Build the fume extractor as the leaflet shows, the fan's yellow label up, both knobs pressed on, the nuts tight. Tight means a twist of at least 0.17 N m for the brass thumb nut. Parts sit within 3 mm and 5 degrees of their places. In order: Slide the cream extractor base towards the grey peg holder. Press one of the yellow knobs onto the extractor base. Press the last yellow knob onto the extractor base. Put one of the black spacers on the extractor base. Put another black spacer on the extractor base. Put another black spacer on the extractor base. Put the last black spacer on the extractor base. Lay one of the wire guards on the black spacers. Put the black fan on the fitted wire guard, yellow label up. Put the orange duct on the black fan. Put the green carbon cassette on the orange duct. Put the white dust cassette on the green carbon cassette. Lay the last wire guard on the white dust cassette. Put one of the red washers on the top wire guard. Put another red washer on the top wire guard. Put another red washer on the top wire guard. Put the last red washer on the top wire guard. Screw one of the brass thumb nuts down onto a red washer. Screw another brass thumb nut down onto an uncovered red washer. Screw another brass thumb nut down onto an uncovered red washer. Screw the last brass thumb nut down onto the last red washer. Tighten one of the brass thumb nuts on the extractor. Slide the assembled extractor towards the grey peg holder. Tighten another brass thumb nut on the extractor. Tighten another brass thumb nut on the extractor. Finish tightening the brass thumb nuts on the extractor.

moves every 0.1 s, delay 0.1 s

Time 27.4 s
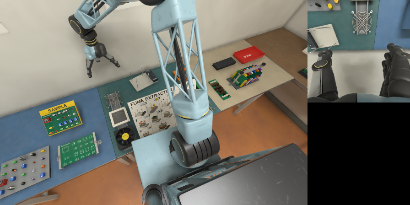C559 R419646404500600500406500467152t500408676i530590678m500590678r470590678e505522348

hold
B495500500
B483500500
B467500500
B452500501
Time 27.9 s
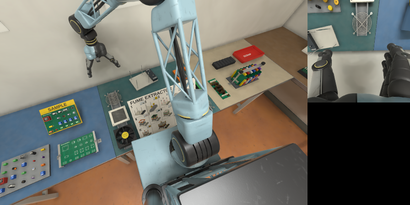C560 R419646404500600500406500467152t500408676i530590678m500590678r470590678e505523348

B444500501
B442500501
B448500500
B459500500
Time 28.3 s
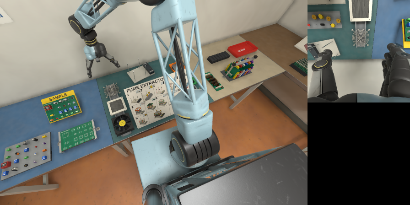C559 R419646404500600500406500467152t500408676i530590678m500590678r470590678e505522349

B475500500
hold
hold
hold
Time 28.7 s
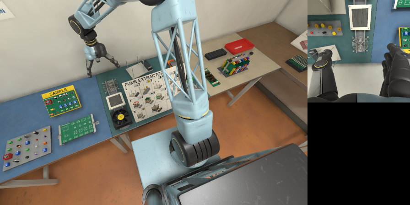C559 R419646404499600500406500467152t500408676i530590678m500590678r470590678e505522348

hold
hold
hold
R502495502500502500500t500501500i500499500m500499500r500499500
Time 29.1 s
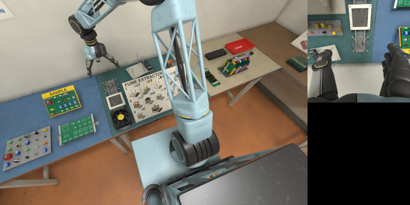C560 R419646404500600500406500467152t500408676i530590678m500590678r470590678e505522348

R505491505500506500500t500504500i500495500m500495500r500495500
R513495512500516500500t500508500i500492500m500492500r500492500
R521505520500526500500t500510500i500490500m500490500r500490500
R529511527500535500500t500510499i500490499m500490499r500490499
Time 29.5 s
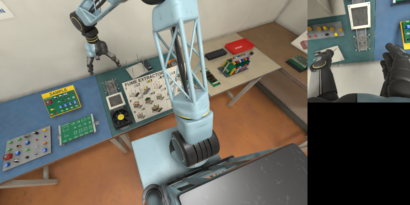C559 R423645408499600500401500486143t500415677i530582679m500582679r470582679e506521347

R532513530501540500500t500509499i500490499m500490499r500490499
R534513532501542500500t500507500i500490500m500490500r500490500
R534514532501542499500t500506500i500490500m500490500r500489500
R534513533501542499500t500506500i500489500m500489500r500489500
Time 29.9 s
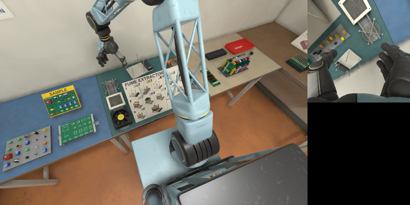C559 R436650421500600501409500542122t500424676i530569678m500569678r470569678e506522349

R534513532501542500500t500507500i500488500m500488500r500488500
R534513532501542500500t500508499i500488500m500488500r500489500
R534513532501542500500t500509499i500488500m500488500r500488500
R533513532501541500500t500509499i500488500m500488500r500488500
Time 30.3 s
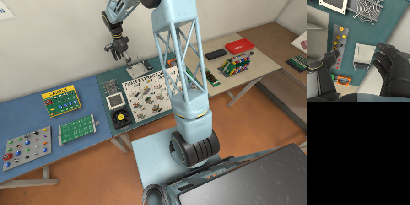C559 R448655432501600501442500581102t500431676i530557678m500557678r470557678e506524351

R533513532501541500500t500510500i500488500m500488500r500488500
R534513532502542500500t500510500i500488500m500488500r500488500
R534514533502542500500t500511500i500495500m500495500r500495500
R534513532501542500500t500511500i500495500m500495500r500495500
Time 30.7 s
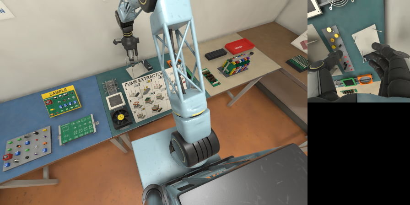C560 R463661447501600502504498600076t500443676i530542678m500542678r470542678e504529357

R534513533501542500500t500511500i500497500m500497500r500497500
R534514532501542499500t500511500
R533515532502541499500t500504500i500497500m500497500r500497500
R532522531502540500500t500516497i500490498m500490498r500490498
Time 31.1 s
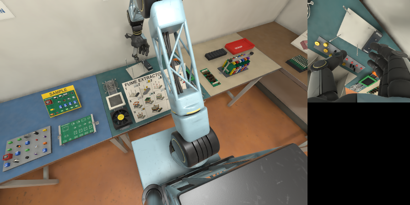C559 R477666460502600501559498581062t500454676i530540678m500540678r470540678e502536364

R529531528502536500500t500502500i500499500m500499500r500499500
R520544518501524500500t500502500i500501500m500501500r500501500
R509549509501512500500i500505501m500505501r500505501
R503542501t500499501
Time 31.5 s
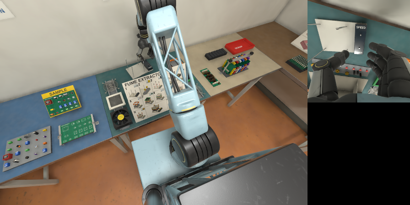C560 R486682468502600501584497555056t500459675i530538678m500538678r470538678e500547373

R501527500
R500514499
R499508499
R499503500
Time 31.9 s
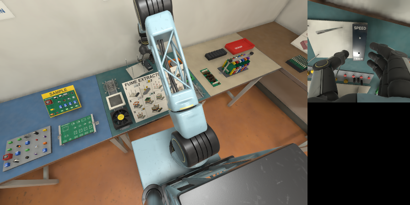C559 R486690468503600501584497554058t500458676i530539678m500539678r470539678e499551376

hold
hold
hold
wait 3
R501506500
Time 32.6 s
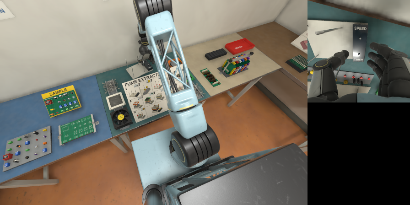C559 R486690468503600502584497554058t500458676i530539678m500539678r470539678e499551376

R502512501
R502518501
R501518501
R500516500
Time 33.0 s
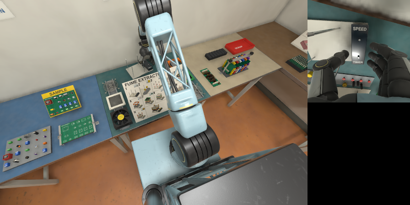C559 R486696468503600502584497554058t500458676i530539678m500539678r470539678e498554378

R500510500
R500504500
R500501499
hold
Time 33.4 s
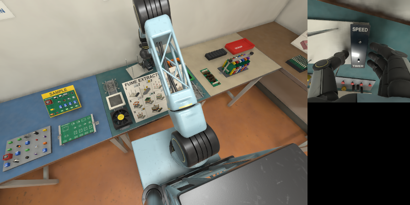C559 R486699468503600502584497554058t500458676i530539678m500539678r470539678e498556379

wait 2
Rt500504500i500497500m500497500r500497500
Rt500507500i500493500m500493500r500493500
Rt500510500i500490500m500490500r500490500
Rt500511500i500489500m500489500r500489500
Rt500509498i500496499m500496499r500496499
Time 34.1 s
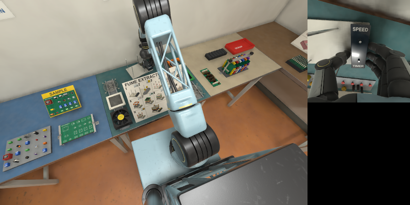C559 R486699468503600502584497554044t500465676i530532678m500532678r470532678e498556379

Rt500518494i500492498m500492498r500492498
Rt500530488i500486495m500486495r500486495
Rt500531487i500484495m500484495r500484495
R501499499500501500500t500532487i500481495m500481495r500481495
R502499497e504497500
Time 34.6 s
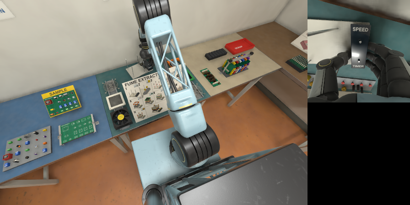C560 R486699468503600502584497554039t500469675i530531678m500531678r470531678e498556379

R503499494500502500500i500482495
R505499489500503500500
R507499484499504500500
R508499480499505500500
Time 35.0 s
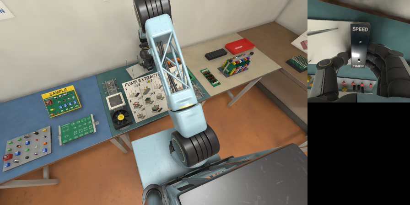C560 R487699467503600503585496552039t500469675i530530678m500531678r470531678e499554377

R509499479499505500500
R508499479499504500500
R508499480499504500500
R508499480499503500500
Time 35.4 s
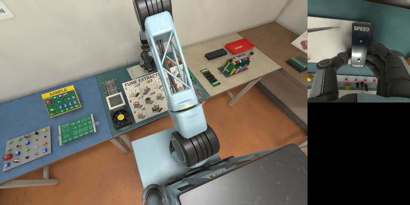C560 R489699461503600502589497546039t500469675i530532678m500531678r470529678e499550375

R508499481499502500500
R506499484498501500500
R505499488498501499500
hold
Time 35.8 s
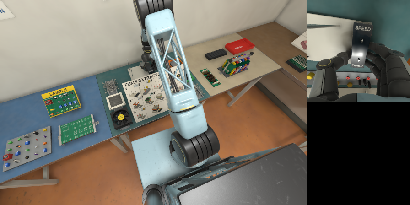C560 R491699457502600502591497542039t500469675i530533678m500531678r470528678e499548373

hold
hold
hold
hold
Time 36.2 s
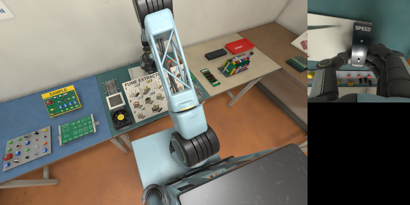C560 R491699456503600502591497541039t500469675i530533678m500530678r470528678e498548373

hold
hold
hold
hold
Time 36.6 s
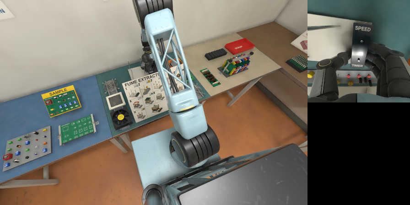C560 R491699456503600502591497541039t500469675i530533678m500530678r470528678e498548373

R501499498500497500500
R501499498500496500500
R501499497500494500500
R502499497499493500500
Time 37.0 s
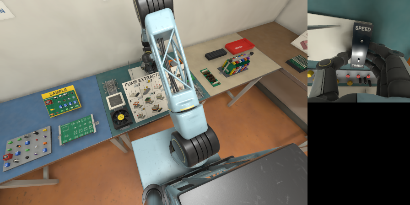C560 R491699455503600502590497543039t500469675i530533678m500531678r470528678e499547373

R502499496499493500500
R502499496499494500500
hold
hold
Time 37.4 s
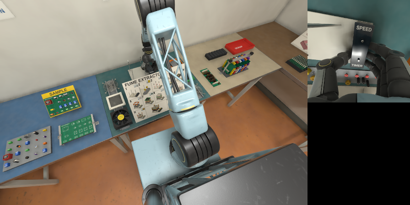C560 R492699455503600502588497548039t500469675i530534678m500531678r470528678e500547373

hold
hold
hold
hold
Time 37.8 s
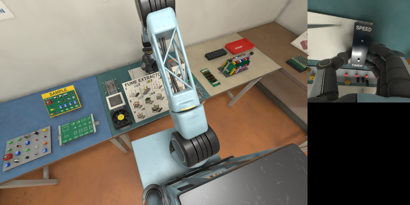C560 R492699454503600502587497549039t500469675i530534678m500531678r470528678e500547373

hold
Rt500517495i500489498m500491498r500492498
R500499499500498500500t500499500i500500501m500499500r500499500
Ri500501500m500501500r500501500
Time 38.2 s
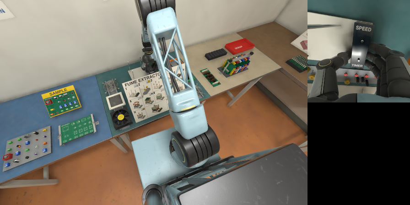C560 R492699454503600502587497549040t500468675i530534679m500531678r470528678e500547373

hold
Rt500500499i500501500m500501500r500501500
Rt500499500i500501500
Rt500496500i500504500m500505500r500505500
Rt500491500i500507499m500508499r500510499
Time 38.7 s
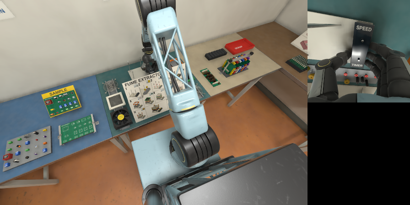C559 R492699454503600502586497550044t500466675i530536679m500533679r470530678e500547373

Ri500505499m500506499
Rt500495501i500502500r500506500
Rt500498500i500499500m500501500
Ri500498500
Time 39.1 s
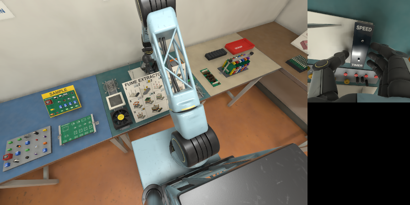C559 R492699454503600502586497551058t500458676i530541678m500540678r470540678e500547373

R500498501500501500500
R499496502500503500500
R499492503500505500500
R499488503500507500500
R499480503500506500500
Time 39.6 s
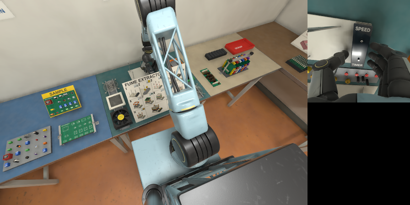C560 R492697455503600502588497547059t500458675i530540678m500540678r470540678e500546372

R499470502
R499459501
R500450500
R500448500
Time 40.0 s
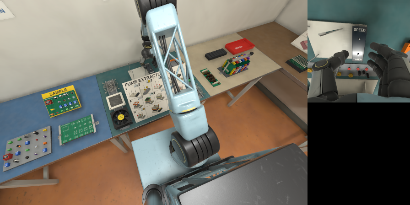C559 R491684456503600502590497543059t500458675i530540678m500540678r470540678e501538366

R500450500
R500461500
R500473500
R500485500
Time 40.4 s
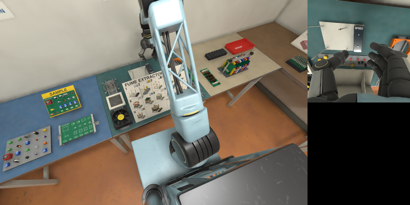C559 R491666456503600502590497543059t500458675i530540678m500540678r470540678e503531359

hold
hold
hold
hold
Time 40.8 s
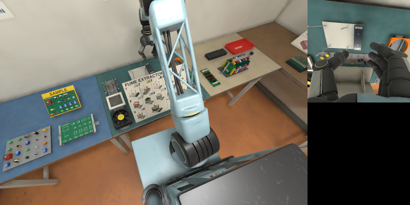C559 R491663456503600502590497543059t500458675i530540678m500540678r470540678e503531358

hold
Rt500493503i500512502m500507502r500511502
Rt500476505i500536502m500523504r500536502
Rt500460503i500565491m500540502r500559495
Rt500457498i500571477m500542498r500569480
Rt500469496i500549478m500530496r500545482
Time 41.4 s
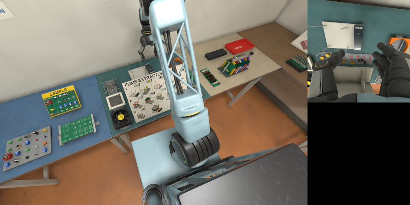C559 R491663456503600502590497543113t500432681i530587678m500569682r470584679e503531358

Rt500482496i500520488r500520488
Ri500509493r500513490
hold
R500499500t500500499m500499500
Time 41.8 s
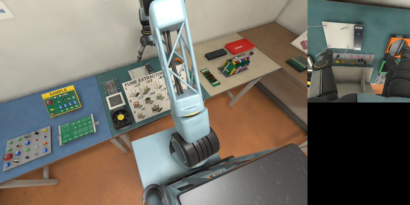C559 R491663456503600502590497543152t500409677i530620661m500590678r470617663e503531358

R500495498500501500500t500505500i500502498m500495500
R499491494500504500500t500508500m500492500
R495494482500511500500t500510499m500490499
R491501469500518499500t500510499m500490499
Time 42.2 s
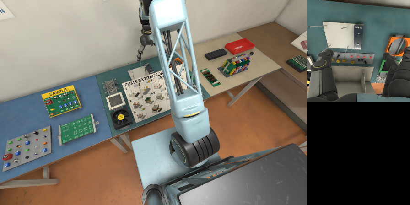C560 R491661454503600502592497539146t500414677i530624657m500583679r470624658e502529356

R487508456500526499500t500509499m500489499
R485510448500531499500t500507500m500489500
R485511444500533499500t500506500m500489500
R484511444499533499500t500506500m500489501
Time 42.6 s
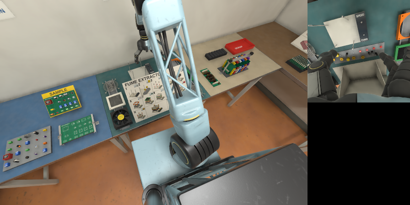C559 R486664436504600501600496503123t500424676i530625657m500570678r470624658e495523344

R484511444499533499500t500507499m500489500
R485514446499533499500t500508499m500489500
R487525454500528499500t500508500m500488500
R490538465500521499500t500508500m500488500
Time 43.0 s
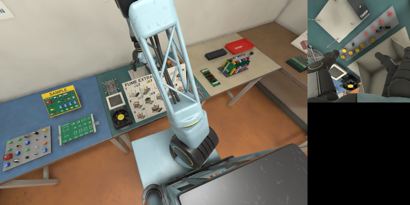C559 R480669414504600498591496458102t500432676i530625657m500557678r470624658e488520333

R494547480499511500500t500509500m500488500
R498547492499504500500t500509500m500488500e487521524
R501537499t500510500m500488500
R500524500t500510500m500488500
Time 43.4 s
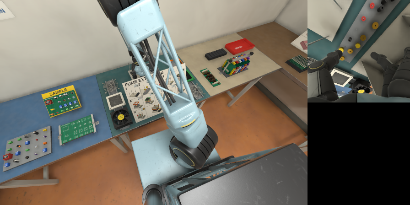C559 R478687407504600497584495446079t500441676i530625657m500543678r470624658e482527340

R500512500t500510500m500488500
R500506500t500510500m500488500
Rt500510500m500495500
R500501500t500511500m500495500
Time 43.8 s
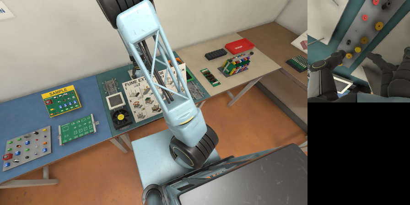C560 R478692407504600497584495446054t500452676i530625657m500529678r470624658e481529342

Rt500512500m500496500
R500500500t500512500
Rt500512500m500498500
Rt500503499m500495499r500501499
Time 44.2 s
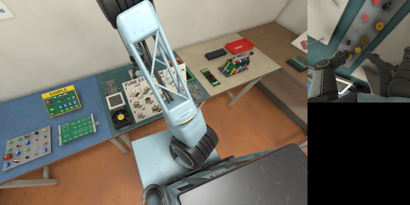C559 R477692407504600497584495446037t500464676i530625657m500525678r470624658e481529342

Rt500512496i500496504m500481493r500498501
Rt500502500i500501500m500501500r500501499
Rt500503501
Rt500500501i500501499m500506502
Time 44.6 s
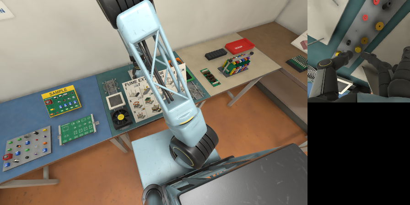C559 R477692407504600497584495446021t500472675i530624657m500517676r470620661e481529342

Rt500502501m500505502r500505496
Ri500502498m500502501
Rr500502498
hold
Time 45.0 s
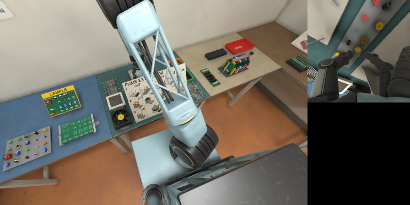C559 R477692407504600497584495446028t500473676i530623659m500524678r470624657e481529342

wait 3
R500505500
R500511500
R499518500
R499519501
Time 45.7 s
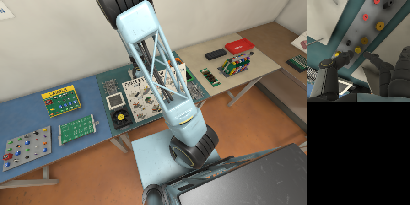C559 R477695407504600497584495446027t500473676i530623659m500524678r470625657e480531344

R500515500
R500510500
hold
hold
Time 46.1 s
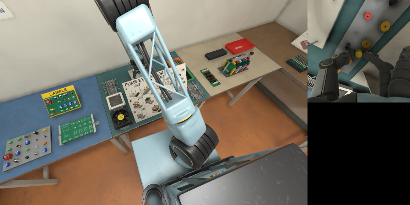C559 R477700407504600497584495446027t500474676i530623659m500524678r470625657e479534347

Rt500499500
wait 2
Rt500503500i500502498m500496500
Rt500504501m500495500
Rm500494500
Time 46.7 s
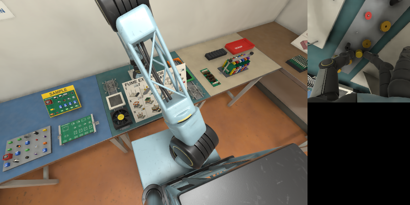C559 R477701407504600498584495446023t500475676i530623659m500522678r470625657e479534347

Rt500505500m500494500
Rt500506500m500498500
R501502499t500505498i500501499m500493497r500498501
Rt500509496i500498502m500485493r500494505
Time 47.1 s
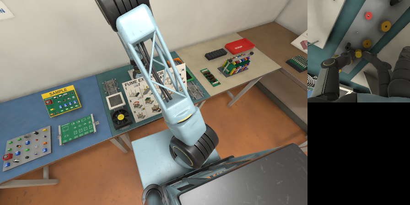C559 R477700407504600498584496446018t500478676i530622659m500520679r470624657e479534347

Rt500513494i500494505m500478490r500493506
R501499500i500492507r500492506
R501494500i500491507m500480492r500492506
R501484500i500493505r500492506
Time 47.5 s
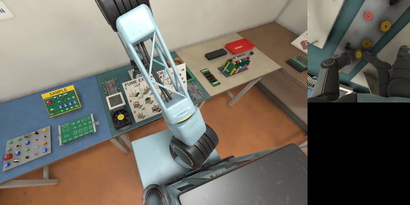C560 R477700407504600497584495446016t500479675i530614666m500518677r470615664e479533346

R500473500i500495504r500492505
R500461501r500492505
R501452504r500492505
R505450513i500499501r500492505
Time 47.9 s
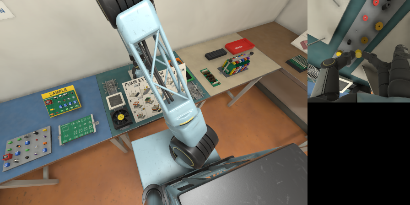C559 R477686408504600498584495446016t500479675i530607671m500518677r470606671e483526338

R510456527r500492505
R514468541
R517477550
R519483554500501500500
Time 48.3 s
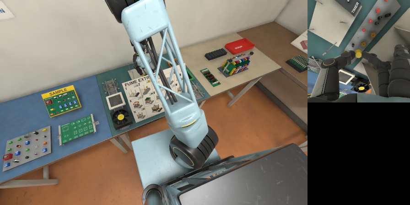C559 R482671422504600497584495446016t500479675i530608670m500518677r470598675e487524339

R519484556
R518487555
R518491552
R515504544
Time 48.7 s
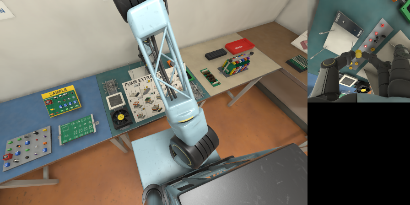C559 R490666443504600497584495445016t500479675i530608670m500518677r470598675e489530351

R511523533
R506540519
R503549508e499523524
R501543501e499518518
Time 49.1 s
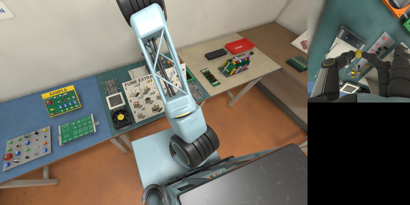C560 R493679453504600497584495445016t500479675i530608670m500518677r470598675e489541362

R501531499
R499518499
R500510499
R500505500
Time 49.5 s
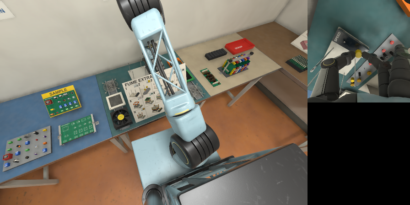C559 R493688453504600497584495445016t500479675i530608670m500518677r470598675e489545366

hold
hold
hold
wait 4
R501503499
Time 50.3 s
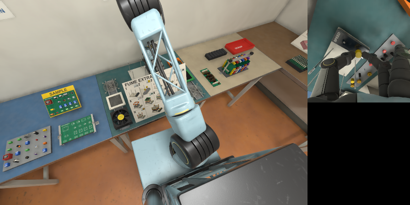C559 R493688453504600498584495445016t500479675i530608670m500518677r470598675e488545366

R501506498
R501508498
R500508499
R500507500
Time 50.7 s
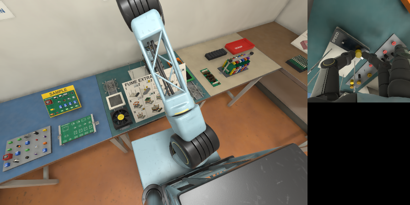C559 R493691452504600498584495445016t500479675i530608670m500518677r470598675e488546367

R500506500
R500503500
hold
hold
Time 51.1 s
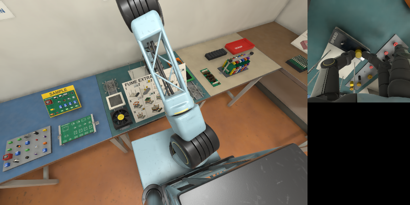C559 R493693452504600498584495445016t500479675i530608670m500518678r470598675e488547367

Rt500509497m500485494
Rt500503499m500495498
Rt500499500m500501500
hold
Rt500499500
Rt500499500m500500499
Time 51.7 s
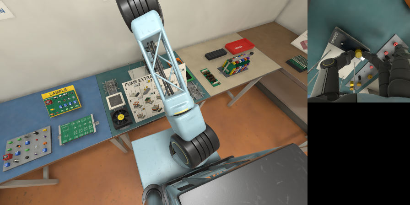C559 R493693452504600498584495445020t500477675i530608670m500520678r470598675e488547367

Rt500498500m500502500
Rt500498500
hold
R500496500501500501500i500506496m500502500r500510494
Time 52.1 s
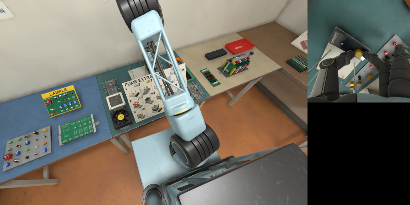C559 R493693452504600498584495445023t500475676i530608670m500521678r470598675e488547367

R501492500501500502500i500509494r500515491
R501488499502500503500i500512491r500520487
R501490499502500503500i500510491r500515489
R500493499i500509493r500512491
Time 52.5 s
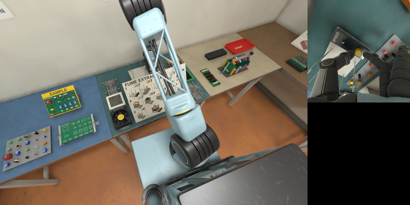C560 R493689452501600500584499445025t500475676i530618663m500523678r470616664e491543365

R501497500i500505496r500508494
Ri500505496
Ri500503497r500502498
hold
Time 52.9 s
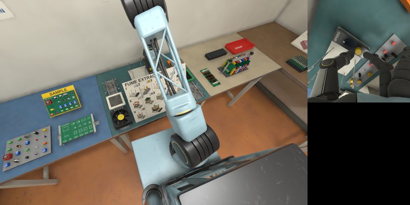C559 R493688452500600500584500445025t500475676i530623658m500523678r470623658e491543365

Rt500503500m500497500
Rt500504500m500496500
Rt500504500
Rt500504500m500496500
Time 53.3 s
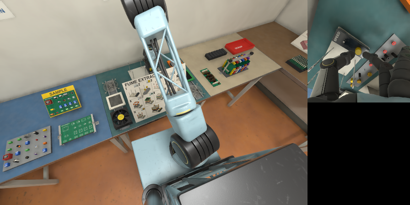C559 R493688452500600500584500445019t500478676i530621660m500520678r470622660e491543365

Rt500504500m500496500
Rt500504500m500496500
Rt500504500m500496500
Rt500504500m500496500
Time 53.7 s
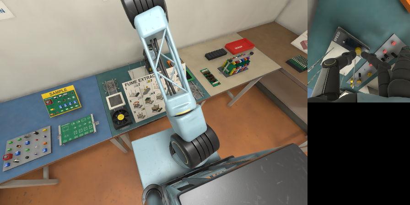C559 R493688452500600500584500445011t500482675i530621660m500516678r470622660e491543365

Rt500504500m500496500
Rt500504500m500496500
Rt500504500m500496500
Rt500504500m500496500
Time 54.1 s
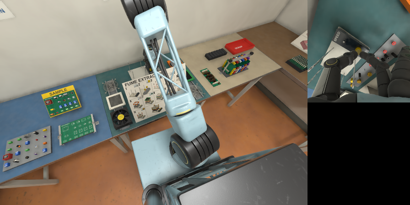C559 R493688452500600500584500445002t500486675i530621660m500511678r470622660e491543365

Rt500504500m500496500
Rt500502500m500499500
R500502500t500503499i500503497m500494498r500502498
R500506500t500508496i500499500m500487494r500499501
R500510500t500512494i500496503m500480490r500495504
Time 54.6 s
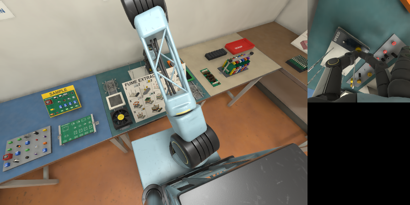C559 R493689452500600500584500445000t500489675i530619662m500508677r470621661e491543366

R500512500t500507497i500490508m500489495r500489508
R500513500t500504499i500495503m500494498r500492506
Ri500501499
R500509500t500505498i500504497m500493498r500498501
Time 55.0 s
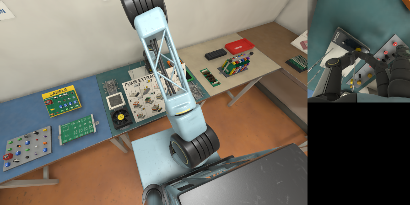C559 R493690453500600501584500445000t500489675i530611668m500507676r470612667e491544367

R500505499t500506498i500499500m500491498
R500501499t500507498i500498501
R500497499t500507497i500497502m500489496r500497502
R500495499t500508496i500495503m500488495r500495503
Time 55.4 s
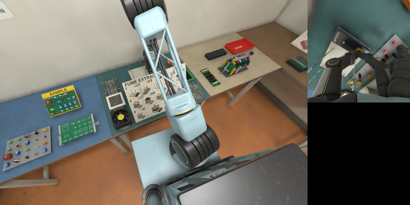C559 R493689452500600500584500445000t500489675i530611668m500507677r470610668e491543366

Rt500509496i500494503m500486494r500495503
Rt500510496i500495503m500485493r500496502
Ri500494503m500484493r500495503
Rt500511495i500495503m500483492r500494503
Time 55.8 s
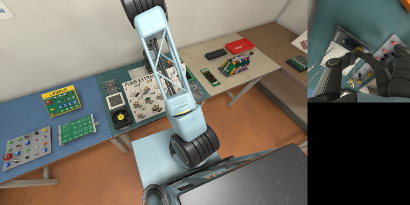C560 R493688452500600500584500445000t500489675i530605671m500507677r470604671e491543365

Ri500495503
Rt500504497i500503498m500491495r500503498
Rt500492499i500516490m500507499r500515490
Rt500484501i500519487m500518501r500522485
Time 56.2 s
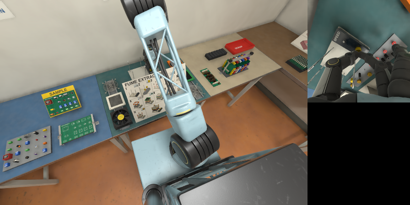C559 R493688452500600500584500445000t500488675i530605671m500508677r470605671e491543365

Rt500484501i500518487m500518502r500519487
Ri500511491r500512491
hold
Rt500498500
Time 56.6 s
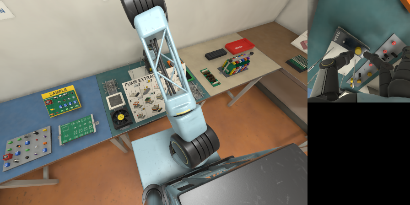C559 R493688452500600500584500445029t500473676i530623658m500525678r470623658e491543365

R500501500r500503498
R500504501
R500509501t500501500m500499500r500502498
R499512501r500501499
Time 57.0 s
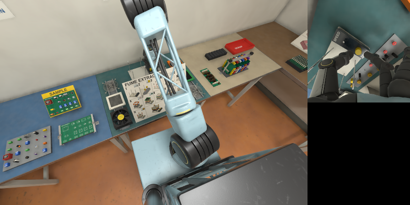C559 R493690452500600500584500445030t500473676i530624657m500525678r470625657e491544366

R499511500
R500506500
hold
hold
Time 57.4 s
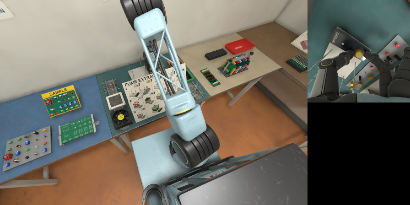C559 R493693452500600500584500445028t500473676i530624657m500524678r470625657e491545367

hold
Rt500501500m500498500
R500500500t500505500m500494500
hold
Rm500494500
Rt500505500m500499499
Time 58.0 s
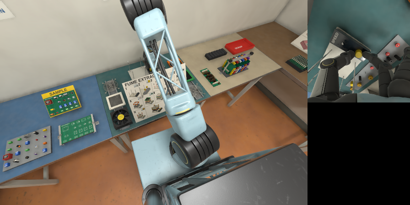C559 R493693452500600500584500445019t500478676i530624657m500520679r470625657e491545367

Rt500503499m500493498r500499501
Rt500510496i500496504m500483493r500494505
Rt500516493i500493506m500473488r500493506
Rt500518492i500492506m500471486r500493506
R500498500i500492506m500471487r500492506
R500497500i500492506r500492506
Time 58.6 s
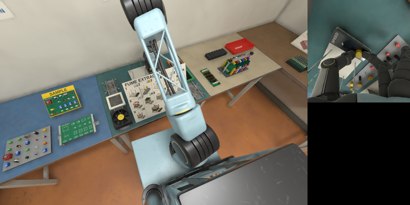C559 R493693452500600500584500445016t500479675i530617663m500518678r470618663e491545367

R500497500i500492505r500492506
Ri500492505r500492505
R500497500i500492505r500492505
Ri500492505m500471486r500492505
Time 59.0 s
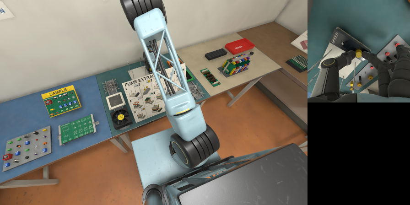C560 R493693452500600500584500445016t500479675i530608669m500518678r470608670e491545367

Ri500492505r500492504
Ri500491504
hold
Rt500509497i500499500m500485494r500501500
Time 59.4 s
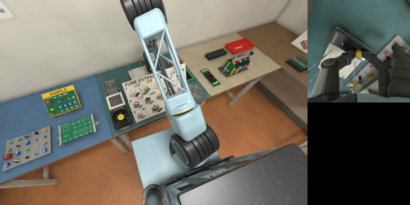C560 R493693452500600500584500445016t500479675i530598675m500518678r470599674e491545367

Rt500499500i500505498m500499500r500503499
Rm500501500r500503499
hold
Rt500499499m500500499
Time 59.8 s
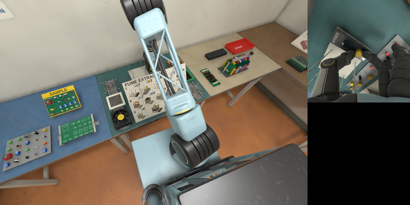C559 R493692452500600500584500445020t500478675i530601673m500520679r470602673e491545367

Rt500499500
Rt500496500m500503499
hold
Rt500498500m500503500
Rt500499500i500511494m500502500r500510494
R500496500i500516490r500514491
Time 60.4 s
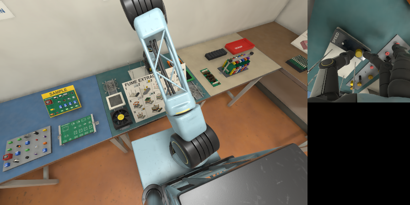C559 R493692452500600500584500445026t500475675i530602673m500523678r470602673e491545367

R500489500t500499500i500516489r500517487
R500475500i500510492r500513490
R500459499500499500500i500509493r500509492
R496451495500492500500r500506495
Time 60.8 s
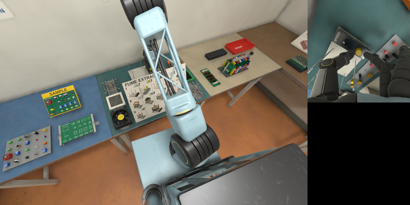C560 R493686452500600500584500445027t500474675i530619662m500524678r470621660e492540363

R489452487500480500500i500504496
R483466480500469500500i500502498r500505496
R479482475500462500500r500504496
R478494473500460499500r500502498
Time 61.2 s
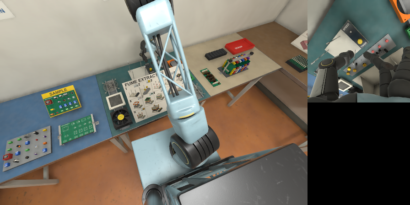C559 R488669447500600501596500473027t500474675i530624657m500524678r470624658e496529353

R477497473500459499500
R477497473500458500500
R477498473500458500500
R478498473500459500500
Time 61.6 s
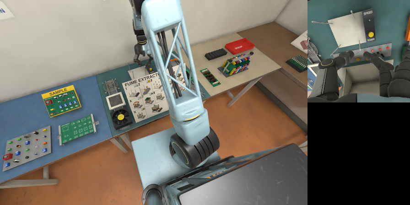C559 R479668436500600502595499531027t500474675i530625657m500524678r470625657e499524347

R477497473501459499500
R478497473501459499500
R477497473500459499500
R477498473500459499500
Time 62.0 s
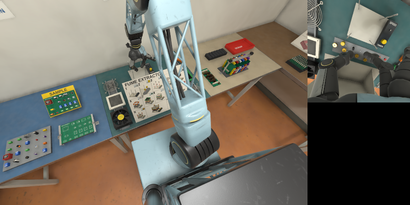C559 R470667425500600504563497578027t500474675i530625657m500524678r470625657e502520342

R478498473500459499500
R480509475500462499500
R483528479500468499500
R488546485500478499500
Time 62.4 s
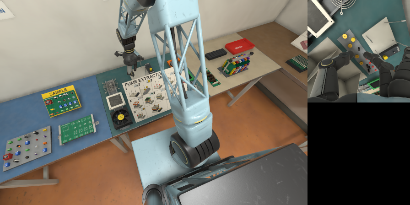C559 R461669415500600505513495599027t500474675i530625657m500524678r470625657e502519342

R494553492500489500500
R499547498
R501534500
R501520500
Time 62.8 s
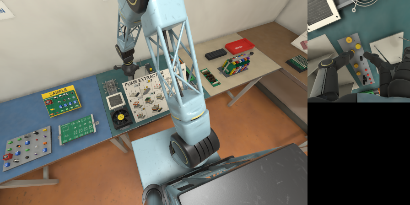C560 R459688412500600505498495600027t500474675i530625657m500524678r470625657e496527351

R500510500
R500505500
hold
hold
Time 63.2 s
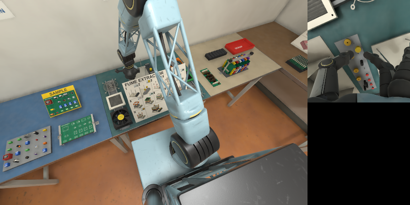C560 R459692412500600505498495600027t500474675i530625657m500524678r470625657e495529352

hold
hold
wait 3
R501505500
R501511500
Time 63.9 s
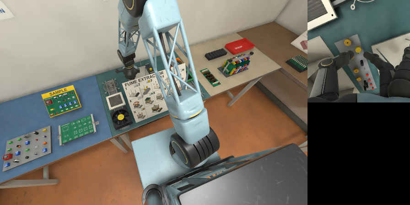C559 R459693412500600505498495600027t500474675i530625657m500524678r470625657e495529353

R501518500
R500519500
R500515500
R500510500
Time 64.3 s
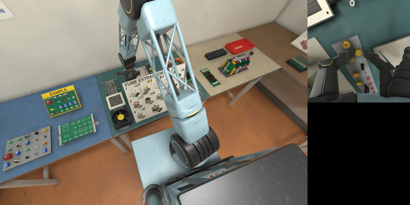C559 R459700412500600505498495600027t500474675i530625657m500524678r470625657e493533356

hold
hold
R500501500t500499501
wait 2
Rt500502500m500497500
Rt500504500m500496500
Rm500496500
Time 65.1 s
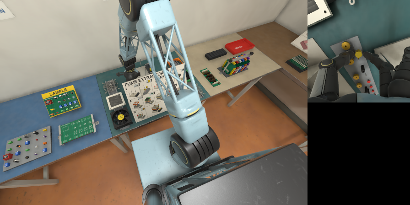C559 R459701412500600505498495600026t500474675i530625657m500523678r470625657e493534357

Rt500504500m500496500
Rt500504500m500496500
Rt500499500m500500501
Rt500504499i500498502m500493498r500498502
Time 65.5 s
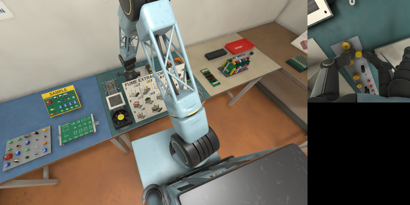C559 R459701412500600505498495600020t500477676i530625657m500520678r470625657e493534357

Rt500508497i500493506m500485494r500493506
Rt500513495m500480491
Ri500492506m500482492r500492506
R501498500t500513496i500492506m500482493r500492506
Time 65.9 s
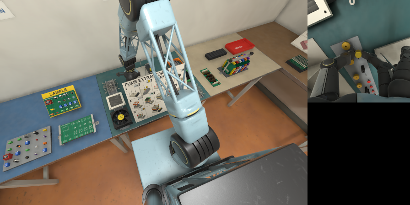C559 R459701412500600505498495600016t500478675i530618663m500517677r470618663e493534357

R501494500i500492506r500492506e504496498
R500484500i500492505r500492505e508491494
R500473500i500492505r500492505
R500461500i500492505m500481492r500492505
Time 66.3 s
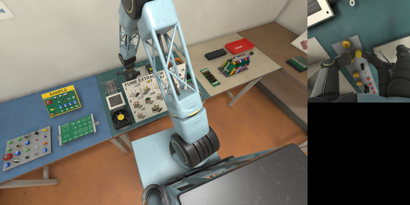C560 R459695412500600505498495600016t500479675i530608669m500518678r470608670e495530354

R500451500i500492505r500492505
R502447506i500492505r500492504
R507449515500502500500
R515460528499504499500
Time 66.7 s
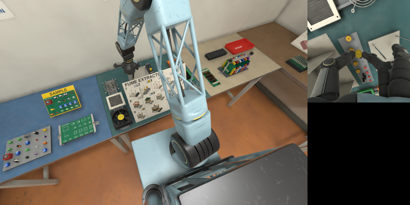C559 R460675415499600506499494600016t500479675i530599675m500518677r470598675e503521345

R521475540499506499500i500499500r500496502
R525489549499508500500
R528496553500508500500
R529496554500508500500i500498501
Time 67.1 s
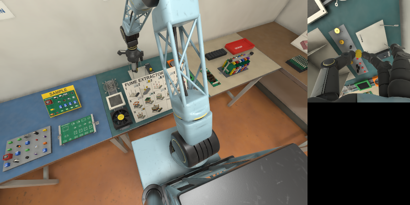C560 R470668432500600504509496599016t500479675i530598675m500518677r470595676e507523350

R528497553501508500500
R527498552501508500500
R527499551501508500500
R525507546501507500500
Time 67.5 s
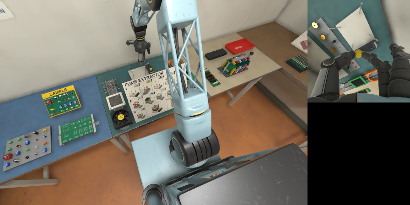C559 R481667453501600504520496598016t500479675i530596676m500518677r470595677e510530361

R521522539501506500500
R514536527501504500500
R507544514
R502541504
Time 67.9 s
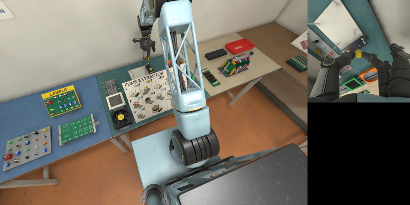C560 R487679465501600504526496596016t500479675i530596676m500518678r470595677e510541372

R500530499
R499518499
R499510499
R500505499500500500500
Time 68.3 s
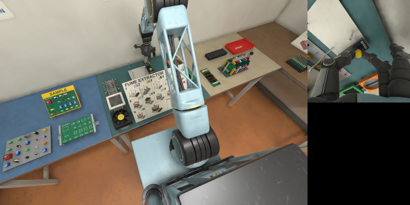C559 R487688465501600505526495596016t500479675i530596676m500518677r470595677e509545375

hold
hold
hold
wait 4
R500503500
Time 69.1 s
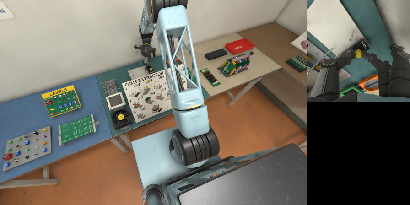C559 R487689465501600505526495596016t500479675i530596676m500518677r470595677e509546375

R500506501
R500508501
R500508500
R500507500
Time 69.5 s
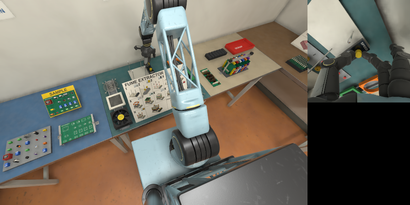C560 R487691465501600505526495596016t500479675i530596676m500518677r470595677e509547376

R500506500
hold
hold
hold
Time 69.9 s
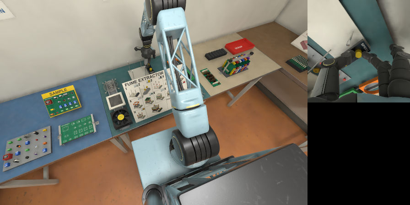C559 R487693465501600505526495596016t500479675i530596676m500518678r470595677e509548377

hold
Rt500509497i500499500m500486495
Rt500503499i500499500m500495498
Rt500499500i500501500m500501500
Ri500501500
Rt500499500
Rt500499500m500500499
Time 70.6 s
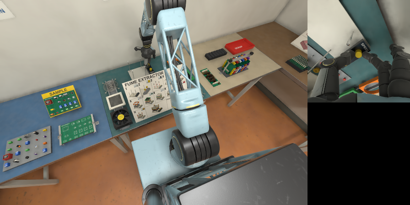C559 R487693465501600505526495596020t500477675i530596676m500520678r470595677e509548377

Rt500498500m500502500
Rt500498500m500502500
hold
R500496500499500500500i500510494m500502500r500511494
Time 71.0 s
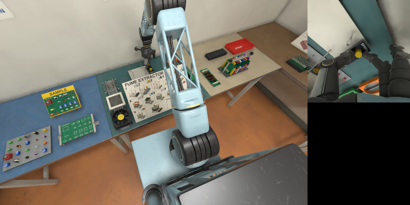C559 R487693465501600505526495596022t500476676i530596676m500521678r470595677e509548377

R500491501497500501500i500516491r500517491
R500488502496500501500i500517490r500517490
R501489502496500501500i500516489r500516489
R500494500i500512491r500513490
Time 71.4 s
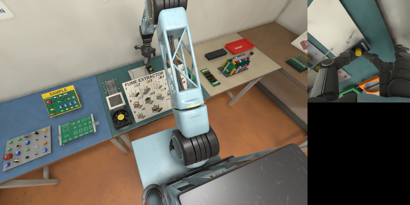C559 R487689466500600501526499597025t500475676i530612667m500523678r470611668e510548377

Ri500510491r500512491
hold
Ri500503497
Ri500505496r500501499
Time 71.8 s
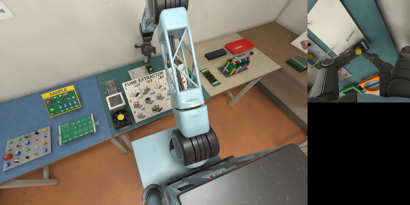C559 R487688465500600500526500597025t500475676i530620661m500523678r470624658e511548377

Rt500503500i500505495m500497500
Rt500504500m500496500
Rt500504500m500496500
Rt500504500i500501499m500496500
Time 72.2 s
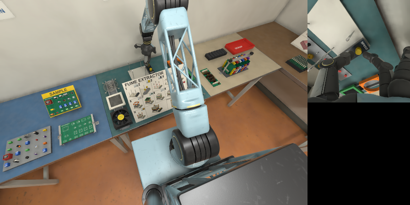C559 R487688465500600500526500597020t500477676i530624657m500520678r470624657e511548377

Rt500504500m500496500
Rt500504500m500496500
Rt500504500m500496500
Rt500504500m500496500
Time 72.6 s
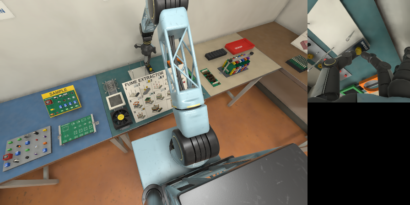C559 R487688465500600500526500597010t500482675i530625657m500516678r470624657e511548377

Rt500504500m500496500
Rt500504500m500496500
Rt500504500m500496500
Rt500504500m500496500
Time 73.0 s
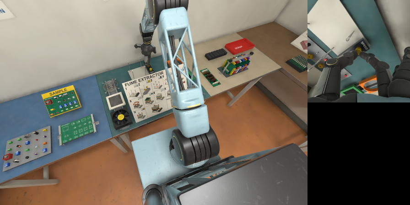C559 R487688465500600500526500597002t500486675i530625657m500511678r470624657e511548377

Rt500504500m500496500
Rt500499500m500499500
R500502500t500503499i500498502m500494498r500498501
R500506500t500508497i500495505m500487494r500494505
R500510500t500513494i500493506m500480490r500493506
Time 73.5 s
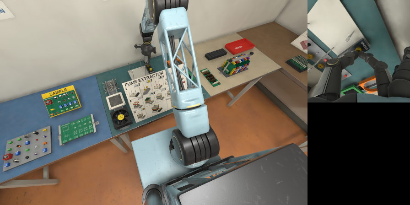C559 R487689466500600500526500597000t500488675i530623658m500507677r470622659e511548378

R500512500t500508497i500492506m500489495r500492506
R500513499t500504498i500492506m500494498r500492506
Ri500492506r500492506
R500509499t500506498i500492505r500493505
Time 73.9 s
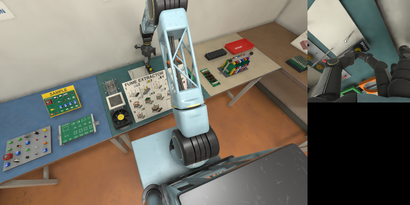C559 R487690466500600500526500597000t500488675i530614666m500506676r470613666e510549379

R500505499m500493498
R500501499t500507498m500492498
R500497499t500508497i500499501m500491497r500498501
R500495499t500508497i500498501m500489496r500498501
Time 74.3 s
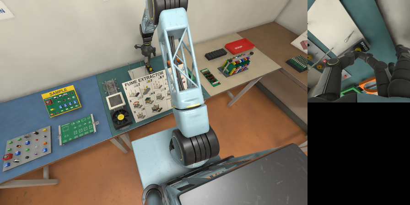C559 R487689466500600500526500597000t500489675i530608669m500507677r470608670e511548378

R500496500t500509496i500497502m500487494r500497502
Rt500509496i500496502m500486494r500497502
Rt500510496i500496502m500485493r500496502
Rt500511495i500496503m500484492r500496502
Ri500496502
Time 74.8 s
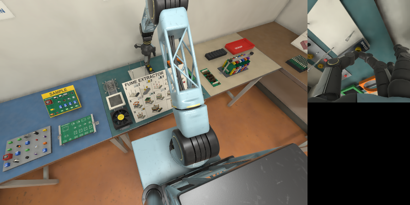C560 R487688466500600500526500597000t500489675i530603672m500507677r470603672e511548377

Rt500504497i500504498m500492495r500505497
Rt500492499i500515490m500507499r500515491
Rt500484500i500520487m500518501r500519487
Rt500484501i500518487m500518502r500515488
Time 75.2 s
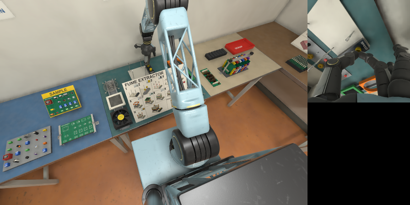C559 R487688466500600500526500597000t500486674i530610668m500509676r470612667e511548377

Rr500507494
hold
Rt500498500i500502498
Rr500505496
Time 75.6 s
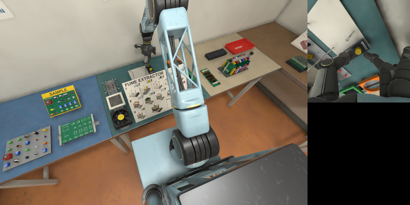C559 R487688466500600500526500597030t500472676i530624658m500525678r470620661e511548377

R500504500t500501500m500499500r500505496
R500509499
R500512499
R500511499r500502498
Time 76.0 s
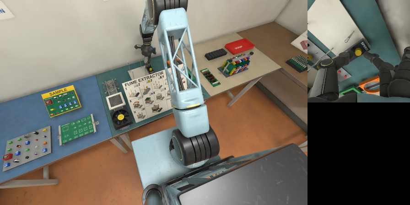C560 R487691465500600500526500597028t500473676i530624657m500524678r470623659e510549378

hold
R500503500
hold
hold
Rt500503500m500496500r500502498
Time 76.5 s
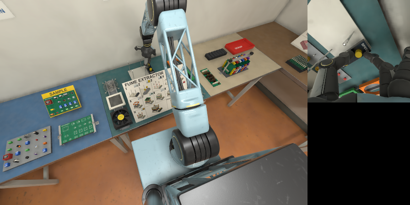C560 R487693465500600500526500597028t500473676i530625657m500524678r470623659e510550379

Rt500504500m500495500
Rt500504500m500495500
Rt500504500m500495500
Rt500501500m500495500
Rt500502499m500495498
Rt500509496i500495505m500484493r500499500
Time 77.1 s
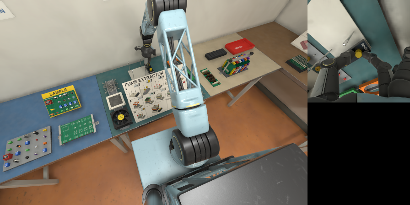C559 R487693465500600500526500597019t500477676i530624657m500519679r470622659e510550379

Rt500517494i500493506m500475488r500496504
R500499499t500518493i500493506m500473487r500492506
R500497499t500518493i500492506m500473487r500493505
Ri500492506r500492506
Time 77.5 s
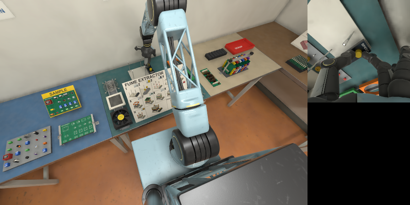C560 R487693465500600500526500597016t500479675i530617663m500518678r470614666e510550379

R500497500i500492506m500472487r500492505
Ri500492505r500492505
Ri500492505r500496503
Ri500493504r500495503
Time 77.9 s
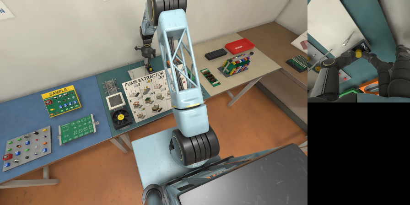C560 R487693465500600500526500597016t500479675i530607670m500518678r470606671e510550379

Ri500492504r500496502
Rr500501499
Rt500513495i500497502m500479491r500506497
Rt500504499i500502499m500493498r500506496
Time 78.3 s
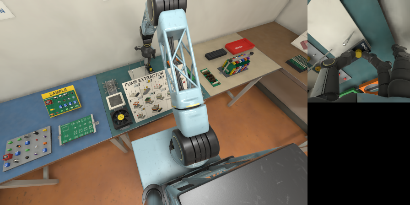C560 R487693465500600500526500597016t500479675i530600674m500518678r470601674e510550379

Rt500499500i500504498m500501500r500502499
Rr500499501
Rt500499499r500497502
Rm500500499r500499500
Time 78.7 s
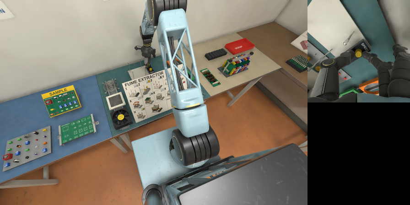C559 R487692465500600500526500597019t500477675i530603672m500520678r470603673e510550379

Rt500497500i500503498m500503500r500503498
Rt500497500m500504499
Rm500503500
Ri500510494m500503500r500510493
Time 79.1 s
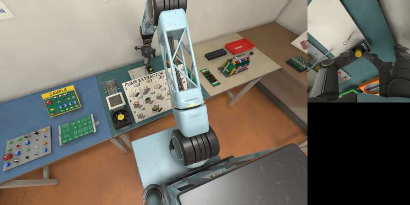C559 R487692465500600500526500597025t500475675i530606671m500523677r470606672e510550379

R500499499t500499501i500513491r500512491
R500492500i500514490r500515489
R500483500i500510492r500511491
R500468500i500507494r500508493
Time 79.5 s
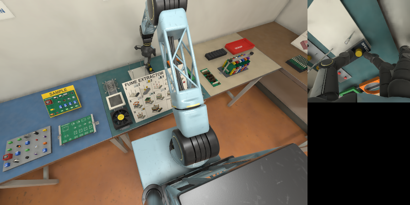C560 R487689465500600500526500597028t500473676i530621661m500524678r470620661e510548378

R500456499e507478484
R498452495500503500500e506475480
R497458488500506500500
R492473473500513499500i500501499
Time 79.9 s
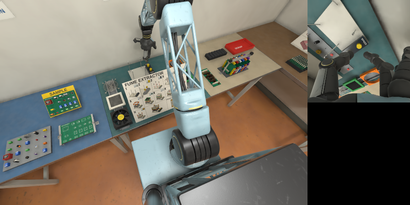C560 R487672463500600501529500596028t500473676i530624657m500524678r470624657e512539370

R488485458501521498500
R485493446501527498500r500501500
R484495441501529498500
R484495439501530498500
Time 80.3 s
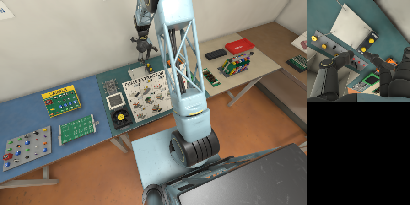C559 R481668444502600502559497580028t500473676i530625657m500524678r470625657e505527355

R484495440502529498500
R485497444501527499500
R487502452501524499500
R491517468500516499500
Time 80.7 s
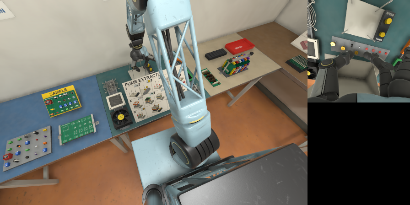C559 R475667422504600503585495552028t500473676i530625657m500524678r470625657e499519339

R495532482500509499500
R498546493
R500549499
R500540500
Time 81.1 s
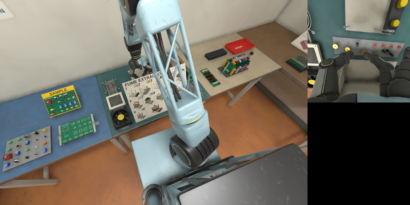C559 R474683417505600503589494545028t500473676i530625657m500524678r470625657e492525344

R501526500
R501513499
R500507499500500500500
hold
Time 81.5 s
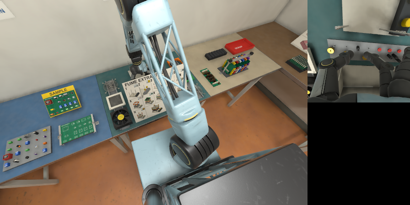C559 R474690417505600503589494545028t500473676i530625657m500524678r470625657e490529348

hold
hold
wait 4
R501506500t500504500m500497500
R501512500t500503499i500499501
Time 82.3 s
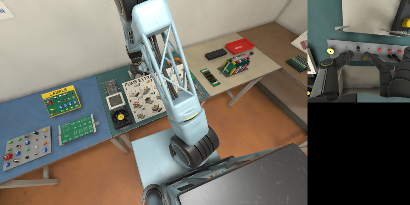C559 R474691417505600503589494545028t500473676i530625657m500524678r470625657e490529348

R501518500t500508497i500495504m500488496r500496504
R500519500t500502500i500500501m500499500r500499500
R500515500t500504499i500500501m500495498r500499501
R500510500t500509497i500496504m500488496r500496503
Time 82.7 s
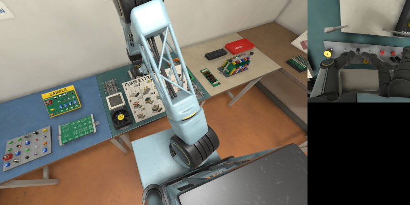C559 R474698417505600503589494545016t500479675i530622659m500518676r470622659e488533353

R500504500t500500501i500501499m500500501r500502499
Rt500497502m500505503
Rt500495502i500504496m500508503
Ri500505496m500505502
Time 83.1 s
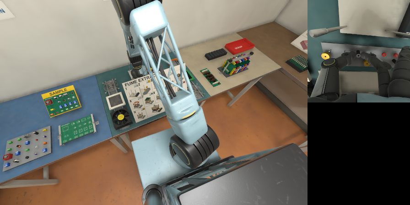C559 R474699417505600503589494545015t500479675i530621661m500518677r470624658e487534353

Rt500498500m500502500r500501499
R500500500t500504500i500503497m500496500
Rt500505500m500494500
hold
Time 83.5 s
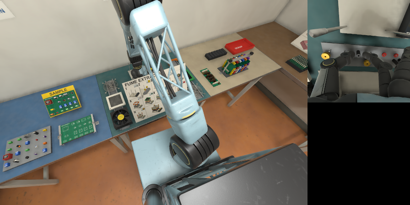C559 R474699417505600503589494545018t500478676i530624657m500519678r470625657e487534353

Rt500505500m500495500
Rt500505500m500494500
Rt500501500m500498499
Rt500503498i500498502m500494497r500498502
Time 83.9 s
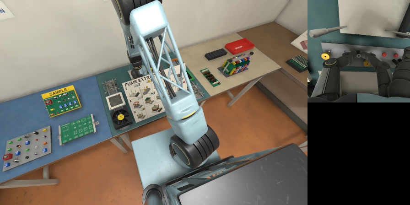C559 R474699417505600503589494545009t500482676i530624657m500515679r470625657e487534353

Rt500506497i500493506m500489495r500493506
Rt500507497m500488495
Ri500492506r500493506
R500498500t500507497i500492506r500492506
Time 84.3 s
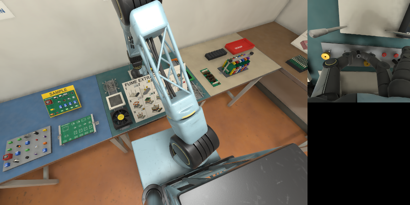C559 R474699417505600503589494545008t500483676i530619662m500514678r470619662e487534353

R500494500i500492506r500492506
R500485500i500492505r500492506
R500475500i500492505r500492505
R500465500i500492505
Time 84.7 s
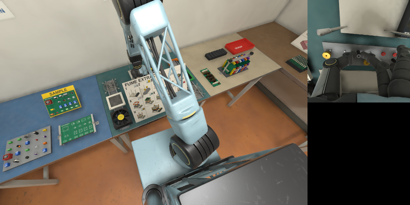C560 R474696417505600503589494545007t500483675i530609669m500514678r470611668e489531350

R500456500i500492505r500497502e515477478
R496454503i500492504r500496502
R490457509
R480464516
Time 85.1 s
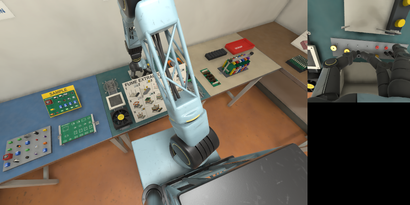C559 R473679418505600503589494545007t500483675i530599674m500514678r470604672e493523342

R471468524i500496502r500497502
R470473525500500500500r500496502
R473479522
R481487516r500499500
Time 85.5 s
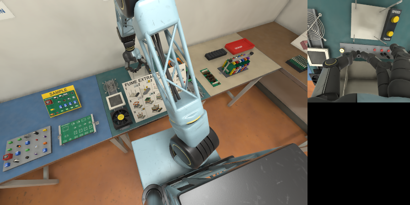C560 R463666426505600503589494545007t500483675i530595676m500514678r470600675e491524341

R488497510r500499500
R495504505r500498501
R498506501
R500503500r500497501
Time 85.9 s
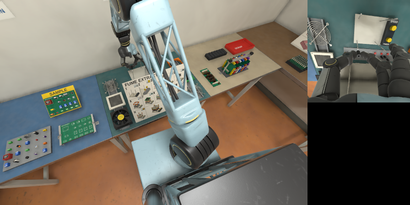C560 R458665430505600503589494545007t500483675i530595677m500514678r470598675e489526343

hold
hold
hold
hold
hold
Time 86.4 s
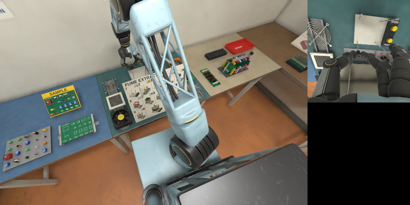C559 R458666430505600503589494545007t500483675i530595677m500514678r470595676e489526343

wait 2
R500503500
R500507501
R500508501
R500507501
R500507500
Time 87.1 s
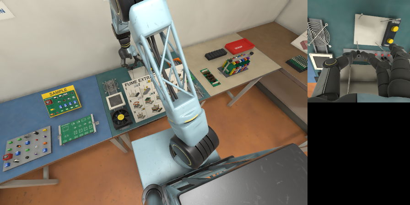C560 R458668430505600503589494545007t500483675i530595677m500514678r470595676e488527344

R500508500
R500508500
R500507499
R500507499
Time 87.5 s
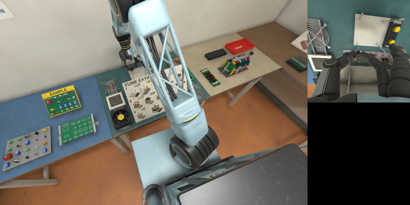C559 R458671430505600503589494545007t500483675i530595677m500514678r470595676e487528346

R500508500
R501511500
R501516500
R500525500
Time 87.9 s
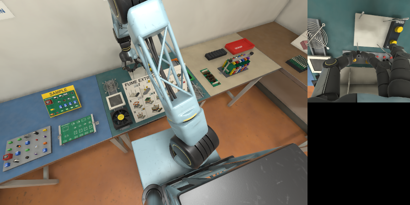C559 R458675430505600503589494545007t500483675i530595677m500514678r470595676e486530348

R500533500
R500537500
R501537499
R500531500
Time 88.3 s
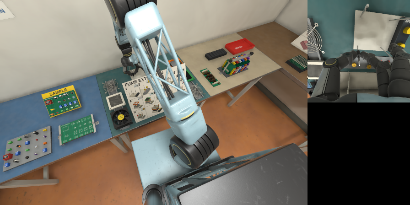C560 R458688430505600503589494545007t500483675i530595677m500514678r470595676e482537354

R500524500
R500516500
R501511499
R500506500
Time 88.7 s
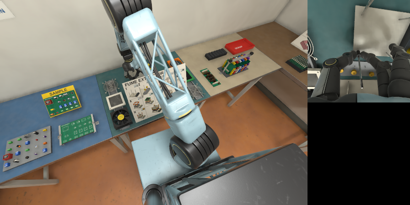C559 R458697430505600503589494545007t500483675i530595677m500514678r470595676e480541357

R500502500
hold
hold
Rt500505498m500492497
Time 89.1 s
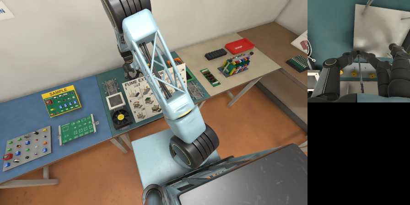C559 R458698430505600503589494545009t500482675i530595677m500515678r470595676e480541357

Rt500502499m500497499
Rt500499500m500501500
hold
Rt500499500m500501500
Rt500499500
Rt500497500m500503500
Rt500496500m500503500
Ri500502499m500503500r500502499
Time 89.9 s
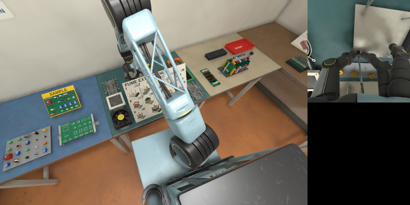C559 R458698430505600503589494545015t500480675i530595677m500517678r470595676e480542357

Rt500498500i500516491m500503500r500515492
R500499500i500517491r500520489
R500493500i500517490r500520488
R500484500i500516489r500516489
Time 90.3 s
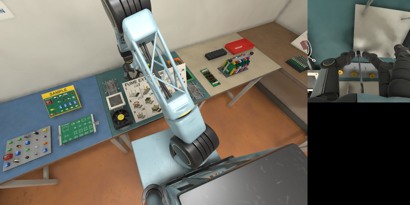C560 R458698430505600503589494545019t500478675i530611668m500520678r470613666e480541357

R500469500i500512490r500510491
R501457500i500509492r500507494
R500447500i500504496
R500445500
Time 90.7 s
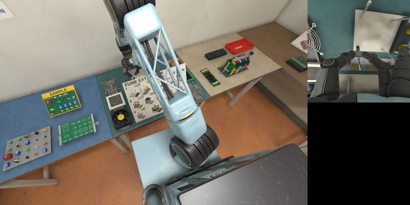C559 R458682430505600503589494545019t500478675i530619662m500520678r470624658e484533350

R501453500i500505496r500501499e516478482
R504465500i500505496
R514483500500499500500i500505496
R524497499500498500500
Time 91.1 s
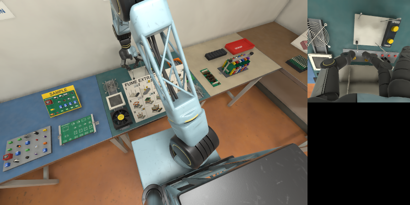C559 R460667430505600504589494545019t500478675i530623658m500520678r470625657e490525344

R539507497499497500500
R549512497499497500500
R556514496500497500500i500502498
R558515496500497500500
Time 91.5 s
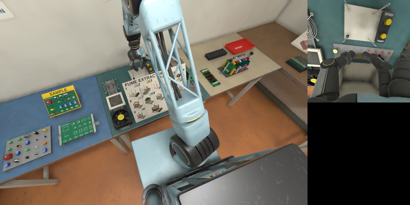C559 R478671429505600503587494549019t500478675i530623659m500520678r470625657e498523345

R559514496500496500500
R560515497499496499500
R560515496500496499500
R558515496500497499500i500503497
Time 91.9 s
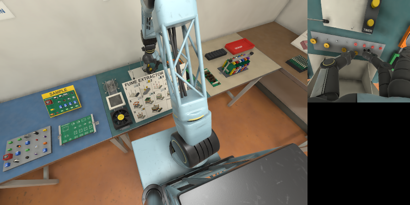C559 R502677427505600503584494554019t500478675i530623659m500520678r470625657e508522349

R552513496500497500500
R543512497
R529516498500498500500
R517519499
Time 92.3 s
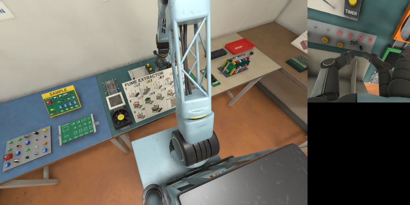C559 R519683426504600504582495557019t500478675i530622659m500520678r470625657e517522353

R508521500
R503518500
R500512500
R499507500
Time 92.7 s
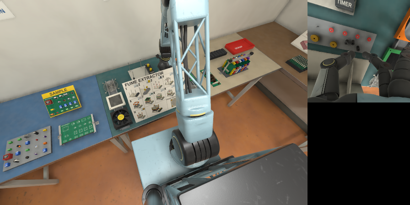C560 R522690426505600503582494557019t500478675i530622659m500520678r470625657e517526358

hold
hold
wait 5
R501506500
R501512500
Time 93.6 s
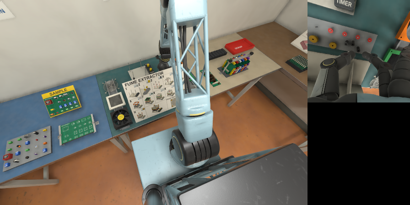C559 R521691426505600504582494557019t500478675i530622659m500520678r470625657e517527358

R501518499
R501519499
R500515500
R500510500
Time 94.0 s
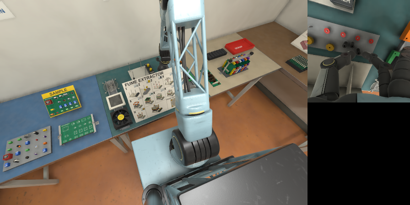C559 R522698426505600503582494557019t500478675i530622659m500520678r470625657e516531363

R499504500
hold
R500500500
hold
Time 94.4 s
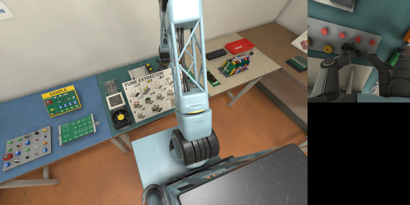C559 R522700426505600504582494557019t500478675i530622659m500520678r470625657e516531364

hold
Rt500503500i500502498m500497500
Rt500504500m500495500
hold
Rt500504500i500503497m500495500
Rt500504500m500495500
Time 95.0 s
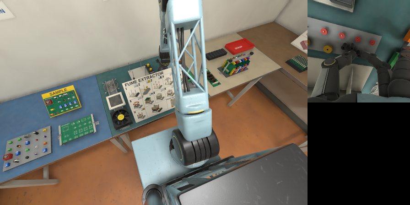C559 R522700426505600504582494557012t500481675i530621660m500516678r470625657e516531364

Rt500499500m500499499
Rt500502499i500502498m500495498r500498502
Rt500505498i500499501m500491496r500493506
Rt500507497i500495504m500489495
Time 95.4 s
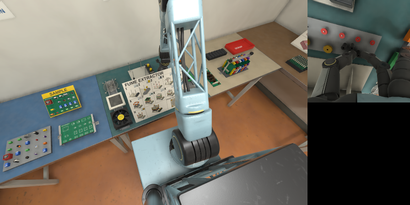C559 R522699426505600504582494557010t500482676i530620661m500514678r470623658e516531364

Ri500492506m500490496r500492506
R500497500t500507497i500492506m500490496r500492506
R500493500i500492506r500492506
R500482500t500507498i500492505r500492505
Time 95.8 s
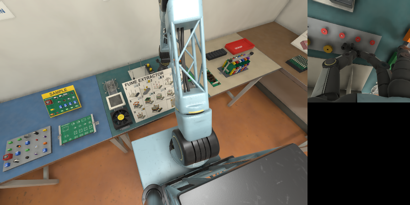C560 R522698426505600504582494557008t500483675i530612668m500514677r470613666e516531363

R500470500i500495503r500492505
R500456500r500492505
R500446500i500496502r500492505
R494443503i500495503r500492505e505475464
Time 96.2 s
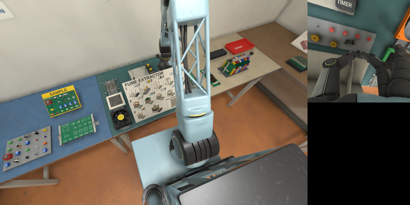C560 R522683426504600504582494557008t500483675i530606671m500514677r470604672e518522352

R482447507499501499500e500481470
R468460512499502499500i500496502r500496502e491491482
R454477518499502500500
R445491521500503500500
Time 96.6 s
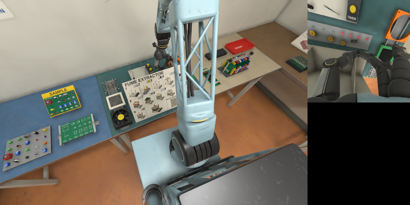C559 R511665430505600504583494555008t500483675i530600674m500514677r470598675e515517344

R440497523500503500500i500498501r500498500
R439498522500503500500
R440497522500503500500i500497501r500498501
R441498523501503500500
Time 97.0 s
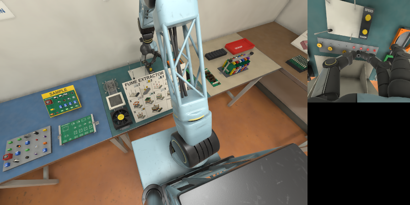C559 R487664439506600503585494552008t500483675i530598675m500514677r470595676e503523349

R440498523501503501500
R440498522501503501500i500498501
R441498522500503501500
R445498520500503501500
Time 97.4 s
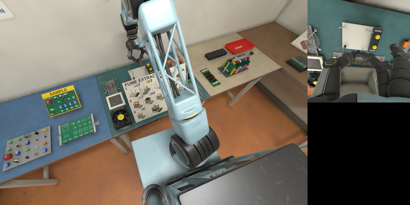C559 R463663448505600503588494548008t500483675i530596676m500514677r470595677e491532354

R453498518501503501500
R467500513
R480504507
R491508503500500500500
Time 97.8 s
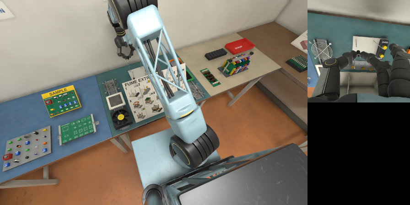C559 R448664453505600503589494545008t500483675i530595676m500514677r470595677e484539357

R497507502
R500505500
hold
hold
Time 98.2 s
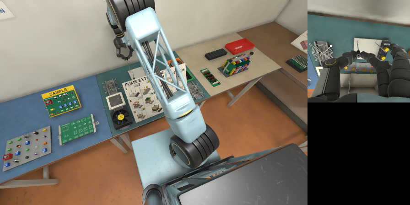C559 R447666454505600503589494545008t500483675i530595676m500514677r470595677e483541358

hold
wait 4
R500503500
R501506501
R501507501
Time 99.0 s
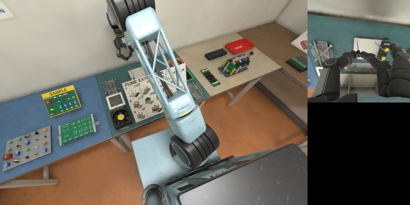C559 R447666454505600503589494545008t500483675i530595676m500514677r470595677e483541359

R501506500
R500507499
R500508500
R500508501
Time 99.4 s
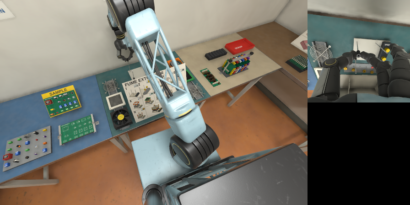C559 R447669454505600503589494545008t500483675i530595676m500514677r470595677e482542360

R500507500
R500507499
R500508500
R500511500
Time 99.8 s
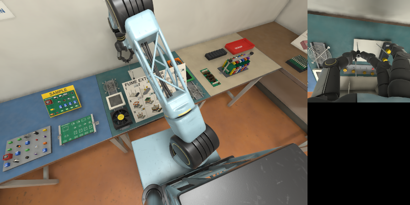C559 R447672454505600503589494545008t500483675i530595676m500514677r470595677e482544360

R500516500
R500525500
R500532500
R500537500
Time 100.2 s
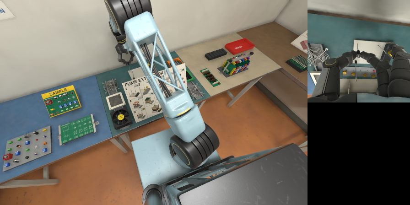C559 R447680454505600503589494545008t500483675i530595676m500514677r470595677e480548363

R500537500
R500531500
R501524500
R501516500
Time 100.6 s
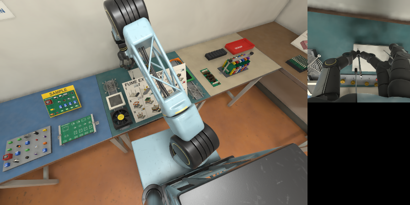C560 R447694454505600503589494545008t500483675i530595676m500514677r470595677e478555367

R500511500
R500506500
Rt500507497m500491497
hold
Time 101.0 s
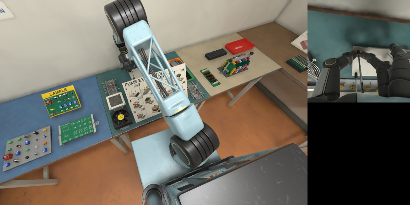C559 R447698454505600503589494545008t500483675i530595676m500514677r470595677e477556368

hold
Rt500505498m500493498
Rt500502499m500497499
Rt500499500m500500499
Rm500501500
Rt500499500
Rt500499500m500501500
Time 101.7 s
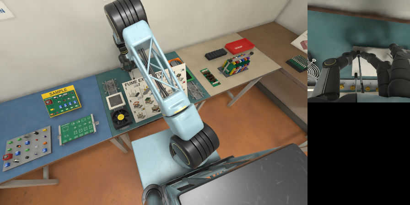C559 R447698454505600503589494545012t500481675i530595676m500516678r470595677e477556368

Rt500497500m500503500
Rt500496500
hold
Rt500498500i500515492m500502500r500514492
R500498500i500520488m500502500r500517491
R500492500i500521487r500517490
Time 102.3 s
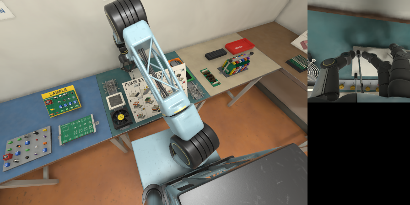C559 R447698454505600503589494545018t500478675i530602673m500519678r470601674e477556368

R500483500i500516489r500516489
R500468500i500511491r500511491
R500454500i500507494r500510491
R500444500r500506495
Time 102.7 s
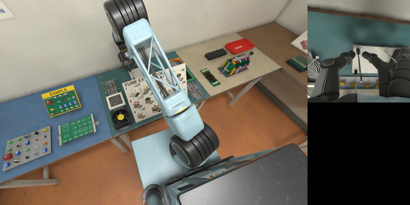C560 R448689454505600503589494545019t500478675i530621660m500520678r470619662e479550364

R500444499t500499501i500503498r500504496
R502453499500499500500
R506466497500497500500
R518483492499492500500r500501499
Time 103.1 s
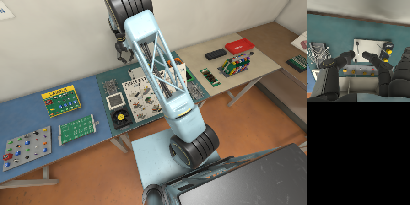C559 R448671454505600504589494546020t500477676i530625657m500520678r470623658e482542359

R531495486499486500500i500501499
R545502480499479500500e533475493
R552503475500475500500e539472491
R557503473500473500500
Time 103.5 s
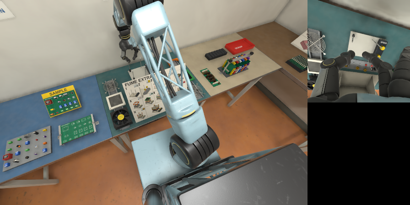C559 R461667448504600504576494565020t500477676i530623658m500520678r470625656e495531355

R558503473499473500500
R557503473499473499500
R557503473499473499500
R556503473499473500500
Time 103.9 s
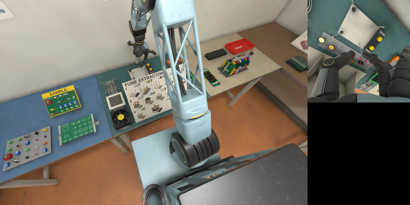C560 R484668437503600506547494588020t500477676i530623658m500520678r470625656e511522349

R556503475499473500500
R549503478499476500500
R539504482500481500500
R525513488500489500500
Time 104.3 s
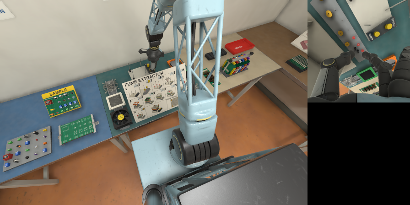C559 R505670427500600506513494599020t500477676i530623658m500520678r470625656e525516345

R513525494499495499500
R503538498499498499500
R500544500
R501537500
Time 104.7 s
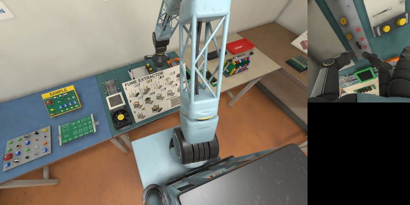C560 R510681425500600506505494600020t500477676i530623658m500520678r470625656e525521353

R500526500
R500514500
R500507499
hold
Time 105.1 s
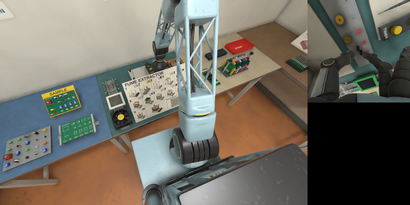C559 R510690425501600506505494600020t500477676i530623658m500520678r470625656e524525358

R500500500
hold
hold
R500500500
hold
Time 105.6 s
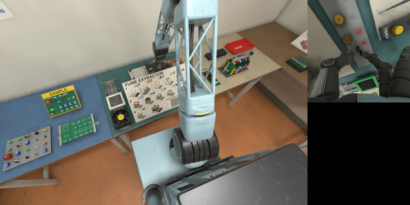C559 R510691425501600506505494600020t500477676i530623658m500520678r470625656e524525358

hold
R500505500
R500511500
R499518500
R499519500
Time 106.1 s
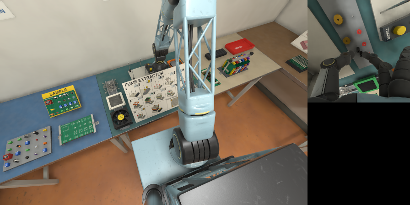C560 R510695425501600506505494600020t500477676i530623658m500520678r470625656e523527361

R500516499
R500510500
R500505500
hold
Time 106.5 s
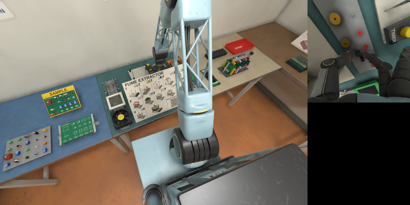C559 R509700425501600506505494600020t500477676i530623658m500520678r470625656e522530364

hold
hold
Rt500504500m500497500
Rt500506500m500495500
hold
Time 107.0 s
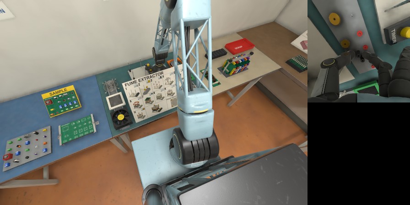C559 R509700425501600506505494600016t500479676i530623658m500518678r470625656e522530364

Rt500506500m500495500
Rt500506500m500495500
Rt500502499m500498499
Rt500504498i500500499m500494497r500498502
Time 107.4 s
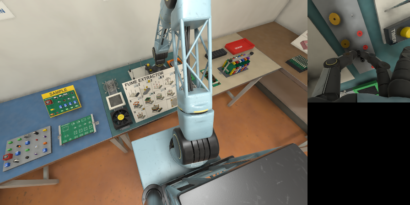C559 R509699425501600506505494600009t500483677i530623658m500516679r470625656e522530364

Rt500506497i500496503m500489495r500495504
R500497500t500507497i500492506m500488495r500493506
R500493500t500508497i500492506m500488496r500492506
R500483500i500495504r500492506
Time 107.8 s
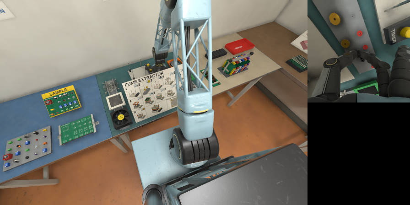C560 R509698425501600506505494600007t500484676i530611668m500514678r470618662e522530363

R501472500i500498501r500492506
R499464503r500492505
R497464508t500507497i500500499r500492505
R491472518500501500500r500492505
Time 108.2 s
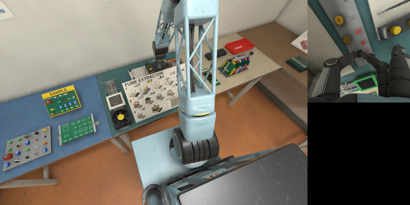C559 R509686426500600506505494600007t500484676i530604673m500514678r470609668e524523356

R484484530499502500500i500504497r500493504
R475488538499507500500i500505497r500493504
R466485541500514500500m500488495r500493504
R459478539501520500500
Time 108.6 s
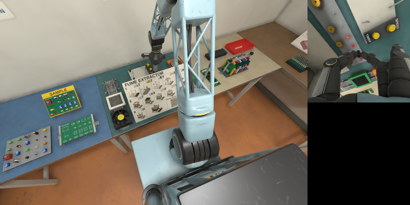C560 R500679439501600505515495599007t500484676i530605672m500514678r470600673e518526358

R456474538501523500500r500494503e472512506
R456475538501523500500
R457475538501523500500
R459476534501521500500
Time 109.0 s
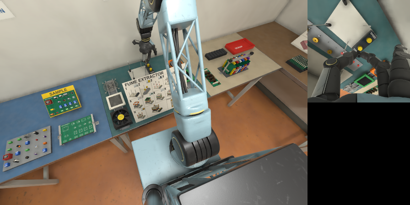C559 R483669455503600505545494589007t500484676i530608670m500514678r470595676e507532361

R465480530501518500500
R476489521501513500500
R486499512501508501500
R494506506
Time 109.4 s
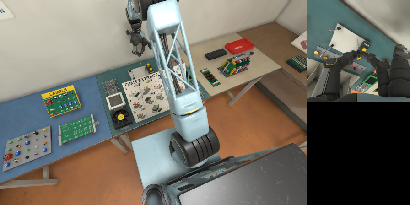C560 R472664464504600505562494578007t500484676i530608670m500514678r470595676e499537364

R499507503500501500500
R500505501500500500500
hold
R501500499
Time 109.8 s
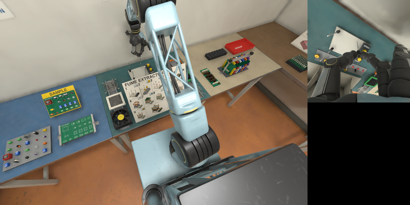C560 R471666465503600505563494578007t500484676i530608670m500514678r470595676e499539365

hold
hold
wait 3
R500503500
R500506500
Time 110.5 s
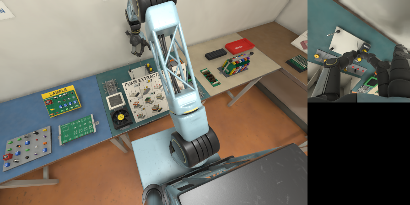C559 R471666464503600505563494578007t500484676i530608670m500514678r470595676e499539365

R500507500
R500506500
R500507500
R500508500
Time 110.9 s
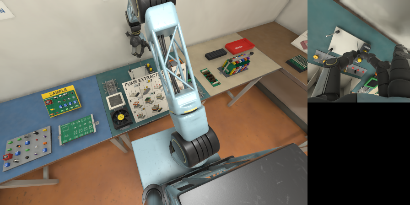C559 R471668465503600505563494578007t500484676i530608670m500514678r470595676e498540366

R500508500
R500507500
R500507500
R500508500
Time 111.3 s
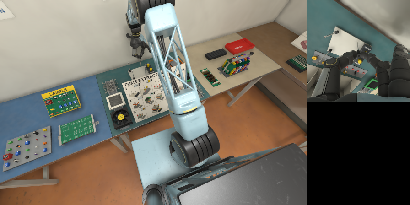C559 R471672465503600505563494578007t500484676i530608670m500514678r470595676e498541367

R500511500
R500516500
R500525500
R500532500
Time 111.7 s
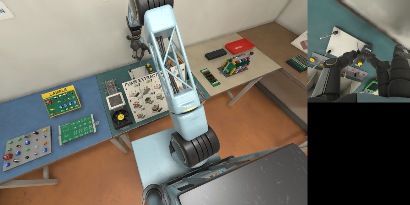C559 R471677465503600505563494578007t500484676i530608670m500514678r470595676e497544369

R501537500
R500537500
R500532499
R500525500
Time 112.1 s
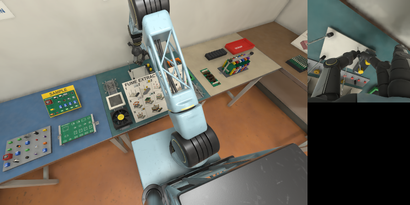C560 R471691465503600505563494578007t500484676i530608670m500514678r470595676e495551374

R500516500
R501511500
hold
R500502500
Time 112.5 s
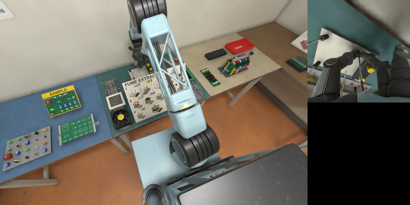C559 R471698465503600505563494578007t500484676i530608670m500514678r470595676e494554376

hold
hold
Rt500503499m500494498
Rt500499500m500499500
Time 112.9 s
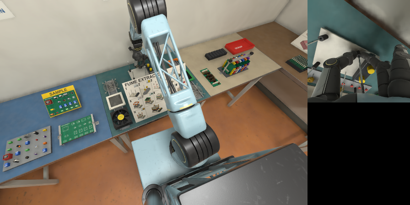C559 R471698465503600505563494578007t500484676i530608670m500514678r470595676e494554376

Rm500501500
hold
Rt500499500m500501500
Rm500501500
Rt500495500m500504500
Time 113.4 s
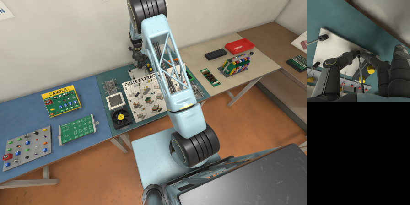C559 R471698465503600505563494578011t500482676i530608670m500516678r470595676e494554376

Rm500504500
Ri500505497r500508496
Ri500510492r500519490
R500496500i500510492r500518490
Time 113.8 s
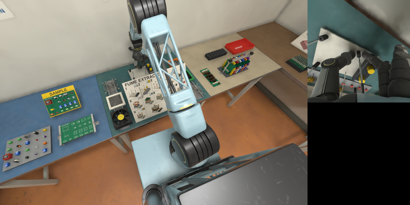C559 R471698465503600505563494578018t500478676i530609670m500519678r470598674e494554376

R500489500i500506495
R503476498500501500500i500505496r500507495
R507461495500503500500i500505496r500508494
R517455488500508500500i500513490r500509493
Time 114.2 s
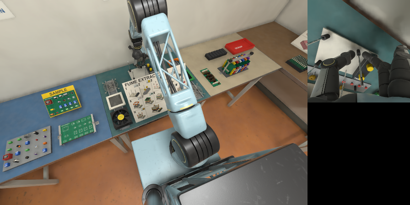C560 R472692464503600505563494577019t500477676i530612668m500520678r470615665e495549372

R530459479500514500500r500507494
R541468471499519500500r500505496
R547474468499522500500i500505496
R549478466499523499500i500504496
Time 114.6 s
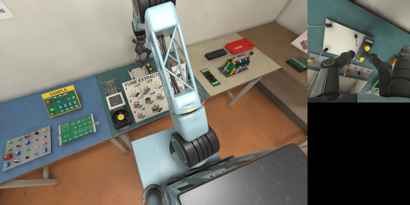C559 R484676456504600505578494563020t500477676i530621660m500520678r470624658e501534362

R549480466499523499500i500503497
R547481465499522499500
R546482465499520499500r500500499
R538488464498515499500
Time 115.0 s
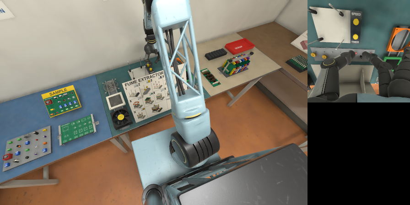C559 R503669442505600503593494536020t500477676i530624657m500520678r470624657e507523350

R527497464499508500500r500501499
R516511471r500505496
R508526482r500505496e503503507
R503540493r500503497e498514521
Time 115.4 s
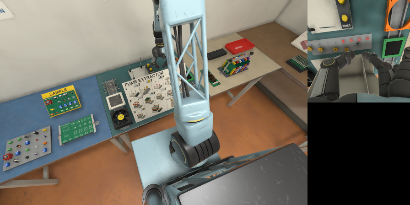C559 R514669429505600503596494526020t500477676i530625657m500520678r470624658e510519346

R501549499
R501545499
R500532500r500503497
R500519500500500500500
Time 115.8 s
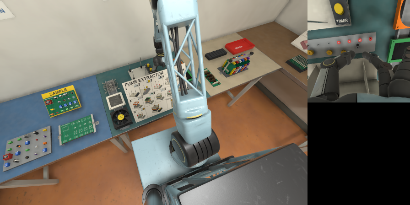C560 R514685428506600501596494526020t500477676i530625657m500520678r470622659e508526354

R500510500
R500505500
Rr500503497
hold
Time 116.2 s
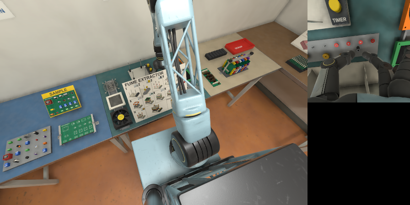C560 R514691428506600501596494526020t500477676i530625657m500520678r470623659e508529358

hold
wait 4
R500506500
R500512500
R500518500
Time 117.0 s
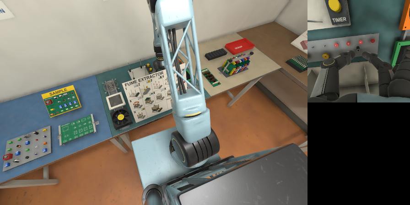C559 R514692428506600501596494526020t500477676i530625657m500520678r470622659e507530360

R500518500
R500515500
R500510500
R500505500
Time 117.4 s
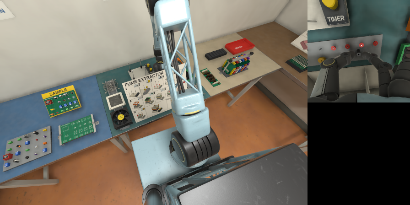C560 R514699428506600501596494526020t500477676i530625657m500520678r470622659e507534363

hold
hold
hold
Rt500504500m500496500r500503498
Rt500505500m500495500
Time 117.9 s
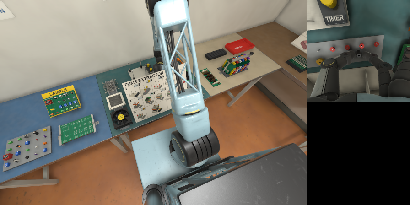C559 R514699428506600501596494526019t500478676i530625657m500520678r470623659e507534363

Rt500505500m500495500
Rt500505500m500495500
Rt500505500m500495500
Rt500501499m500498499
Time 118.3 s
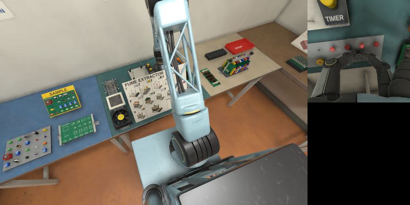C559 R514699428506600501596494526009t500483676i530625657m500515679r470624657e507534363

Rt500503498i500497502m500494497r500498502
Rt500506497i500493506m500489495r500493506
R500497500t500507497i500493506m500488495
R500492500t500507497i500492506r500492506
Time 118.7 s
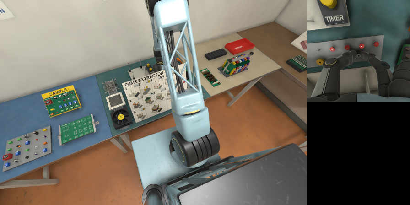C560 R514699428506600501596494526008t500483676i530619661m500514678r470620661e507534363

R500483500i500492506r500492506
R499473500500501500500i500492506r500492506
R492467503500502500500i500492505r500492505
R481465508500505500500i500492505r500492505
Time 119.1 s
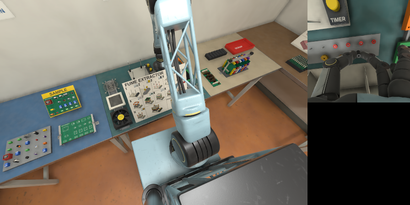C559 R513690429505600502597494525007t500483675i530610668m500514678r470611668e507528357

R469466513500508500500i500492505r500492505
R460465516500510500500i500492505r500492505
R455463517500511500500i500492504r500492505
R453462518500511500500
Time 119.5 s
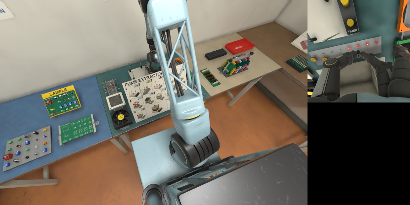C559 R499675434505600501599494512007t500483675i530601674m500514678r470601674e500526350

R457466517500510500500i500495502r500496502
R464472514500509500500i500496502
R475483511500506500500
R485496507500504500500
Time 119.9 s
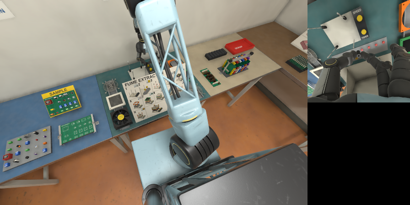C559 R484664440506600501600494500007t500483675i530595676m500514678r470597676e493526347

R493506503r500499500
R498508501
R500504500
Rr500498500
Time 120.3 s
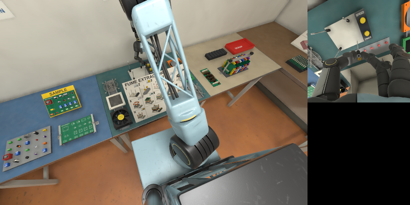C559 R482666441506600500600494498007t500483675i530594677m500514678r470596676e491528348

hold
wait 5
R500503500
R501506500
R501508500
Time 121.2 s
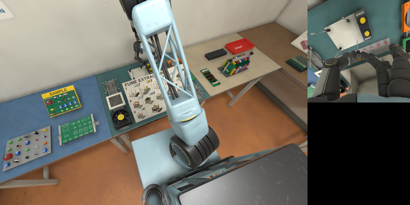C559 R482666441506600500600494498007t500483675i530594677m500514678r470594676e491528349

R501507500
R500507500
R500508500
R500508500
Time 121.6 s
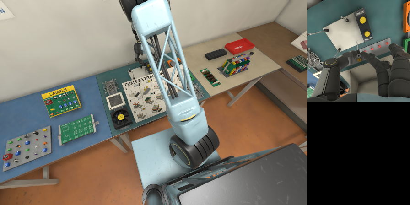C559 R482669441506600500600494498007t500483675i530594677m500514678r470594676e491530350

R500507500
R500507500
R500508500
R500511500
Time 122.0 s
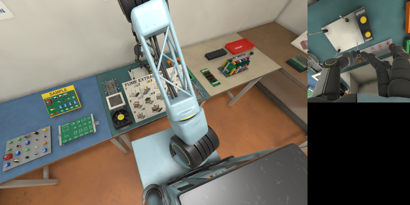C559 R482673441506600500600494498007t500483675i530594677m500514678r470594676e490531352

R500516500
R500525500
R501532500
R501536500e498517518
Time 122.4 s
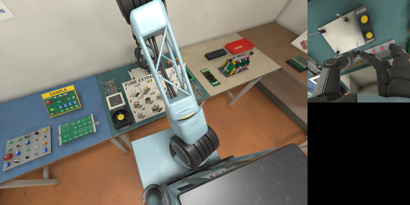C559 R482680441506600500600494498007t500483675i530594677m500514678r470594676e488535356

R501537500
R500532500
R500525499
R500516499
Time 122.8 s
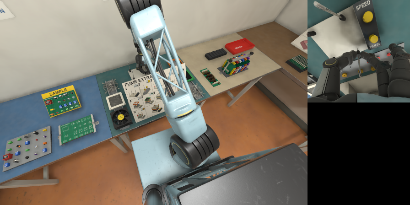C560 R482694441506600500600494498007t500483675i530594677m500514678r470594676e487542362

R500511500
hold
R500502500
hold
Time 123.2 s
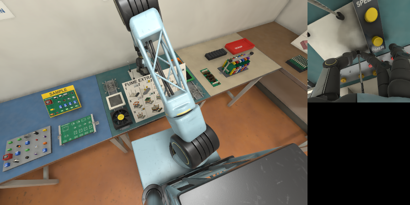C560 R482698441506600500600494498007t500483675i530594677m500514678r470594676e487543363

hold
Rt500504499m500495498
Rt500499500m500499500
Rm500501500
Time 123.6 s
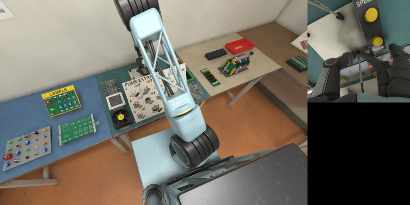C559 R482698441506600500600494498008t500483675i530594677m500514678r470594676e487543363

Rt500499500
Rt500499500m500501500
Rt500499500i500502499m500502500r500502499
Rt500496500i500504498m500505500r500504498
hold
Ri500512493m500503500r500512494
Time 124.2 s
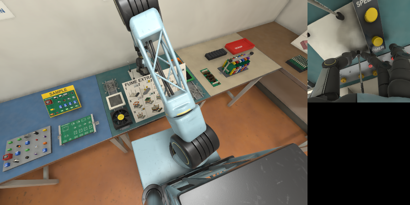C559 R482698441506600500600494498015t500480676i530596676m500518678r470596675e487543363

Rt500499500i500511494
R501497500m500502500r500509496
R501491500
R500480500
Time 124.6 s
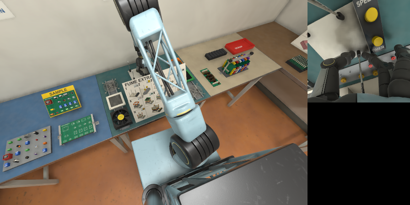C560 R482697441506600500600494498018t500478676i530607670m500520678r470608669e487543363

R500467500i500508494r500508495
R500456500i500512491r500512491
R500449500t500499500i500512491r500513490
R500447500i500510493r500509492
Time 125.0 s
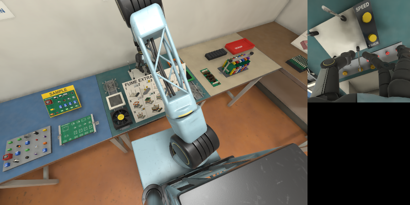C559 R482684441506600501600494498019t500478676i530616664m500520678r470616664e489534355

R499450500i500505496r500506495
R500460500i500504497
R500473501
R500486501
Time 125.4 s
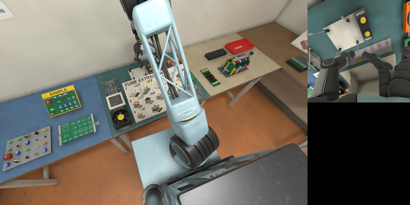C559 R482665441506600501600494498020t500477676i530624658m500520678r470624657e492527348

R500494500
hold
hold
hold
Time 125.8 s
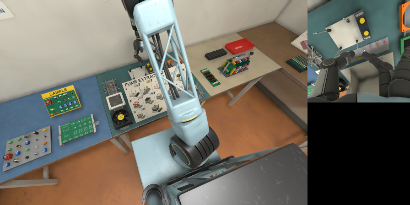C559 R482663441506600500600494498020t500477676i530625657m500520678r470624657e493527347

Rt500497501i500498501m500504501r500499501
Rt500480507i500490508m500520506r500491508
Rt500460507i500479515m500545506r500479515
Rt500443502i500472518m500555502r500471518
Rt500448495i500475514m500551495r500476513
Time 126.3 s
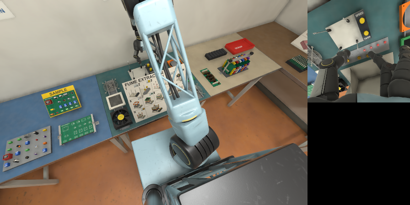C559 R482663441506600500600494498091t500445683i530607670m500559685r470606671e493527347

Rr500484507
Rt500479494
hold
Rm500502499r500499501
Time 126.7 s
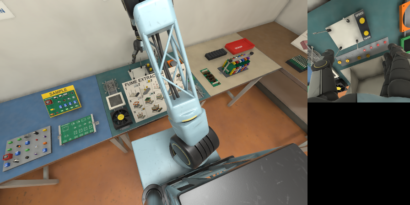C559 R482663441506600500600494498152t500409677i530592678m500589679r470591677e493527347

R498497499t500502499i500496500m500498499r500495500
R496493498500499500500t500507499i500492500m500494499r500492500
R488492496500498500500t500510499i500490500m500491500r500489500
R478496492500496501500t500510499i500490500m500490500r500490500
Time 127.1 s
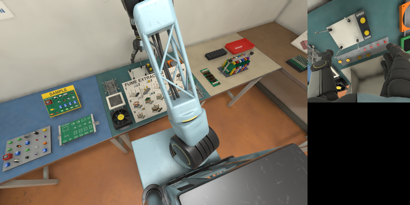C559 R480661440506600501600494499146t500415676i530583678m500584678r470583678e492526346

R465502487500494501500t500508500i500495500m500495500r500495500
R454506482500492501500t500501500i500495500m500496500r500496500
R447507479499491500500t500501500i500497500m500497500
R444508478499490501500
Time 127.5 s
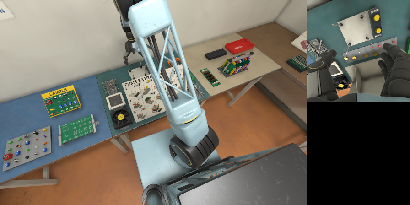C559 R463662434505600501599495509134t500420676i530576678m500577678r470576678e487526343

R444508478500490501500t500503500
R445507479500490501500t500501500i500499500r500498500
R444507478500490501500r500499500
R444508479500490501500t500501500
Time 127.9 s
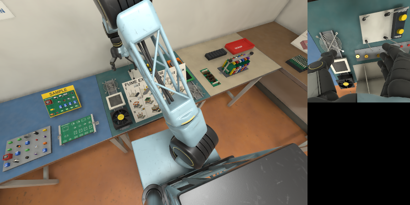C559 R441665425504600501597496523130t500422676i530575678m500575678r470574678e479529339

R445508479500490502500r500501500
R445509479499490502500
R451517481499492502500
R460531484500493501500
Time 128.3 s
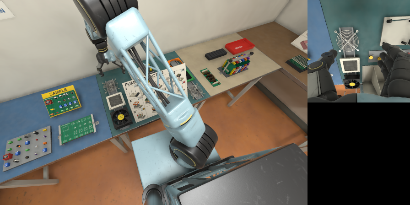C559 R419670417502600500593498536129t500423676i530575678m500575678r470575678e470534338

R473542489500495501500
R487548495
R497542499
R501531500
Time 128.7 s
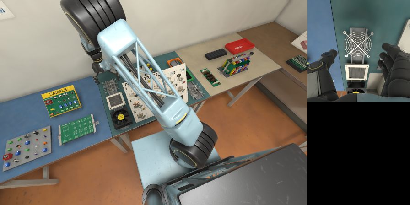C560 R412687414502600500592498540129t500423676i530575678m500575678r470575678e462543342

R500517500
R501510500
hold
R501502500
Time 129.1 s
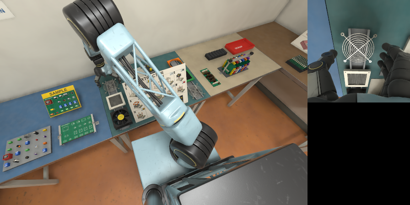C559 R412693414501600500592499540129t500423676i530575678m500575678r470575678e461546343

hold
hold
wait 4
R500505500
R499511499
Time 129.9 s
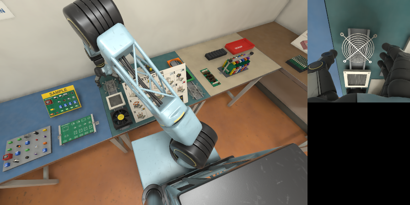C559 R412693414501600501592499540129t500423676i530575678m500575678r470575678e461546344

R499517499
R499519499
R500515500
R500510500
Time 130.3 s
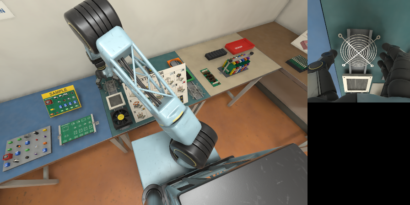C559 R412700413501600500592499540129t500423676i530575678m500575678r470575678e458550345

R501504500
hold
R500500500
hold
hold
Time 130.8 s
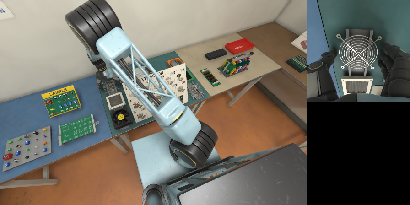C559 R412701414501600500592499540129t500423676i530575678m500575678r470575678e458551346

Rt500503500i500497500m500497500r500497500
Rt500504500i500495500m500496500r500495500
Rm500496500r500495500
Rt500503500i500495500m500495500r500495500
Ri500496500m500495500r500496500
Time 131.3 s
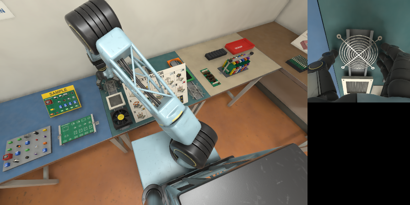C559 R412701413501600501592499540121t500427676i530570678m500571678r470570678e458551346

Rt500502499
Rt500503499r500498500
Rt500503500
Rt500504500i500497500m500497500r500496500
Rt500512502i500492501m500492501r500492501
Rt500519501i500489501m500488501r500489501
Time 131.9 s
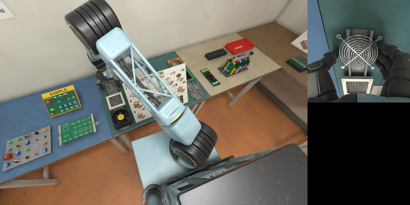C559 R412701413501600501592499540114t500430676i530566678m500567678r470566678e458551346

Rt500513502i500493501m500491501r500493501
R500497500t500509500i500496500r500496500e504497501
R500493500t500505500i500499499m500492500r500498500
R501483500t500503500i500500499m500493501r500499500
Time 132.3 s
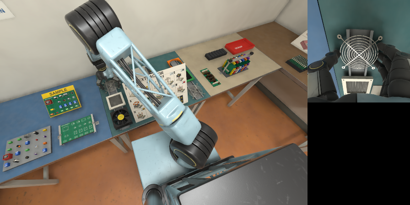C559 R412701413501600501592499540111t500433677i530560679m500568678r470561679e459550346

R501472500t500502500i500501500m500494500r500501500
R500458500t500502500i500502500m500495500
R500448500t500501500m500496500r500502500
R506445503t500501500r500501500
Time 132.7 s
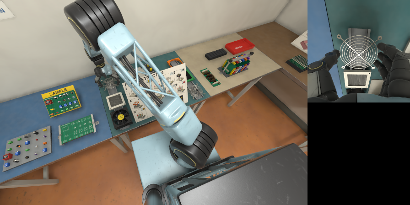C559 R412688413501600501592499540112t500431676i530562678m500567678r470561679e463542341

R517449509
R530461518t500501500i500501500
R542476524
R549489528
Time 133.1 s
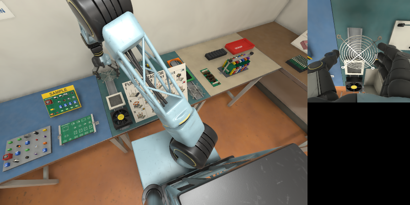C559 R419670418501600501592499540113t500431676i530562678m500567678r470562679e473533340

R553495530500499500500t500501500
R554496531
R554496530r500501499
R553496530t500501500m500497500
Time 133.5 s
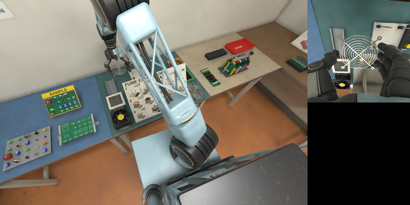C559 R441667430501600501591499541113t500430676i530563678m500567678r470562679e483531345

R552496530
R547497527
R539498522
R527503515
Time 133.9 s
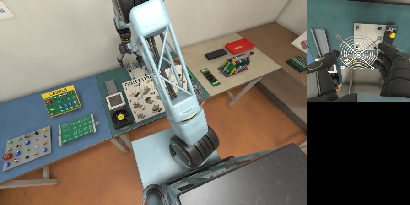C560 R460666441501600501591499541113t500430676i530563678m500566678r470563678e491530351

R515509508
R506512503
R501509501
R500505500
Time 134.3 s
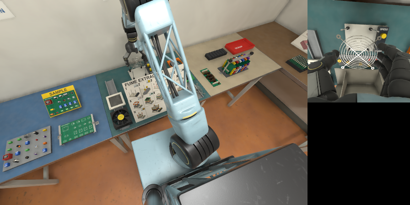C560 R466669444501600501591499541113t500430676i530563678m500566678r470563678e492532354

hold
hold
hold
hold
hold
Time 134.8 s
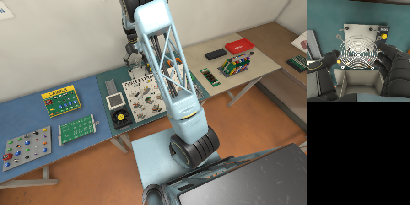C559 R466670444501600501591498541113t500430676i530563678m500566678r470563678e491532354

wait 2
R499501503
R498503506
R497504508
R498504507
R499503505500500501500
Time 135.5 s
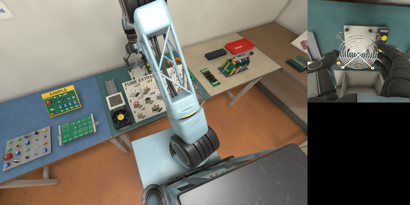C560 R465671447501600501591498541113t500430676i530563678m500566678r470563678e490534356

R500504502
R500505500
R499506499
R500507500
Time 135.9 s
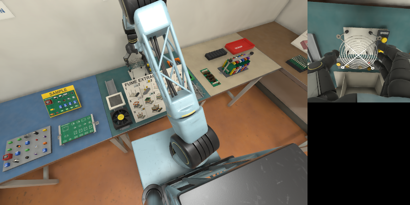C559 R465673448500600501591499541113t500430676i530563678m500566678r470563678e490536357

R500507500
R500506500
R500505500
R500505500
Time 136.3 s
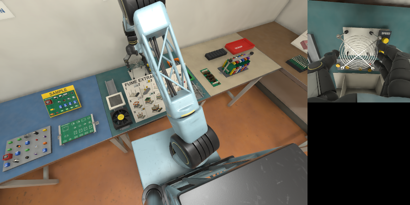C559 R465676448500600501591499541113t500430676i530563678m500566678r470563678e490537358

R500506500
R500509500
R500513500
R501518500
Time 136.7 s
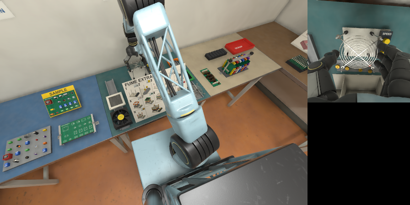C559 R465679448500600501591499541113t500430676i530563678m500566678r470563678e489538360

R500522500
R500524500
R500524500
R501521500
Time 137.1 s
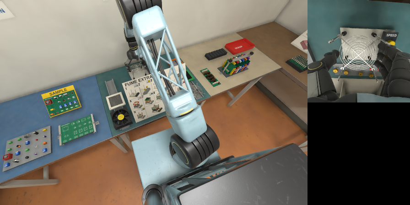C559 R465688447501600501591499541113t500430676i530563678m500566678r470563678e488543364

R501519500
R500515500
R500510500
R500505500
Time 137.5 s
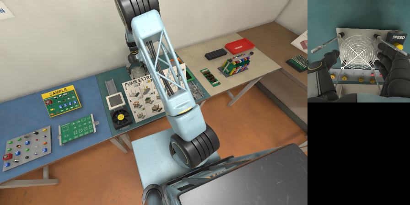C559 R465695448501600501591499541113t500430676i530563678m500566678r470563678e487546366

hold
R500500500
hold
hold
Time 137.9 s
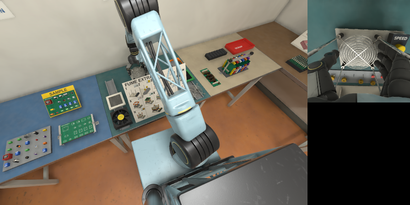C560 R465696448500600501591499541113t500430676i530563678m500566678r470563678e487547366

hold
Rt500501500m500498500
Rt500501500m500499500
Rt500499500m500501500
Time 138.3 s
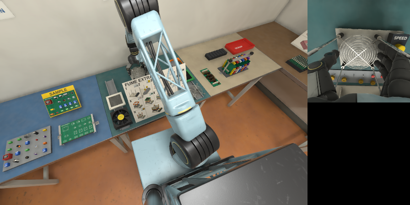C559 R465696448500600501591499541114t500430676i530563678m500566677r470563678e486547366

Ri500501500r500501500
Rt500498500i500502500m500501500r500502500
Rm500501500
Rt500496500i500504500m500503500r500504500
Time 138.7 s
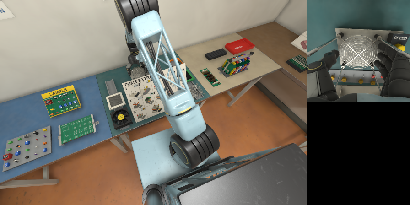C559 R465696448500600501591499541116t500428676i530564678m500568678r470564678e486547366

Rt500494500i500508500m500506500r500509500
Rt500493500i500510500m500508500r500510500
Rt500496500m500505500
hold
hold
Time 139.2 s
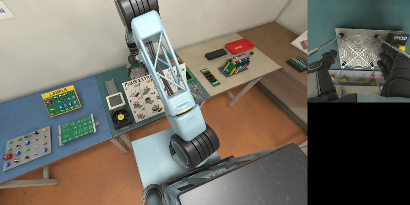C559 R465696448500600501591499541129t500422676i530574678m500575678r470574678e486547366

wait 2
R500499500t500501500
R500492500
R500482500
R500465500
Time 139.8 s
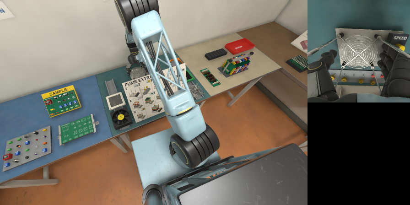C560 R465694448500600501591499541129t500423676i530574678m500575678r470575678e487545365

R500452499e511475482
R498443496500497500500
R494444489500493500500
R484458474499483499500
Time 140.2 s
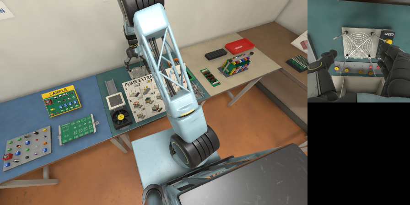C559 R464675447500600501590499543129t500423676i530574678m500575678r470575678e491534356

R475477458499473499500
R469494447499467499500
R468500445500465500500
R467502444499464500500
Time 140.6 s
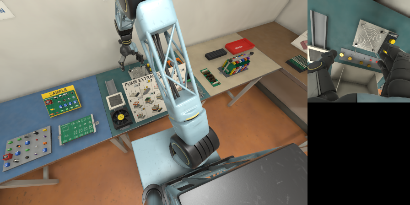C559 R455666430501600502569498573129t500423676i530574678m500575678r470575678e493525345

R467503444499464500500
R467504444499464500500
R467503444500464500500
R467502444500464500500
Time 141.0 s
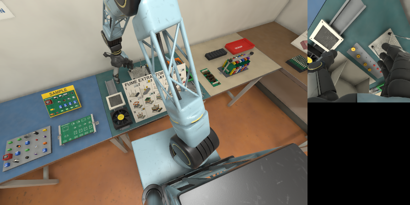C559 R441668407500600502524498597129t500423676i530574678m500575678r470575678e492520337

R468502444499465500500
R471503443499466500500
R477503442499469500500
R493502440499478500500
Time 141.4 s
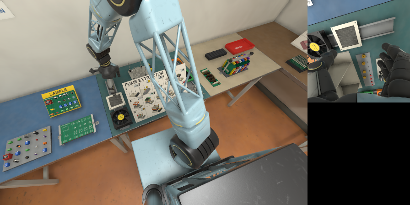C560 R429669385500600502476498597129t500423676i530574678m500575678r470575678e491517330

R509500440499487500500
R523499440
R529500442
R530504445499500500500
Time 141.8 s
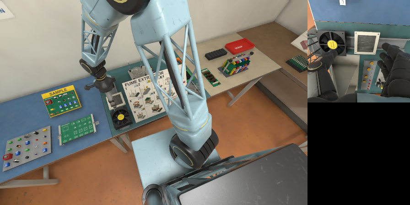C559 R433669361499600502460498592129t500423676i530574678m500575678r470575678e497510318

R528510450
R521524461
R514536473
R506536487
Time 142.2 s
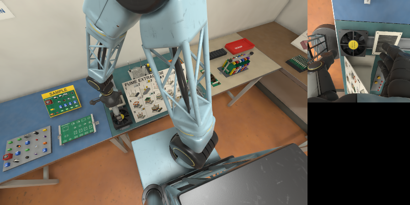C559 R442676343499600502460498591129t500423676i530574678m500575678r470575678e496509314

R503526496
R501514500
R500507500
R499503500
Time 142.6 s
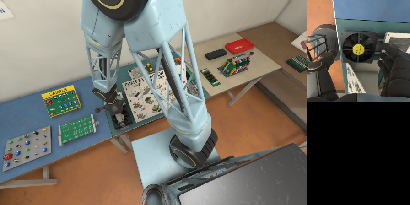C560 R444685340500600501460499592129t500423676i530574678m500575678r470575678e490513317

hold
hold
hold
hold
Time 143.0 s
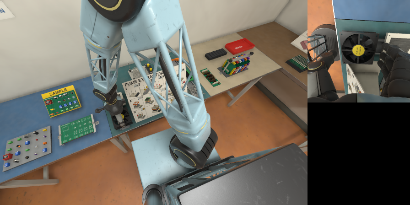C559 R444686340500600501460499592129t500423676i530574678m500575678r470575678e490513317

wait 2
R500505500
R500512499
R500518499501500501500
R501519500
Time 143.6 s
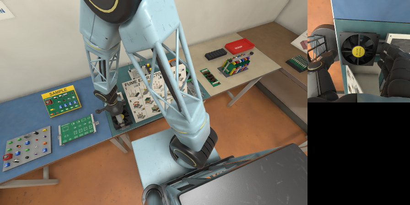C560 R443690340499600501460498592129t500423676i530574678m500575678r470575678e487515319

R501515500
R500511500
hold
hold
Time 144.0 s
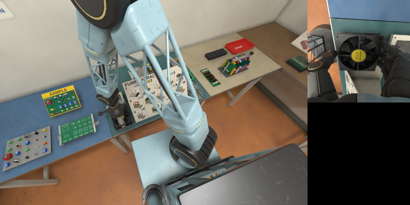C559 R443695340499600502460498592129t500423676i530574678m500575678r470575678e482518320

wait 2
Rt500502500i500499499m500497500r500498500
Rt500505500i500496499m500494500r500494500
Ri500496500m500494500
Rt500504500i500494500m500494500r500494500
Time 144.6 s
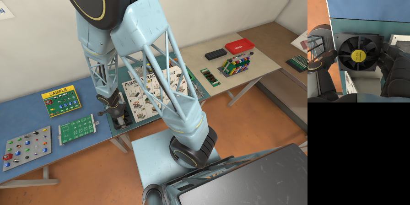C559 R443694340499600502460498592121t500426676i530571678m500570678r470570678e482517320

Rt500503500i500494500m500494500r500494500
Rm500498500r500494500
Rt500498500i500494500r500499500
Rt500508502i500496501m500494501r500496501
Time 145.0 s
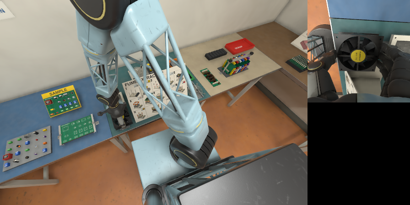C559 R443695340499600502460498592118t500427675i530566678m500568677r470566678e482517320

Rt500527501i500487501m500485501r500487501
Rt500545498i500479501m500476501r500478501
R500499500500500500500t500549496i500476500m500474500r500475500
R500495500t500550494i500474499m500471499r500473499
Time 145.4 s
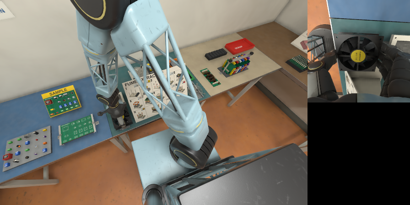C559 R443694340499600502460498592113t500430676i530564678m500566678r470564678e483517321

R501488500i500474499
R501475500
R500462500
R498449502
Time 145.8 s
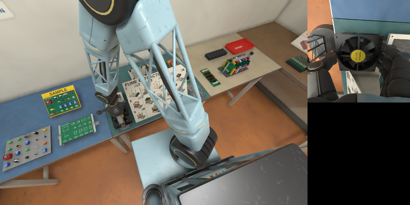C560 R444686340499600502460498592113t500430676i530564678m500565678r470564678e490513316

R496444507
R489452521
R482466535
R474483548
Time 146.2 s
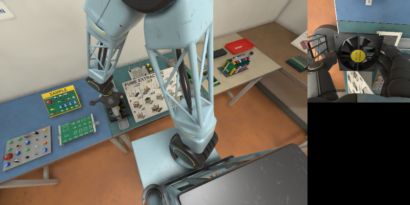C559 R439667348498600502460498592113t500430676i530564678m500566678r470564678e502506311

R472493554e486514531
R472499557
R475499559
R486498560
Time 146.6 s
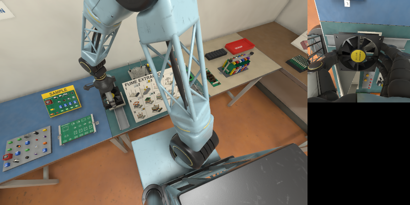C560 R429666369499600501460499592113t500430676i530564678m500566678r470564678e496513324

R500497561
R517497560
R528496557
R534495555
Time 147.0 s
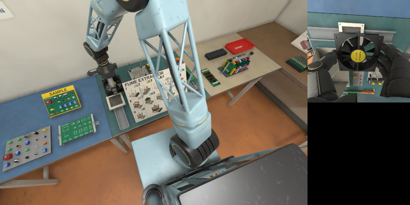C560 R433665393499600501460499592113t500430676i530564678m500566678r470564678e497517335

R535494554
R534495554
R533495554
R534495555
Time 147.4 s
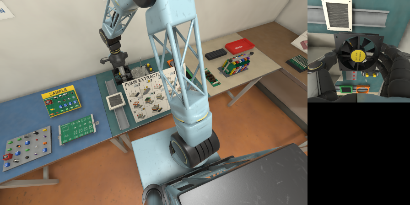C559 R447663415499600501460498591113t500430676i530564678m500566678r470564678e503520344

R534495555501499500500
R534495554
R533495552
R529496547
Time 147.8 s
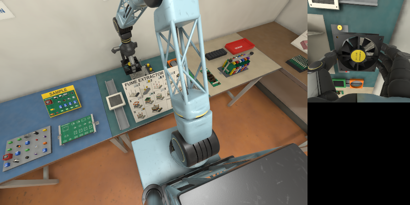C559 R461661437499600502459498591113t500430676i530564678m500566678r470564678e509525354

R524497538
R515501524
R508505512
R502506504
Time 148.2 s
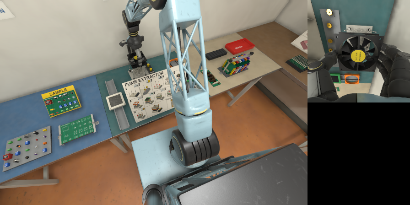C560 R468662448499600502459498591113t500430676i530564678m500566678r470564678e512529360

R500505501
R500503500
hold
hold
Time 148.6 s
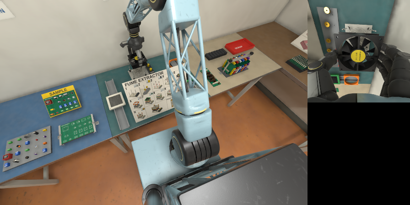C560 R468663449499600502459498591113t500430676i530564678m500566678r470564678e511530361

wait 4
R497500499499500500500
R494501498
R492503497499500499500
R492503497
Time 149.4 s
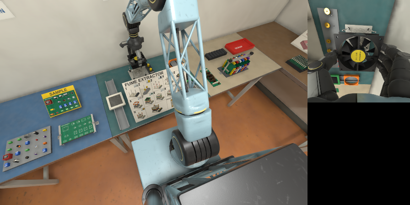C560 R466664448499600501459498591113t500430676i530564678m500566678r470564678e510531361

R495503498
R498505500
R500507500499500499500
R499508500499500498500
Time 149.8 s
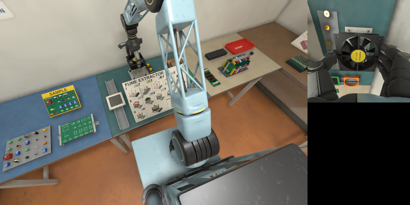C559 R464666448500600501459499591113t500430676i530564678m500566678r470564678e508532362

R499509500499500498500
R499511501
R500513500
R501514500500500501500
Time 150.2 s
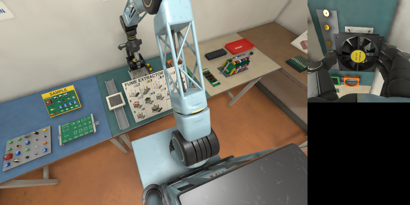C559 R464668448502600500459501591113t500430675i530563678m500566677r470563678e507534364

R501514499501500502500
R502517500501500502500
R501520501t500549495m500469500r500478500
R501525501
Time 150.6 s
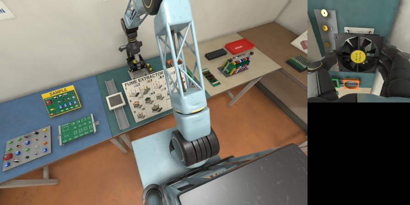C559 R465672448500600501459499591113t500430675i530561678m500566677r470561678e507535365

R500529500i500479500
R500530500
R500531500i500477499m500471500r500477499
R500532500
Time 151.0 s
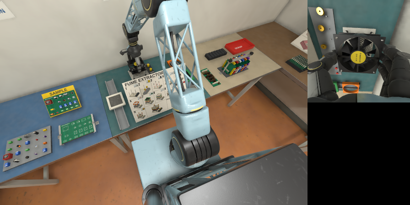C559 R464680448500600500459500591113t500430675i530560678m500566677r470561678e506539369

R500530500
R500527500
R500522500
R500518500
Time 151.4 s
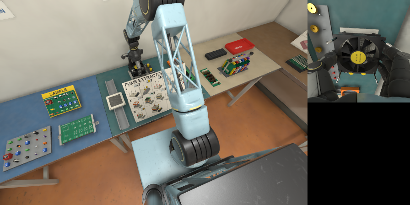C559 R464687448500600500459500591113t500430675i530560678m500566677r470560678e505542371

R500513500
R500508500
R500504500
R500500500
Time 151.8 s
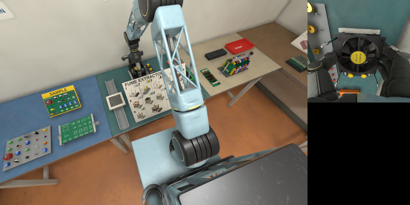C559 R464690448500600500459500591113t500430675i530560678m500566677r470560678e504543372

R500499500
hold
hold
R500502500
R500505500
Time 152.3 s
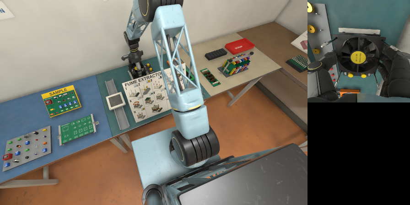C559 R465690447500600500459500591113t500430675i530560678m500566677r470560678e504543371

R500507500
R500510500
hold
hold
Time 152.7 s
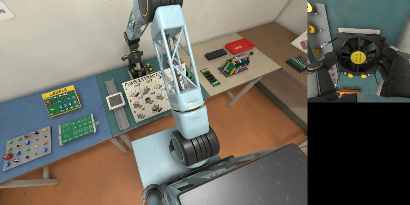C559 R464690448500600500459500591113t500430675i530559678m500566677r470560678e504543372

R500507500
R500505500
R500504500
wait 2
R500507500
R500510500
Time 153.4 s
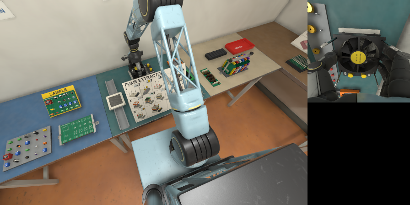C559 R464690448500600500459500591113t500430675i530559678m500566677r470560678e504543372

R500513500
R500515500
hold
hold
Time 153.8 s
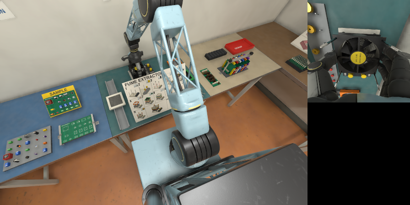C559 R464691448500600501459499591113t500430675i530559677m500566677r470560678e504544373

R501509500
R501506500
R501505500
hold
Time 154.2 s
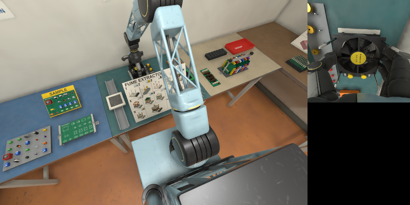C559 R464691448500600500459500591113t500430675i530559678m500566677r470560678e504544372

hold
R501506500t500525501i500489501m500485501r500489501
Rt500501500i500500501m500500501r500500501
Rt500499500i500501500m500501500r500501500
hold
Rt500500501m500501500
Ri500501500r500501500
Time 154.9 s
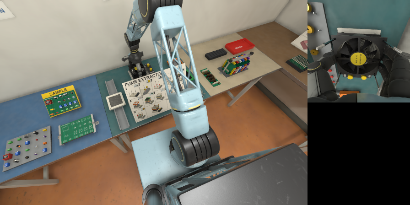C559 R465692448500600501459499591118t500427675i530561678m500569677r470562678e504544372

Rt500497500i500505500m500504500r500505500
Rt500496500i500512500m500506500r500511500
Rt500493500i500517500m500508501r500516500
Rt500495501i500512500r500510500
Rt500498501i500504500m500502501r500504500
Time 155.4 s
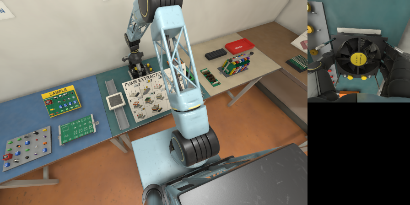C559 R465692448500600501459499591128t500424675i530571678m500575677r470572678e504544372

Rt500501500m500498500
Rt500502500r500499500
hold
R500496500
R500489500
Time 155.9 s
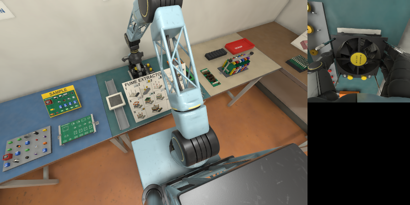C559 R465692448500600501459499591129t500423676i530576678m500575678r470575678e504544372

R500476500
R500461500
R500448500
R501442500
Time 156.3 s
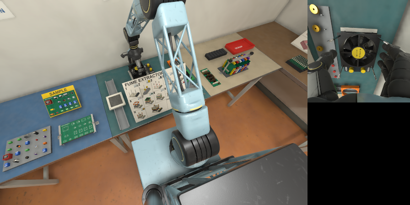C559 R465678448500600501459499591129t500423676i530576678m500575678r470575678e507537366

R508446503500496500500e519478483
R521457507499489500500e525483490
R537476512499481500500
R548498515499475500500
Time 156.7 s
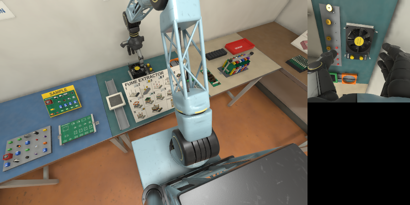C559 R472661450499600501447499585129t500423676i530576678m500575678r470575678e515529361

R554515516499471500500
R557521518499470500500
R557520518500470501500
R556519518500470501500
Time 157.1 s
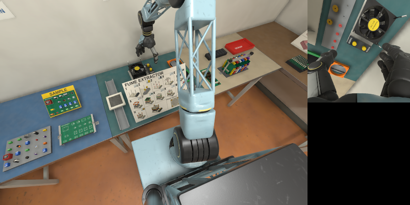C560 R494667457499600500417499556129t500423676i530576678m500575678r470575678e530533368

R557520517500470500500
R557520518500470500500
R557520517501470500500
R557519518501470500500
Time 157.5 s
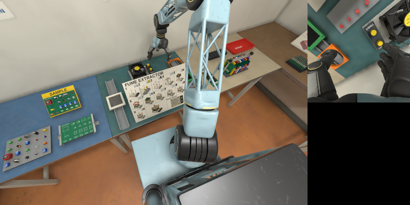C559 R517675464499600500402499517129t500423676i530576678m500575678r470575678e546539374

R557519518500470500500
R556520518500470500500
R553519516500472500500
R546516514501476500500
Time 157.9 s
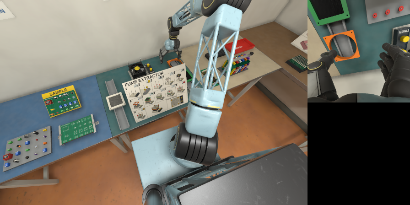C560 R539683471499600499403498476129t500423676i530576678m500575678r470575678e562548378

R532514510501482500500
R518515506501490500500
R507513502500496500500
R502510501
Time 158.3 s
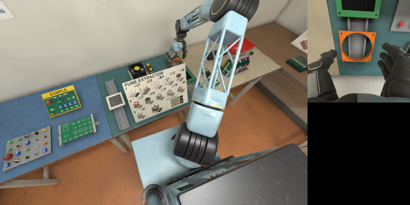C559 R549689473498600499409498460129t500423676i530576678m500575678r470575678e569554381

hold
R499502500
hold
hold
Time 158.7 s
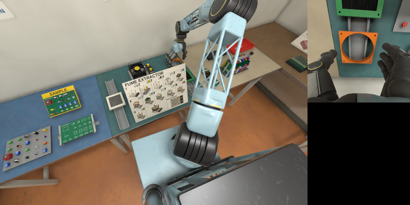C559 R549690474499600499408498460129t500423676i530576678m500575678r470575678e569555381

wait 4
R502505500
R503511500501500500500
R503517500
R501518500
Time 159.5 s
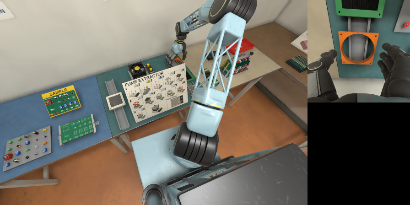C560 R549693474499600500408499460129t500423676i530576678m500575678r470575678e569556382

R500515500
R501510500
R501505500
R500502500
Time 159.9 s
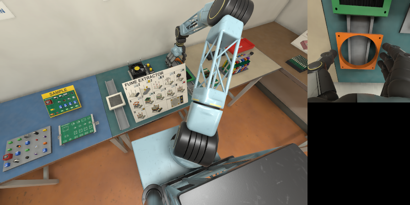C559 R550698474499600500408499460129t500423676i530576678m500575678r470575678e569559384

hold
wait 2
Rt500503500i500496500m500496500r500496500
Rt500504500i500494500m500494500r500495500
Rr500495500
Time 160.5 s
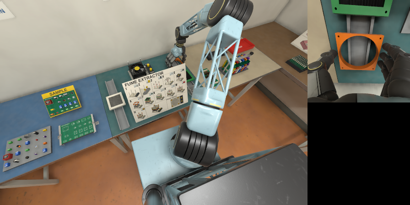C559 R550699474499600500408499460126t500424676i530574678m500573678r470573678e569559384

Rt500503500i500494500m500494500r500494500
Rt500503500i500494500m500494500r500494500
Ri500494500m500494500r500494500
Rt500498500i500499500m500499500r500499500
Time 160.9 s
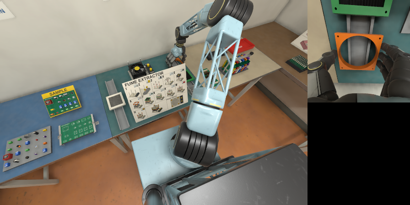C559 R550699474499600500408499460118t500426676i530567678m500567678r470567678e569559384

Rt500513502i500494501m500493501r500494501
Rt500528502i500487501m500487501r500487501
Rt500540500i500481501m500481501r500481501
R500497500i500481501m500481501r500481501
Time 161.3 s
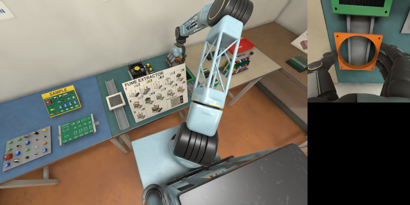C559 R550699474499600500408499460114t500428676i530566678m500566678r470566678e569559384

R500492500t500540498i500478500m500478500r500478500
R499483500
R497473499
R489470497
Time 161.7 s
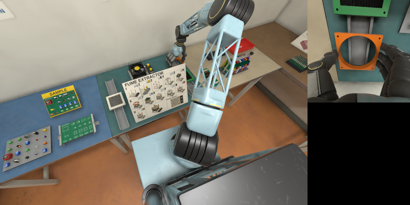C560 R549694474499600500408499460114t500429676i530566678m500566678r470566678e569556381

R476474493
R460479489e484484492
R448479485
R442478484
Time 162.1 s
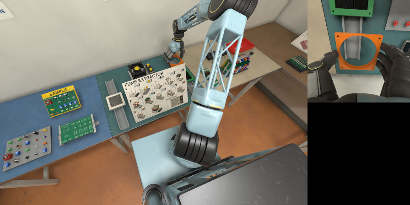C560 R538684471499600500408499460114t500429676i530566678m500566678r470566678e563548378

R440478483
R440478484
R440478484
R440478484
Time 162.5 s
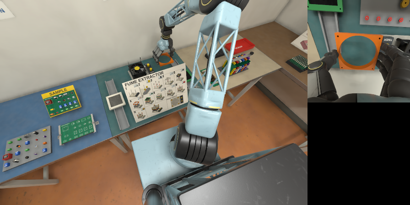C560 R518676465499600500408499460114t500429676i530566678m500566678r470566678e554542375

R440478483
R441478483
R441478483
R441479484
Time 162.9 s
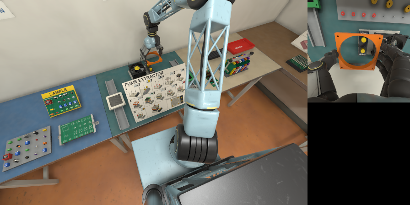C559 R491666458499600500408499460114t500429676i530566678m500566678r470566678e539536371

R443479485499499500500
R450487487
R459500489
R473512492500500501500
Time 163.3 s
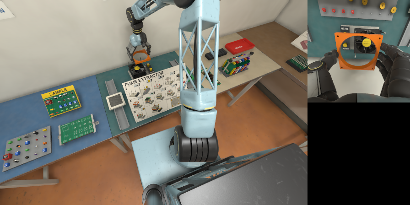C559 R469660452499600499409499459113t500429676i530566678m500566678r470566678e528536370

R487518496
R497516499
R500512500
R500505500
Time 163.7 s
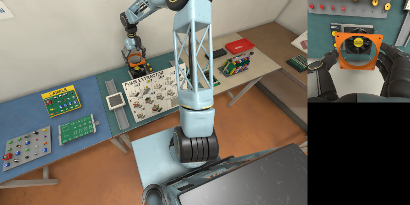C560 R464666450498600499409498459113t500429676i530566678m500566678r470566678e526538372

hold
hold
hold
R500500500
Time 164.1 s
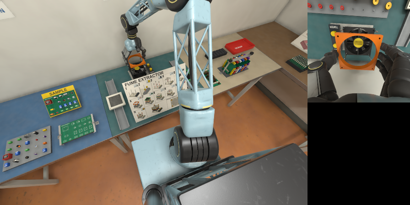C560 R464667450498600499409498459113t500429676i530566678m500566678r470566678e526538372

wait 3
R501501497
R502502494501499499500
R502503492
R502504492501500499500
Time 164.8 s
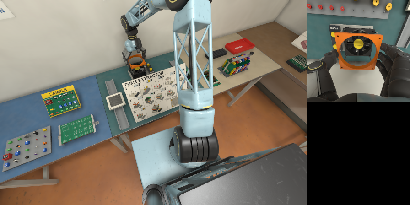C559 R464668448499600500409499458113t500429676i530566678m500566678r470566678e526537371

R502505495
R501506498501500499500
R500507499
R499508499502500499500
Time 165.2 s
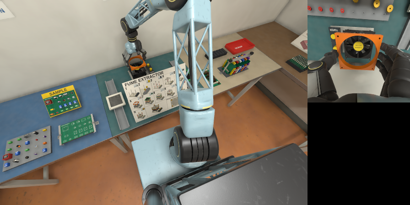C559 R465670447500600502409501459113t500429676i530566678m500566678r470566678e525537371

R499508499502500499500
R499507499
R500507500
R501508500
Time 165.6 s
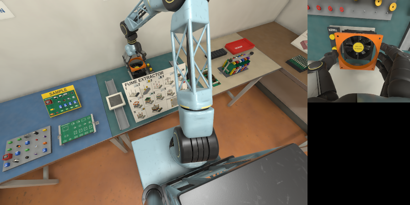C559 R464674447501600503409502459113t500429676i530565678m500565678r470565678e524538371

R501510500498500501500
R501513501497500501500
R501516501
R500517500
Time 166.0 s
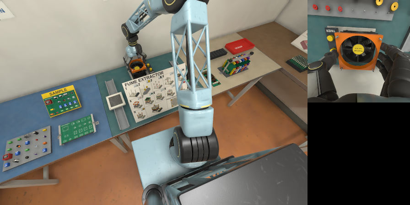C560 R464679447500600500409500459113t500429676i530565678m500565678r470565678e524541375

R500513500
R500509500
R500505500
hold
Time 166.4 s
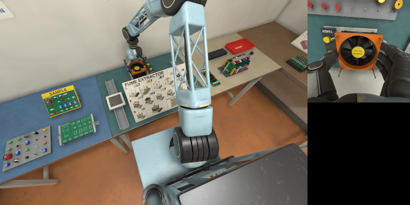C559 R464683447500600500409500459114t500429676i530565678m500565678r470565678e523543376

hold
Rt500520501i500489501m500489501r500489501
Rt500499500i500499500m500499500r500499500
Ri500501500m500501500r500501500
hold
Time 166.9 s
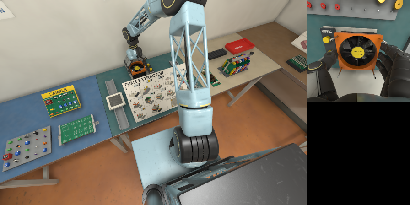C559 R464683447500600500409500459117t500426676i530566678m500566678r470566678e523543376

Rt500501500i500501500m500501500r500501500
Rt500500501i500501500m500501500r500501500
Rt500496500i500505500m500505500r500505500
Rt500494500i500509500m500509500r500509500
Rt500496500i500507500m500507500r500507500
Rt500499500
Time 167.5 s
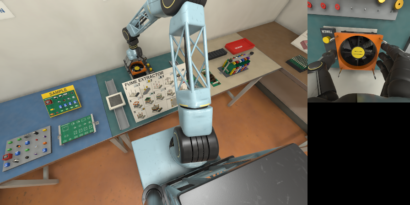C559 R464683447500600501409500459130t500421676i530574678m500574678r470574678e523543376

hold
hold
R500496500t500501500
R500489500
R500478500
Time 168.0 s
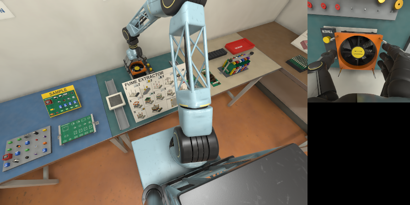C560 R464681447500600501409500459129t500423676i530575678m500575678r470575678e524542376

R501467500
R506463500
R515467499e517483487
R528478497
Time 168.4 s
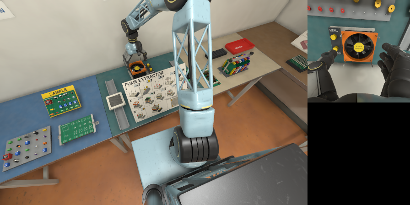C559 R467668447500600501409500459129t500423676i530575678m500575678r470575678e527536370

R542491496
R551499495
R557502495
R560502494499501501500
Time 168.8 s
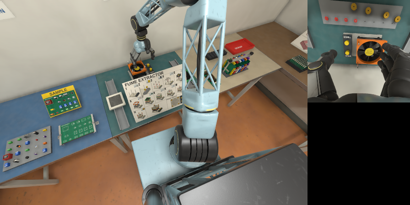C560 R486666445500600501409500459129t500423676i530575678m500575678r470575678e538531365

R561502493
R561502494
R561502494
R561503494
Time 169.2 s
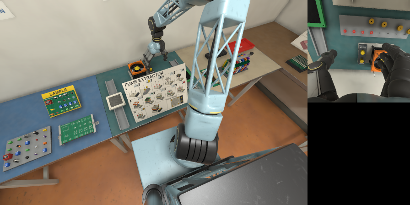C559 R510667443499600500409499459129t500423676i530575678m500575678r470575678e551527360

R561502494
R560502494
R560502495
R561502494
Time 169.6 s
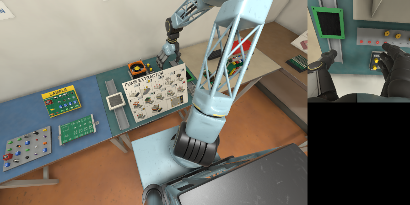C559 R534668440499600500409499459129t500423676i530575678m500575678r470575678e562525355

R561502494499501500500
R557502494
R552503495
R541510496
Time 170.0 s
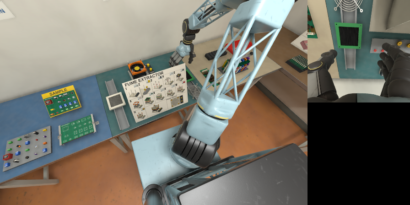C560 R557669438498600500408498460129t500423676i530575678m500575678r470575678e572525351

R528521497
R515534499
R506543500
R501540500
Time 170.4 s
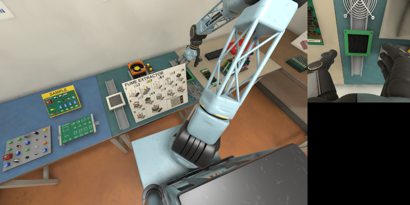C559 R566681437498600499408498460129t500423676i530575678m500575678r470575678e577531356

R500530499
R500517499
R500510499
hold
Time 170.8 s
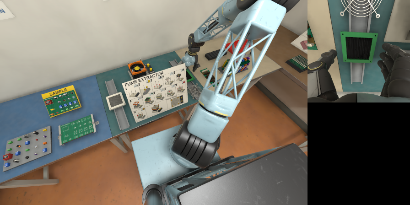C559 R566690437499600499408499460129t500423676i530575678m500575678r470575678e578535361

R500502500
hold
hold
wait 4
R500505500
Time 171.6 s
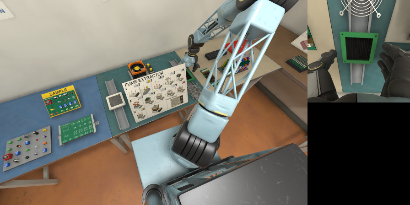C559 R566691437499600499408499460129t500423676i530575678m500575678r470575678e578535361

R500511500
R500517500
R500519501
R499516500
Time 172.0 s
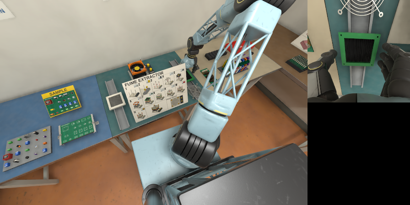C559 R566697437499600499408499460129t500423676i530575678m500575678r470575678e578539364

R500510500
R500504500
hold
hold
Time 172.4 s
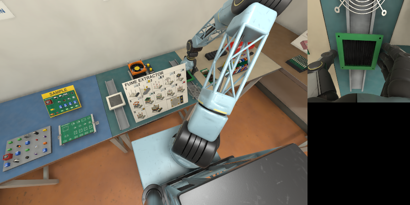C560 R566699437499600499408499460129t500423676i530575678m500575678r470575678e578540366

hold
Rt500502500i500498500m500498500r500498500
Rt500505500i500494500m500494500r500495500
Rr500495500
Ri500494500m500494500r500495500
Rt500502500i500494500m500494500r500494500
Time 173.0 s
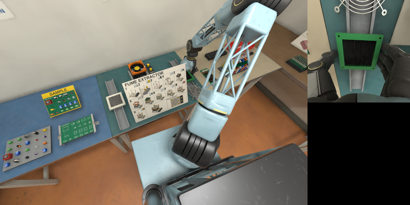C559 R566699437499600499408499460120t500427676i530570678m500570678r470571678e578540366

Rt500502500i500494500m500494500r500494500
Rt500498500i500499500m500499500r500494500
Rt500506501i500497501m500497501r500497501
Rt500522502i500490501m500490501r500491501
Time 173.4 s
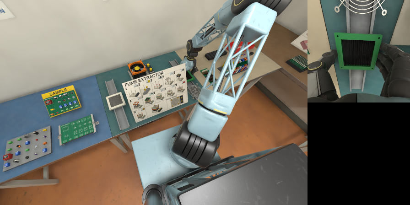C559 R566699437499600500408499460118t500425676i530567678m500567678r470566678e578540366

R500500499500500501500t500536500i500482501m500482501r500484501
Rt500539499i500480500m500480500r500481500
R500496500t500540498i500478500m500477500r500479500
R500490500t500539498i500477500r500478500
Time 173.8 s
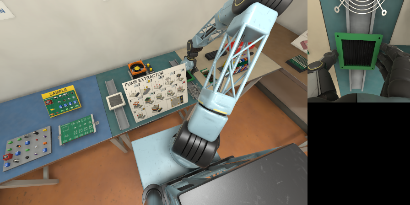C559 R566699437498600500408498460114t500429676i530566678m500566678r470566678e579540365

R500479500
R497472500
R487471502
R475476503
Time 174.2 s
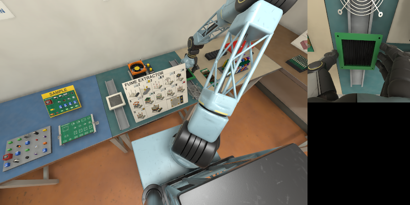C559 R565691437498600500408498460114t500429676i530565678m500566678r470566678e577535361

R461480505
R451482506
R444482507
R443482507
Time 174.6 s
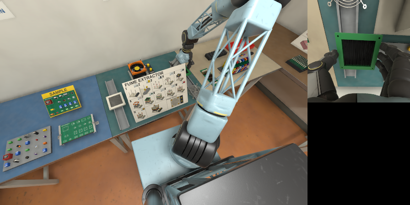C559 R549683439498600500408498460114t500429676i530565678m500566678r470566678e568531360

R442482508
R442482508500499500500
R442482508
R442482507
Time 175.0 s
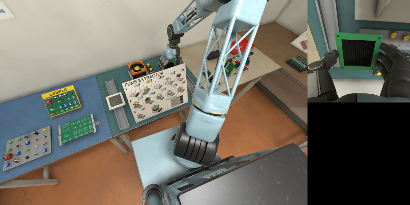C560 R526676442498600499409498459114t500429676i530565678m500566678r470566678e556529362

R442482507
R442482507
R443482508e476503506
R443482508e476505507
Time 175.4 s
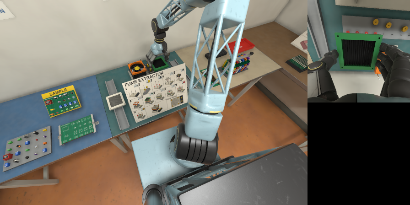C559 R502669445498600499409498459114t500429676i530565678m500566678r470566678e545530364

R443483507
R442482507
R445484507
R451488506
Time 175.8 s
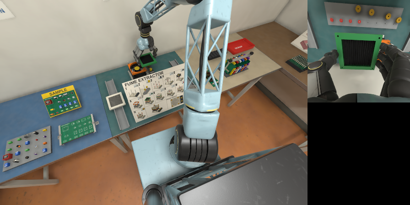C559 R479661448498600499409498459113t500429676i530565678m500566678r470566678e534532367

R460501505
R469514504
R483522502
R494519501
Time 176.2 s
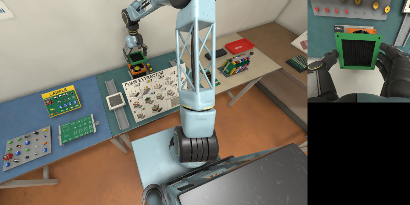C559 R464663450498600499409498459113t500429676i530565678m500566678r470566678e526537372

R501512499
R501506500
R500503500
hold
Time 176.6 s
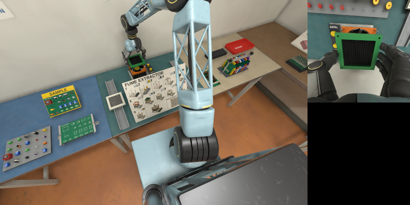C560 R464668450498600499409498459113t500429676i530565678m500566678r470566678e526539373

hold
R501499500
hold
hold
hold
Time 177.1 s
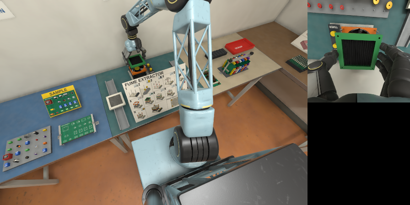C559 R464668450498600499409498459113t500429676i530565678m500566678r470566678e526539373

R501500497
R502502494500500499500
R502502492
R502503492501499499500
R502504495
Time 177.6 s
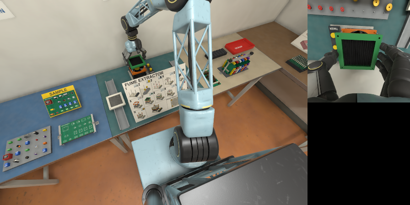C559 R464669448499600499409499459113t500429676i530565678m500566678r470566678e526537372

R501505498501500499500
R500507499501500499500
R499508499502500499500
R500509499
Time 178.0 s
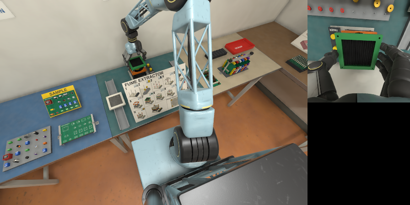C559 R465671447500600501409500459113t500429676i530565678m500565678r470566678e525537372

R500508499
R500507500
R500507500
R500509500499500500500
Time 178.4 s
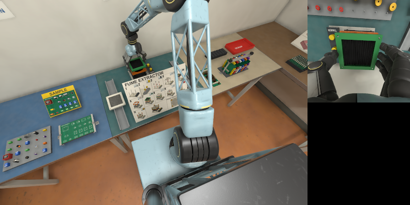C559 R464675447500600502409501459113t500429676i530565678m500565678r470566678e524539373

R501511501498500501500
R501511501498500501500
R501509501
R500504500
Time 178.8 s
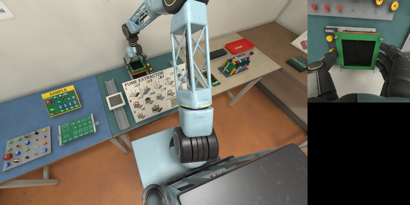C560 R465679447499600500409499459113t500429676i530565678m500565678r470566678e524542375

hold
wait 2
Rt500520501i500489501m500489501r500489501
Rt500501500i500500501m500500501r500500501
Rt500499500i500501500m500501500r500501500
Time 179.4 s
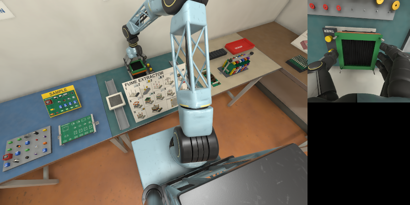C559 R465680447499600500409499459114t500428676i530566678m500566678r470566678e524542375

hold
Rt500500501i500500499m500500499r500500499
Rt500499500i500501500m500501500r500501500
Rt500496500i500505500m500505500r500505500
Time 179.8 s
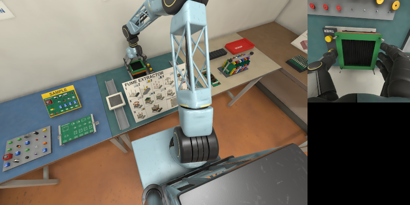C559 R465680447499600500409500459119t500426676i530568678m500568678r470568678e524542375

Rt500494499i500509500m500509500r500509500
Rt500495500i500506500m500506500r500506500
Rt500498500
Rt500501500
hold
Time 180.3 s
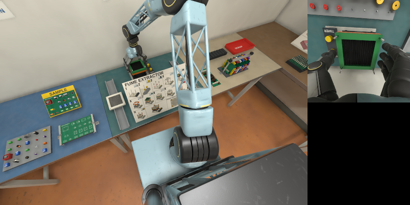C559 R465680447499600500409500459130t500422676i530575678m500575678r470575678e524542375

R500496500
R500488500
R497478494
R492469483
R484475469
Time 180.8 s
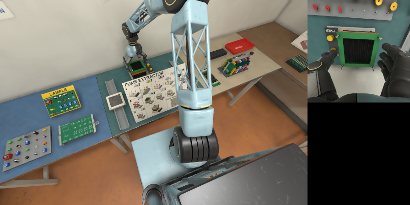C560 R464674446499600500409499459129t500423676i530575678m500575678r470575678e525537371

R477490457
R474508449
R472515445
R472516443
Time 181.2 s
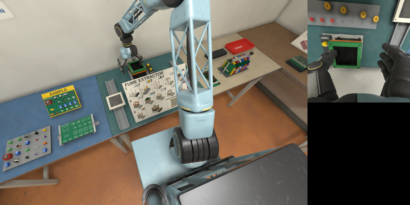C560 R455671429499600500409500459129t500423676i530575678m500575678r470575678e519530363

R471516443
R471517444499501501500
R471517443
R471517443
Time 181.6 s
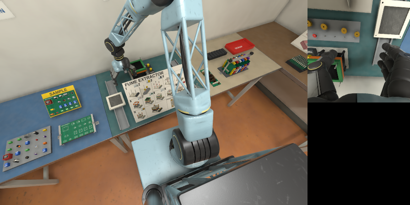C559 R443678406499600500408499460129t500423676i530575678m500575678r470575678e510527357

R471516443
R473515448
R478513456
R484513468
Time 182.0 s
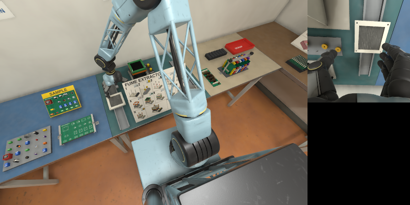C559 R432685384499600500408499460129t500423676i530575678m500575678r470575678e499527351

R491514482
R496513493
R499509499
R500505499
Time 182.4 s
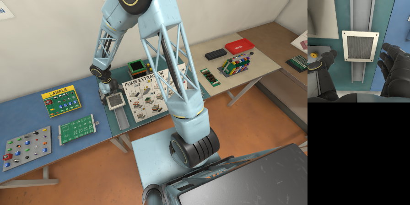C560 R428690377499600500408499460129t500423676i530575678m500575678r470575678e494529351

hold
hold
hold
hold
hold
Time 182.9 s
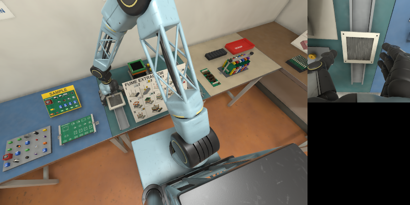C559 R428691377499600500408499460129t500423676i530575678m500575678r470575678e494529352

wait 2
R499505499
R498511499
R498518499
R499519500
R500516500
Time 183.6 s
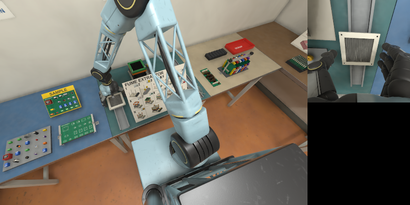C559 R428696377499600499408499460129t500423676i530575678m500575678r470575678e491532354

R500510500
hold
R501501499
hold
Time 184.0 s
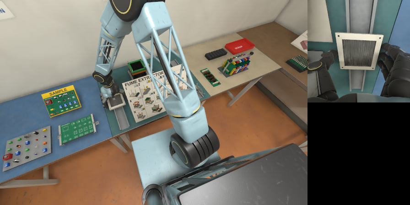C559 R428699377499600499408499460129t500423676i530575678m500575678r470575678e489534355

R500500500
hold
Rt500504500i500496500m500496500r500496500
Rt500505500i500494500m500494500r500495500
Rr500494500
Rt500503500i500494500m500494500r500494500
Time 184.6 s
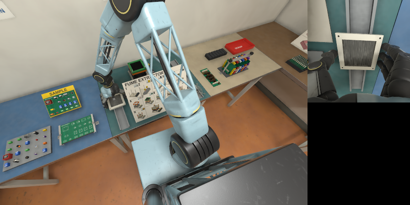C559 R428699377499600500408499460122t500426676i530571678m500571678r470571678e489534355

Rt500502500i500494500m500494500r500494500
Rt500498500i500494500m500494500r500494500
Rt500505502i500497501m500497501r500497501
Rt500521502i500491501m500491501r500491501
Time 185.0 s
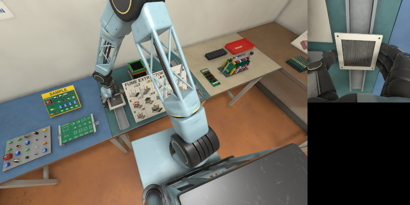C559 R428699377499600500408499460118t500425675i530566678m500566678r470566678e489534355

Rt500537500i500485501m500485501r500486501
Rt500539499i500482501m500482501r500482501
R500498500t500540498i500479500m500479500r500479500
R500493500i500478500m500478500r500478500
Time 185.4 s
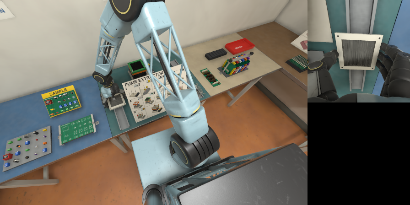C559 R428699377499600500408499460114t500429676i530566678m500566678r470566678e489534355

R500483500
R500470500
R500456501
R502446502
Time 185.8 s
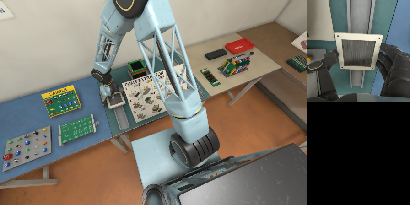C559 R428691377499600500408499460114t500429676i530566678m500566678r470566678e495528350

R506446511e533477485
R512454524
R519469539
R523483549
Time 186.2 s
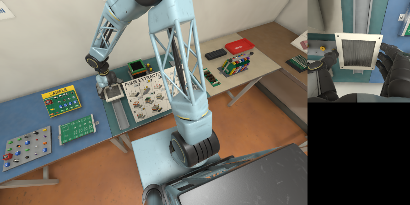C559 R431671383498600500408499460114t500429676i530566678m500566678r470566678e507520346

R526493554
R528497557500500500500
R528497557
R528496557
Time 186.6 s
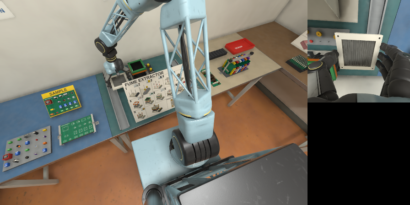C560 R440668402498600499409498460114t500429676i530566678m500566678r470566678e513523352

R528497556
R528497557
R528497556
R527496557501499500500
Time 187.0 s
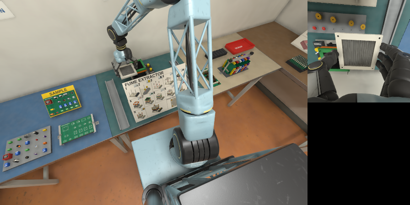C559 R452666427498600499409498460114t500429676i530566678m500566678r470566678e521530363

R525497552
R522497544
R516500532
R509504519
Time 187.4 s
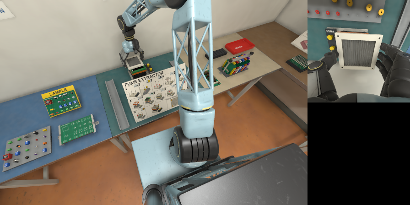C560 R462665447498600499409498459114t500429676i530566678m500566678r470566678e526536371

R504507508
R501507502
R500504500
hold
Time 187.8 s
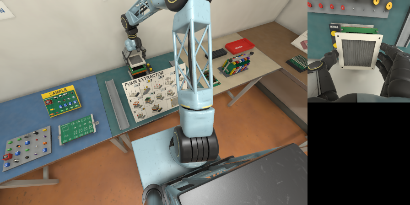C559 R464668450498600500409498459114t500429676i530566678m500566678r470566678e526538372

hold
R500499500
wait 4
R501501497
R501503494500500499500
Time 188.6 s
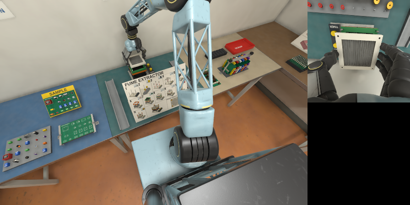C559 R464668450498600500409499459114t500429676i530566678m500566678r470566678e526538372

R502503492
R501504492500500499500
R501504495
R500505497
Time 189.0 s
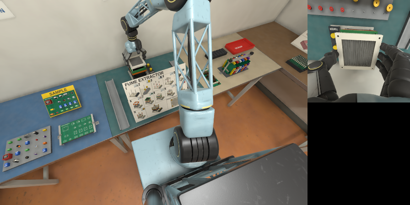C559 R465669448500600500409500459114t500429676i530566678m500566678r470566678e525537371

R499507498501500499500
R500508498502500499500
R499507499502500499500
R500507500
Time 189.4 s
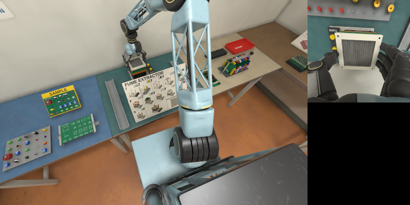C559 R464672447501600502409501459114t500429676i530566678m500566678r470566678e524537371

R500507500
R500507500
R500506501499500501500
R501506501498500501500
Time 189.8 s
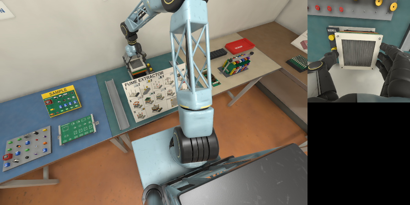C560 R464675447501600502409502459114t500429676i530566678m500566678r470566678e523538372

R501504501498500501500
hold
R500500500
hold
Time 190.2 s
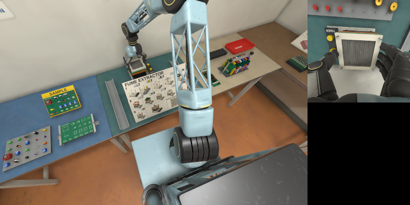C559 R464677447500600500409500459114t500429676i530566678m500566678r470566678e524540374

hold
Rt500520501i500489501m500489501r500489501
Rt500499500i500500501m500500501r500500501
Ri500501500m500501500r500501500
hold
Rt500500501i500501500m500501500r500501500
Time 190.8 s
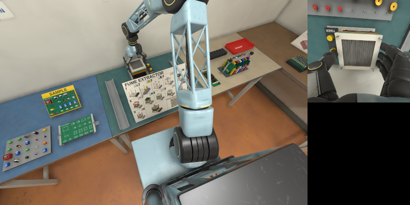C559 R464677447500600500409500459119t500426676i530568678m500568678r470568678e524540374

Rt500499500
Rt500496500i500505500m500505500r500505500
Rt500494500i500507500m500507500r500507500
Rt500496500
Rt500499500
hold
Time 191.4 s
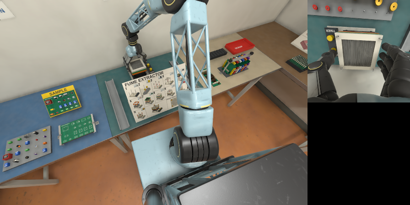C559 R464677447500600500409500459129t500422676i530575678m500575678r470575678e524540374

hold
R500497500
R500491500
R500481500
R500471500
R500468500
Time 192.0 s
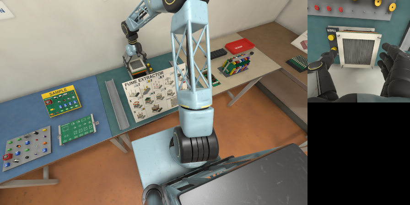C560 R465672447500600500409500459129t500422676i530575678m500575678r470575678e525537371

R500474499
R500485500t500501500
hold
R500499500
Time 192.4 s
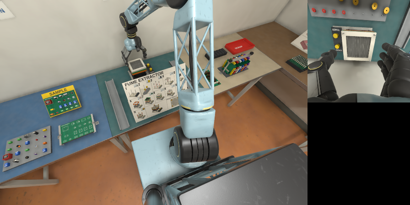C559 R464663447500600500409500459129t500422676i530575678m500575678r470575678e526534369

hold
hold
hold
Rt500497500i500508499m500503500r500508499
Rt500492501i500522495m500508501r500522495
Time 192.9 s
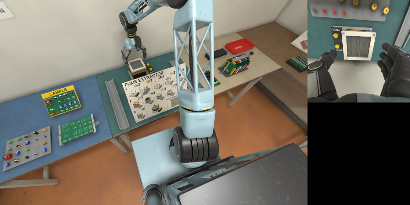C559 R464663447500600500409500459130t500423676i530576678m500575678r470576678e526534369

Rt500489501i500539486m500512500r500539486
Rt500489500i500538483m500512500r500538483
Rt500491499i500526486r500526486
Rt500495499r500511492
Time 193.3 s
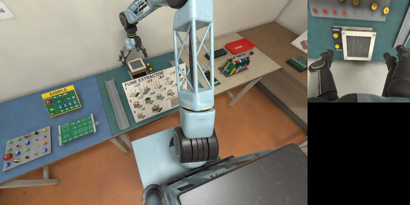C559 R464663447500600500409500459152t500410676i530618662m500590678r470618662e526534369

Ri500507494m500501500r500506495
hold
R501499500t500502500m500498500
R503495500500499500500t500506500m500495500
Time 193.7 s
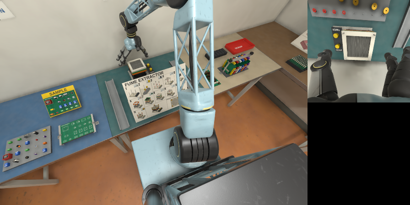C559 R465663447500600500409500459152t500408676i530624657m500590678r470624658e526534369

R508492500500496500500t500509500m500492500r500501499
R521496499500491500500t500510500m500490500
R536505498500485500500t500510500m500490500
R549513496499479500500t500507502i500497502m500488503r500498502
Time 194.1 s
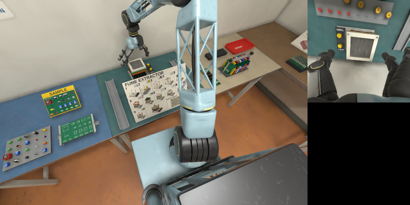C559 R472662447500600500414500448136t500419676i530625657m500579679r470625657e531532367

R557516496499475501500t500496500i500500501m500501500r500499500
R561517496499474501500t500498499m500500499r500499500e546500500
R562517496500474500500t500501499m500501498r500501499e546502499
R561517496500474500500t500505499e544503498
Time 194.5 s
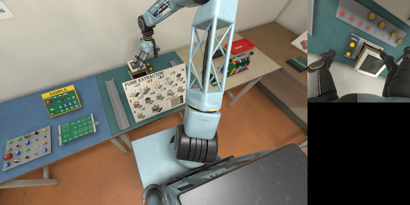C559 R496669445500600500438499422133t500419676i530624657m500576679r470624657e548532367

R560517495499473500500t500514502i500497503m500482502r500498502
R561516496499474500500t500501500i500501500m500500499r500500501
R561517496499474500500t500499500m500503500
R561517496500474500500t500496499i500501499m500509499
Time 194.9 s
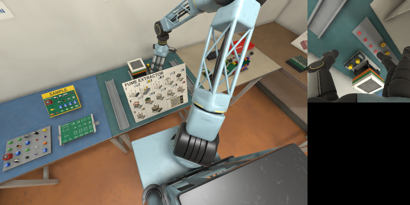C559 R520676443500600499470499405123t500425677i530625657m500571679r470624658e565535365

R561517496500473500500
R561517495500473500500i500501499
R560517496500474500500
R561517496500474500500i500503497
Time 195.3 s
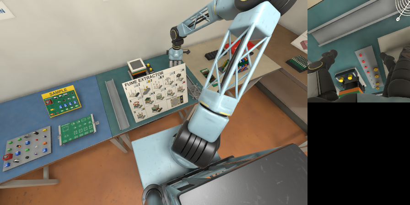C560 R545682442500600499508499400128t500423676i530623659m500575679r470624657e583539362

R558516493499475500500
R548513486499481500500e537510485
R536509479500487500500e538509480
R529505474501491500500e544512475
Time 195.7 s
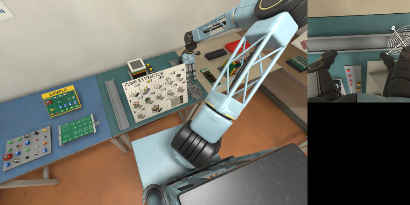C560 R564688437500600498535498406128t500423676i530622659m500575679r470624657e599544356

R527503464500494499500e540505469
R525502452e527492463
R521500442e515481459
R520499440e511478458
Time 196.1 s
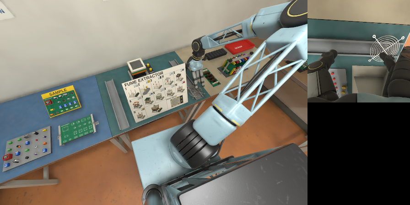C559 R574688419501600499540499408128t500423676i530622659m500575679r470624657e611542342

R519500448e509482463
R515501458e508488470
R509505473e512500481
R505510485e518511491
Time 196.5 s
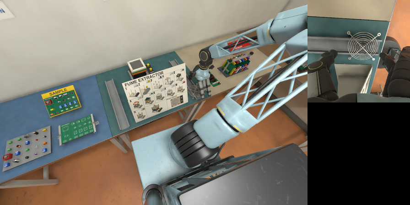C559 R581689402501600499540499408129t500423676i530622659m500575679r470624657e614537329

R502511495e516514499
R500508499e509509502
R500503500500500500500e502503502
Re500500501
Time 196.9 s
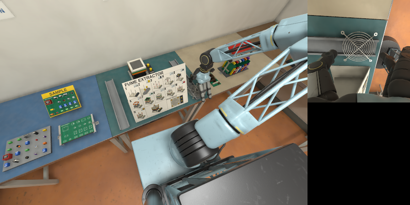C559 R581692400501600499540498408129t500423676i530622659m500575679r470624657e619541329

hold
R499500500
hold
hold
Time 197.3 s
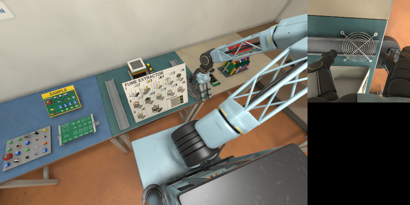C559 R581693400501600499540498408129t500423676i530622659m500575679r470624657e618541329

hold
R501505501
R502512501
R502518501
R501519501
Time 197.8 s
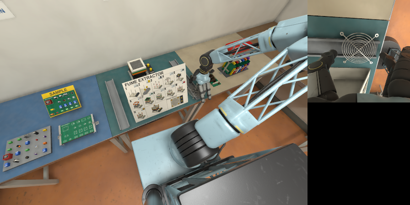C560 R582697400501600498540498408129t500423676i530622659m500575679r470624657e619543332

R500515500
R500511500
hold
R500501500
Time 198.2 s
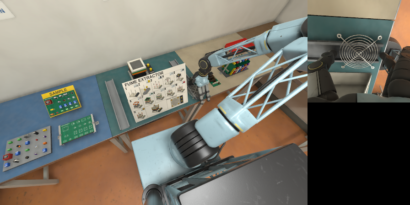C559 R582702401501600499540498408129t500423676i530622659m500575679r470624657e620546335

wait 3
Rt500503500i500502498m500498500
R500500500t500505500m500496500
hold
Rm500496500
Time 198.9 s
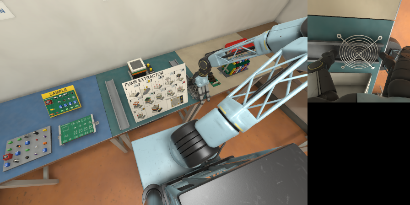C559 R582702401501600499540498408121t500427676i530621660m500572678r470624657e620546335

Rt500502500m500496500
Rt500502500m500496500
Rt500502500
Rt500499500m500500499
Rt500505501i500502498m500491501r500498502
Rt500500499i500503497m500499500r500501500
Rt500502500m500496500
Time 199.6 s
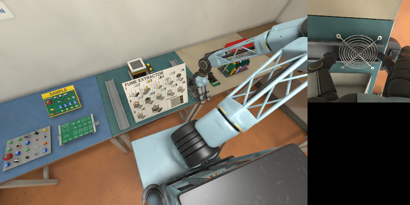C559 R582702401501600499540498408113t500429676i530621661m500566678r470624658e620546335

Rt500510501i500501499m500485501r500496503
Rt500518501i500497502m500473499r500493506
Rt500515501i500493505m500478500r500491508
R500497500t500512501i500493505m500483500r500493505
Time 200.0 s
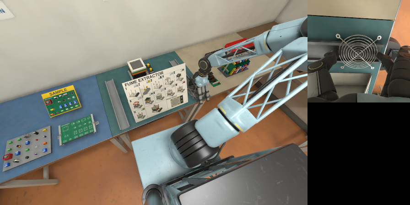C559 R582702401501600499540498408110t500430676i530616664m500564678r470617664e620546335

R500493500t500509500i500496503m500488500r500494504
R499487501t500507500i500499501m500492500r500494504
R498482504t500505500i500502498m500494500r500494504
R495483513t500504500i500504497m500494500r500496502
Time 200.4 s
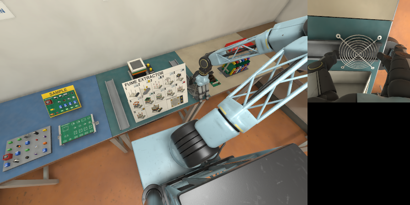C559 R581697401501600499540499408112t500431676i530608670m500565678r470608670e619543333

R491491526t500503501i500506496m500495501r500500499
R486498540t500502501i500502498m500496501r500503498e499516525
R482501551i500503498r500505497
R479500557t500502500i500504497m500497500r500506496
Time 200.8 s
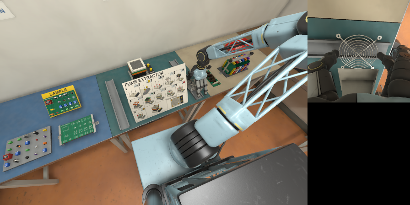C559 R577695415501600498540498408113t500430676i530611668m500566678r470610669e618548341

R477500559i500504497r500506496
R472497555i500504497r500506496
R465493547i500503497r500505496e481516534
R454487534r500503497
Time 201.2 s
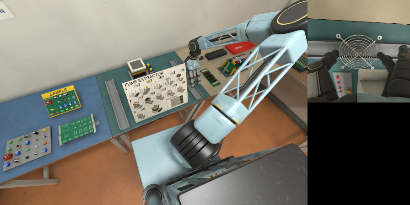C560 R565694437501600498540498408113t500430676i530617664m500566678r470616664e611556357

R446483519i500502498m500498500r500503498
R442479508r500503498
R441478503i500502498
R441479502t500501500r500501499e471491513
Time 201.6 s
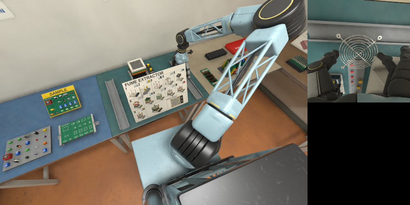C559 R543686443501600498540498408113t500430676i530619662m500567678r470620661e599553365

R441479503
R441479503i500501499
R441479503500499501500
R441479502i500501500
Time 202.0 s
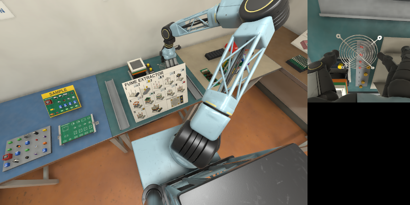C559 R520678444501600498540498408113t500430676i530620661m500566678r470620661e586550370

R441479502
R440479502e467498514
R441479502e466500514
R442479503e465500513
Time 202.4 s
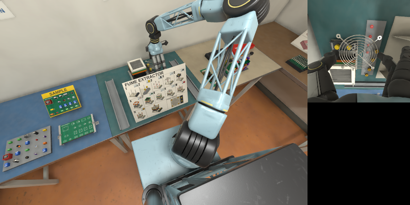C559 R496669445500600498541498409113t500430676i530621661m500566678r470620661e573549376

R441479503e463501512
R442480502e463502511
R446482502e464503510
R454492501e468506511
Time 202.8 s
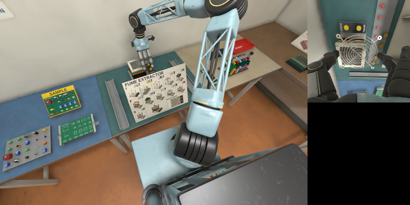C560 R473661446500600498541498409113t500430676i530620661m500566678r470620661e558550380

R463510501501499500500e474512513
R476523501
R488523501
R498516500
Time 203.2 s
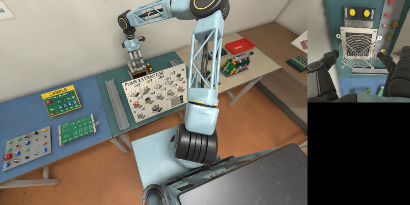C560 R462667446501600498541498409113t500430676i530620661m500566678r470621661e550555385

R501510500
R500505500
R500502500
hold
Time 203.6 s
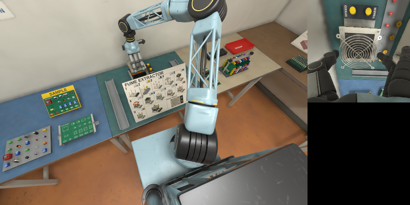C560 R462670446500600499541499409113t500430676i530620661m500566678r470621661e549556386

hold
hold
hold
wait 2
R503501501500501500500
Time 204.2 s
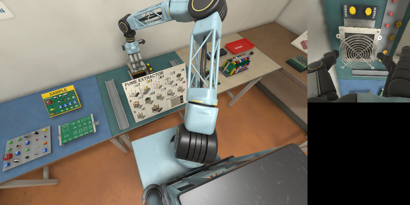C559 R462670446500600499541499409113t500430676i530620661m500566678r470621661e550556386

R506503501
R508504502499501500500
R507504502
R504504502
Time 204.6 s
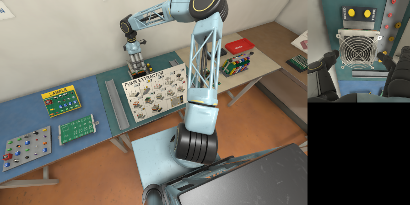C559 R464671447500600498540498408113t500430676i530620661m500566678r470621661e551556386

R502504501
R501504500
R500504500
R500505500
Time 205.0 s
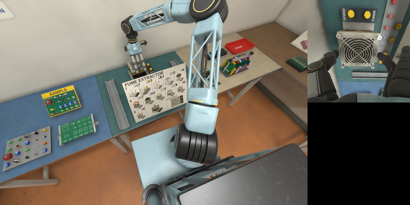C560 R465673447500600498540498408113t500430676i530620661m500566678r470621661e551557386

R500505500
R500504500
hold
hold
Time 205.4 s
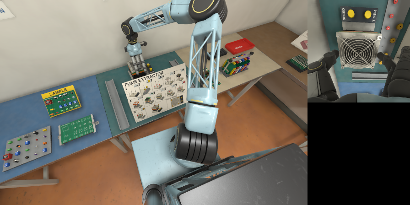C559 R465675447500600498540498408114t500430676i530620661m500566678r470621661e551558387

hold
Rt500501500m500499500
Rt500499500m500499500
Rm500501500
Rt500499500
Rt500499500m500502500
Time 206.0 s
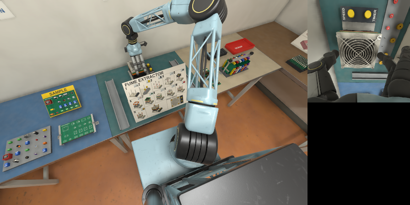C559 R465675447500600498540498408115t500429676i530620661m500567678r470621661e551558387

Rt500498500m500502500
Rt500495500m500506500
Rt500494500i500502498m500507500r500502498
Ri500503497r500503497
Rr500503497
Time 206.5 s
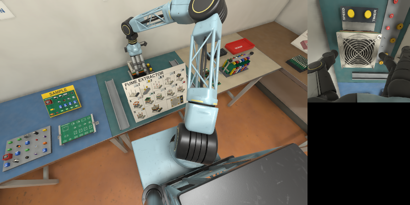C559 R465675447500600498540498408127t500424676i530622660m500574678r470622659e551558387

Rt500499500i500503498r500503498
hold
Ri500501499
hold
R500497500
R500491500
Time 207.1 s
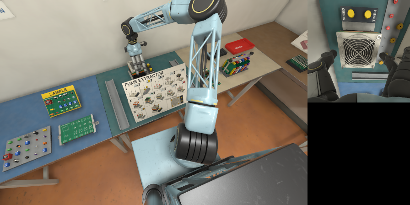C559 R465675447500600498540498408129t500422676i530624657m500575678r470625657e551558387

R500486500
R500484500
R501488500
hold
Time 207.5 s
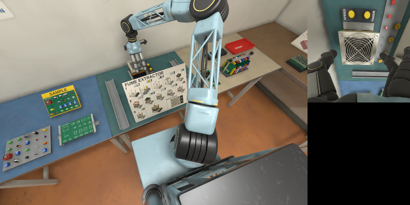C559 R465669447500600498540498408129t500422676i530624657m500575678r470625657e551555385

hold
hold
hold
R500494499t500502500m500498500
R502488498500502500500t500506500m500494500
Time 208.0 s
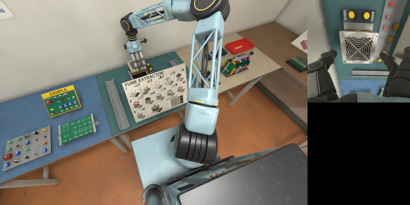C559 R465669447500600498540498408129t500422676i530624657m500575678r470625657e551555385

R510487493500507500500t500509500m500491500
R521493486500514500500t500511500m500489500e515484487
R532505478500520500500t500509500m500489500
R540513473499525500500t500507500m500488500
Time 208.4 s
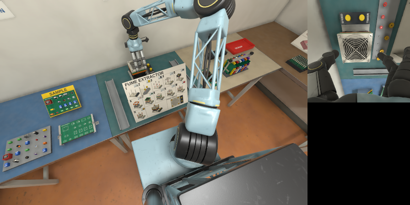C559 R470665443500600498528498404110t500431676i530624657m500565678r470625657e556548380

R544519470499528500500t500506500m500488500
R544522470499528500500t500506500m500488500
R539529473499525500500t500508500m500488497
R532537478499521499500t500509500m500488492
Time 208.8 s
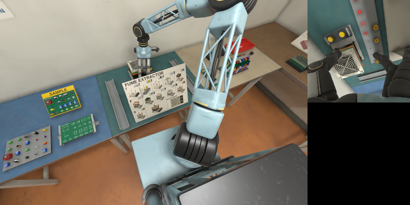C559 R487673432499600498490498400090t500438676i530624657m500551678r470625657e563540371

R520544486499513499500t500509500m500489487
R510544493499506500500t500509500m500490485e500518516
R503535498t500509498m500490490e500519517
R501523500t500510493m500490495e498513511
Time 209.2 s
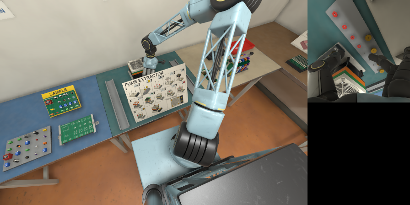C559 R495690427499600497474497404065t500447676i530624657m500535663r470625657e564545376

R499512500t500511487m500490498e497507506
R500506500t500511484m500490499e498504503
R501503500t500511488m500495500e500501501
Rt500509493m500495500e500500500
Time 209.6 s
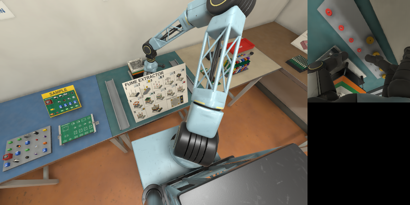C560 R495695427499600497474497403039t500462662i530624657m500524660r470625657e563547377

Rt500507498m500495500
Rt500506500
Rt500505501
Rt500506501m500499500
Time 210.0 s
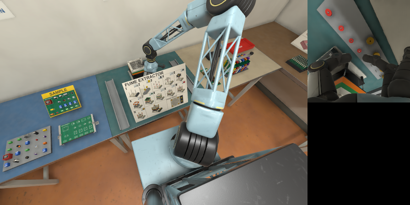C559 R495695427499600497474497403025t500470657i530624657m500519660r470625657e563547377

Rt500505500
Rt500505500
Rt500505499
Rt500501499m500497499
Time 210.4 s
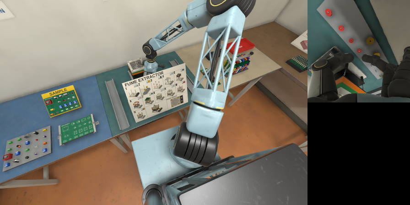C559 R495695427499600497474497403020t500476658i530624657m500519660r470625657e563547377

Rt500504497i500495504m500491496r500497502
Rt500502500i500501500m500501500r500500499
Rt500503499i500499501m500497499r500499501
Rt500501501i500503498m500505502r500502498
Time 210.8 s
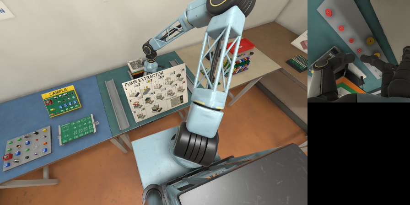C559 R495695427499600497474497403013t500479657i530623658m500515658r470623658e563547377

Rt500500501i500501499r500501499
R500503499
R499508498m500502501
R499514497
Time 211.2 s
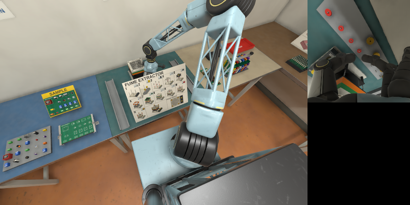C559 R495697426499600497474497403016t500479658i530624657m500518660r470624657e562548378

R499518498
R500517499
R501513500
R500507500
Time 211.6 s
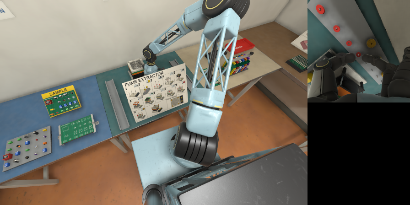C560 R495703426499600497474497403016t500479658i530625657m500518660r470624657e561551381

hold
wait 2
Rt500504500m500497500
Rt500506500m500495500
hold
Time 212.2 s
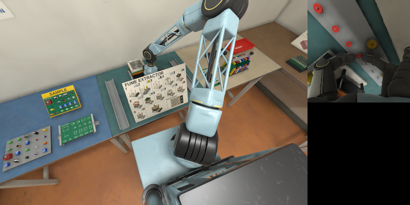C559 R494704426499600497474497403012t500481658i530625657m500516660r470624657e561551381

Rt500504500m500495500
Rt500503500m500495500
Rt500500499i500499501m500497498r500499501
Rt500501498i500494505m500495497r500496504
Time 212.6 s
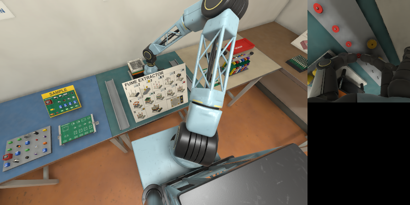C559 R494704426499600497474497403006t500484659i530624657m500514661r470624657e561551381

Ri500493506r500493506
R500498500t500504498i500492506m500495498r500492506
R500493500i500492506r500492506
R500483500i500492506r500492506
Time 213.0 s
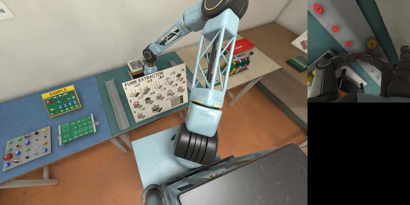C560 R494703426499600497474497403007t500484658i530616664m500513660r470616664e561551380

R500472500i500492505r500492505
R499460502i500492505m500494497r500492505e508480483
R496451505i500492505r500492505e507478480
R488448514501500500500i500493504r500494504e501482484
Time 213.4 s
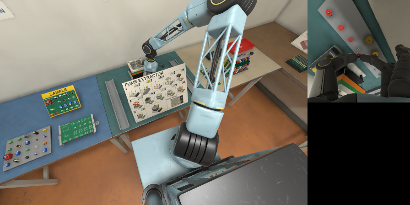C559 R494688427499600497474497403006t500484658i530606670m500514661r470607670e563543374

R479453523501500499500i500494504r500494504e492490493
R474463529501500499500
R475473528501500500500
R482484521
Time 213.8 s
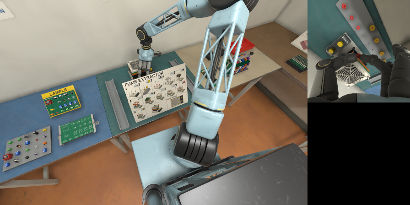C560 R486673435500600499474498403006t500484658i530601673m500514661r470602673e561540372

R489494513501500500500
R495503507
R498505503
R500504500501500500500
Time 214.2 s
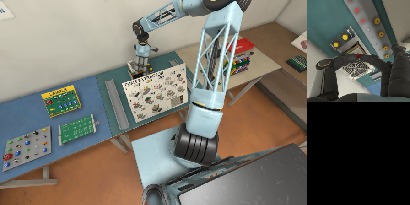C559 R482672440500600499474499403006t500484658i530601674m500514661r470601674e557543375

hold
hold
hold
hold
hold
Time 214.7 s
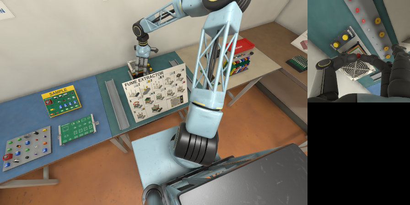C559 R482672440500600500474500403006t500484658i530601674m500514661r470601674e557542375

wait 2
R500503501
R500505502
R500507502
R500505501
R500505500
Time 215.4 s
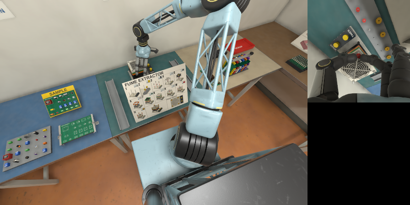C560 R482674441500600500474500403006t500484658i530601674m500514661r470601674e557544376

R500505500
R500506500
R501505500
R501504500
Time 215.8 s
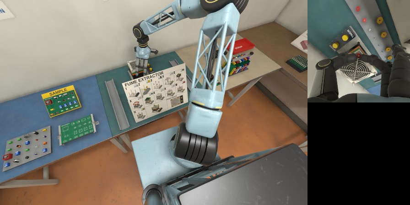C559 R482676441500600500474500403006t500484658i530601674m500514661r470601674e556545377

hold
R500500499
hold
hold
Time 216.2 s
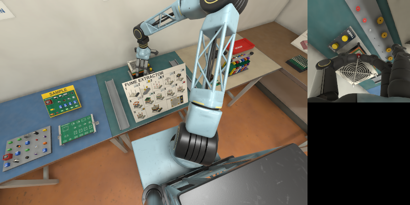C560 R482677441500600500474500403006t500484658i530601674m500514661r470601674e556545377

hold
Rt500502499m500495497r500499500
Rt500501500m500498499
Rt500499500m500501500r500501500
Rr500501500
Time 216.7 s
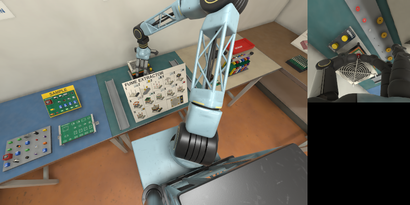C559 R482677441500600500474500403007t500484658i530601674m500513660r470600674e556545377

Rt500499500m500502500
Rt500496500i500509495m500504500r500508495
Ri500516490m500505500r500515490
Ri500516490r500516489
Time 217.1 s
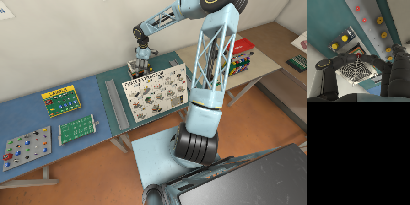C559 R482677441500600500474500403011t500482658i530605672m500516661r470605672e556545377

Ri500512491m500502500r500515489
Ri500509493r500510492
R500499500i500505496r500507494
R502495500500501500500
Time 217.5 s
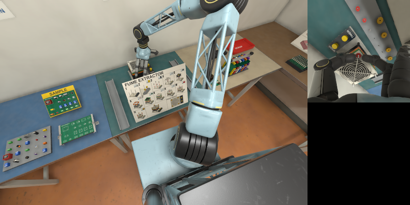C559 R482677441500600500474500403016t500480658i530618663m500519661r470622659e556545377

R507492499500502500500i500505496
R517495497500504500500r500501499
R528503494499507500500
R541509493499510500500i500502498
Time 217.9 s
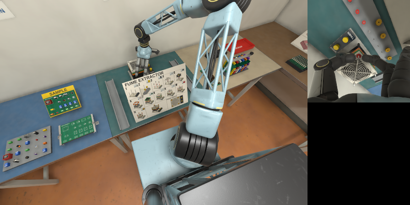C559 R487675440500600500471500404016t500479658i530623659m500519661r470624657e560542374

R550513491498513501500e528495488
R553515490498513501500i500503497e530497488
R550519490498512500500e526500491
R537527493499509500500e517506500
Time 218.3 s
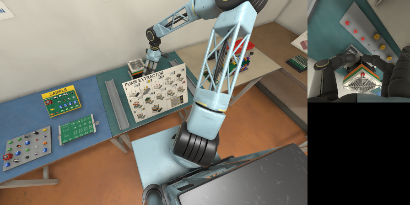C559 R506680436498600498455498411016t500479658i530622659m500519661r470624657e570541369

R523534495499506500500e509513508
R511532498e503514512
R503522499e499511509
R500511500e498505506
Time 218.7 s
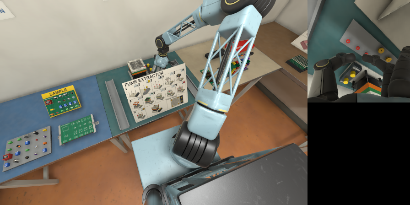C560 R515692434498600497449496414016t500479658i530622659m500519661r470624657e573545372

R500507500e498503503
R500503501e499501501
Re500501500
hold
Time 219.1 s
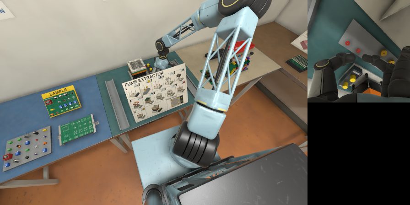C559 R515695435498600497449497414016t500479658i530622659m500519661r470624657e572546374

hold
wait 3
R500505500
R500511500
R500518500
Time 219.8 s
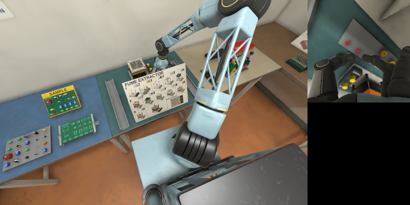C559 R515697435498600497449497414016t500479658i530622659m500519661r470624657e572547375

R501519500
R500516499
R500510500
hold
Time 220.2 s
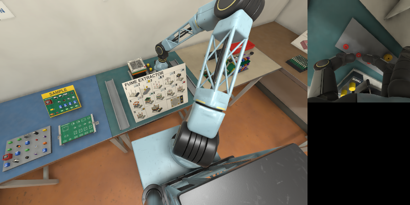C559 R515703435498600497449497414016t500479658i530622659m500519661r470624657e571551378

hold
hold
Rt500502500i500502498m500498500
Rt500505500m500494500
hold
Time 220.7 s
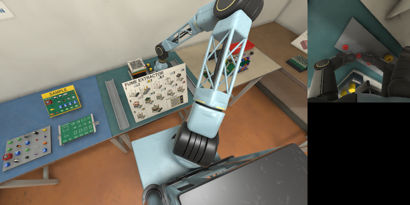C559 R515703435498600497449497414013t500481658i530621660m500517661r470624657e571551378

Rt500504500i500503497m500494500
Rt500504500m500494500
Rt500499500m500499499
Rt500501498i500502498m500496497r500498502
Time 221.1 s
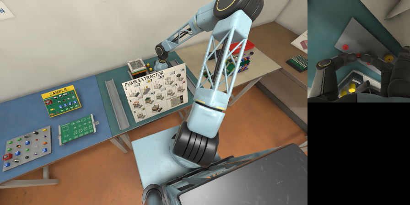C559 R515703435498600497449497414006t500484659i530621661m500513662r470624657e571551378

R500501500i500498501m500494496r500494505
R500500500t500502498i500495504m500495497r500493506
R500495500t500504498i500495504m500494497r500492506
R500488500i500497502r500492506
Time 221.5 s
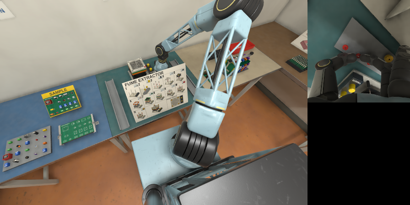C560 R515703434498600497449497414007t500483658i530613667m500513660r470618662e571551377

R500476500i500499501r500492506
R499465500i500499500r500492505
R494455500t500503498r500492505
R486453498500501500500r500492505e497476481
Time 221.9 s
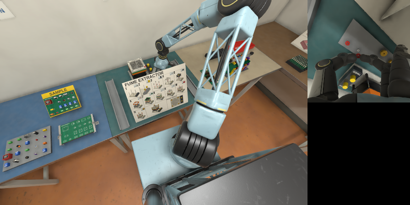C559 R514690434498600497449497414006t500483658i530607671m500513660r470608669e571543371

R470460497e488482488
R456471497501500499500r500494504e478488497
R445480496e469493503
R441482495
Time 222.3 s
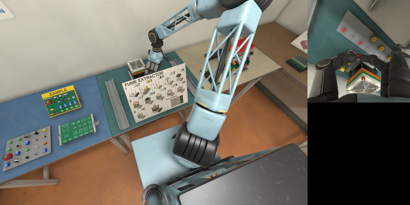C560 R499677433499600499448498414006t500483658i530605672m500513660r470601673e564538369

R440483494500500500500
R439483495501500500500
R440483494
R443484495501500500500
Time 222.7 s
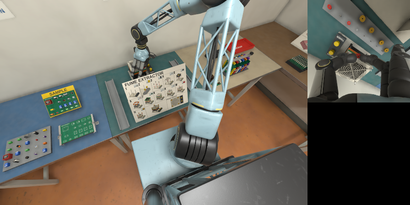C559 R474670431500600499448499414006t500483658i530605672m500513660r470600674e549537371

R453489496501500500500
R463496497
R478506498
R490512499e494509508
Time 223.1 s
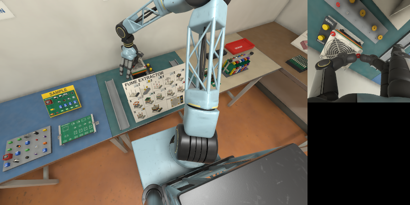C559 R459668430500600500448500414006t500483658i530605672m500513660r470600674e539538373

R498513500e500508507
R500508500
R501503500
hold
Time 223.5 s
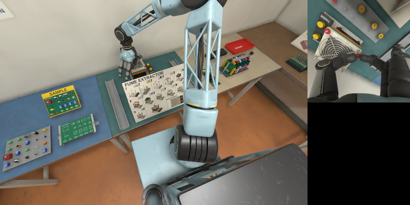C559 R458672430500600500448500414006t500483658i530605672m500513660r470600674e539540375

hold
hold
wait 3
R499503499
R499505499
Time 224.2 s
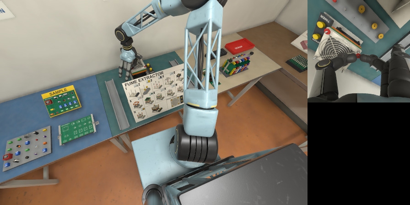C559 R458672430500600500448500414006t500483658i530605672m500513660r470600674e539540375

R500506500
R500505500
R500505500
R500505500
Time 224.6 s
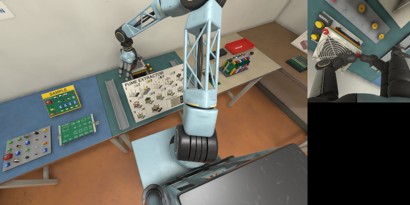C559 R458674430499600500448500414006t500483658i530605672m500513660r470600674e538541376

R501505500
R501505500
R500504500
hold
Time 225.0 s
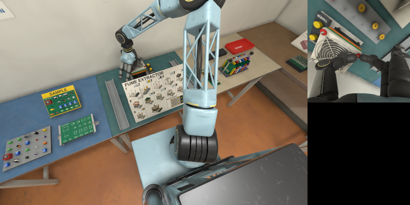C559 R458676430500600500448500414006t500483658i530605672m500513660r470600674e538542377

R500500500
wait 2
Rt500502499i500503498m500497499
Rt500499500i500501500m500499500
Rm500501500
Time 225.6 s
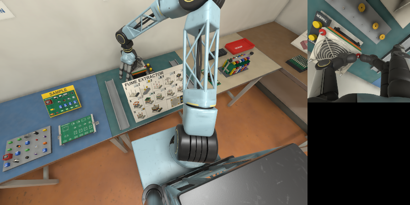C559 R458677430500600500448500414006t500483658i530605672m500513661r470600674e538542376

hold
Rt500498500i500503498m500503500r500503498
Rt500496500i500511493m500506500r500513492
Rt500497500i500512491r500516490
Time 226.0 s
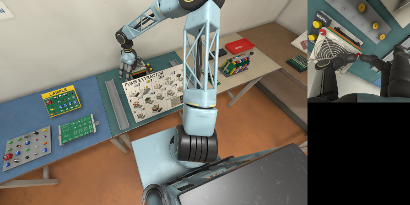C559 R458677430500600500448500414009t500482658i530606671m500514661r470601673e538542376

Ri500511492r500516489
Ri500511491r500513490
Rr500509493
R500496500r500506495
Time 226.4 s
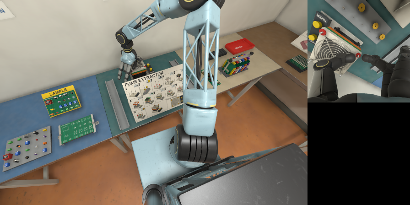C559 R458677430500600500448500414016t500479658i530621660m500519661r470620661e538542376

R501489500i500504496
R508482500500501500500i500505496r500501499
R521479500500502500500
R536486500499503500500
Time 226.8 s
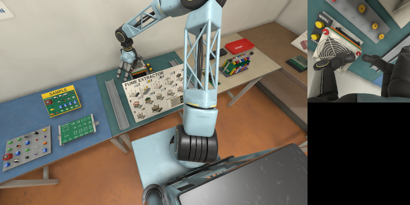C559 R460672430500600500448500415017t500479658i530623659m500519661r470624657e541538373

R548501501499504500500i500501499
R555515501499505501500
R558521501499505501500e535500495
R559521500499505501500e535503497
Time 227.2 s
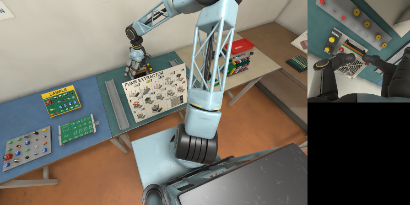C560 R479673430499600500443499418017t500479658i530625657m500519661r470624657e553536369

R558522500498505500500
R550527501499504500500
R537535501499503500500
R522537500
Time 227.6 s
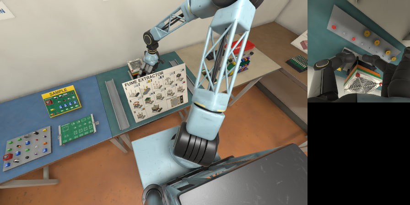C559 R501683430498600498438497422017t500479658i530625657m500519661r470624657e564539370

R510531500
R502519500
R500511500
hold
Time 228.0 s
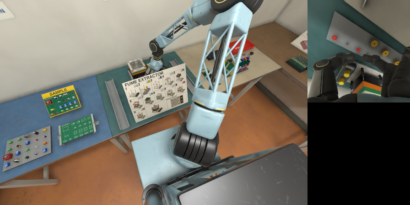C559 R505694430498600497437497422017t500479658i530625657m500519661r470624657e564543374

R500501500
hold
R500500499500501500500
hold
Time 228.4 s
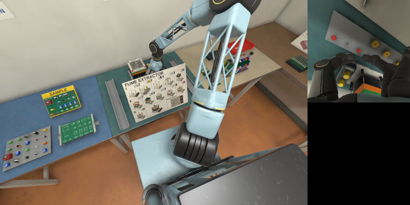C560 R505695430498600498437497422017t500479658i530625657m500519661r470624657e564544374

hold
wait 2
R500506500
R500512500
R500518500
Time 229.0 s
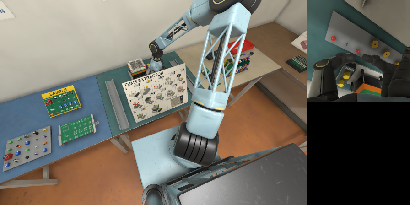C559 R505696430498600498437497423017t500479658i530625657m500519661r470624657e563545375

R500518500
R499515500
R500510500
R500505500
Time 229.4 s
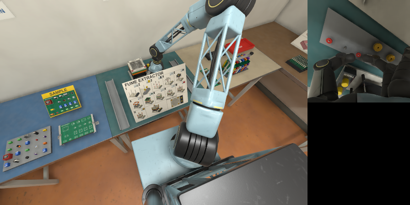C560 R505703430498600497437497423017t500479658i530625657m500519661r470624657e562548378

hold
hold
hold
Rt500504500m500496499
Rt500505500m500494499
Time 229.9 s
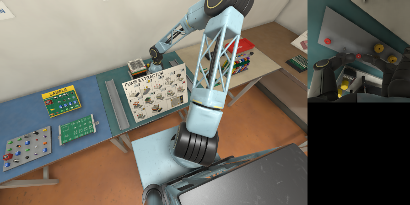C559 R505704430498600498437497423016t500479658i530625657m500518661r470624657e562548378

Rt500505500
Rt500504500m500495500
Rt500503500m500495500
Rt500499499m500499499
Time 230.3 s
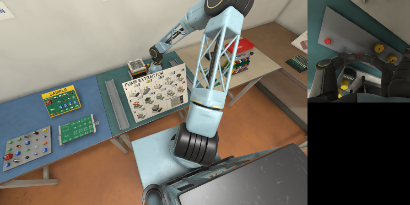C559 R505704430498600498437497423007t500484658i530625657m500513661r470624657e562548378

Rt500501498i500496503m500496497r500496503
Ri500493506r500493506
R500497500t500503499i500493506m500495498r500493506
R500493500t500503499i500492506r500492506
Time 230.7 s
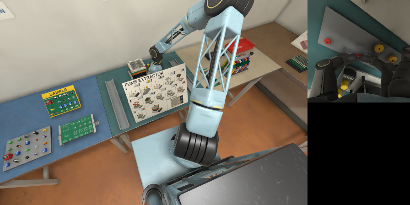C559 R505704430498600498437497423007t500483658i530619661m500513660r470619662e562548378

R500483500i500492506r500492506
R500471500i500492506r500492506e507485486
R500456500i500492505r500492505e509478479
R500446500i500492505r500493504e509474473
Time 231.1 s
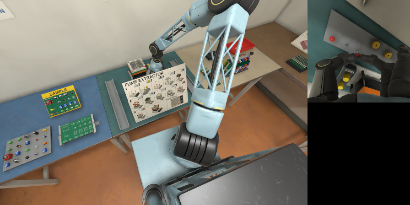C560 R505695430498600498437497423006t500483658i530611667m500513660r470611668e563545375

R495442502e504474474
R486446506i500494503r500495503e497479480
R471457512500500499500r500495503e487489493
R457474517e477502509
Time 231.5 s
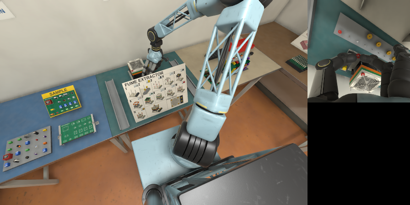C559 R499672432498600498437498423006t500483658i530602673m500513660r470603672e563534365

R446487522i500498501r500497501
R442495524
R441497524501500500500
R441497523
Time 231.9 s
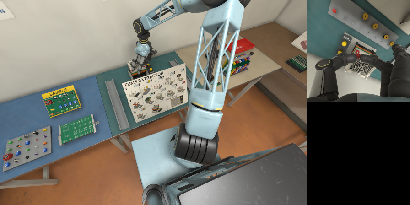C560 R477668441499600498437498423006t500483658i530601673m500513660r470600674e550540374

R442496523502500500500
R443497523
R449498521502500499500
R458502516
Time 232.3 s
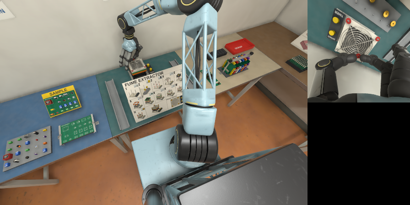C559 R455667450500600499437499423006t500483658i530601673m500513660r470600674e534548381

R472507511
R486513506
R496514503
R499510500
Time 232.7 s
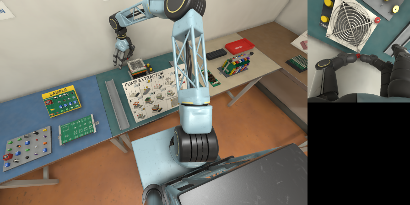C560 R447671454500600500437500423006t500483658i530600673m500513660r470600674e527554385

R500505499
hold
hold
hold
hold
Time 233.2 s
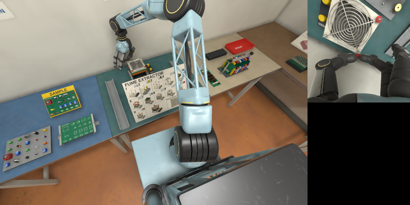C559 R447672453500600500437500423006t500483658i530600673m500513660r470600674e527554385

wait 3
R501503501e503504503
R501506501
R501507501
R500505500
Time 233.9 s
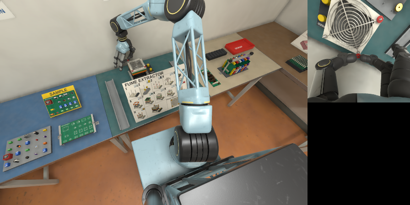C560 R447674454500600500437500423006t500483658i530600673m500513660r470600674e528556386

R500504499
R501505500
R500506500
R500505500
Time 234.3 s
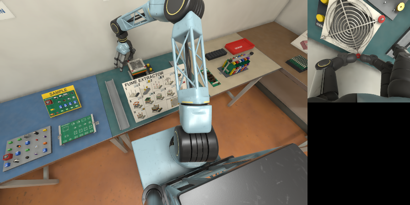C559 R448676454500600500437500423006t500483658i530600673m500513660r470600674e528556387

R500504500
R500501500
hold
hold
hold
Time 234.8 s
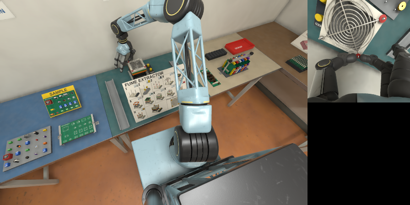C559 R447677454500600500437500423006t500483658i530600673m500513660r470600674e528557387

Rt500502499m500496498
Rt500501499m500499499
Rt500499500m500501500
hold
Rt500498500m500501500
Rt500496500i500510494m500505500r500510494
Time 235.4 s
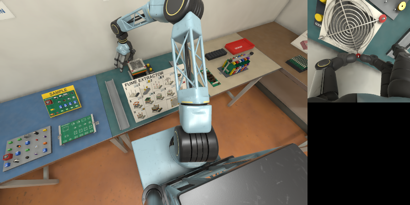C559 R447677454500600500437500423008t500482658i530600673m500513660r470600674e528557387

Ri500515491m500505500r500517490
Rt500498500i500516490r500519488
Ri500513490r500515490
Ri500510492r500509493
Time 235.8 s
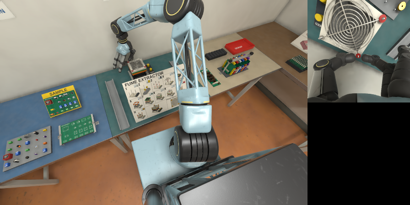C559 R447677454500600500437500423016t500479658i530617663m500518660r470619662e528557387

R501499500i500507494r500505496
R503494499i500505496r500502498
R508490498
R520490496r500502498
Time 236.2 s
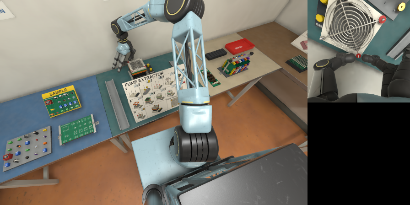C560 R449675453500600500437500423016t500479658i530624657m500518660r470622659e529555386

R533494494r500503497
R548496492499501501500
R557496489499502501500
R563496488
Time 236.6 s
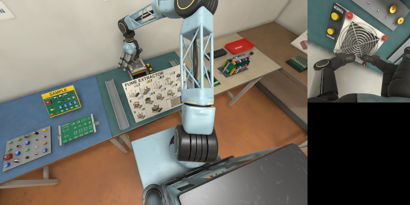C560 R466673450499600500436499423016t500479658i530624657m500518660r470622659e541548381

R563496488499502500500e543482482
R562496489
R562497489498502500500r500504496
R562496488
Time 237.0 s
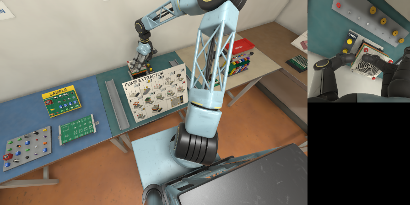C560 R490671445499600500434499425016t500479658i530624657m500518660r470622659e557540373

R562497488499502500500
R561498489499502500500
R558503489
R548518491499501500500
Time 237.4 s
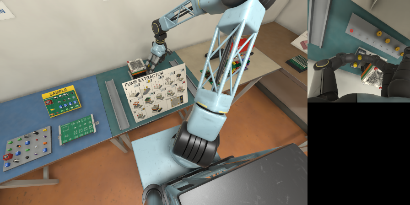C559 R515671441498600499433498426016t500479658i530624657m500518660r470622659e570535364

R536534493499501500500e521513504
R519547496e513522516
R508549499
R500539500
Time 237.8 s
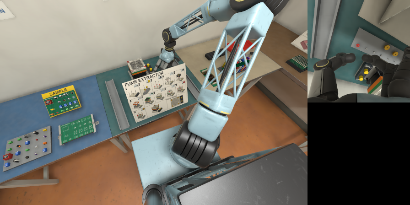C560 R525685439498600498432497427016t500479658i530624657m500518660r470622659e576540366

R499526500
R500513500
R500507500
R500503500
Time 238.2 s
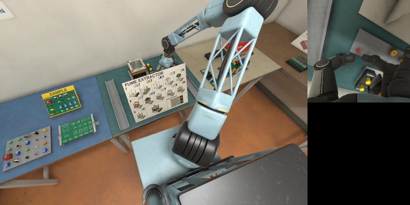C559 R525695439498600498432497427016t500479658i530624657m500518660r470622659e575546372

hold
hold
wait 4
R500505501
R500511501
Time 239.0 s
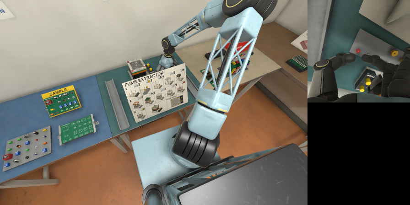C559 R525695439498600498432497427016t500479658i530624657m500518660r470622659e575546373

R500518500
R499519500
R499516500
R500510500
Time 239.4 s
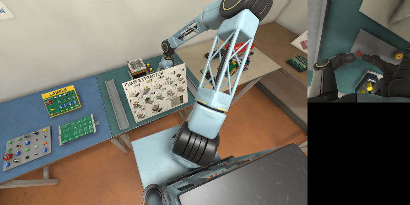C559 R525702439498600498432497427016t500479658i530624657m500518660r470622659e574550376

R501505499
hold
hold
hold
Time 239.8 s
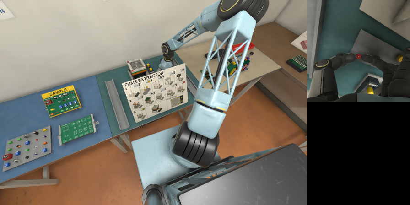C559 R525704439498600498432497427016t500479658i530624657m500518660r470622659e574551377

Rt500502500m500498500r500503498
Rt500505500m500495500
Rt500505500m500495500
Rt500505500m500495500
Rt500504500m500495500
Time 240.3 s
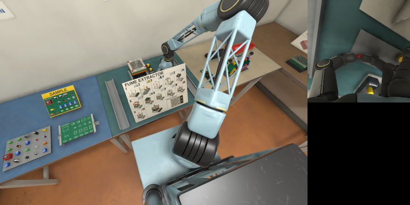C559 R525704439498600498432497427008t500483658i530624657m500514660r470624657e574551376

Rt500499500m500499500
Rt500501498i500498502m500496497r500498502
Rt500502497i500493506m500495496r500493506
R500499500m500496497
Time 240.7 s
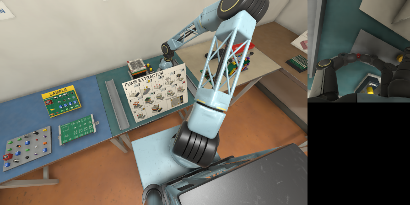C559 R525704439498600498432497427007t500483658i530624658m500513660r470624658e574551376

R500495500t500504498i500492506m500495498r500492506
R500489500i500492506r500492506
R500478500i500492506r500492506
R500466501i500492505r500492505
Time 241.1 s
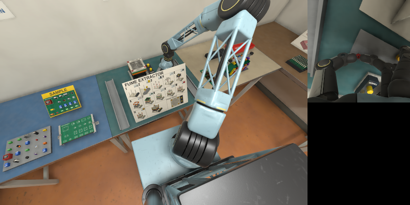C560 R525701439498600498432497427007t500483658i530614665m500513660r470614665e575549374

R500453500i500492505m500494497r500492505
R498445501500501500500i500492505r500492505
R493443503500504500500i500492504r500492504e500475476
R484448508500509500500e492480483
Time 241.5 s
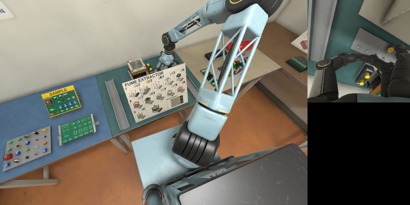C559 R524682439498600498431498427007t500483658i530605671m500513660r470605671e575538365

R469463516499516500500
R454479522499523500500
R446492525500527499500
R445496526500529499500
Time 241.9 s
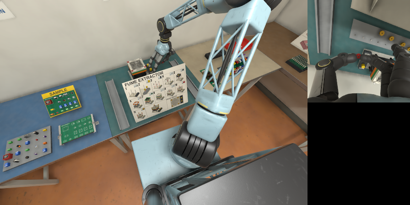C559 R511669446498600498416497446007t500483658i530600673m500513660r470600673e563536367

R444496526501529499500
R444496527501529499500
R445496526501528499500
R448497525501527499500
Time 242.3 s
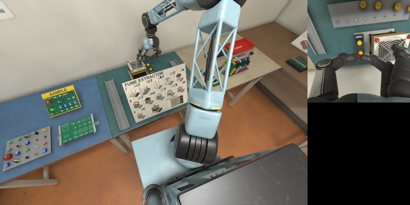C560 R489667456499600499401499484007t500483658i530600673m500513660r470600673e544541375

R456501521501523499500
R465506516501518500500
R480511509501510500500
R493514504501504500500
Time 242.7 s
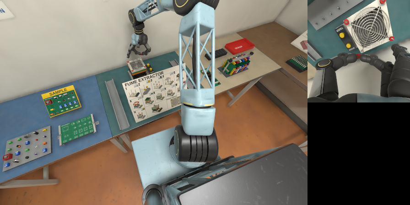C559 R472668464500600500401500514007t500483658i530600673m500513660r470600673e531547380

R500512501
R500507500
hold
hold
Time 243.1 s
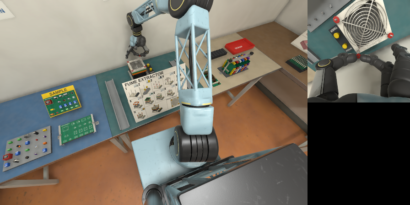C559 R471672465500600500401500516007t500483658i530600673m500513660r470600673e531548381

R501500500
hold
hold
hold
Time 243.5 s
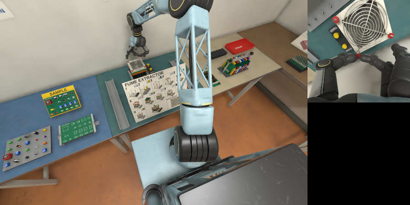C559 R471672465500600500401500516007t500483658i530600673m500513660r470600673e531548381

hold
R501503499499500502500
R501506499499500504500e512504504
R502507499e511504504
R501505500
R499504500
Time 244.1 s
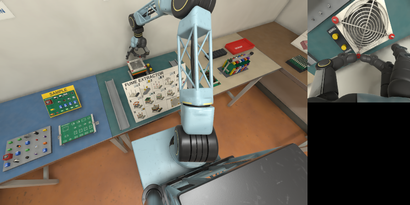C560 R471675465496600499401496516007t500483658i530600673m500513660r470600673e534550382

R499504500
R501506500
R500505500
R500504500
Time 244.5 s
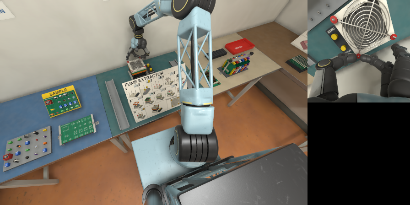C559 R472676465496600499401496516007t500483658i530600673m500513660r470600673e534551383

R500501500
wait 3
Rt500502499m500495498
Rt500501499m500498499
Rt500499500m500501500
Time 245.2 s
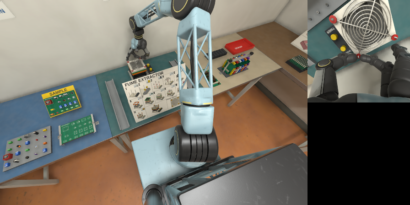C559 R472677465496600499401496516006t500483658i530600673m500513660r470600673e534551383

hold
Rt500499500m500502500
Rt500496500i500509495m500504500r500509495
Ri500517490m500505500r500514492
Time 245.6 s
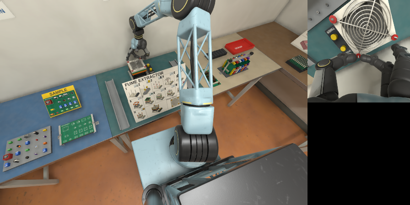C559 R472677465496600499401496516009t500483658i530600673m500514660r470600673e534551383

R500500500i500519488r500515491
Ri500515489r500513491
Ri500509493r500511492
R500499500i500506495r500509493
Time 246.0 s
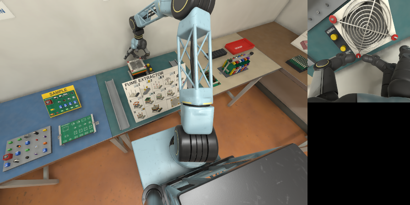C559 R472677465496600499401496516016t500479658i530620661m500519660r470617663e534551383

R500494500
R500487500
R500475500i500501499
R500468500r500501499
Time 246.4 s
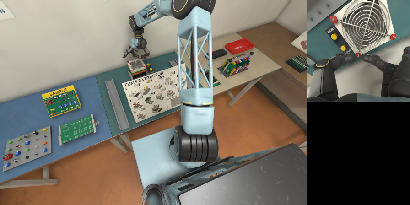C559 R472674465496600500401496516017t500479658i530624658m500519660r470624658e534549382

R500470500
R500480499
R500491500
R501497500
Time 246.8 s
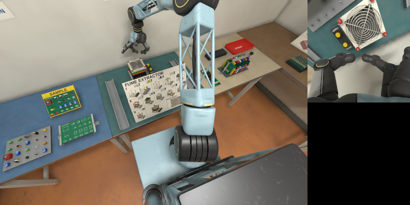C559 R471663465496600500401496516017t500479658i530624657m500519660r470624657e534545379

hold
hold
hold
Rt500498503i500499501m500503502r500499501
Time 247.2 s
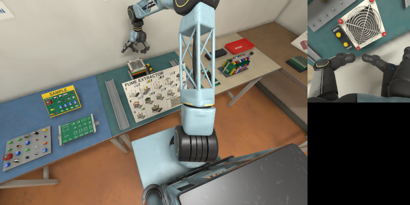C559 R472663465496600499401496516017t500479658i530624657m500519660r470625657e534545379

Rt500483514i500491507m500517513r500491507
Rt500459521i500479515m500544520r500479515
Rt500441517i500471518m500559516r500471518
Rt500443506i500474515m500553505r500474515
Rt500464499
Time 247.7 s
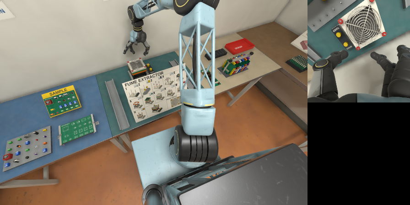C559 R472663465496600499401496516088t500446678i530607670m500557681r470607670e534545379

Rt500480496m500515497
Rr500497501
hold
R500496500t500503499i500496500m500496500r500496500
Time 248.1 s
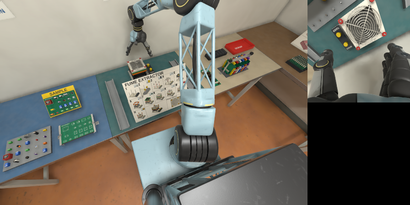C559 R472663465496600499401496516152t500407677i530591678m500591678r470590678e534545379

R500490500t500507500i500493500m500492500r500493500
R500486497500497500500t500510499i500490500m500490500r500491500
R502487493500491500500t500509499i500490500m500490500r500490500
R504492485500481501500t500509499i500490500m500490500r500490500
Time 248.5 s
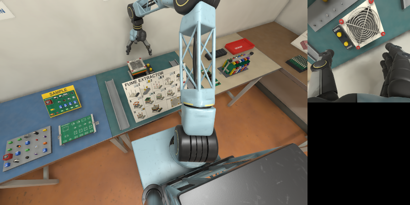C559 R472659464496600499401496513142t500416677i530582679m500581679r470582679e535543377

R507500477500471501500t500508499i500490499m500489499r500490499
R509505471501464500500t500507499i500490499m500490499r500490499e524493493
R509507468501461500500t500506500i500490500m500490500r500490500e525494493
R509507467500460500500t500507500i500490500m500490500r500490500
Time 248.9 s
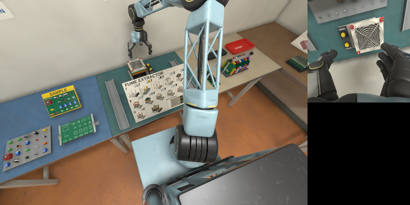C559 R474660455496600499404496472120t500425676i530569678m500568678r470569678e544539374

R509507467500459501500t500508500i500489500m500489500r500489500
R509508467500459501500t500509500i500488500m500488500r500488500
R510508467500459500500t500509500i500488500m500488500r500488500
R510507468500460500500t500509500i500488500m500488500r500488500
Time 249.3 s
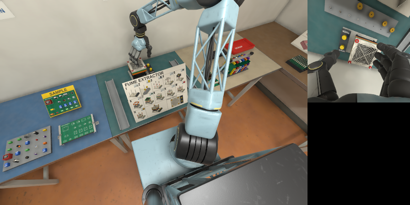C559 R478662441497600498435497424099t500433676i530556678m500555678r470556678e553537370

R509507468500460500500t500509500i500488500m500488500r500488500
R510507467500460500500t500510500i500488500m500488500r500488500
R509508467501459499500t500510500i500488500m500488500r500488500e523500495
R509508467501459499500t500510500i500488500m500488500r500488500
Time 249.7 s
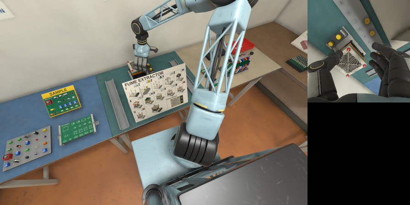C559 R482665428498600498485498401075t500443676i530542678m500541678r470542678e561536368

R509508467501459500500t500510500i500488500m500488500r500488500
R509507469500462500500t500511500i500489500m500494500r500489500
R508507473500467500500t500512500i500495500m500495500r500495500
R505513481500477500500t500512500i500496500m500496500r500496500
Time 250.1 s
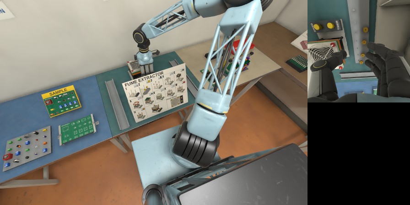C559 R485669416500600500539500408052t500454676i530528678m500530678r470528678e569536366

R503524490500487500500t500512500
R501537496t500512500
R500546499t500503499i500498500m500498500r500498500e494524524
R500544499500500500500t500501500i500499500m500499500r500499500
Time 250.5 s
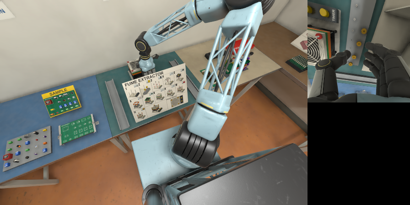C559 R487680412500600500554500416036t500467676i530526678m500526678r470526678e569543371

R500532500t500503500i500501500r500501500
R500518500t500503500i500499500r500499500
R500510500t500506498i500498499m500498499r500498499
R500505500t500502500i500501500m500501500r500501500
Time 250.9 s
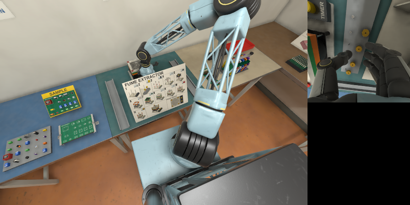C559 R487692412500600500555500416033t500470676i530526678m500526678r470526678e567548376

Rt500502500i500501500m500501500r500501500
hold
hold
hold
hold
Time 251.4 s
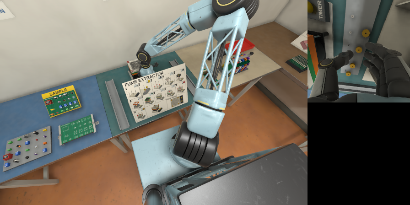C559 R487692412500600500554500416031t500472676i530526678m500526678r470526678e567548376

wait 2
R500505500
R500511499
R500518499
R500519500
R499516500
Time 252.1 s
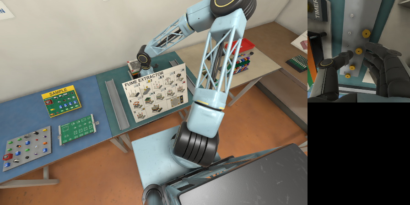C559 R487697412500600500554500416031t500472676i530526678m500526678r470526678e566551379

R500510500
R500504499
hold
hold
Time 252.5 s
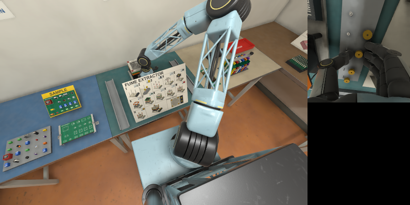C559 R486701412500600500554500416031t500472676i530526678m500526678r470526678e565552380

hold
Rt500503500i500497500m500497500r500497500
Rt500505500i500495500m500496500r500495500
Rm500496500
Rt500505500i500495500m500496500r500495500
Rt500504500i500496500m500496500r500496500
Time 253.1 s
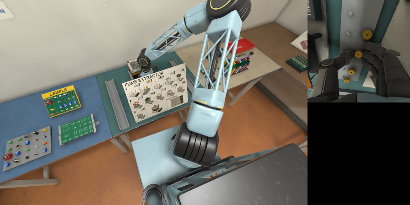C559 R486701411500600500554500416024t500476676i530521678m500523678r470521678e565552380

Rt500502500i500500499m500499500r500499500
Rt500505498i500499499m500498499r500499499
Rt500508497i500498499m500496498r500498499
R500498500t500508497m500495498
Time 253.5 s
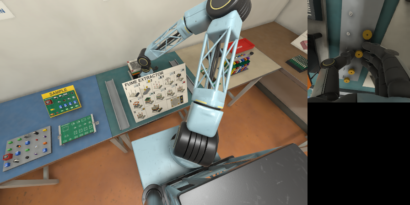C559 R486701411500600500554500416022t500477676i530519677m500523678r470519677e565552380

R500493500t500508497i500497499m500493498r500497499
R500484500m500492498
R500473500i500498500m500491498
R500461502t500505498e511482483
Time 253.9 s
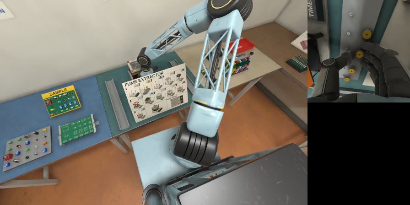C560 R487698411500600500554500416020t500480675i530517676m500524678r470516677e565550379

R500451505e513479479
R498449514m500490497r500499500e511483481
R496454527
R493463541
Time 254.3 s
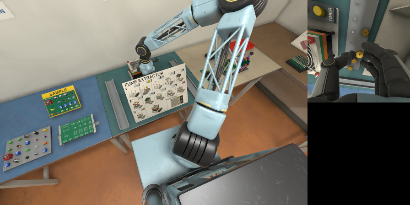C559 R486678415500600501555501416020t500480674i530516677m500524679r470516676e570542371

R493472551
R492479550
R493485543
R495491531
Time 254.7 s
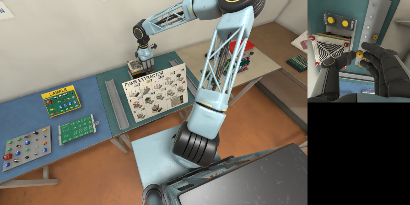C560 R483667433500600499554500416020t500480675i530515677m500524679r470515676e568546375

R497499518
R499505509
R500506503
R500504501
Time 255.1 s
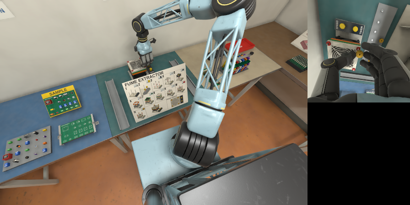C559 R482667441500600500554500416020t500480675i530515677m500524679r470515676e566549378

hold
hold
R500500499
hold
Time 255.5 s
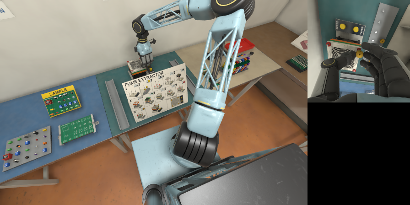C559 R482667441500600500554500416020t500480675i530515677m500524679r470515676e566549378

hold
hold
Rt500505499i500499500m500489496
hold
hold
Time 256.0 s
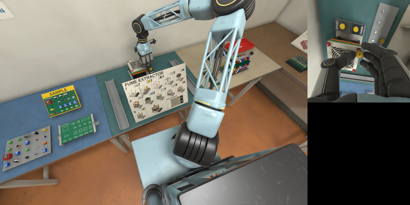C559 R482667440500600500554500416020t500479675i530515677m500523678r470515676e566549377

R500501501499500500500
R500502502498500499500
R499502502497500498500
R499502502496500497500
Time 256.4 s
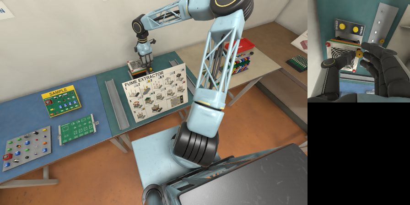C560 R482668441501600498554498416020t500479675i530515677m500523678r470515676e565550379

R499502501496500497500
R499503502497500497500
R499503501e498507506
R500503500e501505504
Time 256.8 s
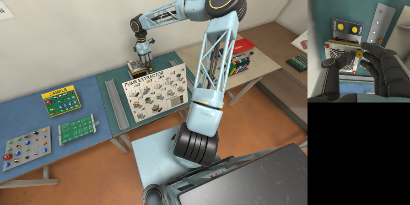C559 R482669441505600493554492416020t500479675i530515677m500523678r470515676e563553382

R501503500e502503502
R500503500e500501500
R499503500e499501501
R500504500
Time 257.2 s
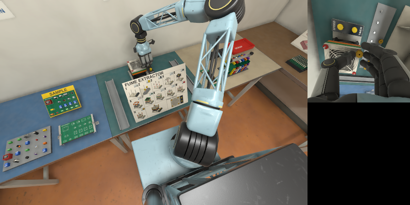C560 R482671441505600494554492416020t500479675i530515677m500523678r470515676e563554382

hold
hold
hold
hold
R500501500501508501500
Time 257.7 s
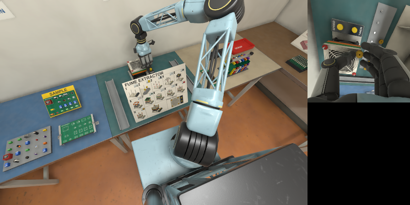C559 R482671441505600494554492416020t500480675i530515677m500523678r470515676e563554382

R500501500501517501500
R501501499502528501500
R501502499502536501500
R501502499502543500500
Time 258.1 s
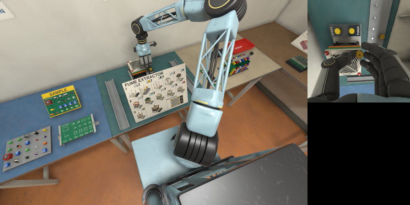C559 R482672441501600495523495403019t500480675i530515677m500522678r470515676e562550380

R501502499502547500500
R500502499502549500500e485483489
R501501499502550499500
R501502499502550499500
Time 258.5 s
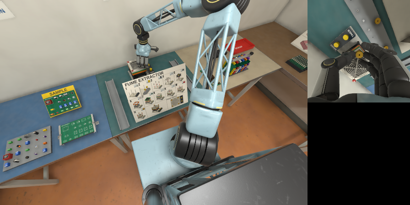C559 R482672441499600498458497409019t500479675i530515677m500522678r470515676e555543375

R500502499502549499500
R500502498502548499500
R500502499501534499500
R500502499500516499500
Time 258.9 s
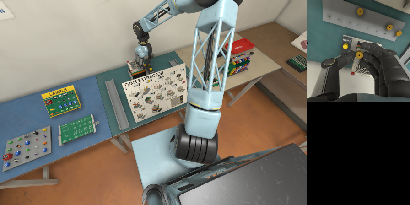C559 R483672441500600500413500450019t500479675i530515677m500521677r470515676e547536371

hold
hold
R500502499500520500500e494498499
R500502499500540500500
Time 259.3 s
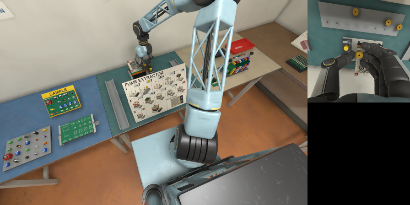C559 R483672441500600500408500461019t500479675i530515677m500522677r470515676e546536370

R500501499500552500500
R500501499500553499500
R500502499500553499500
R500501499500553500500
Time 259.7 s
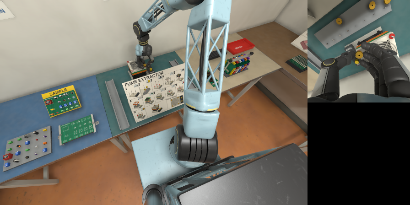C559 R483672441500600500403500523019t500479675i530515677m500522677r470515676e539533368

R501501499500553500500
R500501499500553500500
R500501500500553499500e480496493
R500501500500553499500
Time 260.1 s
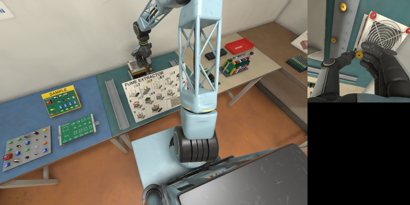C559 R483672441500600500451500587019t500479675i530515677m500522677r470515676e528529363

R500502500500552500500
R500501500500552500500
R500501500500553500500
R500501500500547499500
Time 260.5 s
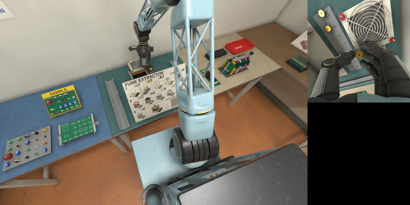C559 R482672441499600500522500598019t500479675i530515677m500522677r470515676e519528360

R501501500500529499500
R501501500
hold
hold
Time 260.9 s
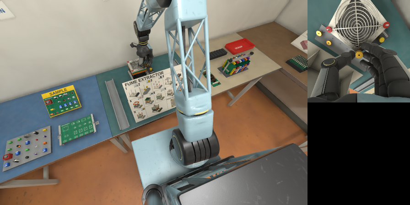C559 R482672441500600500546500589019t500479676i530515677m500521677r470515676e516528359

R500501500500520500500
R500501500500540500500
R500501501500552499500
R500501501500552499500
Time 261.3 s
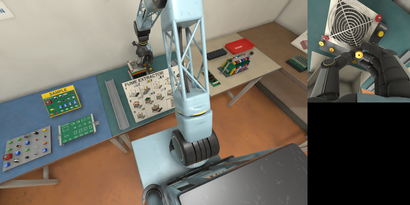C559 R482672441500600500579500561019t500479676i530515677m500521677r470515676e511527358

R500501501501553499500t500508498m500492498r500499500
R500501500501553500500e481501494
R500501501500553500500
R501501501500553500500
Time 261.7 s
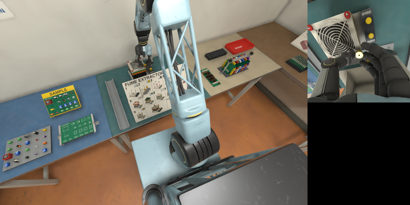C559 R482672441499600500600501492019t500479676i530515677m500521678r470514676e503528355

R501501501500553499500
R501501500500553499500
R501501500500552499500
R501501500500552499500
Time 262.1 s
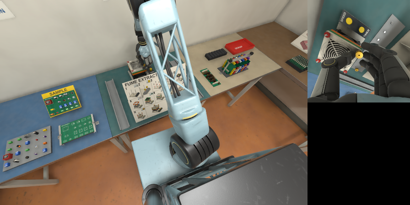C560 R482672441500600500569500427019t500479676i530515677m500522678r470514676e493530352

R501501500500553499500
R501501500500549500500
R501501500500535500500e480508494
R501501500500521500500e474511493
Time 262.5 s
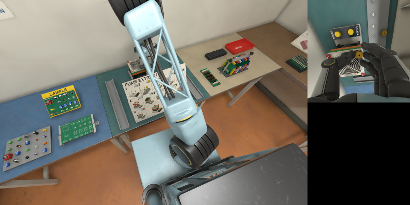C559 R482672441500600500511500401019t500479676i530515677m500522678r470514676e484532349

R501501500500513499500e466515491
R501501499500512499500e461519490
R501501499500512500500e459523489
R501501500500513500500e457528489
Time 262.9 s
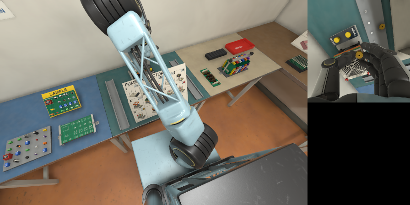C559 R482672441500600500493500400019t500479676i530515677m500522678r470514676e470539345

R501501500500513499500e455533489
R501501500500513499500e452540489
R501501500500512500500e452545489
R500501500500507500500e467534493
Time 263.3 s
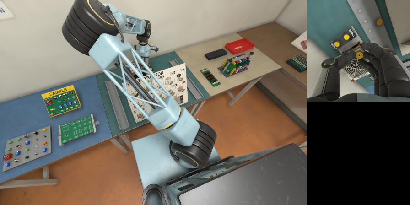C559 R482672441500600500474500403019t500479676i530515677m500522678r470514676e452554341

Rt500506498m500490497
R501500500500500500500
hold
hold
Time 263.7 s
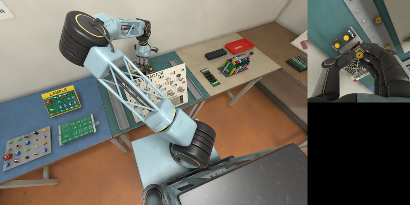C559 R482672441500600500472500404019t500480676i530515677m500522678r470514676e449558340

R501501499500498500500t500503499m500495499
R500500499500495500500t500501500m500499500
R500500499500488500500t500499500i500501500m500501500r500501500
R501500500500480500500
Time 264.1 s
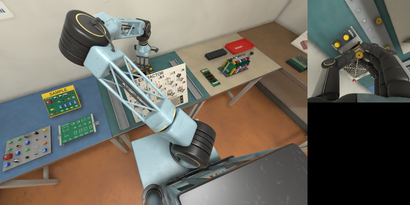C559 R482672441500600500479500402021t500478676i530515677m500523678r470514676e449557340

R501500499500468500500t500499500i500502500m500501500r500502500e509490502
R500500499500459500500i500502500m500501500r500502500
R499500499500453500500t500496499i500505500m500504499r500505500
R499500500500451500500t500496499m500503500
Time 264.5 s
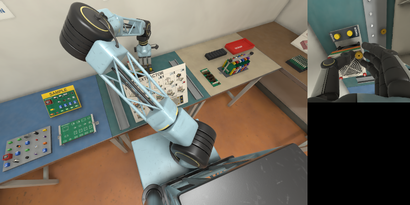C559 R482672441500600500531500405025t500476676i530517677m500525678r470517676e454551341

R500500500500451500500t500496499m500502500
R500499499500451500500i500503501m500499501r500503501e519484504
R500499499500451500500t500499500i500503501m500498500r500503501
R500500499500450500500i500504501r500504501
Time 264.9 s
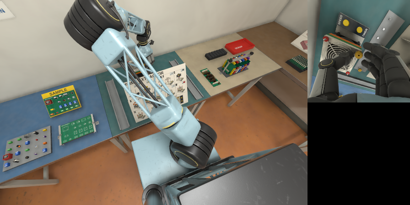C559 R482672441500600500584500446030t500473675i530521677m500526678r470521677e462544343

R500500500499449501500r500503501
R501500500499449501500
R501499500500449500500e521487506
R500499500500448500500t500501500r500501500
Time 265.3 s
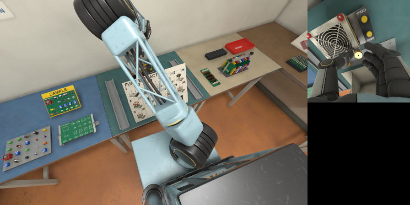C560 R482672441500600500599500513029t500473676i530524678m500525678r470524678e472538345

R499500499500448500500
R500500500500449501500
R501500499500449501500
R501499500500448500500e522491507
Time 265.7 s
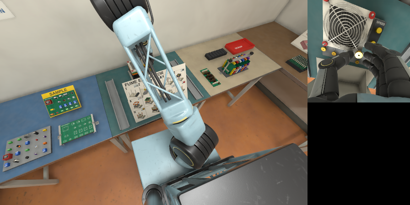C559 R482672441500600500566500575028t500473675i530524678m500525678r470524678e481533348

R501500500499448500500
R500500500499449500500
R501500500500449501500
R501500500500448501500
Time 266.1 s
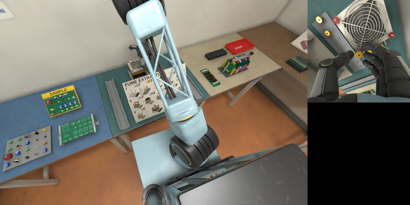C559 R482672441500600500500500600028t500474675i530524678m500525678r470524678e490530351

R501499500500447500500e521495506
R500500500500447500500
R500500500499447500500
R501500500499446500500
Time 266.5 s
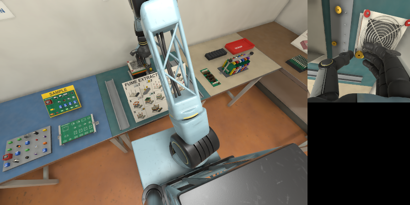C559 R483672441500600500433500574028t500474675i530524678m500525678r470524678e499528354

R501500501499446501500
R500500500500446501500
R500499501500447501500e520498506
R500500500500447500500
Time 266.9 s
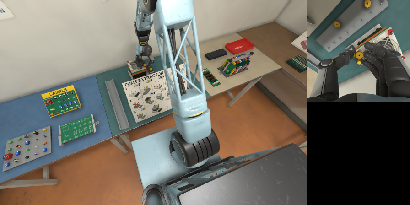C560 R483672441500600500400500508028t500474675i530524678m500525678r470524678e508527357

R499500500500446500500
R500501500500446500500
R501500501499446501500
R500500500499446501500
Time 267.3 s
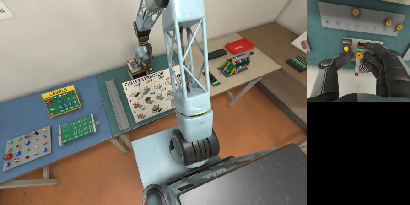C559 R483672441500600500422500438028t500474675i530524678m500525678r470524678e517528360

R499500500500446500500
R499499500500447500500
R499500500500447500500e519503507
R500500500499447501500
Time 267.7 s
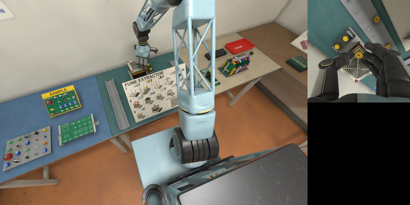C559 R483672441501600500484500401028t500474675i530524678m500525678r470524678e526529363

R500500499500447501500
R500500500500450501500
R500500500500466500500
hold
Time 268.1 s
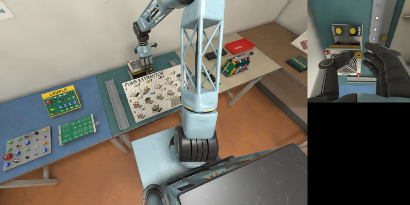C559 R482672441500600500548500412028t500474675i530524678m500525678r470524678e533531366

hold
hold
hold
R500500500500501500500t500502500i500498500m500497500r500498500
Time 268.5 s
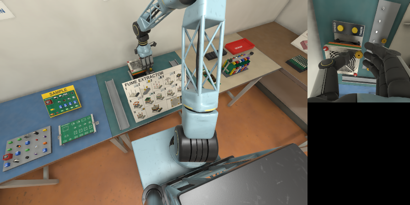C560 R482672441500600500549500413028t500474675i530524678m500525678r470524678e534531366

R500500500500502500500t500504500i500496500m500495500r500496500e505502502
R499500500500503500500m500495500r500496500e505502502
R500501500500505500500t500504500i500496500m500499500r500496500
R499500500500508500500t500499500i500501500r500501500
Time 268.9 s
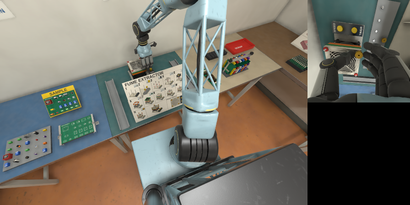C560 R482672441500600500546500411023t500476676i530520678m500522678r470521678e534531366

R500500500500512500500t500503499i500499500m500497499r500499500
R500500500500521500500t500506498i500498499m500494498r500498499
R500500500500531500500t500509497i500496499r500496499
R500500500500541500500i500497499
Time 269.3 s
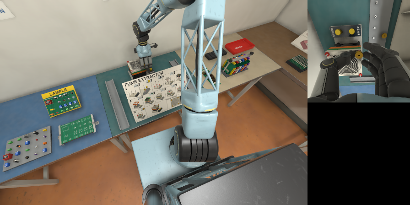C559 R482672441500600500520500402020t500478675i530519677m500522678r470519677e532531365

R501500500500548500500i500497499m500494498r500497499
R501500499500551500500t500507498
R500500499500552499500m500493499
R500500499500552499500m500493498
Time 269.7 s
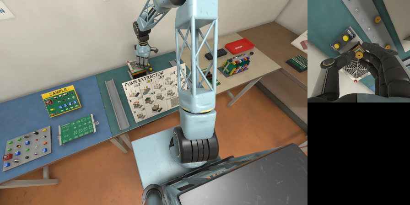C560 R482672441500600500461500408020t500479675i530516676m500522678r470516676e526529363

R500500499500553499500
R501500499501553500500e476496490
R500499499501552500500
R500499499500552499500r500499500
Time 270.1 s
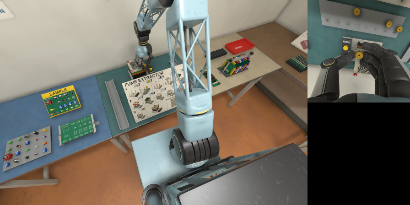C559 R483672441500600500406500466020t500479675i530516676m500522678r470516676e515528359

R500500499500552499500t500508497
R500500499500552500500m500492498
R500499499500552500500i500499500m500493498
R500500500500553500500m500492498
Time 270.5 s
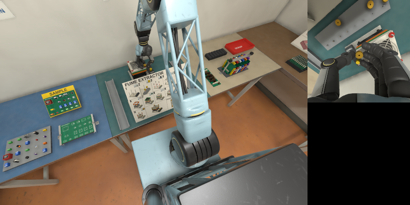C559 R483672441500600500407500536020t500479675i530516676m500522678r470515676e507528356

R499500500500553499500t500507498
R499500499500552499500e474503491
R500500500500552499500
R499500500500552499500
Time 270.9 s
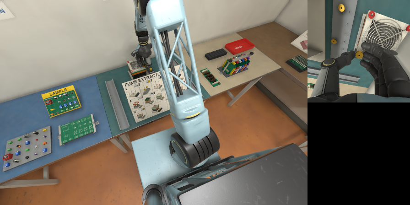C559 R483672441500600500455500589020t500479675i530515676m500522678r470515676e498529353

R500500500500552500500
R500500500501552500500
R500500500501553499500
R499500500500553499500
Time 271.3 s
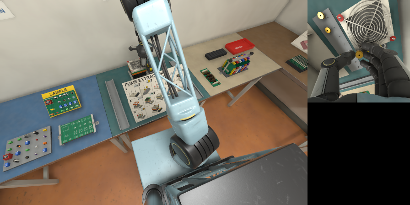C559 R482672440500600500517500599020t500479675i530515676m500522678r470515676e492530351

R500500501500552500500
R500500500500552500500e475510493
R500500500500552500500t500508497r500499500
R500500501500553499500
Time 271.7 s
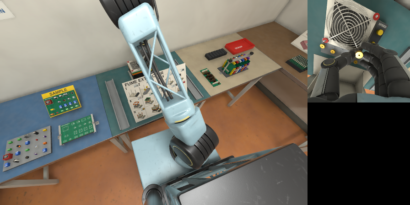C559 R482672440500600500583500555020t500479675i530515676m500522679r470515676e480534348

R501500501500553499500i500499500m500491497
R501499501500552499500
R501500500500552500500
R501499500500551500500e476514493
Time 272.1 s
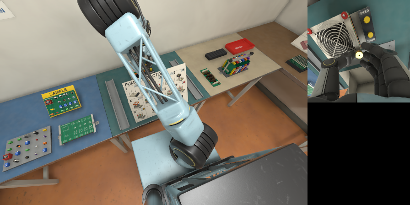C560 R482672441500600500599500486020t500479675i530514676m500522678r470514676e471539345

R501500500500551500500
R501500500500550499500m500492498
R501499500500550499500
R501499500500550499500
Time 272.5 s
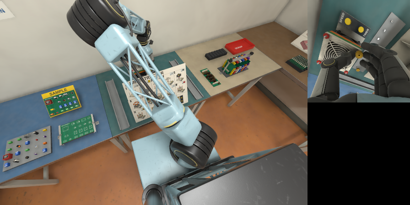C560 R482672441500600500566500425020t500479675i530514676m500522679r470514676e461545343

R502500500500550500500e478519495
R502500500500550500500m500491497
R501500500500548500500
R501499499500547499500e480520495
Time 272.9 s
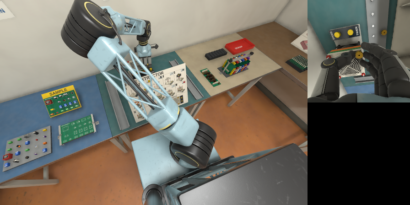C560 R482672441500600500504500400020t500479675i530514676m500522679r470514676e453553341

R501499499500535500500e482519495
R500499499500518500500
hold
hold
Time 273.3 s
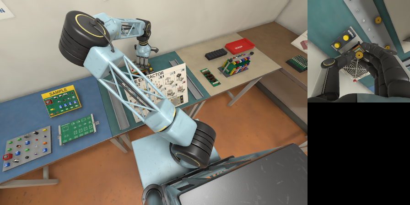C560 R482672441500600500472500404020t500479675i530514676m500522679r470514676e449558340

hold
R501499499500497500500t500504499m500496499
R501499499500494500500t500499500m500501500
R501499499500488500500i500501500r500501500
R500500500500480500500m500501500
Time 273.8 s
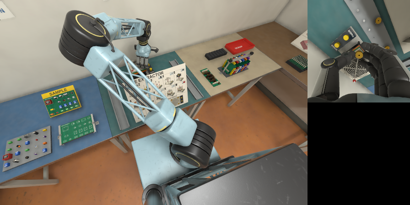C559 R482672441500600500476500403022t500478676i530514676m500523679r470514676e449557340

R500500500500467500500t500500499i500502500m500501500r500502500
R500500500500457500500t500499500i500503500m500502500r500503500e514485503
R500499499500451500500t500496500i500504500m500504500r500504500
R500499499500451500500m500503500
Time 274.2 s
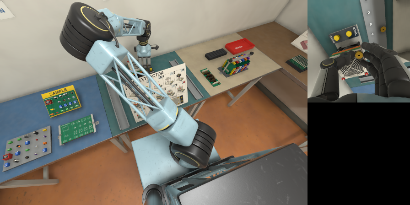C559 R482672441500600500524500403025t500476676i530516676m500524679r470517676e455551341

R500500499500451500500t500498500
R500500500500450500500i500503501m500499500r500503501
R499500500500450500500i500504501m500499499r500504501e519485505
R500499500500450501500i500505501m500498499r500504501
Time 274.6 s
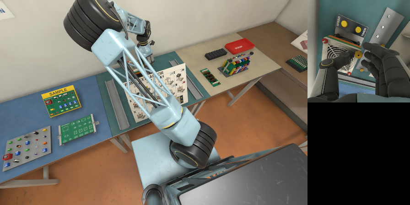C559 R482672441500600500580500441029t500474676i530520677m500526679r470520677e463544343

R500500499500450501500i500504501r500503501
R501499500500449500500r500502501
R500500499500448500500t500499500r500502501
R499499499500448500500e521488506
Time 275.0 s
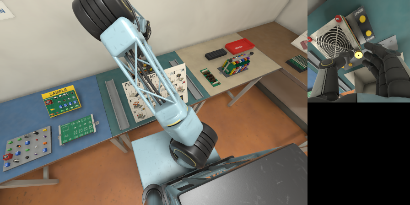C559 R482672441500600500600500507028t500474676i530524678m500525678r470523678e472538346

R501500499499449500500
R501500500499449500500
R500500500500449501500
R501499500500448501500
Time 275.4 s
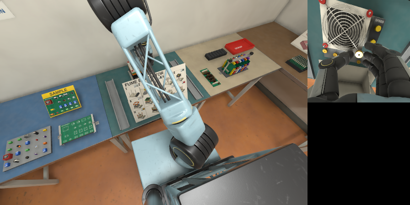C559 R482673440501600500571500571029t500473676i530524678m500525678r470524678e481533348

R501499499500448501500e522492506
R500500500500449500500
R500500500500449500500
R501500500499448500500
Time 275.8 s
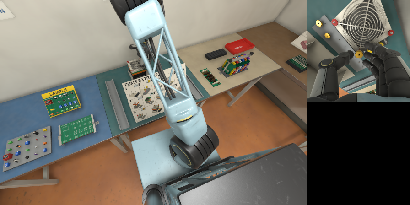C560 R482672440500600500507500600029t500473676i530524678m500525678r470524678e490530350

R501500501499447500500
R500500501500447501500
R500500500500447501500
R501499500500446500500
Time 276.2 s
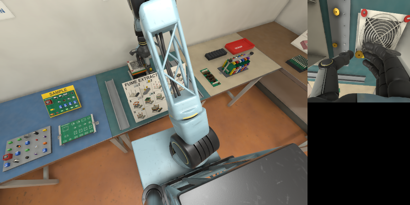C559 R482672441500600500438500579029t500473676i530524678m500525678r470524678e500528354

R500500500500446500500e520498507
R499500500499446500500
R500500500499446500500
R500500501500446501500
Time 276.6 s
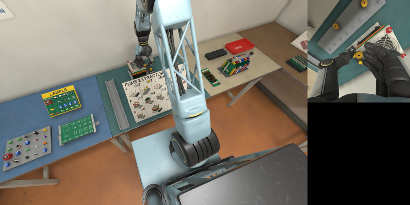C559 R482672441501600500401501515029t500473676i530524678m500525678r470524678e508528357

R500499501500447501500
R500499500500447501500
R500500500499446500500e519502507
R500501500500446500500
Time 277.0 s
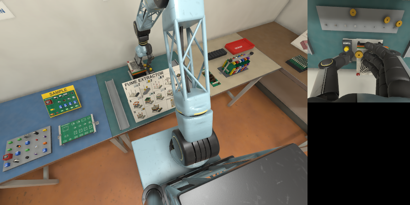C559 R482672441500600500417500444029t500473676i530524678m500525678r470524678e517528360

R499500500500446500500
R500500500500447500500
R500500500499447500500
R500500500499446501500
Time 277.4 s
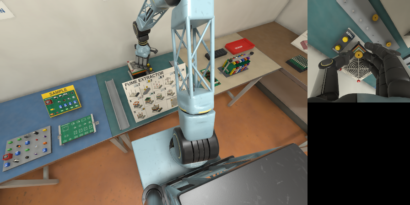C559 R482672441500600500477500403029t500473676i530524678m500525678r470524678e525529363

R499500500500446501500
R500500500500451501500
R499500500500469500500
R500500500
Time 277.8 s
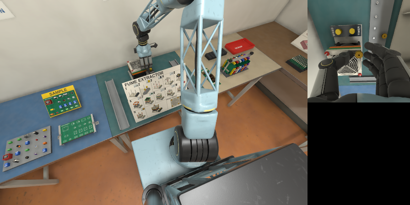C559 R482672441500600500546500411029t500473676i530524678m500525678r470524678e534531366

hold
hold
Rr500499500
R500500500500501500500t500504500i500497500m500496500r500496500
R500500500500502500500t500505500i500496500m500495500r500495500
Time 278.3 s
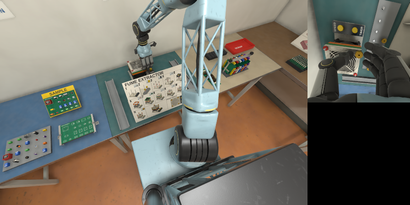C559 R482672441500600500549500413029t500473676i530524678m500525678r470524678e534531366

R500500500500504500500i500496500m500495500r500495500e503501501
R500500500500505500500t500505500i500496500m500500499r500496500e502501501
R500501500500508500500t500501499i500501500m500498499r500499499
R500500500500512500500t500505498i500499500m500496499r500498499
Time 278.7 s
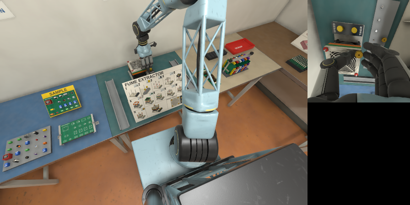C560 R482672441500600500544500410022t500477676i530520678m500523678r470519678e534531366

R500500499500521500500t500508497i500498499m500493499r500497499
R501500500500530500500m500494498r500497499
R501500500500541500500t500508497i500496499m500493498r500497499
R501500500500548500500t500508497
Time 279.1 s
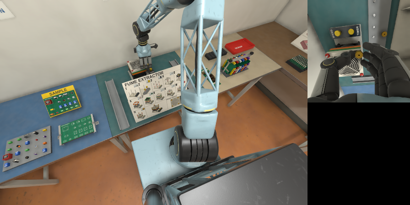C559 R482672441500600500513500401020t500478675i530518677m500522678r470516677e530530365

R501500499500552500500
R501500499500552499500r500499500
R501499499500552499500
R500499499500552499500
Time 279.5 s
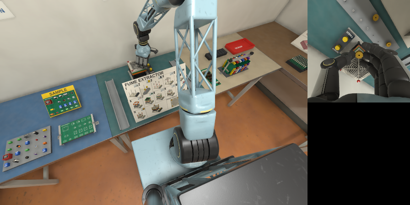C560 R482672441500600500445500416020t500479675i530516677m500522678r470515677e522528362

R500500499500553500500e475496491
R500500499500553500500m500492498
R500499499500552499500
R500500499500552499500
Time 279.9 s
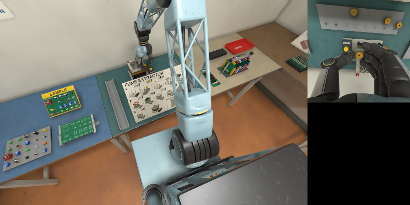C559 R483673441499600500403499475020t500479675i530516677m500522678r470514677e513528359

R500500499501552499500
R500499499501552499500m500493498
R500500500500553499500m500492498r500499500
R500500500500553500500
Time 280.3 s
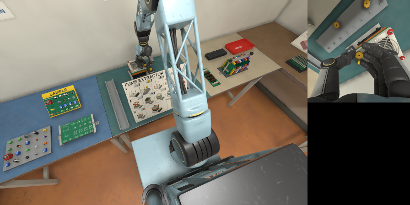C559 R483672441500600500411500545020t500479675i530516677m500522678r470514677e504528356

R500500500500552500500
R500500500500552499500
R500500500500552499500e474505491
R500500500500553499500
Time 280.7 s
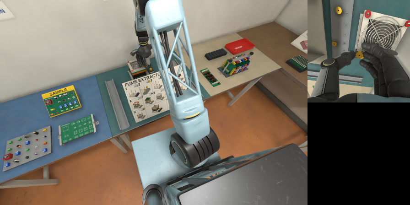C559 R482672440500600500463500593020t500479675i530516677m500522679r470514677e496529353

R500500500500552500500
R500500500500552500500
R501499500500552499500
R500500500500553499500
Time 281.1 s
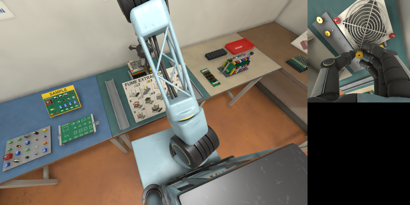C559 R482672440499600500534500594020t500479675i530516677m500522679r470513677e487531350

R500500500500553499500
R501499500500552500500e474510492
R501500500500552500500
R501500500500552499500t500508498m500491497
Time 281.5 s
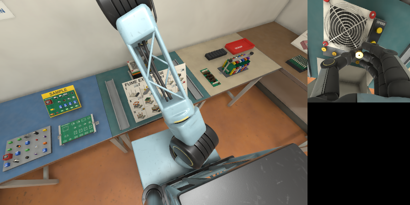C560 R482672440499600500588501547020t500479675i530516677m500522679r470513677e477535347

R501499500500553499500
R501500500500552499500
R501500500500551500500m500492497
R501500500500550500500
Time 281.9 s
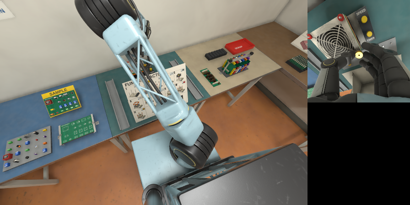C559 R482672441500600500597500477020t500478676i530516677m500521679r470513677e468541345

R501500500500550500500
R501500500500550499500e476518493
R501500500500550499500
R501500499500550499500
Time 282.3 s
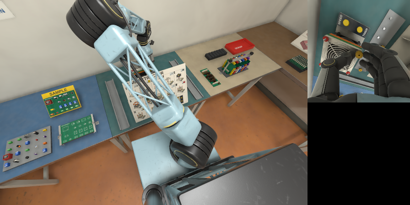C559 R482672441500600500566500425020t500479676i530516677m500521678r470513677e462545343

R501499499500550500500
R501499499500550500500e480519496
R501500499500548500500e478523495
R501500500500535500500
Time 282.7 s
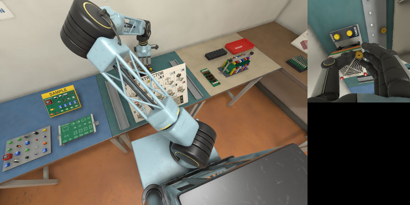C560 R482672441500600500495500400020t500479676i530516677m500522678r470513677e451555341

R500499500500517500500e490511498
Ri500499500m500491497r500499500
hold
hold
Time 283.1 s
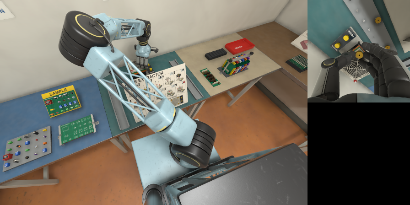C560 R482672441500600500472500404020t500479676i530515677m500522678r470513677e448558340

R500499499500498500500t500505498m500494498
R500499499500495500500t500501500m500498500
R500499499500488500500t500499500i500501500m500501500r500501500
R500499500500480500500i500502500r500502500
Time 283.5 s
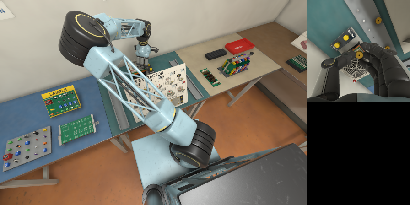C559 R482672441500600500476500403021t500478676i530515677m500522679r470513676e449557340

R500500500500467500500t500499500m500501500
R500500500500457500500i500502500m500501500r500503500e515485503
R500500499500452500500t500497499i500504500m500504499r500504500
R499499499500451500500t500496499i500504500r500504500
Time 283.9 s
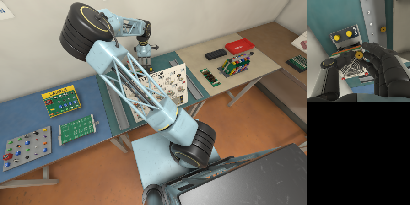C559 R482672441500600500524500403024t500477676i530517677m500524679r470515676e455551341

R500499500500450500500m500503500
R500499500500450500500t500498500i500503500m500500501r500504500e519484505
R500500500500451500500i500503501m500498500r500505501
R499500499500450500500i500503501r500505501
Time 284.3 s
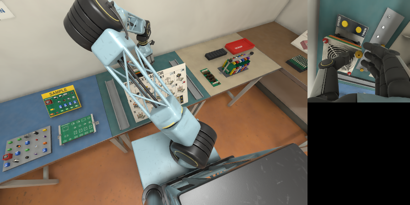C560 R482672441500600500580500440030t500473675i530521677m500527679r470519677e462544343

R501500499499449500500i500503501r500504501
R501499500499449501500
R500500500500449501500e522487506
R500499500500449501500
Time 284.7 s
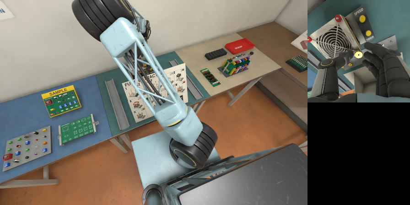C560 R482672441500600500600500507029t500473675i530524678m500525678r470524678e472538346

R500500498500448500500
R500500500500448500500
R501500499500448500500
R501499500500449501500
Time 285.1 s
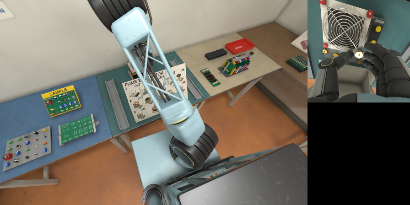C559 R482672441500600500571500571029t500473676i530524678m500525678r470524678e481533348

R501500500499449501500
R501500500499449500500e520494507
R500500500500448500500
R499500500500448500500
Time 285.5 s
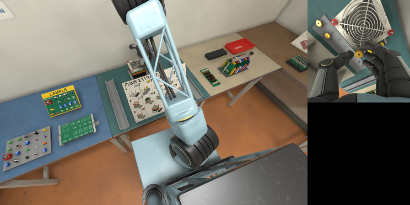C560 R482672440500600500507500600029t500473676i530524678m500525678r470524678e490530351

R501499500500447501500
R501500501499447501500
R501500500500447500500
R500500500500447500500e519497507
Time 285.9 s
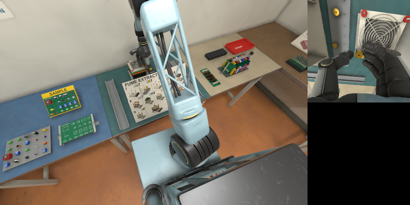C559 R482672441500600500438500579029t500473676i530524678m500525678r470524678e500528354

R500499500500446500500
R500499500499446501500
R500500501499446501500
R500500501500446501500
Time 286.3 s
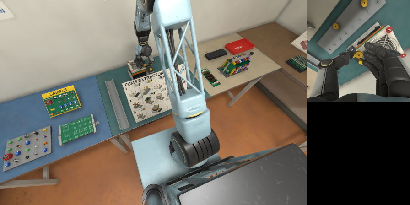C559 R483672441500600500401500515029t500473676i530524678m500525678r470524678e509528357

R500500500500446500500
R500500500500447500500e518501506
R500500500500447500500
R499500500500446501500
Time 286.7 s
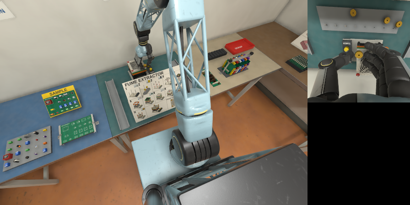C559 R482672441500600500417500444029t500473676i530524678m500525678r470524678e516528360

R500500500500446501500
R500500500499446500500
R499500500500446500500
R499500500500447500500
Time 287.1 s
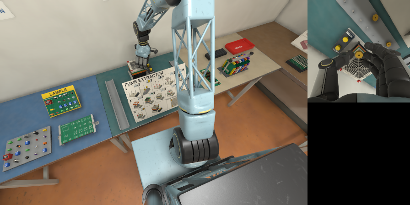C560 R482672441500600500478500402029t500473676i530524678m500525678r470524678e526529363

R500500500500447501500e520505508
R500500500499451500500
R499500500500469500500
R500500500500488500500
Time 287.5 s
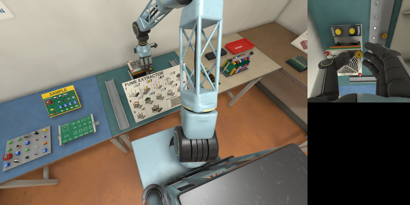C559 R482672441501600500546500411029t500473676i530524678m500525678r470524678e533531366

hold
hold
Rt500501500i500499500m500498500r500499500e505501501
R500500500500502500500t500504500i500496500m500495500r500496500
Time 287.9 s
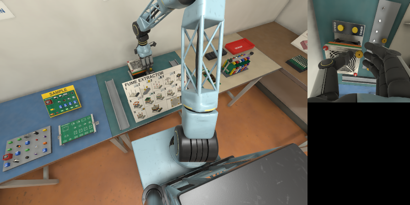C559 R482672441500600500549500413029t500473676i530524678m500525678r470524678e533531366

R501500500500504500500m500495500
R500500500500505500500t500504501i500496501m500495500r500496501
R499500500500508500500t500504500i500496500m500500499r500496500
R500501500500512500500t500501500i500501500m500498499r500501500
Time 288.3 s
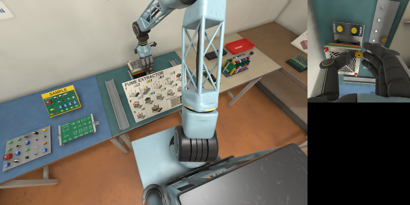C559 R482672441500600500545500410023t500476676i530520678m500522679r470520678e533531366

R500501500500521500500t500503498i500500499m500496498r500500499
R500500500500531500500t500506498i500498499m500494499r500499499
R500500500500541500500t500508497i500496499m500493499r500497499
R500499500500548500500i500497499r500497499
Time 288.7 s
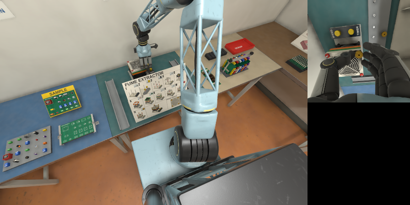C559 R482672441500600500513500401021t500478675i530519677m500522678r470519677e529530364

R501499500501551500500t500508497i500497499m500492498r500497499
R501500500500552499500
R501500499500553499500r500498500
R500500499500553500500
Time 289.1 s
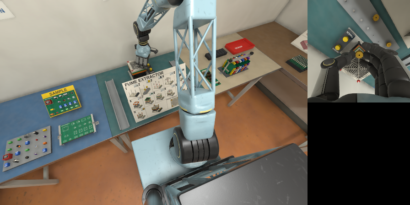C559 R482672441500600500453500412020t500479675i530516676m500522679r470516676e523529362

R500499499501552500500
R500499499500552499500
R500500499500552499500
R500500499500552499500
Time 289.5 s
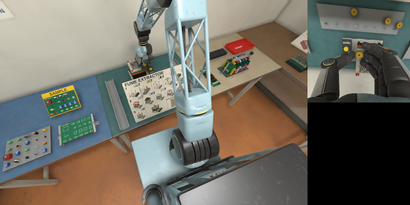C559 R483672441500600500403500474020t500479675i530516676m500522678r470515677e513528359

R500500499500552500500
R500500500500553500500
R500500500500553499500e475501491
R500500500500552499500
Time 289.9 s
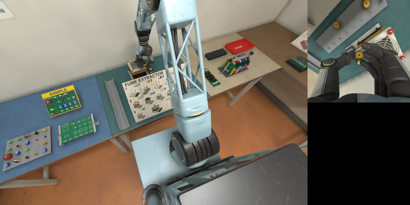C559 R483672441499600500411499545020t500479675i530515676m500522678r470515676e505528356

R499500499500552499500
R500500500500552499500
R500500500500553499500
R500500500500552499500
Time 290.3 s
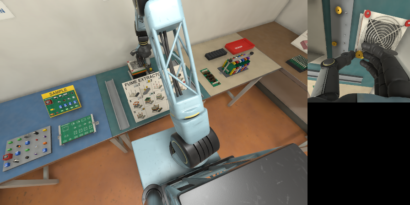C559 R482672441500600500463500593020t500479675i530515676m500522678r470515676e496529353

R500499500500552500500e475505491
R500499500500552499500
R499499500500553499500
R500500500500553499500
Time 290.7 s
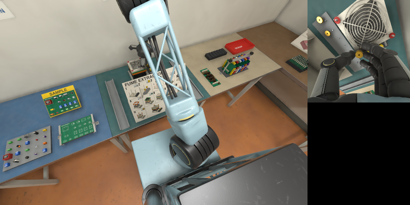C559 R482672440500600500534500594020t500479675i530515676m500522679r470515676e486532350

R500500501501552500500
R500499501501552500500
R500499501500552500500t500508498
R500500500500553499500m500492497
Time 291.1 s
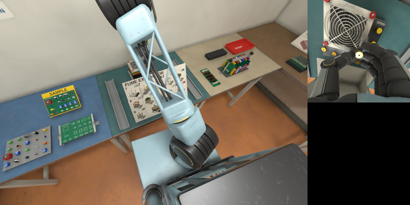C559 R482672441499600500588500547020t500479675i530515676m500522679r470515676e477535347

R501500501500553499500e473514493
R501500500500552500500i500499500m500491497
R501500501500551500500r500499500
R501500500500550500500
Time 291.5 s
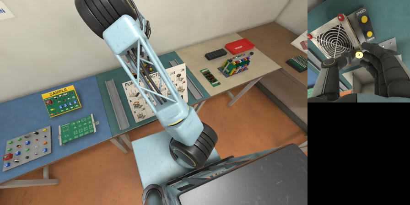C559 R482672441500600500597500477020t500479676i530515676m500522678r470515676e468540345

R501500500500550499500
R501500500500550499500e476518494
R501499500500551500500
R501499500500551500500
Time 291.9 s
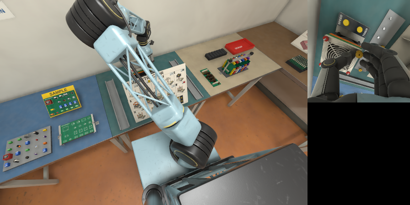C560 R482673441500600500560500420020t500479676i530515676m500522679r470514676e459547342

R501500500500550500500
R502500500500548499500e480521496
R501500499500547500500e478523495
R500500500500535500500e481521496
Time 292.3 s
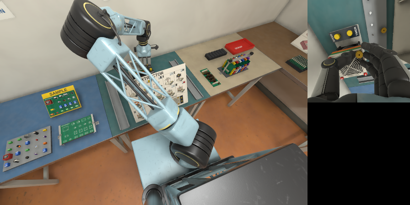C559 R482672441500600500504500400020t500479676i530515676m500522679r470514676e453552341

R500500500500518500500
hold
hold
Ri500499500
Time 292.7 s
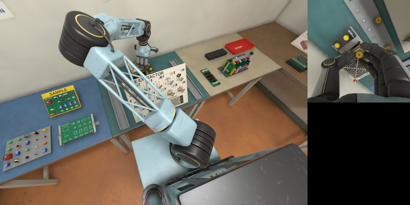C559 R482672441500600500472500404020t500479676i530515676m500522679r470514676e448558340

Rt500504499m500495499
Rt500499500i500501500m500500501
Rm500501500r500501500
Rt500499500i500502500
Rt500499500i500502500m500501499r500502500
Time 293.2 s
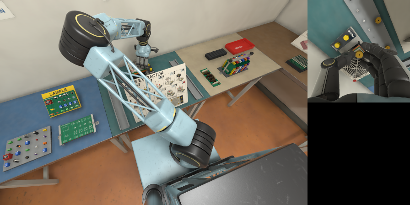C559 R482672441500600500472500404024t500477676i530516676m500524679r470515676e449558340

Rt500499500i500503500m500502500r500503500
Rt500495499i500507500m500505499r500507500
Rt500493500i500508501r500509501
Rt500495500m500502500
Rt500498500i500505501m500499500r500505501
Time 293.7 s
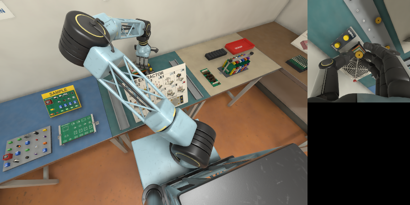C559 R482672441500600500472500404033t500472676i530523677m500528678r470523677e449558340

R500495500i500503501r500503501
R500488499500499500500
R501483498500490500500
R502484497500478500500
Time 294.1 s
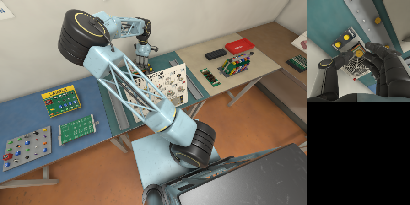C559 R482668441500600500477500403032t500472676i530526678m500527678r470526678e450555339

R503490496500468500500e512483497
R504496495499462500500e514483499
R504500495499459500500e516483501
R505500495500457500500e518481501
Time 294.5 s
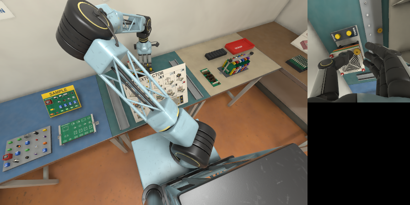C559 R484666439500600500526500403032t500472676i530526678m500527678r470526678e456548338

R505501494500457500500
R504500494500457500500
R504501495500458500500
R504500495500458500500
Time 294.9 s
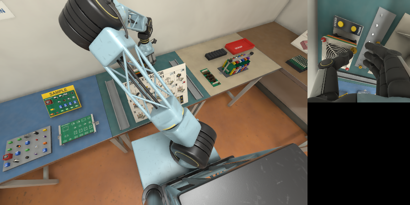C560 R485666437500600500576500435032t500472676i530526678m500527678r470526678e463540339

R504500494500458500500
R504500495500457501500e520485502
R505501495499457501500e520486503
R504501494499457500500
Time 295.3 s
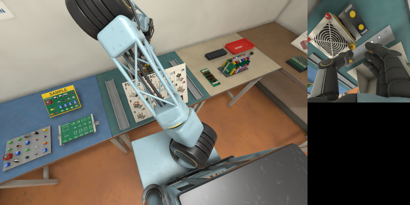C559 R487667435500600500599500488032t500472676i530526678m500527678r470526678e471534340

R504501494500458500500
R504500494500458500500
R504500495500458500500
R504501495500457500500
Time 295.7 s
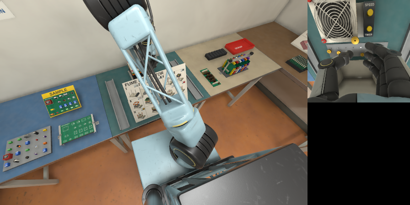C559 R488667433500600500592500539032t500472676i530526678m500527678r470526678e478530340

R504501495500457501500
R504500495500458501500
R504500495499458500500e519492502
R504500494499458500500e517493502
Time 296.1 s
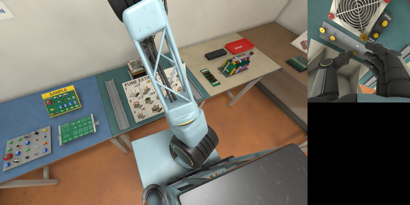C559 R490667431500600500548500588032t500472676i530526678m500527678r470526678e489524341

R504501494500457500500
R504501494500457501500
R504501494500457500500
R504500495500458500500
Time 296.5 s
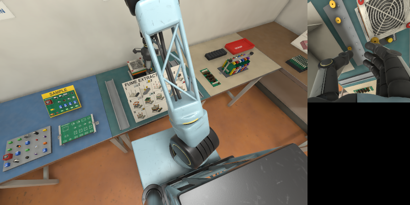C559 R492668428500600500490500600032t500472676i530526678m500527678r470526678e497521342

R504500495499458500500
R505500495499458500500
R505501495500457500500
R504501494500457501500
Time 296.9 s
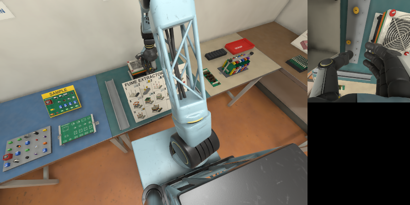C560 R493668426500600500437500577032t500472676i530526678m500527678r470526678e505519343

R504500495500458501500e516497501
R504500495499458500500
R504501495500458500500
R504501495500457500500
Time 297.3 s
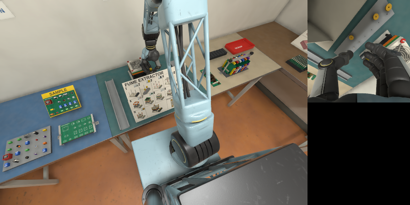C559 R495668424500600500404500529032t500472676i530526678m500527678r470526678e512517343

R505501495500457500500
R504501494499457500500
R504501494499458500500
R504500495500458501500
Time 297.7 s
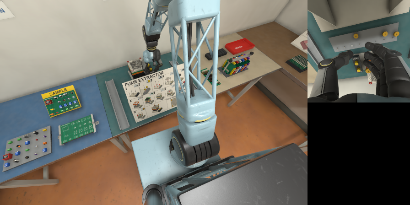C559 R497669422500600500405500470032t500472676i530526678m500527678r470526678e519517344

R504500495500458501500
R504500494500458500500
R504501494500457500500
R504501495500457500500
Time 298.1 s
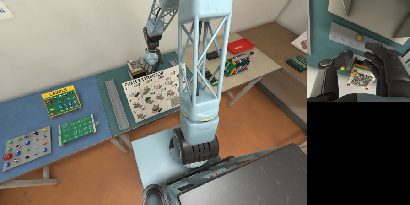C560 R498669420500600500438500422032t500472676i530526678m500527678r470526678e526516345

R504501495500458500500e514499502
R504501495499458500500e514499502
R504501494499458500500e515500502
R505501495500457501500e517501501
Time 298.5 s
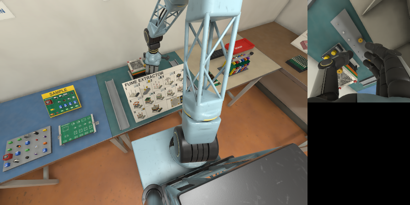C559 R500669418501600500492500400032t500472676i530526678m500527678r470526678e532516345

R504504495500463501500e515502503
R502510496500472500500
R501515497500479500500
R502517498500481500500e516510515
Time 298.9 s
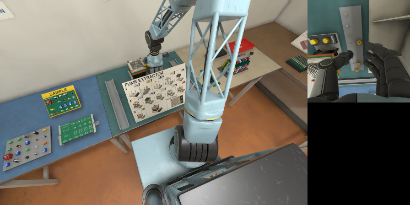C560 R501673416500600500534500406032t500472676i530526678m500527678r470526678e537517348

R502526498500485500500e524517524
R502541499500491500500e526527536
R500545499500496500500e521529537
R499534500e515524528
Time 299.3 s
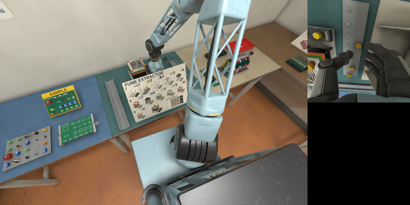C560 R501687415500600500548500412032t500472676i530526678m500527678r470526678e546526360

R500518499e511515516
R500509500500500501500
R500505500
hold
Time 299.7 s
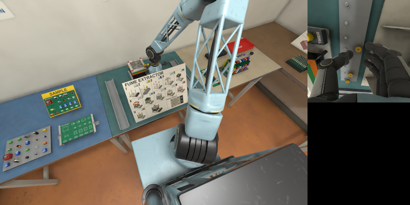C560 R501692416500600500548500413032t500472676i530526678m500527678r470526678e549531365

hold
hold
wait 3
R501505500
R501512501
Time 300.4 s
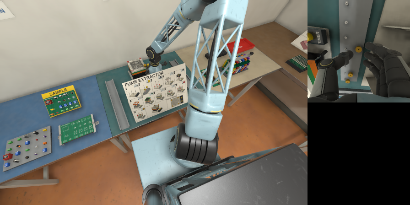C559 R501692415500600500548500412032t500472676i530526678m500527678r470526678e549531365

R500518501
R500519500
R500515500
R500510500
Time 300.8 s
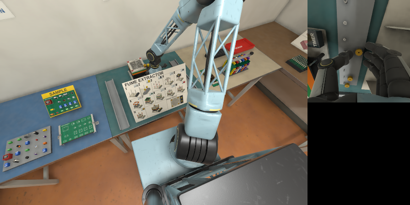C559 R501699416500600500548500412032t500472676i530526678m500527678r470526678e548535369

R500505500
hold
hold
hold
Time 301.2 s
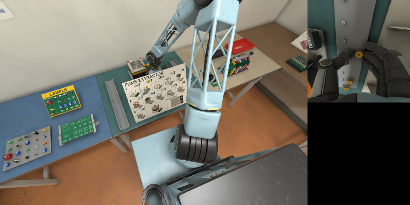C559 R501701416500600500548500412032t500472676i530526678m500527678r470526678e547536370

Rt500501500i500499500m500498500r500498500
Rt500504500i500496500m500495500r500495500
Rm500495500
Rt500504500i500496500m500495500r500495500
Rt500504500i500496500m500495500r500496500
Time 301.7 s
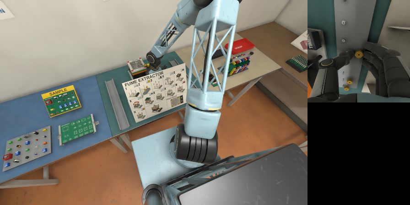C559 R501701416500600500548500412024t500475676i530522678m500522678r470521678e547535370

Rt500504500i500496500
Rt500501500m500499499
Rt500502499i500500499m500497499
Rt500506498i500499499m500495498r500498499
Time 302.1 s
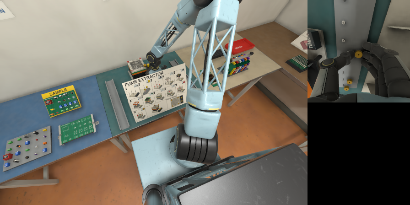C559 R501701416500600500548500412022t500476676i530519678m500521678r470518678e547535370

Rt500509497i500498499m500494498r500496498
R500500500t500508497
R500496500t500507498i500497500m500492498r500497499
R500490500
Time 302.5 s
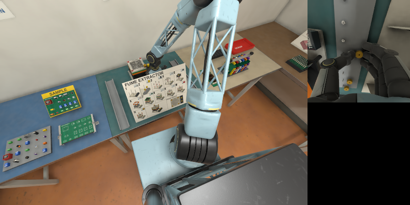C559 R501701416500600500548500412020t500479675i530517677m500522678r470515676e547536370

R500478500
R500467500m500490497r500499500
R500455500
R500447501
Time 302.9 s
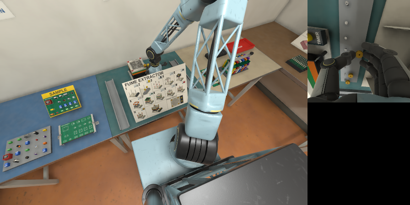C559 R501689416500600500548500413020t500479675i530516677m500522679r470514676e550529362

R498444505e522481473
R493448511e529493484
R486461525500499500500e520505502
R478475538500498500500
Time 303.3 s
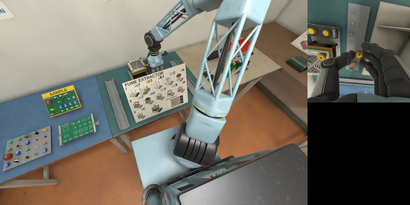C559 R498668420500600501549501413020t500479675i530515677m500522679r470514676e558524355

R471488547
R469497550499498500500
R469499551500498500500
R469499551501498500500
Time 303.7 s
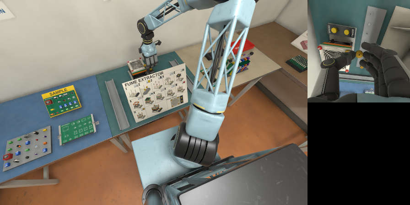C560 R487665439500600499551499414020t500479675i530515677m500522679r470514676e554535368

R469499551501498501500
R470499550501498501500
R474500544501498500500
R479500533
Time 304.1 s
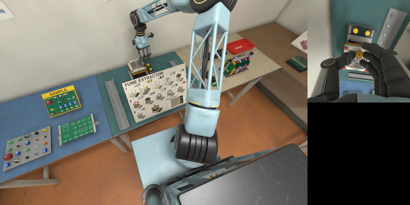C560 R475665459500600499554499416020t500479675i530515677m500522679r470513676e546547380

R487503520
R494506511
R498507504
R499506501501499501500i500499499m500489496r500499500
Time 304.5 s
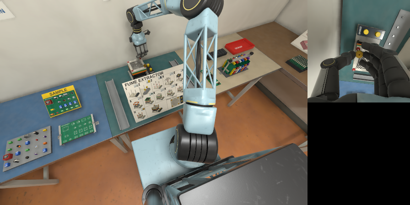C560 R472667465500600499554500416020t500479675i530515677m500522679r470513676e542552384

hold
R501501500
hold
hold
hold
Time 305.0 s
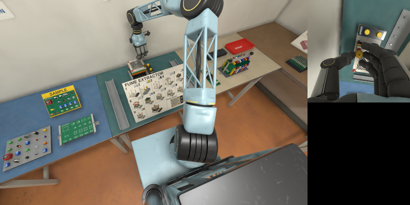C559 R472668465499600500555501416019t500479675i530514676m500522678r470513676e542553384

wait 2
R500501500499500499500
R500503501498500498500
R499504501498500498500
R499504501498500498500
R499503500
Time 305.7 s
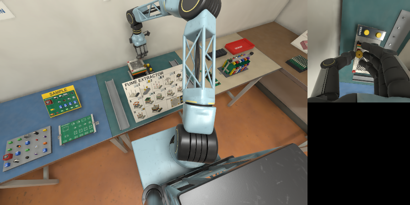C560 R472669465501600498555498416019t500479675i530514676m500522678r470513676e541554385

R500504500
R500503500
R500503500
R500503500
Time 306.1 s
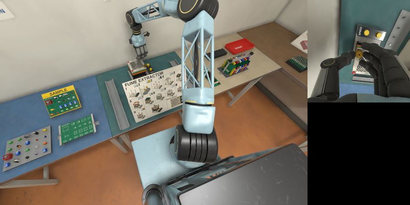C559 R472670465502600497555496416019t500479675i530514676m500522678r470513676e540556386

R500504500
hold
R500501500
hold
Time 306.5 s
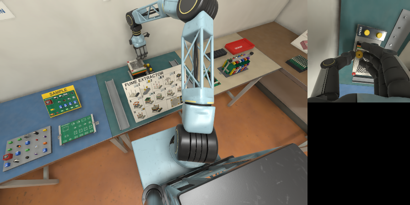C559 R472671465502600497555496416019t500479675i530514676m500521678r470513676e540556387

hold
R501501500500508500500
R501501500500517500500
R501502500501528500500
R501502500501536501500
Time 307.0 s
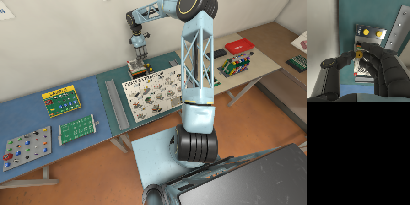C559 R472671465502600497542496409019t500479675i530514676m500521678r470513676e538555386

R501502500502543500500
R501502500501548500500
R500502500501550499500
R501503500501551500500
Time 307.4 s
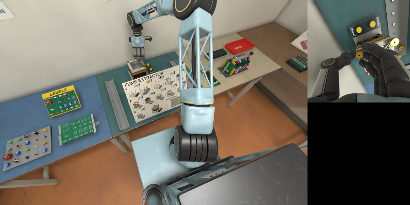C559 R472672465500600498482498402019t500479675i530514676m500521678r470513676e533550383

R501502500501551499500
R501502500501551499500
R500503500501551499500
R500503500501551499500
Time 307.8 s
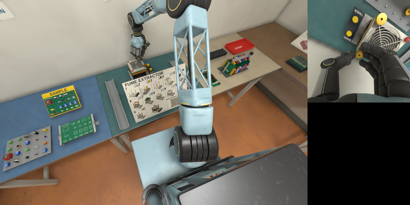C559 R472672465499600499423499436019t500479675i530514676m500522678r470513676e526546379

R501503500500551499500
R501502500500550499500
R500502500500550500500
R500502500500551500500
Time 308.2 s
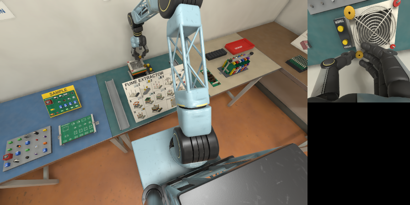C559 R472672465500600500400500492019t500479675i530514676m500522678r470513676e520545377

R501502500500552500500
R500502500500552499500
R500502500500553499500
R500502500500553499500
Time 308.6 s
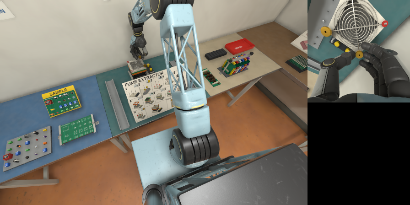C559 R472672465500600500424500565019t500479675i530514676m500522678r470513676e510543373

R500502500500553499500
R501502500500553499500
R501502500501553500500
R501502500501553500500
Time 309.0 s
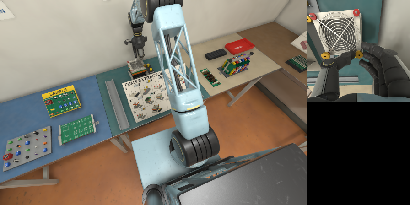C559 R472672465500600500488500599019t500479675i530514676m500521678r470513676e502543370

R501501500500553500500
R500502501500552499500
R501502501500552499500
R501502500500551499500
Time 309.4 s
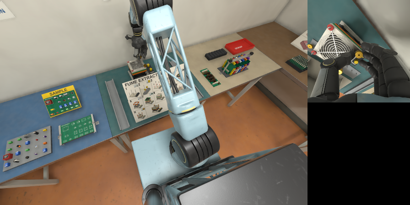C559 R472672465500600500556500583019t500478675i530514676m500521678r470513676e493544367

R501502500500551500500
R501501500500551500500
R501501501500551499500
R501502501500551499500
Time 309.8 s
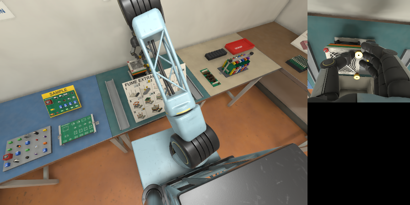C559 R472672465499600500596501527019t500478675i530514676m500520678r470513676e486546365

R501502500500550499500
R501501500500550500500
R501501501500551499500
R501501501500551499500
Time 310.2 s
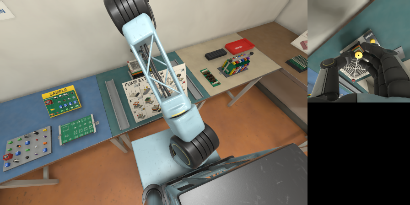C559 R472672465499600500591501459019t500478675i530514676m500520678r470513676e478549363

R501502500500551499500
R501501501501551500500
R501501501500551500500
R501501500500542499500
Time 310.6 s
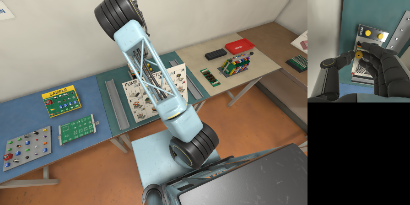C559 R471672465500600500543500410020t500478675i530514676m500521678r470513676e471553361

R502501501500526499500
R501501500500512500500
R502501500500505500500
R502501500500504500500
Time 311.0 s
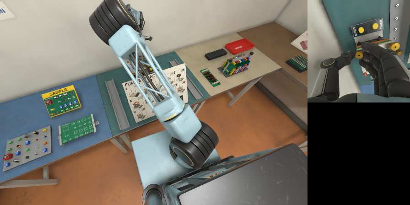C559 R472672465500600500511500401020t500478675i530514676m500521678r470513676e468555360

R501501500500504500500
R501501500500504500500
R501501500500504500500
R501501500500504500500e495505499
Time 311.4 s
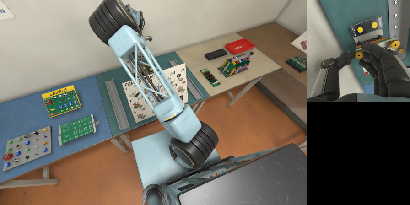C559 R471672465500600500505500400020t500478675i530514676m500521678r470513676e468555360

R501501500500504500500e494506499
R502502500500504499500e491508498
R502502500500504499500e488510498
R502502500500504500500e485513497
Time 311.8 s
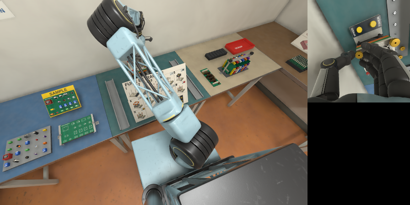C559 R472672465500600500500500400020t500478675i530514676m500521678r470513676e466556359

R502501500500504500500e485514497
R501501500500504500500e486514497
R502502500500504500500e485515497
R502502500500504500500e484517497
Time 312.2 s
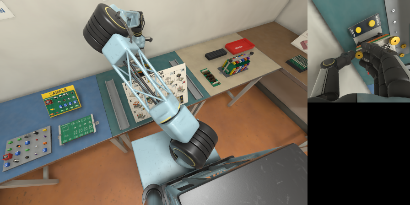C559 R472672465500600500494500400020t500478675i530514676m500521678r470513676e459562357

R502502500500504499500e484518497
R502501500500504499500e484519497
R502501500500504500500e484520497
R503502500500504500500e484523498
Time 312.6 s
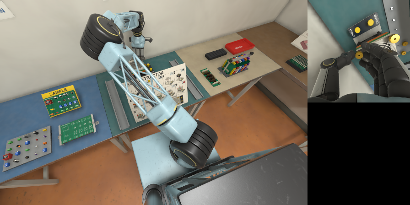C559 R472672465500600500488500401020t500479675i530514676m500521678r470513676e453570356

R503502500500504500500e484525498
R503501500500505500500e484527498
R501500501500504500500e484528498
R504501501500505499500e483535499
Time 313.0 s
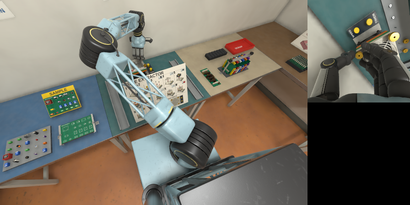C559 R472672465500600500481500402020t500479675i530514676m500521678r470513676e446579355

R508503501499506499500e482549502
R508503502500506500500e482559503
R503501502500504500500t500504499m500488497e484564502
R495499501501502500500e487564501
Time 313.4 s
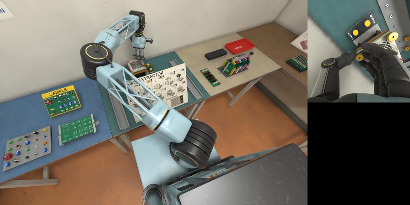C559 R474673465500600499474499403017t500482674i530514676m500522678r470513676e439600355

R492499500m500486496r500499500e492548500
Rm500487496e497525501
Rm500489496
R494500501500499501500m500489496
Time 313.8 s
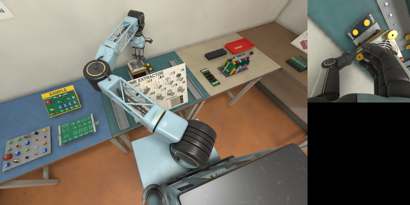C559 R473672465501600500473500404018t500481675i530514676m500522679r470512676e437613355

Re500534502
Rm500488496r500501500e500534502
R498501501i500500501
Rt500503499m500492497
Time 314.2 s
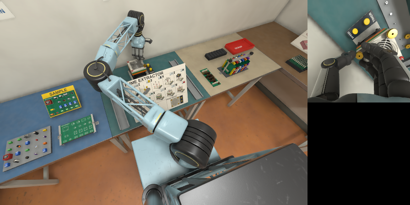C559 R472672465500600500473500404019t500480675i530515676m500522679r470512676e437613355

R498500501500497501500t500501500i500499500m500498500r500499500
R497500501500494500500t500499500i500500499m500501500r500499500
R496500500500487500500i500501499r500501500
R496501499500478500500t500499500i500502500m500500499e499500499
R498500499500467500500t500499499i500503500m500500499r500502500e499501499
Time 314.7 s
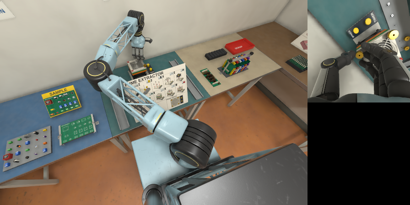C559 R472672465500600500485500401023t500478676i530515676m500524679r470512676e437612355

R499500499500460500500t500496499i500505500m500504499r500504500
R499500499500456500500m500504500r500504500e499497498
R499500499500456501500t500496500m500503500e500498500
R500500500500456500500t500499501i500503501m500499500r500506501
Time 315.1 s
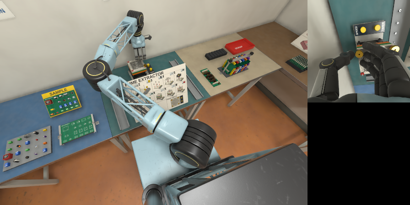C559 R471672465500600500539500408029t500475675i530519676m500527678r470516676e437611355

R500500500500456500500i500504502r500507502e500498500
R500500499500455500500t500500501
R500500499500456500500i500503501m500499500r500504501e499498498
R500499500500456500500m500499500
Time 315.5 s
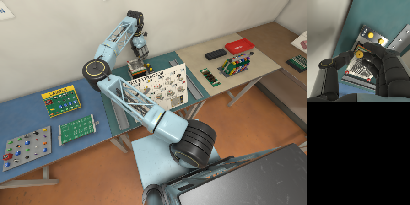C560 R471672464500600500585500448028t500474676i530523678m500525678r470523678e437610354

R500499500500456500500e500499500
R500500500500456500500r500501500
R501501499500456500500e500498500
R500500499500456500500e500497500
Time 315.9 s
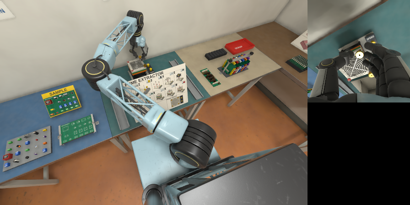C560 R471672464500600500600500506028t500474676i530524678m500525678r470524678e437608354

R501500500500455500500
R500500500500455500500e501494501
R501499500500456500500e501496501
R500499500500456500500e500498499
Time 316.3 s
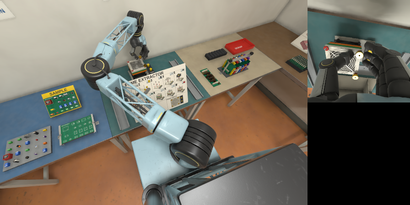C559 R471672464500600500578500563028t500474676i530524678m500525678r470524678e437607354

R500499500500456500500
R500500499500456500500e501495501
R501500500500456500500
R501501500499456500500e501497500
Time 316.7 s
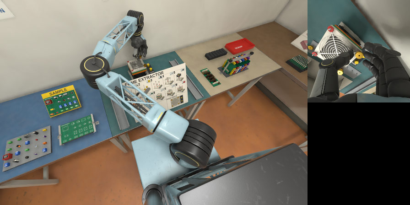C559 R471672464500600500528500596028t500474676i530524678m500525678r470524678e437604354

R501499500500456500500
R501500500500456500500e501497501
R500499500500455500500
R500500500500455500500e501497501
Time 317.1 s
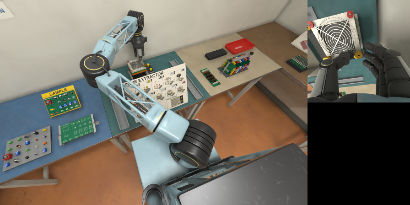C559 R471672464500600500467500594028t500474676i530524678m500525678r470524678e438602354

R500499501500456500500
R501500500500456500500e501496500
R500500500500456500500
R500500500500456500500e501495500
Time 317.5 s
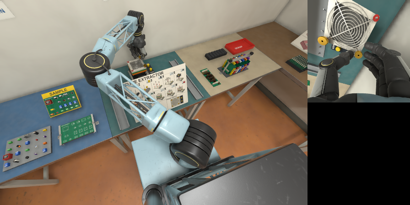C559 R471672464500600500418500558028t500474676i530524678m500525678r470524678e438600354

R500499500500456500500
R501500501500456499500e502494501
R500500500500456500500e502493500
R499500500500456500500e501495499
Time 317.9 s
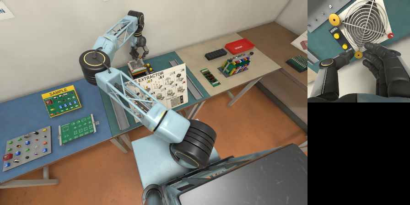C559 R471672465500600500400500500028t500474676i530524678m500525678r470524678e439597354

R500500500500456500500
R500499500500456500500e502493500
R500500500500456500500
R500501500500466500500e501496500
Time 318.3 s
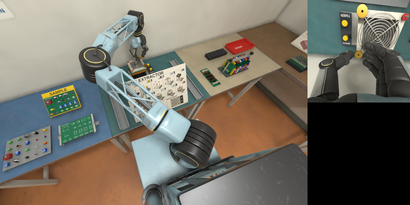C559 R471672465500600500418500443028t500474676i530524678m500525678r470524678e440594354

R500500500500480500500
R501499500500489500500
R500499500500491500500
R500499500500491500500
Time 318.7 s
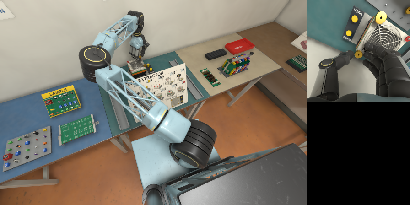C560 R471672464500600500438500422028t500474676i530524678m500525678r470524678e440592354

R500500500500491500500
R500501500500491500500e500501500
R501500500500492500500e501497500
R502501500500492500500e509477501
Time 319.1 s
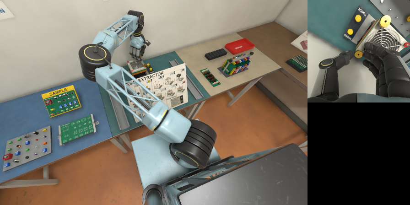C559 R471672465500600500448500414028t500474676i530524678m500525678r470524678e441591354

R502500500500491500500e520454503
R502500499500491500500e529443505
R499499499500491500500e534444506
R498499500500491500500e534453507
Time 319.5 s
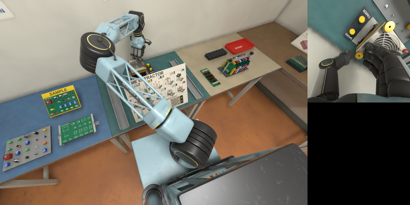C559 R472673465500600500459500409027t500474676i530524678m500524678r470524678e451572356

R499499500500490500500e535459508
R500500500500488499500e540460510
R500500499500485500500e547460512
R500500500500484500500e549465514
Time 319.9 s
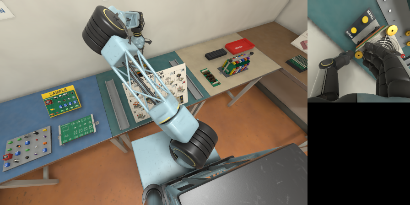C559 R471672465501600500473500404027t500474676i530524678m500524678r470524678e467556360

R500500500500485500500e548472514
R499500500500485500500e546478514
R499500499500485501500e545483514
R500500499500485501500e544486515
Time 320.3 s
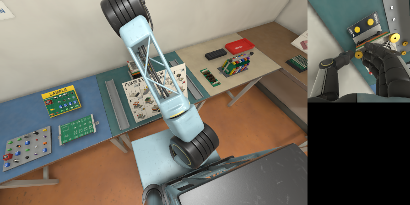C559 R471672465501600500495500400027t500474676i530524678m500524678r470524678e485546365

R500500500500484500500e544490515
R500500500500483500500e546493517
R499500500500483500500e548497518
R500500499499483501500e549500518
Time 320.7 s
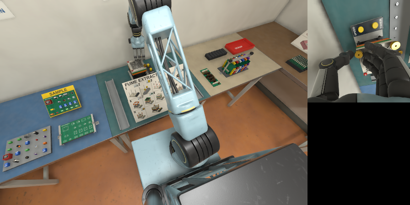C560 R471672465501600500517500401027t500474676i530524678m500524678r470524678e503543371

R499500499499483501500e549504518
R499501499500482501500e549508519
R499500500500482501500e550512520
R500500500500484501500e545514518
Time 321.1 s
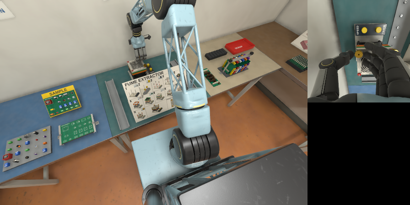C559 R471672464501600500537500407027t500474676i530524678m500524678r470524678e517544376

R500499501500491500500e528510512
hold
hold
hold
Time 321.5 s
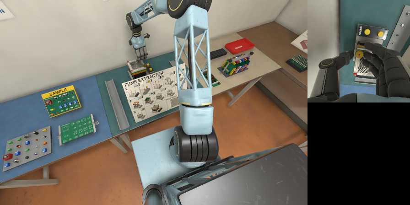C559 R471672465501600500551500414027t500474676i530524678m500524678r470524678e530548381

hold
hold
R501500500t500503500i500498500m500497500r500498500
R502501501500502500500t500505500i500496500m500495500r500495500e507503502
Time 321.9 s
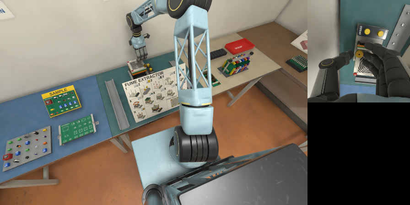C559 R471672465500600500550500414027t500474676i530524678m500524678r470524678e529548381

R503501501500504500500t500505500m500495500e509504503
R503500501500505500500t500505500i500496500m500499500r500495500e508503503
R501500501500508500500t500501499i500501500m500498499r500501500
R501500500500512500500t500505498i500499499m500496498r500499499
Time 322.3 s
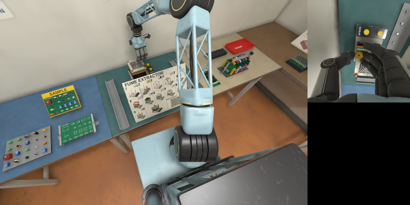C559 R472672465500600500544500410022t500477676i530520678m500522679r470519678e532549382

R500500500500521500500t500508497i500498499m500494498r500498499
R501500500500530500500t500509497i500497499m500493498r500497499
R501500500500540500500i500497499r500497499
R501500500500546500500t500508497m500492498
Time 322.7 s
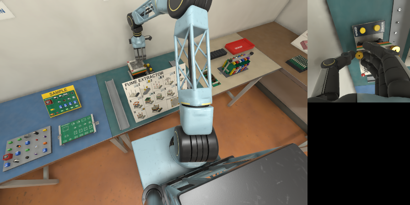C560 R472673465500600500507500400020t500479675i530518677m500522678r470517677e528548381

R501500500501550500500i500498500
R500500500501550500500m500493498
R497500500501551500500m500491498r500499500
R497501500500552500500m500490497
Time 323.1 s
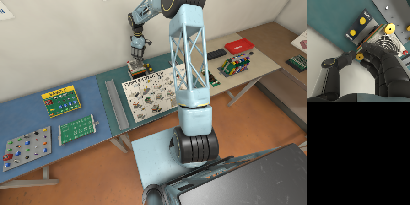C559 R473672465500600500442500419019t500481675i530516677m500523678r470516676e521545378

R497500501501552500500
R498500501501552499500m500491498
R498500502501552499500
R498500502500553500500
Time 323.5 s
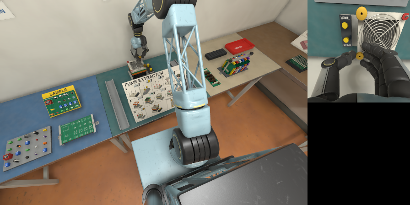C559 R473672464500600500402500478019t500481675i530516677m500523679r470516676e514543375

R499500503501553500500
R499500503501553500500t500506498m500489497
R499500501500552499500
R500500501500552499500
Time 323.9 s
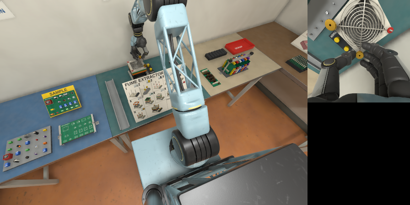C559 R472672465500600500413500549020t500480675i530516677m500523679r470516676e506543372

R500500501500552499500
R500500501501553500500
R501500501501553500500
R501500501501553499500e476503491
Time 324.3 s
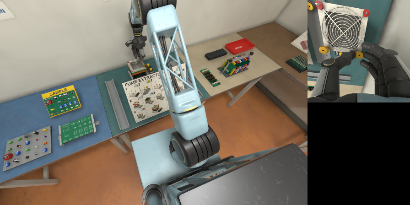C559 R472672464499600500467500594020t500480675i530516677m500522679r470516676e498543369

R501500501500552499500
R501500501500551499500
R501500501500551500500
R501500501501550500500
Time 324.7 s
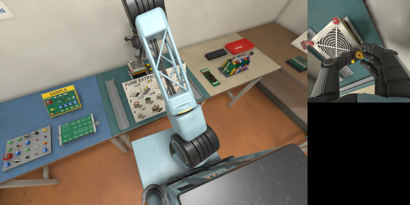C559 R472672464500600500537501593020t500479675i530516677m500522679r470516676e489545366

R502500501501550499500
R502500501500550499500
R502500501500551499500
R502500501500551500500
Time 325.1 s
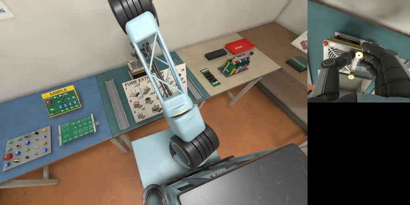C560 R472672464500600500588500547020t500479675i530516677m500521679r470516676e482547364

R502500501500550499500e478510493
R502500501500550499500t500509497m500492497
R502500500500550499500
R502500500501550500500
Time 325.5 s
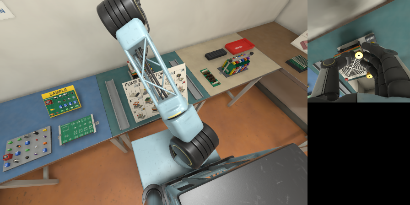C559 R472672465500600500598500480020t500478676i530516677m500521679r470516676e474551361

R502500500500550499500
R502500500500549499500
R502500501500549499500
R503500500500549500500m500491497e477518494
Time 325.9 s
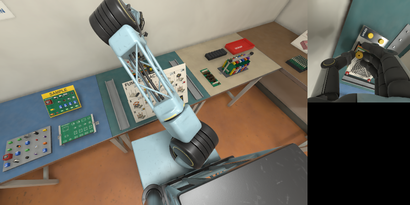C560 R471672465500600500563500422020t500479675i530516677m500522679r470516676e467555359

R502500500500548500500e472524493
R502500500500540499500e471527493
R502500500500525499500
R502500500500511500500t500508498i500499500r500499500e490511498
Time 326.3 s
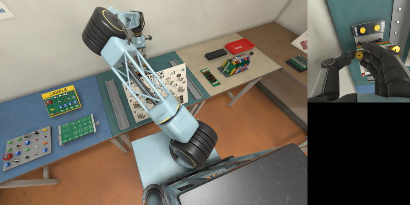C559 R472673465500600500514500401020t500479675i530516677m500522679r470516676e457564357

R502500500500505500500
R501500499500504500500
R501500499500504500500e496505499
R502500499500503500500e494507499
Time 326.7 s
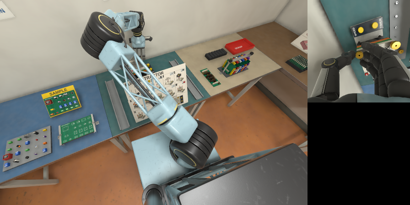C559 R472672465500600500507500400020t500479676i530515677m500522679r470515676e455566356

R501500500500503499500e494507499
R502500500500504500500e496505500
R502500500500504500500e497505500
R501500499500504500500t500508497i500499500m500488496r500499500e497505500
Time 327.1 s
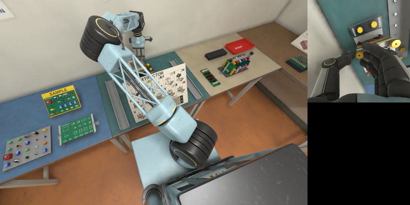C559 R472672465500600500501500400020t500480676i530515677m500522679r470515676e454568356

R501500499500504500500e496505499
R501500499500504500500e496505500
R501500499500504500500e496505500
R501500499500504500500e496505500
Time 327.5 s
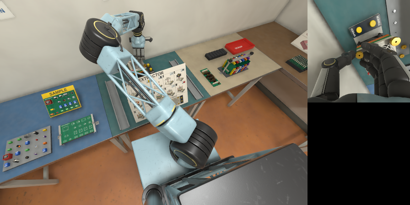C559 R472672465500600500495500400019t500480676i530514677m500522679r470514676e452570356

R501500500500504500500e496506500
R501500500500504500500e497505500
R502500500500504499500e497506500
R501500499499504500500e497505500
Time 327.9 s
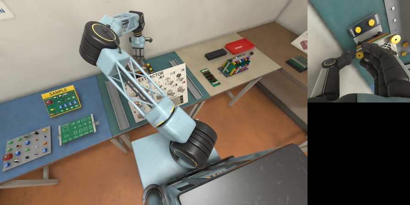C559 R472672465500600500490500401019t500480676i530514677m500522679r470514676e451572355

R502500499499504500500e495509500
R502500500500504500500e491514499
R502501500500504500500e489519498
R502500500500504500500e488521498
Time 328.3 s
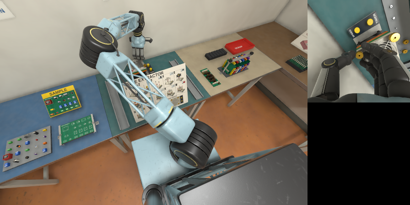C559 R472672465500600500484500401019t500480676i530514677m500522679r470514676e448577355

R502500500500504500500e488522498
R506501500500506499500e485535500
R509502501499507499500e483550501
R507501501499506500500e483563503
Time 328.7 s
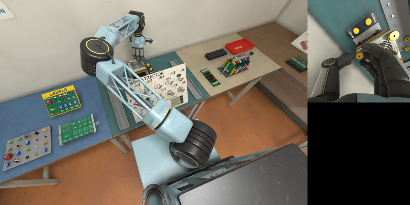C559 R473673465500600499476500403017t500482675i530514677m500522679r470514676e442590355

R499500501500503500500t500505499m500487496e485564501
R493499500501501500500e488558498
R493499500t500502499m500489496e494535499
Rt500502499i500501500r500501500e498515500
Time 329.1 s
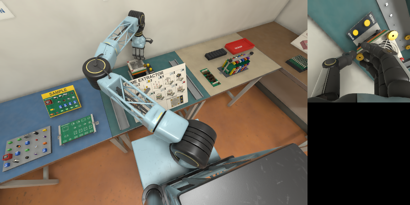C559 R473672465501600500473500404017t500482675i530514677m500522679r470514676e437611355

Rt500502499m500491497
R495500500500499501500
Rt500504499m500490497
R496500501500498501500t500502499m500495498e500521502
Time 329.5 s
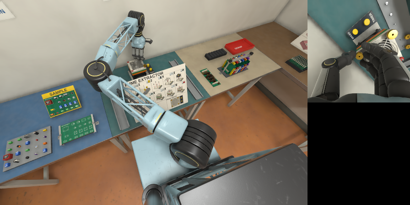C559 R472673465500600500473500404019t500480676i530515677m500522679r470515676e437612355

R497500501500497500500t500501500m500501500e500501500
R497501501500490500500t500500499
R497498499500483501500i500501500r500501500
R499500499500473500500t500500499i500502500m500500499r500502500e499498498
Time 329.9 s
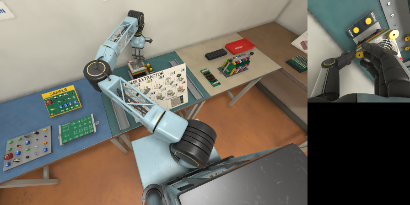C559 R472672465500600500485500401023t500478676i530515677m500524679r470515676e437612355

R498500499500463500500t500499500i500503500m500502500r500503500
R499500499500457500500t500496500i500506501m500505500r500506501e499498498
R499500499500456500500t500495500i500506501m500503500r500506501e499497498
R499500499500456500500t500495500i500506501m500500499r500506501e499498498
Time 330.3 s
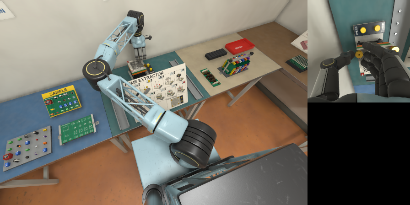C559 R471673465500600500539500408029t500475676i530520677m500527679r470520677e437611354

R499499499500456500500t500498500m500498500r500504501e500497500
R501499500500456500500m500498500r500503501e500496499
R501500500500456500500e500498500
R500500500500455500500
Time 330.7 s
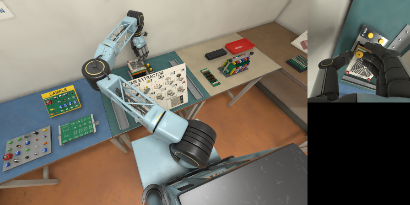C560 R471672464500600500585500447029t500473676i530524678m500525678r470524678e437609354

R500500500500455500500e500496499
R500500500500456500500e500497499
R501500499500456500500e500498500
R500500499500456500500
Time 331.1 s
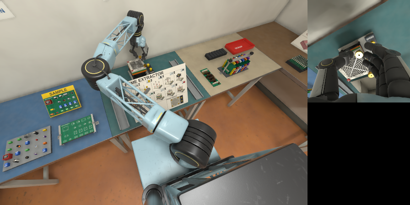C560 R471672464500600500600500506029t500473676i530524678m500525678r470524678e437608354

R500499499500456500500e500497500
R500499500500456500500
R501500500500456500500e501497501
R501499500500456500500
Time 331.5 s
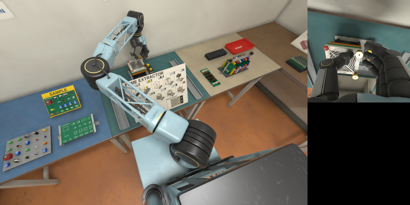C560 R471672464500600500578500563029t500473676i530524678m500525678r470524678e437606354

R501500500500456500500e501495500
R500500500500455500500e501496501
R500500500499455500500
R500500500500456500500e501495500
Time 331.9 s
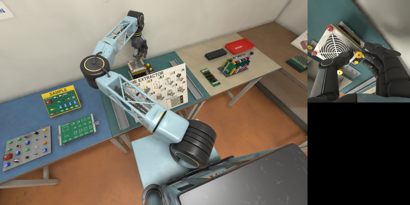C559 R471672464500600500527500596029t500473676i530524678m500525678r470524678e437604354

R501499500500456500500
R501500499500456500500e501496501
R500499500500456500500
R501501500500456500500e501496500
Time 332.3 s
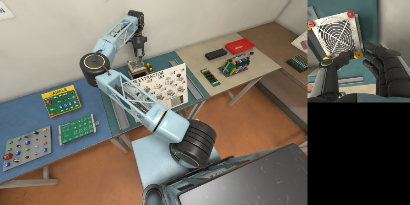C559 R471672464500600500467500594029t500473676i530524678m500525678r470524678e438601354

R500500501500456500500
R500500501500456500500e501495499
R500499500500456500500
R501500500500456500500e501496500
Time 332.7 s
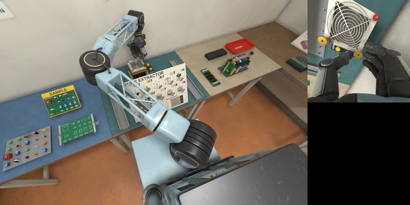C559 R471672464500600500419500558029t500473676i530524678m500525678r470524678e438598354

R500499500500456500500
R500500500500455500500e501496500
R500500500500455500500
R500500501500456500500e502494500
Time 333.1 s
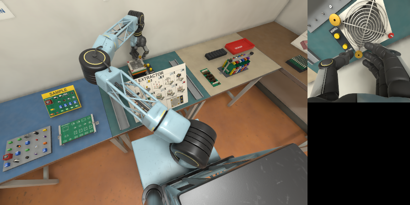C559 R471672464500600500400500500029t500473676i530524678m500525678r470524678e439596354

R500499501500456500500
R500500500500456500500e503492501
R500500500500456500500
R500500500500461500500e502493499
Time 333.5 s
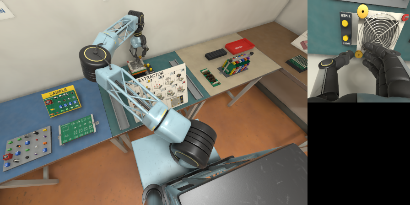C559 R471672465500600500418500443029t500473676i530524678m500525678r470524678e441592354

R500499500500473500500
R501500500500485500500
R501500500500491500500
R500500500500492500500
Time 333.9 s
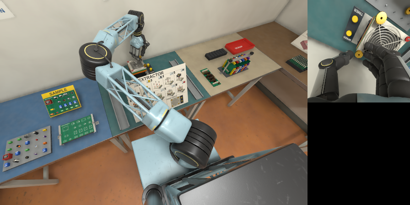C559 R471672465500600500438500422029t500473676i530524678m500525678r470524678e441590354

R499500500500492500500e499501499
R500500500500491500500
R501500500500491500500
R501500500500491500500e503491500
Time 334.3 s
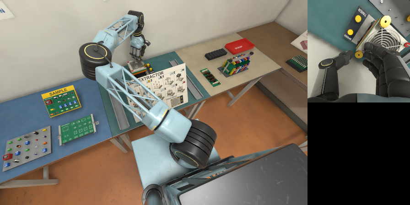C559 R471672465500600500448500415029t500473676i530524678m500525678r470524678e442590354

R501500500500492500500e509477500
R502501499500492500500e518461502
R501500499500492500500e528448504
R500499499500491500500e533447506
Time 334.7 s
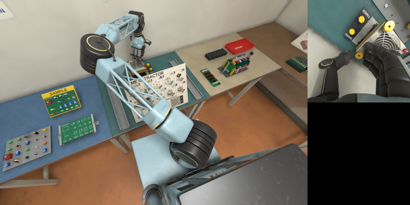C559 R472673465500600500458500409029t500473676i530524678m500525678r470524678e448576355

R499499500500491500500e533455507
R499500500500490500500e535461508
R499500500500487500500e542461510
R500500500500485500500e547461512
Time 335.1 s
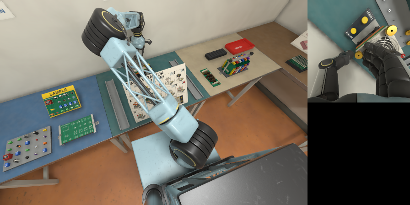C559 R471672465500600500472500404028t500473676i530524678m500524678r470524678e463559359

R500500500500485500500e549466513
R499500500500485500500e547473514
R499500500500485500500e546478514
R500500500500485500500e545482514
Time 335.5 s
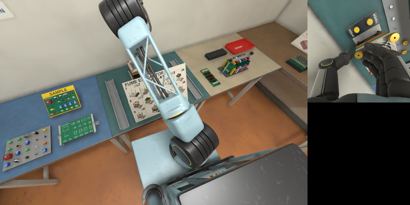C560 R471672465500600500492500400028t500473676i530524678m500524678r470524678e481548364

R500500499500485500500e544486514
R500500499500484501500e544490514
R499500499500483501500e546494516
R500500500500483500500e548497517
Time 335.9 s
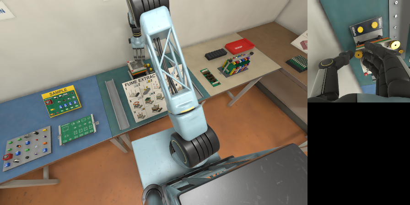C559 R471672464500600500515500401029t500473676i530524678m500525678r470524678e499543369

R500500500500483500500e549501518
R500500500499482501500e549504519
R499500499499482501500e549508519
R499500500500482501500e550513520
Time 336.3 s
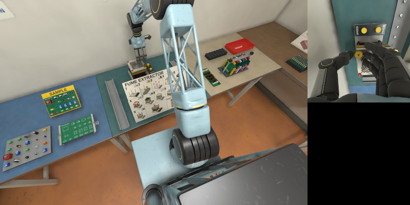C559 R471672464500600500538500408029t500473676i530524678m500525678r470524678e518544377

R499500500500485501500e544514517
hold
R499500500500497500500e510504504
hold
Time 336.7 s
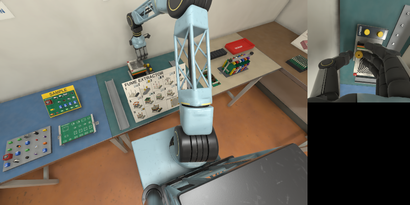C559 R471672465500600500551500414029t500473676i530524678m500525678r470524678e529548381

hold
R501500500
hold
hold
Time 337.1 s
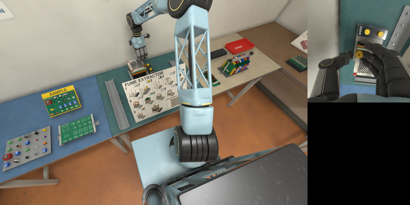C559 R471672465500600500551500414029t500473676i530524678m500525678r470524678e530548381

R500500499
hold
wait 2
R500500500500501500500t500503500i500498500m500497500r500497500
R501500500500502500500t500505500i500496500m500494500r500495500e505502502
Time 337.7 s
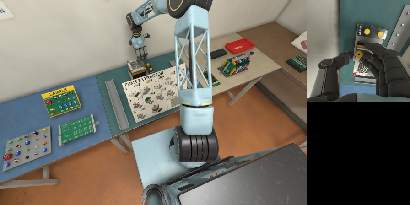C559 R471672464500600500550500414028t500473676i530524678m500524678r470524678e530548381

R501500500500504500500t500505500r500495500e508503503
R501500500500505500500t500505500i500496500m500495500r500495500e508503503
R501500500500508500500t500501499i500501500m500498499r500500499
R500500500500512500500t500505498i500499499m500496498r500499499
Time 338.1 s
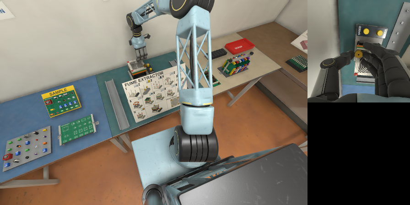C559 R471672464500600500544500410021t500477676i530520678m500521679r470518678e532549382

R501500501500521500500t500508497i500498499m500495498r500498499
R501500501500530500500
R501500500500540500500t500506498i500499500
R501499499500547500500t500506498i500499500m500494498
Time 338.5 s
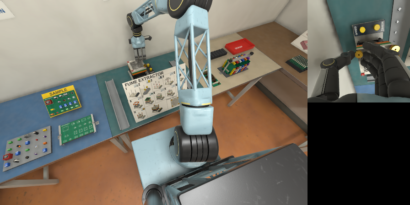C560 R471672465500600500507500400020t500478675i530518677m500521678r470517677e528548381

R501499499500550500500t500507498
R501500499500550499500t500508497r500499500
R501500499500551499500t500509497i500498500m500493498r500498500
R501499499500552499500
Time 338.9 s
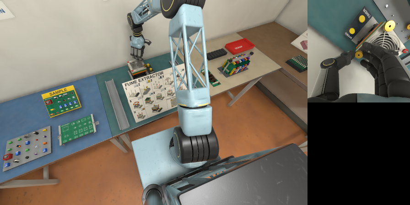C560 R471672465500600500442500419020t500478675i530518677m500521678r470516677e521545378

R501499498501552500500
R501499498501552500500m500492498
R500499498500553499500i500499500
R500500498500553499500m500491497r500499499
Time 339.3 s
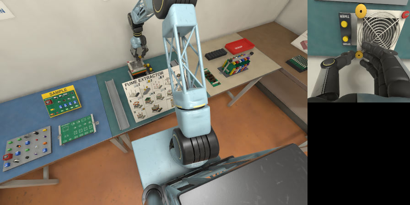C559 R472672465500600500402500478020t500479675i530516677m500522679r470515677e514543375

R500500498500553500500
R500499498500553500500
R499500498500553500500m500490497
R499500498500552499500
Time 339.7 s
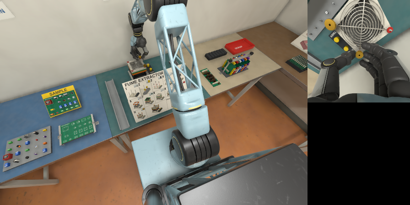C560 R472672464500600500413500549020t500479675i530516677m500522679r470514676e506543372

R499499498500552499500
R499499499500553500500
R499499499500553500500e476502491
R499499499500553500500
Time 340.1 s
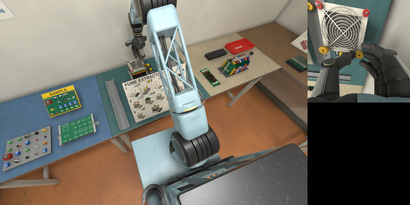C559 R472672464499600500468500595020t500479675i530516677m500523679r470514676e497543369

R498500499500552499500
R499499499500551499500
R499499500500550500500
R499499500500550500500
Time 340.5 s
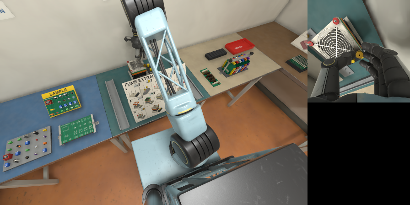C560 R472672464500600500537500593020t500479675i530516677m500522679r470514676e489545366

R499499500500550500500
R499500500500550499500
R500500500500550499500
R500499500500550499500
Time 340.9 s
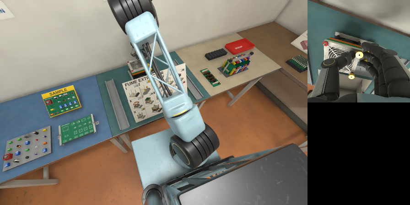C559 R471672464500600500584500555020t500480675i530516677m500523679r470514676e483546364

R500499500501550500500
R500499500501550500500
R500499500500551500500e479511493
R500499500500551500500
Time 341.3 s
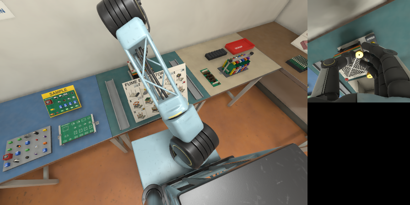C559 R471672464500600500598500480020t500479675i530516677m500522679r470514676e474551361

R501499500500550500500
R501499500500550500500
R501499500500550499500
R501499499500549499500e477518494
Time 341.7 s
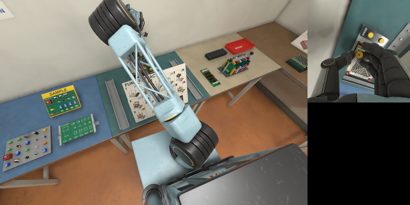C560 R471672464500600500562500421020t500479675i530516677m500522679r470514676e466556359

R501499499500549500500e472523492
R501500499500539500500e472526493
R501499499500523500500
R501499499500509500500e491509498
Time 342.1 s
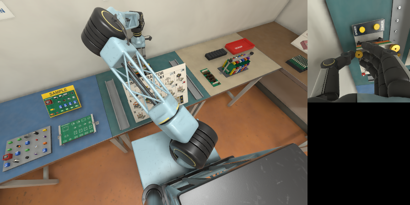C560 R471672464500600500514500401020t500478676i530516677m500521679r470514676e457564356

R501499499500504500500
R501500499500503499500
R501499499500503500500e497504499
R501499499500503500500e496505499
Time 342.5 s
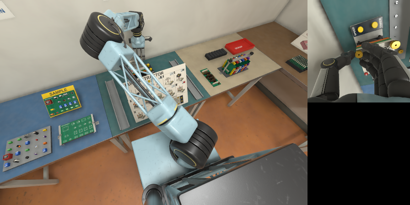C559 R471672465500600500508500400020t500478676i530516677m500521679r470514676e455566356

R501499499500503500500e496504499
R501499499500503500500e497503499
R501499499500503500500e497503499
R501499499500503500500e497504499
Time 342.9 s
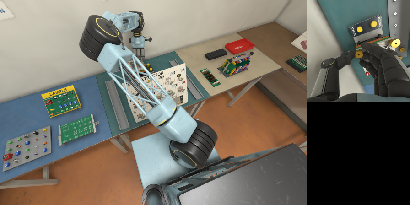C560 R471672464500600500503500400020t500478676i530516677m500521679r470514676e454568356

R500499499500503500500e497503499
R501499499500503500500e497503499
R501499499500504500500e497503499
R501499499500504500500e497503499
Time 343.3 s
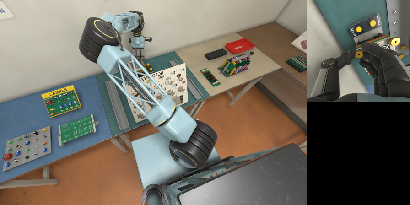C560 R471672465500600500498500400020t500478676i530516677m500521679r470514676e452569355

R501499499500503500500e497504499
R501499499500503500500e497503499
R501499499500503500500e497504499
R501499499500503500500e497504500
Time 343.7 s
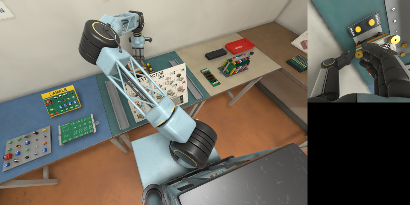C560 R471672464500600500493500400020t500478676i530516677m500521679r470514676e451571355

R501499499500503500500e497504500
R501499499500504500500e497504500
R501499499500504500500e496505499
R501500499500503500500e494509499
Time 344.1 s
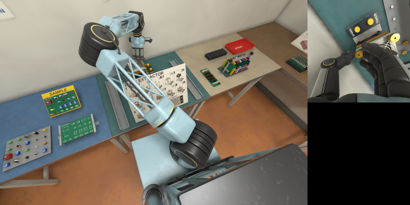C560 R471672465500600500487500401020t500478676i530516677m500521679r470514676e450573355

R502500499499503499500e492513499
R502500499499503499500e490518499
R501500499500504500500e489519498
R501499499e490518498
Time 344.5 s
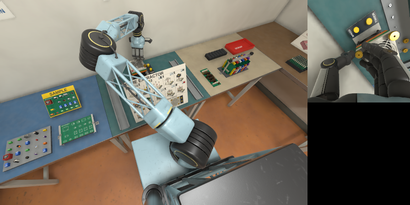C560 R471673464500600500482500402020t500478676i530516677m500521679r470514676e446579354

R505500499500504500500e488527499
R509501500499506500500e485544502
R511502501499507500500e484557503
R507501501500505500500e486562504
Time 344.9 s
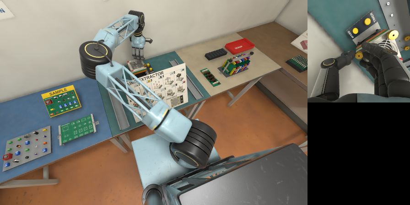C559 R473673465500600499475499403018t500480675i530516677m500522679r470514676e441595355

R500499501e489566503
R491498499t500504499m500488496e492560501
R491499499i500499500e496539500
hold
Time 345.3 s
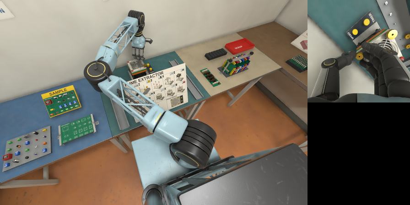C560 R472672464501600500472500404019t500479675i530515677m500521679r470514676e437617355

R497500500500499501500t500507498m500489497
R494501499500498501500
hold
Rm500490497
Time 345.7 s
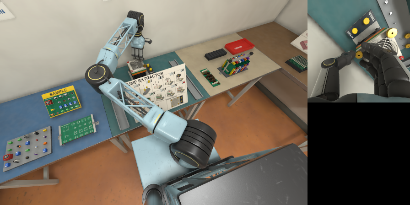C559 R471673464500600500473500404019t500478676i530515677m500520679r470514676e436618355

R501501500500499500500t500505499m500496499e501507502
R502500500500497500500t500501499m500501500e501501502
R501501500500491500500i500501500m500502500r500501500
R501500499500484500500t500500499
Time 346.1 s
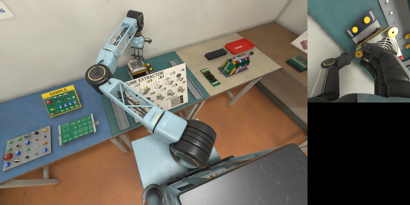C560 R471672465500600500478500402022t500477676i530515677m500522679r470514676e437618355

R501501499500474500500t500500499i500502500m500501500r500502500e500486499
R500500499500464500500t500499500i500503500m500502500r500503500
R500499500500457500500t500496500i500505500m500504500r500505500
R500500500500456500500m500504500
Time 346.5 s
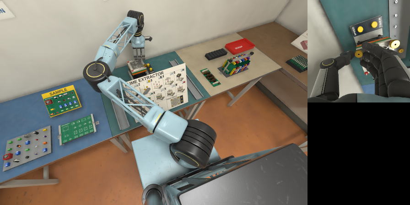C559 R471672464500600500523500403026t500475676i530518677m500524679r470517676e436612354

R500500500500456500500e501493501
R501500499500456500500t500499500i500504501m500500499r500504501e500498500
R501499500500455500500r500504502
R500500500500456500500t500501500i500503501r500504502e500496499
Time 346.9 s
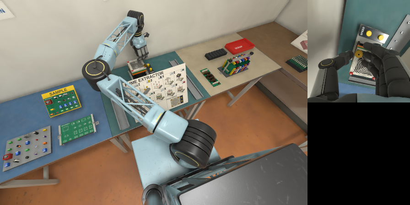C559 R471672464500600500575500434030t500472676i530522677m500526678r470521677e437610354

R500499500500456500500i500502501m500499500r500503501e500497499
R500500499500456500500e499500498
R500500500500456500500
R501500500500456500500i500501500e500497499
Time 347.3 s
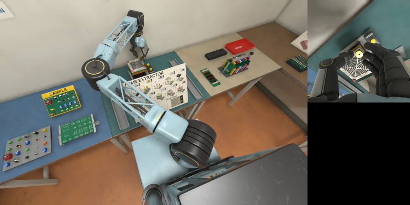C559 R471672464500600500599500489028t500473676i530524678m500525678r470524678e437609354

R501500500500456500500
R501500499500456500500e500496499
R500499499500455500500e500496499
R500499500500455500500
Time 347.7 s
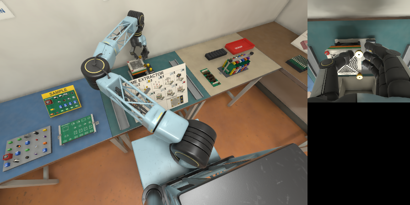C559 R471672464500600500587500549028t500473676i530525678m500525678r470524678e437607354

R500500500500456500500e501496501
R501500500500456500500
R501501500500456500500e500497499
R500499500500456500500e501496501
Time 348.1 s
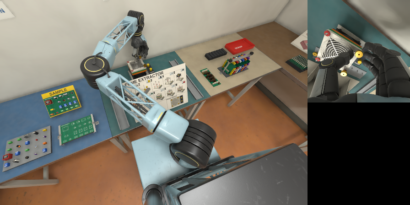C560 R471672464500600500543500590028t500473676i530525678m500525678r470524678e437604354

R501499500500456500500
R501500500500456500500e501495500
R500500500500456500500
R500500500500456500500e501495500
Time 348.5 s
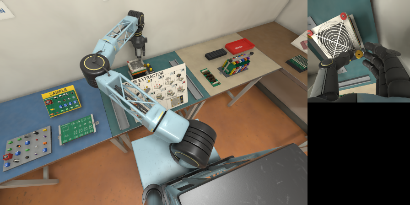C559 R472672464500600500484500599028t500473676i530525678m500525678r470524678e438603354

R500499500500455500500e501495500
R501500500500456500500
R501500500500456500500e501495500
R500499500500456500500
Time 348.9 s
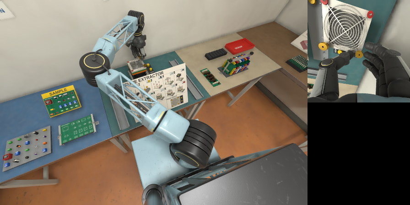C560 R472672464500600500430500571028t500473676i530525678m500525678r470524678e438600354

R500500500500455500500e501495500
R500500501500456500500
R501500501500456500500e502494500
R500499501500456500500
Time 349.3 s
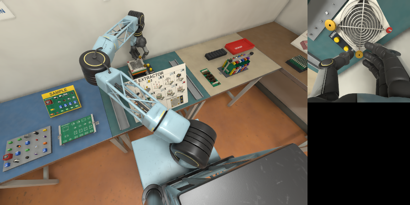C559 R472672464500600500402500517028t500473676i530525678m500525678r470524678e439597354

R500500500500456500500e502493500
R500499500500456500500e502493500
R500500500500456500500
R500500500500456500500e502492499
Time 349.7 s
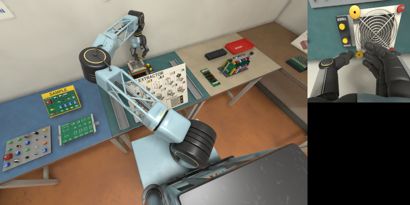C559 R472672465500600500410500457028t500473676i530525678m500525678r470524678e440594354

R500500500500460500500
R500500500500472500500
R500500500500484500500e500498499
R501500500500490500500
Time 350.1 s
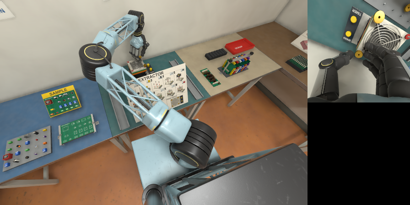C559 R471672465500600500435500424028t500473676i530525678m500525678r470524678e441591354

R500500500500491500500
R500500500500492500500
R501499500500492500500
R500499500500491500500
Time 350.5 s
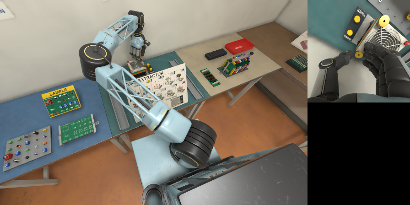C559 R472672465500600500444500417028t500473676i530525678m500525678r470524678e441591354

R501500500500491500500
R502501499500492500500e511474501
R501501500500492500500e521455503
R501499500500491500500e529445504
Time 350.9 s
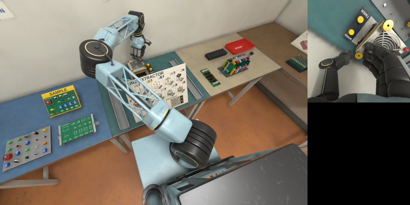C560 R472672465500600500455499411028t500473676i530525678m500525678r470524678e445581355

R499499500500491500500e530452505
R499500499500491500500e531458506
R500499499500491500500e533461507
R500500499500488500500e540460510
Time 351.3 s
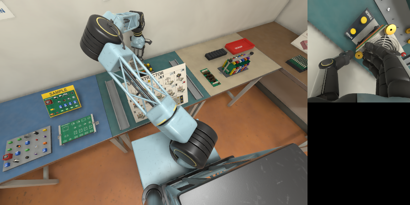C559 R472672464500600499467499406028t500473676i530525678m500524678r470524678e458563357

R499499500500486500500e547460512
R499499500500485500500e550465514
R500499500500484500500e549472514
R499500500500484500500e547478514
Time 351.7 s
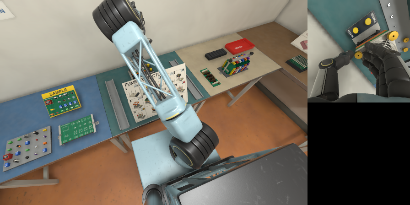C559 R472672464500600500486500401028t500473676i530525678m500524678r470524678e477550362

R500500500500485500500e546482514
R500500500500485501500e545486515
R500500499500484501500e545489515
R500500499500483501500e546493516
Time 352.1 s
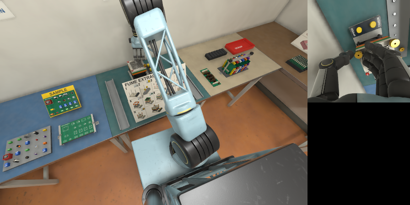C559 R472672464500600500508500400028t500473676i530525678m500524678r470524678e494544368

R499500500500483500500e548497517
R500500500500483500500e549500518
R499500500499483500500e549504519
R499500499499482501500e549508519
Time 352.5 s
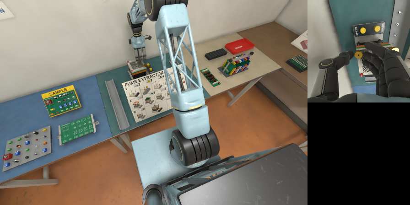C560 R472672464501600500529500404028t500473676i530525678m500524678r470524678e508543373

R499500500499482501500e550513519
R500500500500484501500e546514517
R500499500
R499500499500497501500
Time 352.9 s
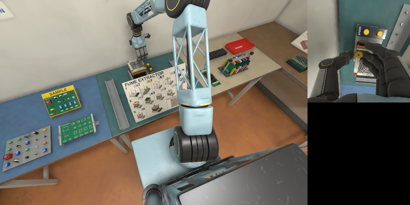C560 R472672465500600500550500414028t500473676i530525678m500524678r470524678e529548381

hold
R500500500500500500500
Rt500501500i500499500m500499500
R499500500t500504500i500495500m500495500r500496500e504502502
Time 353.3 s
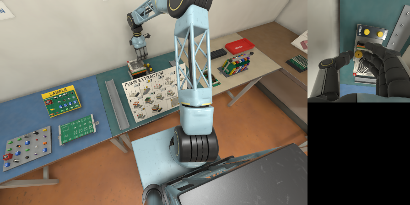C560 R471672465500600500550500414028t500473676i530525678m500524678r470524678e529548381

R498500499500502500500t500505500m500494500e506503503
R500500500500503500500t500505500i500495500m500494500r500496500e507504503
R499500500500504500500t500501500i500499500m500499499r500499500e505503503
R499501500500507500500t500503498i500499499m500497498e503502501
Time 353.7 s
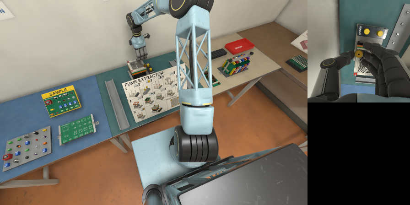C560 R471672465500600500547500412022t500477676i530519678m500522679r470520678e532549382

R500501500500510500500t500507497i500497499m500495498r500498499
R500500499500518500500t500509497i500496499m500493498r500497499
R500499500500527500500i500497499
R501500499500538500500i500498499m500493498r500497499
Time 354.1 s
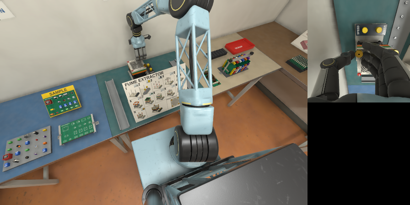C560 R471672465500600500525500403020t500478675i530517677m500521678r470518677e530548381

R501500499500545500500t500509497i500498499
R501500499500549500500
R501500499500551499500
R501500498500551499500
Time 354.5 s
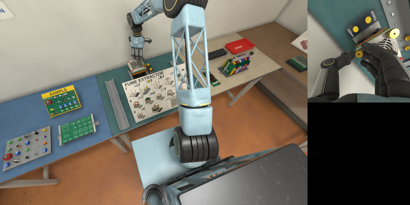C560 R471672465500600500462500408020t500478675i530515676m500521678r470517676e523546378

R501500498500552499500
R501500497500552500500
R500500497500553500500
R500499498500553500500
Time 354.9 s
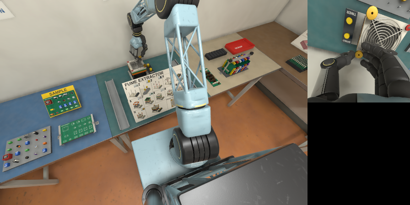C560 R471672465500600500410500456020t500478675i530515676m500521678r470517676e516544375

R500500498500553500500
R499500498500553500500
R499500498500553499500
R499499498500553499500m500492498
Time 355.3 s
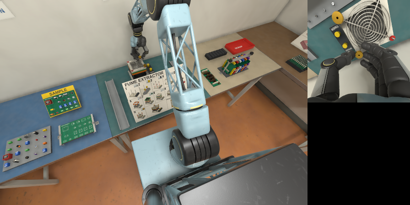C559 R472672465500600500404500527020t500479675i530515676m500522678r470517676e508543373

R498499498500552500500
R499499498500552500500
R499500499500553500500
R498500499500553499500
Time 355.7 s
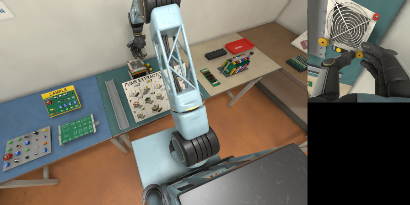C560 R472672464500600500446500584020t500479675i530515676m500522679r470517676e501543370

R498500499500553499500e474503491
R498500499500553500500
R498500499500552500500
R499500499500551500500
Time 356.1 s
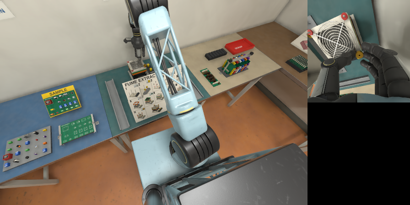C559 R472672464500600500515500599020t500480675i530515676m500523679r470517676e492544367

R499500500500550499500t500507498m500489497r500499500
R499499500500550499500
R499499500500550500500
R500500500500550500500
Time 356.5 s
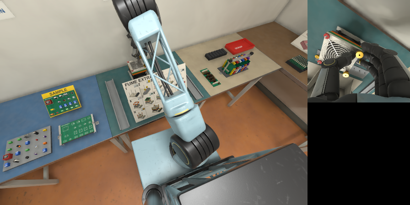C560 R471672464500600500575500566020t500480675i530515676m500523679r470516676e484546364

R500500499500550500500
R500500500500551499500
R500500500500551499500e478510492
R500500500500550499500
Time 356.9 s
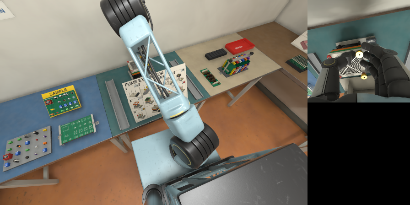C559 R471672464500600500600500502019t500480676i530515676m500522679r470516676e476550362

R500500499500550500500
R501500499500550500500
R501500499500550500500
R501500499500550499500
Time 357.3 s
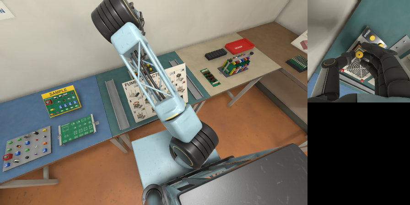C560 R471672464500600500578500438019t500479676i530515676m500522679r470516676e469554360

R501500499500550499500e476517493
R501500499500549500500e472522492
R500500499500544500500e470526491
R500500499500528500500
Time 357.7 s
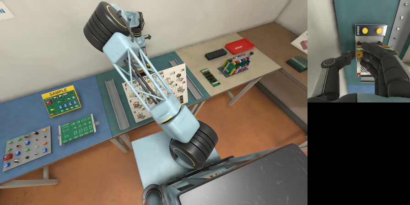C560 R471672465500600500523500403020t500478676i530515676m500521679r470516676e459562357

R500500499500513500500e488512496
R501500499500505500500
R501500499500503500500
R501499499500503500500
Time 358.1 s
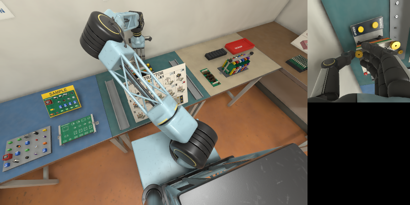C560 R471672465500600500510500400020t500478676i530515676m500521679r470516676e456565356

R501500499500503500500e496504499
R501500499500503499500e494506499
R501500499500503499500e495506499
R501500499500503500500e497504499
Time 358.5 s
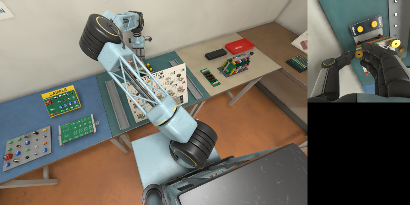C559 R471672465500600500505500400020t500478676i530515676m500521679r470516676e454567356

R501500499500503500500e497504499
R501500499500504500500e497504500
R502500499499504500500e497504500
R502500499499503500500e497504500
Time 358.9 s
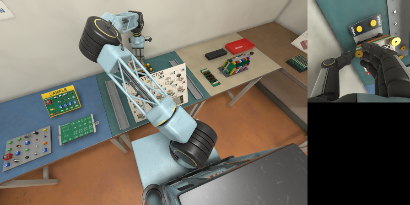C560 R471672465500600500499500400019t500478676i530515676m500521679r470516676e453569356

R502500499500503500500e497504499
R502500498500503500500e497503498
R502500498500503500500e497504499
R502500499500503500500t500510497i500498500r500499500e497504500
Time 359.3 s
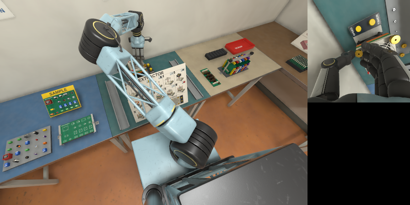C560 R471672464500600500495500400019t500478676i530515676m500520679r470516676e452570355

R502500499500504500500e497504500
R502500499500504500500i500499500e497504500
R503500499500504500500e497504500
R502500498500503500500e497504499
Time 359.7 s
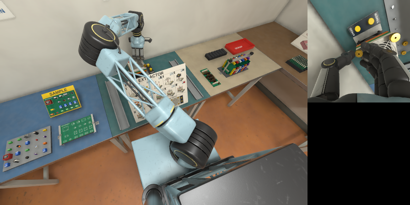C560 R471672465500600500489500401019t500478676i530513676m500520679r470515676e450572355

R503500498499503500500e496507500
R503501499499504499500e493513500
R503501499499504499500e490517499
R503500498500504500500e489518498
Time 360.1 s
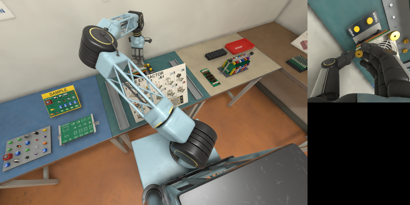C560 R471672465500600500484500401019t500478676i530513676m500520679r470515676e448576355

R503500498500503500500e490518498
R503500498500503500500e489521498
R508502500499505500500e487535501
R512502500499507500500e484551503
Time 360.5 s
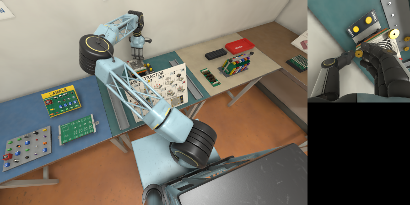C559 R471672465500600500479500402020t500478676i530513676m500521679r470515676e443586354

R512502501499506499500e485561504
R505500501500504500500t500507497m500490497e487565503
R495499500t500504499e490565501
R491499499501499500500t500502500i500500501m500492498r500501501e493551499
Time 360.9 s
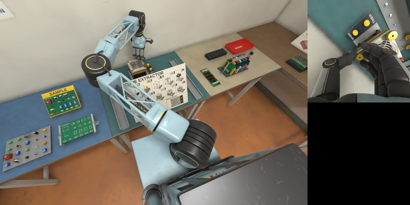C559 R473672465500600500472500404017t500482675i530513676m500521679r470515676e437610355

R492499499t500502500i500501501e497528500
Rt500503499
R494501498499498501500t500504498i500501500m500492497r500501500
Rt500504498e500517500
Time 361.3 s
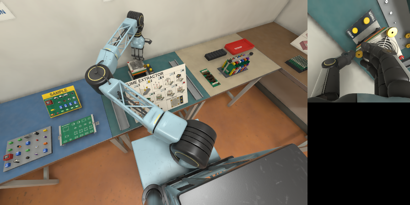C559 R471673464501600500473500404020t500478677i530514677m500521679r470516677e436618355

Rt500504498i500502500m500494498
R502501501500500500500t500507497i500501500m500496499e501493501
R503499501t500511496i500499500m500495499r500499500
Rt500513495i500497499m500493498r500497499
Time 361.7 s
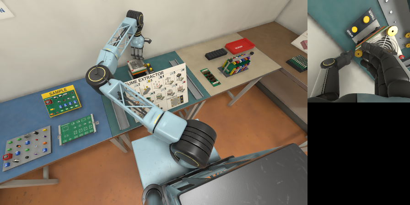C559 R471672465500600500473500404020t500477676i530515677m500520679r470516677e436617355

Rt500513496m500491497
Rt500509497m500493498
Rt500502499i500501500m500497499r500501500
Rt500499500i500502501m500499500r500502501
Rt500498500i500503501m500501500r500503501
Rr500503501
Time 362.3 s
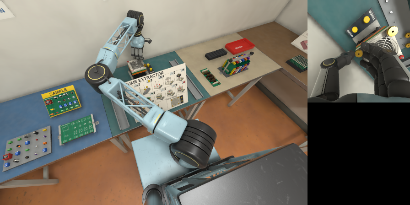C559 R471672464500600500473500404021t500476676i530514677m500521679r470515677e437617355

Rt500499500i500503500m500501500r500503500
Rt500497500i500504500m500503500r500504500
Rt500494499i500509500m500505499r500507500
Rt500495500i500508501r500507501
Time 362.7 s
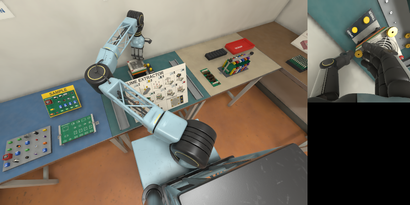C559 R471672464500600500474500404027t500473676i530519677m500524679r470520677e437617355

Rt500498500i500507501
R500499500m500501500r500503501
R500492500t500501500
R500485498500497500500
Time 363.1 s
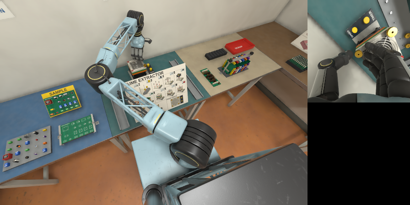C560 R471671464500600500474500404032t500471676i530525678m500526678r470525678e437617355

R499482494500486500500r500501500e498492497
R497486490500475500500e495495493
R496492487500465500500e492497488
R496497485500460500500e491496486
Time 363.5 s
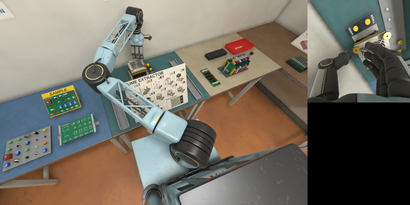C559 R470666461500600500503500400032t500471676i530526678m500526678r470526678e435614352

R496500484500458500500e491500487
R495500484499458500500e491498485
R495500484499458500500e492499487
R495500483500457500500e491499485
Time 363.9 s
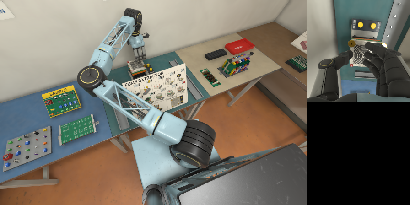C559 R468666454500600500558500419032t500471676i530526678m500526678r470526678e431613347

R495500484500457500500e491498484
R495500484500458500500e492498486
R496500484500458500500e492497485
R496500484500458500500e492499485
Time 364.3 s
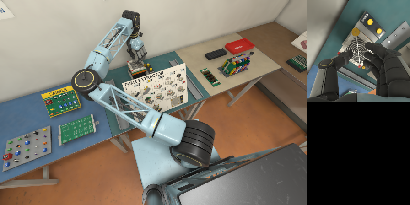C560 R466666448500600500594501465032t500471676i530526678m500526678r470526678e428613340

R495499483500457499500e492497484
R495500484500457499500e493499486
R495500484499457500500e493496484
R496500484499458500500e494496486
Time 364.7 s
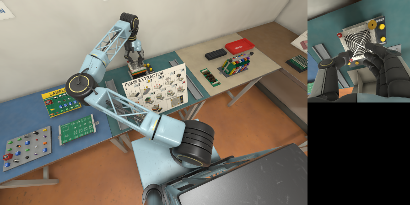C559 R464666442500600501597500523032t500471676i530526678m500526678r470526678e425612334

R496499484499458500500e494495485
R495500484500458500500e494496485
R495500484500457500500e494495484
R496500484500458500500e494496484
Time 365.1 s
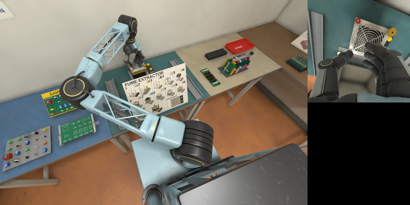C559 R462666435500600500568500573032t500471676i530526678m500526678r470526678e422610328

R496499483500458500500e494496483
R495500483500458499500e495494484
R495500484500457499500e495493483
R495500484499457500500e496493485
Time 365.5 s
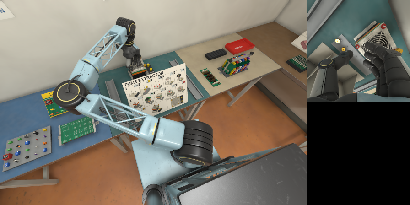C559 R460666429500600501516499599032t500471676i530526678m500526678r470526678e420607321

R496500484499458500500e496493485
R496500484500458500500e496494484
R495499484500458500500e496493483
R495500484500457500500e497492484
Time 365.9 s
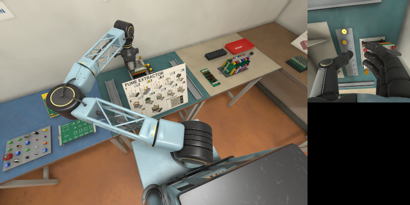C559 R459666422499600500458499591032t500471676i530526678m500526678r470526678e418605314

R495499484500457499500e497490482
R496500484500457499500e498490484
R496500484499458500500e498489483
R496500484499458500500e498491483
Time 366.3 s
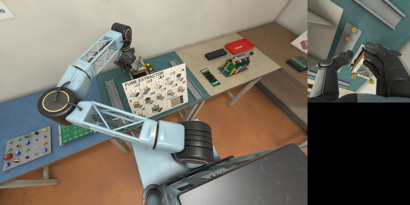C559 R457666416500600500414500552032t500471676i530526678m500526678r470526678e417601307

R495500484500458500500e498492482
R495499484500458500500e499490483
R495500484500458500500e500487483
R496500484500458500500e500487482
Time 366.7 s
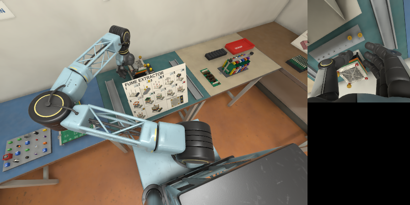C560 R455666409499600500400499496032t500471676i530526678m500526678r470526678e417596300

R496501484500459499500e500489483
R496504486500463499500e500492485
R497520490500473500500e498503489
R498537494500483500500e497515498
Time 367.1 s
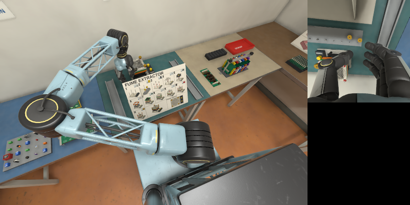C559 R453669404500600501414500448032t500471676i530526678m500526678r470526678e416594294

R499551497e495524501
R500552499e495527503
R501542500500500500500e496523503
R501527500e498515503
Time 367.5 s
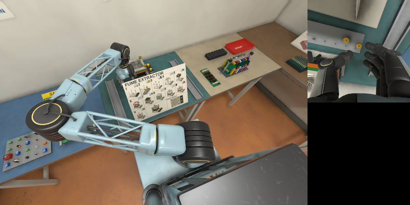C559 R453688403500600500418500443032t500471676i530526678m500526678r470526678e415603295

R501514500
R501507500
hold
R500501500
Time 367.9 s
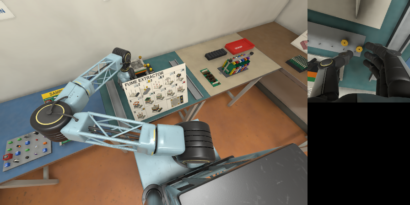C559 R453692403500600500418500443032t500471676i530526678m500526678r470526678e414605296

hold
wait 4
R500505500
R499512499
R499518499e499511501
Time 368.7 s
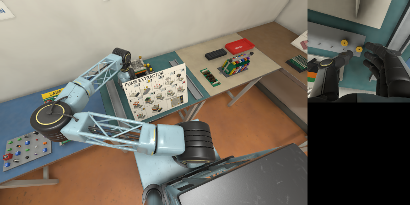C559 R453694403500600500418500443032t500471676i530526678m500526678r470526678e414606296

R500520499e498514499
R501517499
R500511500
hold
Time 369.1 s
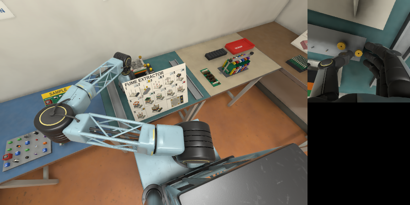C559 R453701402500600500418500443032t500471676i530526678m500526678r470526678e414610296

hold
hold
Rt500504500i500497500m500496500r500496500
Rt500505500i500495500m500495500r500495500
Rt500505500m500495500r500495500
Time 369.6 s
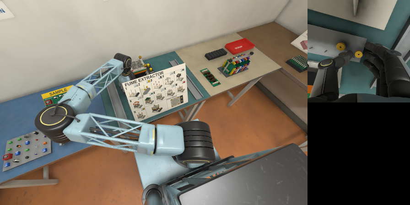C559 R453701403500600500418500443029t500473676i530525678m500525678r470524678e414610296

Rt500505500i500495500m500495500r500495500
Rt500501500i500499500m500499500r500499500
Rt500505498i500499499m500498499r500498499
Rt500508497i500498499m500496498r500497499
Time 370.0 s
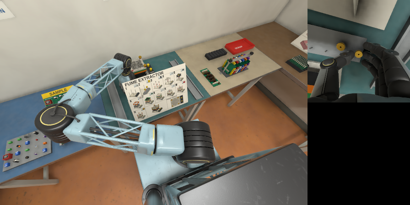C559 R453701403500600500418500443023t500476676i530520678m500522679r470520678e414610296

Rt500509497i500497499m500495498
R500497500i500497499m500494498r500497499
R500492500i500497499m500492498r500497499
R500482500m500491497e501491499
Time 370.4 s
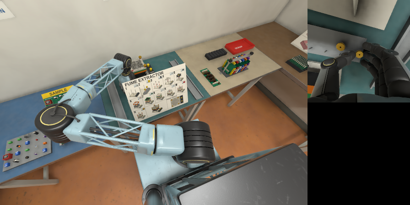C559 R453701403500600500418500443020t500480675i530517677m500523678r470517677e414609296

R501469500i500498500e501486496
R500455501m500490497e503477497
R500445501500499500500e505469497
R499443508500492500500e506468502
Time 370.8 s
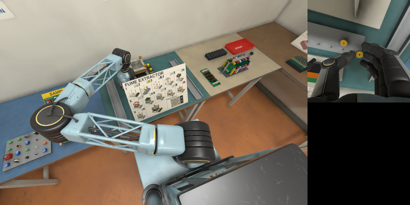C559 R453687403500600500418500443020t500480675i530515677m500523678r470515676e415601294

R498449520500480500500e508471515
R498465526499477500500e508478522
R499483520499483500500
R499496510500491500500
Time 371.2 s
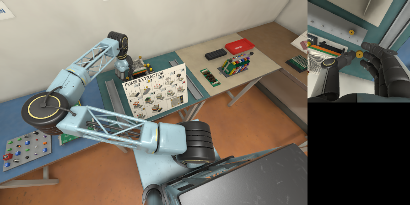C560 R452669410500600500434500425020t500480675i530515677m500523678r470515676e418592301

R499499506500494500500
R500500506500494500500
R500500506500494500500
R500500506501494500500
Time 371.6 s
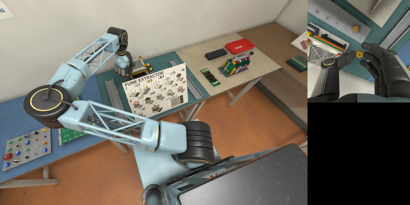C560 R452668413500600499441500419020t500480675i530515677m500523678r470515676e418590303

R499499507501494500500e500502504
R500499507500494500500e501500506
R500499506500494500500e504491507
R500499506500494500500e507480506
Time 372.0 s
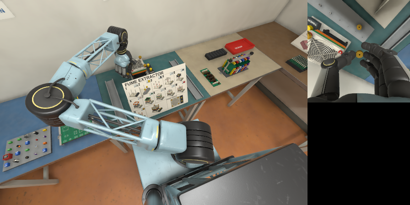C559 R452668415500600500448500415020t500480675i530515677m500523678r470515676e419589305

R501499506500495500500e511470507
R501500506500495500500e518456510
R500500506500494500500e525445511
R499498507500492500500e531440514
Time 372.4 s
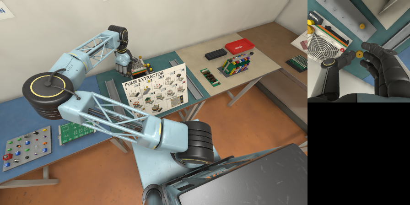C559 R452669417500600500454500411020t500480675i530515677m500523678r470515676e423579308

R498498510500490500500e536442519
R499498512500489500500e540445523
R499498513501489500500e541452525
R499497512501489500500e540459525
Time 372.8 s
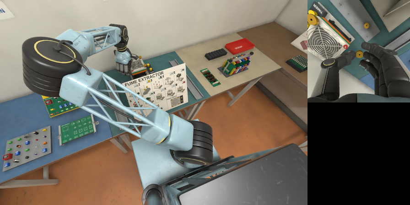C560 R451668422500600499467499405020t500480675i530515677m500523678r470515676e441552318

R498497512500488500500e539466525
R499498512500488500500e538471526
R499498513500488501500e538475526
R499498514500487501500e539478528
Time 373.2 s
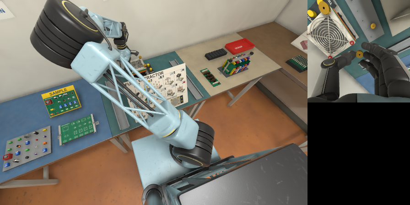C560 R450668427500600500483500401020t500480675i530515677m500523678r470515676e456540328

R499498515500486500500e540482529
R499498515500486500500e540485530
R499498514500486501500e540488529
R499498515500486501500e539491529
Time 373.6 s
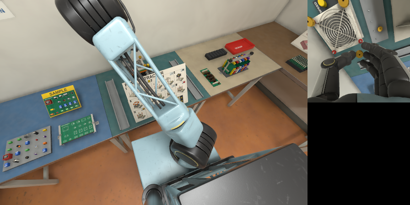C559 R450667433500600500502500400020t500480675i530515677m500523678r470515676e472534340

R499498515500486500500t500505499m500489497e538494529
R498498515500486500500e538496529
R498498515500486501500e538499529
R499498515500486501500e538502529
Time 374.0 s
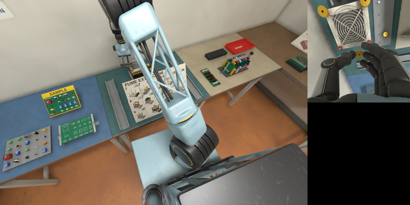C559 R449666439501600500522500402020t500479675i530515677m500522678r470515676e487532351

R499498515500486501500e538504529
R499499514500486501500t500507498i500499500r500499500e537507529
R499499515500486501500e538510530
R498499515500486501500e539513531
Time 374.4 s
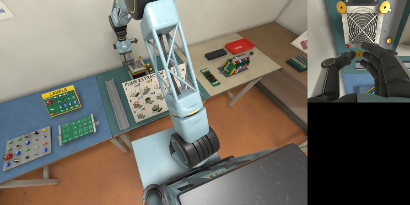C559 R449665445500600500541500409020t500479676i530515677m500522678r470515676e501535362

R498498516500485501500e540517532
R498498515500485500500e541521532
R498499514500486500500e540525532
R498503512500489501500e532523527
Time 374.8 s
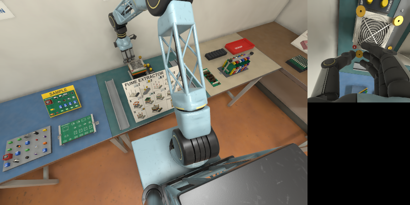C559 R448665451500600500558500419020t500479676i530514677m500522678r470514676e517543375

R499507508500493501500e523520520
R499507504e514514513
R499505501e509509508
R500502499
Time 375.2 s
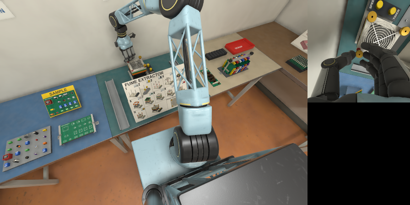C560 R448667454500600500565500424020t500479676i530514677m500522678r470514676e524549381

R500501499500499500500
hold
R500500500
hold
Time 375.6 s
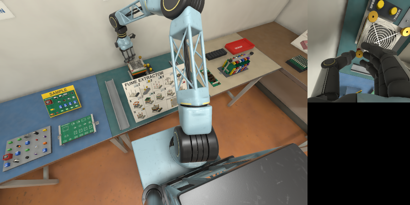C559 R448667454500600500566500425020t500479676i530514677m500522678r470514676e524550381

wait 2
R500501500500500499500
R499502500499500498500
R498504500499500498500
R498504501499500498500
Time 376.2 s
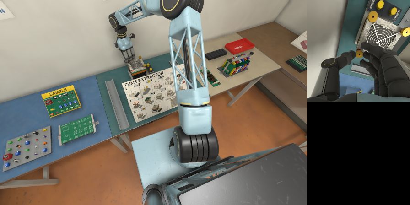C559 R448668454501600499566498425020t500479676i530514677m500522678r470514676e523551382

R499503500499500498500m500489496r500499500
R500503500
R500504499
R501503500
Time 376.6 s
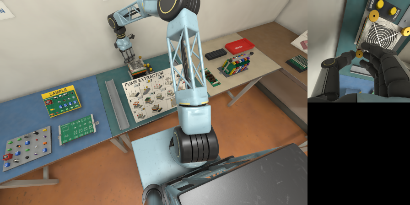C559 R447670454503600498566496425020t500479676i530514677m500522678r470514676e522552383

R500503500
R500504500
hold
hold
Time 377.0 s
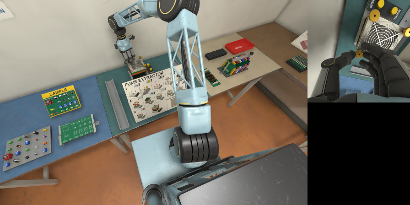C560 R447671454503600498566496425019t500479676i530514677m500522678r470513676e521553383

hold
hold
hold
R500501500500508501500
R501501500501517501500
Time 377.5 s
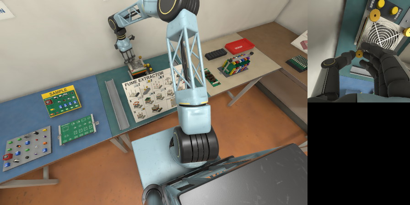C559 R447671454503600498563497423020t500479676i530514677m500522678r470513676e521553383

R501501500501528501500
R501502500501536500500
R501502500501544500500
R501502500501549500500
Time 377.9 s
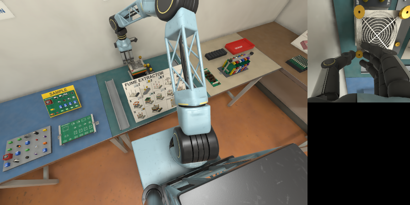C559 R447671454501600498521498402019t500479676i530514677m500522678r470513676e518550381

R501502499501551500500
R501503499501552500500
R501503499501552500500
R501503499501551500500
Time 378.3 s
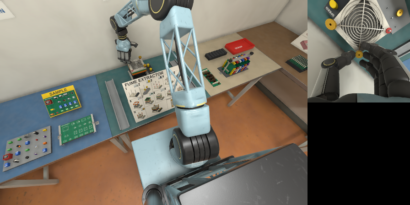C559 R448671454500600499452499412019t500479676i530514677m500521678r470513676e512546376

R501503499501550499500
R501503499500550499500
R501502500500551499500
R501502500500552500500
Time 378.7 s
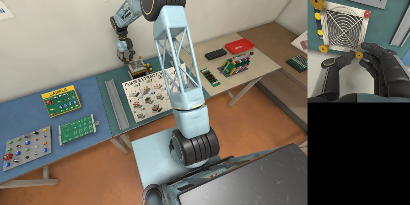C559 R448672454500600500407500463020t500479676i530514677m500522678r470513676e505544372

R500502499501552500500
R500502499501552500500
R500502499500552499500
R500502500500552499500
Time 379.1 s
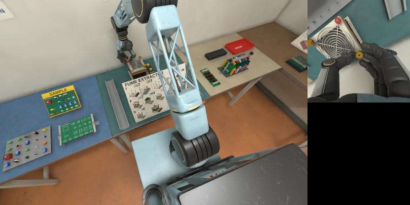C559 R448672454500600500406500534019t500479676i530514677m500522678r470513676e498542368

R501502500500552499500
R501502500500552500500
R500502500500551500500
R500502500500551500500
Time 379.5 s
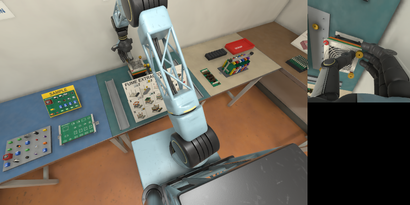C559 R448672454500600500451500587019t500479676i530514677m500522678r470513676e490542365

R500502500500552499500
R501502500500552499500
R500502500500552499500
R501502500500552500500
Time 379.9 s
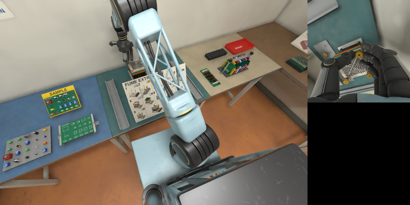C559 R448672454500600500520500598019t500479676i530514677m500522678r470513676e483543361

R501502500500552500500
R501502500500552499500e477507489
R501502501500552499500
R501502501500552499500
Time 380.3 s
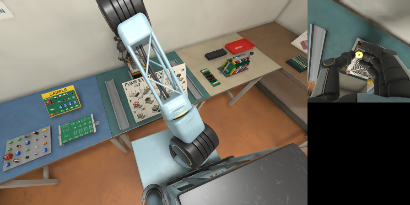C559 R448672454500600500580500561019t500479676i530514677m500521677r470513676e475546357

R501501500500551499500
R501502500500551499500
R501502500501550499500t500509497m500491498
R501502500501550500500
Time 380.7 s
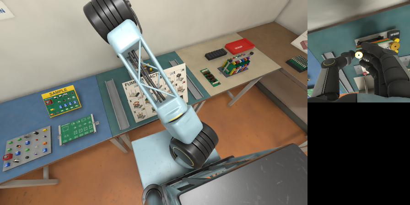C559 R447672454500600500600500495019t500478676i530514677m500521677r470513676e467549353

R501502501500550500500
R501502501500550500500
R501501501500550499500
R502501500500550499500
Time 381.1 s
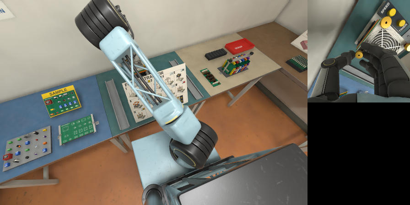C559 R447672454499600500579501439019t500478676i530514677m500521678r470513676e462551351

R502502500500549499500e480515493
R502501500500549500500
R501502500500539500500
R501501500500522500500
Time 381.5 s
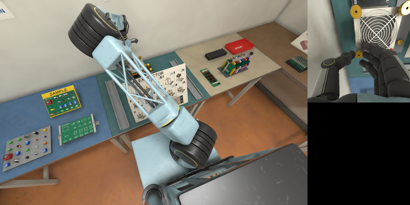C559 R448672454500600500518500402019t500478676i530514677m500521678r470513676e454557348

hold
hold
hold
R501501500500498500500t500506498m500493498
R501501500500495500500t500502499m500498499
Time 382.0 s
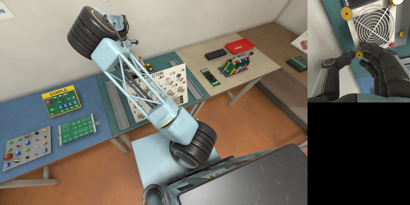C559 R447672454500600500512500401019t500478676i530514677m500521678r470513676e454558348

R501501500500488500500t500499500m500501500
R500501500500479500500i500501500r500501500
R499501499500468500500t500499500i500502500m500501500r500502500
R499500499500458500500t500499500
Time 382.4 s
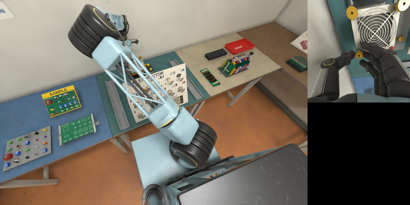C559 R448672454500600500532500405022t500477676i530515677m500523678r470514676e456556349

R499499499500452500500t500497500i500504500m500503500r500504500
R500499500500450500500t500496500i500504500m500504500r500504500e515490506
R500500499500450500500m500502500
R500500500500449500500t500498500i500504501r500505501
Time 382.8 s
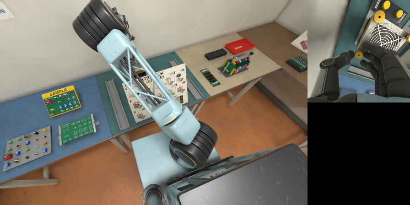C559 R447672454500600500584500445029t500474676i530518677m500526678r470518676e462552351

R500499499499449500500i500504501m500499500r500505501
R500499500499449500500i500504501r500505501
R500500500500450501500i500503501m500499500
R501500499500450501500r500502501
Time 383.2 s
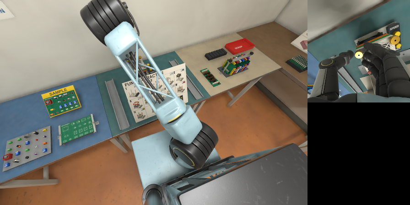C560 R447672454501600500599499513029t500473676i530522677m500525678r470523677e470548355

R501500499500450501500
R500499500499449500500i500501500
R501500500499449500500
R501500500500450500500
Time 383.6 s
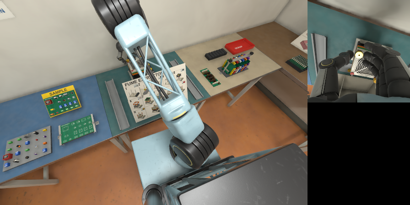C559 R447672454500600500567500574029t500473676i530524678m500525678r470524678e477545358

R501500500500450501500
R500499500500449501500e516497508
R501500501499449500500
R500500500500450500500
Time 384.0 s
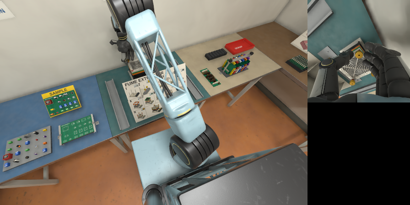C560 R448672454500600500504500600029t500473676i530524678m500525678r470524678e484543361

R500500500500450500500
R501500500500450500500
R501500500499449500500
R500500500499449500500
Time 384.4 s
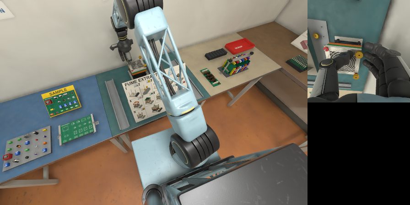C559 R448672454500600500438500579029t500473676i530524678m500525678r470524678e492542365

R500500500499450501500
R500500500500450501500
R500499501500450500500
R500499501500449500500
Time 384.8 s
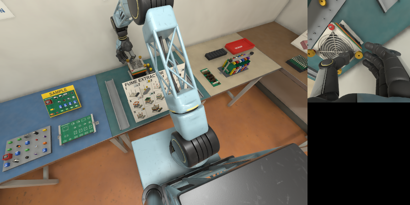C559 R448672454500600500402500520029t500473676i530524678m500525678r470524678e499543369

R500500500499449500500
R501501500499450500500
R500500500500450500500
R499500500500450501500
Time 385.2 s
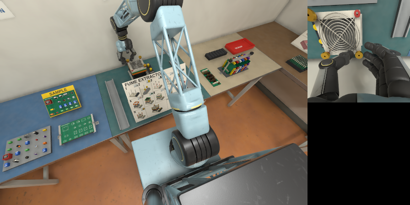C559 R448672454501600500412500452029t500473676i530524678m500525678r470524678e507544373

R500500500499449501500
R500500501499449500500
R500500500500449500500
R499500499500450500500
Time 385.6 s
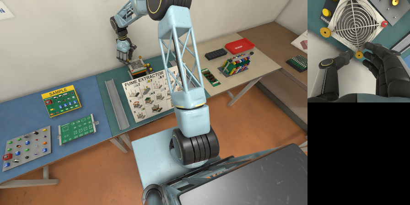C560 R448672454500600500464500407029t500473676i530524678m500525678r470524678e514547377

R500500499500450501500
R500500500500451501500
R500500500500459500500
R500500500500469500500
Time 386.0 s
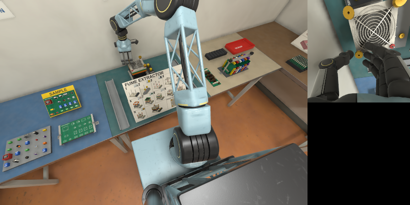C559 R448672454500600500532500405029t500473676i530524678m500525678r470524678e521550381

R499500500500476500500
R501500500500478500500
R500500499499478500500e511508508
R499501499499483500500e515511510
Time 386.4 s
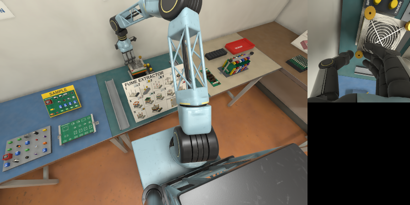C559 R448672454500600500562500422029t500473676i530524678m500525678r470524678e524552383

R500500501500491500500
hold
hold
hold
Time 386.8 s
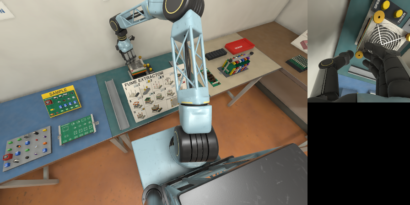C559 R447672454500600500571500430029t500473676i530524678m500525678r470524678e527554385

R501501500
hold
hold
R501500500
hold
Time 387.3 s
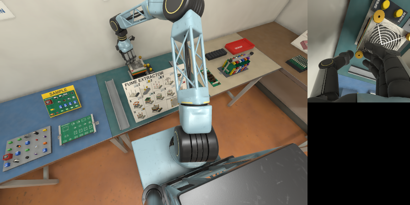C559 R448672454500600500571500430029t500473676i530524678m500525678r470524678e527554385

hold
Rt500501500m500499500
R500500500500501500500t500505500i500496500m500496500r500496500
R501500500500502500500t500506500i500495500m500494500r500495500
R501500500500504500500t500506500r500495500
R501500500500505500500t500501500i500501500m500499500r500499500
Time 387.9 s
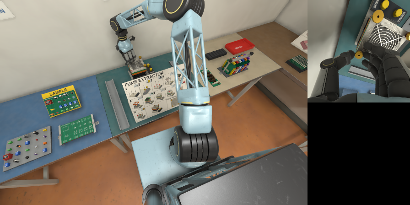C559 R448672454500600500569500428022t500477676i530520678m500521679r470520678e527554385

R500501500500508500500t500504498i500500499m500498499r500499499
R500501500500512500500t500508497i500498499m500496498r500498499
R500500500500521500500t500510496i500496499m500495498r500497499
R500500499500530500500r500497499
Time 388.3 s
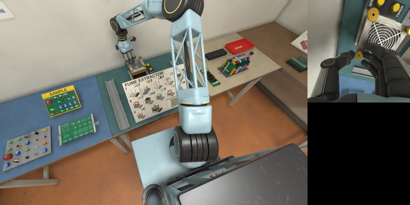C560 R448672454500600500556500417020t500478676i530519677m500521678r470518677e525553384

R500500499500540500500t500509497i500497499m500494498r500497499
R501500499500547500500
R501500499500550500500
R501499499501551500500i500499500
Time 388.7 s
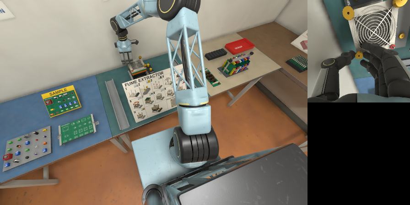C560 R448673454500600500498500400020t500479675i530517676m500522678r470516677e520549381

R500499499501551499500
R500500499500551499500m500493498
R500500500500550500500
R501499499500550500500
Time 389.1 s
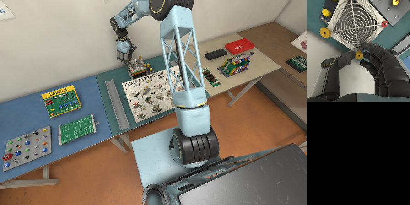C560 R448673454500600500434500425020t500479675i530516676m500522678r470516676e512546377

R501499499500550500500m500492498r500499500
R500500499500551500500t500508497
R500499500501551500500i500499500
R500500500501550499500
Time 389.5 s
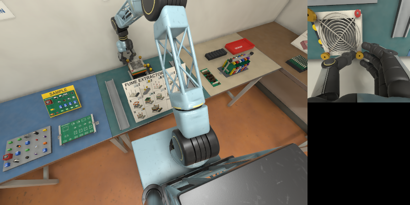C559 R448672454499600500401499485018t500481675i530516676m500522678r470515676e505544373

R500500500500550499500
R499500500500552500500
R500500500500553500500
R500500500500553499500m500492498r500499500
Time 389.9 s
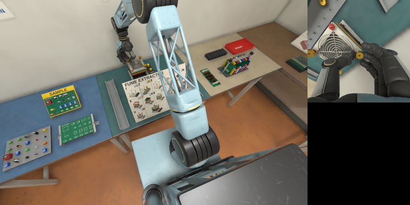C559 R448673454500600500416500554017t500482675i530515676m500522678r470515676e498543369

R500500500500552499500
R500500500501552499500
R500499500501552500500t500507498
R500500501500552500500m500490497
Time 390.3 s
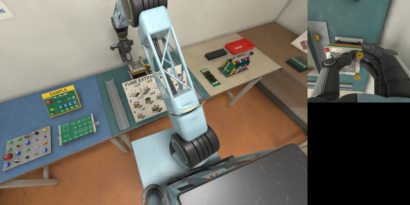C559 R448672453500600500472500596019t500480675i530515676m500523679r470514676e490542364

R500500501500552500500
R500500501500551499500
R501500500500550499500
R501500501500550499500
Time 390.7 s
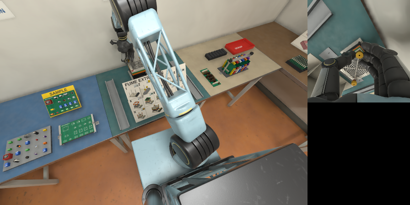C559 R448672453500600500542500591020t500480676i530515676m500523679r470514676e483543361

R501500501501551500500
R501500501501551500500
R502500500500550500500
R502500500500550499500
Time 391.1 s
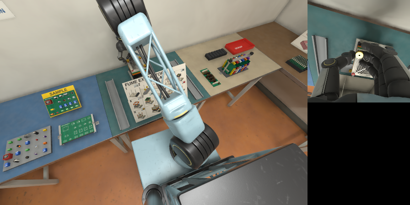C559 R447672454499600500590501543019t500479676i530515676m500522679r470514676e475545357

R502500500500550499500
R501501500500550499500
R502501500500551500500
R502500500500551500500
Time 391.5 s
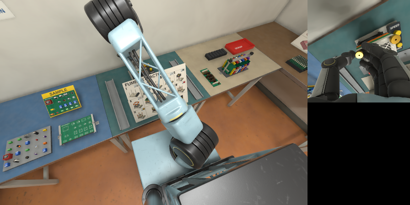C560 R447672454500600500597500475020t500479676i530515676m500522679r470514676e468548354

R502501500500550499500
R502501500500550499500
R502500499500549500500
R502500499500546500500
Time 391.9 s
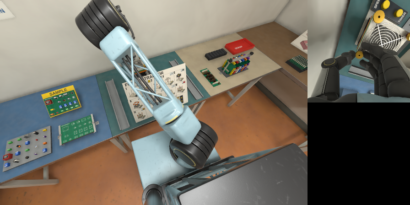C559 R447672454500600501558501419020t500479676i530515676m500522679r470514676e461552351

R502500499499542500500
R501500499499536499500e482515493
R501500499500522500500
hold
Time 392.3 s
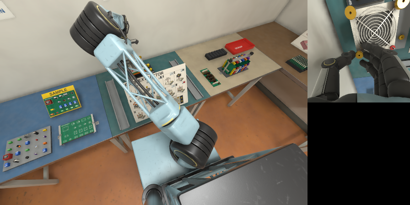C560 R447672454500600500513500401020t500479676i530515676m500522679r470514676e455557348

R502500499500501500500
hold
Rm500492498
R501500499500498500500t500504499m500497499
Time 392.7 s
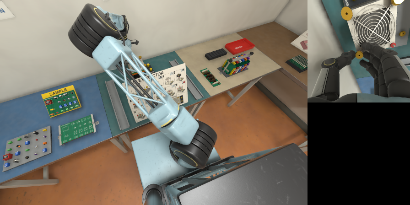C559 R448672454500600500512500401020t500479676i530515676m500522679r470514676e455557348

R501500499500496500500t500499500m500501500
R501500498499490500500i500501500r500501500
R501500499499482500500t500499500
R500500499500471500500i500502500m500501500r500502500
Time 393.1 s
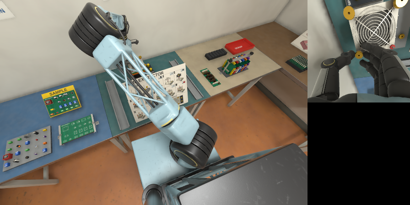C559 R448672454500600500525500403023t500477676i530516676m500523679r470514676e456556349

R500500499500460500500t500499500i500503500m500502500r500503500e510492504
R500500499500453500500t500496499i500505500m500505500r500505500
R500500499500450500500t500496499m500504500
R500500499500450500500m500502500
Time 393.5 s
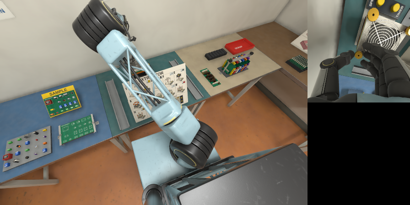C559 R448672454500600500575500434029t500474676i530520676m500526679r470518676e462552351

R501500500500450500500t500499500m500501500
R501500500500450500500i500502501m500499500r500503501
R500499500500449501500m500499500r500503501
R500500500499449501500
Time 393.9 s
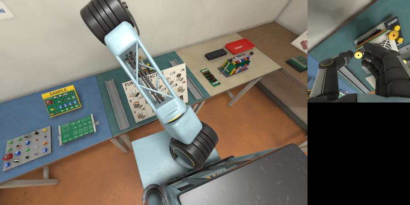C559 R448672454500600500600500498030t500473676i530522677m500526679r470521677e469548354

R500500500499449500500i500502501r500502501
R501500500500450500500m500499499r500502500
R500500499500450501500r500502500
R501500500500450501500i500501500m500499500
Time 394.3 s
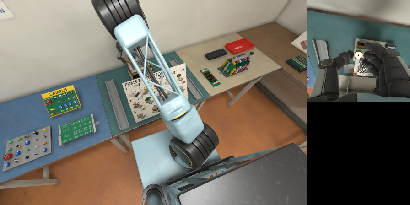C559 R448672454500600500577500563029t500473676i530523678m500525678r470523677e477545358

R501499501500449500500i500501500
R501499500500449500500
R500500499499450500500
R501500500499450500500
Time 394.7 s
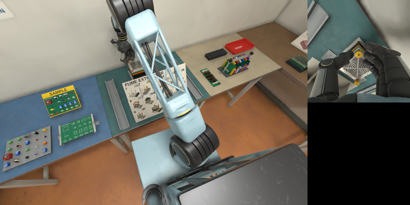C559 R448672454500600500518500598028t500473676i530524678m500525678r470524678e484543361

R500500500499450500500r500500501e516498508
R501499500500449501500
R501500500500449501500
R501500501500449500500
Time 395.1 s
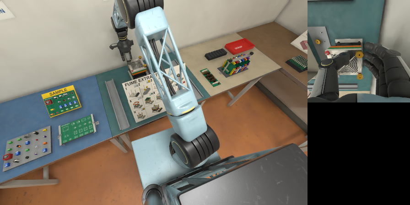C559 R448672454500600500450500586028t500473676i530524678m500525678r470524678e492542365

R500500500499450500500
R499500500499450500500
R500500501500450500500
R501500500500449501500
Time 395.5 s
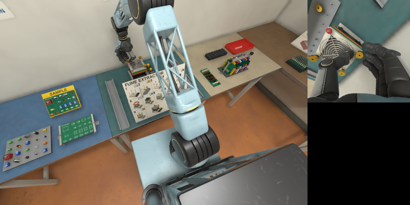C560 R448672454500600500406500534028t500473676i530524678m500525678r470524678e499543369

R500500500499449501500
R501500500499450500500
R500500501500450500500
R499500500500450500500
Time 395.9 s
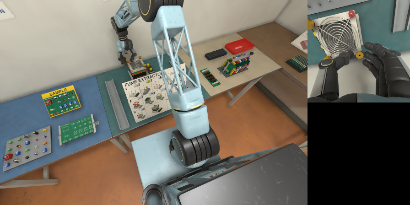C560 R448672454500600500406500465028t500473676i530524678m500525678r470524678e506544373

R500500500500449500500
R500500500500449500500
R500500500500449501500
R500500500499450501500
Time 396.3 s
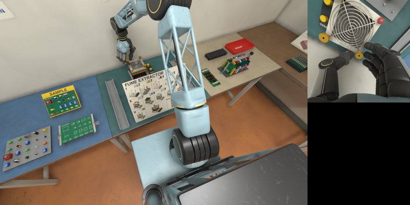C559 R448672454500600500444501417028t500473676i530524678m500525678r470524678e512546376

R500500500499450500500
R499500500500450500500
R499499499500450500500
R500500499500453500500
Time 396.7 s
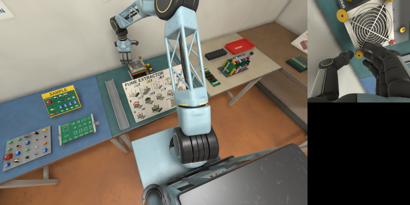C559 R448672454500600500519500402028t500473676i530524678m500525678r470524678e520550381

R500500500500458500500
R500500500500463500500
R500500499499469500500e514511509
R500500500499481500500
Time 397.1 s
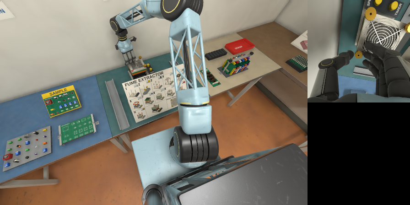C559 R448672454501600500567500425028t500473676i530524678m500525678r470524678e526553384

R500500500500493501500
hold
hold
hold
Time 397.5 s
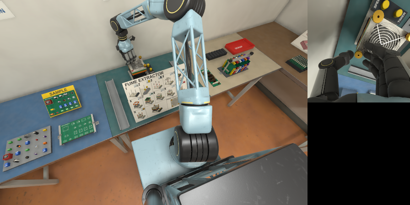C559 R448672454500600500571500430028t500473676i530524678m500525678r470524678e527554385

hold
hold
R500499501
hold
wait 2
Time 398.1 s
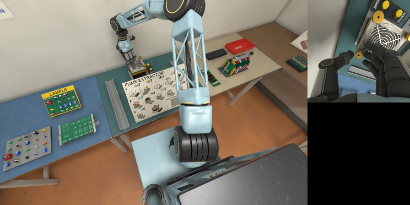C559 R448672454500600500571500430028t500473676i530524678m500525678r470524678e527554385

R500500500500501500500t500502500i500498500m500497500r500497500
R500500500500502500500t500505500i500495500m500494500r500494500
R499500500500503500500
R499500500500505500500t500505500i500495500m500495499
R500500500500508500500t500501500i500500499m500498499r500499499
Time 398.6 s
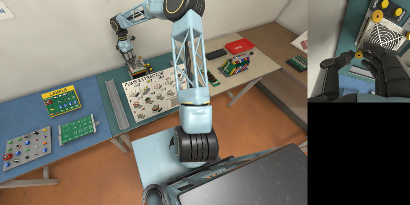C559 R448672454500600500568500427022t500477676i530519678m500522679r470519678e527554385

R500500500500512500500t500504498i500499499m500495498r500498498
R500500500500521500500t500507497i500498499m500493498r500496498
R500500500500530500500t500508497i500497499m500493498
R500500500500540500500r500497500
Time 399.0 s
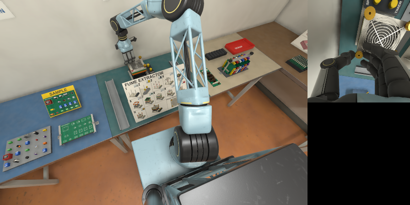C560 R448672454500600500546500411020t500478675i530518677m500521678r470516677e524552383

R500500500500547500500t500507498i500498500m500492498r500498500
R500500500500550499500
R500499500500550499500t500507498r500499500
R500500500500550500500t500507498i500499500m500491498r500499500
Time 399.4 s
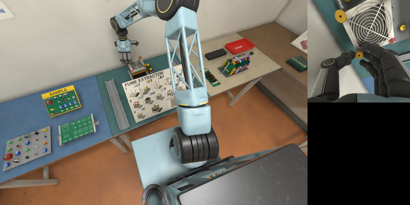C559 R448672454500600500481500402020t500479675i530516677m500522679r470514677e518549380

R501500500501550500500
R501500500501551499500
R500500500500551499500t500507498i500499500m500489497r500499500
R500500500500550500500
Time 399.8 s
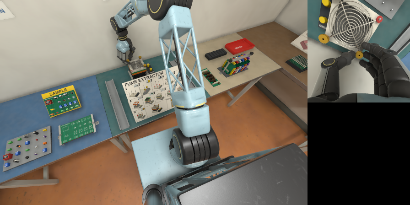C559 R448672454500600500422500438020t500479675i530515677m500522679r470513677e511545376

R500500500500550500500
R500500500501550499500
R500500500501551499500
R500500500501551500500
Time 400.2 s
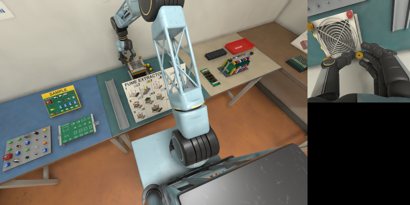C559 R448672454500600500400500502019t500479676i530515677m500522679r470513677e503543371

R500500500500551500500t500509497i500499500r500499500
R500500500500552500500
R500500500500553499500
R500500500500553499500
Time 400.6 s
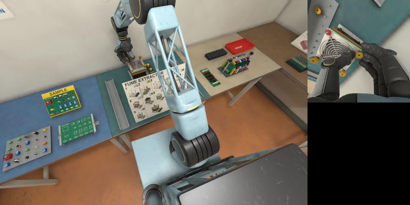C559 R448672454500600500427500568019t500479676i530514677m500522679r470512677e496542368

R500500501500552499500t500507497m500490497
R501500501501552500500t500507498
R501500500501552500500i500501500r500501500
R501500500500552500500
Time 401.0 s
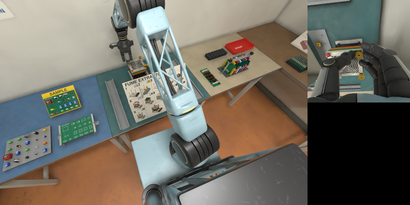C559 R448672454500600500490500600020t500479676i530514677m500521679r470512677e488542363

R501500500500551499500
R501500500500550499500
R501500500500550499500m500491497
R501500500500550500500
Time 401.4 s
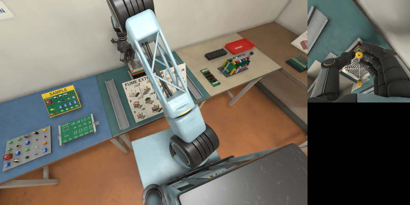C559 R448672454500600500557500582020t500478676i530515677m500521679r470513677e481544360

R500500500500550500500
R501500500500551500500
R501500500500551499500
R501500500500550499500
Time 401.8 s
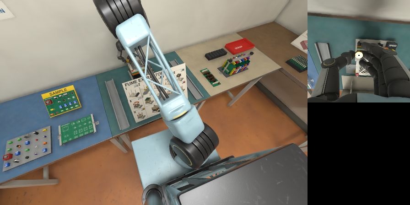C560 R447672454500600500597501526020t500478676i530515677m500521679r470513677e474546357

R501500500500550499500
R501500500501550500500
R501500500501550499500
R501500500500550499500
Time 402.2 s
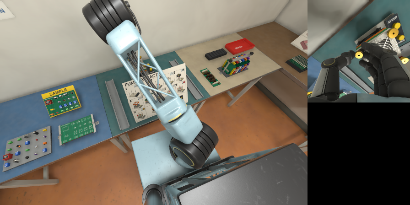C559 R447672454500600500591500458020t500478676i530515677m500521679r470513677e466549353

R501500500500551500500
R501500500500549500500t500507497m500492497
R501500500500544500500
R500500500500539499500
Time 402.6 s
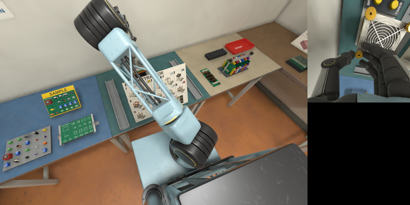C559 R448672454500600500545500411018t500479676i530515677m500521679r470513677e460553350

R501500500500535500500t500508497i500499500m500492498e482513492
R500500500500524500500t500508497r500499500
Rm500491498
Rm500490497
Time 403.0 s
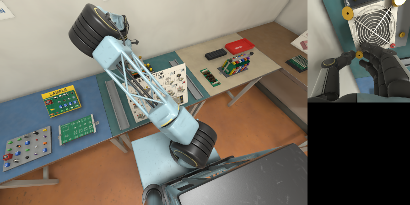C559 R448672454500600500512500401019t500479675i530514677m500522679r470512677e455557348

hold
hold
R500500499500498500500t500504499m500494499
R500499499500495500500t500501500m500499500
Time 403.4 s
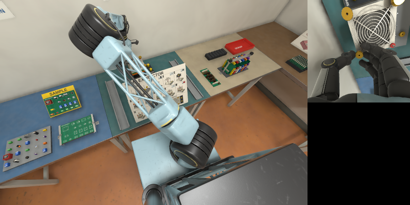C559 R447672454500600500513500401019t500479675i530514677m500522679r470512677e455557348

R500499499500488500500t500499500i500501500m500501500r500501500
R500500499500480500500
R500500500500468500500t500499499i500502500m500501500r500502500
R500499500500458500500i500502500m500502500r500502500e512491504
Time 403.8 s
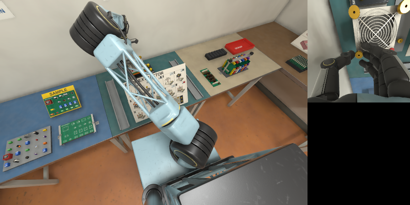C559 R447672454500600500539500408023t500477676i530515677m500523679r470513677e458555349

R500499500500452500500t500497499i500505500m500506500r500505500
R500500499500451500500t500495500i500507501m500504499r500509501
R501500500500450501500t500495500i500507501m500501499r500509501
R501500500500449501500t500498500i500505501m500498499r500507501
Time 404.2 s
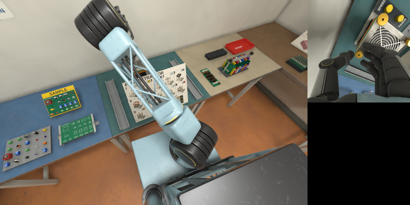C559 R447672454500600500588500453031t500473675i530521677m500527679r470520677e464551352

R501499500500449500500i500503501
R500499499500450500500t500501500
R500500499499450500500r500501500
R500500500499450500500i500501500
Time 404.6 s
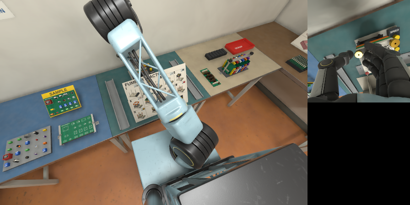C559 R448672454500600500598500521029t500473675i530524678m500525678r470524678e471547355

R500499501500449501500
R500499500500449501500
R502500499500449500500
R501500500500450500500e515496508
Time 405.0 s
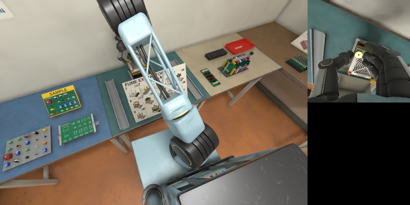C559 R448672454500600500561500580029t500473675i530524678m500525678r470524678e479544359

R500500500499450500500
R500500500499450500500
R500500500499449501500
R501500500500449501500
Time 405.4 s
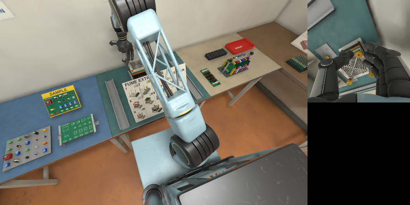C560 R448672454500600500495500600029t500473675i530524678m500525678r470524678e486543362

R501499500500450501500
R501500500500450500500
R500499501500450500500
R500500501499449500500
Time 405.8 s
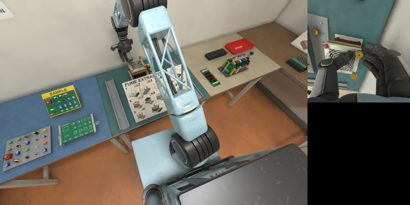C559 R448672454500600500432500573029t500473675i530524678m500525678r470524678e494542366

R500500500499449500500
R500500500500450500500
R500500500500450500500
R501500500499450500500
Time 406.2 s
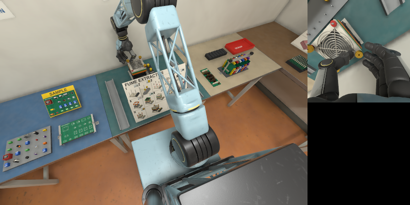C559 R448672454500600500401500512029t500473675i530524678m500525678r470524678e501543370

R501500501499449500500
R500500500499449501500
R499500500500450501500
R499500500500450501500
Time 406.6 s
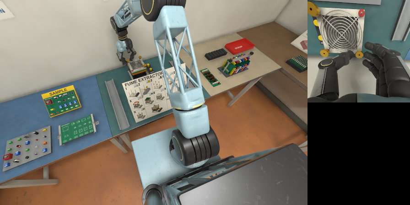C559 R448672454500600500417500445029t500473675i530524678m500525678r470524678e509545374

R500500500500449500500
R500500500500449500500
R500500500500450500500
R499500500499450500500
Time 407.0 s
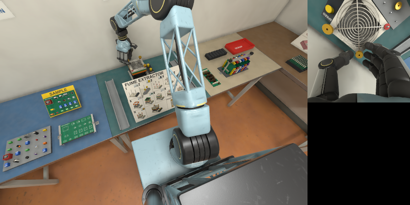C559 R448672454500600500473500404029t500473675i530524678m500525678r470524678e516547378

R500500500499450500500
R500500500500450500500
R500500499500456501500
R499499499500462501500
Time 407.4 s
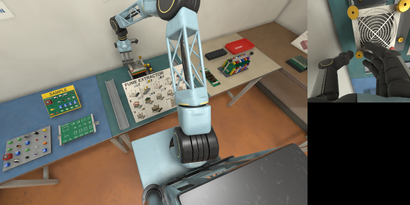C560 R448672454500600500539500408029t500473675i530524678m500525678r470524678e522551382

R500500500500466500500
R500501500500471500500e513510509
R500500500500483500500
hold
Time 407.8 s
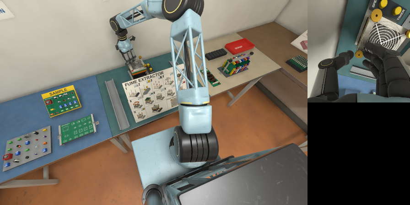C559 R448672454500600500570500428029t500473675i530524678m500525678r470524678e526553384

hold
hold
hold
hold
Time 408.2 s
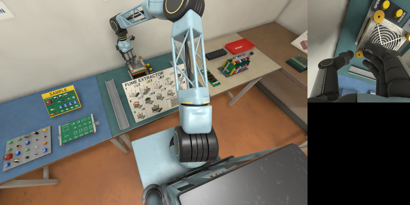C559 R447672454500600500571500429029t500473675i530524678m500525678r470524678e527554385

R500500500500501500500t500501501i500497500m500497500r500498501
R501501500500502500500t500504501i500495500m500494500r500496501
R501501500500503500500t500504500i500495500
R500500500500505500500t500505500i500495500m500499500r500495500
R500500500500508500500t500502499i500500499m500498499r500498499
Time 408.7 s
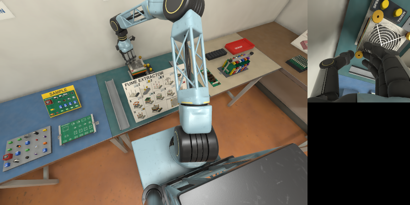C559 R448672454500600500569500428023t500475676i530521678m500522679r470521679e527554385

R500500500500512500500t500504498i500499499m500497498r500498498
R500500500500521500500t500507497i500498499m500494498r500497498
R500500500500530500500t500508497i500497499m500494498r500497499
R500499500500540500500i500497499
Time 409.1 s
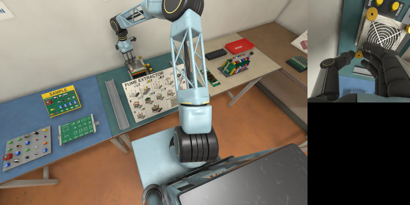C560 R448672454500600500551500414020t500478675i530518677m500522678r470518677e524552383

R500499500500547500500t500507498r500498500
R500499500500550500500m500493498
R500499500500550500500i500499500
R500499499500550500500m500492498r500499500
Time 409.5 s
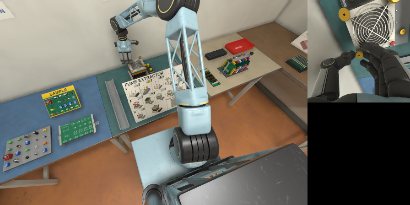C559 R448672454500600500498500400020t500479675i530516676m500522678r470515677e519549381

R500500499500550499500t500507498i500499500
R500499500501550499500i500499500
R500499500501550499500m500491498r500499500
R500499500500551500500i500499500
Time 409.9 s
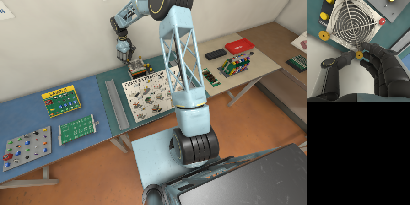C559 R448672454500600500428500431020t500479675i530515676m500522678r470515677e511545376

R500500500500551500500
R500500500500550500500
R500500500501550499500
R500500500501551499500
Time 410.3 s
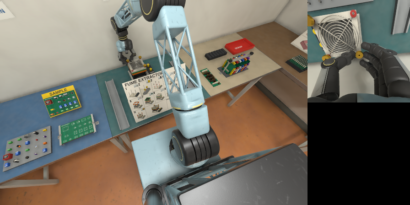C559 R448672454500600500400500493020t500479675i530515676m500522679r470514677e504544372

R500500500500552499500
R500500500500552500500
R501500501500552500500
R501499500501552500500
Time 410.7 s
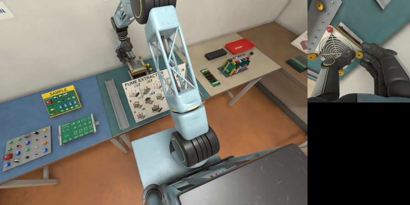C560 R448672454500600500421500561020t500479675i530514676m500522679r470514677e496543368

R500500500500553499500
R500500500500553499500
R500500501500552499500
R501499500501551500500
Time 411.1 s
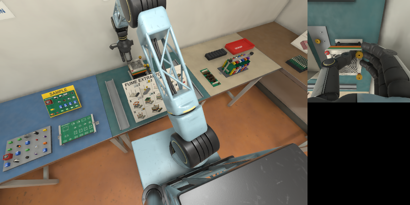C559 R448672454500600500481500598020t500479675i530514676m500522679r470514677e488543364

R501500500500551500500
R501500500500551499500
R501500501500550499500
R501500500500550499500
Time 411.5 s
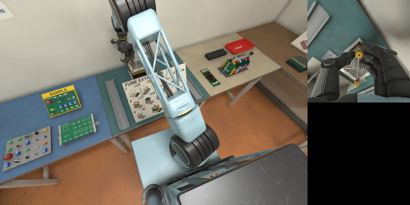C560 R447672454500600500550500587020t500479676i530514676m500522679r470514677e481544360

R501500500500550500500
R501500500500551500500
R501499500501551499500
R501500500500550499500
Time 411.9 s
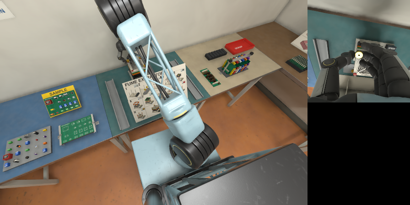C559 R447672454499600500590501543020t500478676i530514676m500521679r470514677e476545357

R501500500500550499500t500509497i500499500m500491497r500499500
R501500500500550500500
R501499500500551500500
R501500500500551500500
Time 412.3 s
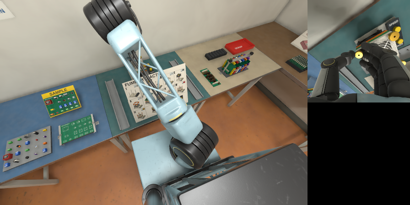C559 R447672454500600500594500467020t500478676i530514676m500521679r470513677e467549353

R501500500500551499500
R501499500500548499500
R501500500500544499500
R501500500500540500500
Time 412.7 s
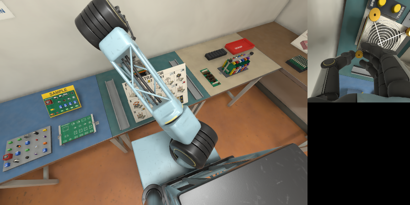C559 R448672454500600500552500414020t500478676i530514676m500521679r470513677e460553351

R500500499500536500500e483513492
R501500499500524500500
hold
hold
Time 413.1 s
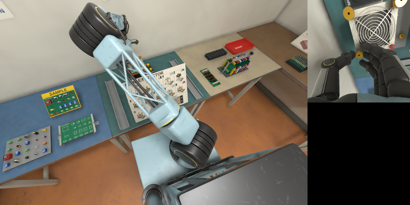C560 R448672454500600500513500401020t500479676i530514676m500522679r470513677e456556348

hold
hold
Rt500505499m500494499
Rt500501500m500499500
Rt500499500i500501500m500501500r500501500
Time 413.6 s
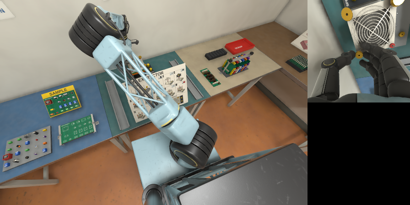C560 R448672454500600500513500401021t500478676i530514676m500522679r470513677e455557348

hold
Rt500499499i500502500m500501499r500502500
R500500500i500502500m500501500r500502500
Rt500496500i500505500m500505500r500505500
Rt500494500i500509501r500510501
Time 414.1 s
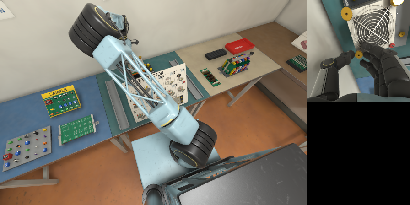C559 R448672454500600500513500401024t500476676i530515676m500524679r470515677e455557348

Ri500509501m500502499
Rt500498500i500507501r500507501
Ri500504501
hold
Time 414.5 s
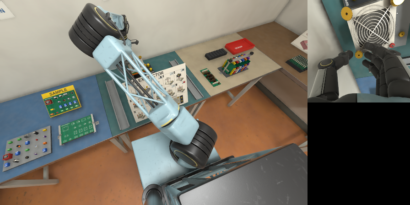C559 R448672454500600500513500401032t500471676i530524677m500526678r470524678e455557348

R500497500r500501500
R500490500500499500500
R501484498500493500500r500501500e501492494
R502484495500482500500
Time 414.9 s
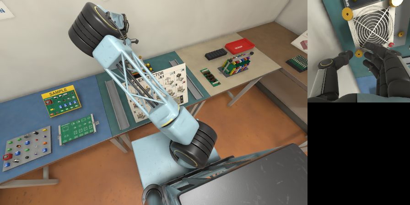C560 R448669454500600500516500401031t500472676i530526678m500526678r470525678e456555347

R503489491500472500500
R504495490500464500500
R505498489500460500500
R505500488500459500500
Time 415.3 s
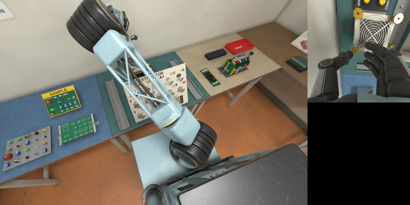C559 R449666450500600500558500419031t500472676i530526678m500526678r470526678e460548346

R505500488500459500500
R505500488500459500500
R504499488499458500500
R505499488499458500500
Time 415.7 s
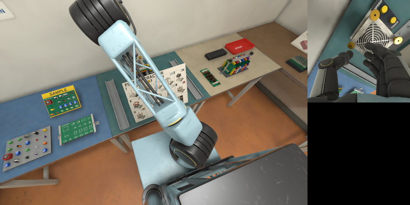C559 R451666445500600500593500464031t500472676i530526678m500526678r470526678e467541345

R505500488499459500500
R505500488500459501500
R504500488500459501500
R505499488500459500500
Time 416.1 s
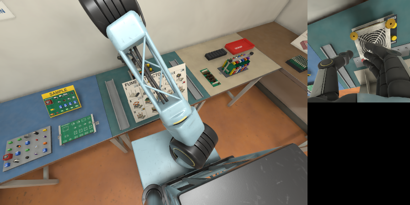C559 R453666441500600500598500520031t500472676i530526678m500526678r470526678e475535345

R505499488500459500500
R505500488499459500500
R505500488499459500500
R505500488500458500500
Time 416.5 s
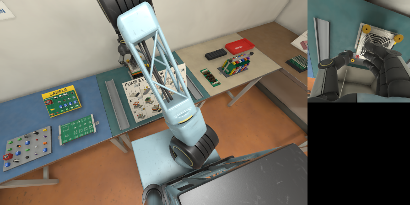C559 R455666436500600500571500570031t500472676i530526678m500526678r470526678e482531345

R505500488500458500500
R505499488500459500500
R505500488499459500500
R504499488499459500500
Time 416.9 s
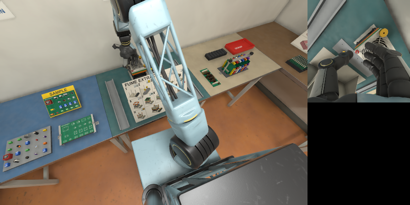C560 R457666431500600501521499598031t500472676i530526678m500526678r470526678e490526345

R505500488499459500500
R505500489500459500500
R505500488500459500500e516494499
R505500488499459500500e515494499
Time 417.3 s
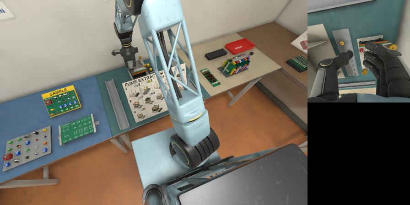C559 R458666426500600501465499594031t500472676i530526678m500526678r470526678e497523345

R505500488499459500500
R505499489499458500500
R505500488499458500500
R505500488499459501500
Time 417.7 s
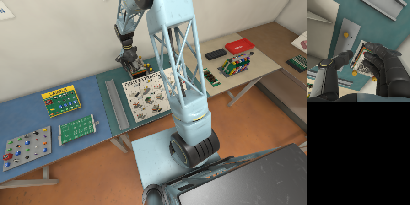C559 R460666421500600500419500559031t500472676i530526678m500526678r470526678e504521346

R505500488500459501500
R505499488500459500500
R504500488500459500500
R504500488499459500500
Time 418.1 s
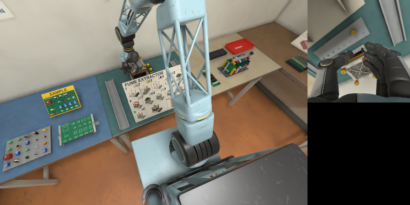C559 R462666417500600500400500505031t500472676i530526678m500526678r470526678e511519346

R505500489499459500500
R505499488500459500500
R505500488500459500500
R505500488500458500500
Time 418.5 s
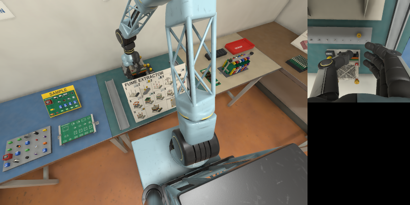C559 R464666412500600501413500450031t500472676i530526678m500526678r470526678e517518346

R505501488499458500500
R504501489499459500500
R505510489499462500500
R504529491500467500500
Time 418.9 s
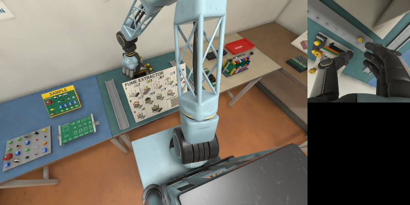C559 R466667408500600500454500411031t500472676i530526678m500526678r470526678e523518348

R503546493500476500500
R501554496500488500500
R500547498
R500535499
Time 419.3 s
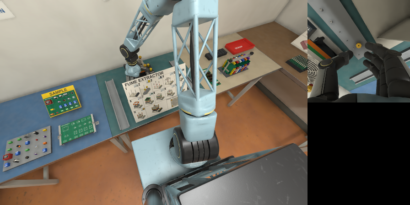C559 R467686405501600500474500403031t500472676i530526678m500526678r470526678e521526359

R500520500
R501510500
R500505500
hold
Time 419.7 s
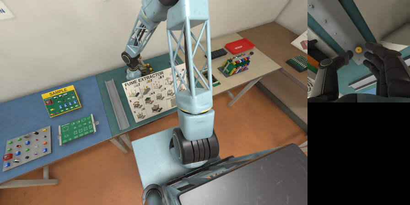C559 R467692406500600500474500403031t500472676i530526678m500526678r470526678e518529362

hold
hold
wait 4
R500505500
R500511500
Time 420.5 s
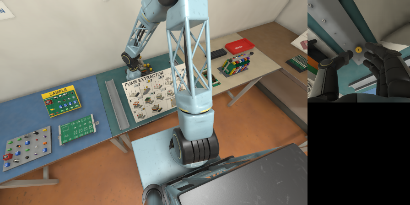C559 R467693406500600500474500404031t500472676i530526678m500526678r470526678e518529362

R500517500e492509508
R501518501e492510509
R501515500e493509508
R500510500e496506505
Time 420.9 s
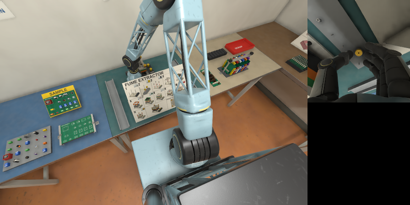C559 R467700406500600500474500403031t500472676i530526678m500526678r470526678e515534366

R500505500e497502502
Re499501500
hold
hold
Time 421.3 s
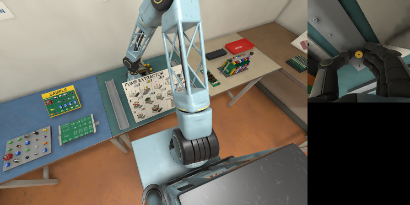C559 R467701406500600501474501403031t500472676i530526678m500526678r470526678e515534366

hold
Rt500503500i500497500m500497500r500497500
Rt500505500i500495500m500496500r500496500
Rm500496500
Rt500505500i500495500m500496500r500496500
Rt500505500i500496500m500496500r500496500
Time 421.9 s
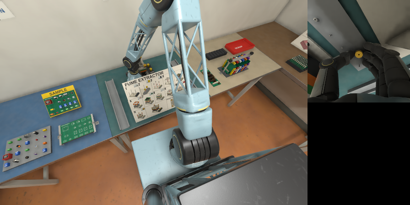C559 R467701406500600501474501404024t500476676i530521678m500522678r470522678e515534366

Rt500501500i500501500m500501500r500501500
R500501499t500503499i500500499m500499500r500501500
Rt500506497i500498499m500497499r500499499
Rt500509497i500496499m500495499r500496499
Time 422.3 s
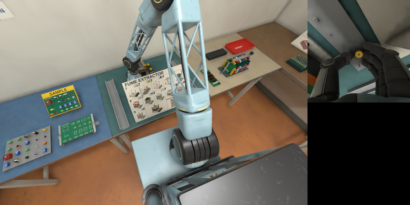C559 R467701406500600501474501404022t500477675i530520677m500522678r470521678e514534366

Rm500495498
R500498500m500494499
R500494500i500498500m500493498r500498500
R500485500m500491498
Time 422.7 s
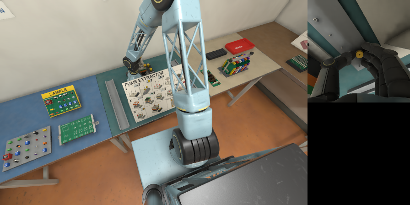C560 R467700406500600500474500404020t500480675i530516677m500524679r470518677e515533366

R501475500i500498500m500490497r500498500
R500463502500497500500
R498453505499493500500t500506498
R495450514499485500500m500490497
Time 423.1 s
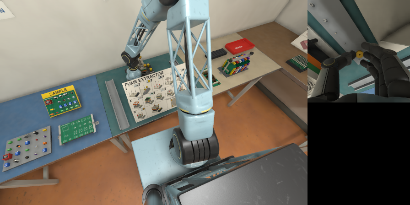C559 R466687406500600500478500403020t500480675i530514677m500523679r470516677e521527359

R493455523500474501500
R490462531500466501500e520500504
R489465534500462500500
R488466534500462500500
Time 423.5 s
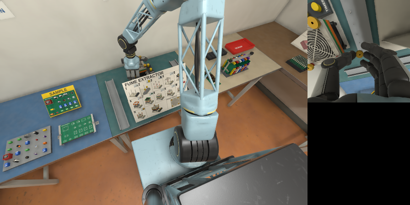C559 R463670417500600500520500402020t500480675i530514677m500523679r470516677e529525359

R489469532500463500500
R491479528500468500500
R493496522500475500500
R495511514500484500500e511521522
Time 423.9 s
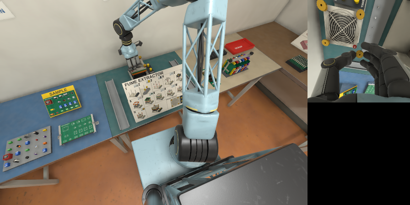C559 R459661428500600500560500420020t500480675i530514677m500523679r470516677e534530365

R497517507500492501500e511519520
R500514502e506512512
R500509500e500504504
R499505499e499502501
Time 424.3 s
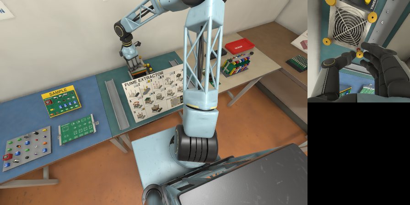C559 R459667430499600500566500425020t500480675i530514677m500523679r470516677e537536371

Re500500501
hold
Rt500505499i500499500m500489497
hold
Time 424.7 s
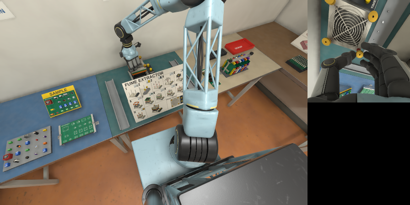C559 R459668430499600500565501424020t500480675i530514677m500523679r470516677e537536371

hold
hold
Rt500507498r500499500
hold
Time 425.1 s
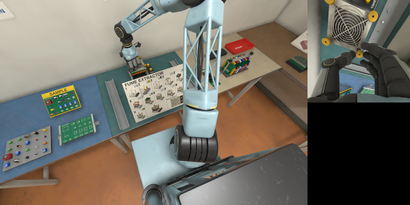C559 R459668430499600500565501424020t500480675i530513677m500522678r470516677e537536371

hold
R500501500499500499500
R499502501498500498500
R498503501498500497500t500506498
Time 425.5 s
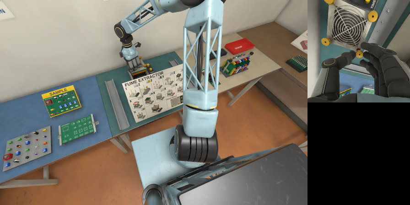C559 R458668430500600499565499424020t500480675i530513677m500523679r470515677e536537372

R498503501498500497500t500505499
R499503500499500498500
R500503500r500501500
R500503500t500505498i500501500m500491497
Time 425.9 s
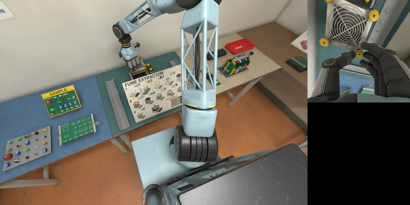C560 R458670430503600497565496424020t500479676i530513677m500522679r470515677e534538373

R500503500t500504499m500492498
R500504500t500503499i500502501m500493498r500501501
R500504500r500501501
R500503500
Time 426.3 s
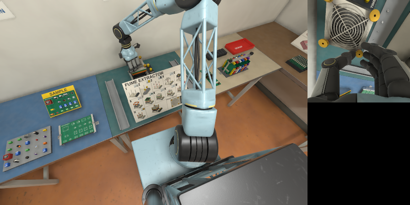C559 R458671430503600497565496424020t500479676i530515677m500522679r470516677e534539374

Rr500501500
Rt500503499m500494498
Rt500502499i500501500
hold
Rt500503499
R500501500500504500500t500506498i500499499m500492497r500499499
R500501500501511500500t500508497i500497499m500491497r500498499
R501501500501522501500m500490497r500498499
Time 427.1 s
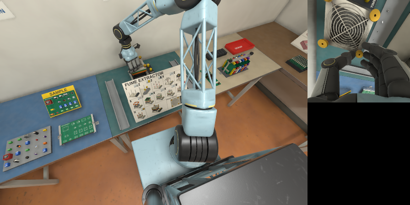C559 R458671430503600497563496422020t500479676i530515677m500522678r470517677e533539374

R501501500501532501500t500508497
R501502499501540501500r500498500
R501502499501547500500
R501502499501551500500r500499500
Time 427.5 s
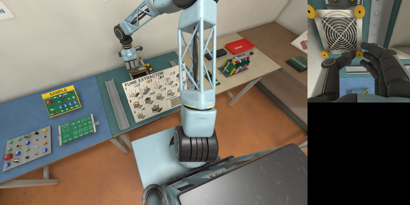C560 R458672430501600498522498402019t500480675i530513677m500522678r470515676e529535370

R501502499501552500500
R501502499501552499500
R501502499501552499500
R501502499501553499500
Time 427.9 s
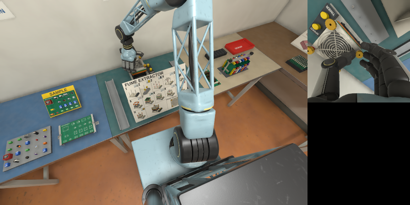C559 R458672431500600499452499412019t500480675i530513677m500522678r470514676e521531365

R501502499501553499500
R500502499501552499500
R500502499501552499500
R500502499500552500500
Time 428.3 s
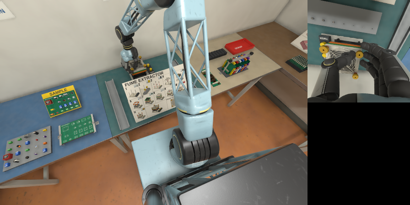C559 R459672430500600500406500466019t500480675i530513677m500522678r470514676e513528359

R500502499500553500500
R500502499500553500500
R500502499500552499500
R499502499500552499500
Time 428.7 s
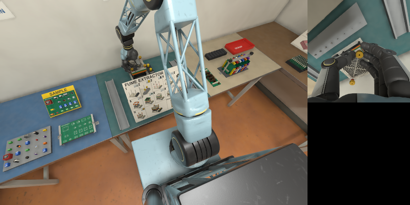C559 R459672430500600500407500538019t500480675i530513677m500522678r470514676e505527355

R499502500500552499500
R499502500500552500500
R499502500500552500500
R500502500501553500500
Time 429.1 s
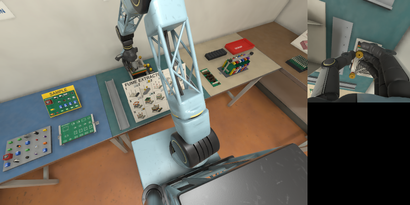C559 R459672430500600500455500589019t500480675i530513677m500522678r470514676e497527351

R499502500501553499500
R500502500500552499500
R500502501500552500500
R500502501500552500500
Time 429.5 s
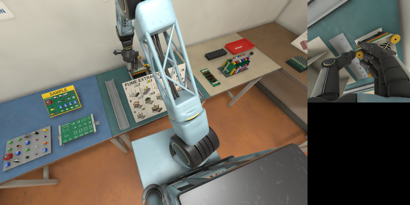C559 R458672430500600500526500597019t500480675i530513677m500522678r470514676e489528347

R500501501500553499500
R500502501500552499500
R501502500500552499500
R501502500500552500500
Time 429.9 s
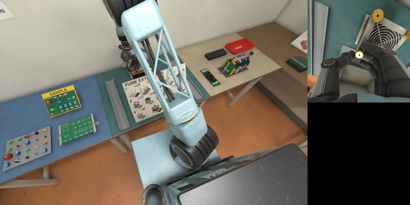C559 R458672430500600500583500555019t500479675i530513677m500522678r470514676e481530343

R501502501500553500500
R501501501500553499500
R501502500500552499500
R501502500500552499500
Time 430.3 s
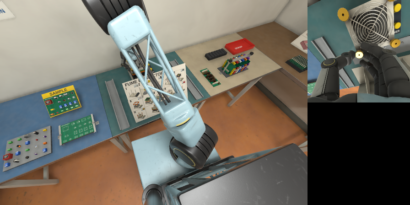C559 R458672430500600500599500486019t500479675i530513677m500522678r470514676e472533339

R502501500500552500500
R501502500500553499500e474514488
R502501500500553499500
R501502500500550499500
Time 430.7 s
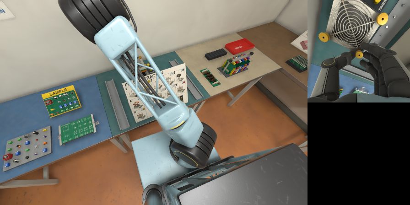C559 R458672430500600500565500424019t500479675i530513677m500522678r470514676e463538335

R502501500500538500500
R502501499500525500500
R501501499500517500500
R501501499500515499500
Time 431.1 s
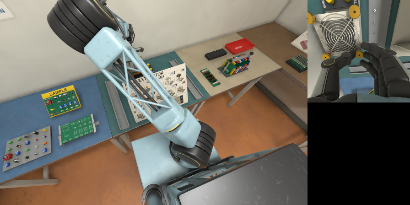C559 R458672430500600500522500402019t500479675i530513677m500522678r470514676e458541332

R501501499500514499500
R501502499500515500500e483514494
R502502499499515500500e470526489
R501502499499514500500e460537485
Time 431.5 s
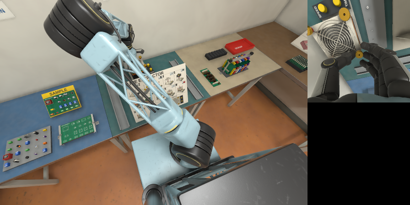C559 R458672430500600500501500400019t500479675i530513677m500522678r470514676e451546330

R500501499500508500500
Re487513494
R501501499500500500500
hold
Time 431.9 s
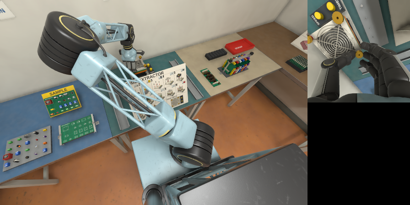C559 R458672430499600500491500400019t500479675i530513677m500522678r470514676e444553327

Rt500507498m500490497
R501501499500498500500t500504499m500495499
R501501499500496500500t500500499m500500501
R501501499500491500500t500499500i500501500m500501500r500501500
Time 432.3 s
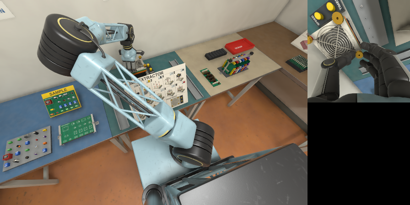C559 R458672430500600500492500400020t500479676i530513677m500522678r470514676e444553327

R501501499499484500500
R500500500500472500500t500499500i500502500m500501499r500502500
R500500500500460500500t500499500i500503500m500502500r500503500
R500500499500453500500t500496500i500504500m500504500r500504500
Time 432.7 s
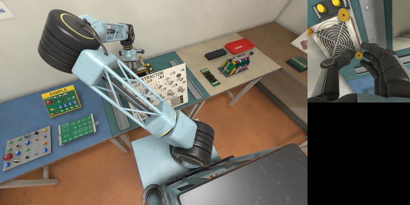C559 R459672430500600500513500401023t500477676i530514677m500523678r470515676e447551328

R500500499500451500500i500504500r500504500
R500499500500450500500t500497499m500502500e518485507
R500499500500450500500t500499500i500504501m500499500r500504501
R500500500500449500500i500505501r500504501
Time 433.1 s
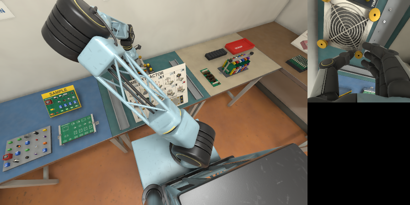C559 R458672430500600500577500437030t500473675i530518677m500527678r470519677e456542331

R500500500500449500500i500505501r500504501
R501499499499448500500
R500499499499448501500
R500500500499448501500i500502500e521488510
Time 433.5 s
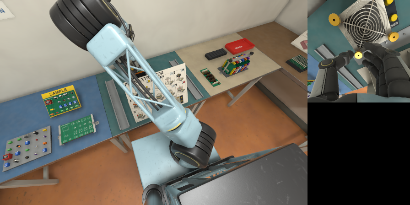C559 R458672430501600500600499503029t500473676i530523678m500525678r470523677e465536336

R501500500500449501500
R500500499500449500500
R501499500500449500500
R501500500500448500500
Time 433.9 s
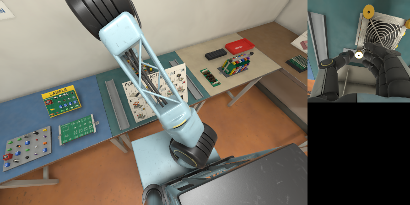C559 R458672430500600500573500568029t500473676i530525678m500525678r470524678e473532339

R500500500500448501500
R500500500499448501500
R501499500499449500500
R501500501500449500500e518496509
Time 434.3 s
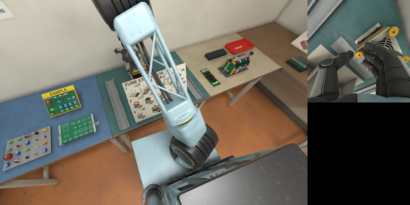C559 R458672430500600500510500599029t500473676i530525678m500525678r470524678e483529344

R501500500500448501500
R501500500500447501500
R501500501499447500500
R500500500500446500500
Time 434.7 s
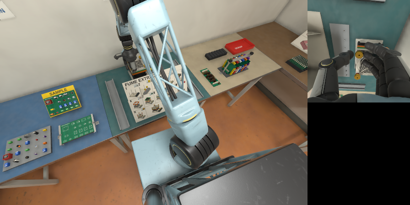C560 R459672430500600500441500581029t500473676i530525678m500525678r470524678e491528348

R500500500500446500500
R501499500500446500500
R500499501499447500500
R499500501499446500500e518501511
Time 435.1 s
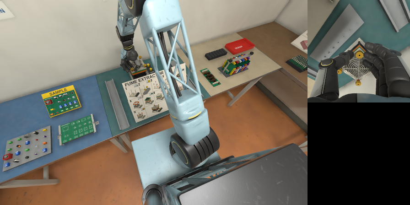C559 R459672430500600501402500519029t500473676i530525678m500525678r470524678e499527352

R500501500499446501500
R500500500500446501500
R500500500500447501500
R500500500500446500500
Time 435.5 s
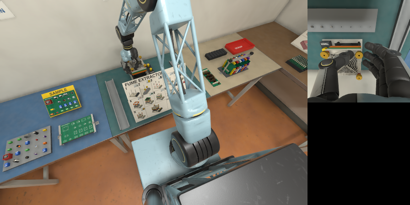C559 R459672430500600500415500447029t500473676i530525678m500525678r470524678e507528356

R500500500500446500500
R500500500500446500500
R500500500499446500500e518504511
R499500500499446500500
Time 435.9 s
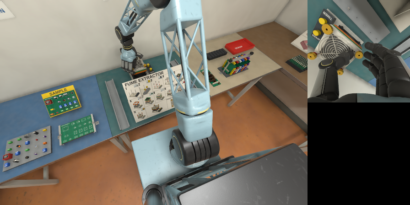C559 R459672430500600500465500406029t500473676i530525678m500525678r470524678e514529360

R499500500499447500500
R500500500500447501500
R500500500500448501500
R500500499500463501500
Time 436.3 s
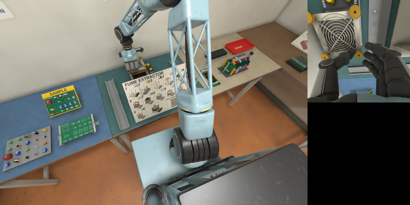C560 R458672430500600500546500411029t500473676i530525678m500525678r470524678e524532366

R499500500500482500500
R500500500500496500500
R500500500
hold
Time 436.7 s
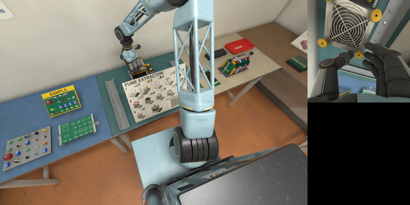C559 R458672430500600500567500425029t500473676i530525678m500525678r470524678e525533367

Rt500502500i500499500m500497499r500499500
R499500499500501500500t500505500i500496500m500494499r500496500
R499500500500503500500e502501501
R500500500500504500500t500505500i500496500m500496500
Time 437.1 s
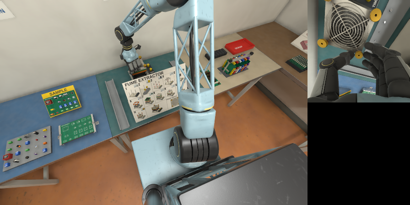C559 R458672430500600500566500425024t500476676i530523678m500522678r470522678e525533367

R500500500500506500500t500499500i500496500m500501500r500497500
R500500500500508500500t500501500i500501501m500499500r500501501
R500500500500513500500t500505498i500500499m500497499r500499500
R500500500500523500500t500509497i500498499m500495498r500498499
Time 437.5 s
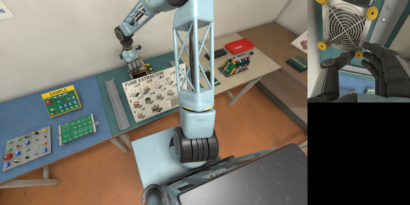C559 R458672430500600500556500417023t500477676i530521678m500523678r470520678e525532367

R500500500500533500500t500510496m500494498r500497498
R500500500500543500500t500509497i500497499r500497499
R501499500500549500500m500494499
R501499499500552499500
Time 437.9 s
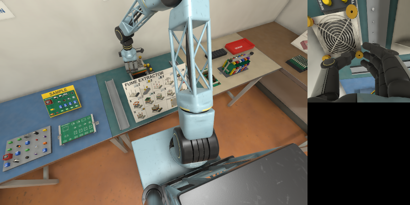C560 R458672430500600500513500401020t500479675i530518677m500522678r470517676e521531364

R501499499500552499500i500499500m500493498
R501500499500552499500r500499500
R501500499501553500500
R500500499501553500500
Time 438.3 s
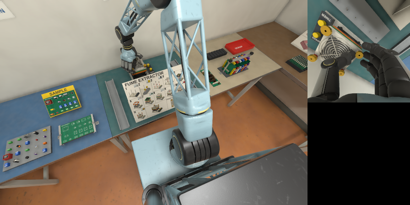C560 R458672430500600500437500423020t500479675i530517676m500522678r470516677e511529359

R500499499500553500500
R500499499500552499500
R500499499500552499500e477498487
R500499499500552499500m500492498
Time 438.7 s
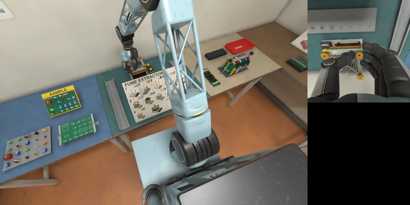C560 R459672430500600500401500485020t500479675i530517676m500522678r470516677e503528355

R500500499500553500500
R500500499501553500500
R499499499501552500500
R499499499500552499500i500499500
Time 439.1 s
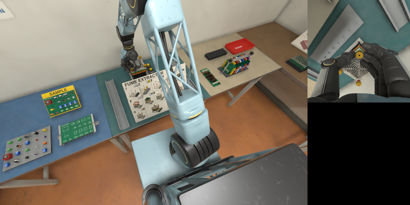C559 R459672430500600500416499555020t500479675i530517676m500522678r470516677e495527350

R499500500500552499500
R499500500500553499500e476503488
R500499500500553500500
R500500500500552500500
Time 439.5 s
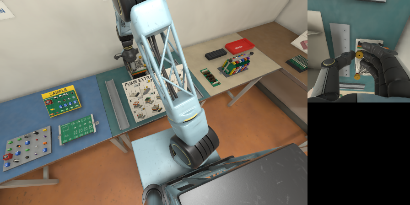C559 R459672430500600500474500597020t500479675i530516676m500522678r470516677e487529346

R500500500500552500500
R500500500500552499500
R500500501500553499500
R500499501501553499500e475508487
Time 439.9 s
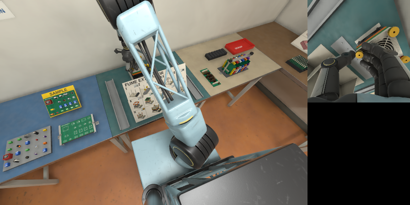C559 R458672430500600500545500589020t500479675i530516676m500522678r470516677e479531342

R500499501501553500500
R500500501500552500500r500499500
R501500501500552500500
R501500501500552499500
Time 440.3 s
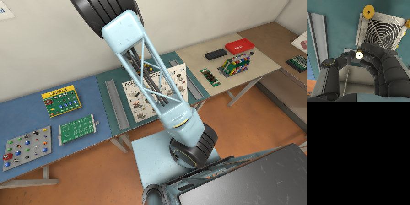C560 R458672430500600500593500537020t500479675i530516676m500522678r470515677e470534338

R501499500500553499500e475513488
R501499501500553500500
R501500500500552500500
R502500500500551499500m500492497
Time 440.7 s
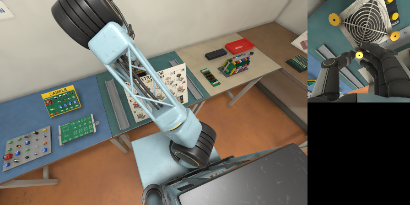C559 R458672430500600500594500466020t500479675i530516676m500522678r470515677e461539334

R502500500500551499500
R502499500500551499500
R502499500500550500500e478518490
R501500500500550500500
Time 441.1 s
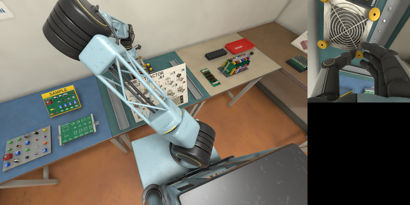C560 R458672430500600500549500413020t500479675i530516676m500522678r470515676e452545330

R501500500500550500500
R502499500500546499500e479519492
R501499499500529500500
hold
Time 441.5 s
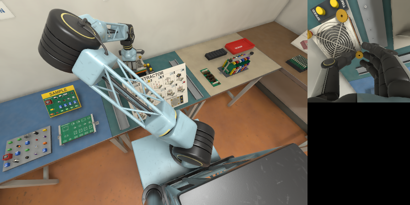C559 R458673430500600500492500400020t500479675i530516676m500522678r470515676e445553327

R501499499500502500500
hold
Rt500508498
hold
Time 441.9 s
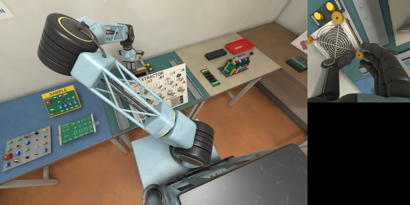C560 R458673430500600500490500400020t500479675i530516676m500522678r470515676e444553327

R501499499500498500500t500504499m500496499
R501500499500496500500t500500499m500499500
R501500499500490500500t500499500i500501500m500501500r500501500
R500500499499484500500
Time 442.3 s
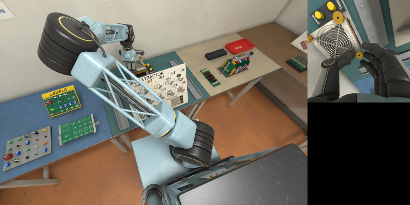C559 R458673430500600500496500400022t500478676i530516676m500523679r470515677e445552327

R500499499499473500500t500499500i500502500m500501500r500502500e509492503
R500500500500461500500t500499499i500503500m500502500r500503500
R499499499500452501500t500497499i500504500m500503500r500504500
R499499499500450500500
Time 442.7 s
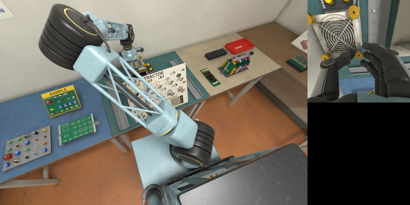C559 R458672430500600500544500410026t500476675i530519676m500525678r470517677e450547329

R500499500500450500500m500501500e518484508
R500500500500450500500t500499500i500502501m500499500r500503501
R500500500500449501500i500503501r500504501
R501500500500449501500i500503501r500504501
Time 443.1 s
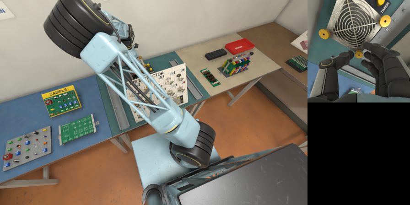C559 R458672430500600500591500459028t500474675i530521677m500525678r470521677e458541333

R500499499500448500500t500499501i500503501r500503501
R500500499500448500500
R500500499500448500500e520490509
R501500500499449500500r500501500
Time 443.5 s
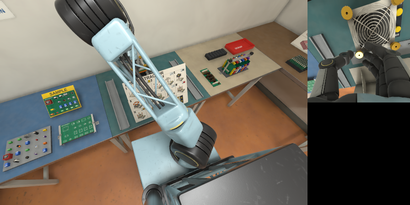C559 R458672430500600500596500530028t500473676i530524678m500525678r470524678e467535336

R500499500499449500500
R501499500500449500500
R502500500500448501500
R501500499500448501500
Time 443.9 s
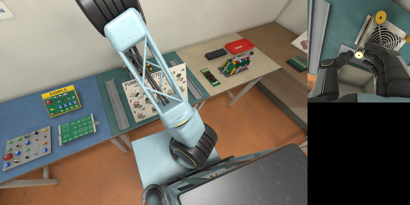C559 R458672430500600500552499585028t500473676i530524678m500525678r470524678e476531340

R500500500499448500500
R500499500499449500500e518495510
R500499501500449500500
R501500500500449501500
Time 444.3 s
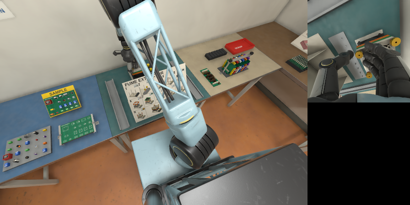C559 R458672430500600500484500599028t500473676i530524678m500525678r470524678e484529344

R501500500499448501500
R501500500499448500500
R500500501500448500500
R500500500500447500500
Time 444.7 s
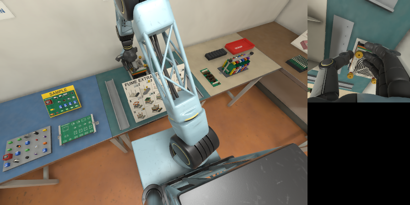C559 R458672430500600500422500563028t500473676i530524678m500525678r470524678e493528349

R500499501500446501500e519499510
R500500501499446501500
R500500500499446500500
R500500500500446500500
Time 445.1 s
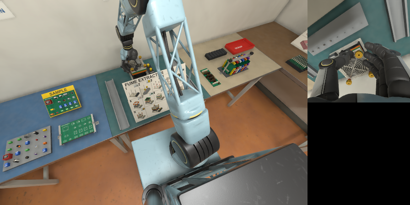C559 R459672430500600500400500493028t500473676i530524678m500525678r470524678e500527353

R500500500500446500500
R500500500500447501500
R500500500499447500500
R500500500499446500500
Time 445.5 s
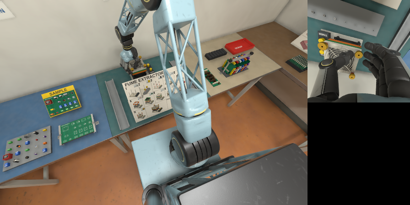C560 R458672430500600500431500427028t500473676i530524678m500525678r470524678e509528358

R499500500500446500500
R499500500500447501500e519504510
R500500500500447501500
R500500500499448500500
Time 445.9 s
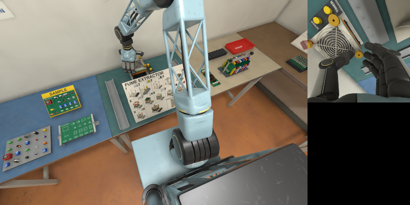C559 R458672430500600500499500400028t500473676i530524678m500525678r470524678e517530362

R500500500499448500500
R500500500500448500500
R500500500500459501500
R500500499500479501500
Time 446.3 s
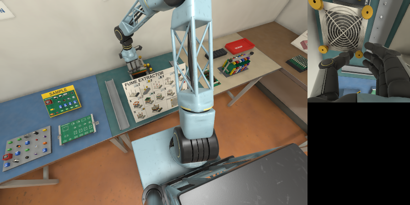C559 R458672430500600500562500422028t500473676i530524678m500525678r470524678e525532367

hold
R499500499500500500500
R500500500
Rt500502500i500499500m500497500r500498500
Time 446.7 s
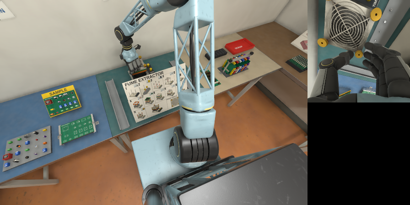C559 R458672430500600500566500425028t500473676i530524678m500525678r470524678e525533367

R500500500500501500500t500506500i500495500m500494500r500495500
R500500500500502500500
R500500500500503500500t500506500i500495500m500499500r500495500e502500501
R500500500500505500500t500502499i500500499m500497499r500500499
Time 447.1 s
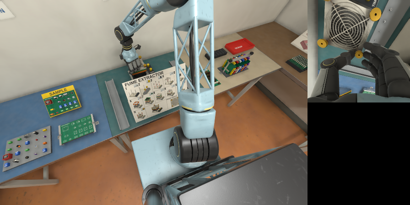C559 R458672430500600500564500424022t500477676i530520678m500522679r470520678e526533367

R500500500500508500500t500505498i500500499m500495498r500499499
R500500499500512500500t500508496i500498499m500493497r500498499
R500500500500521500500t500509496
R501500500500531500500t500509497i500497500m500492498r500497500
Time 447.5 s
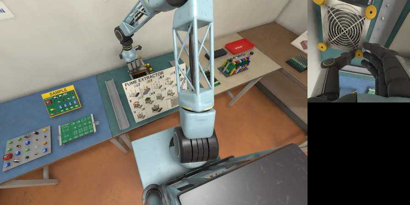C560 R458672430500600500550500414020t500478675i530518677m500522678r470518677e524532366

R501499500500541500500
R501499499500548500500
R501500499500552499500
R501500499500553499500r500499499
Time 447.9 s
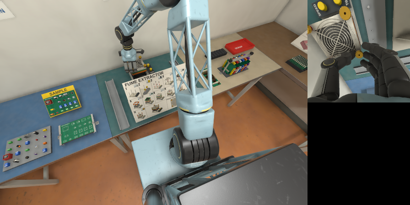C560 R458672430500600500490500400020t500479676i530517677m500521679r470516677e517530362

R501499499500553499500
R501499499500553500500
R500500499501553500500t500509497i500499499m500492497
R500500499501553500500m500491497
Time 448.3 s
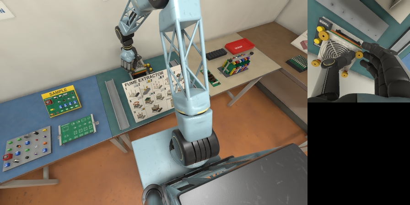C560 R458672430500600500426500432020t500479675i530516677m500522679r470515676e510528358

R500500498500553499500
R500500498500553500500e477498487
R500500499500553500500
R500499499500553500500
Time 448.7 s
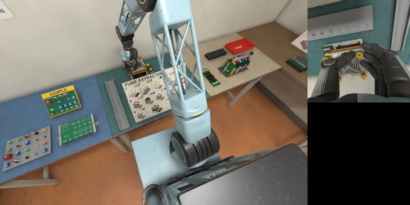C559 R459672430499600500400499499019t500479675i530515676m500522679r470515676e502527353

R500500499500553499500
R499500499500553499500
R499500499500552499500
R499500499500552500500
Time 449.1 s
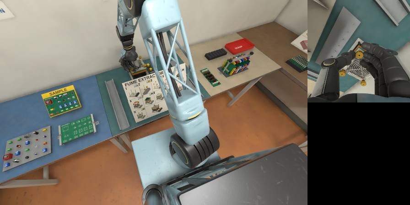C559 R459672430500600500425500566019t500479675i530515676m500522679r470515676e494528349

R499499499501553500500
R499499500501553500500
R499500500500552499500e476505488
R500500500500552500500
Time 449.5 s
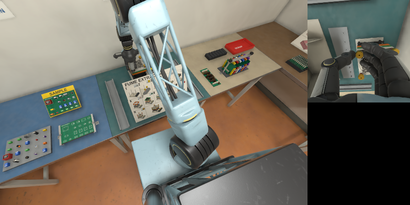C559 R458672430500600500488500599019t500479675i530515676m500522679r470515676e485529345

R500500500500553500500
R500500500500553500500
R500500500500552499500
R500500500500552499500
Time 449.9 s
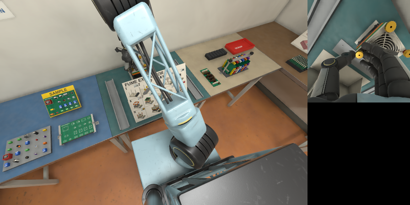C559 R458672430500600500557500582019t500479675i530515676m500522679r470515676e477531341

R500500500500553500500e475510489
R500500501500553500500
R501500500500552499500
R501500500500552499500
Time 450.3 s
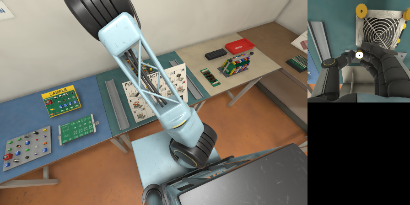C559 R458672430500600500597500523019t500479675i530515676m500522679r470515676e468535337

R501499500500553500500
R501499500500553500500
R501500500500551500500
R501500500500550499500e476516489
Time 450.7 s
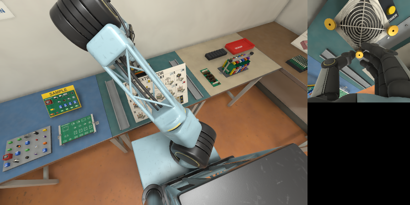C560 R458672430500600500588500453019t500479676i530515676m500522679r470515676e459540333

R502499500500550499500
R501500499500551499500
R501500499500551500500
R501499499500550500500
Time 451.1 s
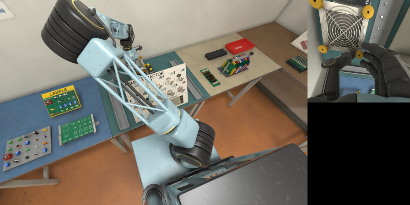C560 R458672430500600500537500407019t500479676i530515676m500522679r470515676e450547329

R501500499500548500500e478521491
R501499499500533500500
hold
hold
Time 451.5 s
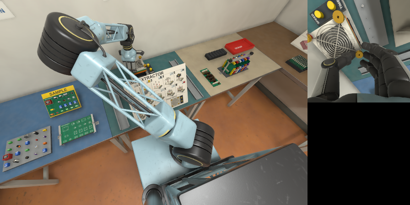C559 R458672430500600500491500400020t500479676i530515676m500522679r470515676e445552327

hold
hold
R501499499500498500500t500505498m500495498
R501499499500495500500t500501500m500499500
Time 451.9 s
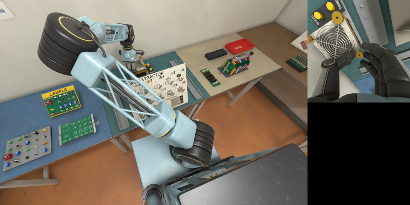C560 R458672430500600500491500400020t500479676i530515676m500522679r470515676e444553327

R501499499500488500500t500499500i500501500m500501500r500501500e502498501
R501499499500479500500
R500500499500467500500t500499500i500502500m500501500r500502500
R500500499499457500500i500502500m500501500r500502500
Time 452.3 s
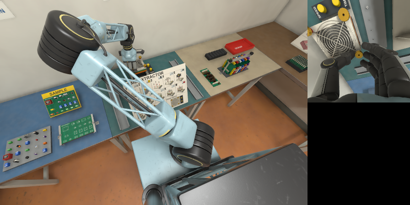C559 R458672430500600500518500402023t500477676i530516676m500523679r470516676e447550328

R500500500499451500500t500497499i500504500m500504500r500504500
R500500500500450500500m500503500
R500499499500450500500t500497499e519484506
R500499499500450500500i500503501m500500499r500503501
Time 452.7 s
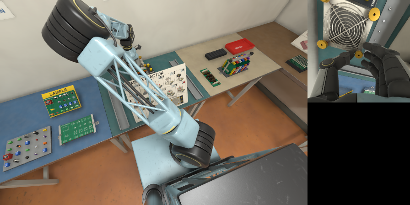C559 R458672430500600500576500435029t500474675i530520676m500526679r470520676e455543331

R500500500500449500500t500499500i500503501m500499499r500503501
R500499500500448501500i500503501r500504501
R501499499500448501500i500503501m500499500r500503501
R500499499500448501500e520488509
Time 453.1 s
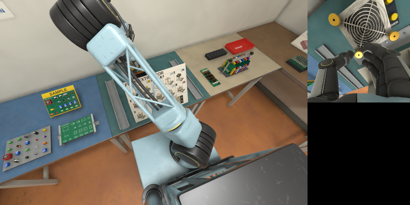C559 R458672430500600500600500501029t500473675i530523677m500525678r470523677e464537335

R500500500500449500500
R500500500499449500500
R501500500500449500500
R502499500500448500500
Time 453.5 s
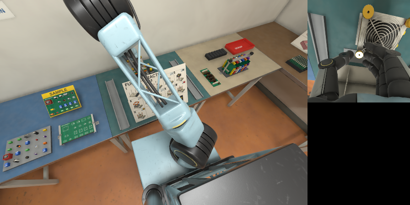C560 R458672430500600500575500566028t500473675i530524678m500525678r470524678e472533338

R501500499500448500500
R500500500499448501500
R501500500499449501500
R501499501500449500500
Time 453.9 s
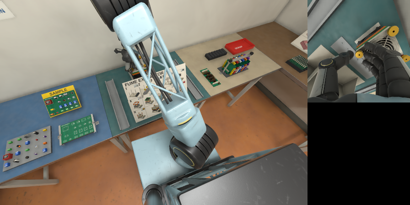C560 R458672430500600500512500599028t500473675i530524678m500525678r470524678e481530343

R500499500500448500500
R500500500499448500500
R500500500499448500500e518497510
R501500500500449501500
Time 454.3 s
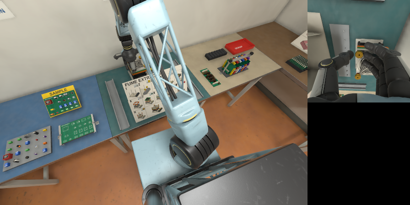C560 R459672430500600500444500583028t500473675i530524678m500525678r470524678e489528347

R500500499500448501500
R501500501499447500500
R500500501499446500500
R499500500500446500500
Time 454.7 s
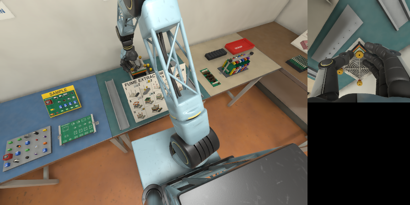C559 R459672430500600500403500523028t500473675i530524678m500525678r470524678e497527351

R500500500500446501500e519500509
R500499501500446501500
R500500501499446500500
R500500500499446500500
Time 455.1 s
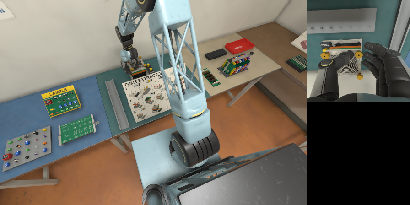C560 R459672430500600500413500450028t500473675i530524678m500525678r470524678e505527355

R500500500500446500500
R500500500500446501500
R500500500500447501500
R500500500499447500500
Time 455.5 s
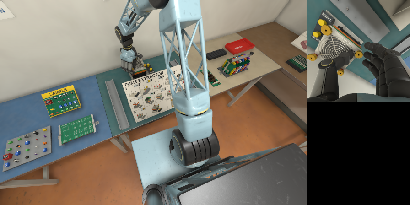C559 R458672430500600500470500405028t500473675i530524678m500525678r470524678e514529360

R499500500500446500500
R499500500500446500500e518506511
R500500499500447500500
R500500499499452500500
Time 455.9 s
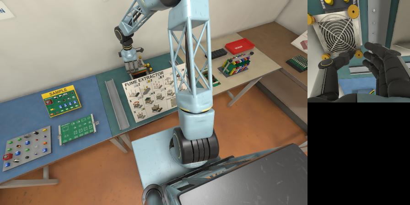C559 R458672430500600500535500406028t500473675i530524678m500525678r470524678e520531364

R500500500499469501500
R500500501500487501500
hold
hold
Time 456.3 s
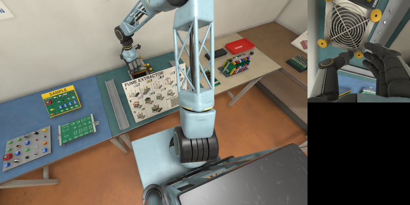C559 R458672430500600500567500425028t500473675i530524678m500525678r470524678e525533367

hold
R501500500500501500500t500502501i500497501m500496500r500497501
R500500499500502500500t500504501i500496501m500495500r500496501e502501502
R500500500500504500500i500495500m500495500r500495500e502501502
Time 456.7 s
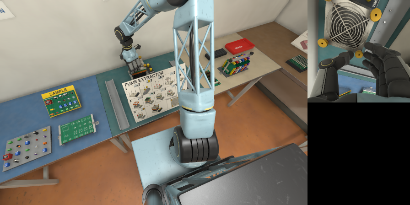C559 R458672430500600500565500424025t500474676i530522678m500523678r470522679e526533367

R500501500500505500500t500505500i500495500m500499500r500495500
R500500500500508500500t500502499i500498499m500498499r500498499
R500500500500512500500t500505498i500498499m500496499r500498499
R500500500500521500500t500508496i500497498m500494497r500497498
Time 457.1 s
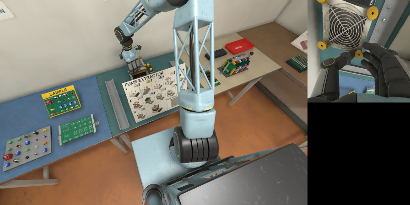C559 R458672430500600500557500418022t500477676i530518678m500522678r470518678e525532367

R500500500500530500500m500493498
R500500500500541500500t500509497i500497499m500493498r500496499
R501500500500548500500t500508498
R501499499500552499500r500498500
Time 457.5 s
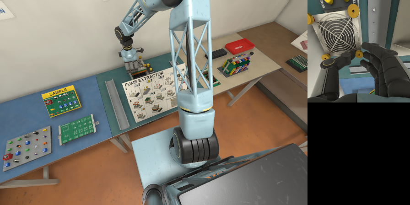C560 R458672430500600500508500400020t500479675i530515676m500522678r470514676e519531364

R501499499500553499500m500492498
R501500499500553500500i500499500
R501500499500552500500
R501500499500552499500t500508497
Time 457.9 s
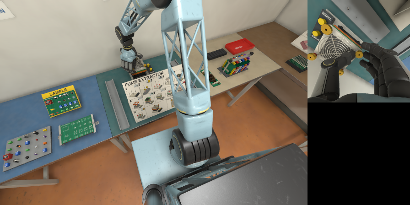C559 R458672430499600500439499420020t500479675i530514676m500522678r470514676e512529359

R500500499500552499500i500499500m500491498r500499500
R500500498500553499500e477497486
R500500498500553500500
R500500499501553500500
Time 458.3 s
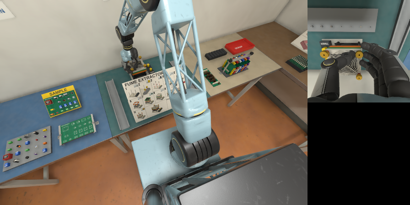C560 R458672430500600500402500481019t500479675i530514676m500521679r470513676e503528355

R500500499501552499500
R500500499500552499500
R499500499500552500500
R500500499500553500500
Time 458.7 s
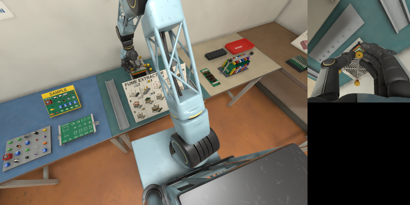C560 R459672430500600500414500551019t500479675i530514676m500522679r470513676e496527350

R500500499500553500500
R499500499500552499500e476503488
R500500499500552499500
R499500499500552499500
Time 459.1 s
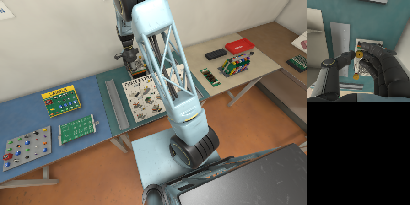C559 R458672430500600500470500595020t500479675i530514676m500522679r470513676e487528346

R500500500500553500500
R500500500500553500500
R500500500500553499500
R499500500500552499500e475508488
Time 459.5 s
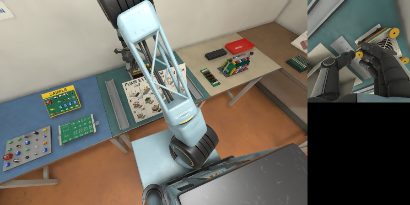C559 R458672430500600500542500591017t500480675i530514676m500520679r470513676e479530342

R500500500500552500500t500508498m500493498
R500500500500552500500
R501500501500553499500i500499500m500493498r500499500
R500500500500553499500
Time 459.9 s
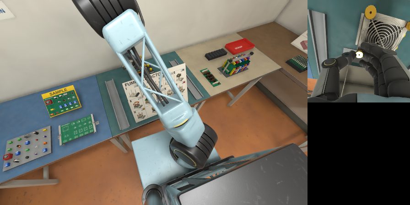C559 R458672430500600500592500540016t500481675i530513676m500520679r470513676e470534338

R500500500501552499500t500506498i500500501m500493498r500500501
R501500500501552500500t500505499i500501501m500494498r500501501e476514488
R501501500500552500500t500504499r500502501
R501501500500552500500t500503499i500502500m500494498r500502500
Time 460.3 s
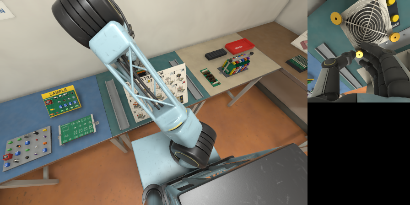C559 R458672430500600500595500469019t500480676i530514677m500522679r470513677e461539333

R501501500500551499500t500502499m500494498r500502500
R501501500500551499500m500495498r500502500
R501501500500550500500i500501501
R502501500500550500500t500507498i500499500m500494498r500499500
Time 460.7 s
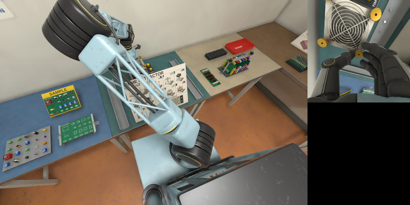C559 R458672430500600500552500415021t500478676i530515677m500522679r470515677e453545330

R502500500500550500500t500510496i500498499m500492497r500497499e478520492
R500500500500548500500t500511496i500497499m500492498
R500500500500533500500e482518494
R501500500500515500500
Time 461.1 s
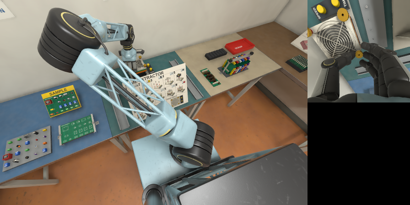C560 R458672430500600500493500400020t500479676i530513677m500522679r470513677e445552327

hold
R500500499t500508497
Ri500501500
Rt500504499m500495499
Rt500501500i500500501m500499500
Rt500499500i500501500m500501500r500501500
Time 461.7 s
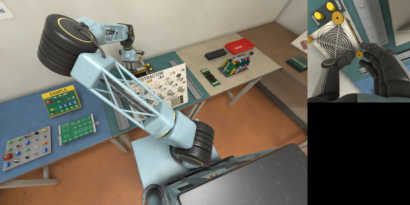C559 R458672430500600500491500400021t500479676i530513677m500522679r470513677e444553327

hold
Rt500499499m500501499r500502500
Ri500502500m500502500r500502500
Rt500496499i500505500m500505500r500505500
Rt500493500i500510501m500505500r500510501
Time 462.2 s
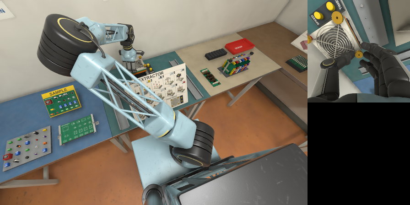C559 R458672430500600500491500400024t500477676i530515677m500524679r470515677e444553327

Rt500493500i500510501m500502499r500510501
Rt500497500
Rm500499499
Rm500499500r500502501
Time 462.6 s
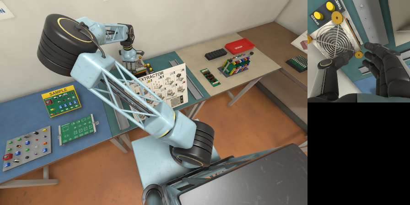C559 R458672430500600500491500400033t500471676i530525678m500527678r470525678e444553327

R500498500t500501500i500501500
R500494500
R501488500e499499496
R501481500e497499493
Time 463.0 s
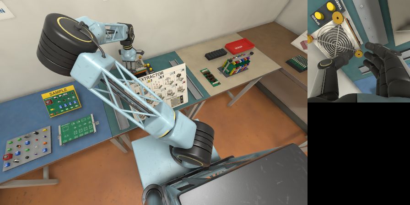C559 R458670430500600500491500400032t500471676i530526678m500526678r470526678e444552326

R500479500e497499492
R500482500e499498494
R501489500e499500497
R500495500e499500499
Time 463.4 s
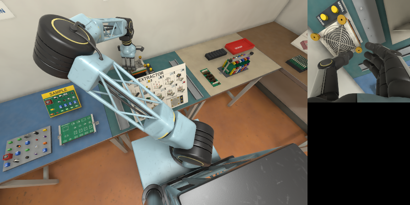C559 R458663430500600500491500400031t500472676i530526678m500526678r470526678e443552323

hold
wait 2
Rt500498502i500504502m500502501r500504501
Rt500484505i500520504m500516504r500524505
Rt500461506i500560501m500539505r500560500
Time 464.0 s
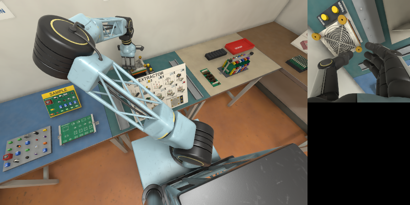C559 R458663430500600500491500400034t500470676i530528679m500527679r470528679e443552323

Rt500446501i500586484m500555500r500585483
Rt500450496i500576476m500549495r500574475
Rm500530494r500544477
Rt500482494i500517487
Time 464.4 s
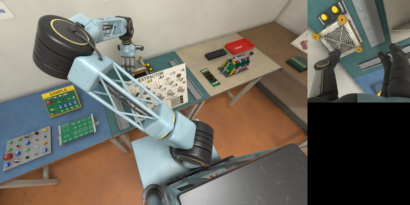C559 R458663430500600500491500400140t500419680i530614666m500583680r470614666e443552323

Rt500492497i500507494r500506494
Ri500503497r500503497
R500497500500499500500t500501500m500497500
R500492500500496500500t500506500m500493500
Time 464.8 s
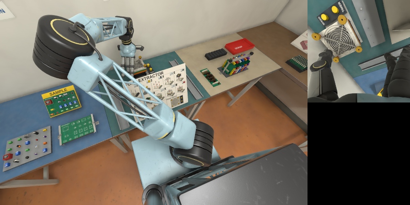C559 R458663430500600500491500400152t500408676i530623658m500590678r470624657e443552323

R500490500500490500500t500509500m500490500
R500493500500480500500t500511500m500490500
R500498500499470500500t500510499m500490499
R500500500500463500500t500508500m500490500
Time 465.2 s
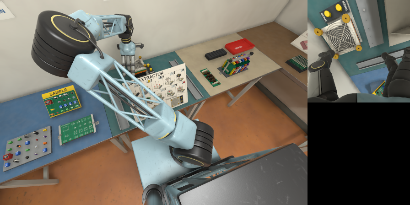C559 R458660430500600500510500401136t500418676i530624657m500578679r470624657e447548323

R501501500500459500500t500507500m500489500
R501501499500458500500t500506500m500489500e515487505
R500501500500458500500t500507500m500489500
R500501500500459500500t500507500m500489500
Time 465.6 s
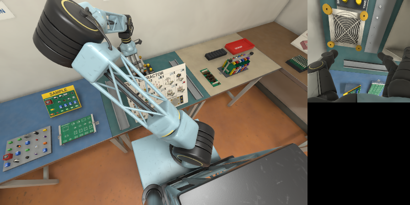C559 R458660430500600500562500422115t500427676i530625657m500565678r470625657e453542325

R500500500500459500500t500508499m500489500
R501500500500459500500t500508499m500488500
R500501500500458500500t500509500m500488500
R501501500500458500500t500509500m500488500e516490507
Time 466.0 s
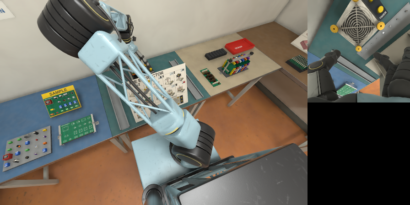C559 R458661430500600500595500469093t500435676i530625657m500552678r470625657e461536328

R500501500499459501500t500509500m500488500
R500501500499459500500t500510500m500488500
R500500500500459500500t500509500m500488500
R501500499500458500500t500509500m500489500
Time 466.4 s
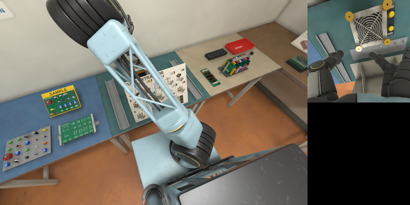C560 R458661430501600500596499526069t500445676i530625657m500538678r470625657e467532331

R501500499500458501500t500510500m500495500
R500501500500458501500t500511500m500496500e516492507
R500501500500459500500t500512500
R499501500500459500500t500512500m500498500
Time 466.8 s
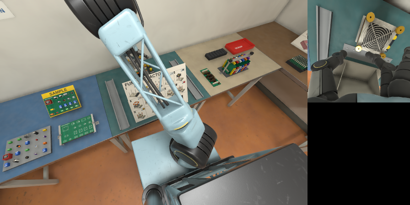C559 R458661430500600500566500575051t500456676i530625657m500530678r470625657e474529334

R500500500500459500500t500512500
R502500500499459501500t500502499i500499501m500495499r500499501
R501501500499458500500t500501500i500501500m500499500r500501500
R500501500500458500500t500503500
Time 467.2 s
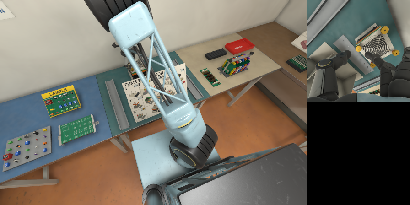C559 R458662430500600500514500599038t500466676i530624657m500527678r470624657e481527338

R500501500500458500500t500503500i500499500m500498500r500500501
R500500500500459501500t500506499i500497503m500492498r500495504e513496507
R500500501500459501500t500502500i500501499m500501500r500499501
R500501500500459500500t500502500i500505496r500501499
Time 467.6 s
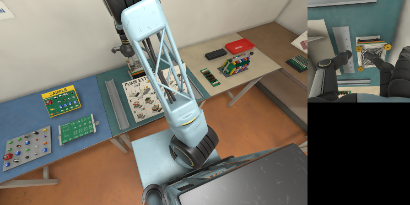C560 R458662430500600500457500590031t500469676i530621660m500523677r470622660e487525340

R500501499500458500500i500504496
R500501500499458500500i500502498
R500500500499458500500
R501501500500459500500m500501500
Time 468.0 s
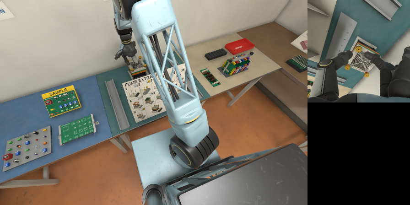C559 R458663430500600500414500551034t500470676i530625657m500527678r470623659e493524344

R501501500500459501500
R501501500500459501500
R500500501500458500500
R500501500500458500500e511501506
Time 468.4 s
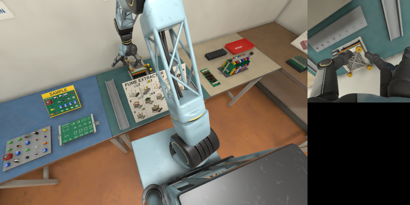C560 R458663430500600500400500496035t500470676i530625657m500528678r470623659e499524347

R500500500500459500500
R500501500499459500500
R500500500500458500500
R500501500500458500500
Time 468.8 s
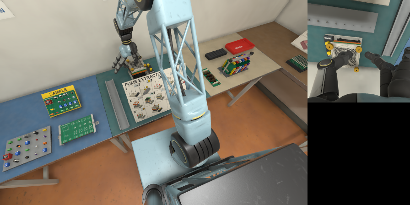C559 R458663430500600500419500441035t500470676i530625657m500528678r470623659e504524350

R500501500500459500500
R500501500499459500500
R500501500499458500500
R500501500500458501500
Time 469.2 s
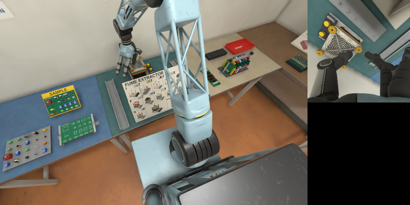C559 R458663430500600500458500409035t500470676i530625657m500528678r470623659e509524353

R500501500500459501500e513502507
R501501500500459500500
R500501500500458500500
R500501499500458500500
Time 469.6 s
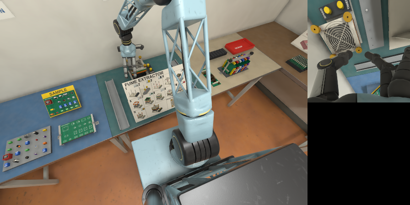C559 R458664430500600500522500403035t500470676i530625657m500528678r470623659e516526357

R501501500499463500500e520506513
R500501500499473500500e529510518
R500501500500481500500e538514524
R500500500500484501500e542518526
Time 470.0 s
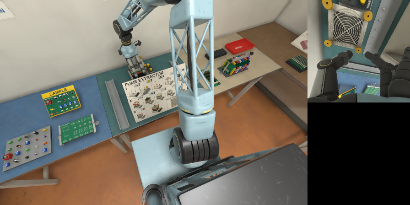C559 R459664430501600500564499423035t500470676i530625657m500528678r470623659e527529363

R500503500500486501500e536520524
R500509500500490500500e524519520
R500512500500495500500e514515515
R500509500e509510510
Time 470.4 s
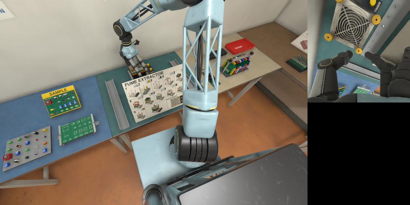C560 R458666430500600500575500434035t500470676i530625657m500528678r470623659e536535370

R500505500e506506506
Re503503502
hold
hold
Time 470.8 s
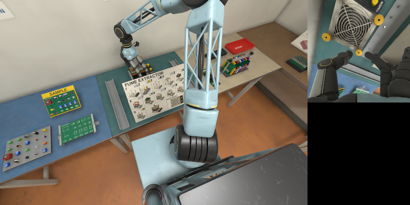C559 R458668430500600500576500435035t500470676i530625657m500528678r470623659e539538373

hold
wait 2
R500504499t500502500m500498500r500502498
R500508499t500505500m500495500e505507507
R500511500e507511510
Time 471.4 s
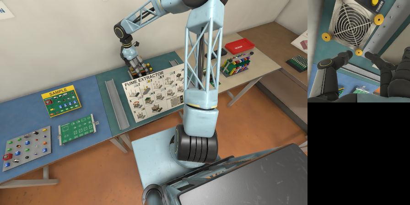C559 R458669430500600500576500435034t500470676i530625657m500527678r470623659e539539374

R501510501t500505500m500495500e508511510
R500506500t500505500m500495500
Rt500505500m500495500
R500500500500502500500t500501500m500499500
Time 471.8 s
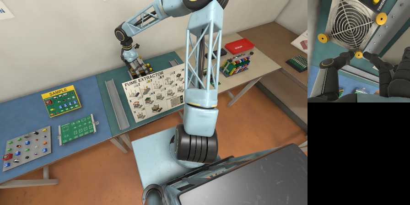C559 R458672430500600500576500435023t500476676i530625657m500522678r470622659e541542376

R500500500500504500500t500514495i500496503m500478491r500501499
R500500500500508500500t500528486i500493506m500457476r500497502
R500500500500514500500t500539478i500493506m500444461r500494505
R500500500500523500500i500492506m500446462r500492506
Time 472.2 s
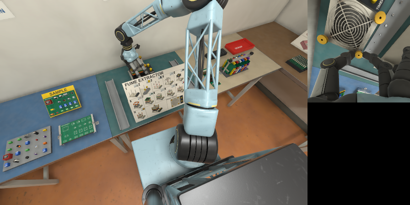C559 R458673430500600500571500430018t500478675i530621660m500520677r470618663e540541376

R500499500500531500500i500492506m500445462r500494504
R500499500500540500500i500492506r500496503
R501499500501548500500i500492505r500499501
R501499500501552500500i500492505r500501499
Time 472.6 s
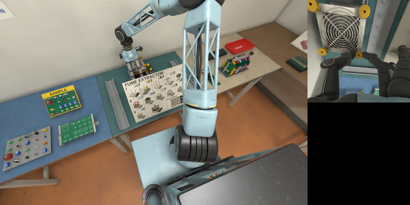C560 R458673430500600499539499408017t500479675i530613666m500519677r470607671e536539374

R501499500501553500500i500492505
R500499500500549500500i500492505
R500499500500540500500i500492504r500497502
R501499500500528500500r500495503
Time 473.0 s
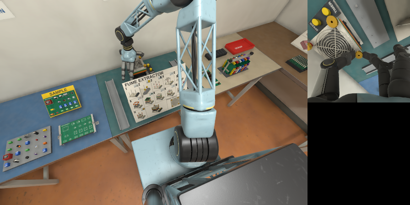C559 R459673430500600500463500407017t500479674i530602673m500519677r470608670e526533368

R501499500500514500500
Ri500496502r500498501
R500499500r500498501
R500499500501500499500
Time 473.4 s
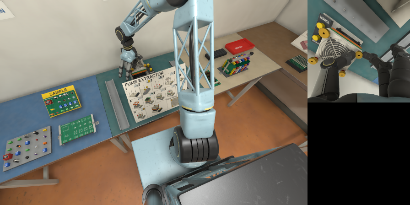C560 R459673430499600499447499415017t500479674i530596676m500519677r470603673e525533367

hold
Rr500498501
hold
hold
R500499500500521500500r500498501
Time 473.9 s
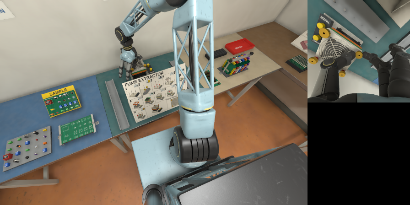C559 R458673430500600500447500415017t500479674i530594677m500519677r470601674e525533367

R501499500500541500500
R500499500501552500500
R501499500501551499500
R501499499500537499500
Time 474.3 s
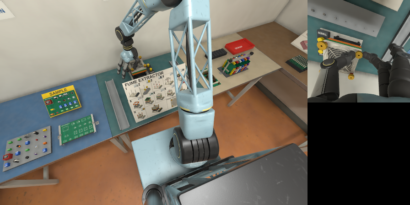C559 R458673430500600500411500454017t500479674i530594677m500519677r470600675e518530363

R500499500500518500500
hold
hold
Rt500532484m500451470r500499500
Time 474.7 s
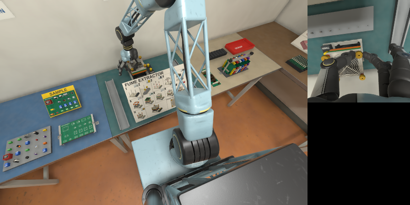C559 R458673430499600500403499476017t500479674i530594677m500519677r470600675e516530362

Rt500514495m500477491
Rt500499500m500499500r500501500
Rm500501500r500501500
hold
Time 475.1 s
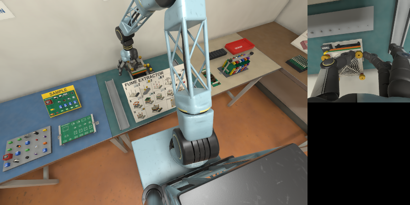C559 R458672430499600500403499476021t500477675i530594677m500521678r470600674e516530362

Rt500500499
Rt500498499m500501499
Rt500494500i500507497m500505500r500506497
Rt500492501i500517491m500507500r500513492
Rt500494501i500523486r500513492
Rt500497501i500520487m500502500r500516487
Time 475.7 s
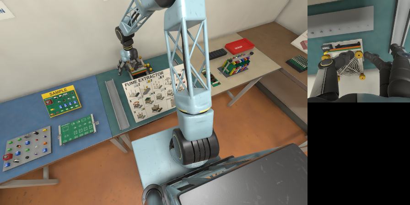C559 R458672430500600500403500476032t500472675i530605672m500527678r470608670e516530362

R500495501500498500500i500512491r500513490
R499489504500494500500i500508493r500509492
R495487511500484500500i500505496r500509492
R491491519500474500500r500505496
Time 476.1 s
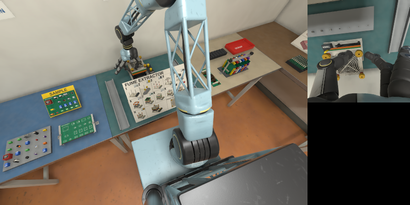C559 R458670431500600500404500471035t500470676i530619662m500528678r470620661e517529362

R488494526500465500500r500505496
R487494530500460500500i500502498
R486493531500457500500
R486494532500457500500
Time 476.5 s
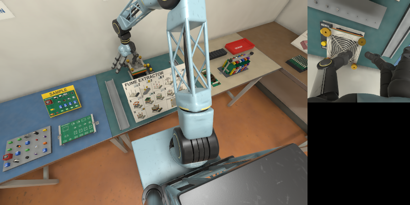C559 R453667441500600500430500429035t500470676i530624658m500528678r470623658e520537371

R487494529500460500500r500502498
R489495525500466500500
R491501517501476501500
R495508510501486501500
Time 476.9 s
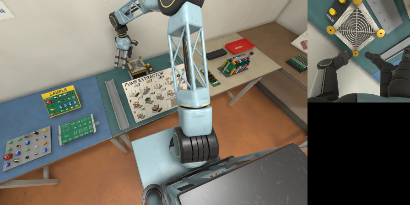C559 R449665452501600499475499403035t500470676i530624657m500528678r470623659e522546379

R499510504
R500507501
R500504499500500500500
R500502499
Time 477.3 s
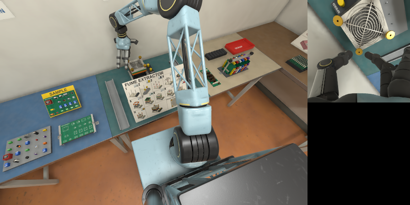C559 R448668454500600500483500402035t500470676i530624657m500528678r470623659e521548380

hold
hold
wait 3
R500504500t500502500m500498500r500502498
R500508500t500504500m500496500
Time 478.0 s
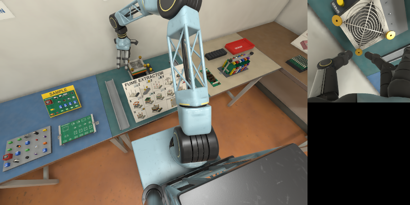C559 R448668454500600500483500401035t500470676i530624657m500528678r470623659e521549380

R500511500t500504500
R501509500t500504500m500496500
R501505500t500504500m500496500
Rt500504500m500496500
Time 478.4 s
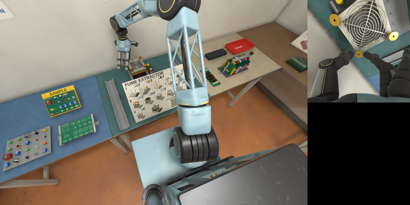C559 R448672454500600500483500401027t500474676i530624657m500524678r470622659e521550381

R500500500501502500500t500504500m500496500
R500500500500505500500t500504500m500501500
R500500500500509500500t500506498m500490497r500502498
R500500500500513500500t500521491i500495504m500468485r500499501
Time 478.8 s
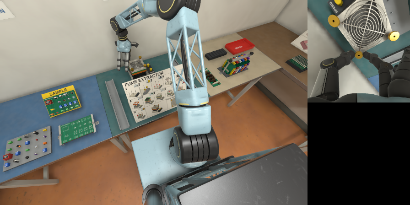C559 R448672454500600500479500402022t500477676i530624657m500522678r470622659e520550381

R499499499500522500500t500533482i500493506m500449468r500496503
R499499500500531500500t500537479i500493506m500445462r500493506
R500499500500540500500t500538478i500492506m500445462r500491507
R500499500501546500500t500537479i500492506r500492506
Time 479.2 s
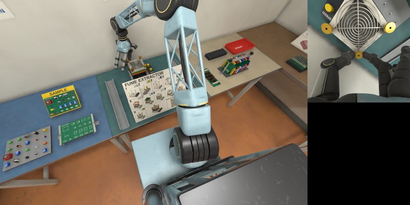C560 R448673454500600500447499415017t500479675i530618663m500519677r470617664e516548379

R500499500501550499500i500492506r500493505
R500498500500551499500i500492505r500495503
R500499500500551500500i500492505r500495503
R500499500501549500500i500493504r500496503
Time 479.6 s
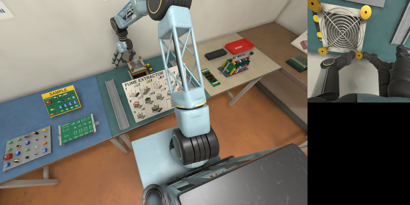C559 R448673454500600499405500468017t500479674i530608670m500519677r470608670e509545375

R500498500501540499500i500492504r500495503
R500499500500530499500
R501499501500517500500i500494503r500500499
Ri500495502r500499500
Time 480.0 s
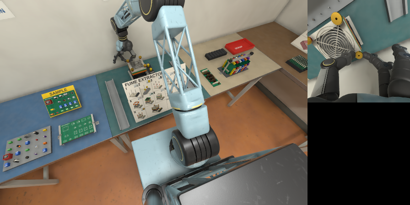C559 R448673454500600500402500519017t500479674i530600674m500519677r470603673e505544372

Ri500495502r500498501
Rr500494503
hold
Rt500520491i500501500m500469485r500499500
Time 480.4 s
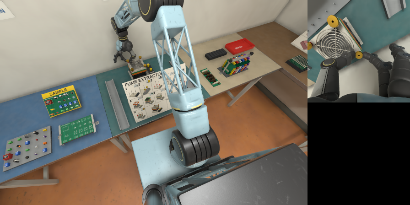C559 R448673454499600500402499521017t500479674i530595676m500519677r470601674e505544372

Rt500501500m500499500r500504498
Rt500499500m500500501
Rm500500499
R500500500t500500499m500499499
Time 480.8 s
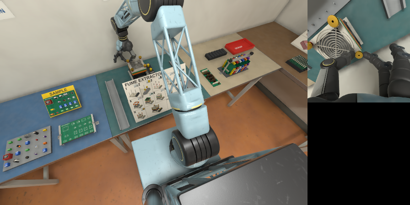C559 R448672454499600500402499521021t500477675i530596676m500522678r470602673e505543372

Rt500500499m500500499
Rt500498500m500501500
Rt500498500
R501500500500497500500t500498500
R501500500500491500500t500499500
R500499500500479500500
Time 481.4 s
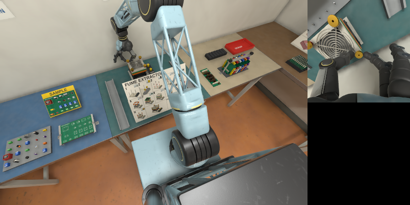C559 R448672454500600500402500518025t500475675i530596676m500523678r470603673e505544372

R500499500500464500500t500501500
R500499500500453500500
R500500500500449500500t500499500i500510494m500501500r500508495
R500500500500449500500i500512494r500509494
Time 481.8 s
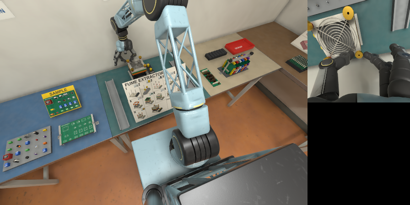C559 R448672454500600500405500467025t500475675i530596676m500523678r470603673e511545375

R499500500500449500500i500511494r500509495
R500500500499449500500t500499501i500512492m500501500r500509493
R500500500499449500500t500499501i500513491r500510493
R500500500500453500500t500499501i500513490m500501500r500505496
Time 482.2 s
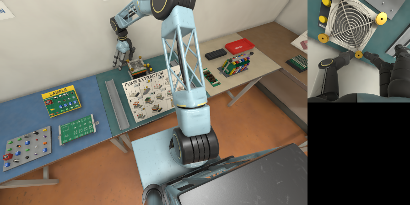C559 R448672454500600500450500413027t500474675i530611668m500524678r470614666e518548380

R500500500500470500500t500499500i500510492
R500500500t500499500i500506495r500505496
Ri500504497r500505496
Rr500505495
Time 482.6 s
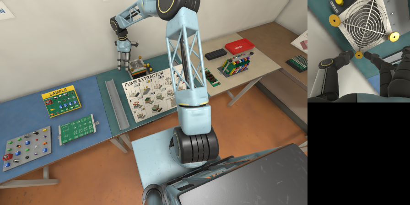C560 R448672454500600500483500401029t500473676i530623658m500525678r470620661e520550381

Ri500501499r500504496
Rt500504500m500497500
Rt500505500m500496500
Rm500496500
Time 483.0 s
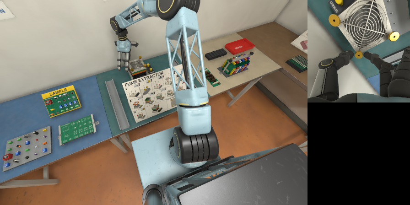C559 R448672454500600500483500402025t500475676i530625657m500523678r470620661e520550381

Rt500505500m500496500
Rt500500501m500499500
Rt500515494i500496503m500476490r500502498
Rt500529485i500493506m500456475r500499501
Rt500539477i500493506m500445462r500495504
R500499500500501500500i500492506r500493505
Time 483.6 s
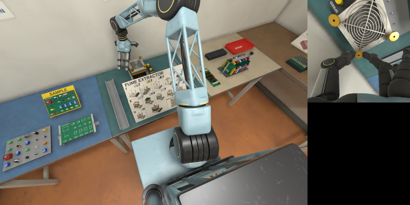C560 R448672454500600500483500402017t500479675i530620660m500519677r470618663e520550381

R500499500500503500500i500492506r500492506
R500499500500507500500t500537479i500492506r500492505
R500499499501511500500i500492505r500492505
R500499499501519500500i500492505
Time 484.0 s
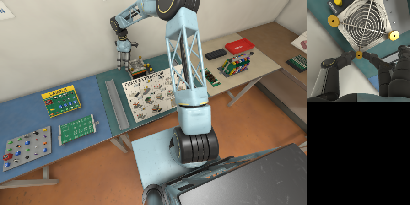C560 R448673454500600499477499403017t500480674i530612667m500520677r470609669e520550381

R500499499501528500500i500492505r500493504
R500499500500537500500i500492505r500494503
R500499500500545500500i500492504r500495503e488494493
R500499500500549500500i500494503r500496502
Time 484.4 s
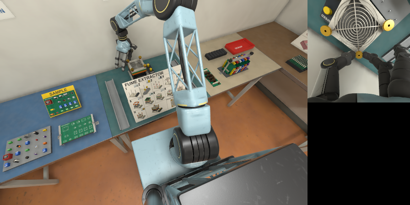C559 R448673454500600500440500420017t500480675i530602673m500520677r470601673e515547378

R500499500501550500500i500496502r500496502
R499499500501550499500i500496502r500498501
R499499502501551499500r500498501
R499499504501545499500
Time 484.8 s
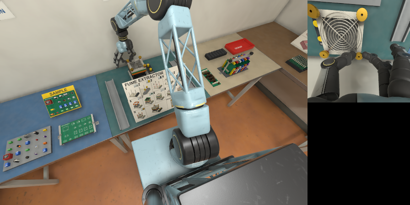C559 R448673453500600499403500475000t500489671i530596676m500506672r470598675e508545375

R501499504501535500500t500528484i500499500m500460472r500498500
R502500504501522500500
Rt500493505i500530480m500508507r500528481
Rt500495505m500506506
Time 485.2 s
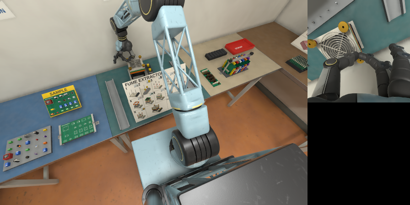C559 R447672453500600500402500518000t500490671i530595676m500506672r470596675e505543372

Rm500505505
Rt500501502m500502504
R500501501500500500500t500504501m500501503
Rt500505500m500500502
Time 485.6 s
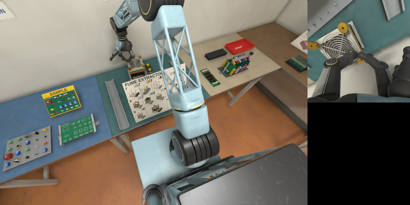C559 R447671453500600500402500519000t500485676i530624657m500507676r470624657e505543372

Rt500506500
Rt500517492i500497503m500479489r500497503
Rt500531482i500495504m500459472r500493506
Rt500537475i500493506m500450460
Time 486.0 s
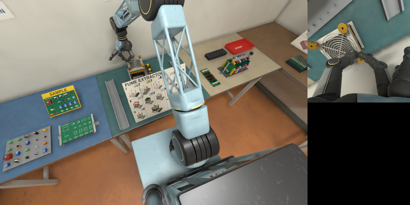C559 R447671453499600500402499519000t500489676i530623658m500506677r470624658e505543372

Rt500530481i500492506m500457469r500492506
Rt500524485i500492506m500464476r500492506
Rt500518489i500492506m500472483r500492506
Rt500512492i500492505m500480489r500492505
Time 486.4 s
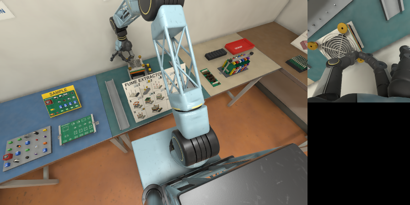C559 R447671453499600500402499519000t500490675i530614665m500506676r470614666e505543372

Rt500507495i500492505m500489494r500492505
Rt500501498i500492505m500498499r500492505
Rt500499499i500492505m500503501r500492505
Rt500499499i500493504r500494503
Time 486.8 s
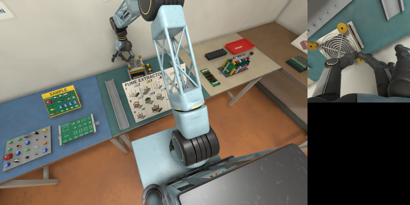C559 R447672453499600500402499519000t500487675i530605671m500506676r470604672e505543372

Rt500492501i500513491m500509503r500514490
Rt500497501i500523484m500506503r500524483
R502502502t500497501m500505503
R503504504m500503502
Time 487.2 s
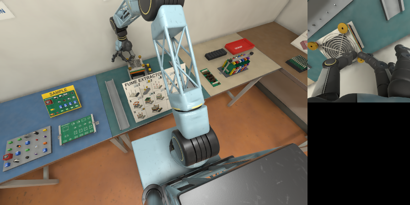C559 R447671453500600500402499519002t500482675i530618663m500507676r470618662e505543372

R503505506499499499500t500501500
Rm500502502
R503505506t500502500m500502502
Rt500502500m500502502
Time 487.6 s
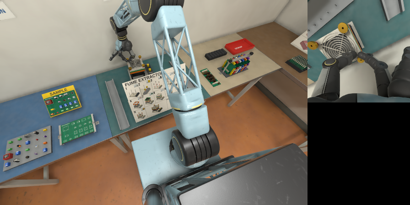C559 R447671453500600499402500518000t500483675i530624657m500506676r470625657e505544373

Rt500502500
Rt500500501m500509502
R504500505t500496500m500515502
R504494505t500493500m500521502
R502490506501496500500t500490500m500525502
R500488505501490500500t500489500m500527501
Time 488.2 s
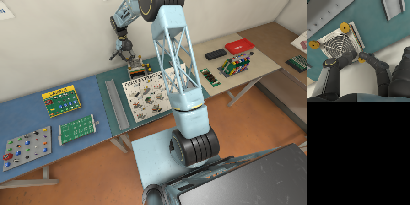C559 R448670454500600499402500518013t500480676i530624657m500516677r470625657e506543372

R500493504500481500500m500518501
R499497502499472500500m500501500
R498500503500465500500m500493500
R498501504500461500500
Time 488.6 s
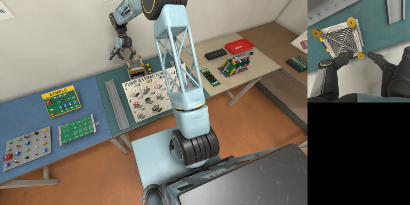C559 R447667455500600500401500489041t500471676i530624657m500535678r470625657e509544374

R498500504500460500500m500495500
R500500505500460500500
R499500504500461500500
R499500504500461500500
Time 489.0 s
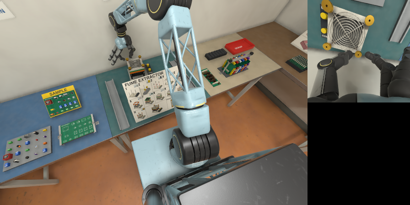C559 R447667457500600500422500438035t500470676i530624657m500528678r470625657e514547378

R498500504500464500500
R499500504500468500500
R498502502500477500500
R499504501500485500500
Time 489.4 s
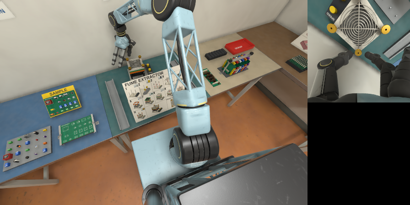C559 R446668458501600500460501409035t500470676i530624657m500528678r470625657e517550381

hold
hold
R500500500500500500500
hold
R500500500
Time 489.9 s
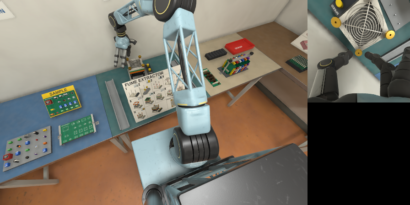C560 R446669459501600500468501405035t500470676i530624657m500528678r470625657e517551381

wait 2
R500503500t500502500m500498500
R500507500500500501500t500505500m500496500
R499510500m500496500
R499509500t500505500m500496500
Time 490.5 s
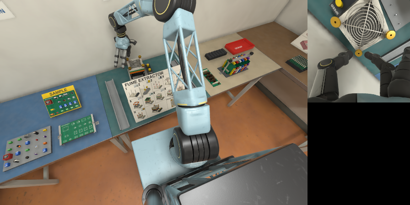C559 R446670459500600500468500405032t500472676i530624657m500527678r470625657e517551382

R499506500499501500500t500505500m500496500
Rt500505500m500496500
R501500499500499500500t500499500m500496500
R502499496m500496500
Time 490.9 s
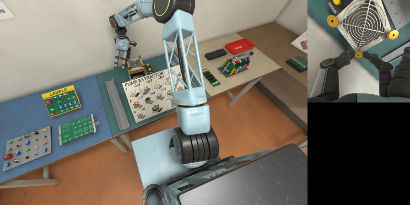C560 R446672459500600499467499406022t500477676i530624657m500522678r470625657e517553382

R503500494500497500500t500515495i500497502m500479492r500498502
R504500492500496500500t500531486i500493506m500459477r500495504
R504500491500496500500t500543476i500493506m500449462r500491507
R504500489499496500500t500543476i500492506m500451465r500492507
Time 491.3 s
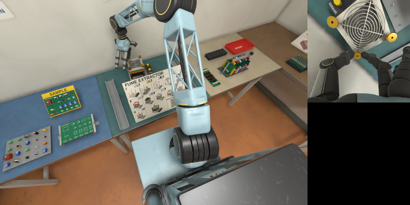C560 R447672457500600500472500404016t500475676i530620661m500514676r470621660e519551381

R499498491500496501500i500492506m500456468r500492506
R494499493t500534481i500492506m500468478r500492506
R493498493500498501500i500492505r500492505
Rt500493503i500512490m500514510r500512490
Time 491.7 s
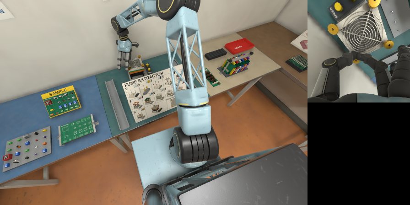C560 R449673455500600500475500403000t500484673i530611668m500499668r470611668e520549380

Rm500511509
R493500498m500510508
Ri500506495m500502504
R494501500t500502499m500498499
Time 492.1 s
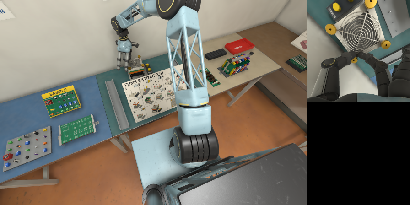C559 R449672454500600500475500403008t500478675i530623658m500509677r470623658e520549380

R495501500t500519493i500497503m500474486r500496504
Rt500533484i500494505m500456468r500493506
R499500500500500500500t500538478i500493506m500454461
Ri500492506m500459464r500492506
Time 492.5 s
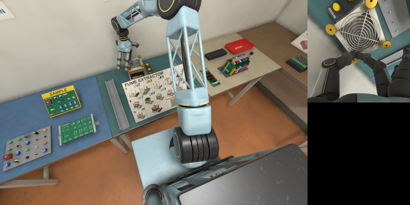C560 R449672454500600500475500403000t500482674i530621660m500499673r470620661e521549380

Ri500492506m500460465r500492506
Rt500534479i500492506r500492506
Rt500533479i500492505m500461465r500492505
Rt500530481i500492505m500463468r500492505
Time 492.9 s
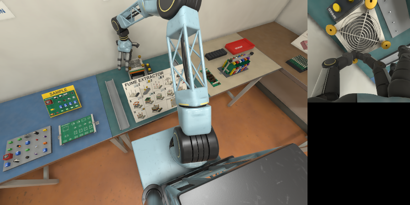C560 R450672454500600500474500403000t500484674i530612667m500499673r470611668e521548380

Rt500525485i500492505m500469475r500492505
Rt500493502i500517488m500512506r500518487
hold
Rt500493502m500512506
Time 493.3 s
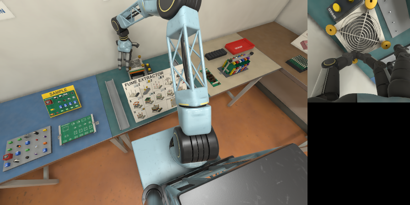C559 R450672454500600500475500403000t500482674i530614666m500502674r470613667e521548380

Rt500496502m500506503
Rm500501501
Rt500498501m500499500
Rt500500501m500498500
Rt500501501m500498500
Rt500502501m500498500
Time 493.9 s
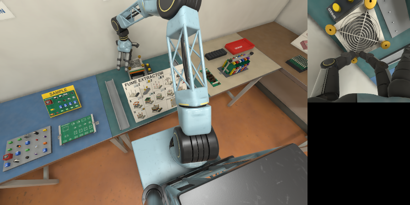C559 R450672454500600500475500403007t500480675i530624657m500509678r470624657e521548380

Rt500502501
Rt500503500
R498498500t500501500m500508500
R498492500t500497500m500512500
R499486499500502500500t500495500m500512500
R502483499500508500500m500507500
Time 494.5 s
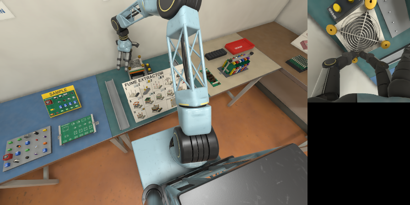C560 R449670454500600500475500403013t500480676i530624657m500516678r470624657e521547379

R508486498500517500500t500498500
R513493498499528500500
R515498496499535501500
R517500496500539501500
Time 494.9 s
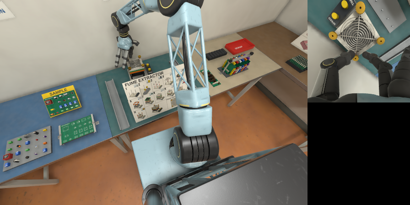C559 R453666453500600500448500414021t500477676i530624657m500521678r470625657e521542375

R517499495500540500500
R517499495499538500500
R514500496499533500500
R511500497500523500500
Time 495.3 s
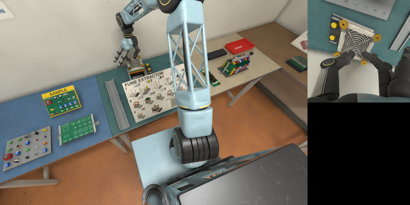C559 R459666451499600499412499453021t500477676i530624657m500521678r470625657e520537371

R506499498500514500500
hold
hold
hold
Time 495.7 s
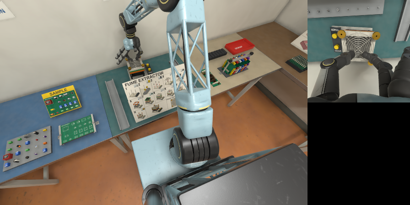C560 R462666450498600500405498469021t500477676i530624657m500521678r470625657e519536369

R500500500500500500500
Rm500501500
Rt500496500m500504500
Rt500493500m500508500
Rt500489500m500510500
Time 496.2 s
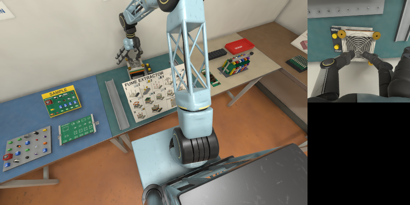C559 R462666450498600500405498469027t500474676i530624657m500524678r470625657e520536370

Rt500488500m500512500
Rt500487500m500512500
Rt500488500m500512500
Rt500488500m500512500
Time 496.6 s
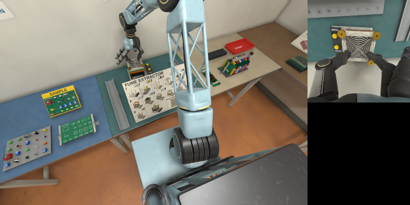C559 R462666450498600500405498469054t500461676i530624657m500538678r470625657e519536370

Rt500488500m500512500
Rt500487500m500512500
Rt500487500m500512500
Rt500487500m500512500
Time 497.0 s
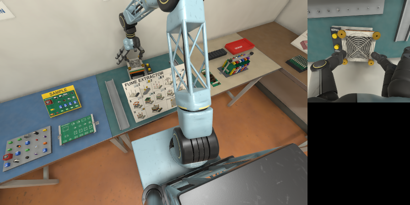C559 R462666450498600500405498469081t500447676i530624657m500552679r470625657e519536370

Rt500487500m500512500
Rt500487500m500512500
Rt500487499m500512499
Rt500487499m500512499
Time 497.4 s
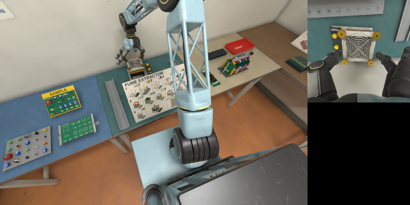C559 R462666450498600500405498469110t500433676i530624657m500566679r470625657e519536370

Rt500487499m500512499
Rt500487500m500512500
Rt500489501m500511500
Rt500488500m500511500
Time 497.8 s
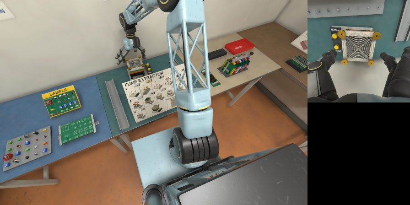C559 R462666450498600500405498469140t500418676i530624657m500581678r470625657e519536370

Rt500492501m500509500
Rt500492499m500506500
hold
Rt500498500m500499501
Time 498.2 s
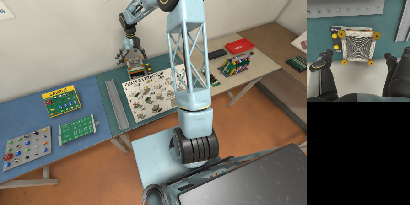C559 R462666450498600500405498469152t500409676i530624657m500591678r470625657e519536370

R500503500t500506500m500495500
R500509499t500510500m500491500
R500517499t500512500m500489500
R500522499t500509500m500490500
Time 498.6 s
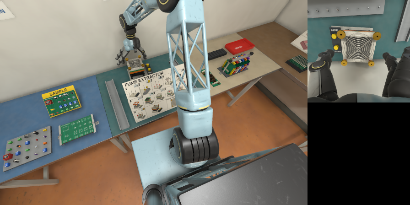C559 R461669450498600500405498469141t500417676i530624657m500581678r470625657e519538371

R500523500t500509503i500499501m500482504r500497502
R500522500t500496500i500500499m500500499r500500499
R500521500t500498499m500501499r500501499
R501521500t500500498
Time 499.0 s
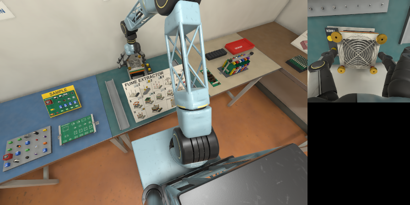C559 R461678450498600499405498469132t500419677i530622660m500574679r470623657e518542374

R500517500t500504499m500501499
R500511500t500516502i500502498m500475502r500496504
R500506499t500502500i500505496m500500499r500500501
Rm500504499
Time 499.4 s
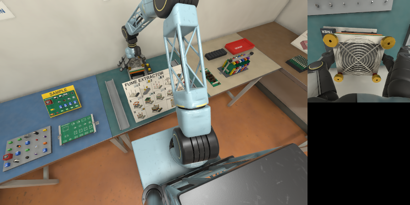C559 R461683450498600499405498469117t500427677i530619662m500567679r470624658e517544376

R501501500t500495499i500505496m500509499
Rt500497499i500504496
Rm500501500
Rt500504500m500497500
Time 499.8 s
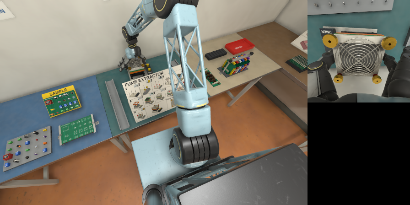C559 R462684450498600500405498469129t500423676i530624658m500576678r470624658e517544376

Rt500507500i500501499m500495500
Rt500505500m500495500
Rm500495500
Rt500496500m500495500
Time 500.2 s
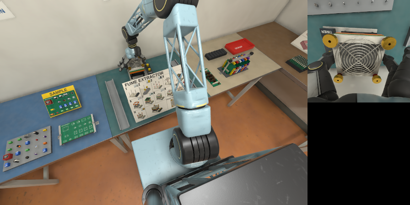C559 R462684450498600500405498469119t500428676i530625657m500570678r470624658e517544376

Rm500495500
Rt500507501i500499501m500486501
Rt500528501i500494505m500459498r500497502
Rt500545498i500493506m500435488r500494505
Rt500547496i500492506m500430483r500491507
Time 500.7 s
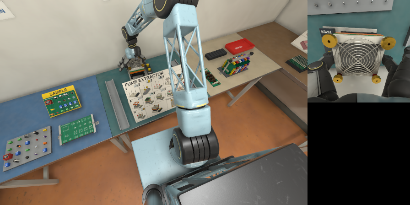C559 R462684450498600500405498469109t500431677i530622659m500563678r470621661e517544376

Rt500547494i500492506m500430480r500493505
R499496500i500492506r500495504
R499493500i500492505r500498501
R499490500i500492505
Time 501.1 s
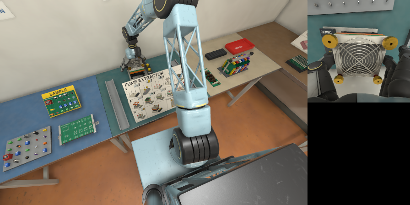C560 R462684450498600499405498470114t500430676i530613666m500567678r470608671e517544376

R499488499i500492505r500501499
R500487499500499500500i500492505
R500487498501498500500i500492505
R501488499i500491504r500504497
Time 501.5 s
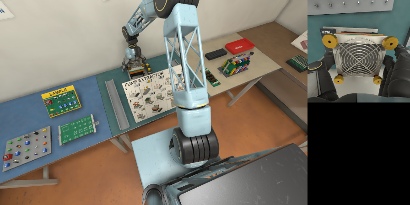C560 R462684449497600499405497468115t500430676i530603672m500568678r470604673e518544376

R502489499501498499500
R503490498i500495502
R503490498501498498500
R503491498501498497500
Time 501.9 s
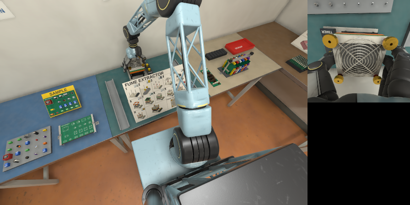C560 R462683449496600499406496467115t500430676i530595676m500568678r470602674e520543375

R503491497501498497500
R502492497501498497500
R502492497501498497500
R503492498501498497500
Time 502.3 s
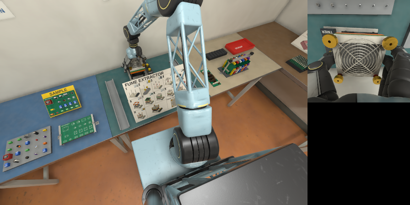C560 R463683448496600499407496464115t500430676i530595676m500567678r470602674e520543375

R503492498501498498500
R503492498501498498500
R503484497
R503485497501498498500
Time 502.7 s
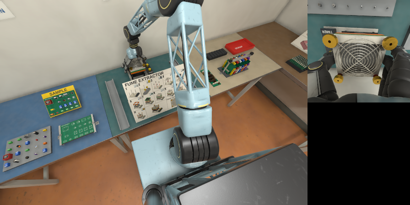C560 R463683448496600499408496462115t500430676i530595676m500568678r470602674e521542375

R503486497501498498500
R503491498501498497500
R502492498
R501493498
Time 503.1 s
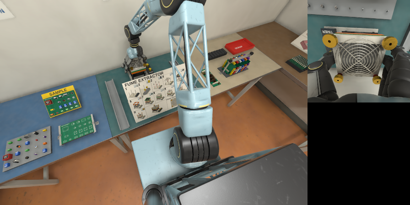C560 R464682447495600498409495459115t500429676i530595676m500567678r470602674e523542374

R501495498
R500497499
R501497499
hold
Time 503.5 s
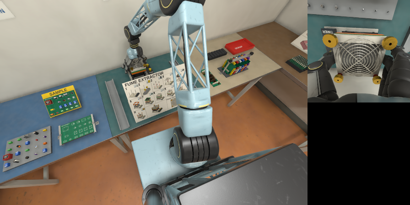C560 R464683447497600499409497459115t500430676i530595676m500568678r470602674e521542375

R502496500
R502495500
hold
hold
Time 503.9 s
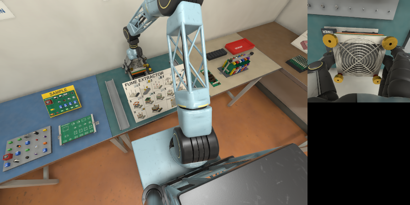C560 R464683447498600499409498459115t500430676i530595676m500568678r470602674e520542375

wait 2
R501495499
R500495499
R499495498501500499500
R498495498
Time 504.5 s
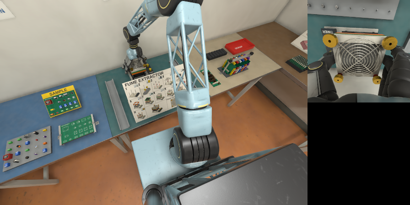C560 R464683447498600499409498459115t500430676i530595676m500568678r470602674e520542374

hold
R499494498
R499493499500500500500
hold
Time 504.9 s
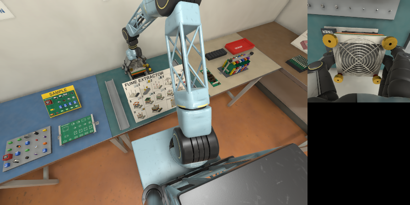C560 R463683447499600500409499459115t500429676i530595676m500567678r470602674e519542374

R500493499
hold
hold
R500501499t500526500m500460497r500503498
Rt500499500m500500501r500501500
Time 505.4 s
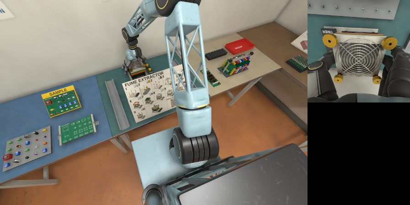C560 R463684446500600500409500459115t500429676i530595676m500568678r470602674e518542374

hold
Rt500499500m500501500
Rt500499500m500501500
Rt500498501i500502499m500501500
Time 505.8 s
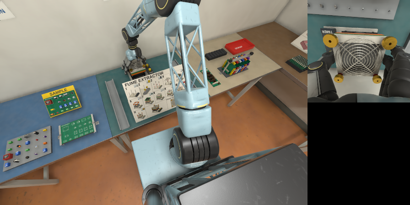C559 R463684447499600500409499459118t500428676i530594676m500570679r470602674e518542375

R501497499t500495501i500506497m500504500r500504498
R501490500t500497500m500505500
R500478500t500499500i500506497m500503500r500504497
R500465500t500500499i500513493m500502500r500508494
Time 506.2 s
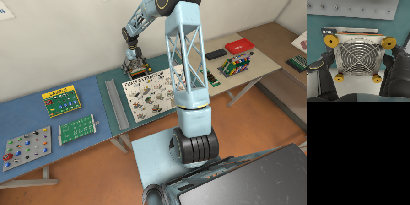C560 R463681447499600500409499459126t500424676i530599674m500574679r470605672e519540373

R500462499t500499500i500519489r500515489
R500469499i500518488r500515489
R500483500t500498500i500513490r500511492
R500493501i500505496r500513489
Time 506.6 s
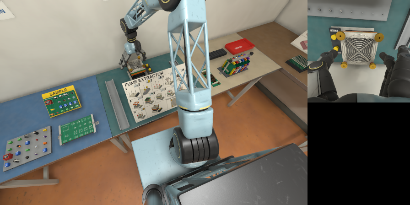C559 R463668447499600500409499459128t500424676i530618663m500575679r470613667e521535368

Ri500505496
Ri500505496
Ri500503497r500505496
R500499500t500502500r500505496
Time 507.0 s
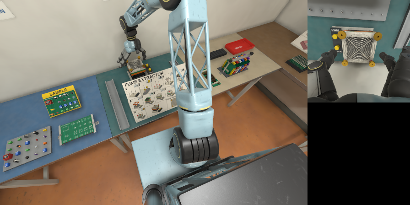C559 R463667447499600500409499459129t500423676i530623659m500575679r470620661e521535368

R500494500500502500500t500505500i500502498m500496500
R501489500500507500500t500508500m500493500
R503490501500517500500t500511500m500490500
R504496503500526500500m500490500
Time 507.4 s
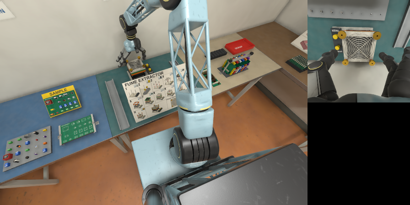C560 R463665447499600500407499462122t500427676i530624657m500571679r470623658e521534367

R504500504500534500500t500507500m500489500
R505500505500539499500t500505500m500489500
R506499504500541499500t500506500m500489500
R506499504500542500500t500507500m500489500
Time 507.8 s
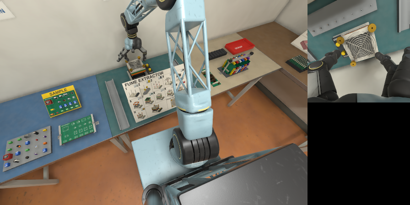C559 R465664448500600500401500513098t500436676i530625657m500557679r470623658e515533365

R507500504500542500500t500508500m500489500
R507500504500541500500t500509500m500489500
R506500505500541499500t500509500m500488500
R505500504501541499500t500508500m500488500
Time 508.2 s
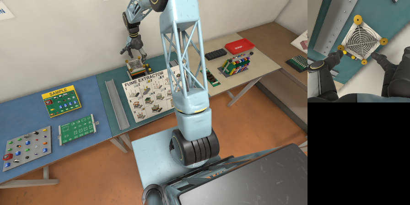C559 R468664450499600500424500565077t500444676i530625657m500544679r470623658e510532363

R505500504501542500500t500508500m500488500
R506500504500542500500t500510500m500489500
R507500505500541500500t500511500m500494500
R506500504500541499500t500512500m500496500
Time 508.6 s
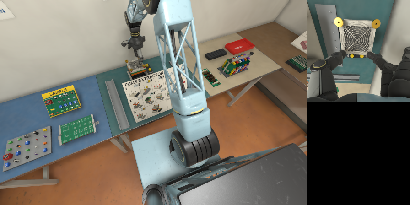C559 R470664452500600500473500596054t500453676i530625657m500531679r470623658e505532361

R506500504500541499500t500512500
R505499505500541500500t500504499m500498499
R504500508501537500500t500510498i500497503m500484495r500499500
R501499511501532500500t500502500i500501500m500499500r500502498
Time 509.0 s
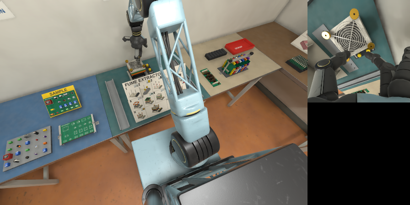C560 R472664454500600500530500596041t500464676i530625657m500528678r470623659e500534360

R495500519500520500500t500505500r500502498
R491502526500509500500i500501499m500508502r500503497
R491507523r500505496
R494510513
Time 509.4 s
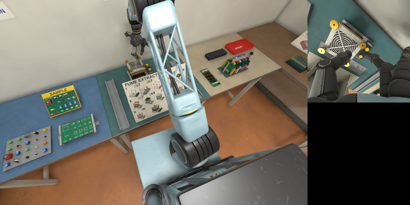C560 R470665462500600500552500585035t500469676i530624658m500527678r470620661e496540365

R498509504
R500507501
hold
R500501499
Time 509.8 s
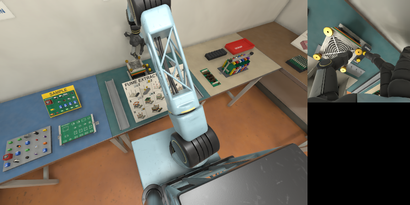C560 R469668464500600500552500585036t500469676i530623658m500528678r470623658e495542367

hold
hold
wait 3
R500504500t500503500m500497500r500501499
R500508500t500506500m500493500
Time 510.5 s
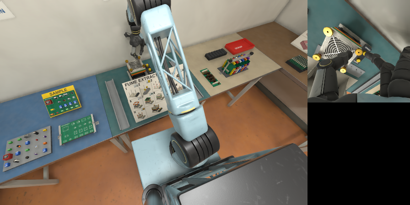C559 R469668464500600500552500586036t500469676i530623658m500528678r470623658e495542367

R500510500t500509500m500490500
R500509501t500503499i500501499m500495498
R500506500t500516494i500499501m500476490r500499500
R500503500500501500500t500528487i500495504m500458476r500496503
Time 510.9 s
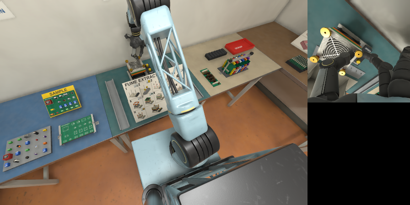C559 R469672464500600500552500586022t500476675i530623659m500521677r470622659e495544368

R500501499500502500500t500538480i500492506m500447464r500493505
R500500499500505500500i500491507m500448465r500494505
R500500499500509500500i500492506m500448465r500496503
R501500499500514500500i500492505m500447465r500498501
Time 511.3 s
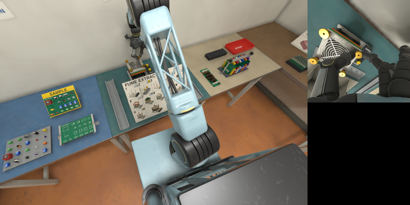C560 R469672464500600500556500583017t500478674i530615665m500519676r470611668e494544367

R500500500500522500500i500492505r500498501
R500500500500531500500i500492505
R500500500500539500500i500492505
R500500500500545500500i500492504
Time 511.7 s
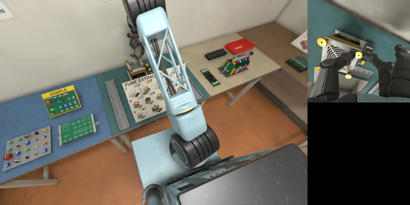C559 R469672464500600500580500559017t500479674i530605671m500519676r470604673e489544366

R500500500500548500500
R500500500500549500500
R500500500500548500500i500496502r500504497
R500500500500547499500
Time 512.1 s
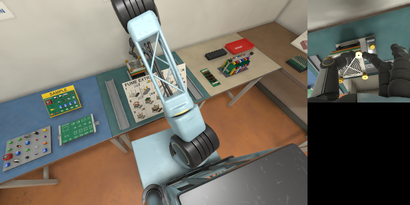C559 R469672464500600500600500497017t500479674i530598675m500519676r470603673e482547364

R500500500500539499500
R500500500500530500500
R500500500500516500500
R500500500500506500500
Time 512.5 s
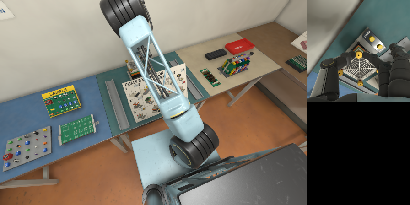C559 R469672464500600500586500449017t500479674i530595676m500519676r470601674e477549362

R500500500500501500500
hold
hold
Rt500519492m500470486r500503498
Rt500499500m500499500r500501500
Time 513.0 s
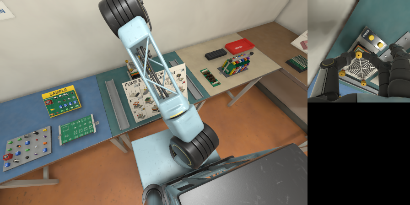C559 R469672464500600500585500448017t500479674i530595676m500519676r470601674e477549362

Rm500500501
Rm500500499
Rt500500499m500499500
Rt500499500i500502499m500500499
R500500500500497500500t500498500i500505497m500501500r500504498
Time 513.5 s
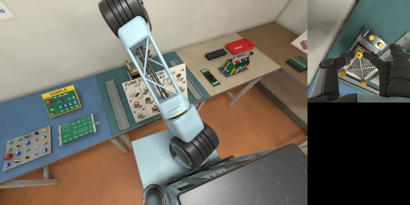C559 R469672464500600500585500448022t500476674i530595676m500522677r470602674e477549362

R500500500500491500500
R500500500500479500500i500504498
R501500500500465500500t500500501
R500499500500454501500t500501500
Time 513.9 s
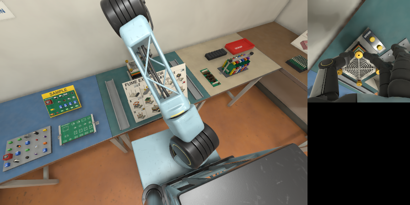C559 R469673464501600500596499473025t500475674i530600674m500523677r470604673e480548363

R500499500500450501500t500501500
R500499500500450500500t500499500i500510494m500501500r500509494
R500500500500450500500i500511493r500508494
R500500500499450500500i500510494r500508494
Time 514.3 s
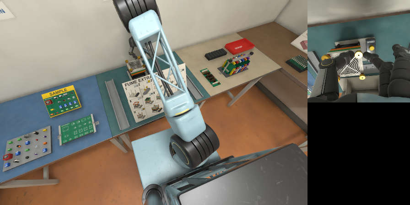C559 R469673464501600500591499541025t500475675i530607670m500523677r470609670e488545366

R501499500499450500500t500499501i500509494m500501501r500509493
R500499500500455501500t500498501i500510493m500502501r500511492
R500499500500472501500i500510492r500510492
R501500499500489500500i500508493r500507494
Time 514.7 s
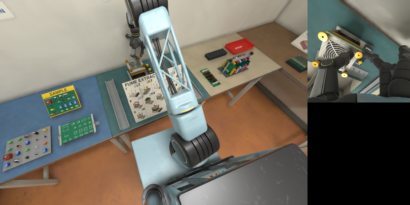C559 R469672464500600500553500585028t500473676i530619662m500525678r470620661e495543368

Ri500505495r500504496
Ri500503497r500503497
Ri500502498
R500500500t500503500i500502499m500496500
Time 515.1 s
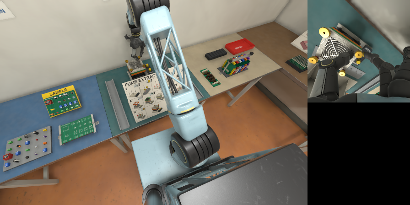C559 R469672464501600500552499585029t500473676i530623657m500525678r470624657e494543368

R499501500t500505500m500495500
hold
Rt500504500m500495500
R500500499500501500500t500505500m500500499
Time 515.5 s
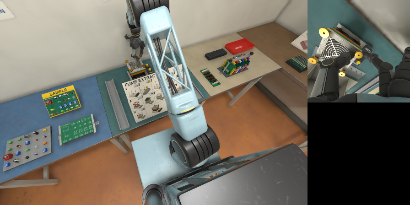C559 R469672464501600500552499585022t500477676i530625656m500521678r470624657e494544368

R500500499500503500500t500508497i500498502m500487495r500499501
R500501500500507500500t500523490i500494505m500464482r500495504
R500500500500511500500t500534481i500493506m500448467r500493506
R499500500500520500500t500534481i500493506m500450467r500492506
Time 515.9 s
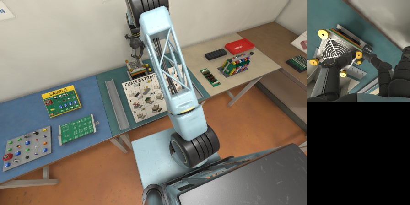C560 R469673464501600500559499580011t500482674i530621660m500516676r470621660e493544367

R499499499500531500500t500532483i500492506m500454471r500492506
R500499499500539500500t500530484i500492506m500456473r500492506
R500499500500542500500t500528485i500492506m500457474r500492505
R500499500500538500500t500527486i500492505m500458475r500492505
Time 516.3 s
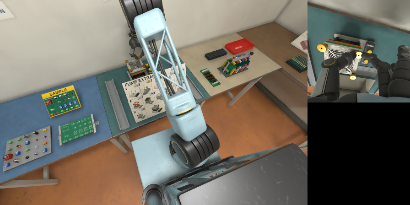C560 R469673464501600500586500550012t500482674i530613666m500517676r470613666e490545366

R500499500500532500500i500492505m500459476r500492505
R500499500500521500500t500527487m500459477r500492505
R500499500500510500500t500526487i500493504r500492504
Rm500459477r500492504
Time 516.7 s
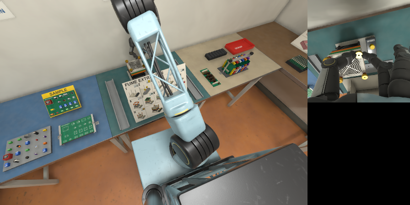C559 R469673464501600500599499514013t500481675i530604672m500517677r470602673e485546365

Rt500526487m500460477r500493504
Rt500525488i500497501m500461478
R500500499500504501500m500462479
R500500500500517500500i500498501m500461479
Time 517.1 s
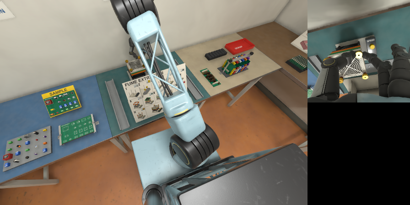C559 R469673464500600500599500513015t500480675i530598675m500518677r470595676e485546365

R500500500500527500500i500496501m500460478
R500500500500521500500t500527487
hold
R500500500m500459477
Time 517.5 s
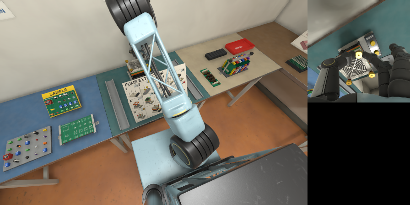C559 R469673464500600500599500488016t500479675i530594676m500519677r470595677e482547364

hold
Rt500527487
Rt500513495m500479492
Rt500499500m500499500
Rm500499500
Rm500500499
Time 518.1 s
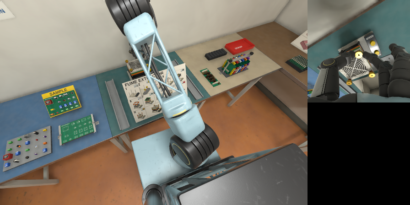C559 R469672464500600500599500488021t500477676i530594676m500521678r470595677e482547364

Rt500500499m500500499
Rt500499500i500502499m500501500r500502499
Rt500495500i500506498m500504500r500505497
Rt500492500i500515492m500507500r500517491
Rt500492500i500517491r500522487
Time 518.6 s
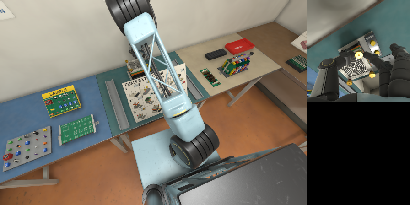C559 R469673464500600500599500487029t500473676i530601673m500525678r470601674e482547364

Rt500496500i500516490m500503500
Ri500514490r500510492
Ri500512491r500506495
R500496499500499500500i500509493r500505496
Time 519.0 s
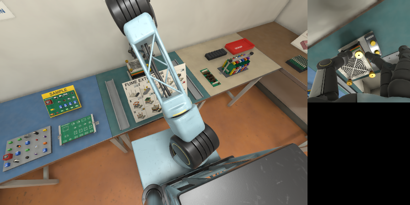C559 R469673464500600500599500487036t500469676i530619661m500528678r470617664e482547364

R501491498500497500500r500509492
R503489494500490500500r500505496
R505492489500481500500r500503497
R508495484500471500500
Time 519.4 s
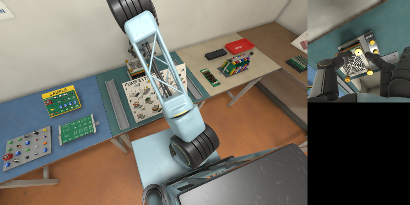C559 R470669462500600500600500501036t500469676i530624657m500528678r470624658e484544362

R509494481500465500500r500501499
R510494479500462500500r500504496
R510495479499461500500
R510496479499461500500
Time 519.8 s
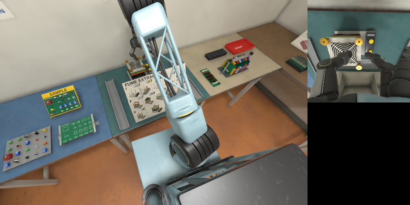C559 R474667454500600500587499550036t500469676i530624658m500528678r470622659e492535358

R510495479499461500500
R510495479500461500500
R510495479500461500500
R509496481499465500500
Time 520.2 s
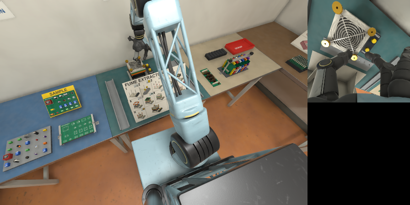C559 R478666445500600501548499588036t500469676i530624658m500528678r470622659e500528354

R508496483499470500500
R505501488499479500500
R503507493499487500500
R501511497499495500500
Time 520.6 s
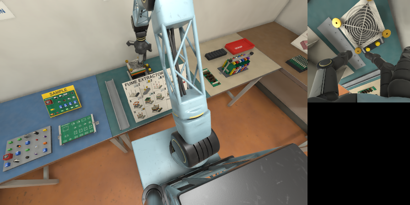C559 R480666440500600500518500598036t500469676i530624658m500528678r470622659e505525353

R501509500
R500504500
R500501500
hold
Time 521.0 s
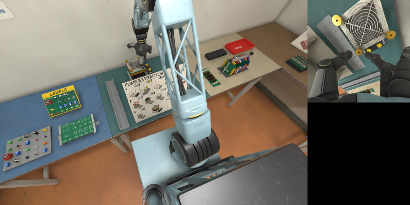C559 R480668440500600500517500599036t500469676i530624658m500528678r470622659e505526354

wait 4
R500504500t500501500m500499500r500502498
R500508500t500505500m500495500
R500511500t500508500m500492500
R500510500t500511500m500490500r500503497
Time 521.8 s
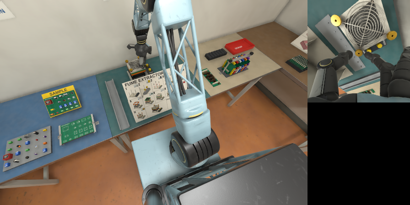C560 R480671440500600500517500599029t500473676i530624658m500525678r470621660e505527355

R500506500t500509498i500499501m500486496r500502498
R500502500t500521491i500496503m500467484r500499501
R500500500500502500500t500533482i500493506m500450468r500496503
R500500500500504500500t500537479i500492507m500447463r500493505
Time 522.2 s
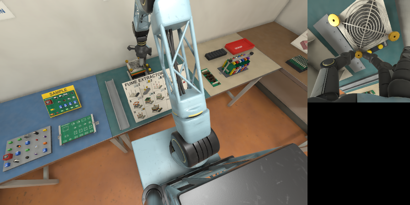C559 R480673440500600500517500598018t500478675i530620661m500519677r470619662e504528356

R500499500500509500500t500537479i500492506m500446463r500492506
R500499500501514500500i500492506r500492506
R500499500500522500500i500493505r500492505
R500499500500531500500r500493504
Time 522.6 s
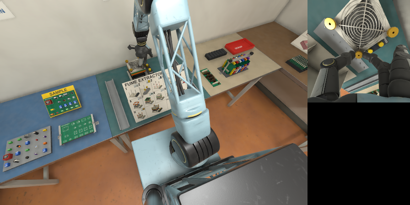C559 R480673440500600500535499594017t500479674i530608670m500519677r470609669e502528355

R500499500500541500500
R500499500500548500500i500501499r500494503
R500499500500551500500t500536480r500493504
R500499500500552500500
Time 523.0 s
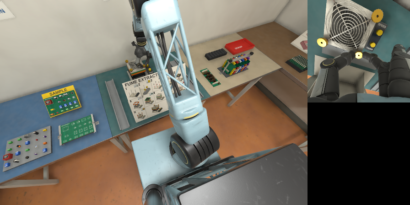C560 R480673440500600500583500555017t500479674i530604673m500519677r470602673e495529352

R500499500500552500500r500494503
R500499500500552500500
R500499500500552499500
R500499500500551499500
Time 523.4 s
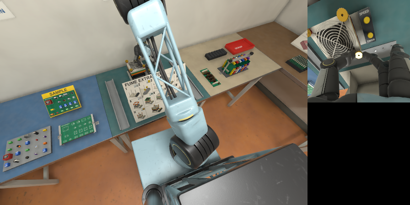C560 R480673440500600500599500487017t500479674i530603674m500519677r470596676e486532350

R500499500500542500500r500498500
R500499500500531500500
R500499500500517500500
hold
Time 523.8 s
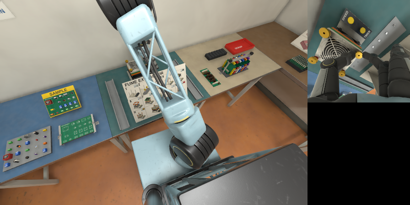C560 R480673440501600500583499445017t500479674i530603674m500519677r470594676e480534348

R499499498
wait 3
Rt500519492i500503498m500469486
Rt500501500i500501500m500499500
Rt500499500m500500501
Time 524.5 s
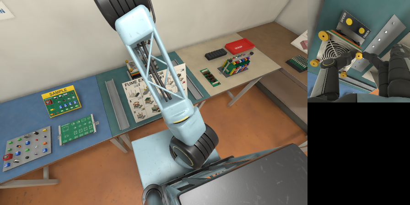C560 R480673441500600500583499444018t500479675i530602674m500520677r470594676e480534348

Rm500500499
Rt500500499m500499499
Rt500499500m500500499r500502499
Rt500498499i500501499m500501499r500504498
Rt500498500i500501500
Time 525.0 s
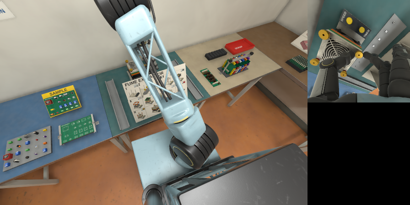C559 R480673440500600500583500444023t500476675i530603673m500523678r470595676e480534348

R500500500500497500500
R500500500500491500500t500500501i500499501
R500500500500480500500t500501500i500501500
R500499500500467500500
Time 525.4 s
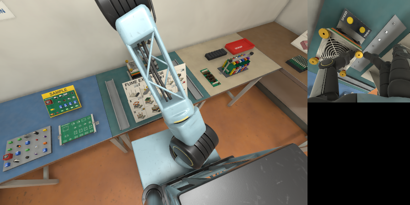C559 R480673440500600500587500451025t500475675i530604673m500523677r470598674e482533348

R501499500500468500500
R501499500500481501500t500499500i500506496r500506497
Rt500498501i500508495m500501501r500513493
Rr500513493
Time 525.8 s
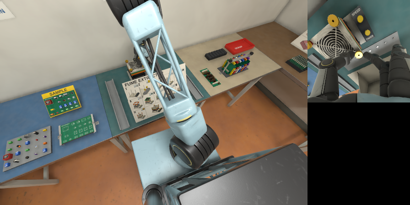C559 R480672440500600500599500483025t500475675i530605672m500523677r470601673e486532349

Ri500507495m500501501r500512493
Rt500500501i500515487r500516488
Rt500504500m500496500
hold
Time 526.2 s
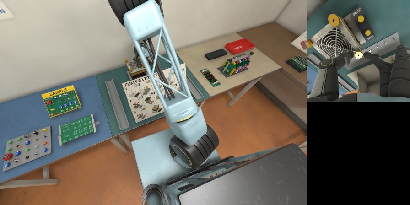C559 R480672440500600500599500483028t500474676i530617664m500525678r470618662e486532349

Rt500505500i500505496m500496500r500504497
Rt500499500m500499500
Rt500514495i500498502m500478492r500497503
R500500500t500528487i500493506m500458477r500493506
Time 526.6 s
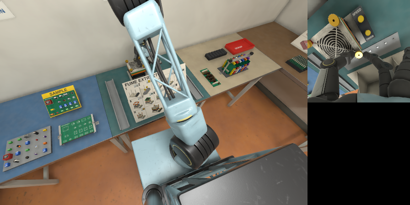C559 R480672440500600500598500483021t500477676i530624657m500521678r470624657e486532349

Rt500539478i500493506m500445462r500493506
Ri500492506m500447463r500492506
R500499500500501500500i500492506r500492506
R500499500500504500500t500537480i500492506m500447464r500492506
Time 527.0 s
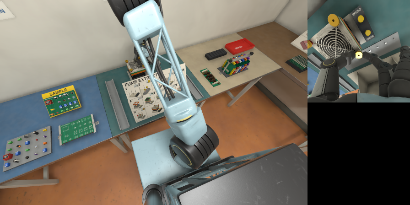C560 R480673440500600500598500482017t500479675i530615664m500519677r470615665e486532349

R500499500500508500500i500492505m500446463r500492505
R500499500500514500500t500537479i500492505r500492505
R501499500500526500500i500492505r500492505
R501499500501535500500t500537480i500492505r500492505
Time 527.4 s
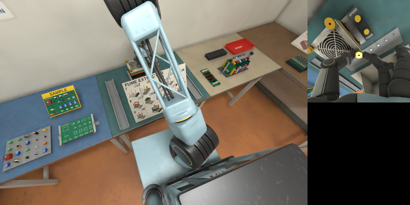C560 R480673440500600499593500463017t500479675i530606671m500519677r470606671e483533349

R500499500501527500500i500492505r500492504
hold
hold
R500499500500501500500t500536480m500447464r500496501
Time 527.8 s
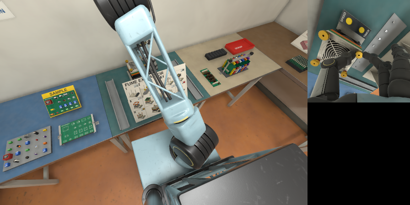C560 R480673440500600500582500443017t500480675i530598675m500520677r470598675e480534348

hold
hold
Rt500519492m500470486r500501500
Rt500500501m500499500r500502499
Rt500499500m500500501
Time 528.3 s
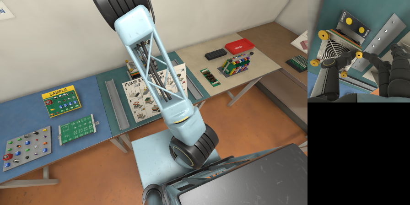C559 R480673440501600500582500443018t500479675i530598675m500520677r470595676e480534348

Rm500500499
Rt500500499m500499499r500501500
Rt500500499m500500499
Rt500496500i500502499m500504500r500502499
Rt500492500i500514492m500506500r500514493
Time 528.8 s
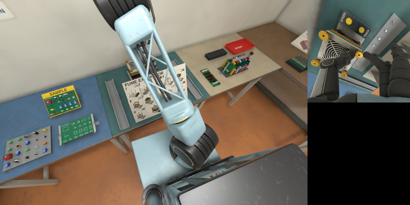C559 R480672440500600500581500442024t500476675i530598675m500523678r470597675e480534348

Rt500492500i500520487r500517490
Rt500495500i500518487m500503500r500516490
Ri500514489r500514490
Rt500500501i500509493r500512491
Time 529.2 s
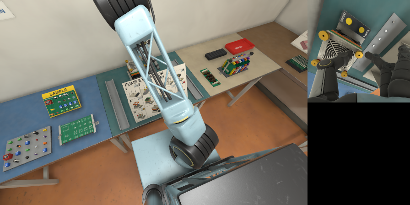C559 R480672440500600500581500442035t500470675i530618662m500528678r470616664e480534348

R500497499i500506495
R498492499500499500500r500504497
R491489495500495500500
R479489491500488500500i500504497r500501499
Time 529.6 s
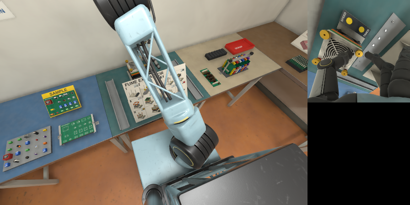C559 R479670440500600500583500444035t500470676i530621660m500528678r470623658e480533346

R467490485500482500500
R457489481500477500500i500504497r500502498
R456491480499476500500i500501499
R462493483499479500500
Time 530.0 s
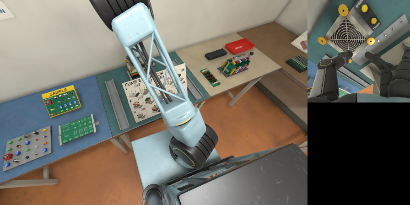C559 R464666433500600500595500470035t500470676i530626656m500528678r470623659e478529340

R474498488500485500500
R486505493500492501500i500502498
R494509497
R499509500
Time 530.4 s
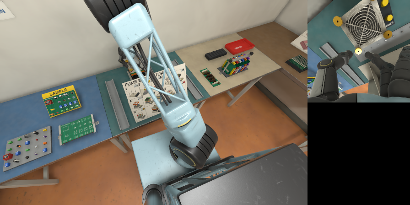C559 R456667429500600500599500483035t500470676i530622659m500528678r470623659e477529339

R500505500500500500500
hold
hold
hold
hold
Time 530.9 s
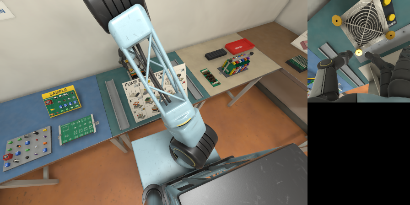C559 R456668429500600500599500483035t500470676i530623659m500528678r470623659e477530339

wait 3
R500504500t500504500i500502498m500497500r500502498
R500508500t500507500m500494500
R500510500t500510500m500491500
R500509500t500505500m500495500
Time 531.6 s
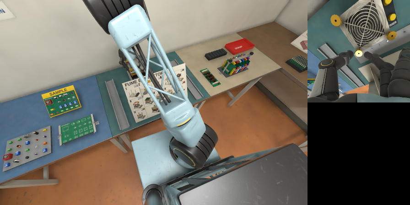C560 R456671429500600500599500483025t500475676i530622660m500523678r470622659e476531340

R500506500t500505500m500496500
Rt500507497i500502498m500489496r500502498
R500501500500502500500t500522490i500499501m500467484r500499501
R501500500500504500500t500534481i500496504m500450468r500495504
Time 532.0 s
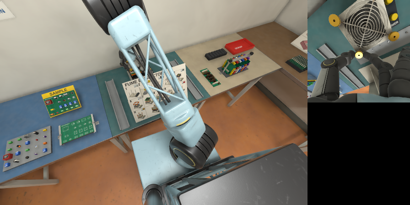C559 R456672429500600500598500483019t500479675i530621660m500521677r470621660e475532341

R500500500500509500500t500536480i500493506m500447465r500492506
R501500500500514500500t500537479i500491507m500446464r500491507
R501499500500523500500i500492506m500446463r500492506
R501499500500531500500t500537479i500494504r500492505
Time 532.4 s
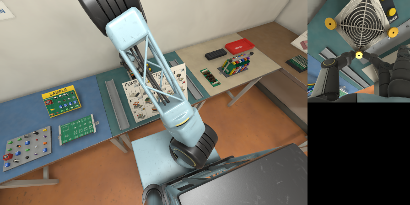C559 R456673429500600500593500464017t500480675i530612667m500520677r470612667e473533340

R501499500500536500500i500496503r500495503
R500499500500536500500i500497502r500496502
R500499500501533500500i500496502r500494503
R500499499501527500500i500499501r500494504
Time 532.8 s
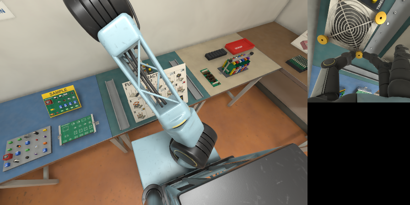C560 R456673429500600500567500426017t500480675i530607671m500520677r470605671e468535337

R500499499500516500500i500498501r500493504
R500499500500507500500i500496502
Ri500498501r500499500
Ri500497501r500499500
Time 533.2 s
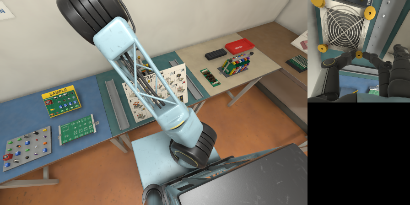C559 R456673429500600500556500417017t500480675i530603673m500520677r470599675e466536336

Ri500497502r500499500
Ri500496502r500497501
Ri500496502r500497501
Ri500498501r500497501
Ri500498501
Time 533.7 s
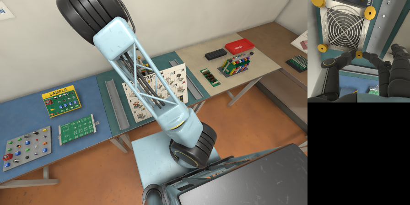C559 R456673429500600500556500417017t500480675i530598675m500520677r470595676e466536336

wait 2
Rt500520492m500469486
Rt500499500i500501500m500499500
Rm500500501
R500499499m500500499
Rt500500499m500499499
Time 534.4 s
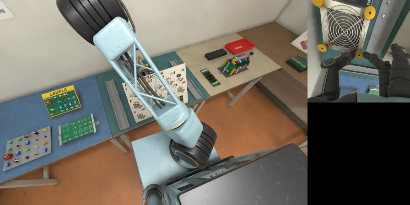C559 R456672429500600500556500417021t500478675i530599675m500522678r470595676e466536336

Rt500500499m500500499
Rt500496500i500501499m500504500r500502499
Rt500493500i500510494m500506500r500515492
Rt500492500i500512492m500506500r500517491
Rt500495501i500514491m500503501r500517490
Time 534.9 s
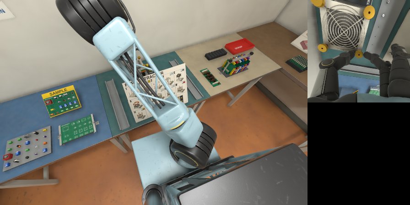C559 R456672429500600500555500417030t500473675i530604672m500526677r470602673e466536336

R500496500i500512491r500515489
R500488501500499500500i500513490r500513490
R500483502500492500500i500510491r500510492
R499483503500480500500i500507494
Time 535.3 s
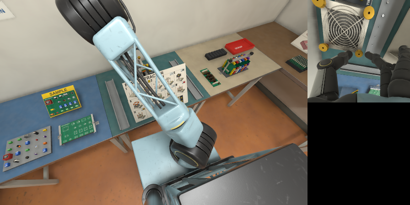C559 R456670429500600500556500417036t500469676i530619661m500529678r470620660e467534335

R498488505500469500500r500503498
R497494506499462500500
R498498507499459500500
R498500507500458500500
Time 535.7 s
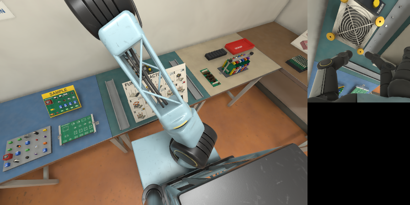C559 R455665431501600500586499449036t500469676i530624657m500528678r470625657e473532338

R497500506500458501500
R497500505500458501500
R498499506500458501500
R497499507500458500500
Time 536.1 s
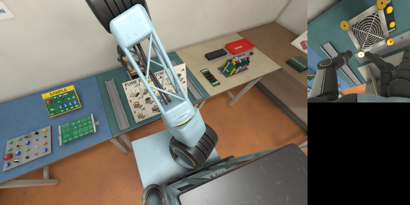C560 R454666434500600500600500506036t500469676i530624657m500528678r470625657e479530342

R497499507500458500500
R497500506500458500500
R498499506500458501500
R498498506499458501500
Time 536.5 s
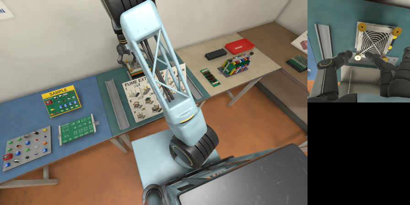C560 R453665436501600500580499561036t500469676i530624657m500528678r470625657e485530347

R497499507499458500500
R497500506500458500500
R497500506500458501500
R498499506500458501500
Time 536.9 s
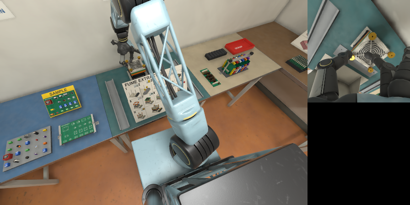C560 R452665439501600500532500595036t500469676i530624657m500528678r470625657e491531352

R498500507500458500500
R497500506500457500500
R497499506500458500500
R497499507500458501500
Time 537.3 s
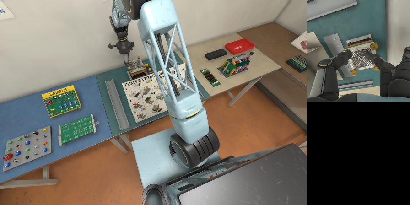C559 R451665441500600500473500596036t500469676i530624657m500528678r470625657e496532356

R497500506499458501500
R497500506499458500500
R498500507500458500500
R497499506500458500500
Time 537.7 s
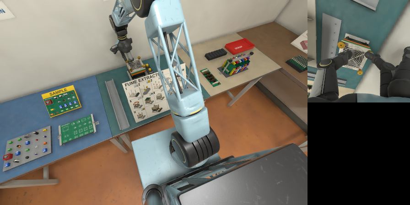C560 R449665444500600500424500566036t500469676i530624657m500528678r470625657e502534361

R498499506500458500500
R497499507500458500500
R497500507500458501500
R497500506499458501500
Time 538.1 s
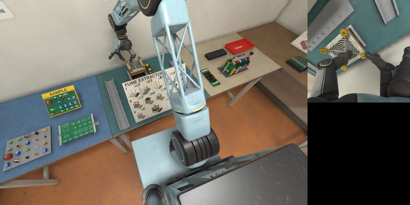C559 R448664447500600500401500512036t500469676i530624657m500528678r470625657e507536366

R497500506500458500500
R497499506500458500500
R497499506500458500500
R498499507500458500500
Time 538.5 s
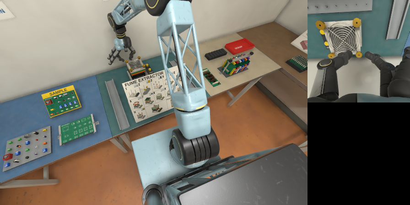C559 R447664449500600500411500455036t500469676i530624657m500528678r470625657e512540371

R497500507500458500500
R497500506499458500500
R497500506499460501500
R498500506500464501500
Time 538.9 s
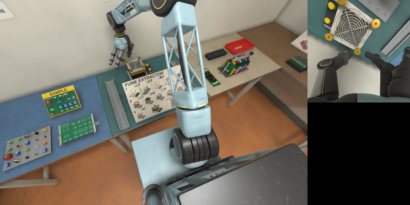C559 R446664452500600500451500413036t500469676i530624657m500528678r470625657e517544376

R499503504500473500500
R498508502500483500500
R499511501500492500500
R500509501
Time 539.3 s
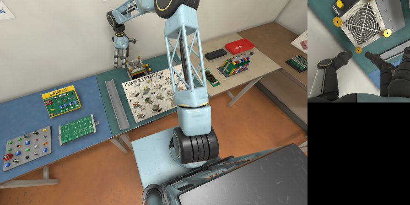C559 R445666453500600499483499401036t500469676i530624657m500528678r470625657e519548379

R501504500
hold
hold
hold
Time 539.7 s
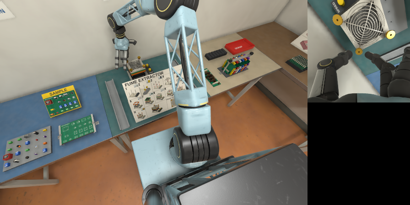C560 R445668453500600500484500401036t500469676i530624657m500528678r470625657e519548379

hold
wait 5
R500501500
hold
hold
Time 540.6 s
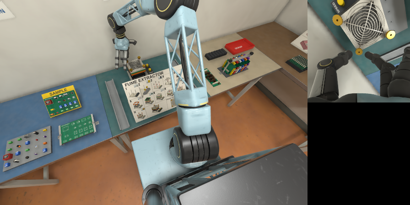C559 R445668453500600500483500401036t500469676i530624657m500528678r470625657e519548379

hold
R501504500t500502500m500498500
R501508499t500506500m500494500
R501511499t500509500m500491500
R501510499t500507500m500494500
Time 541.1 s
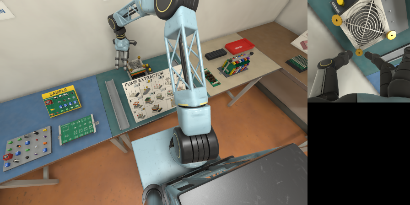C560 R446670453500600500483500401030t500472676i530624657m500525678r470625657e518549380

Rt500505500m500494500
R500502500t500501499m500498499
R500500500500502500500t500514495i500497503m500478491r500498502
R500500500500504500500t500526488i500493506m500460478r500494505
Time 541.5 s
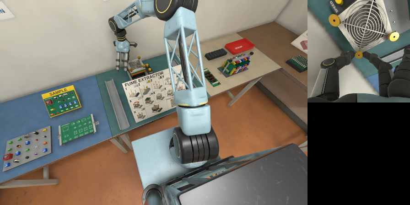C559 R446672453500600500483500401021t500477676i530624657m500521679r470625657e518550381

R500500500500509500500t500534482i500493506m500450468r500492507
R500499500501514500500i500492506r500492507
R500499500501522500500t500533483i500492506r500492506
R500499500500529500500i500492506m500450468r500492506
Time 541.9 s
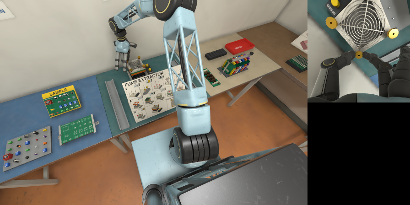C560 R446673453500600500472500404017t500479675i530617663m500519677r470618663e517549380

R500499500500533500500t500533483i500492505m500449468r500493505
R500499500500532500500t500533482i500492505r500492505
R500499500501522500500i500492505r500495503
Ri500492505r500496502
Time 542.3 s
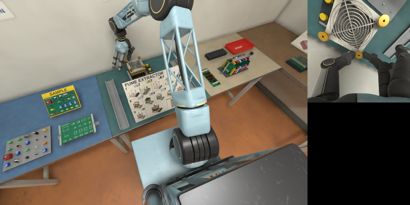C559 R446673453500600499433499426017t500479675i530607670m500520677r470607671e513547377

Ri500493504r500496502
Rr500495503
Rm500449467r500495503
Rt500518493i500501500m500471487r500499501
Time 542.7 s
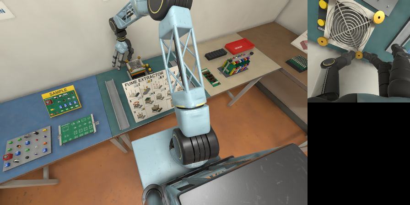C559 R446673453500600500430500428017t500479675i530599675m500520677r470602673e513547377

Rt500501500i500502499m500499500r500503498
Rt500499500m500500501
Rm500500499
Rt500499499m500499499
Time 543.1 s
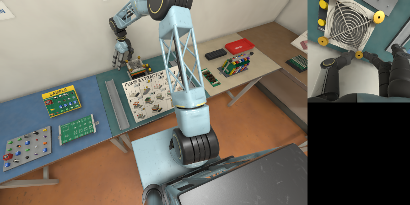C559 R446672453500600500430500428022t500477675i530601674m500522679r470604672e512546377

Rm500500499
Rt500496499i500501499m500503499r500501499
Rt500490500i500512492m500509499r500510493
Rt500490501i500516490m500509500r500515490
Rt500494501i500516489m500506501r500515490
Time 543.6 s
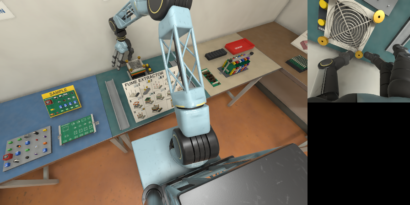C559 R446672453500600500430500429036t500470675i530610668m500529677r470612667e512546377

Ri500513490m500501501r500511492
Ri500506495r500506495
R500497500i500505496
R500491500i500505496r500502498
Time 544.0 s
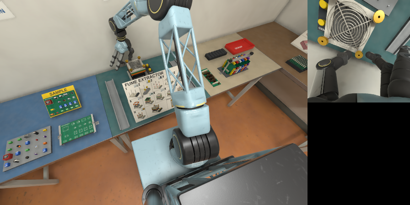C559 R446672453500600500430500428040t500468676i530620661m500530678r470623658e512546377

R500479499i500504496
R500467497r500501499
R500457490i500504497r500503497
R501453480
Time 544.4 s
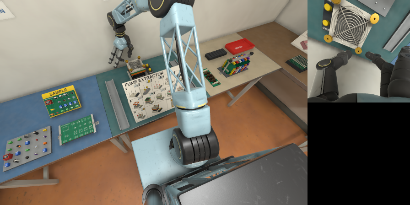C560 R446661451500600500430500428040t500468676i530621660m500530678r470622659e514541372

R501454470
R501457463
R501462462
R501466463
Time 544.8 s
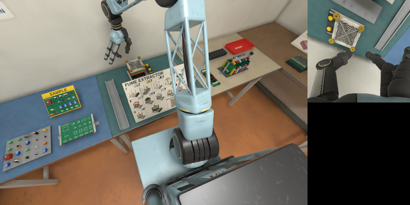C559 R446643438499600501430500428040t500468676i530625657m500530678r470622659e518527359

R501472470
R500481479
R500490489
R500497496
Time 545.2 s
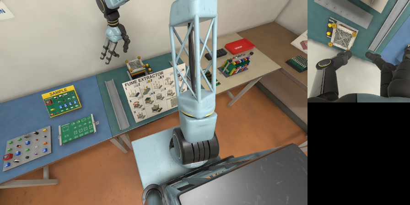C559 R446635429499600501430500428040t500468676i530625656m500530678r470622659e520520351

hold
hold
hold
hold
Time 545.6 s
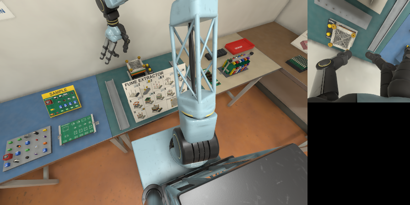C559 R446635429500600500430500428040t500468676i530625656m500530678r470622659e520521351

hold
hold
hold
hold
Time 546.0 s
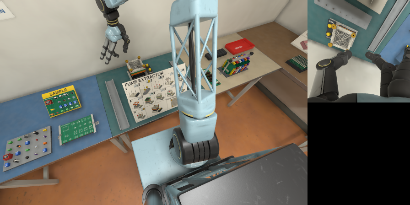C559 R446635429500600500430500428040t500468676i530625656m500530678r470622659e519521351

hold
hold
hold
hold
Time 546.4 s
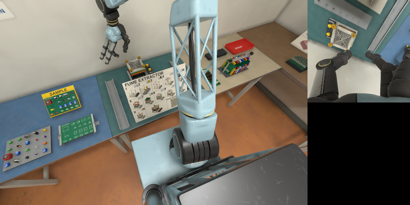C559 R446635429500600500430500428040t500468676i530625656m500530678r470622659e519521351

done
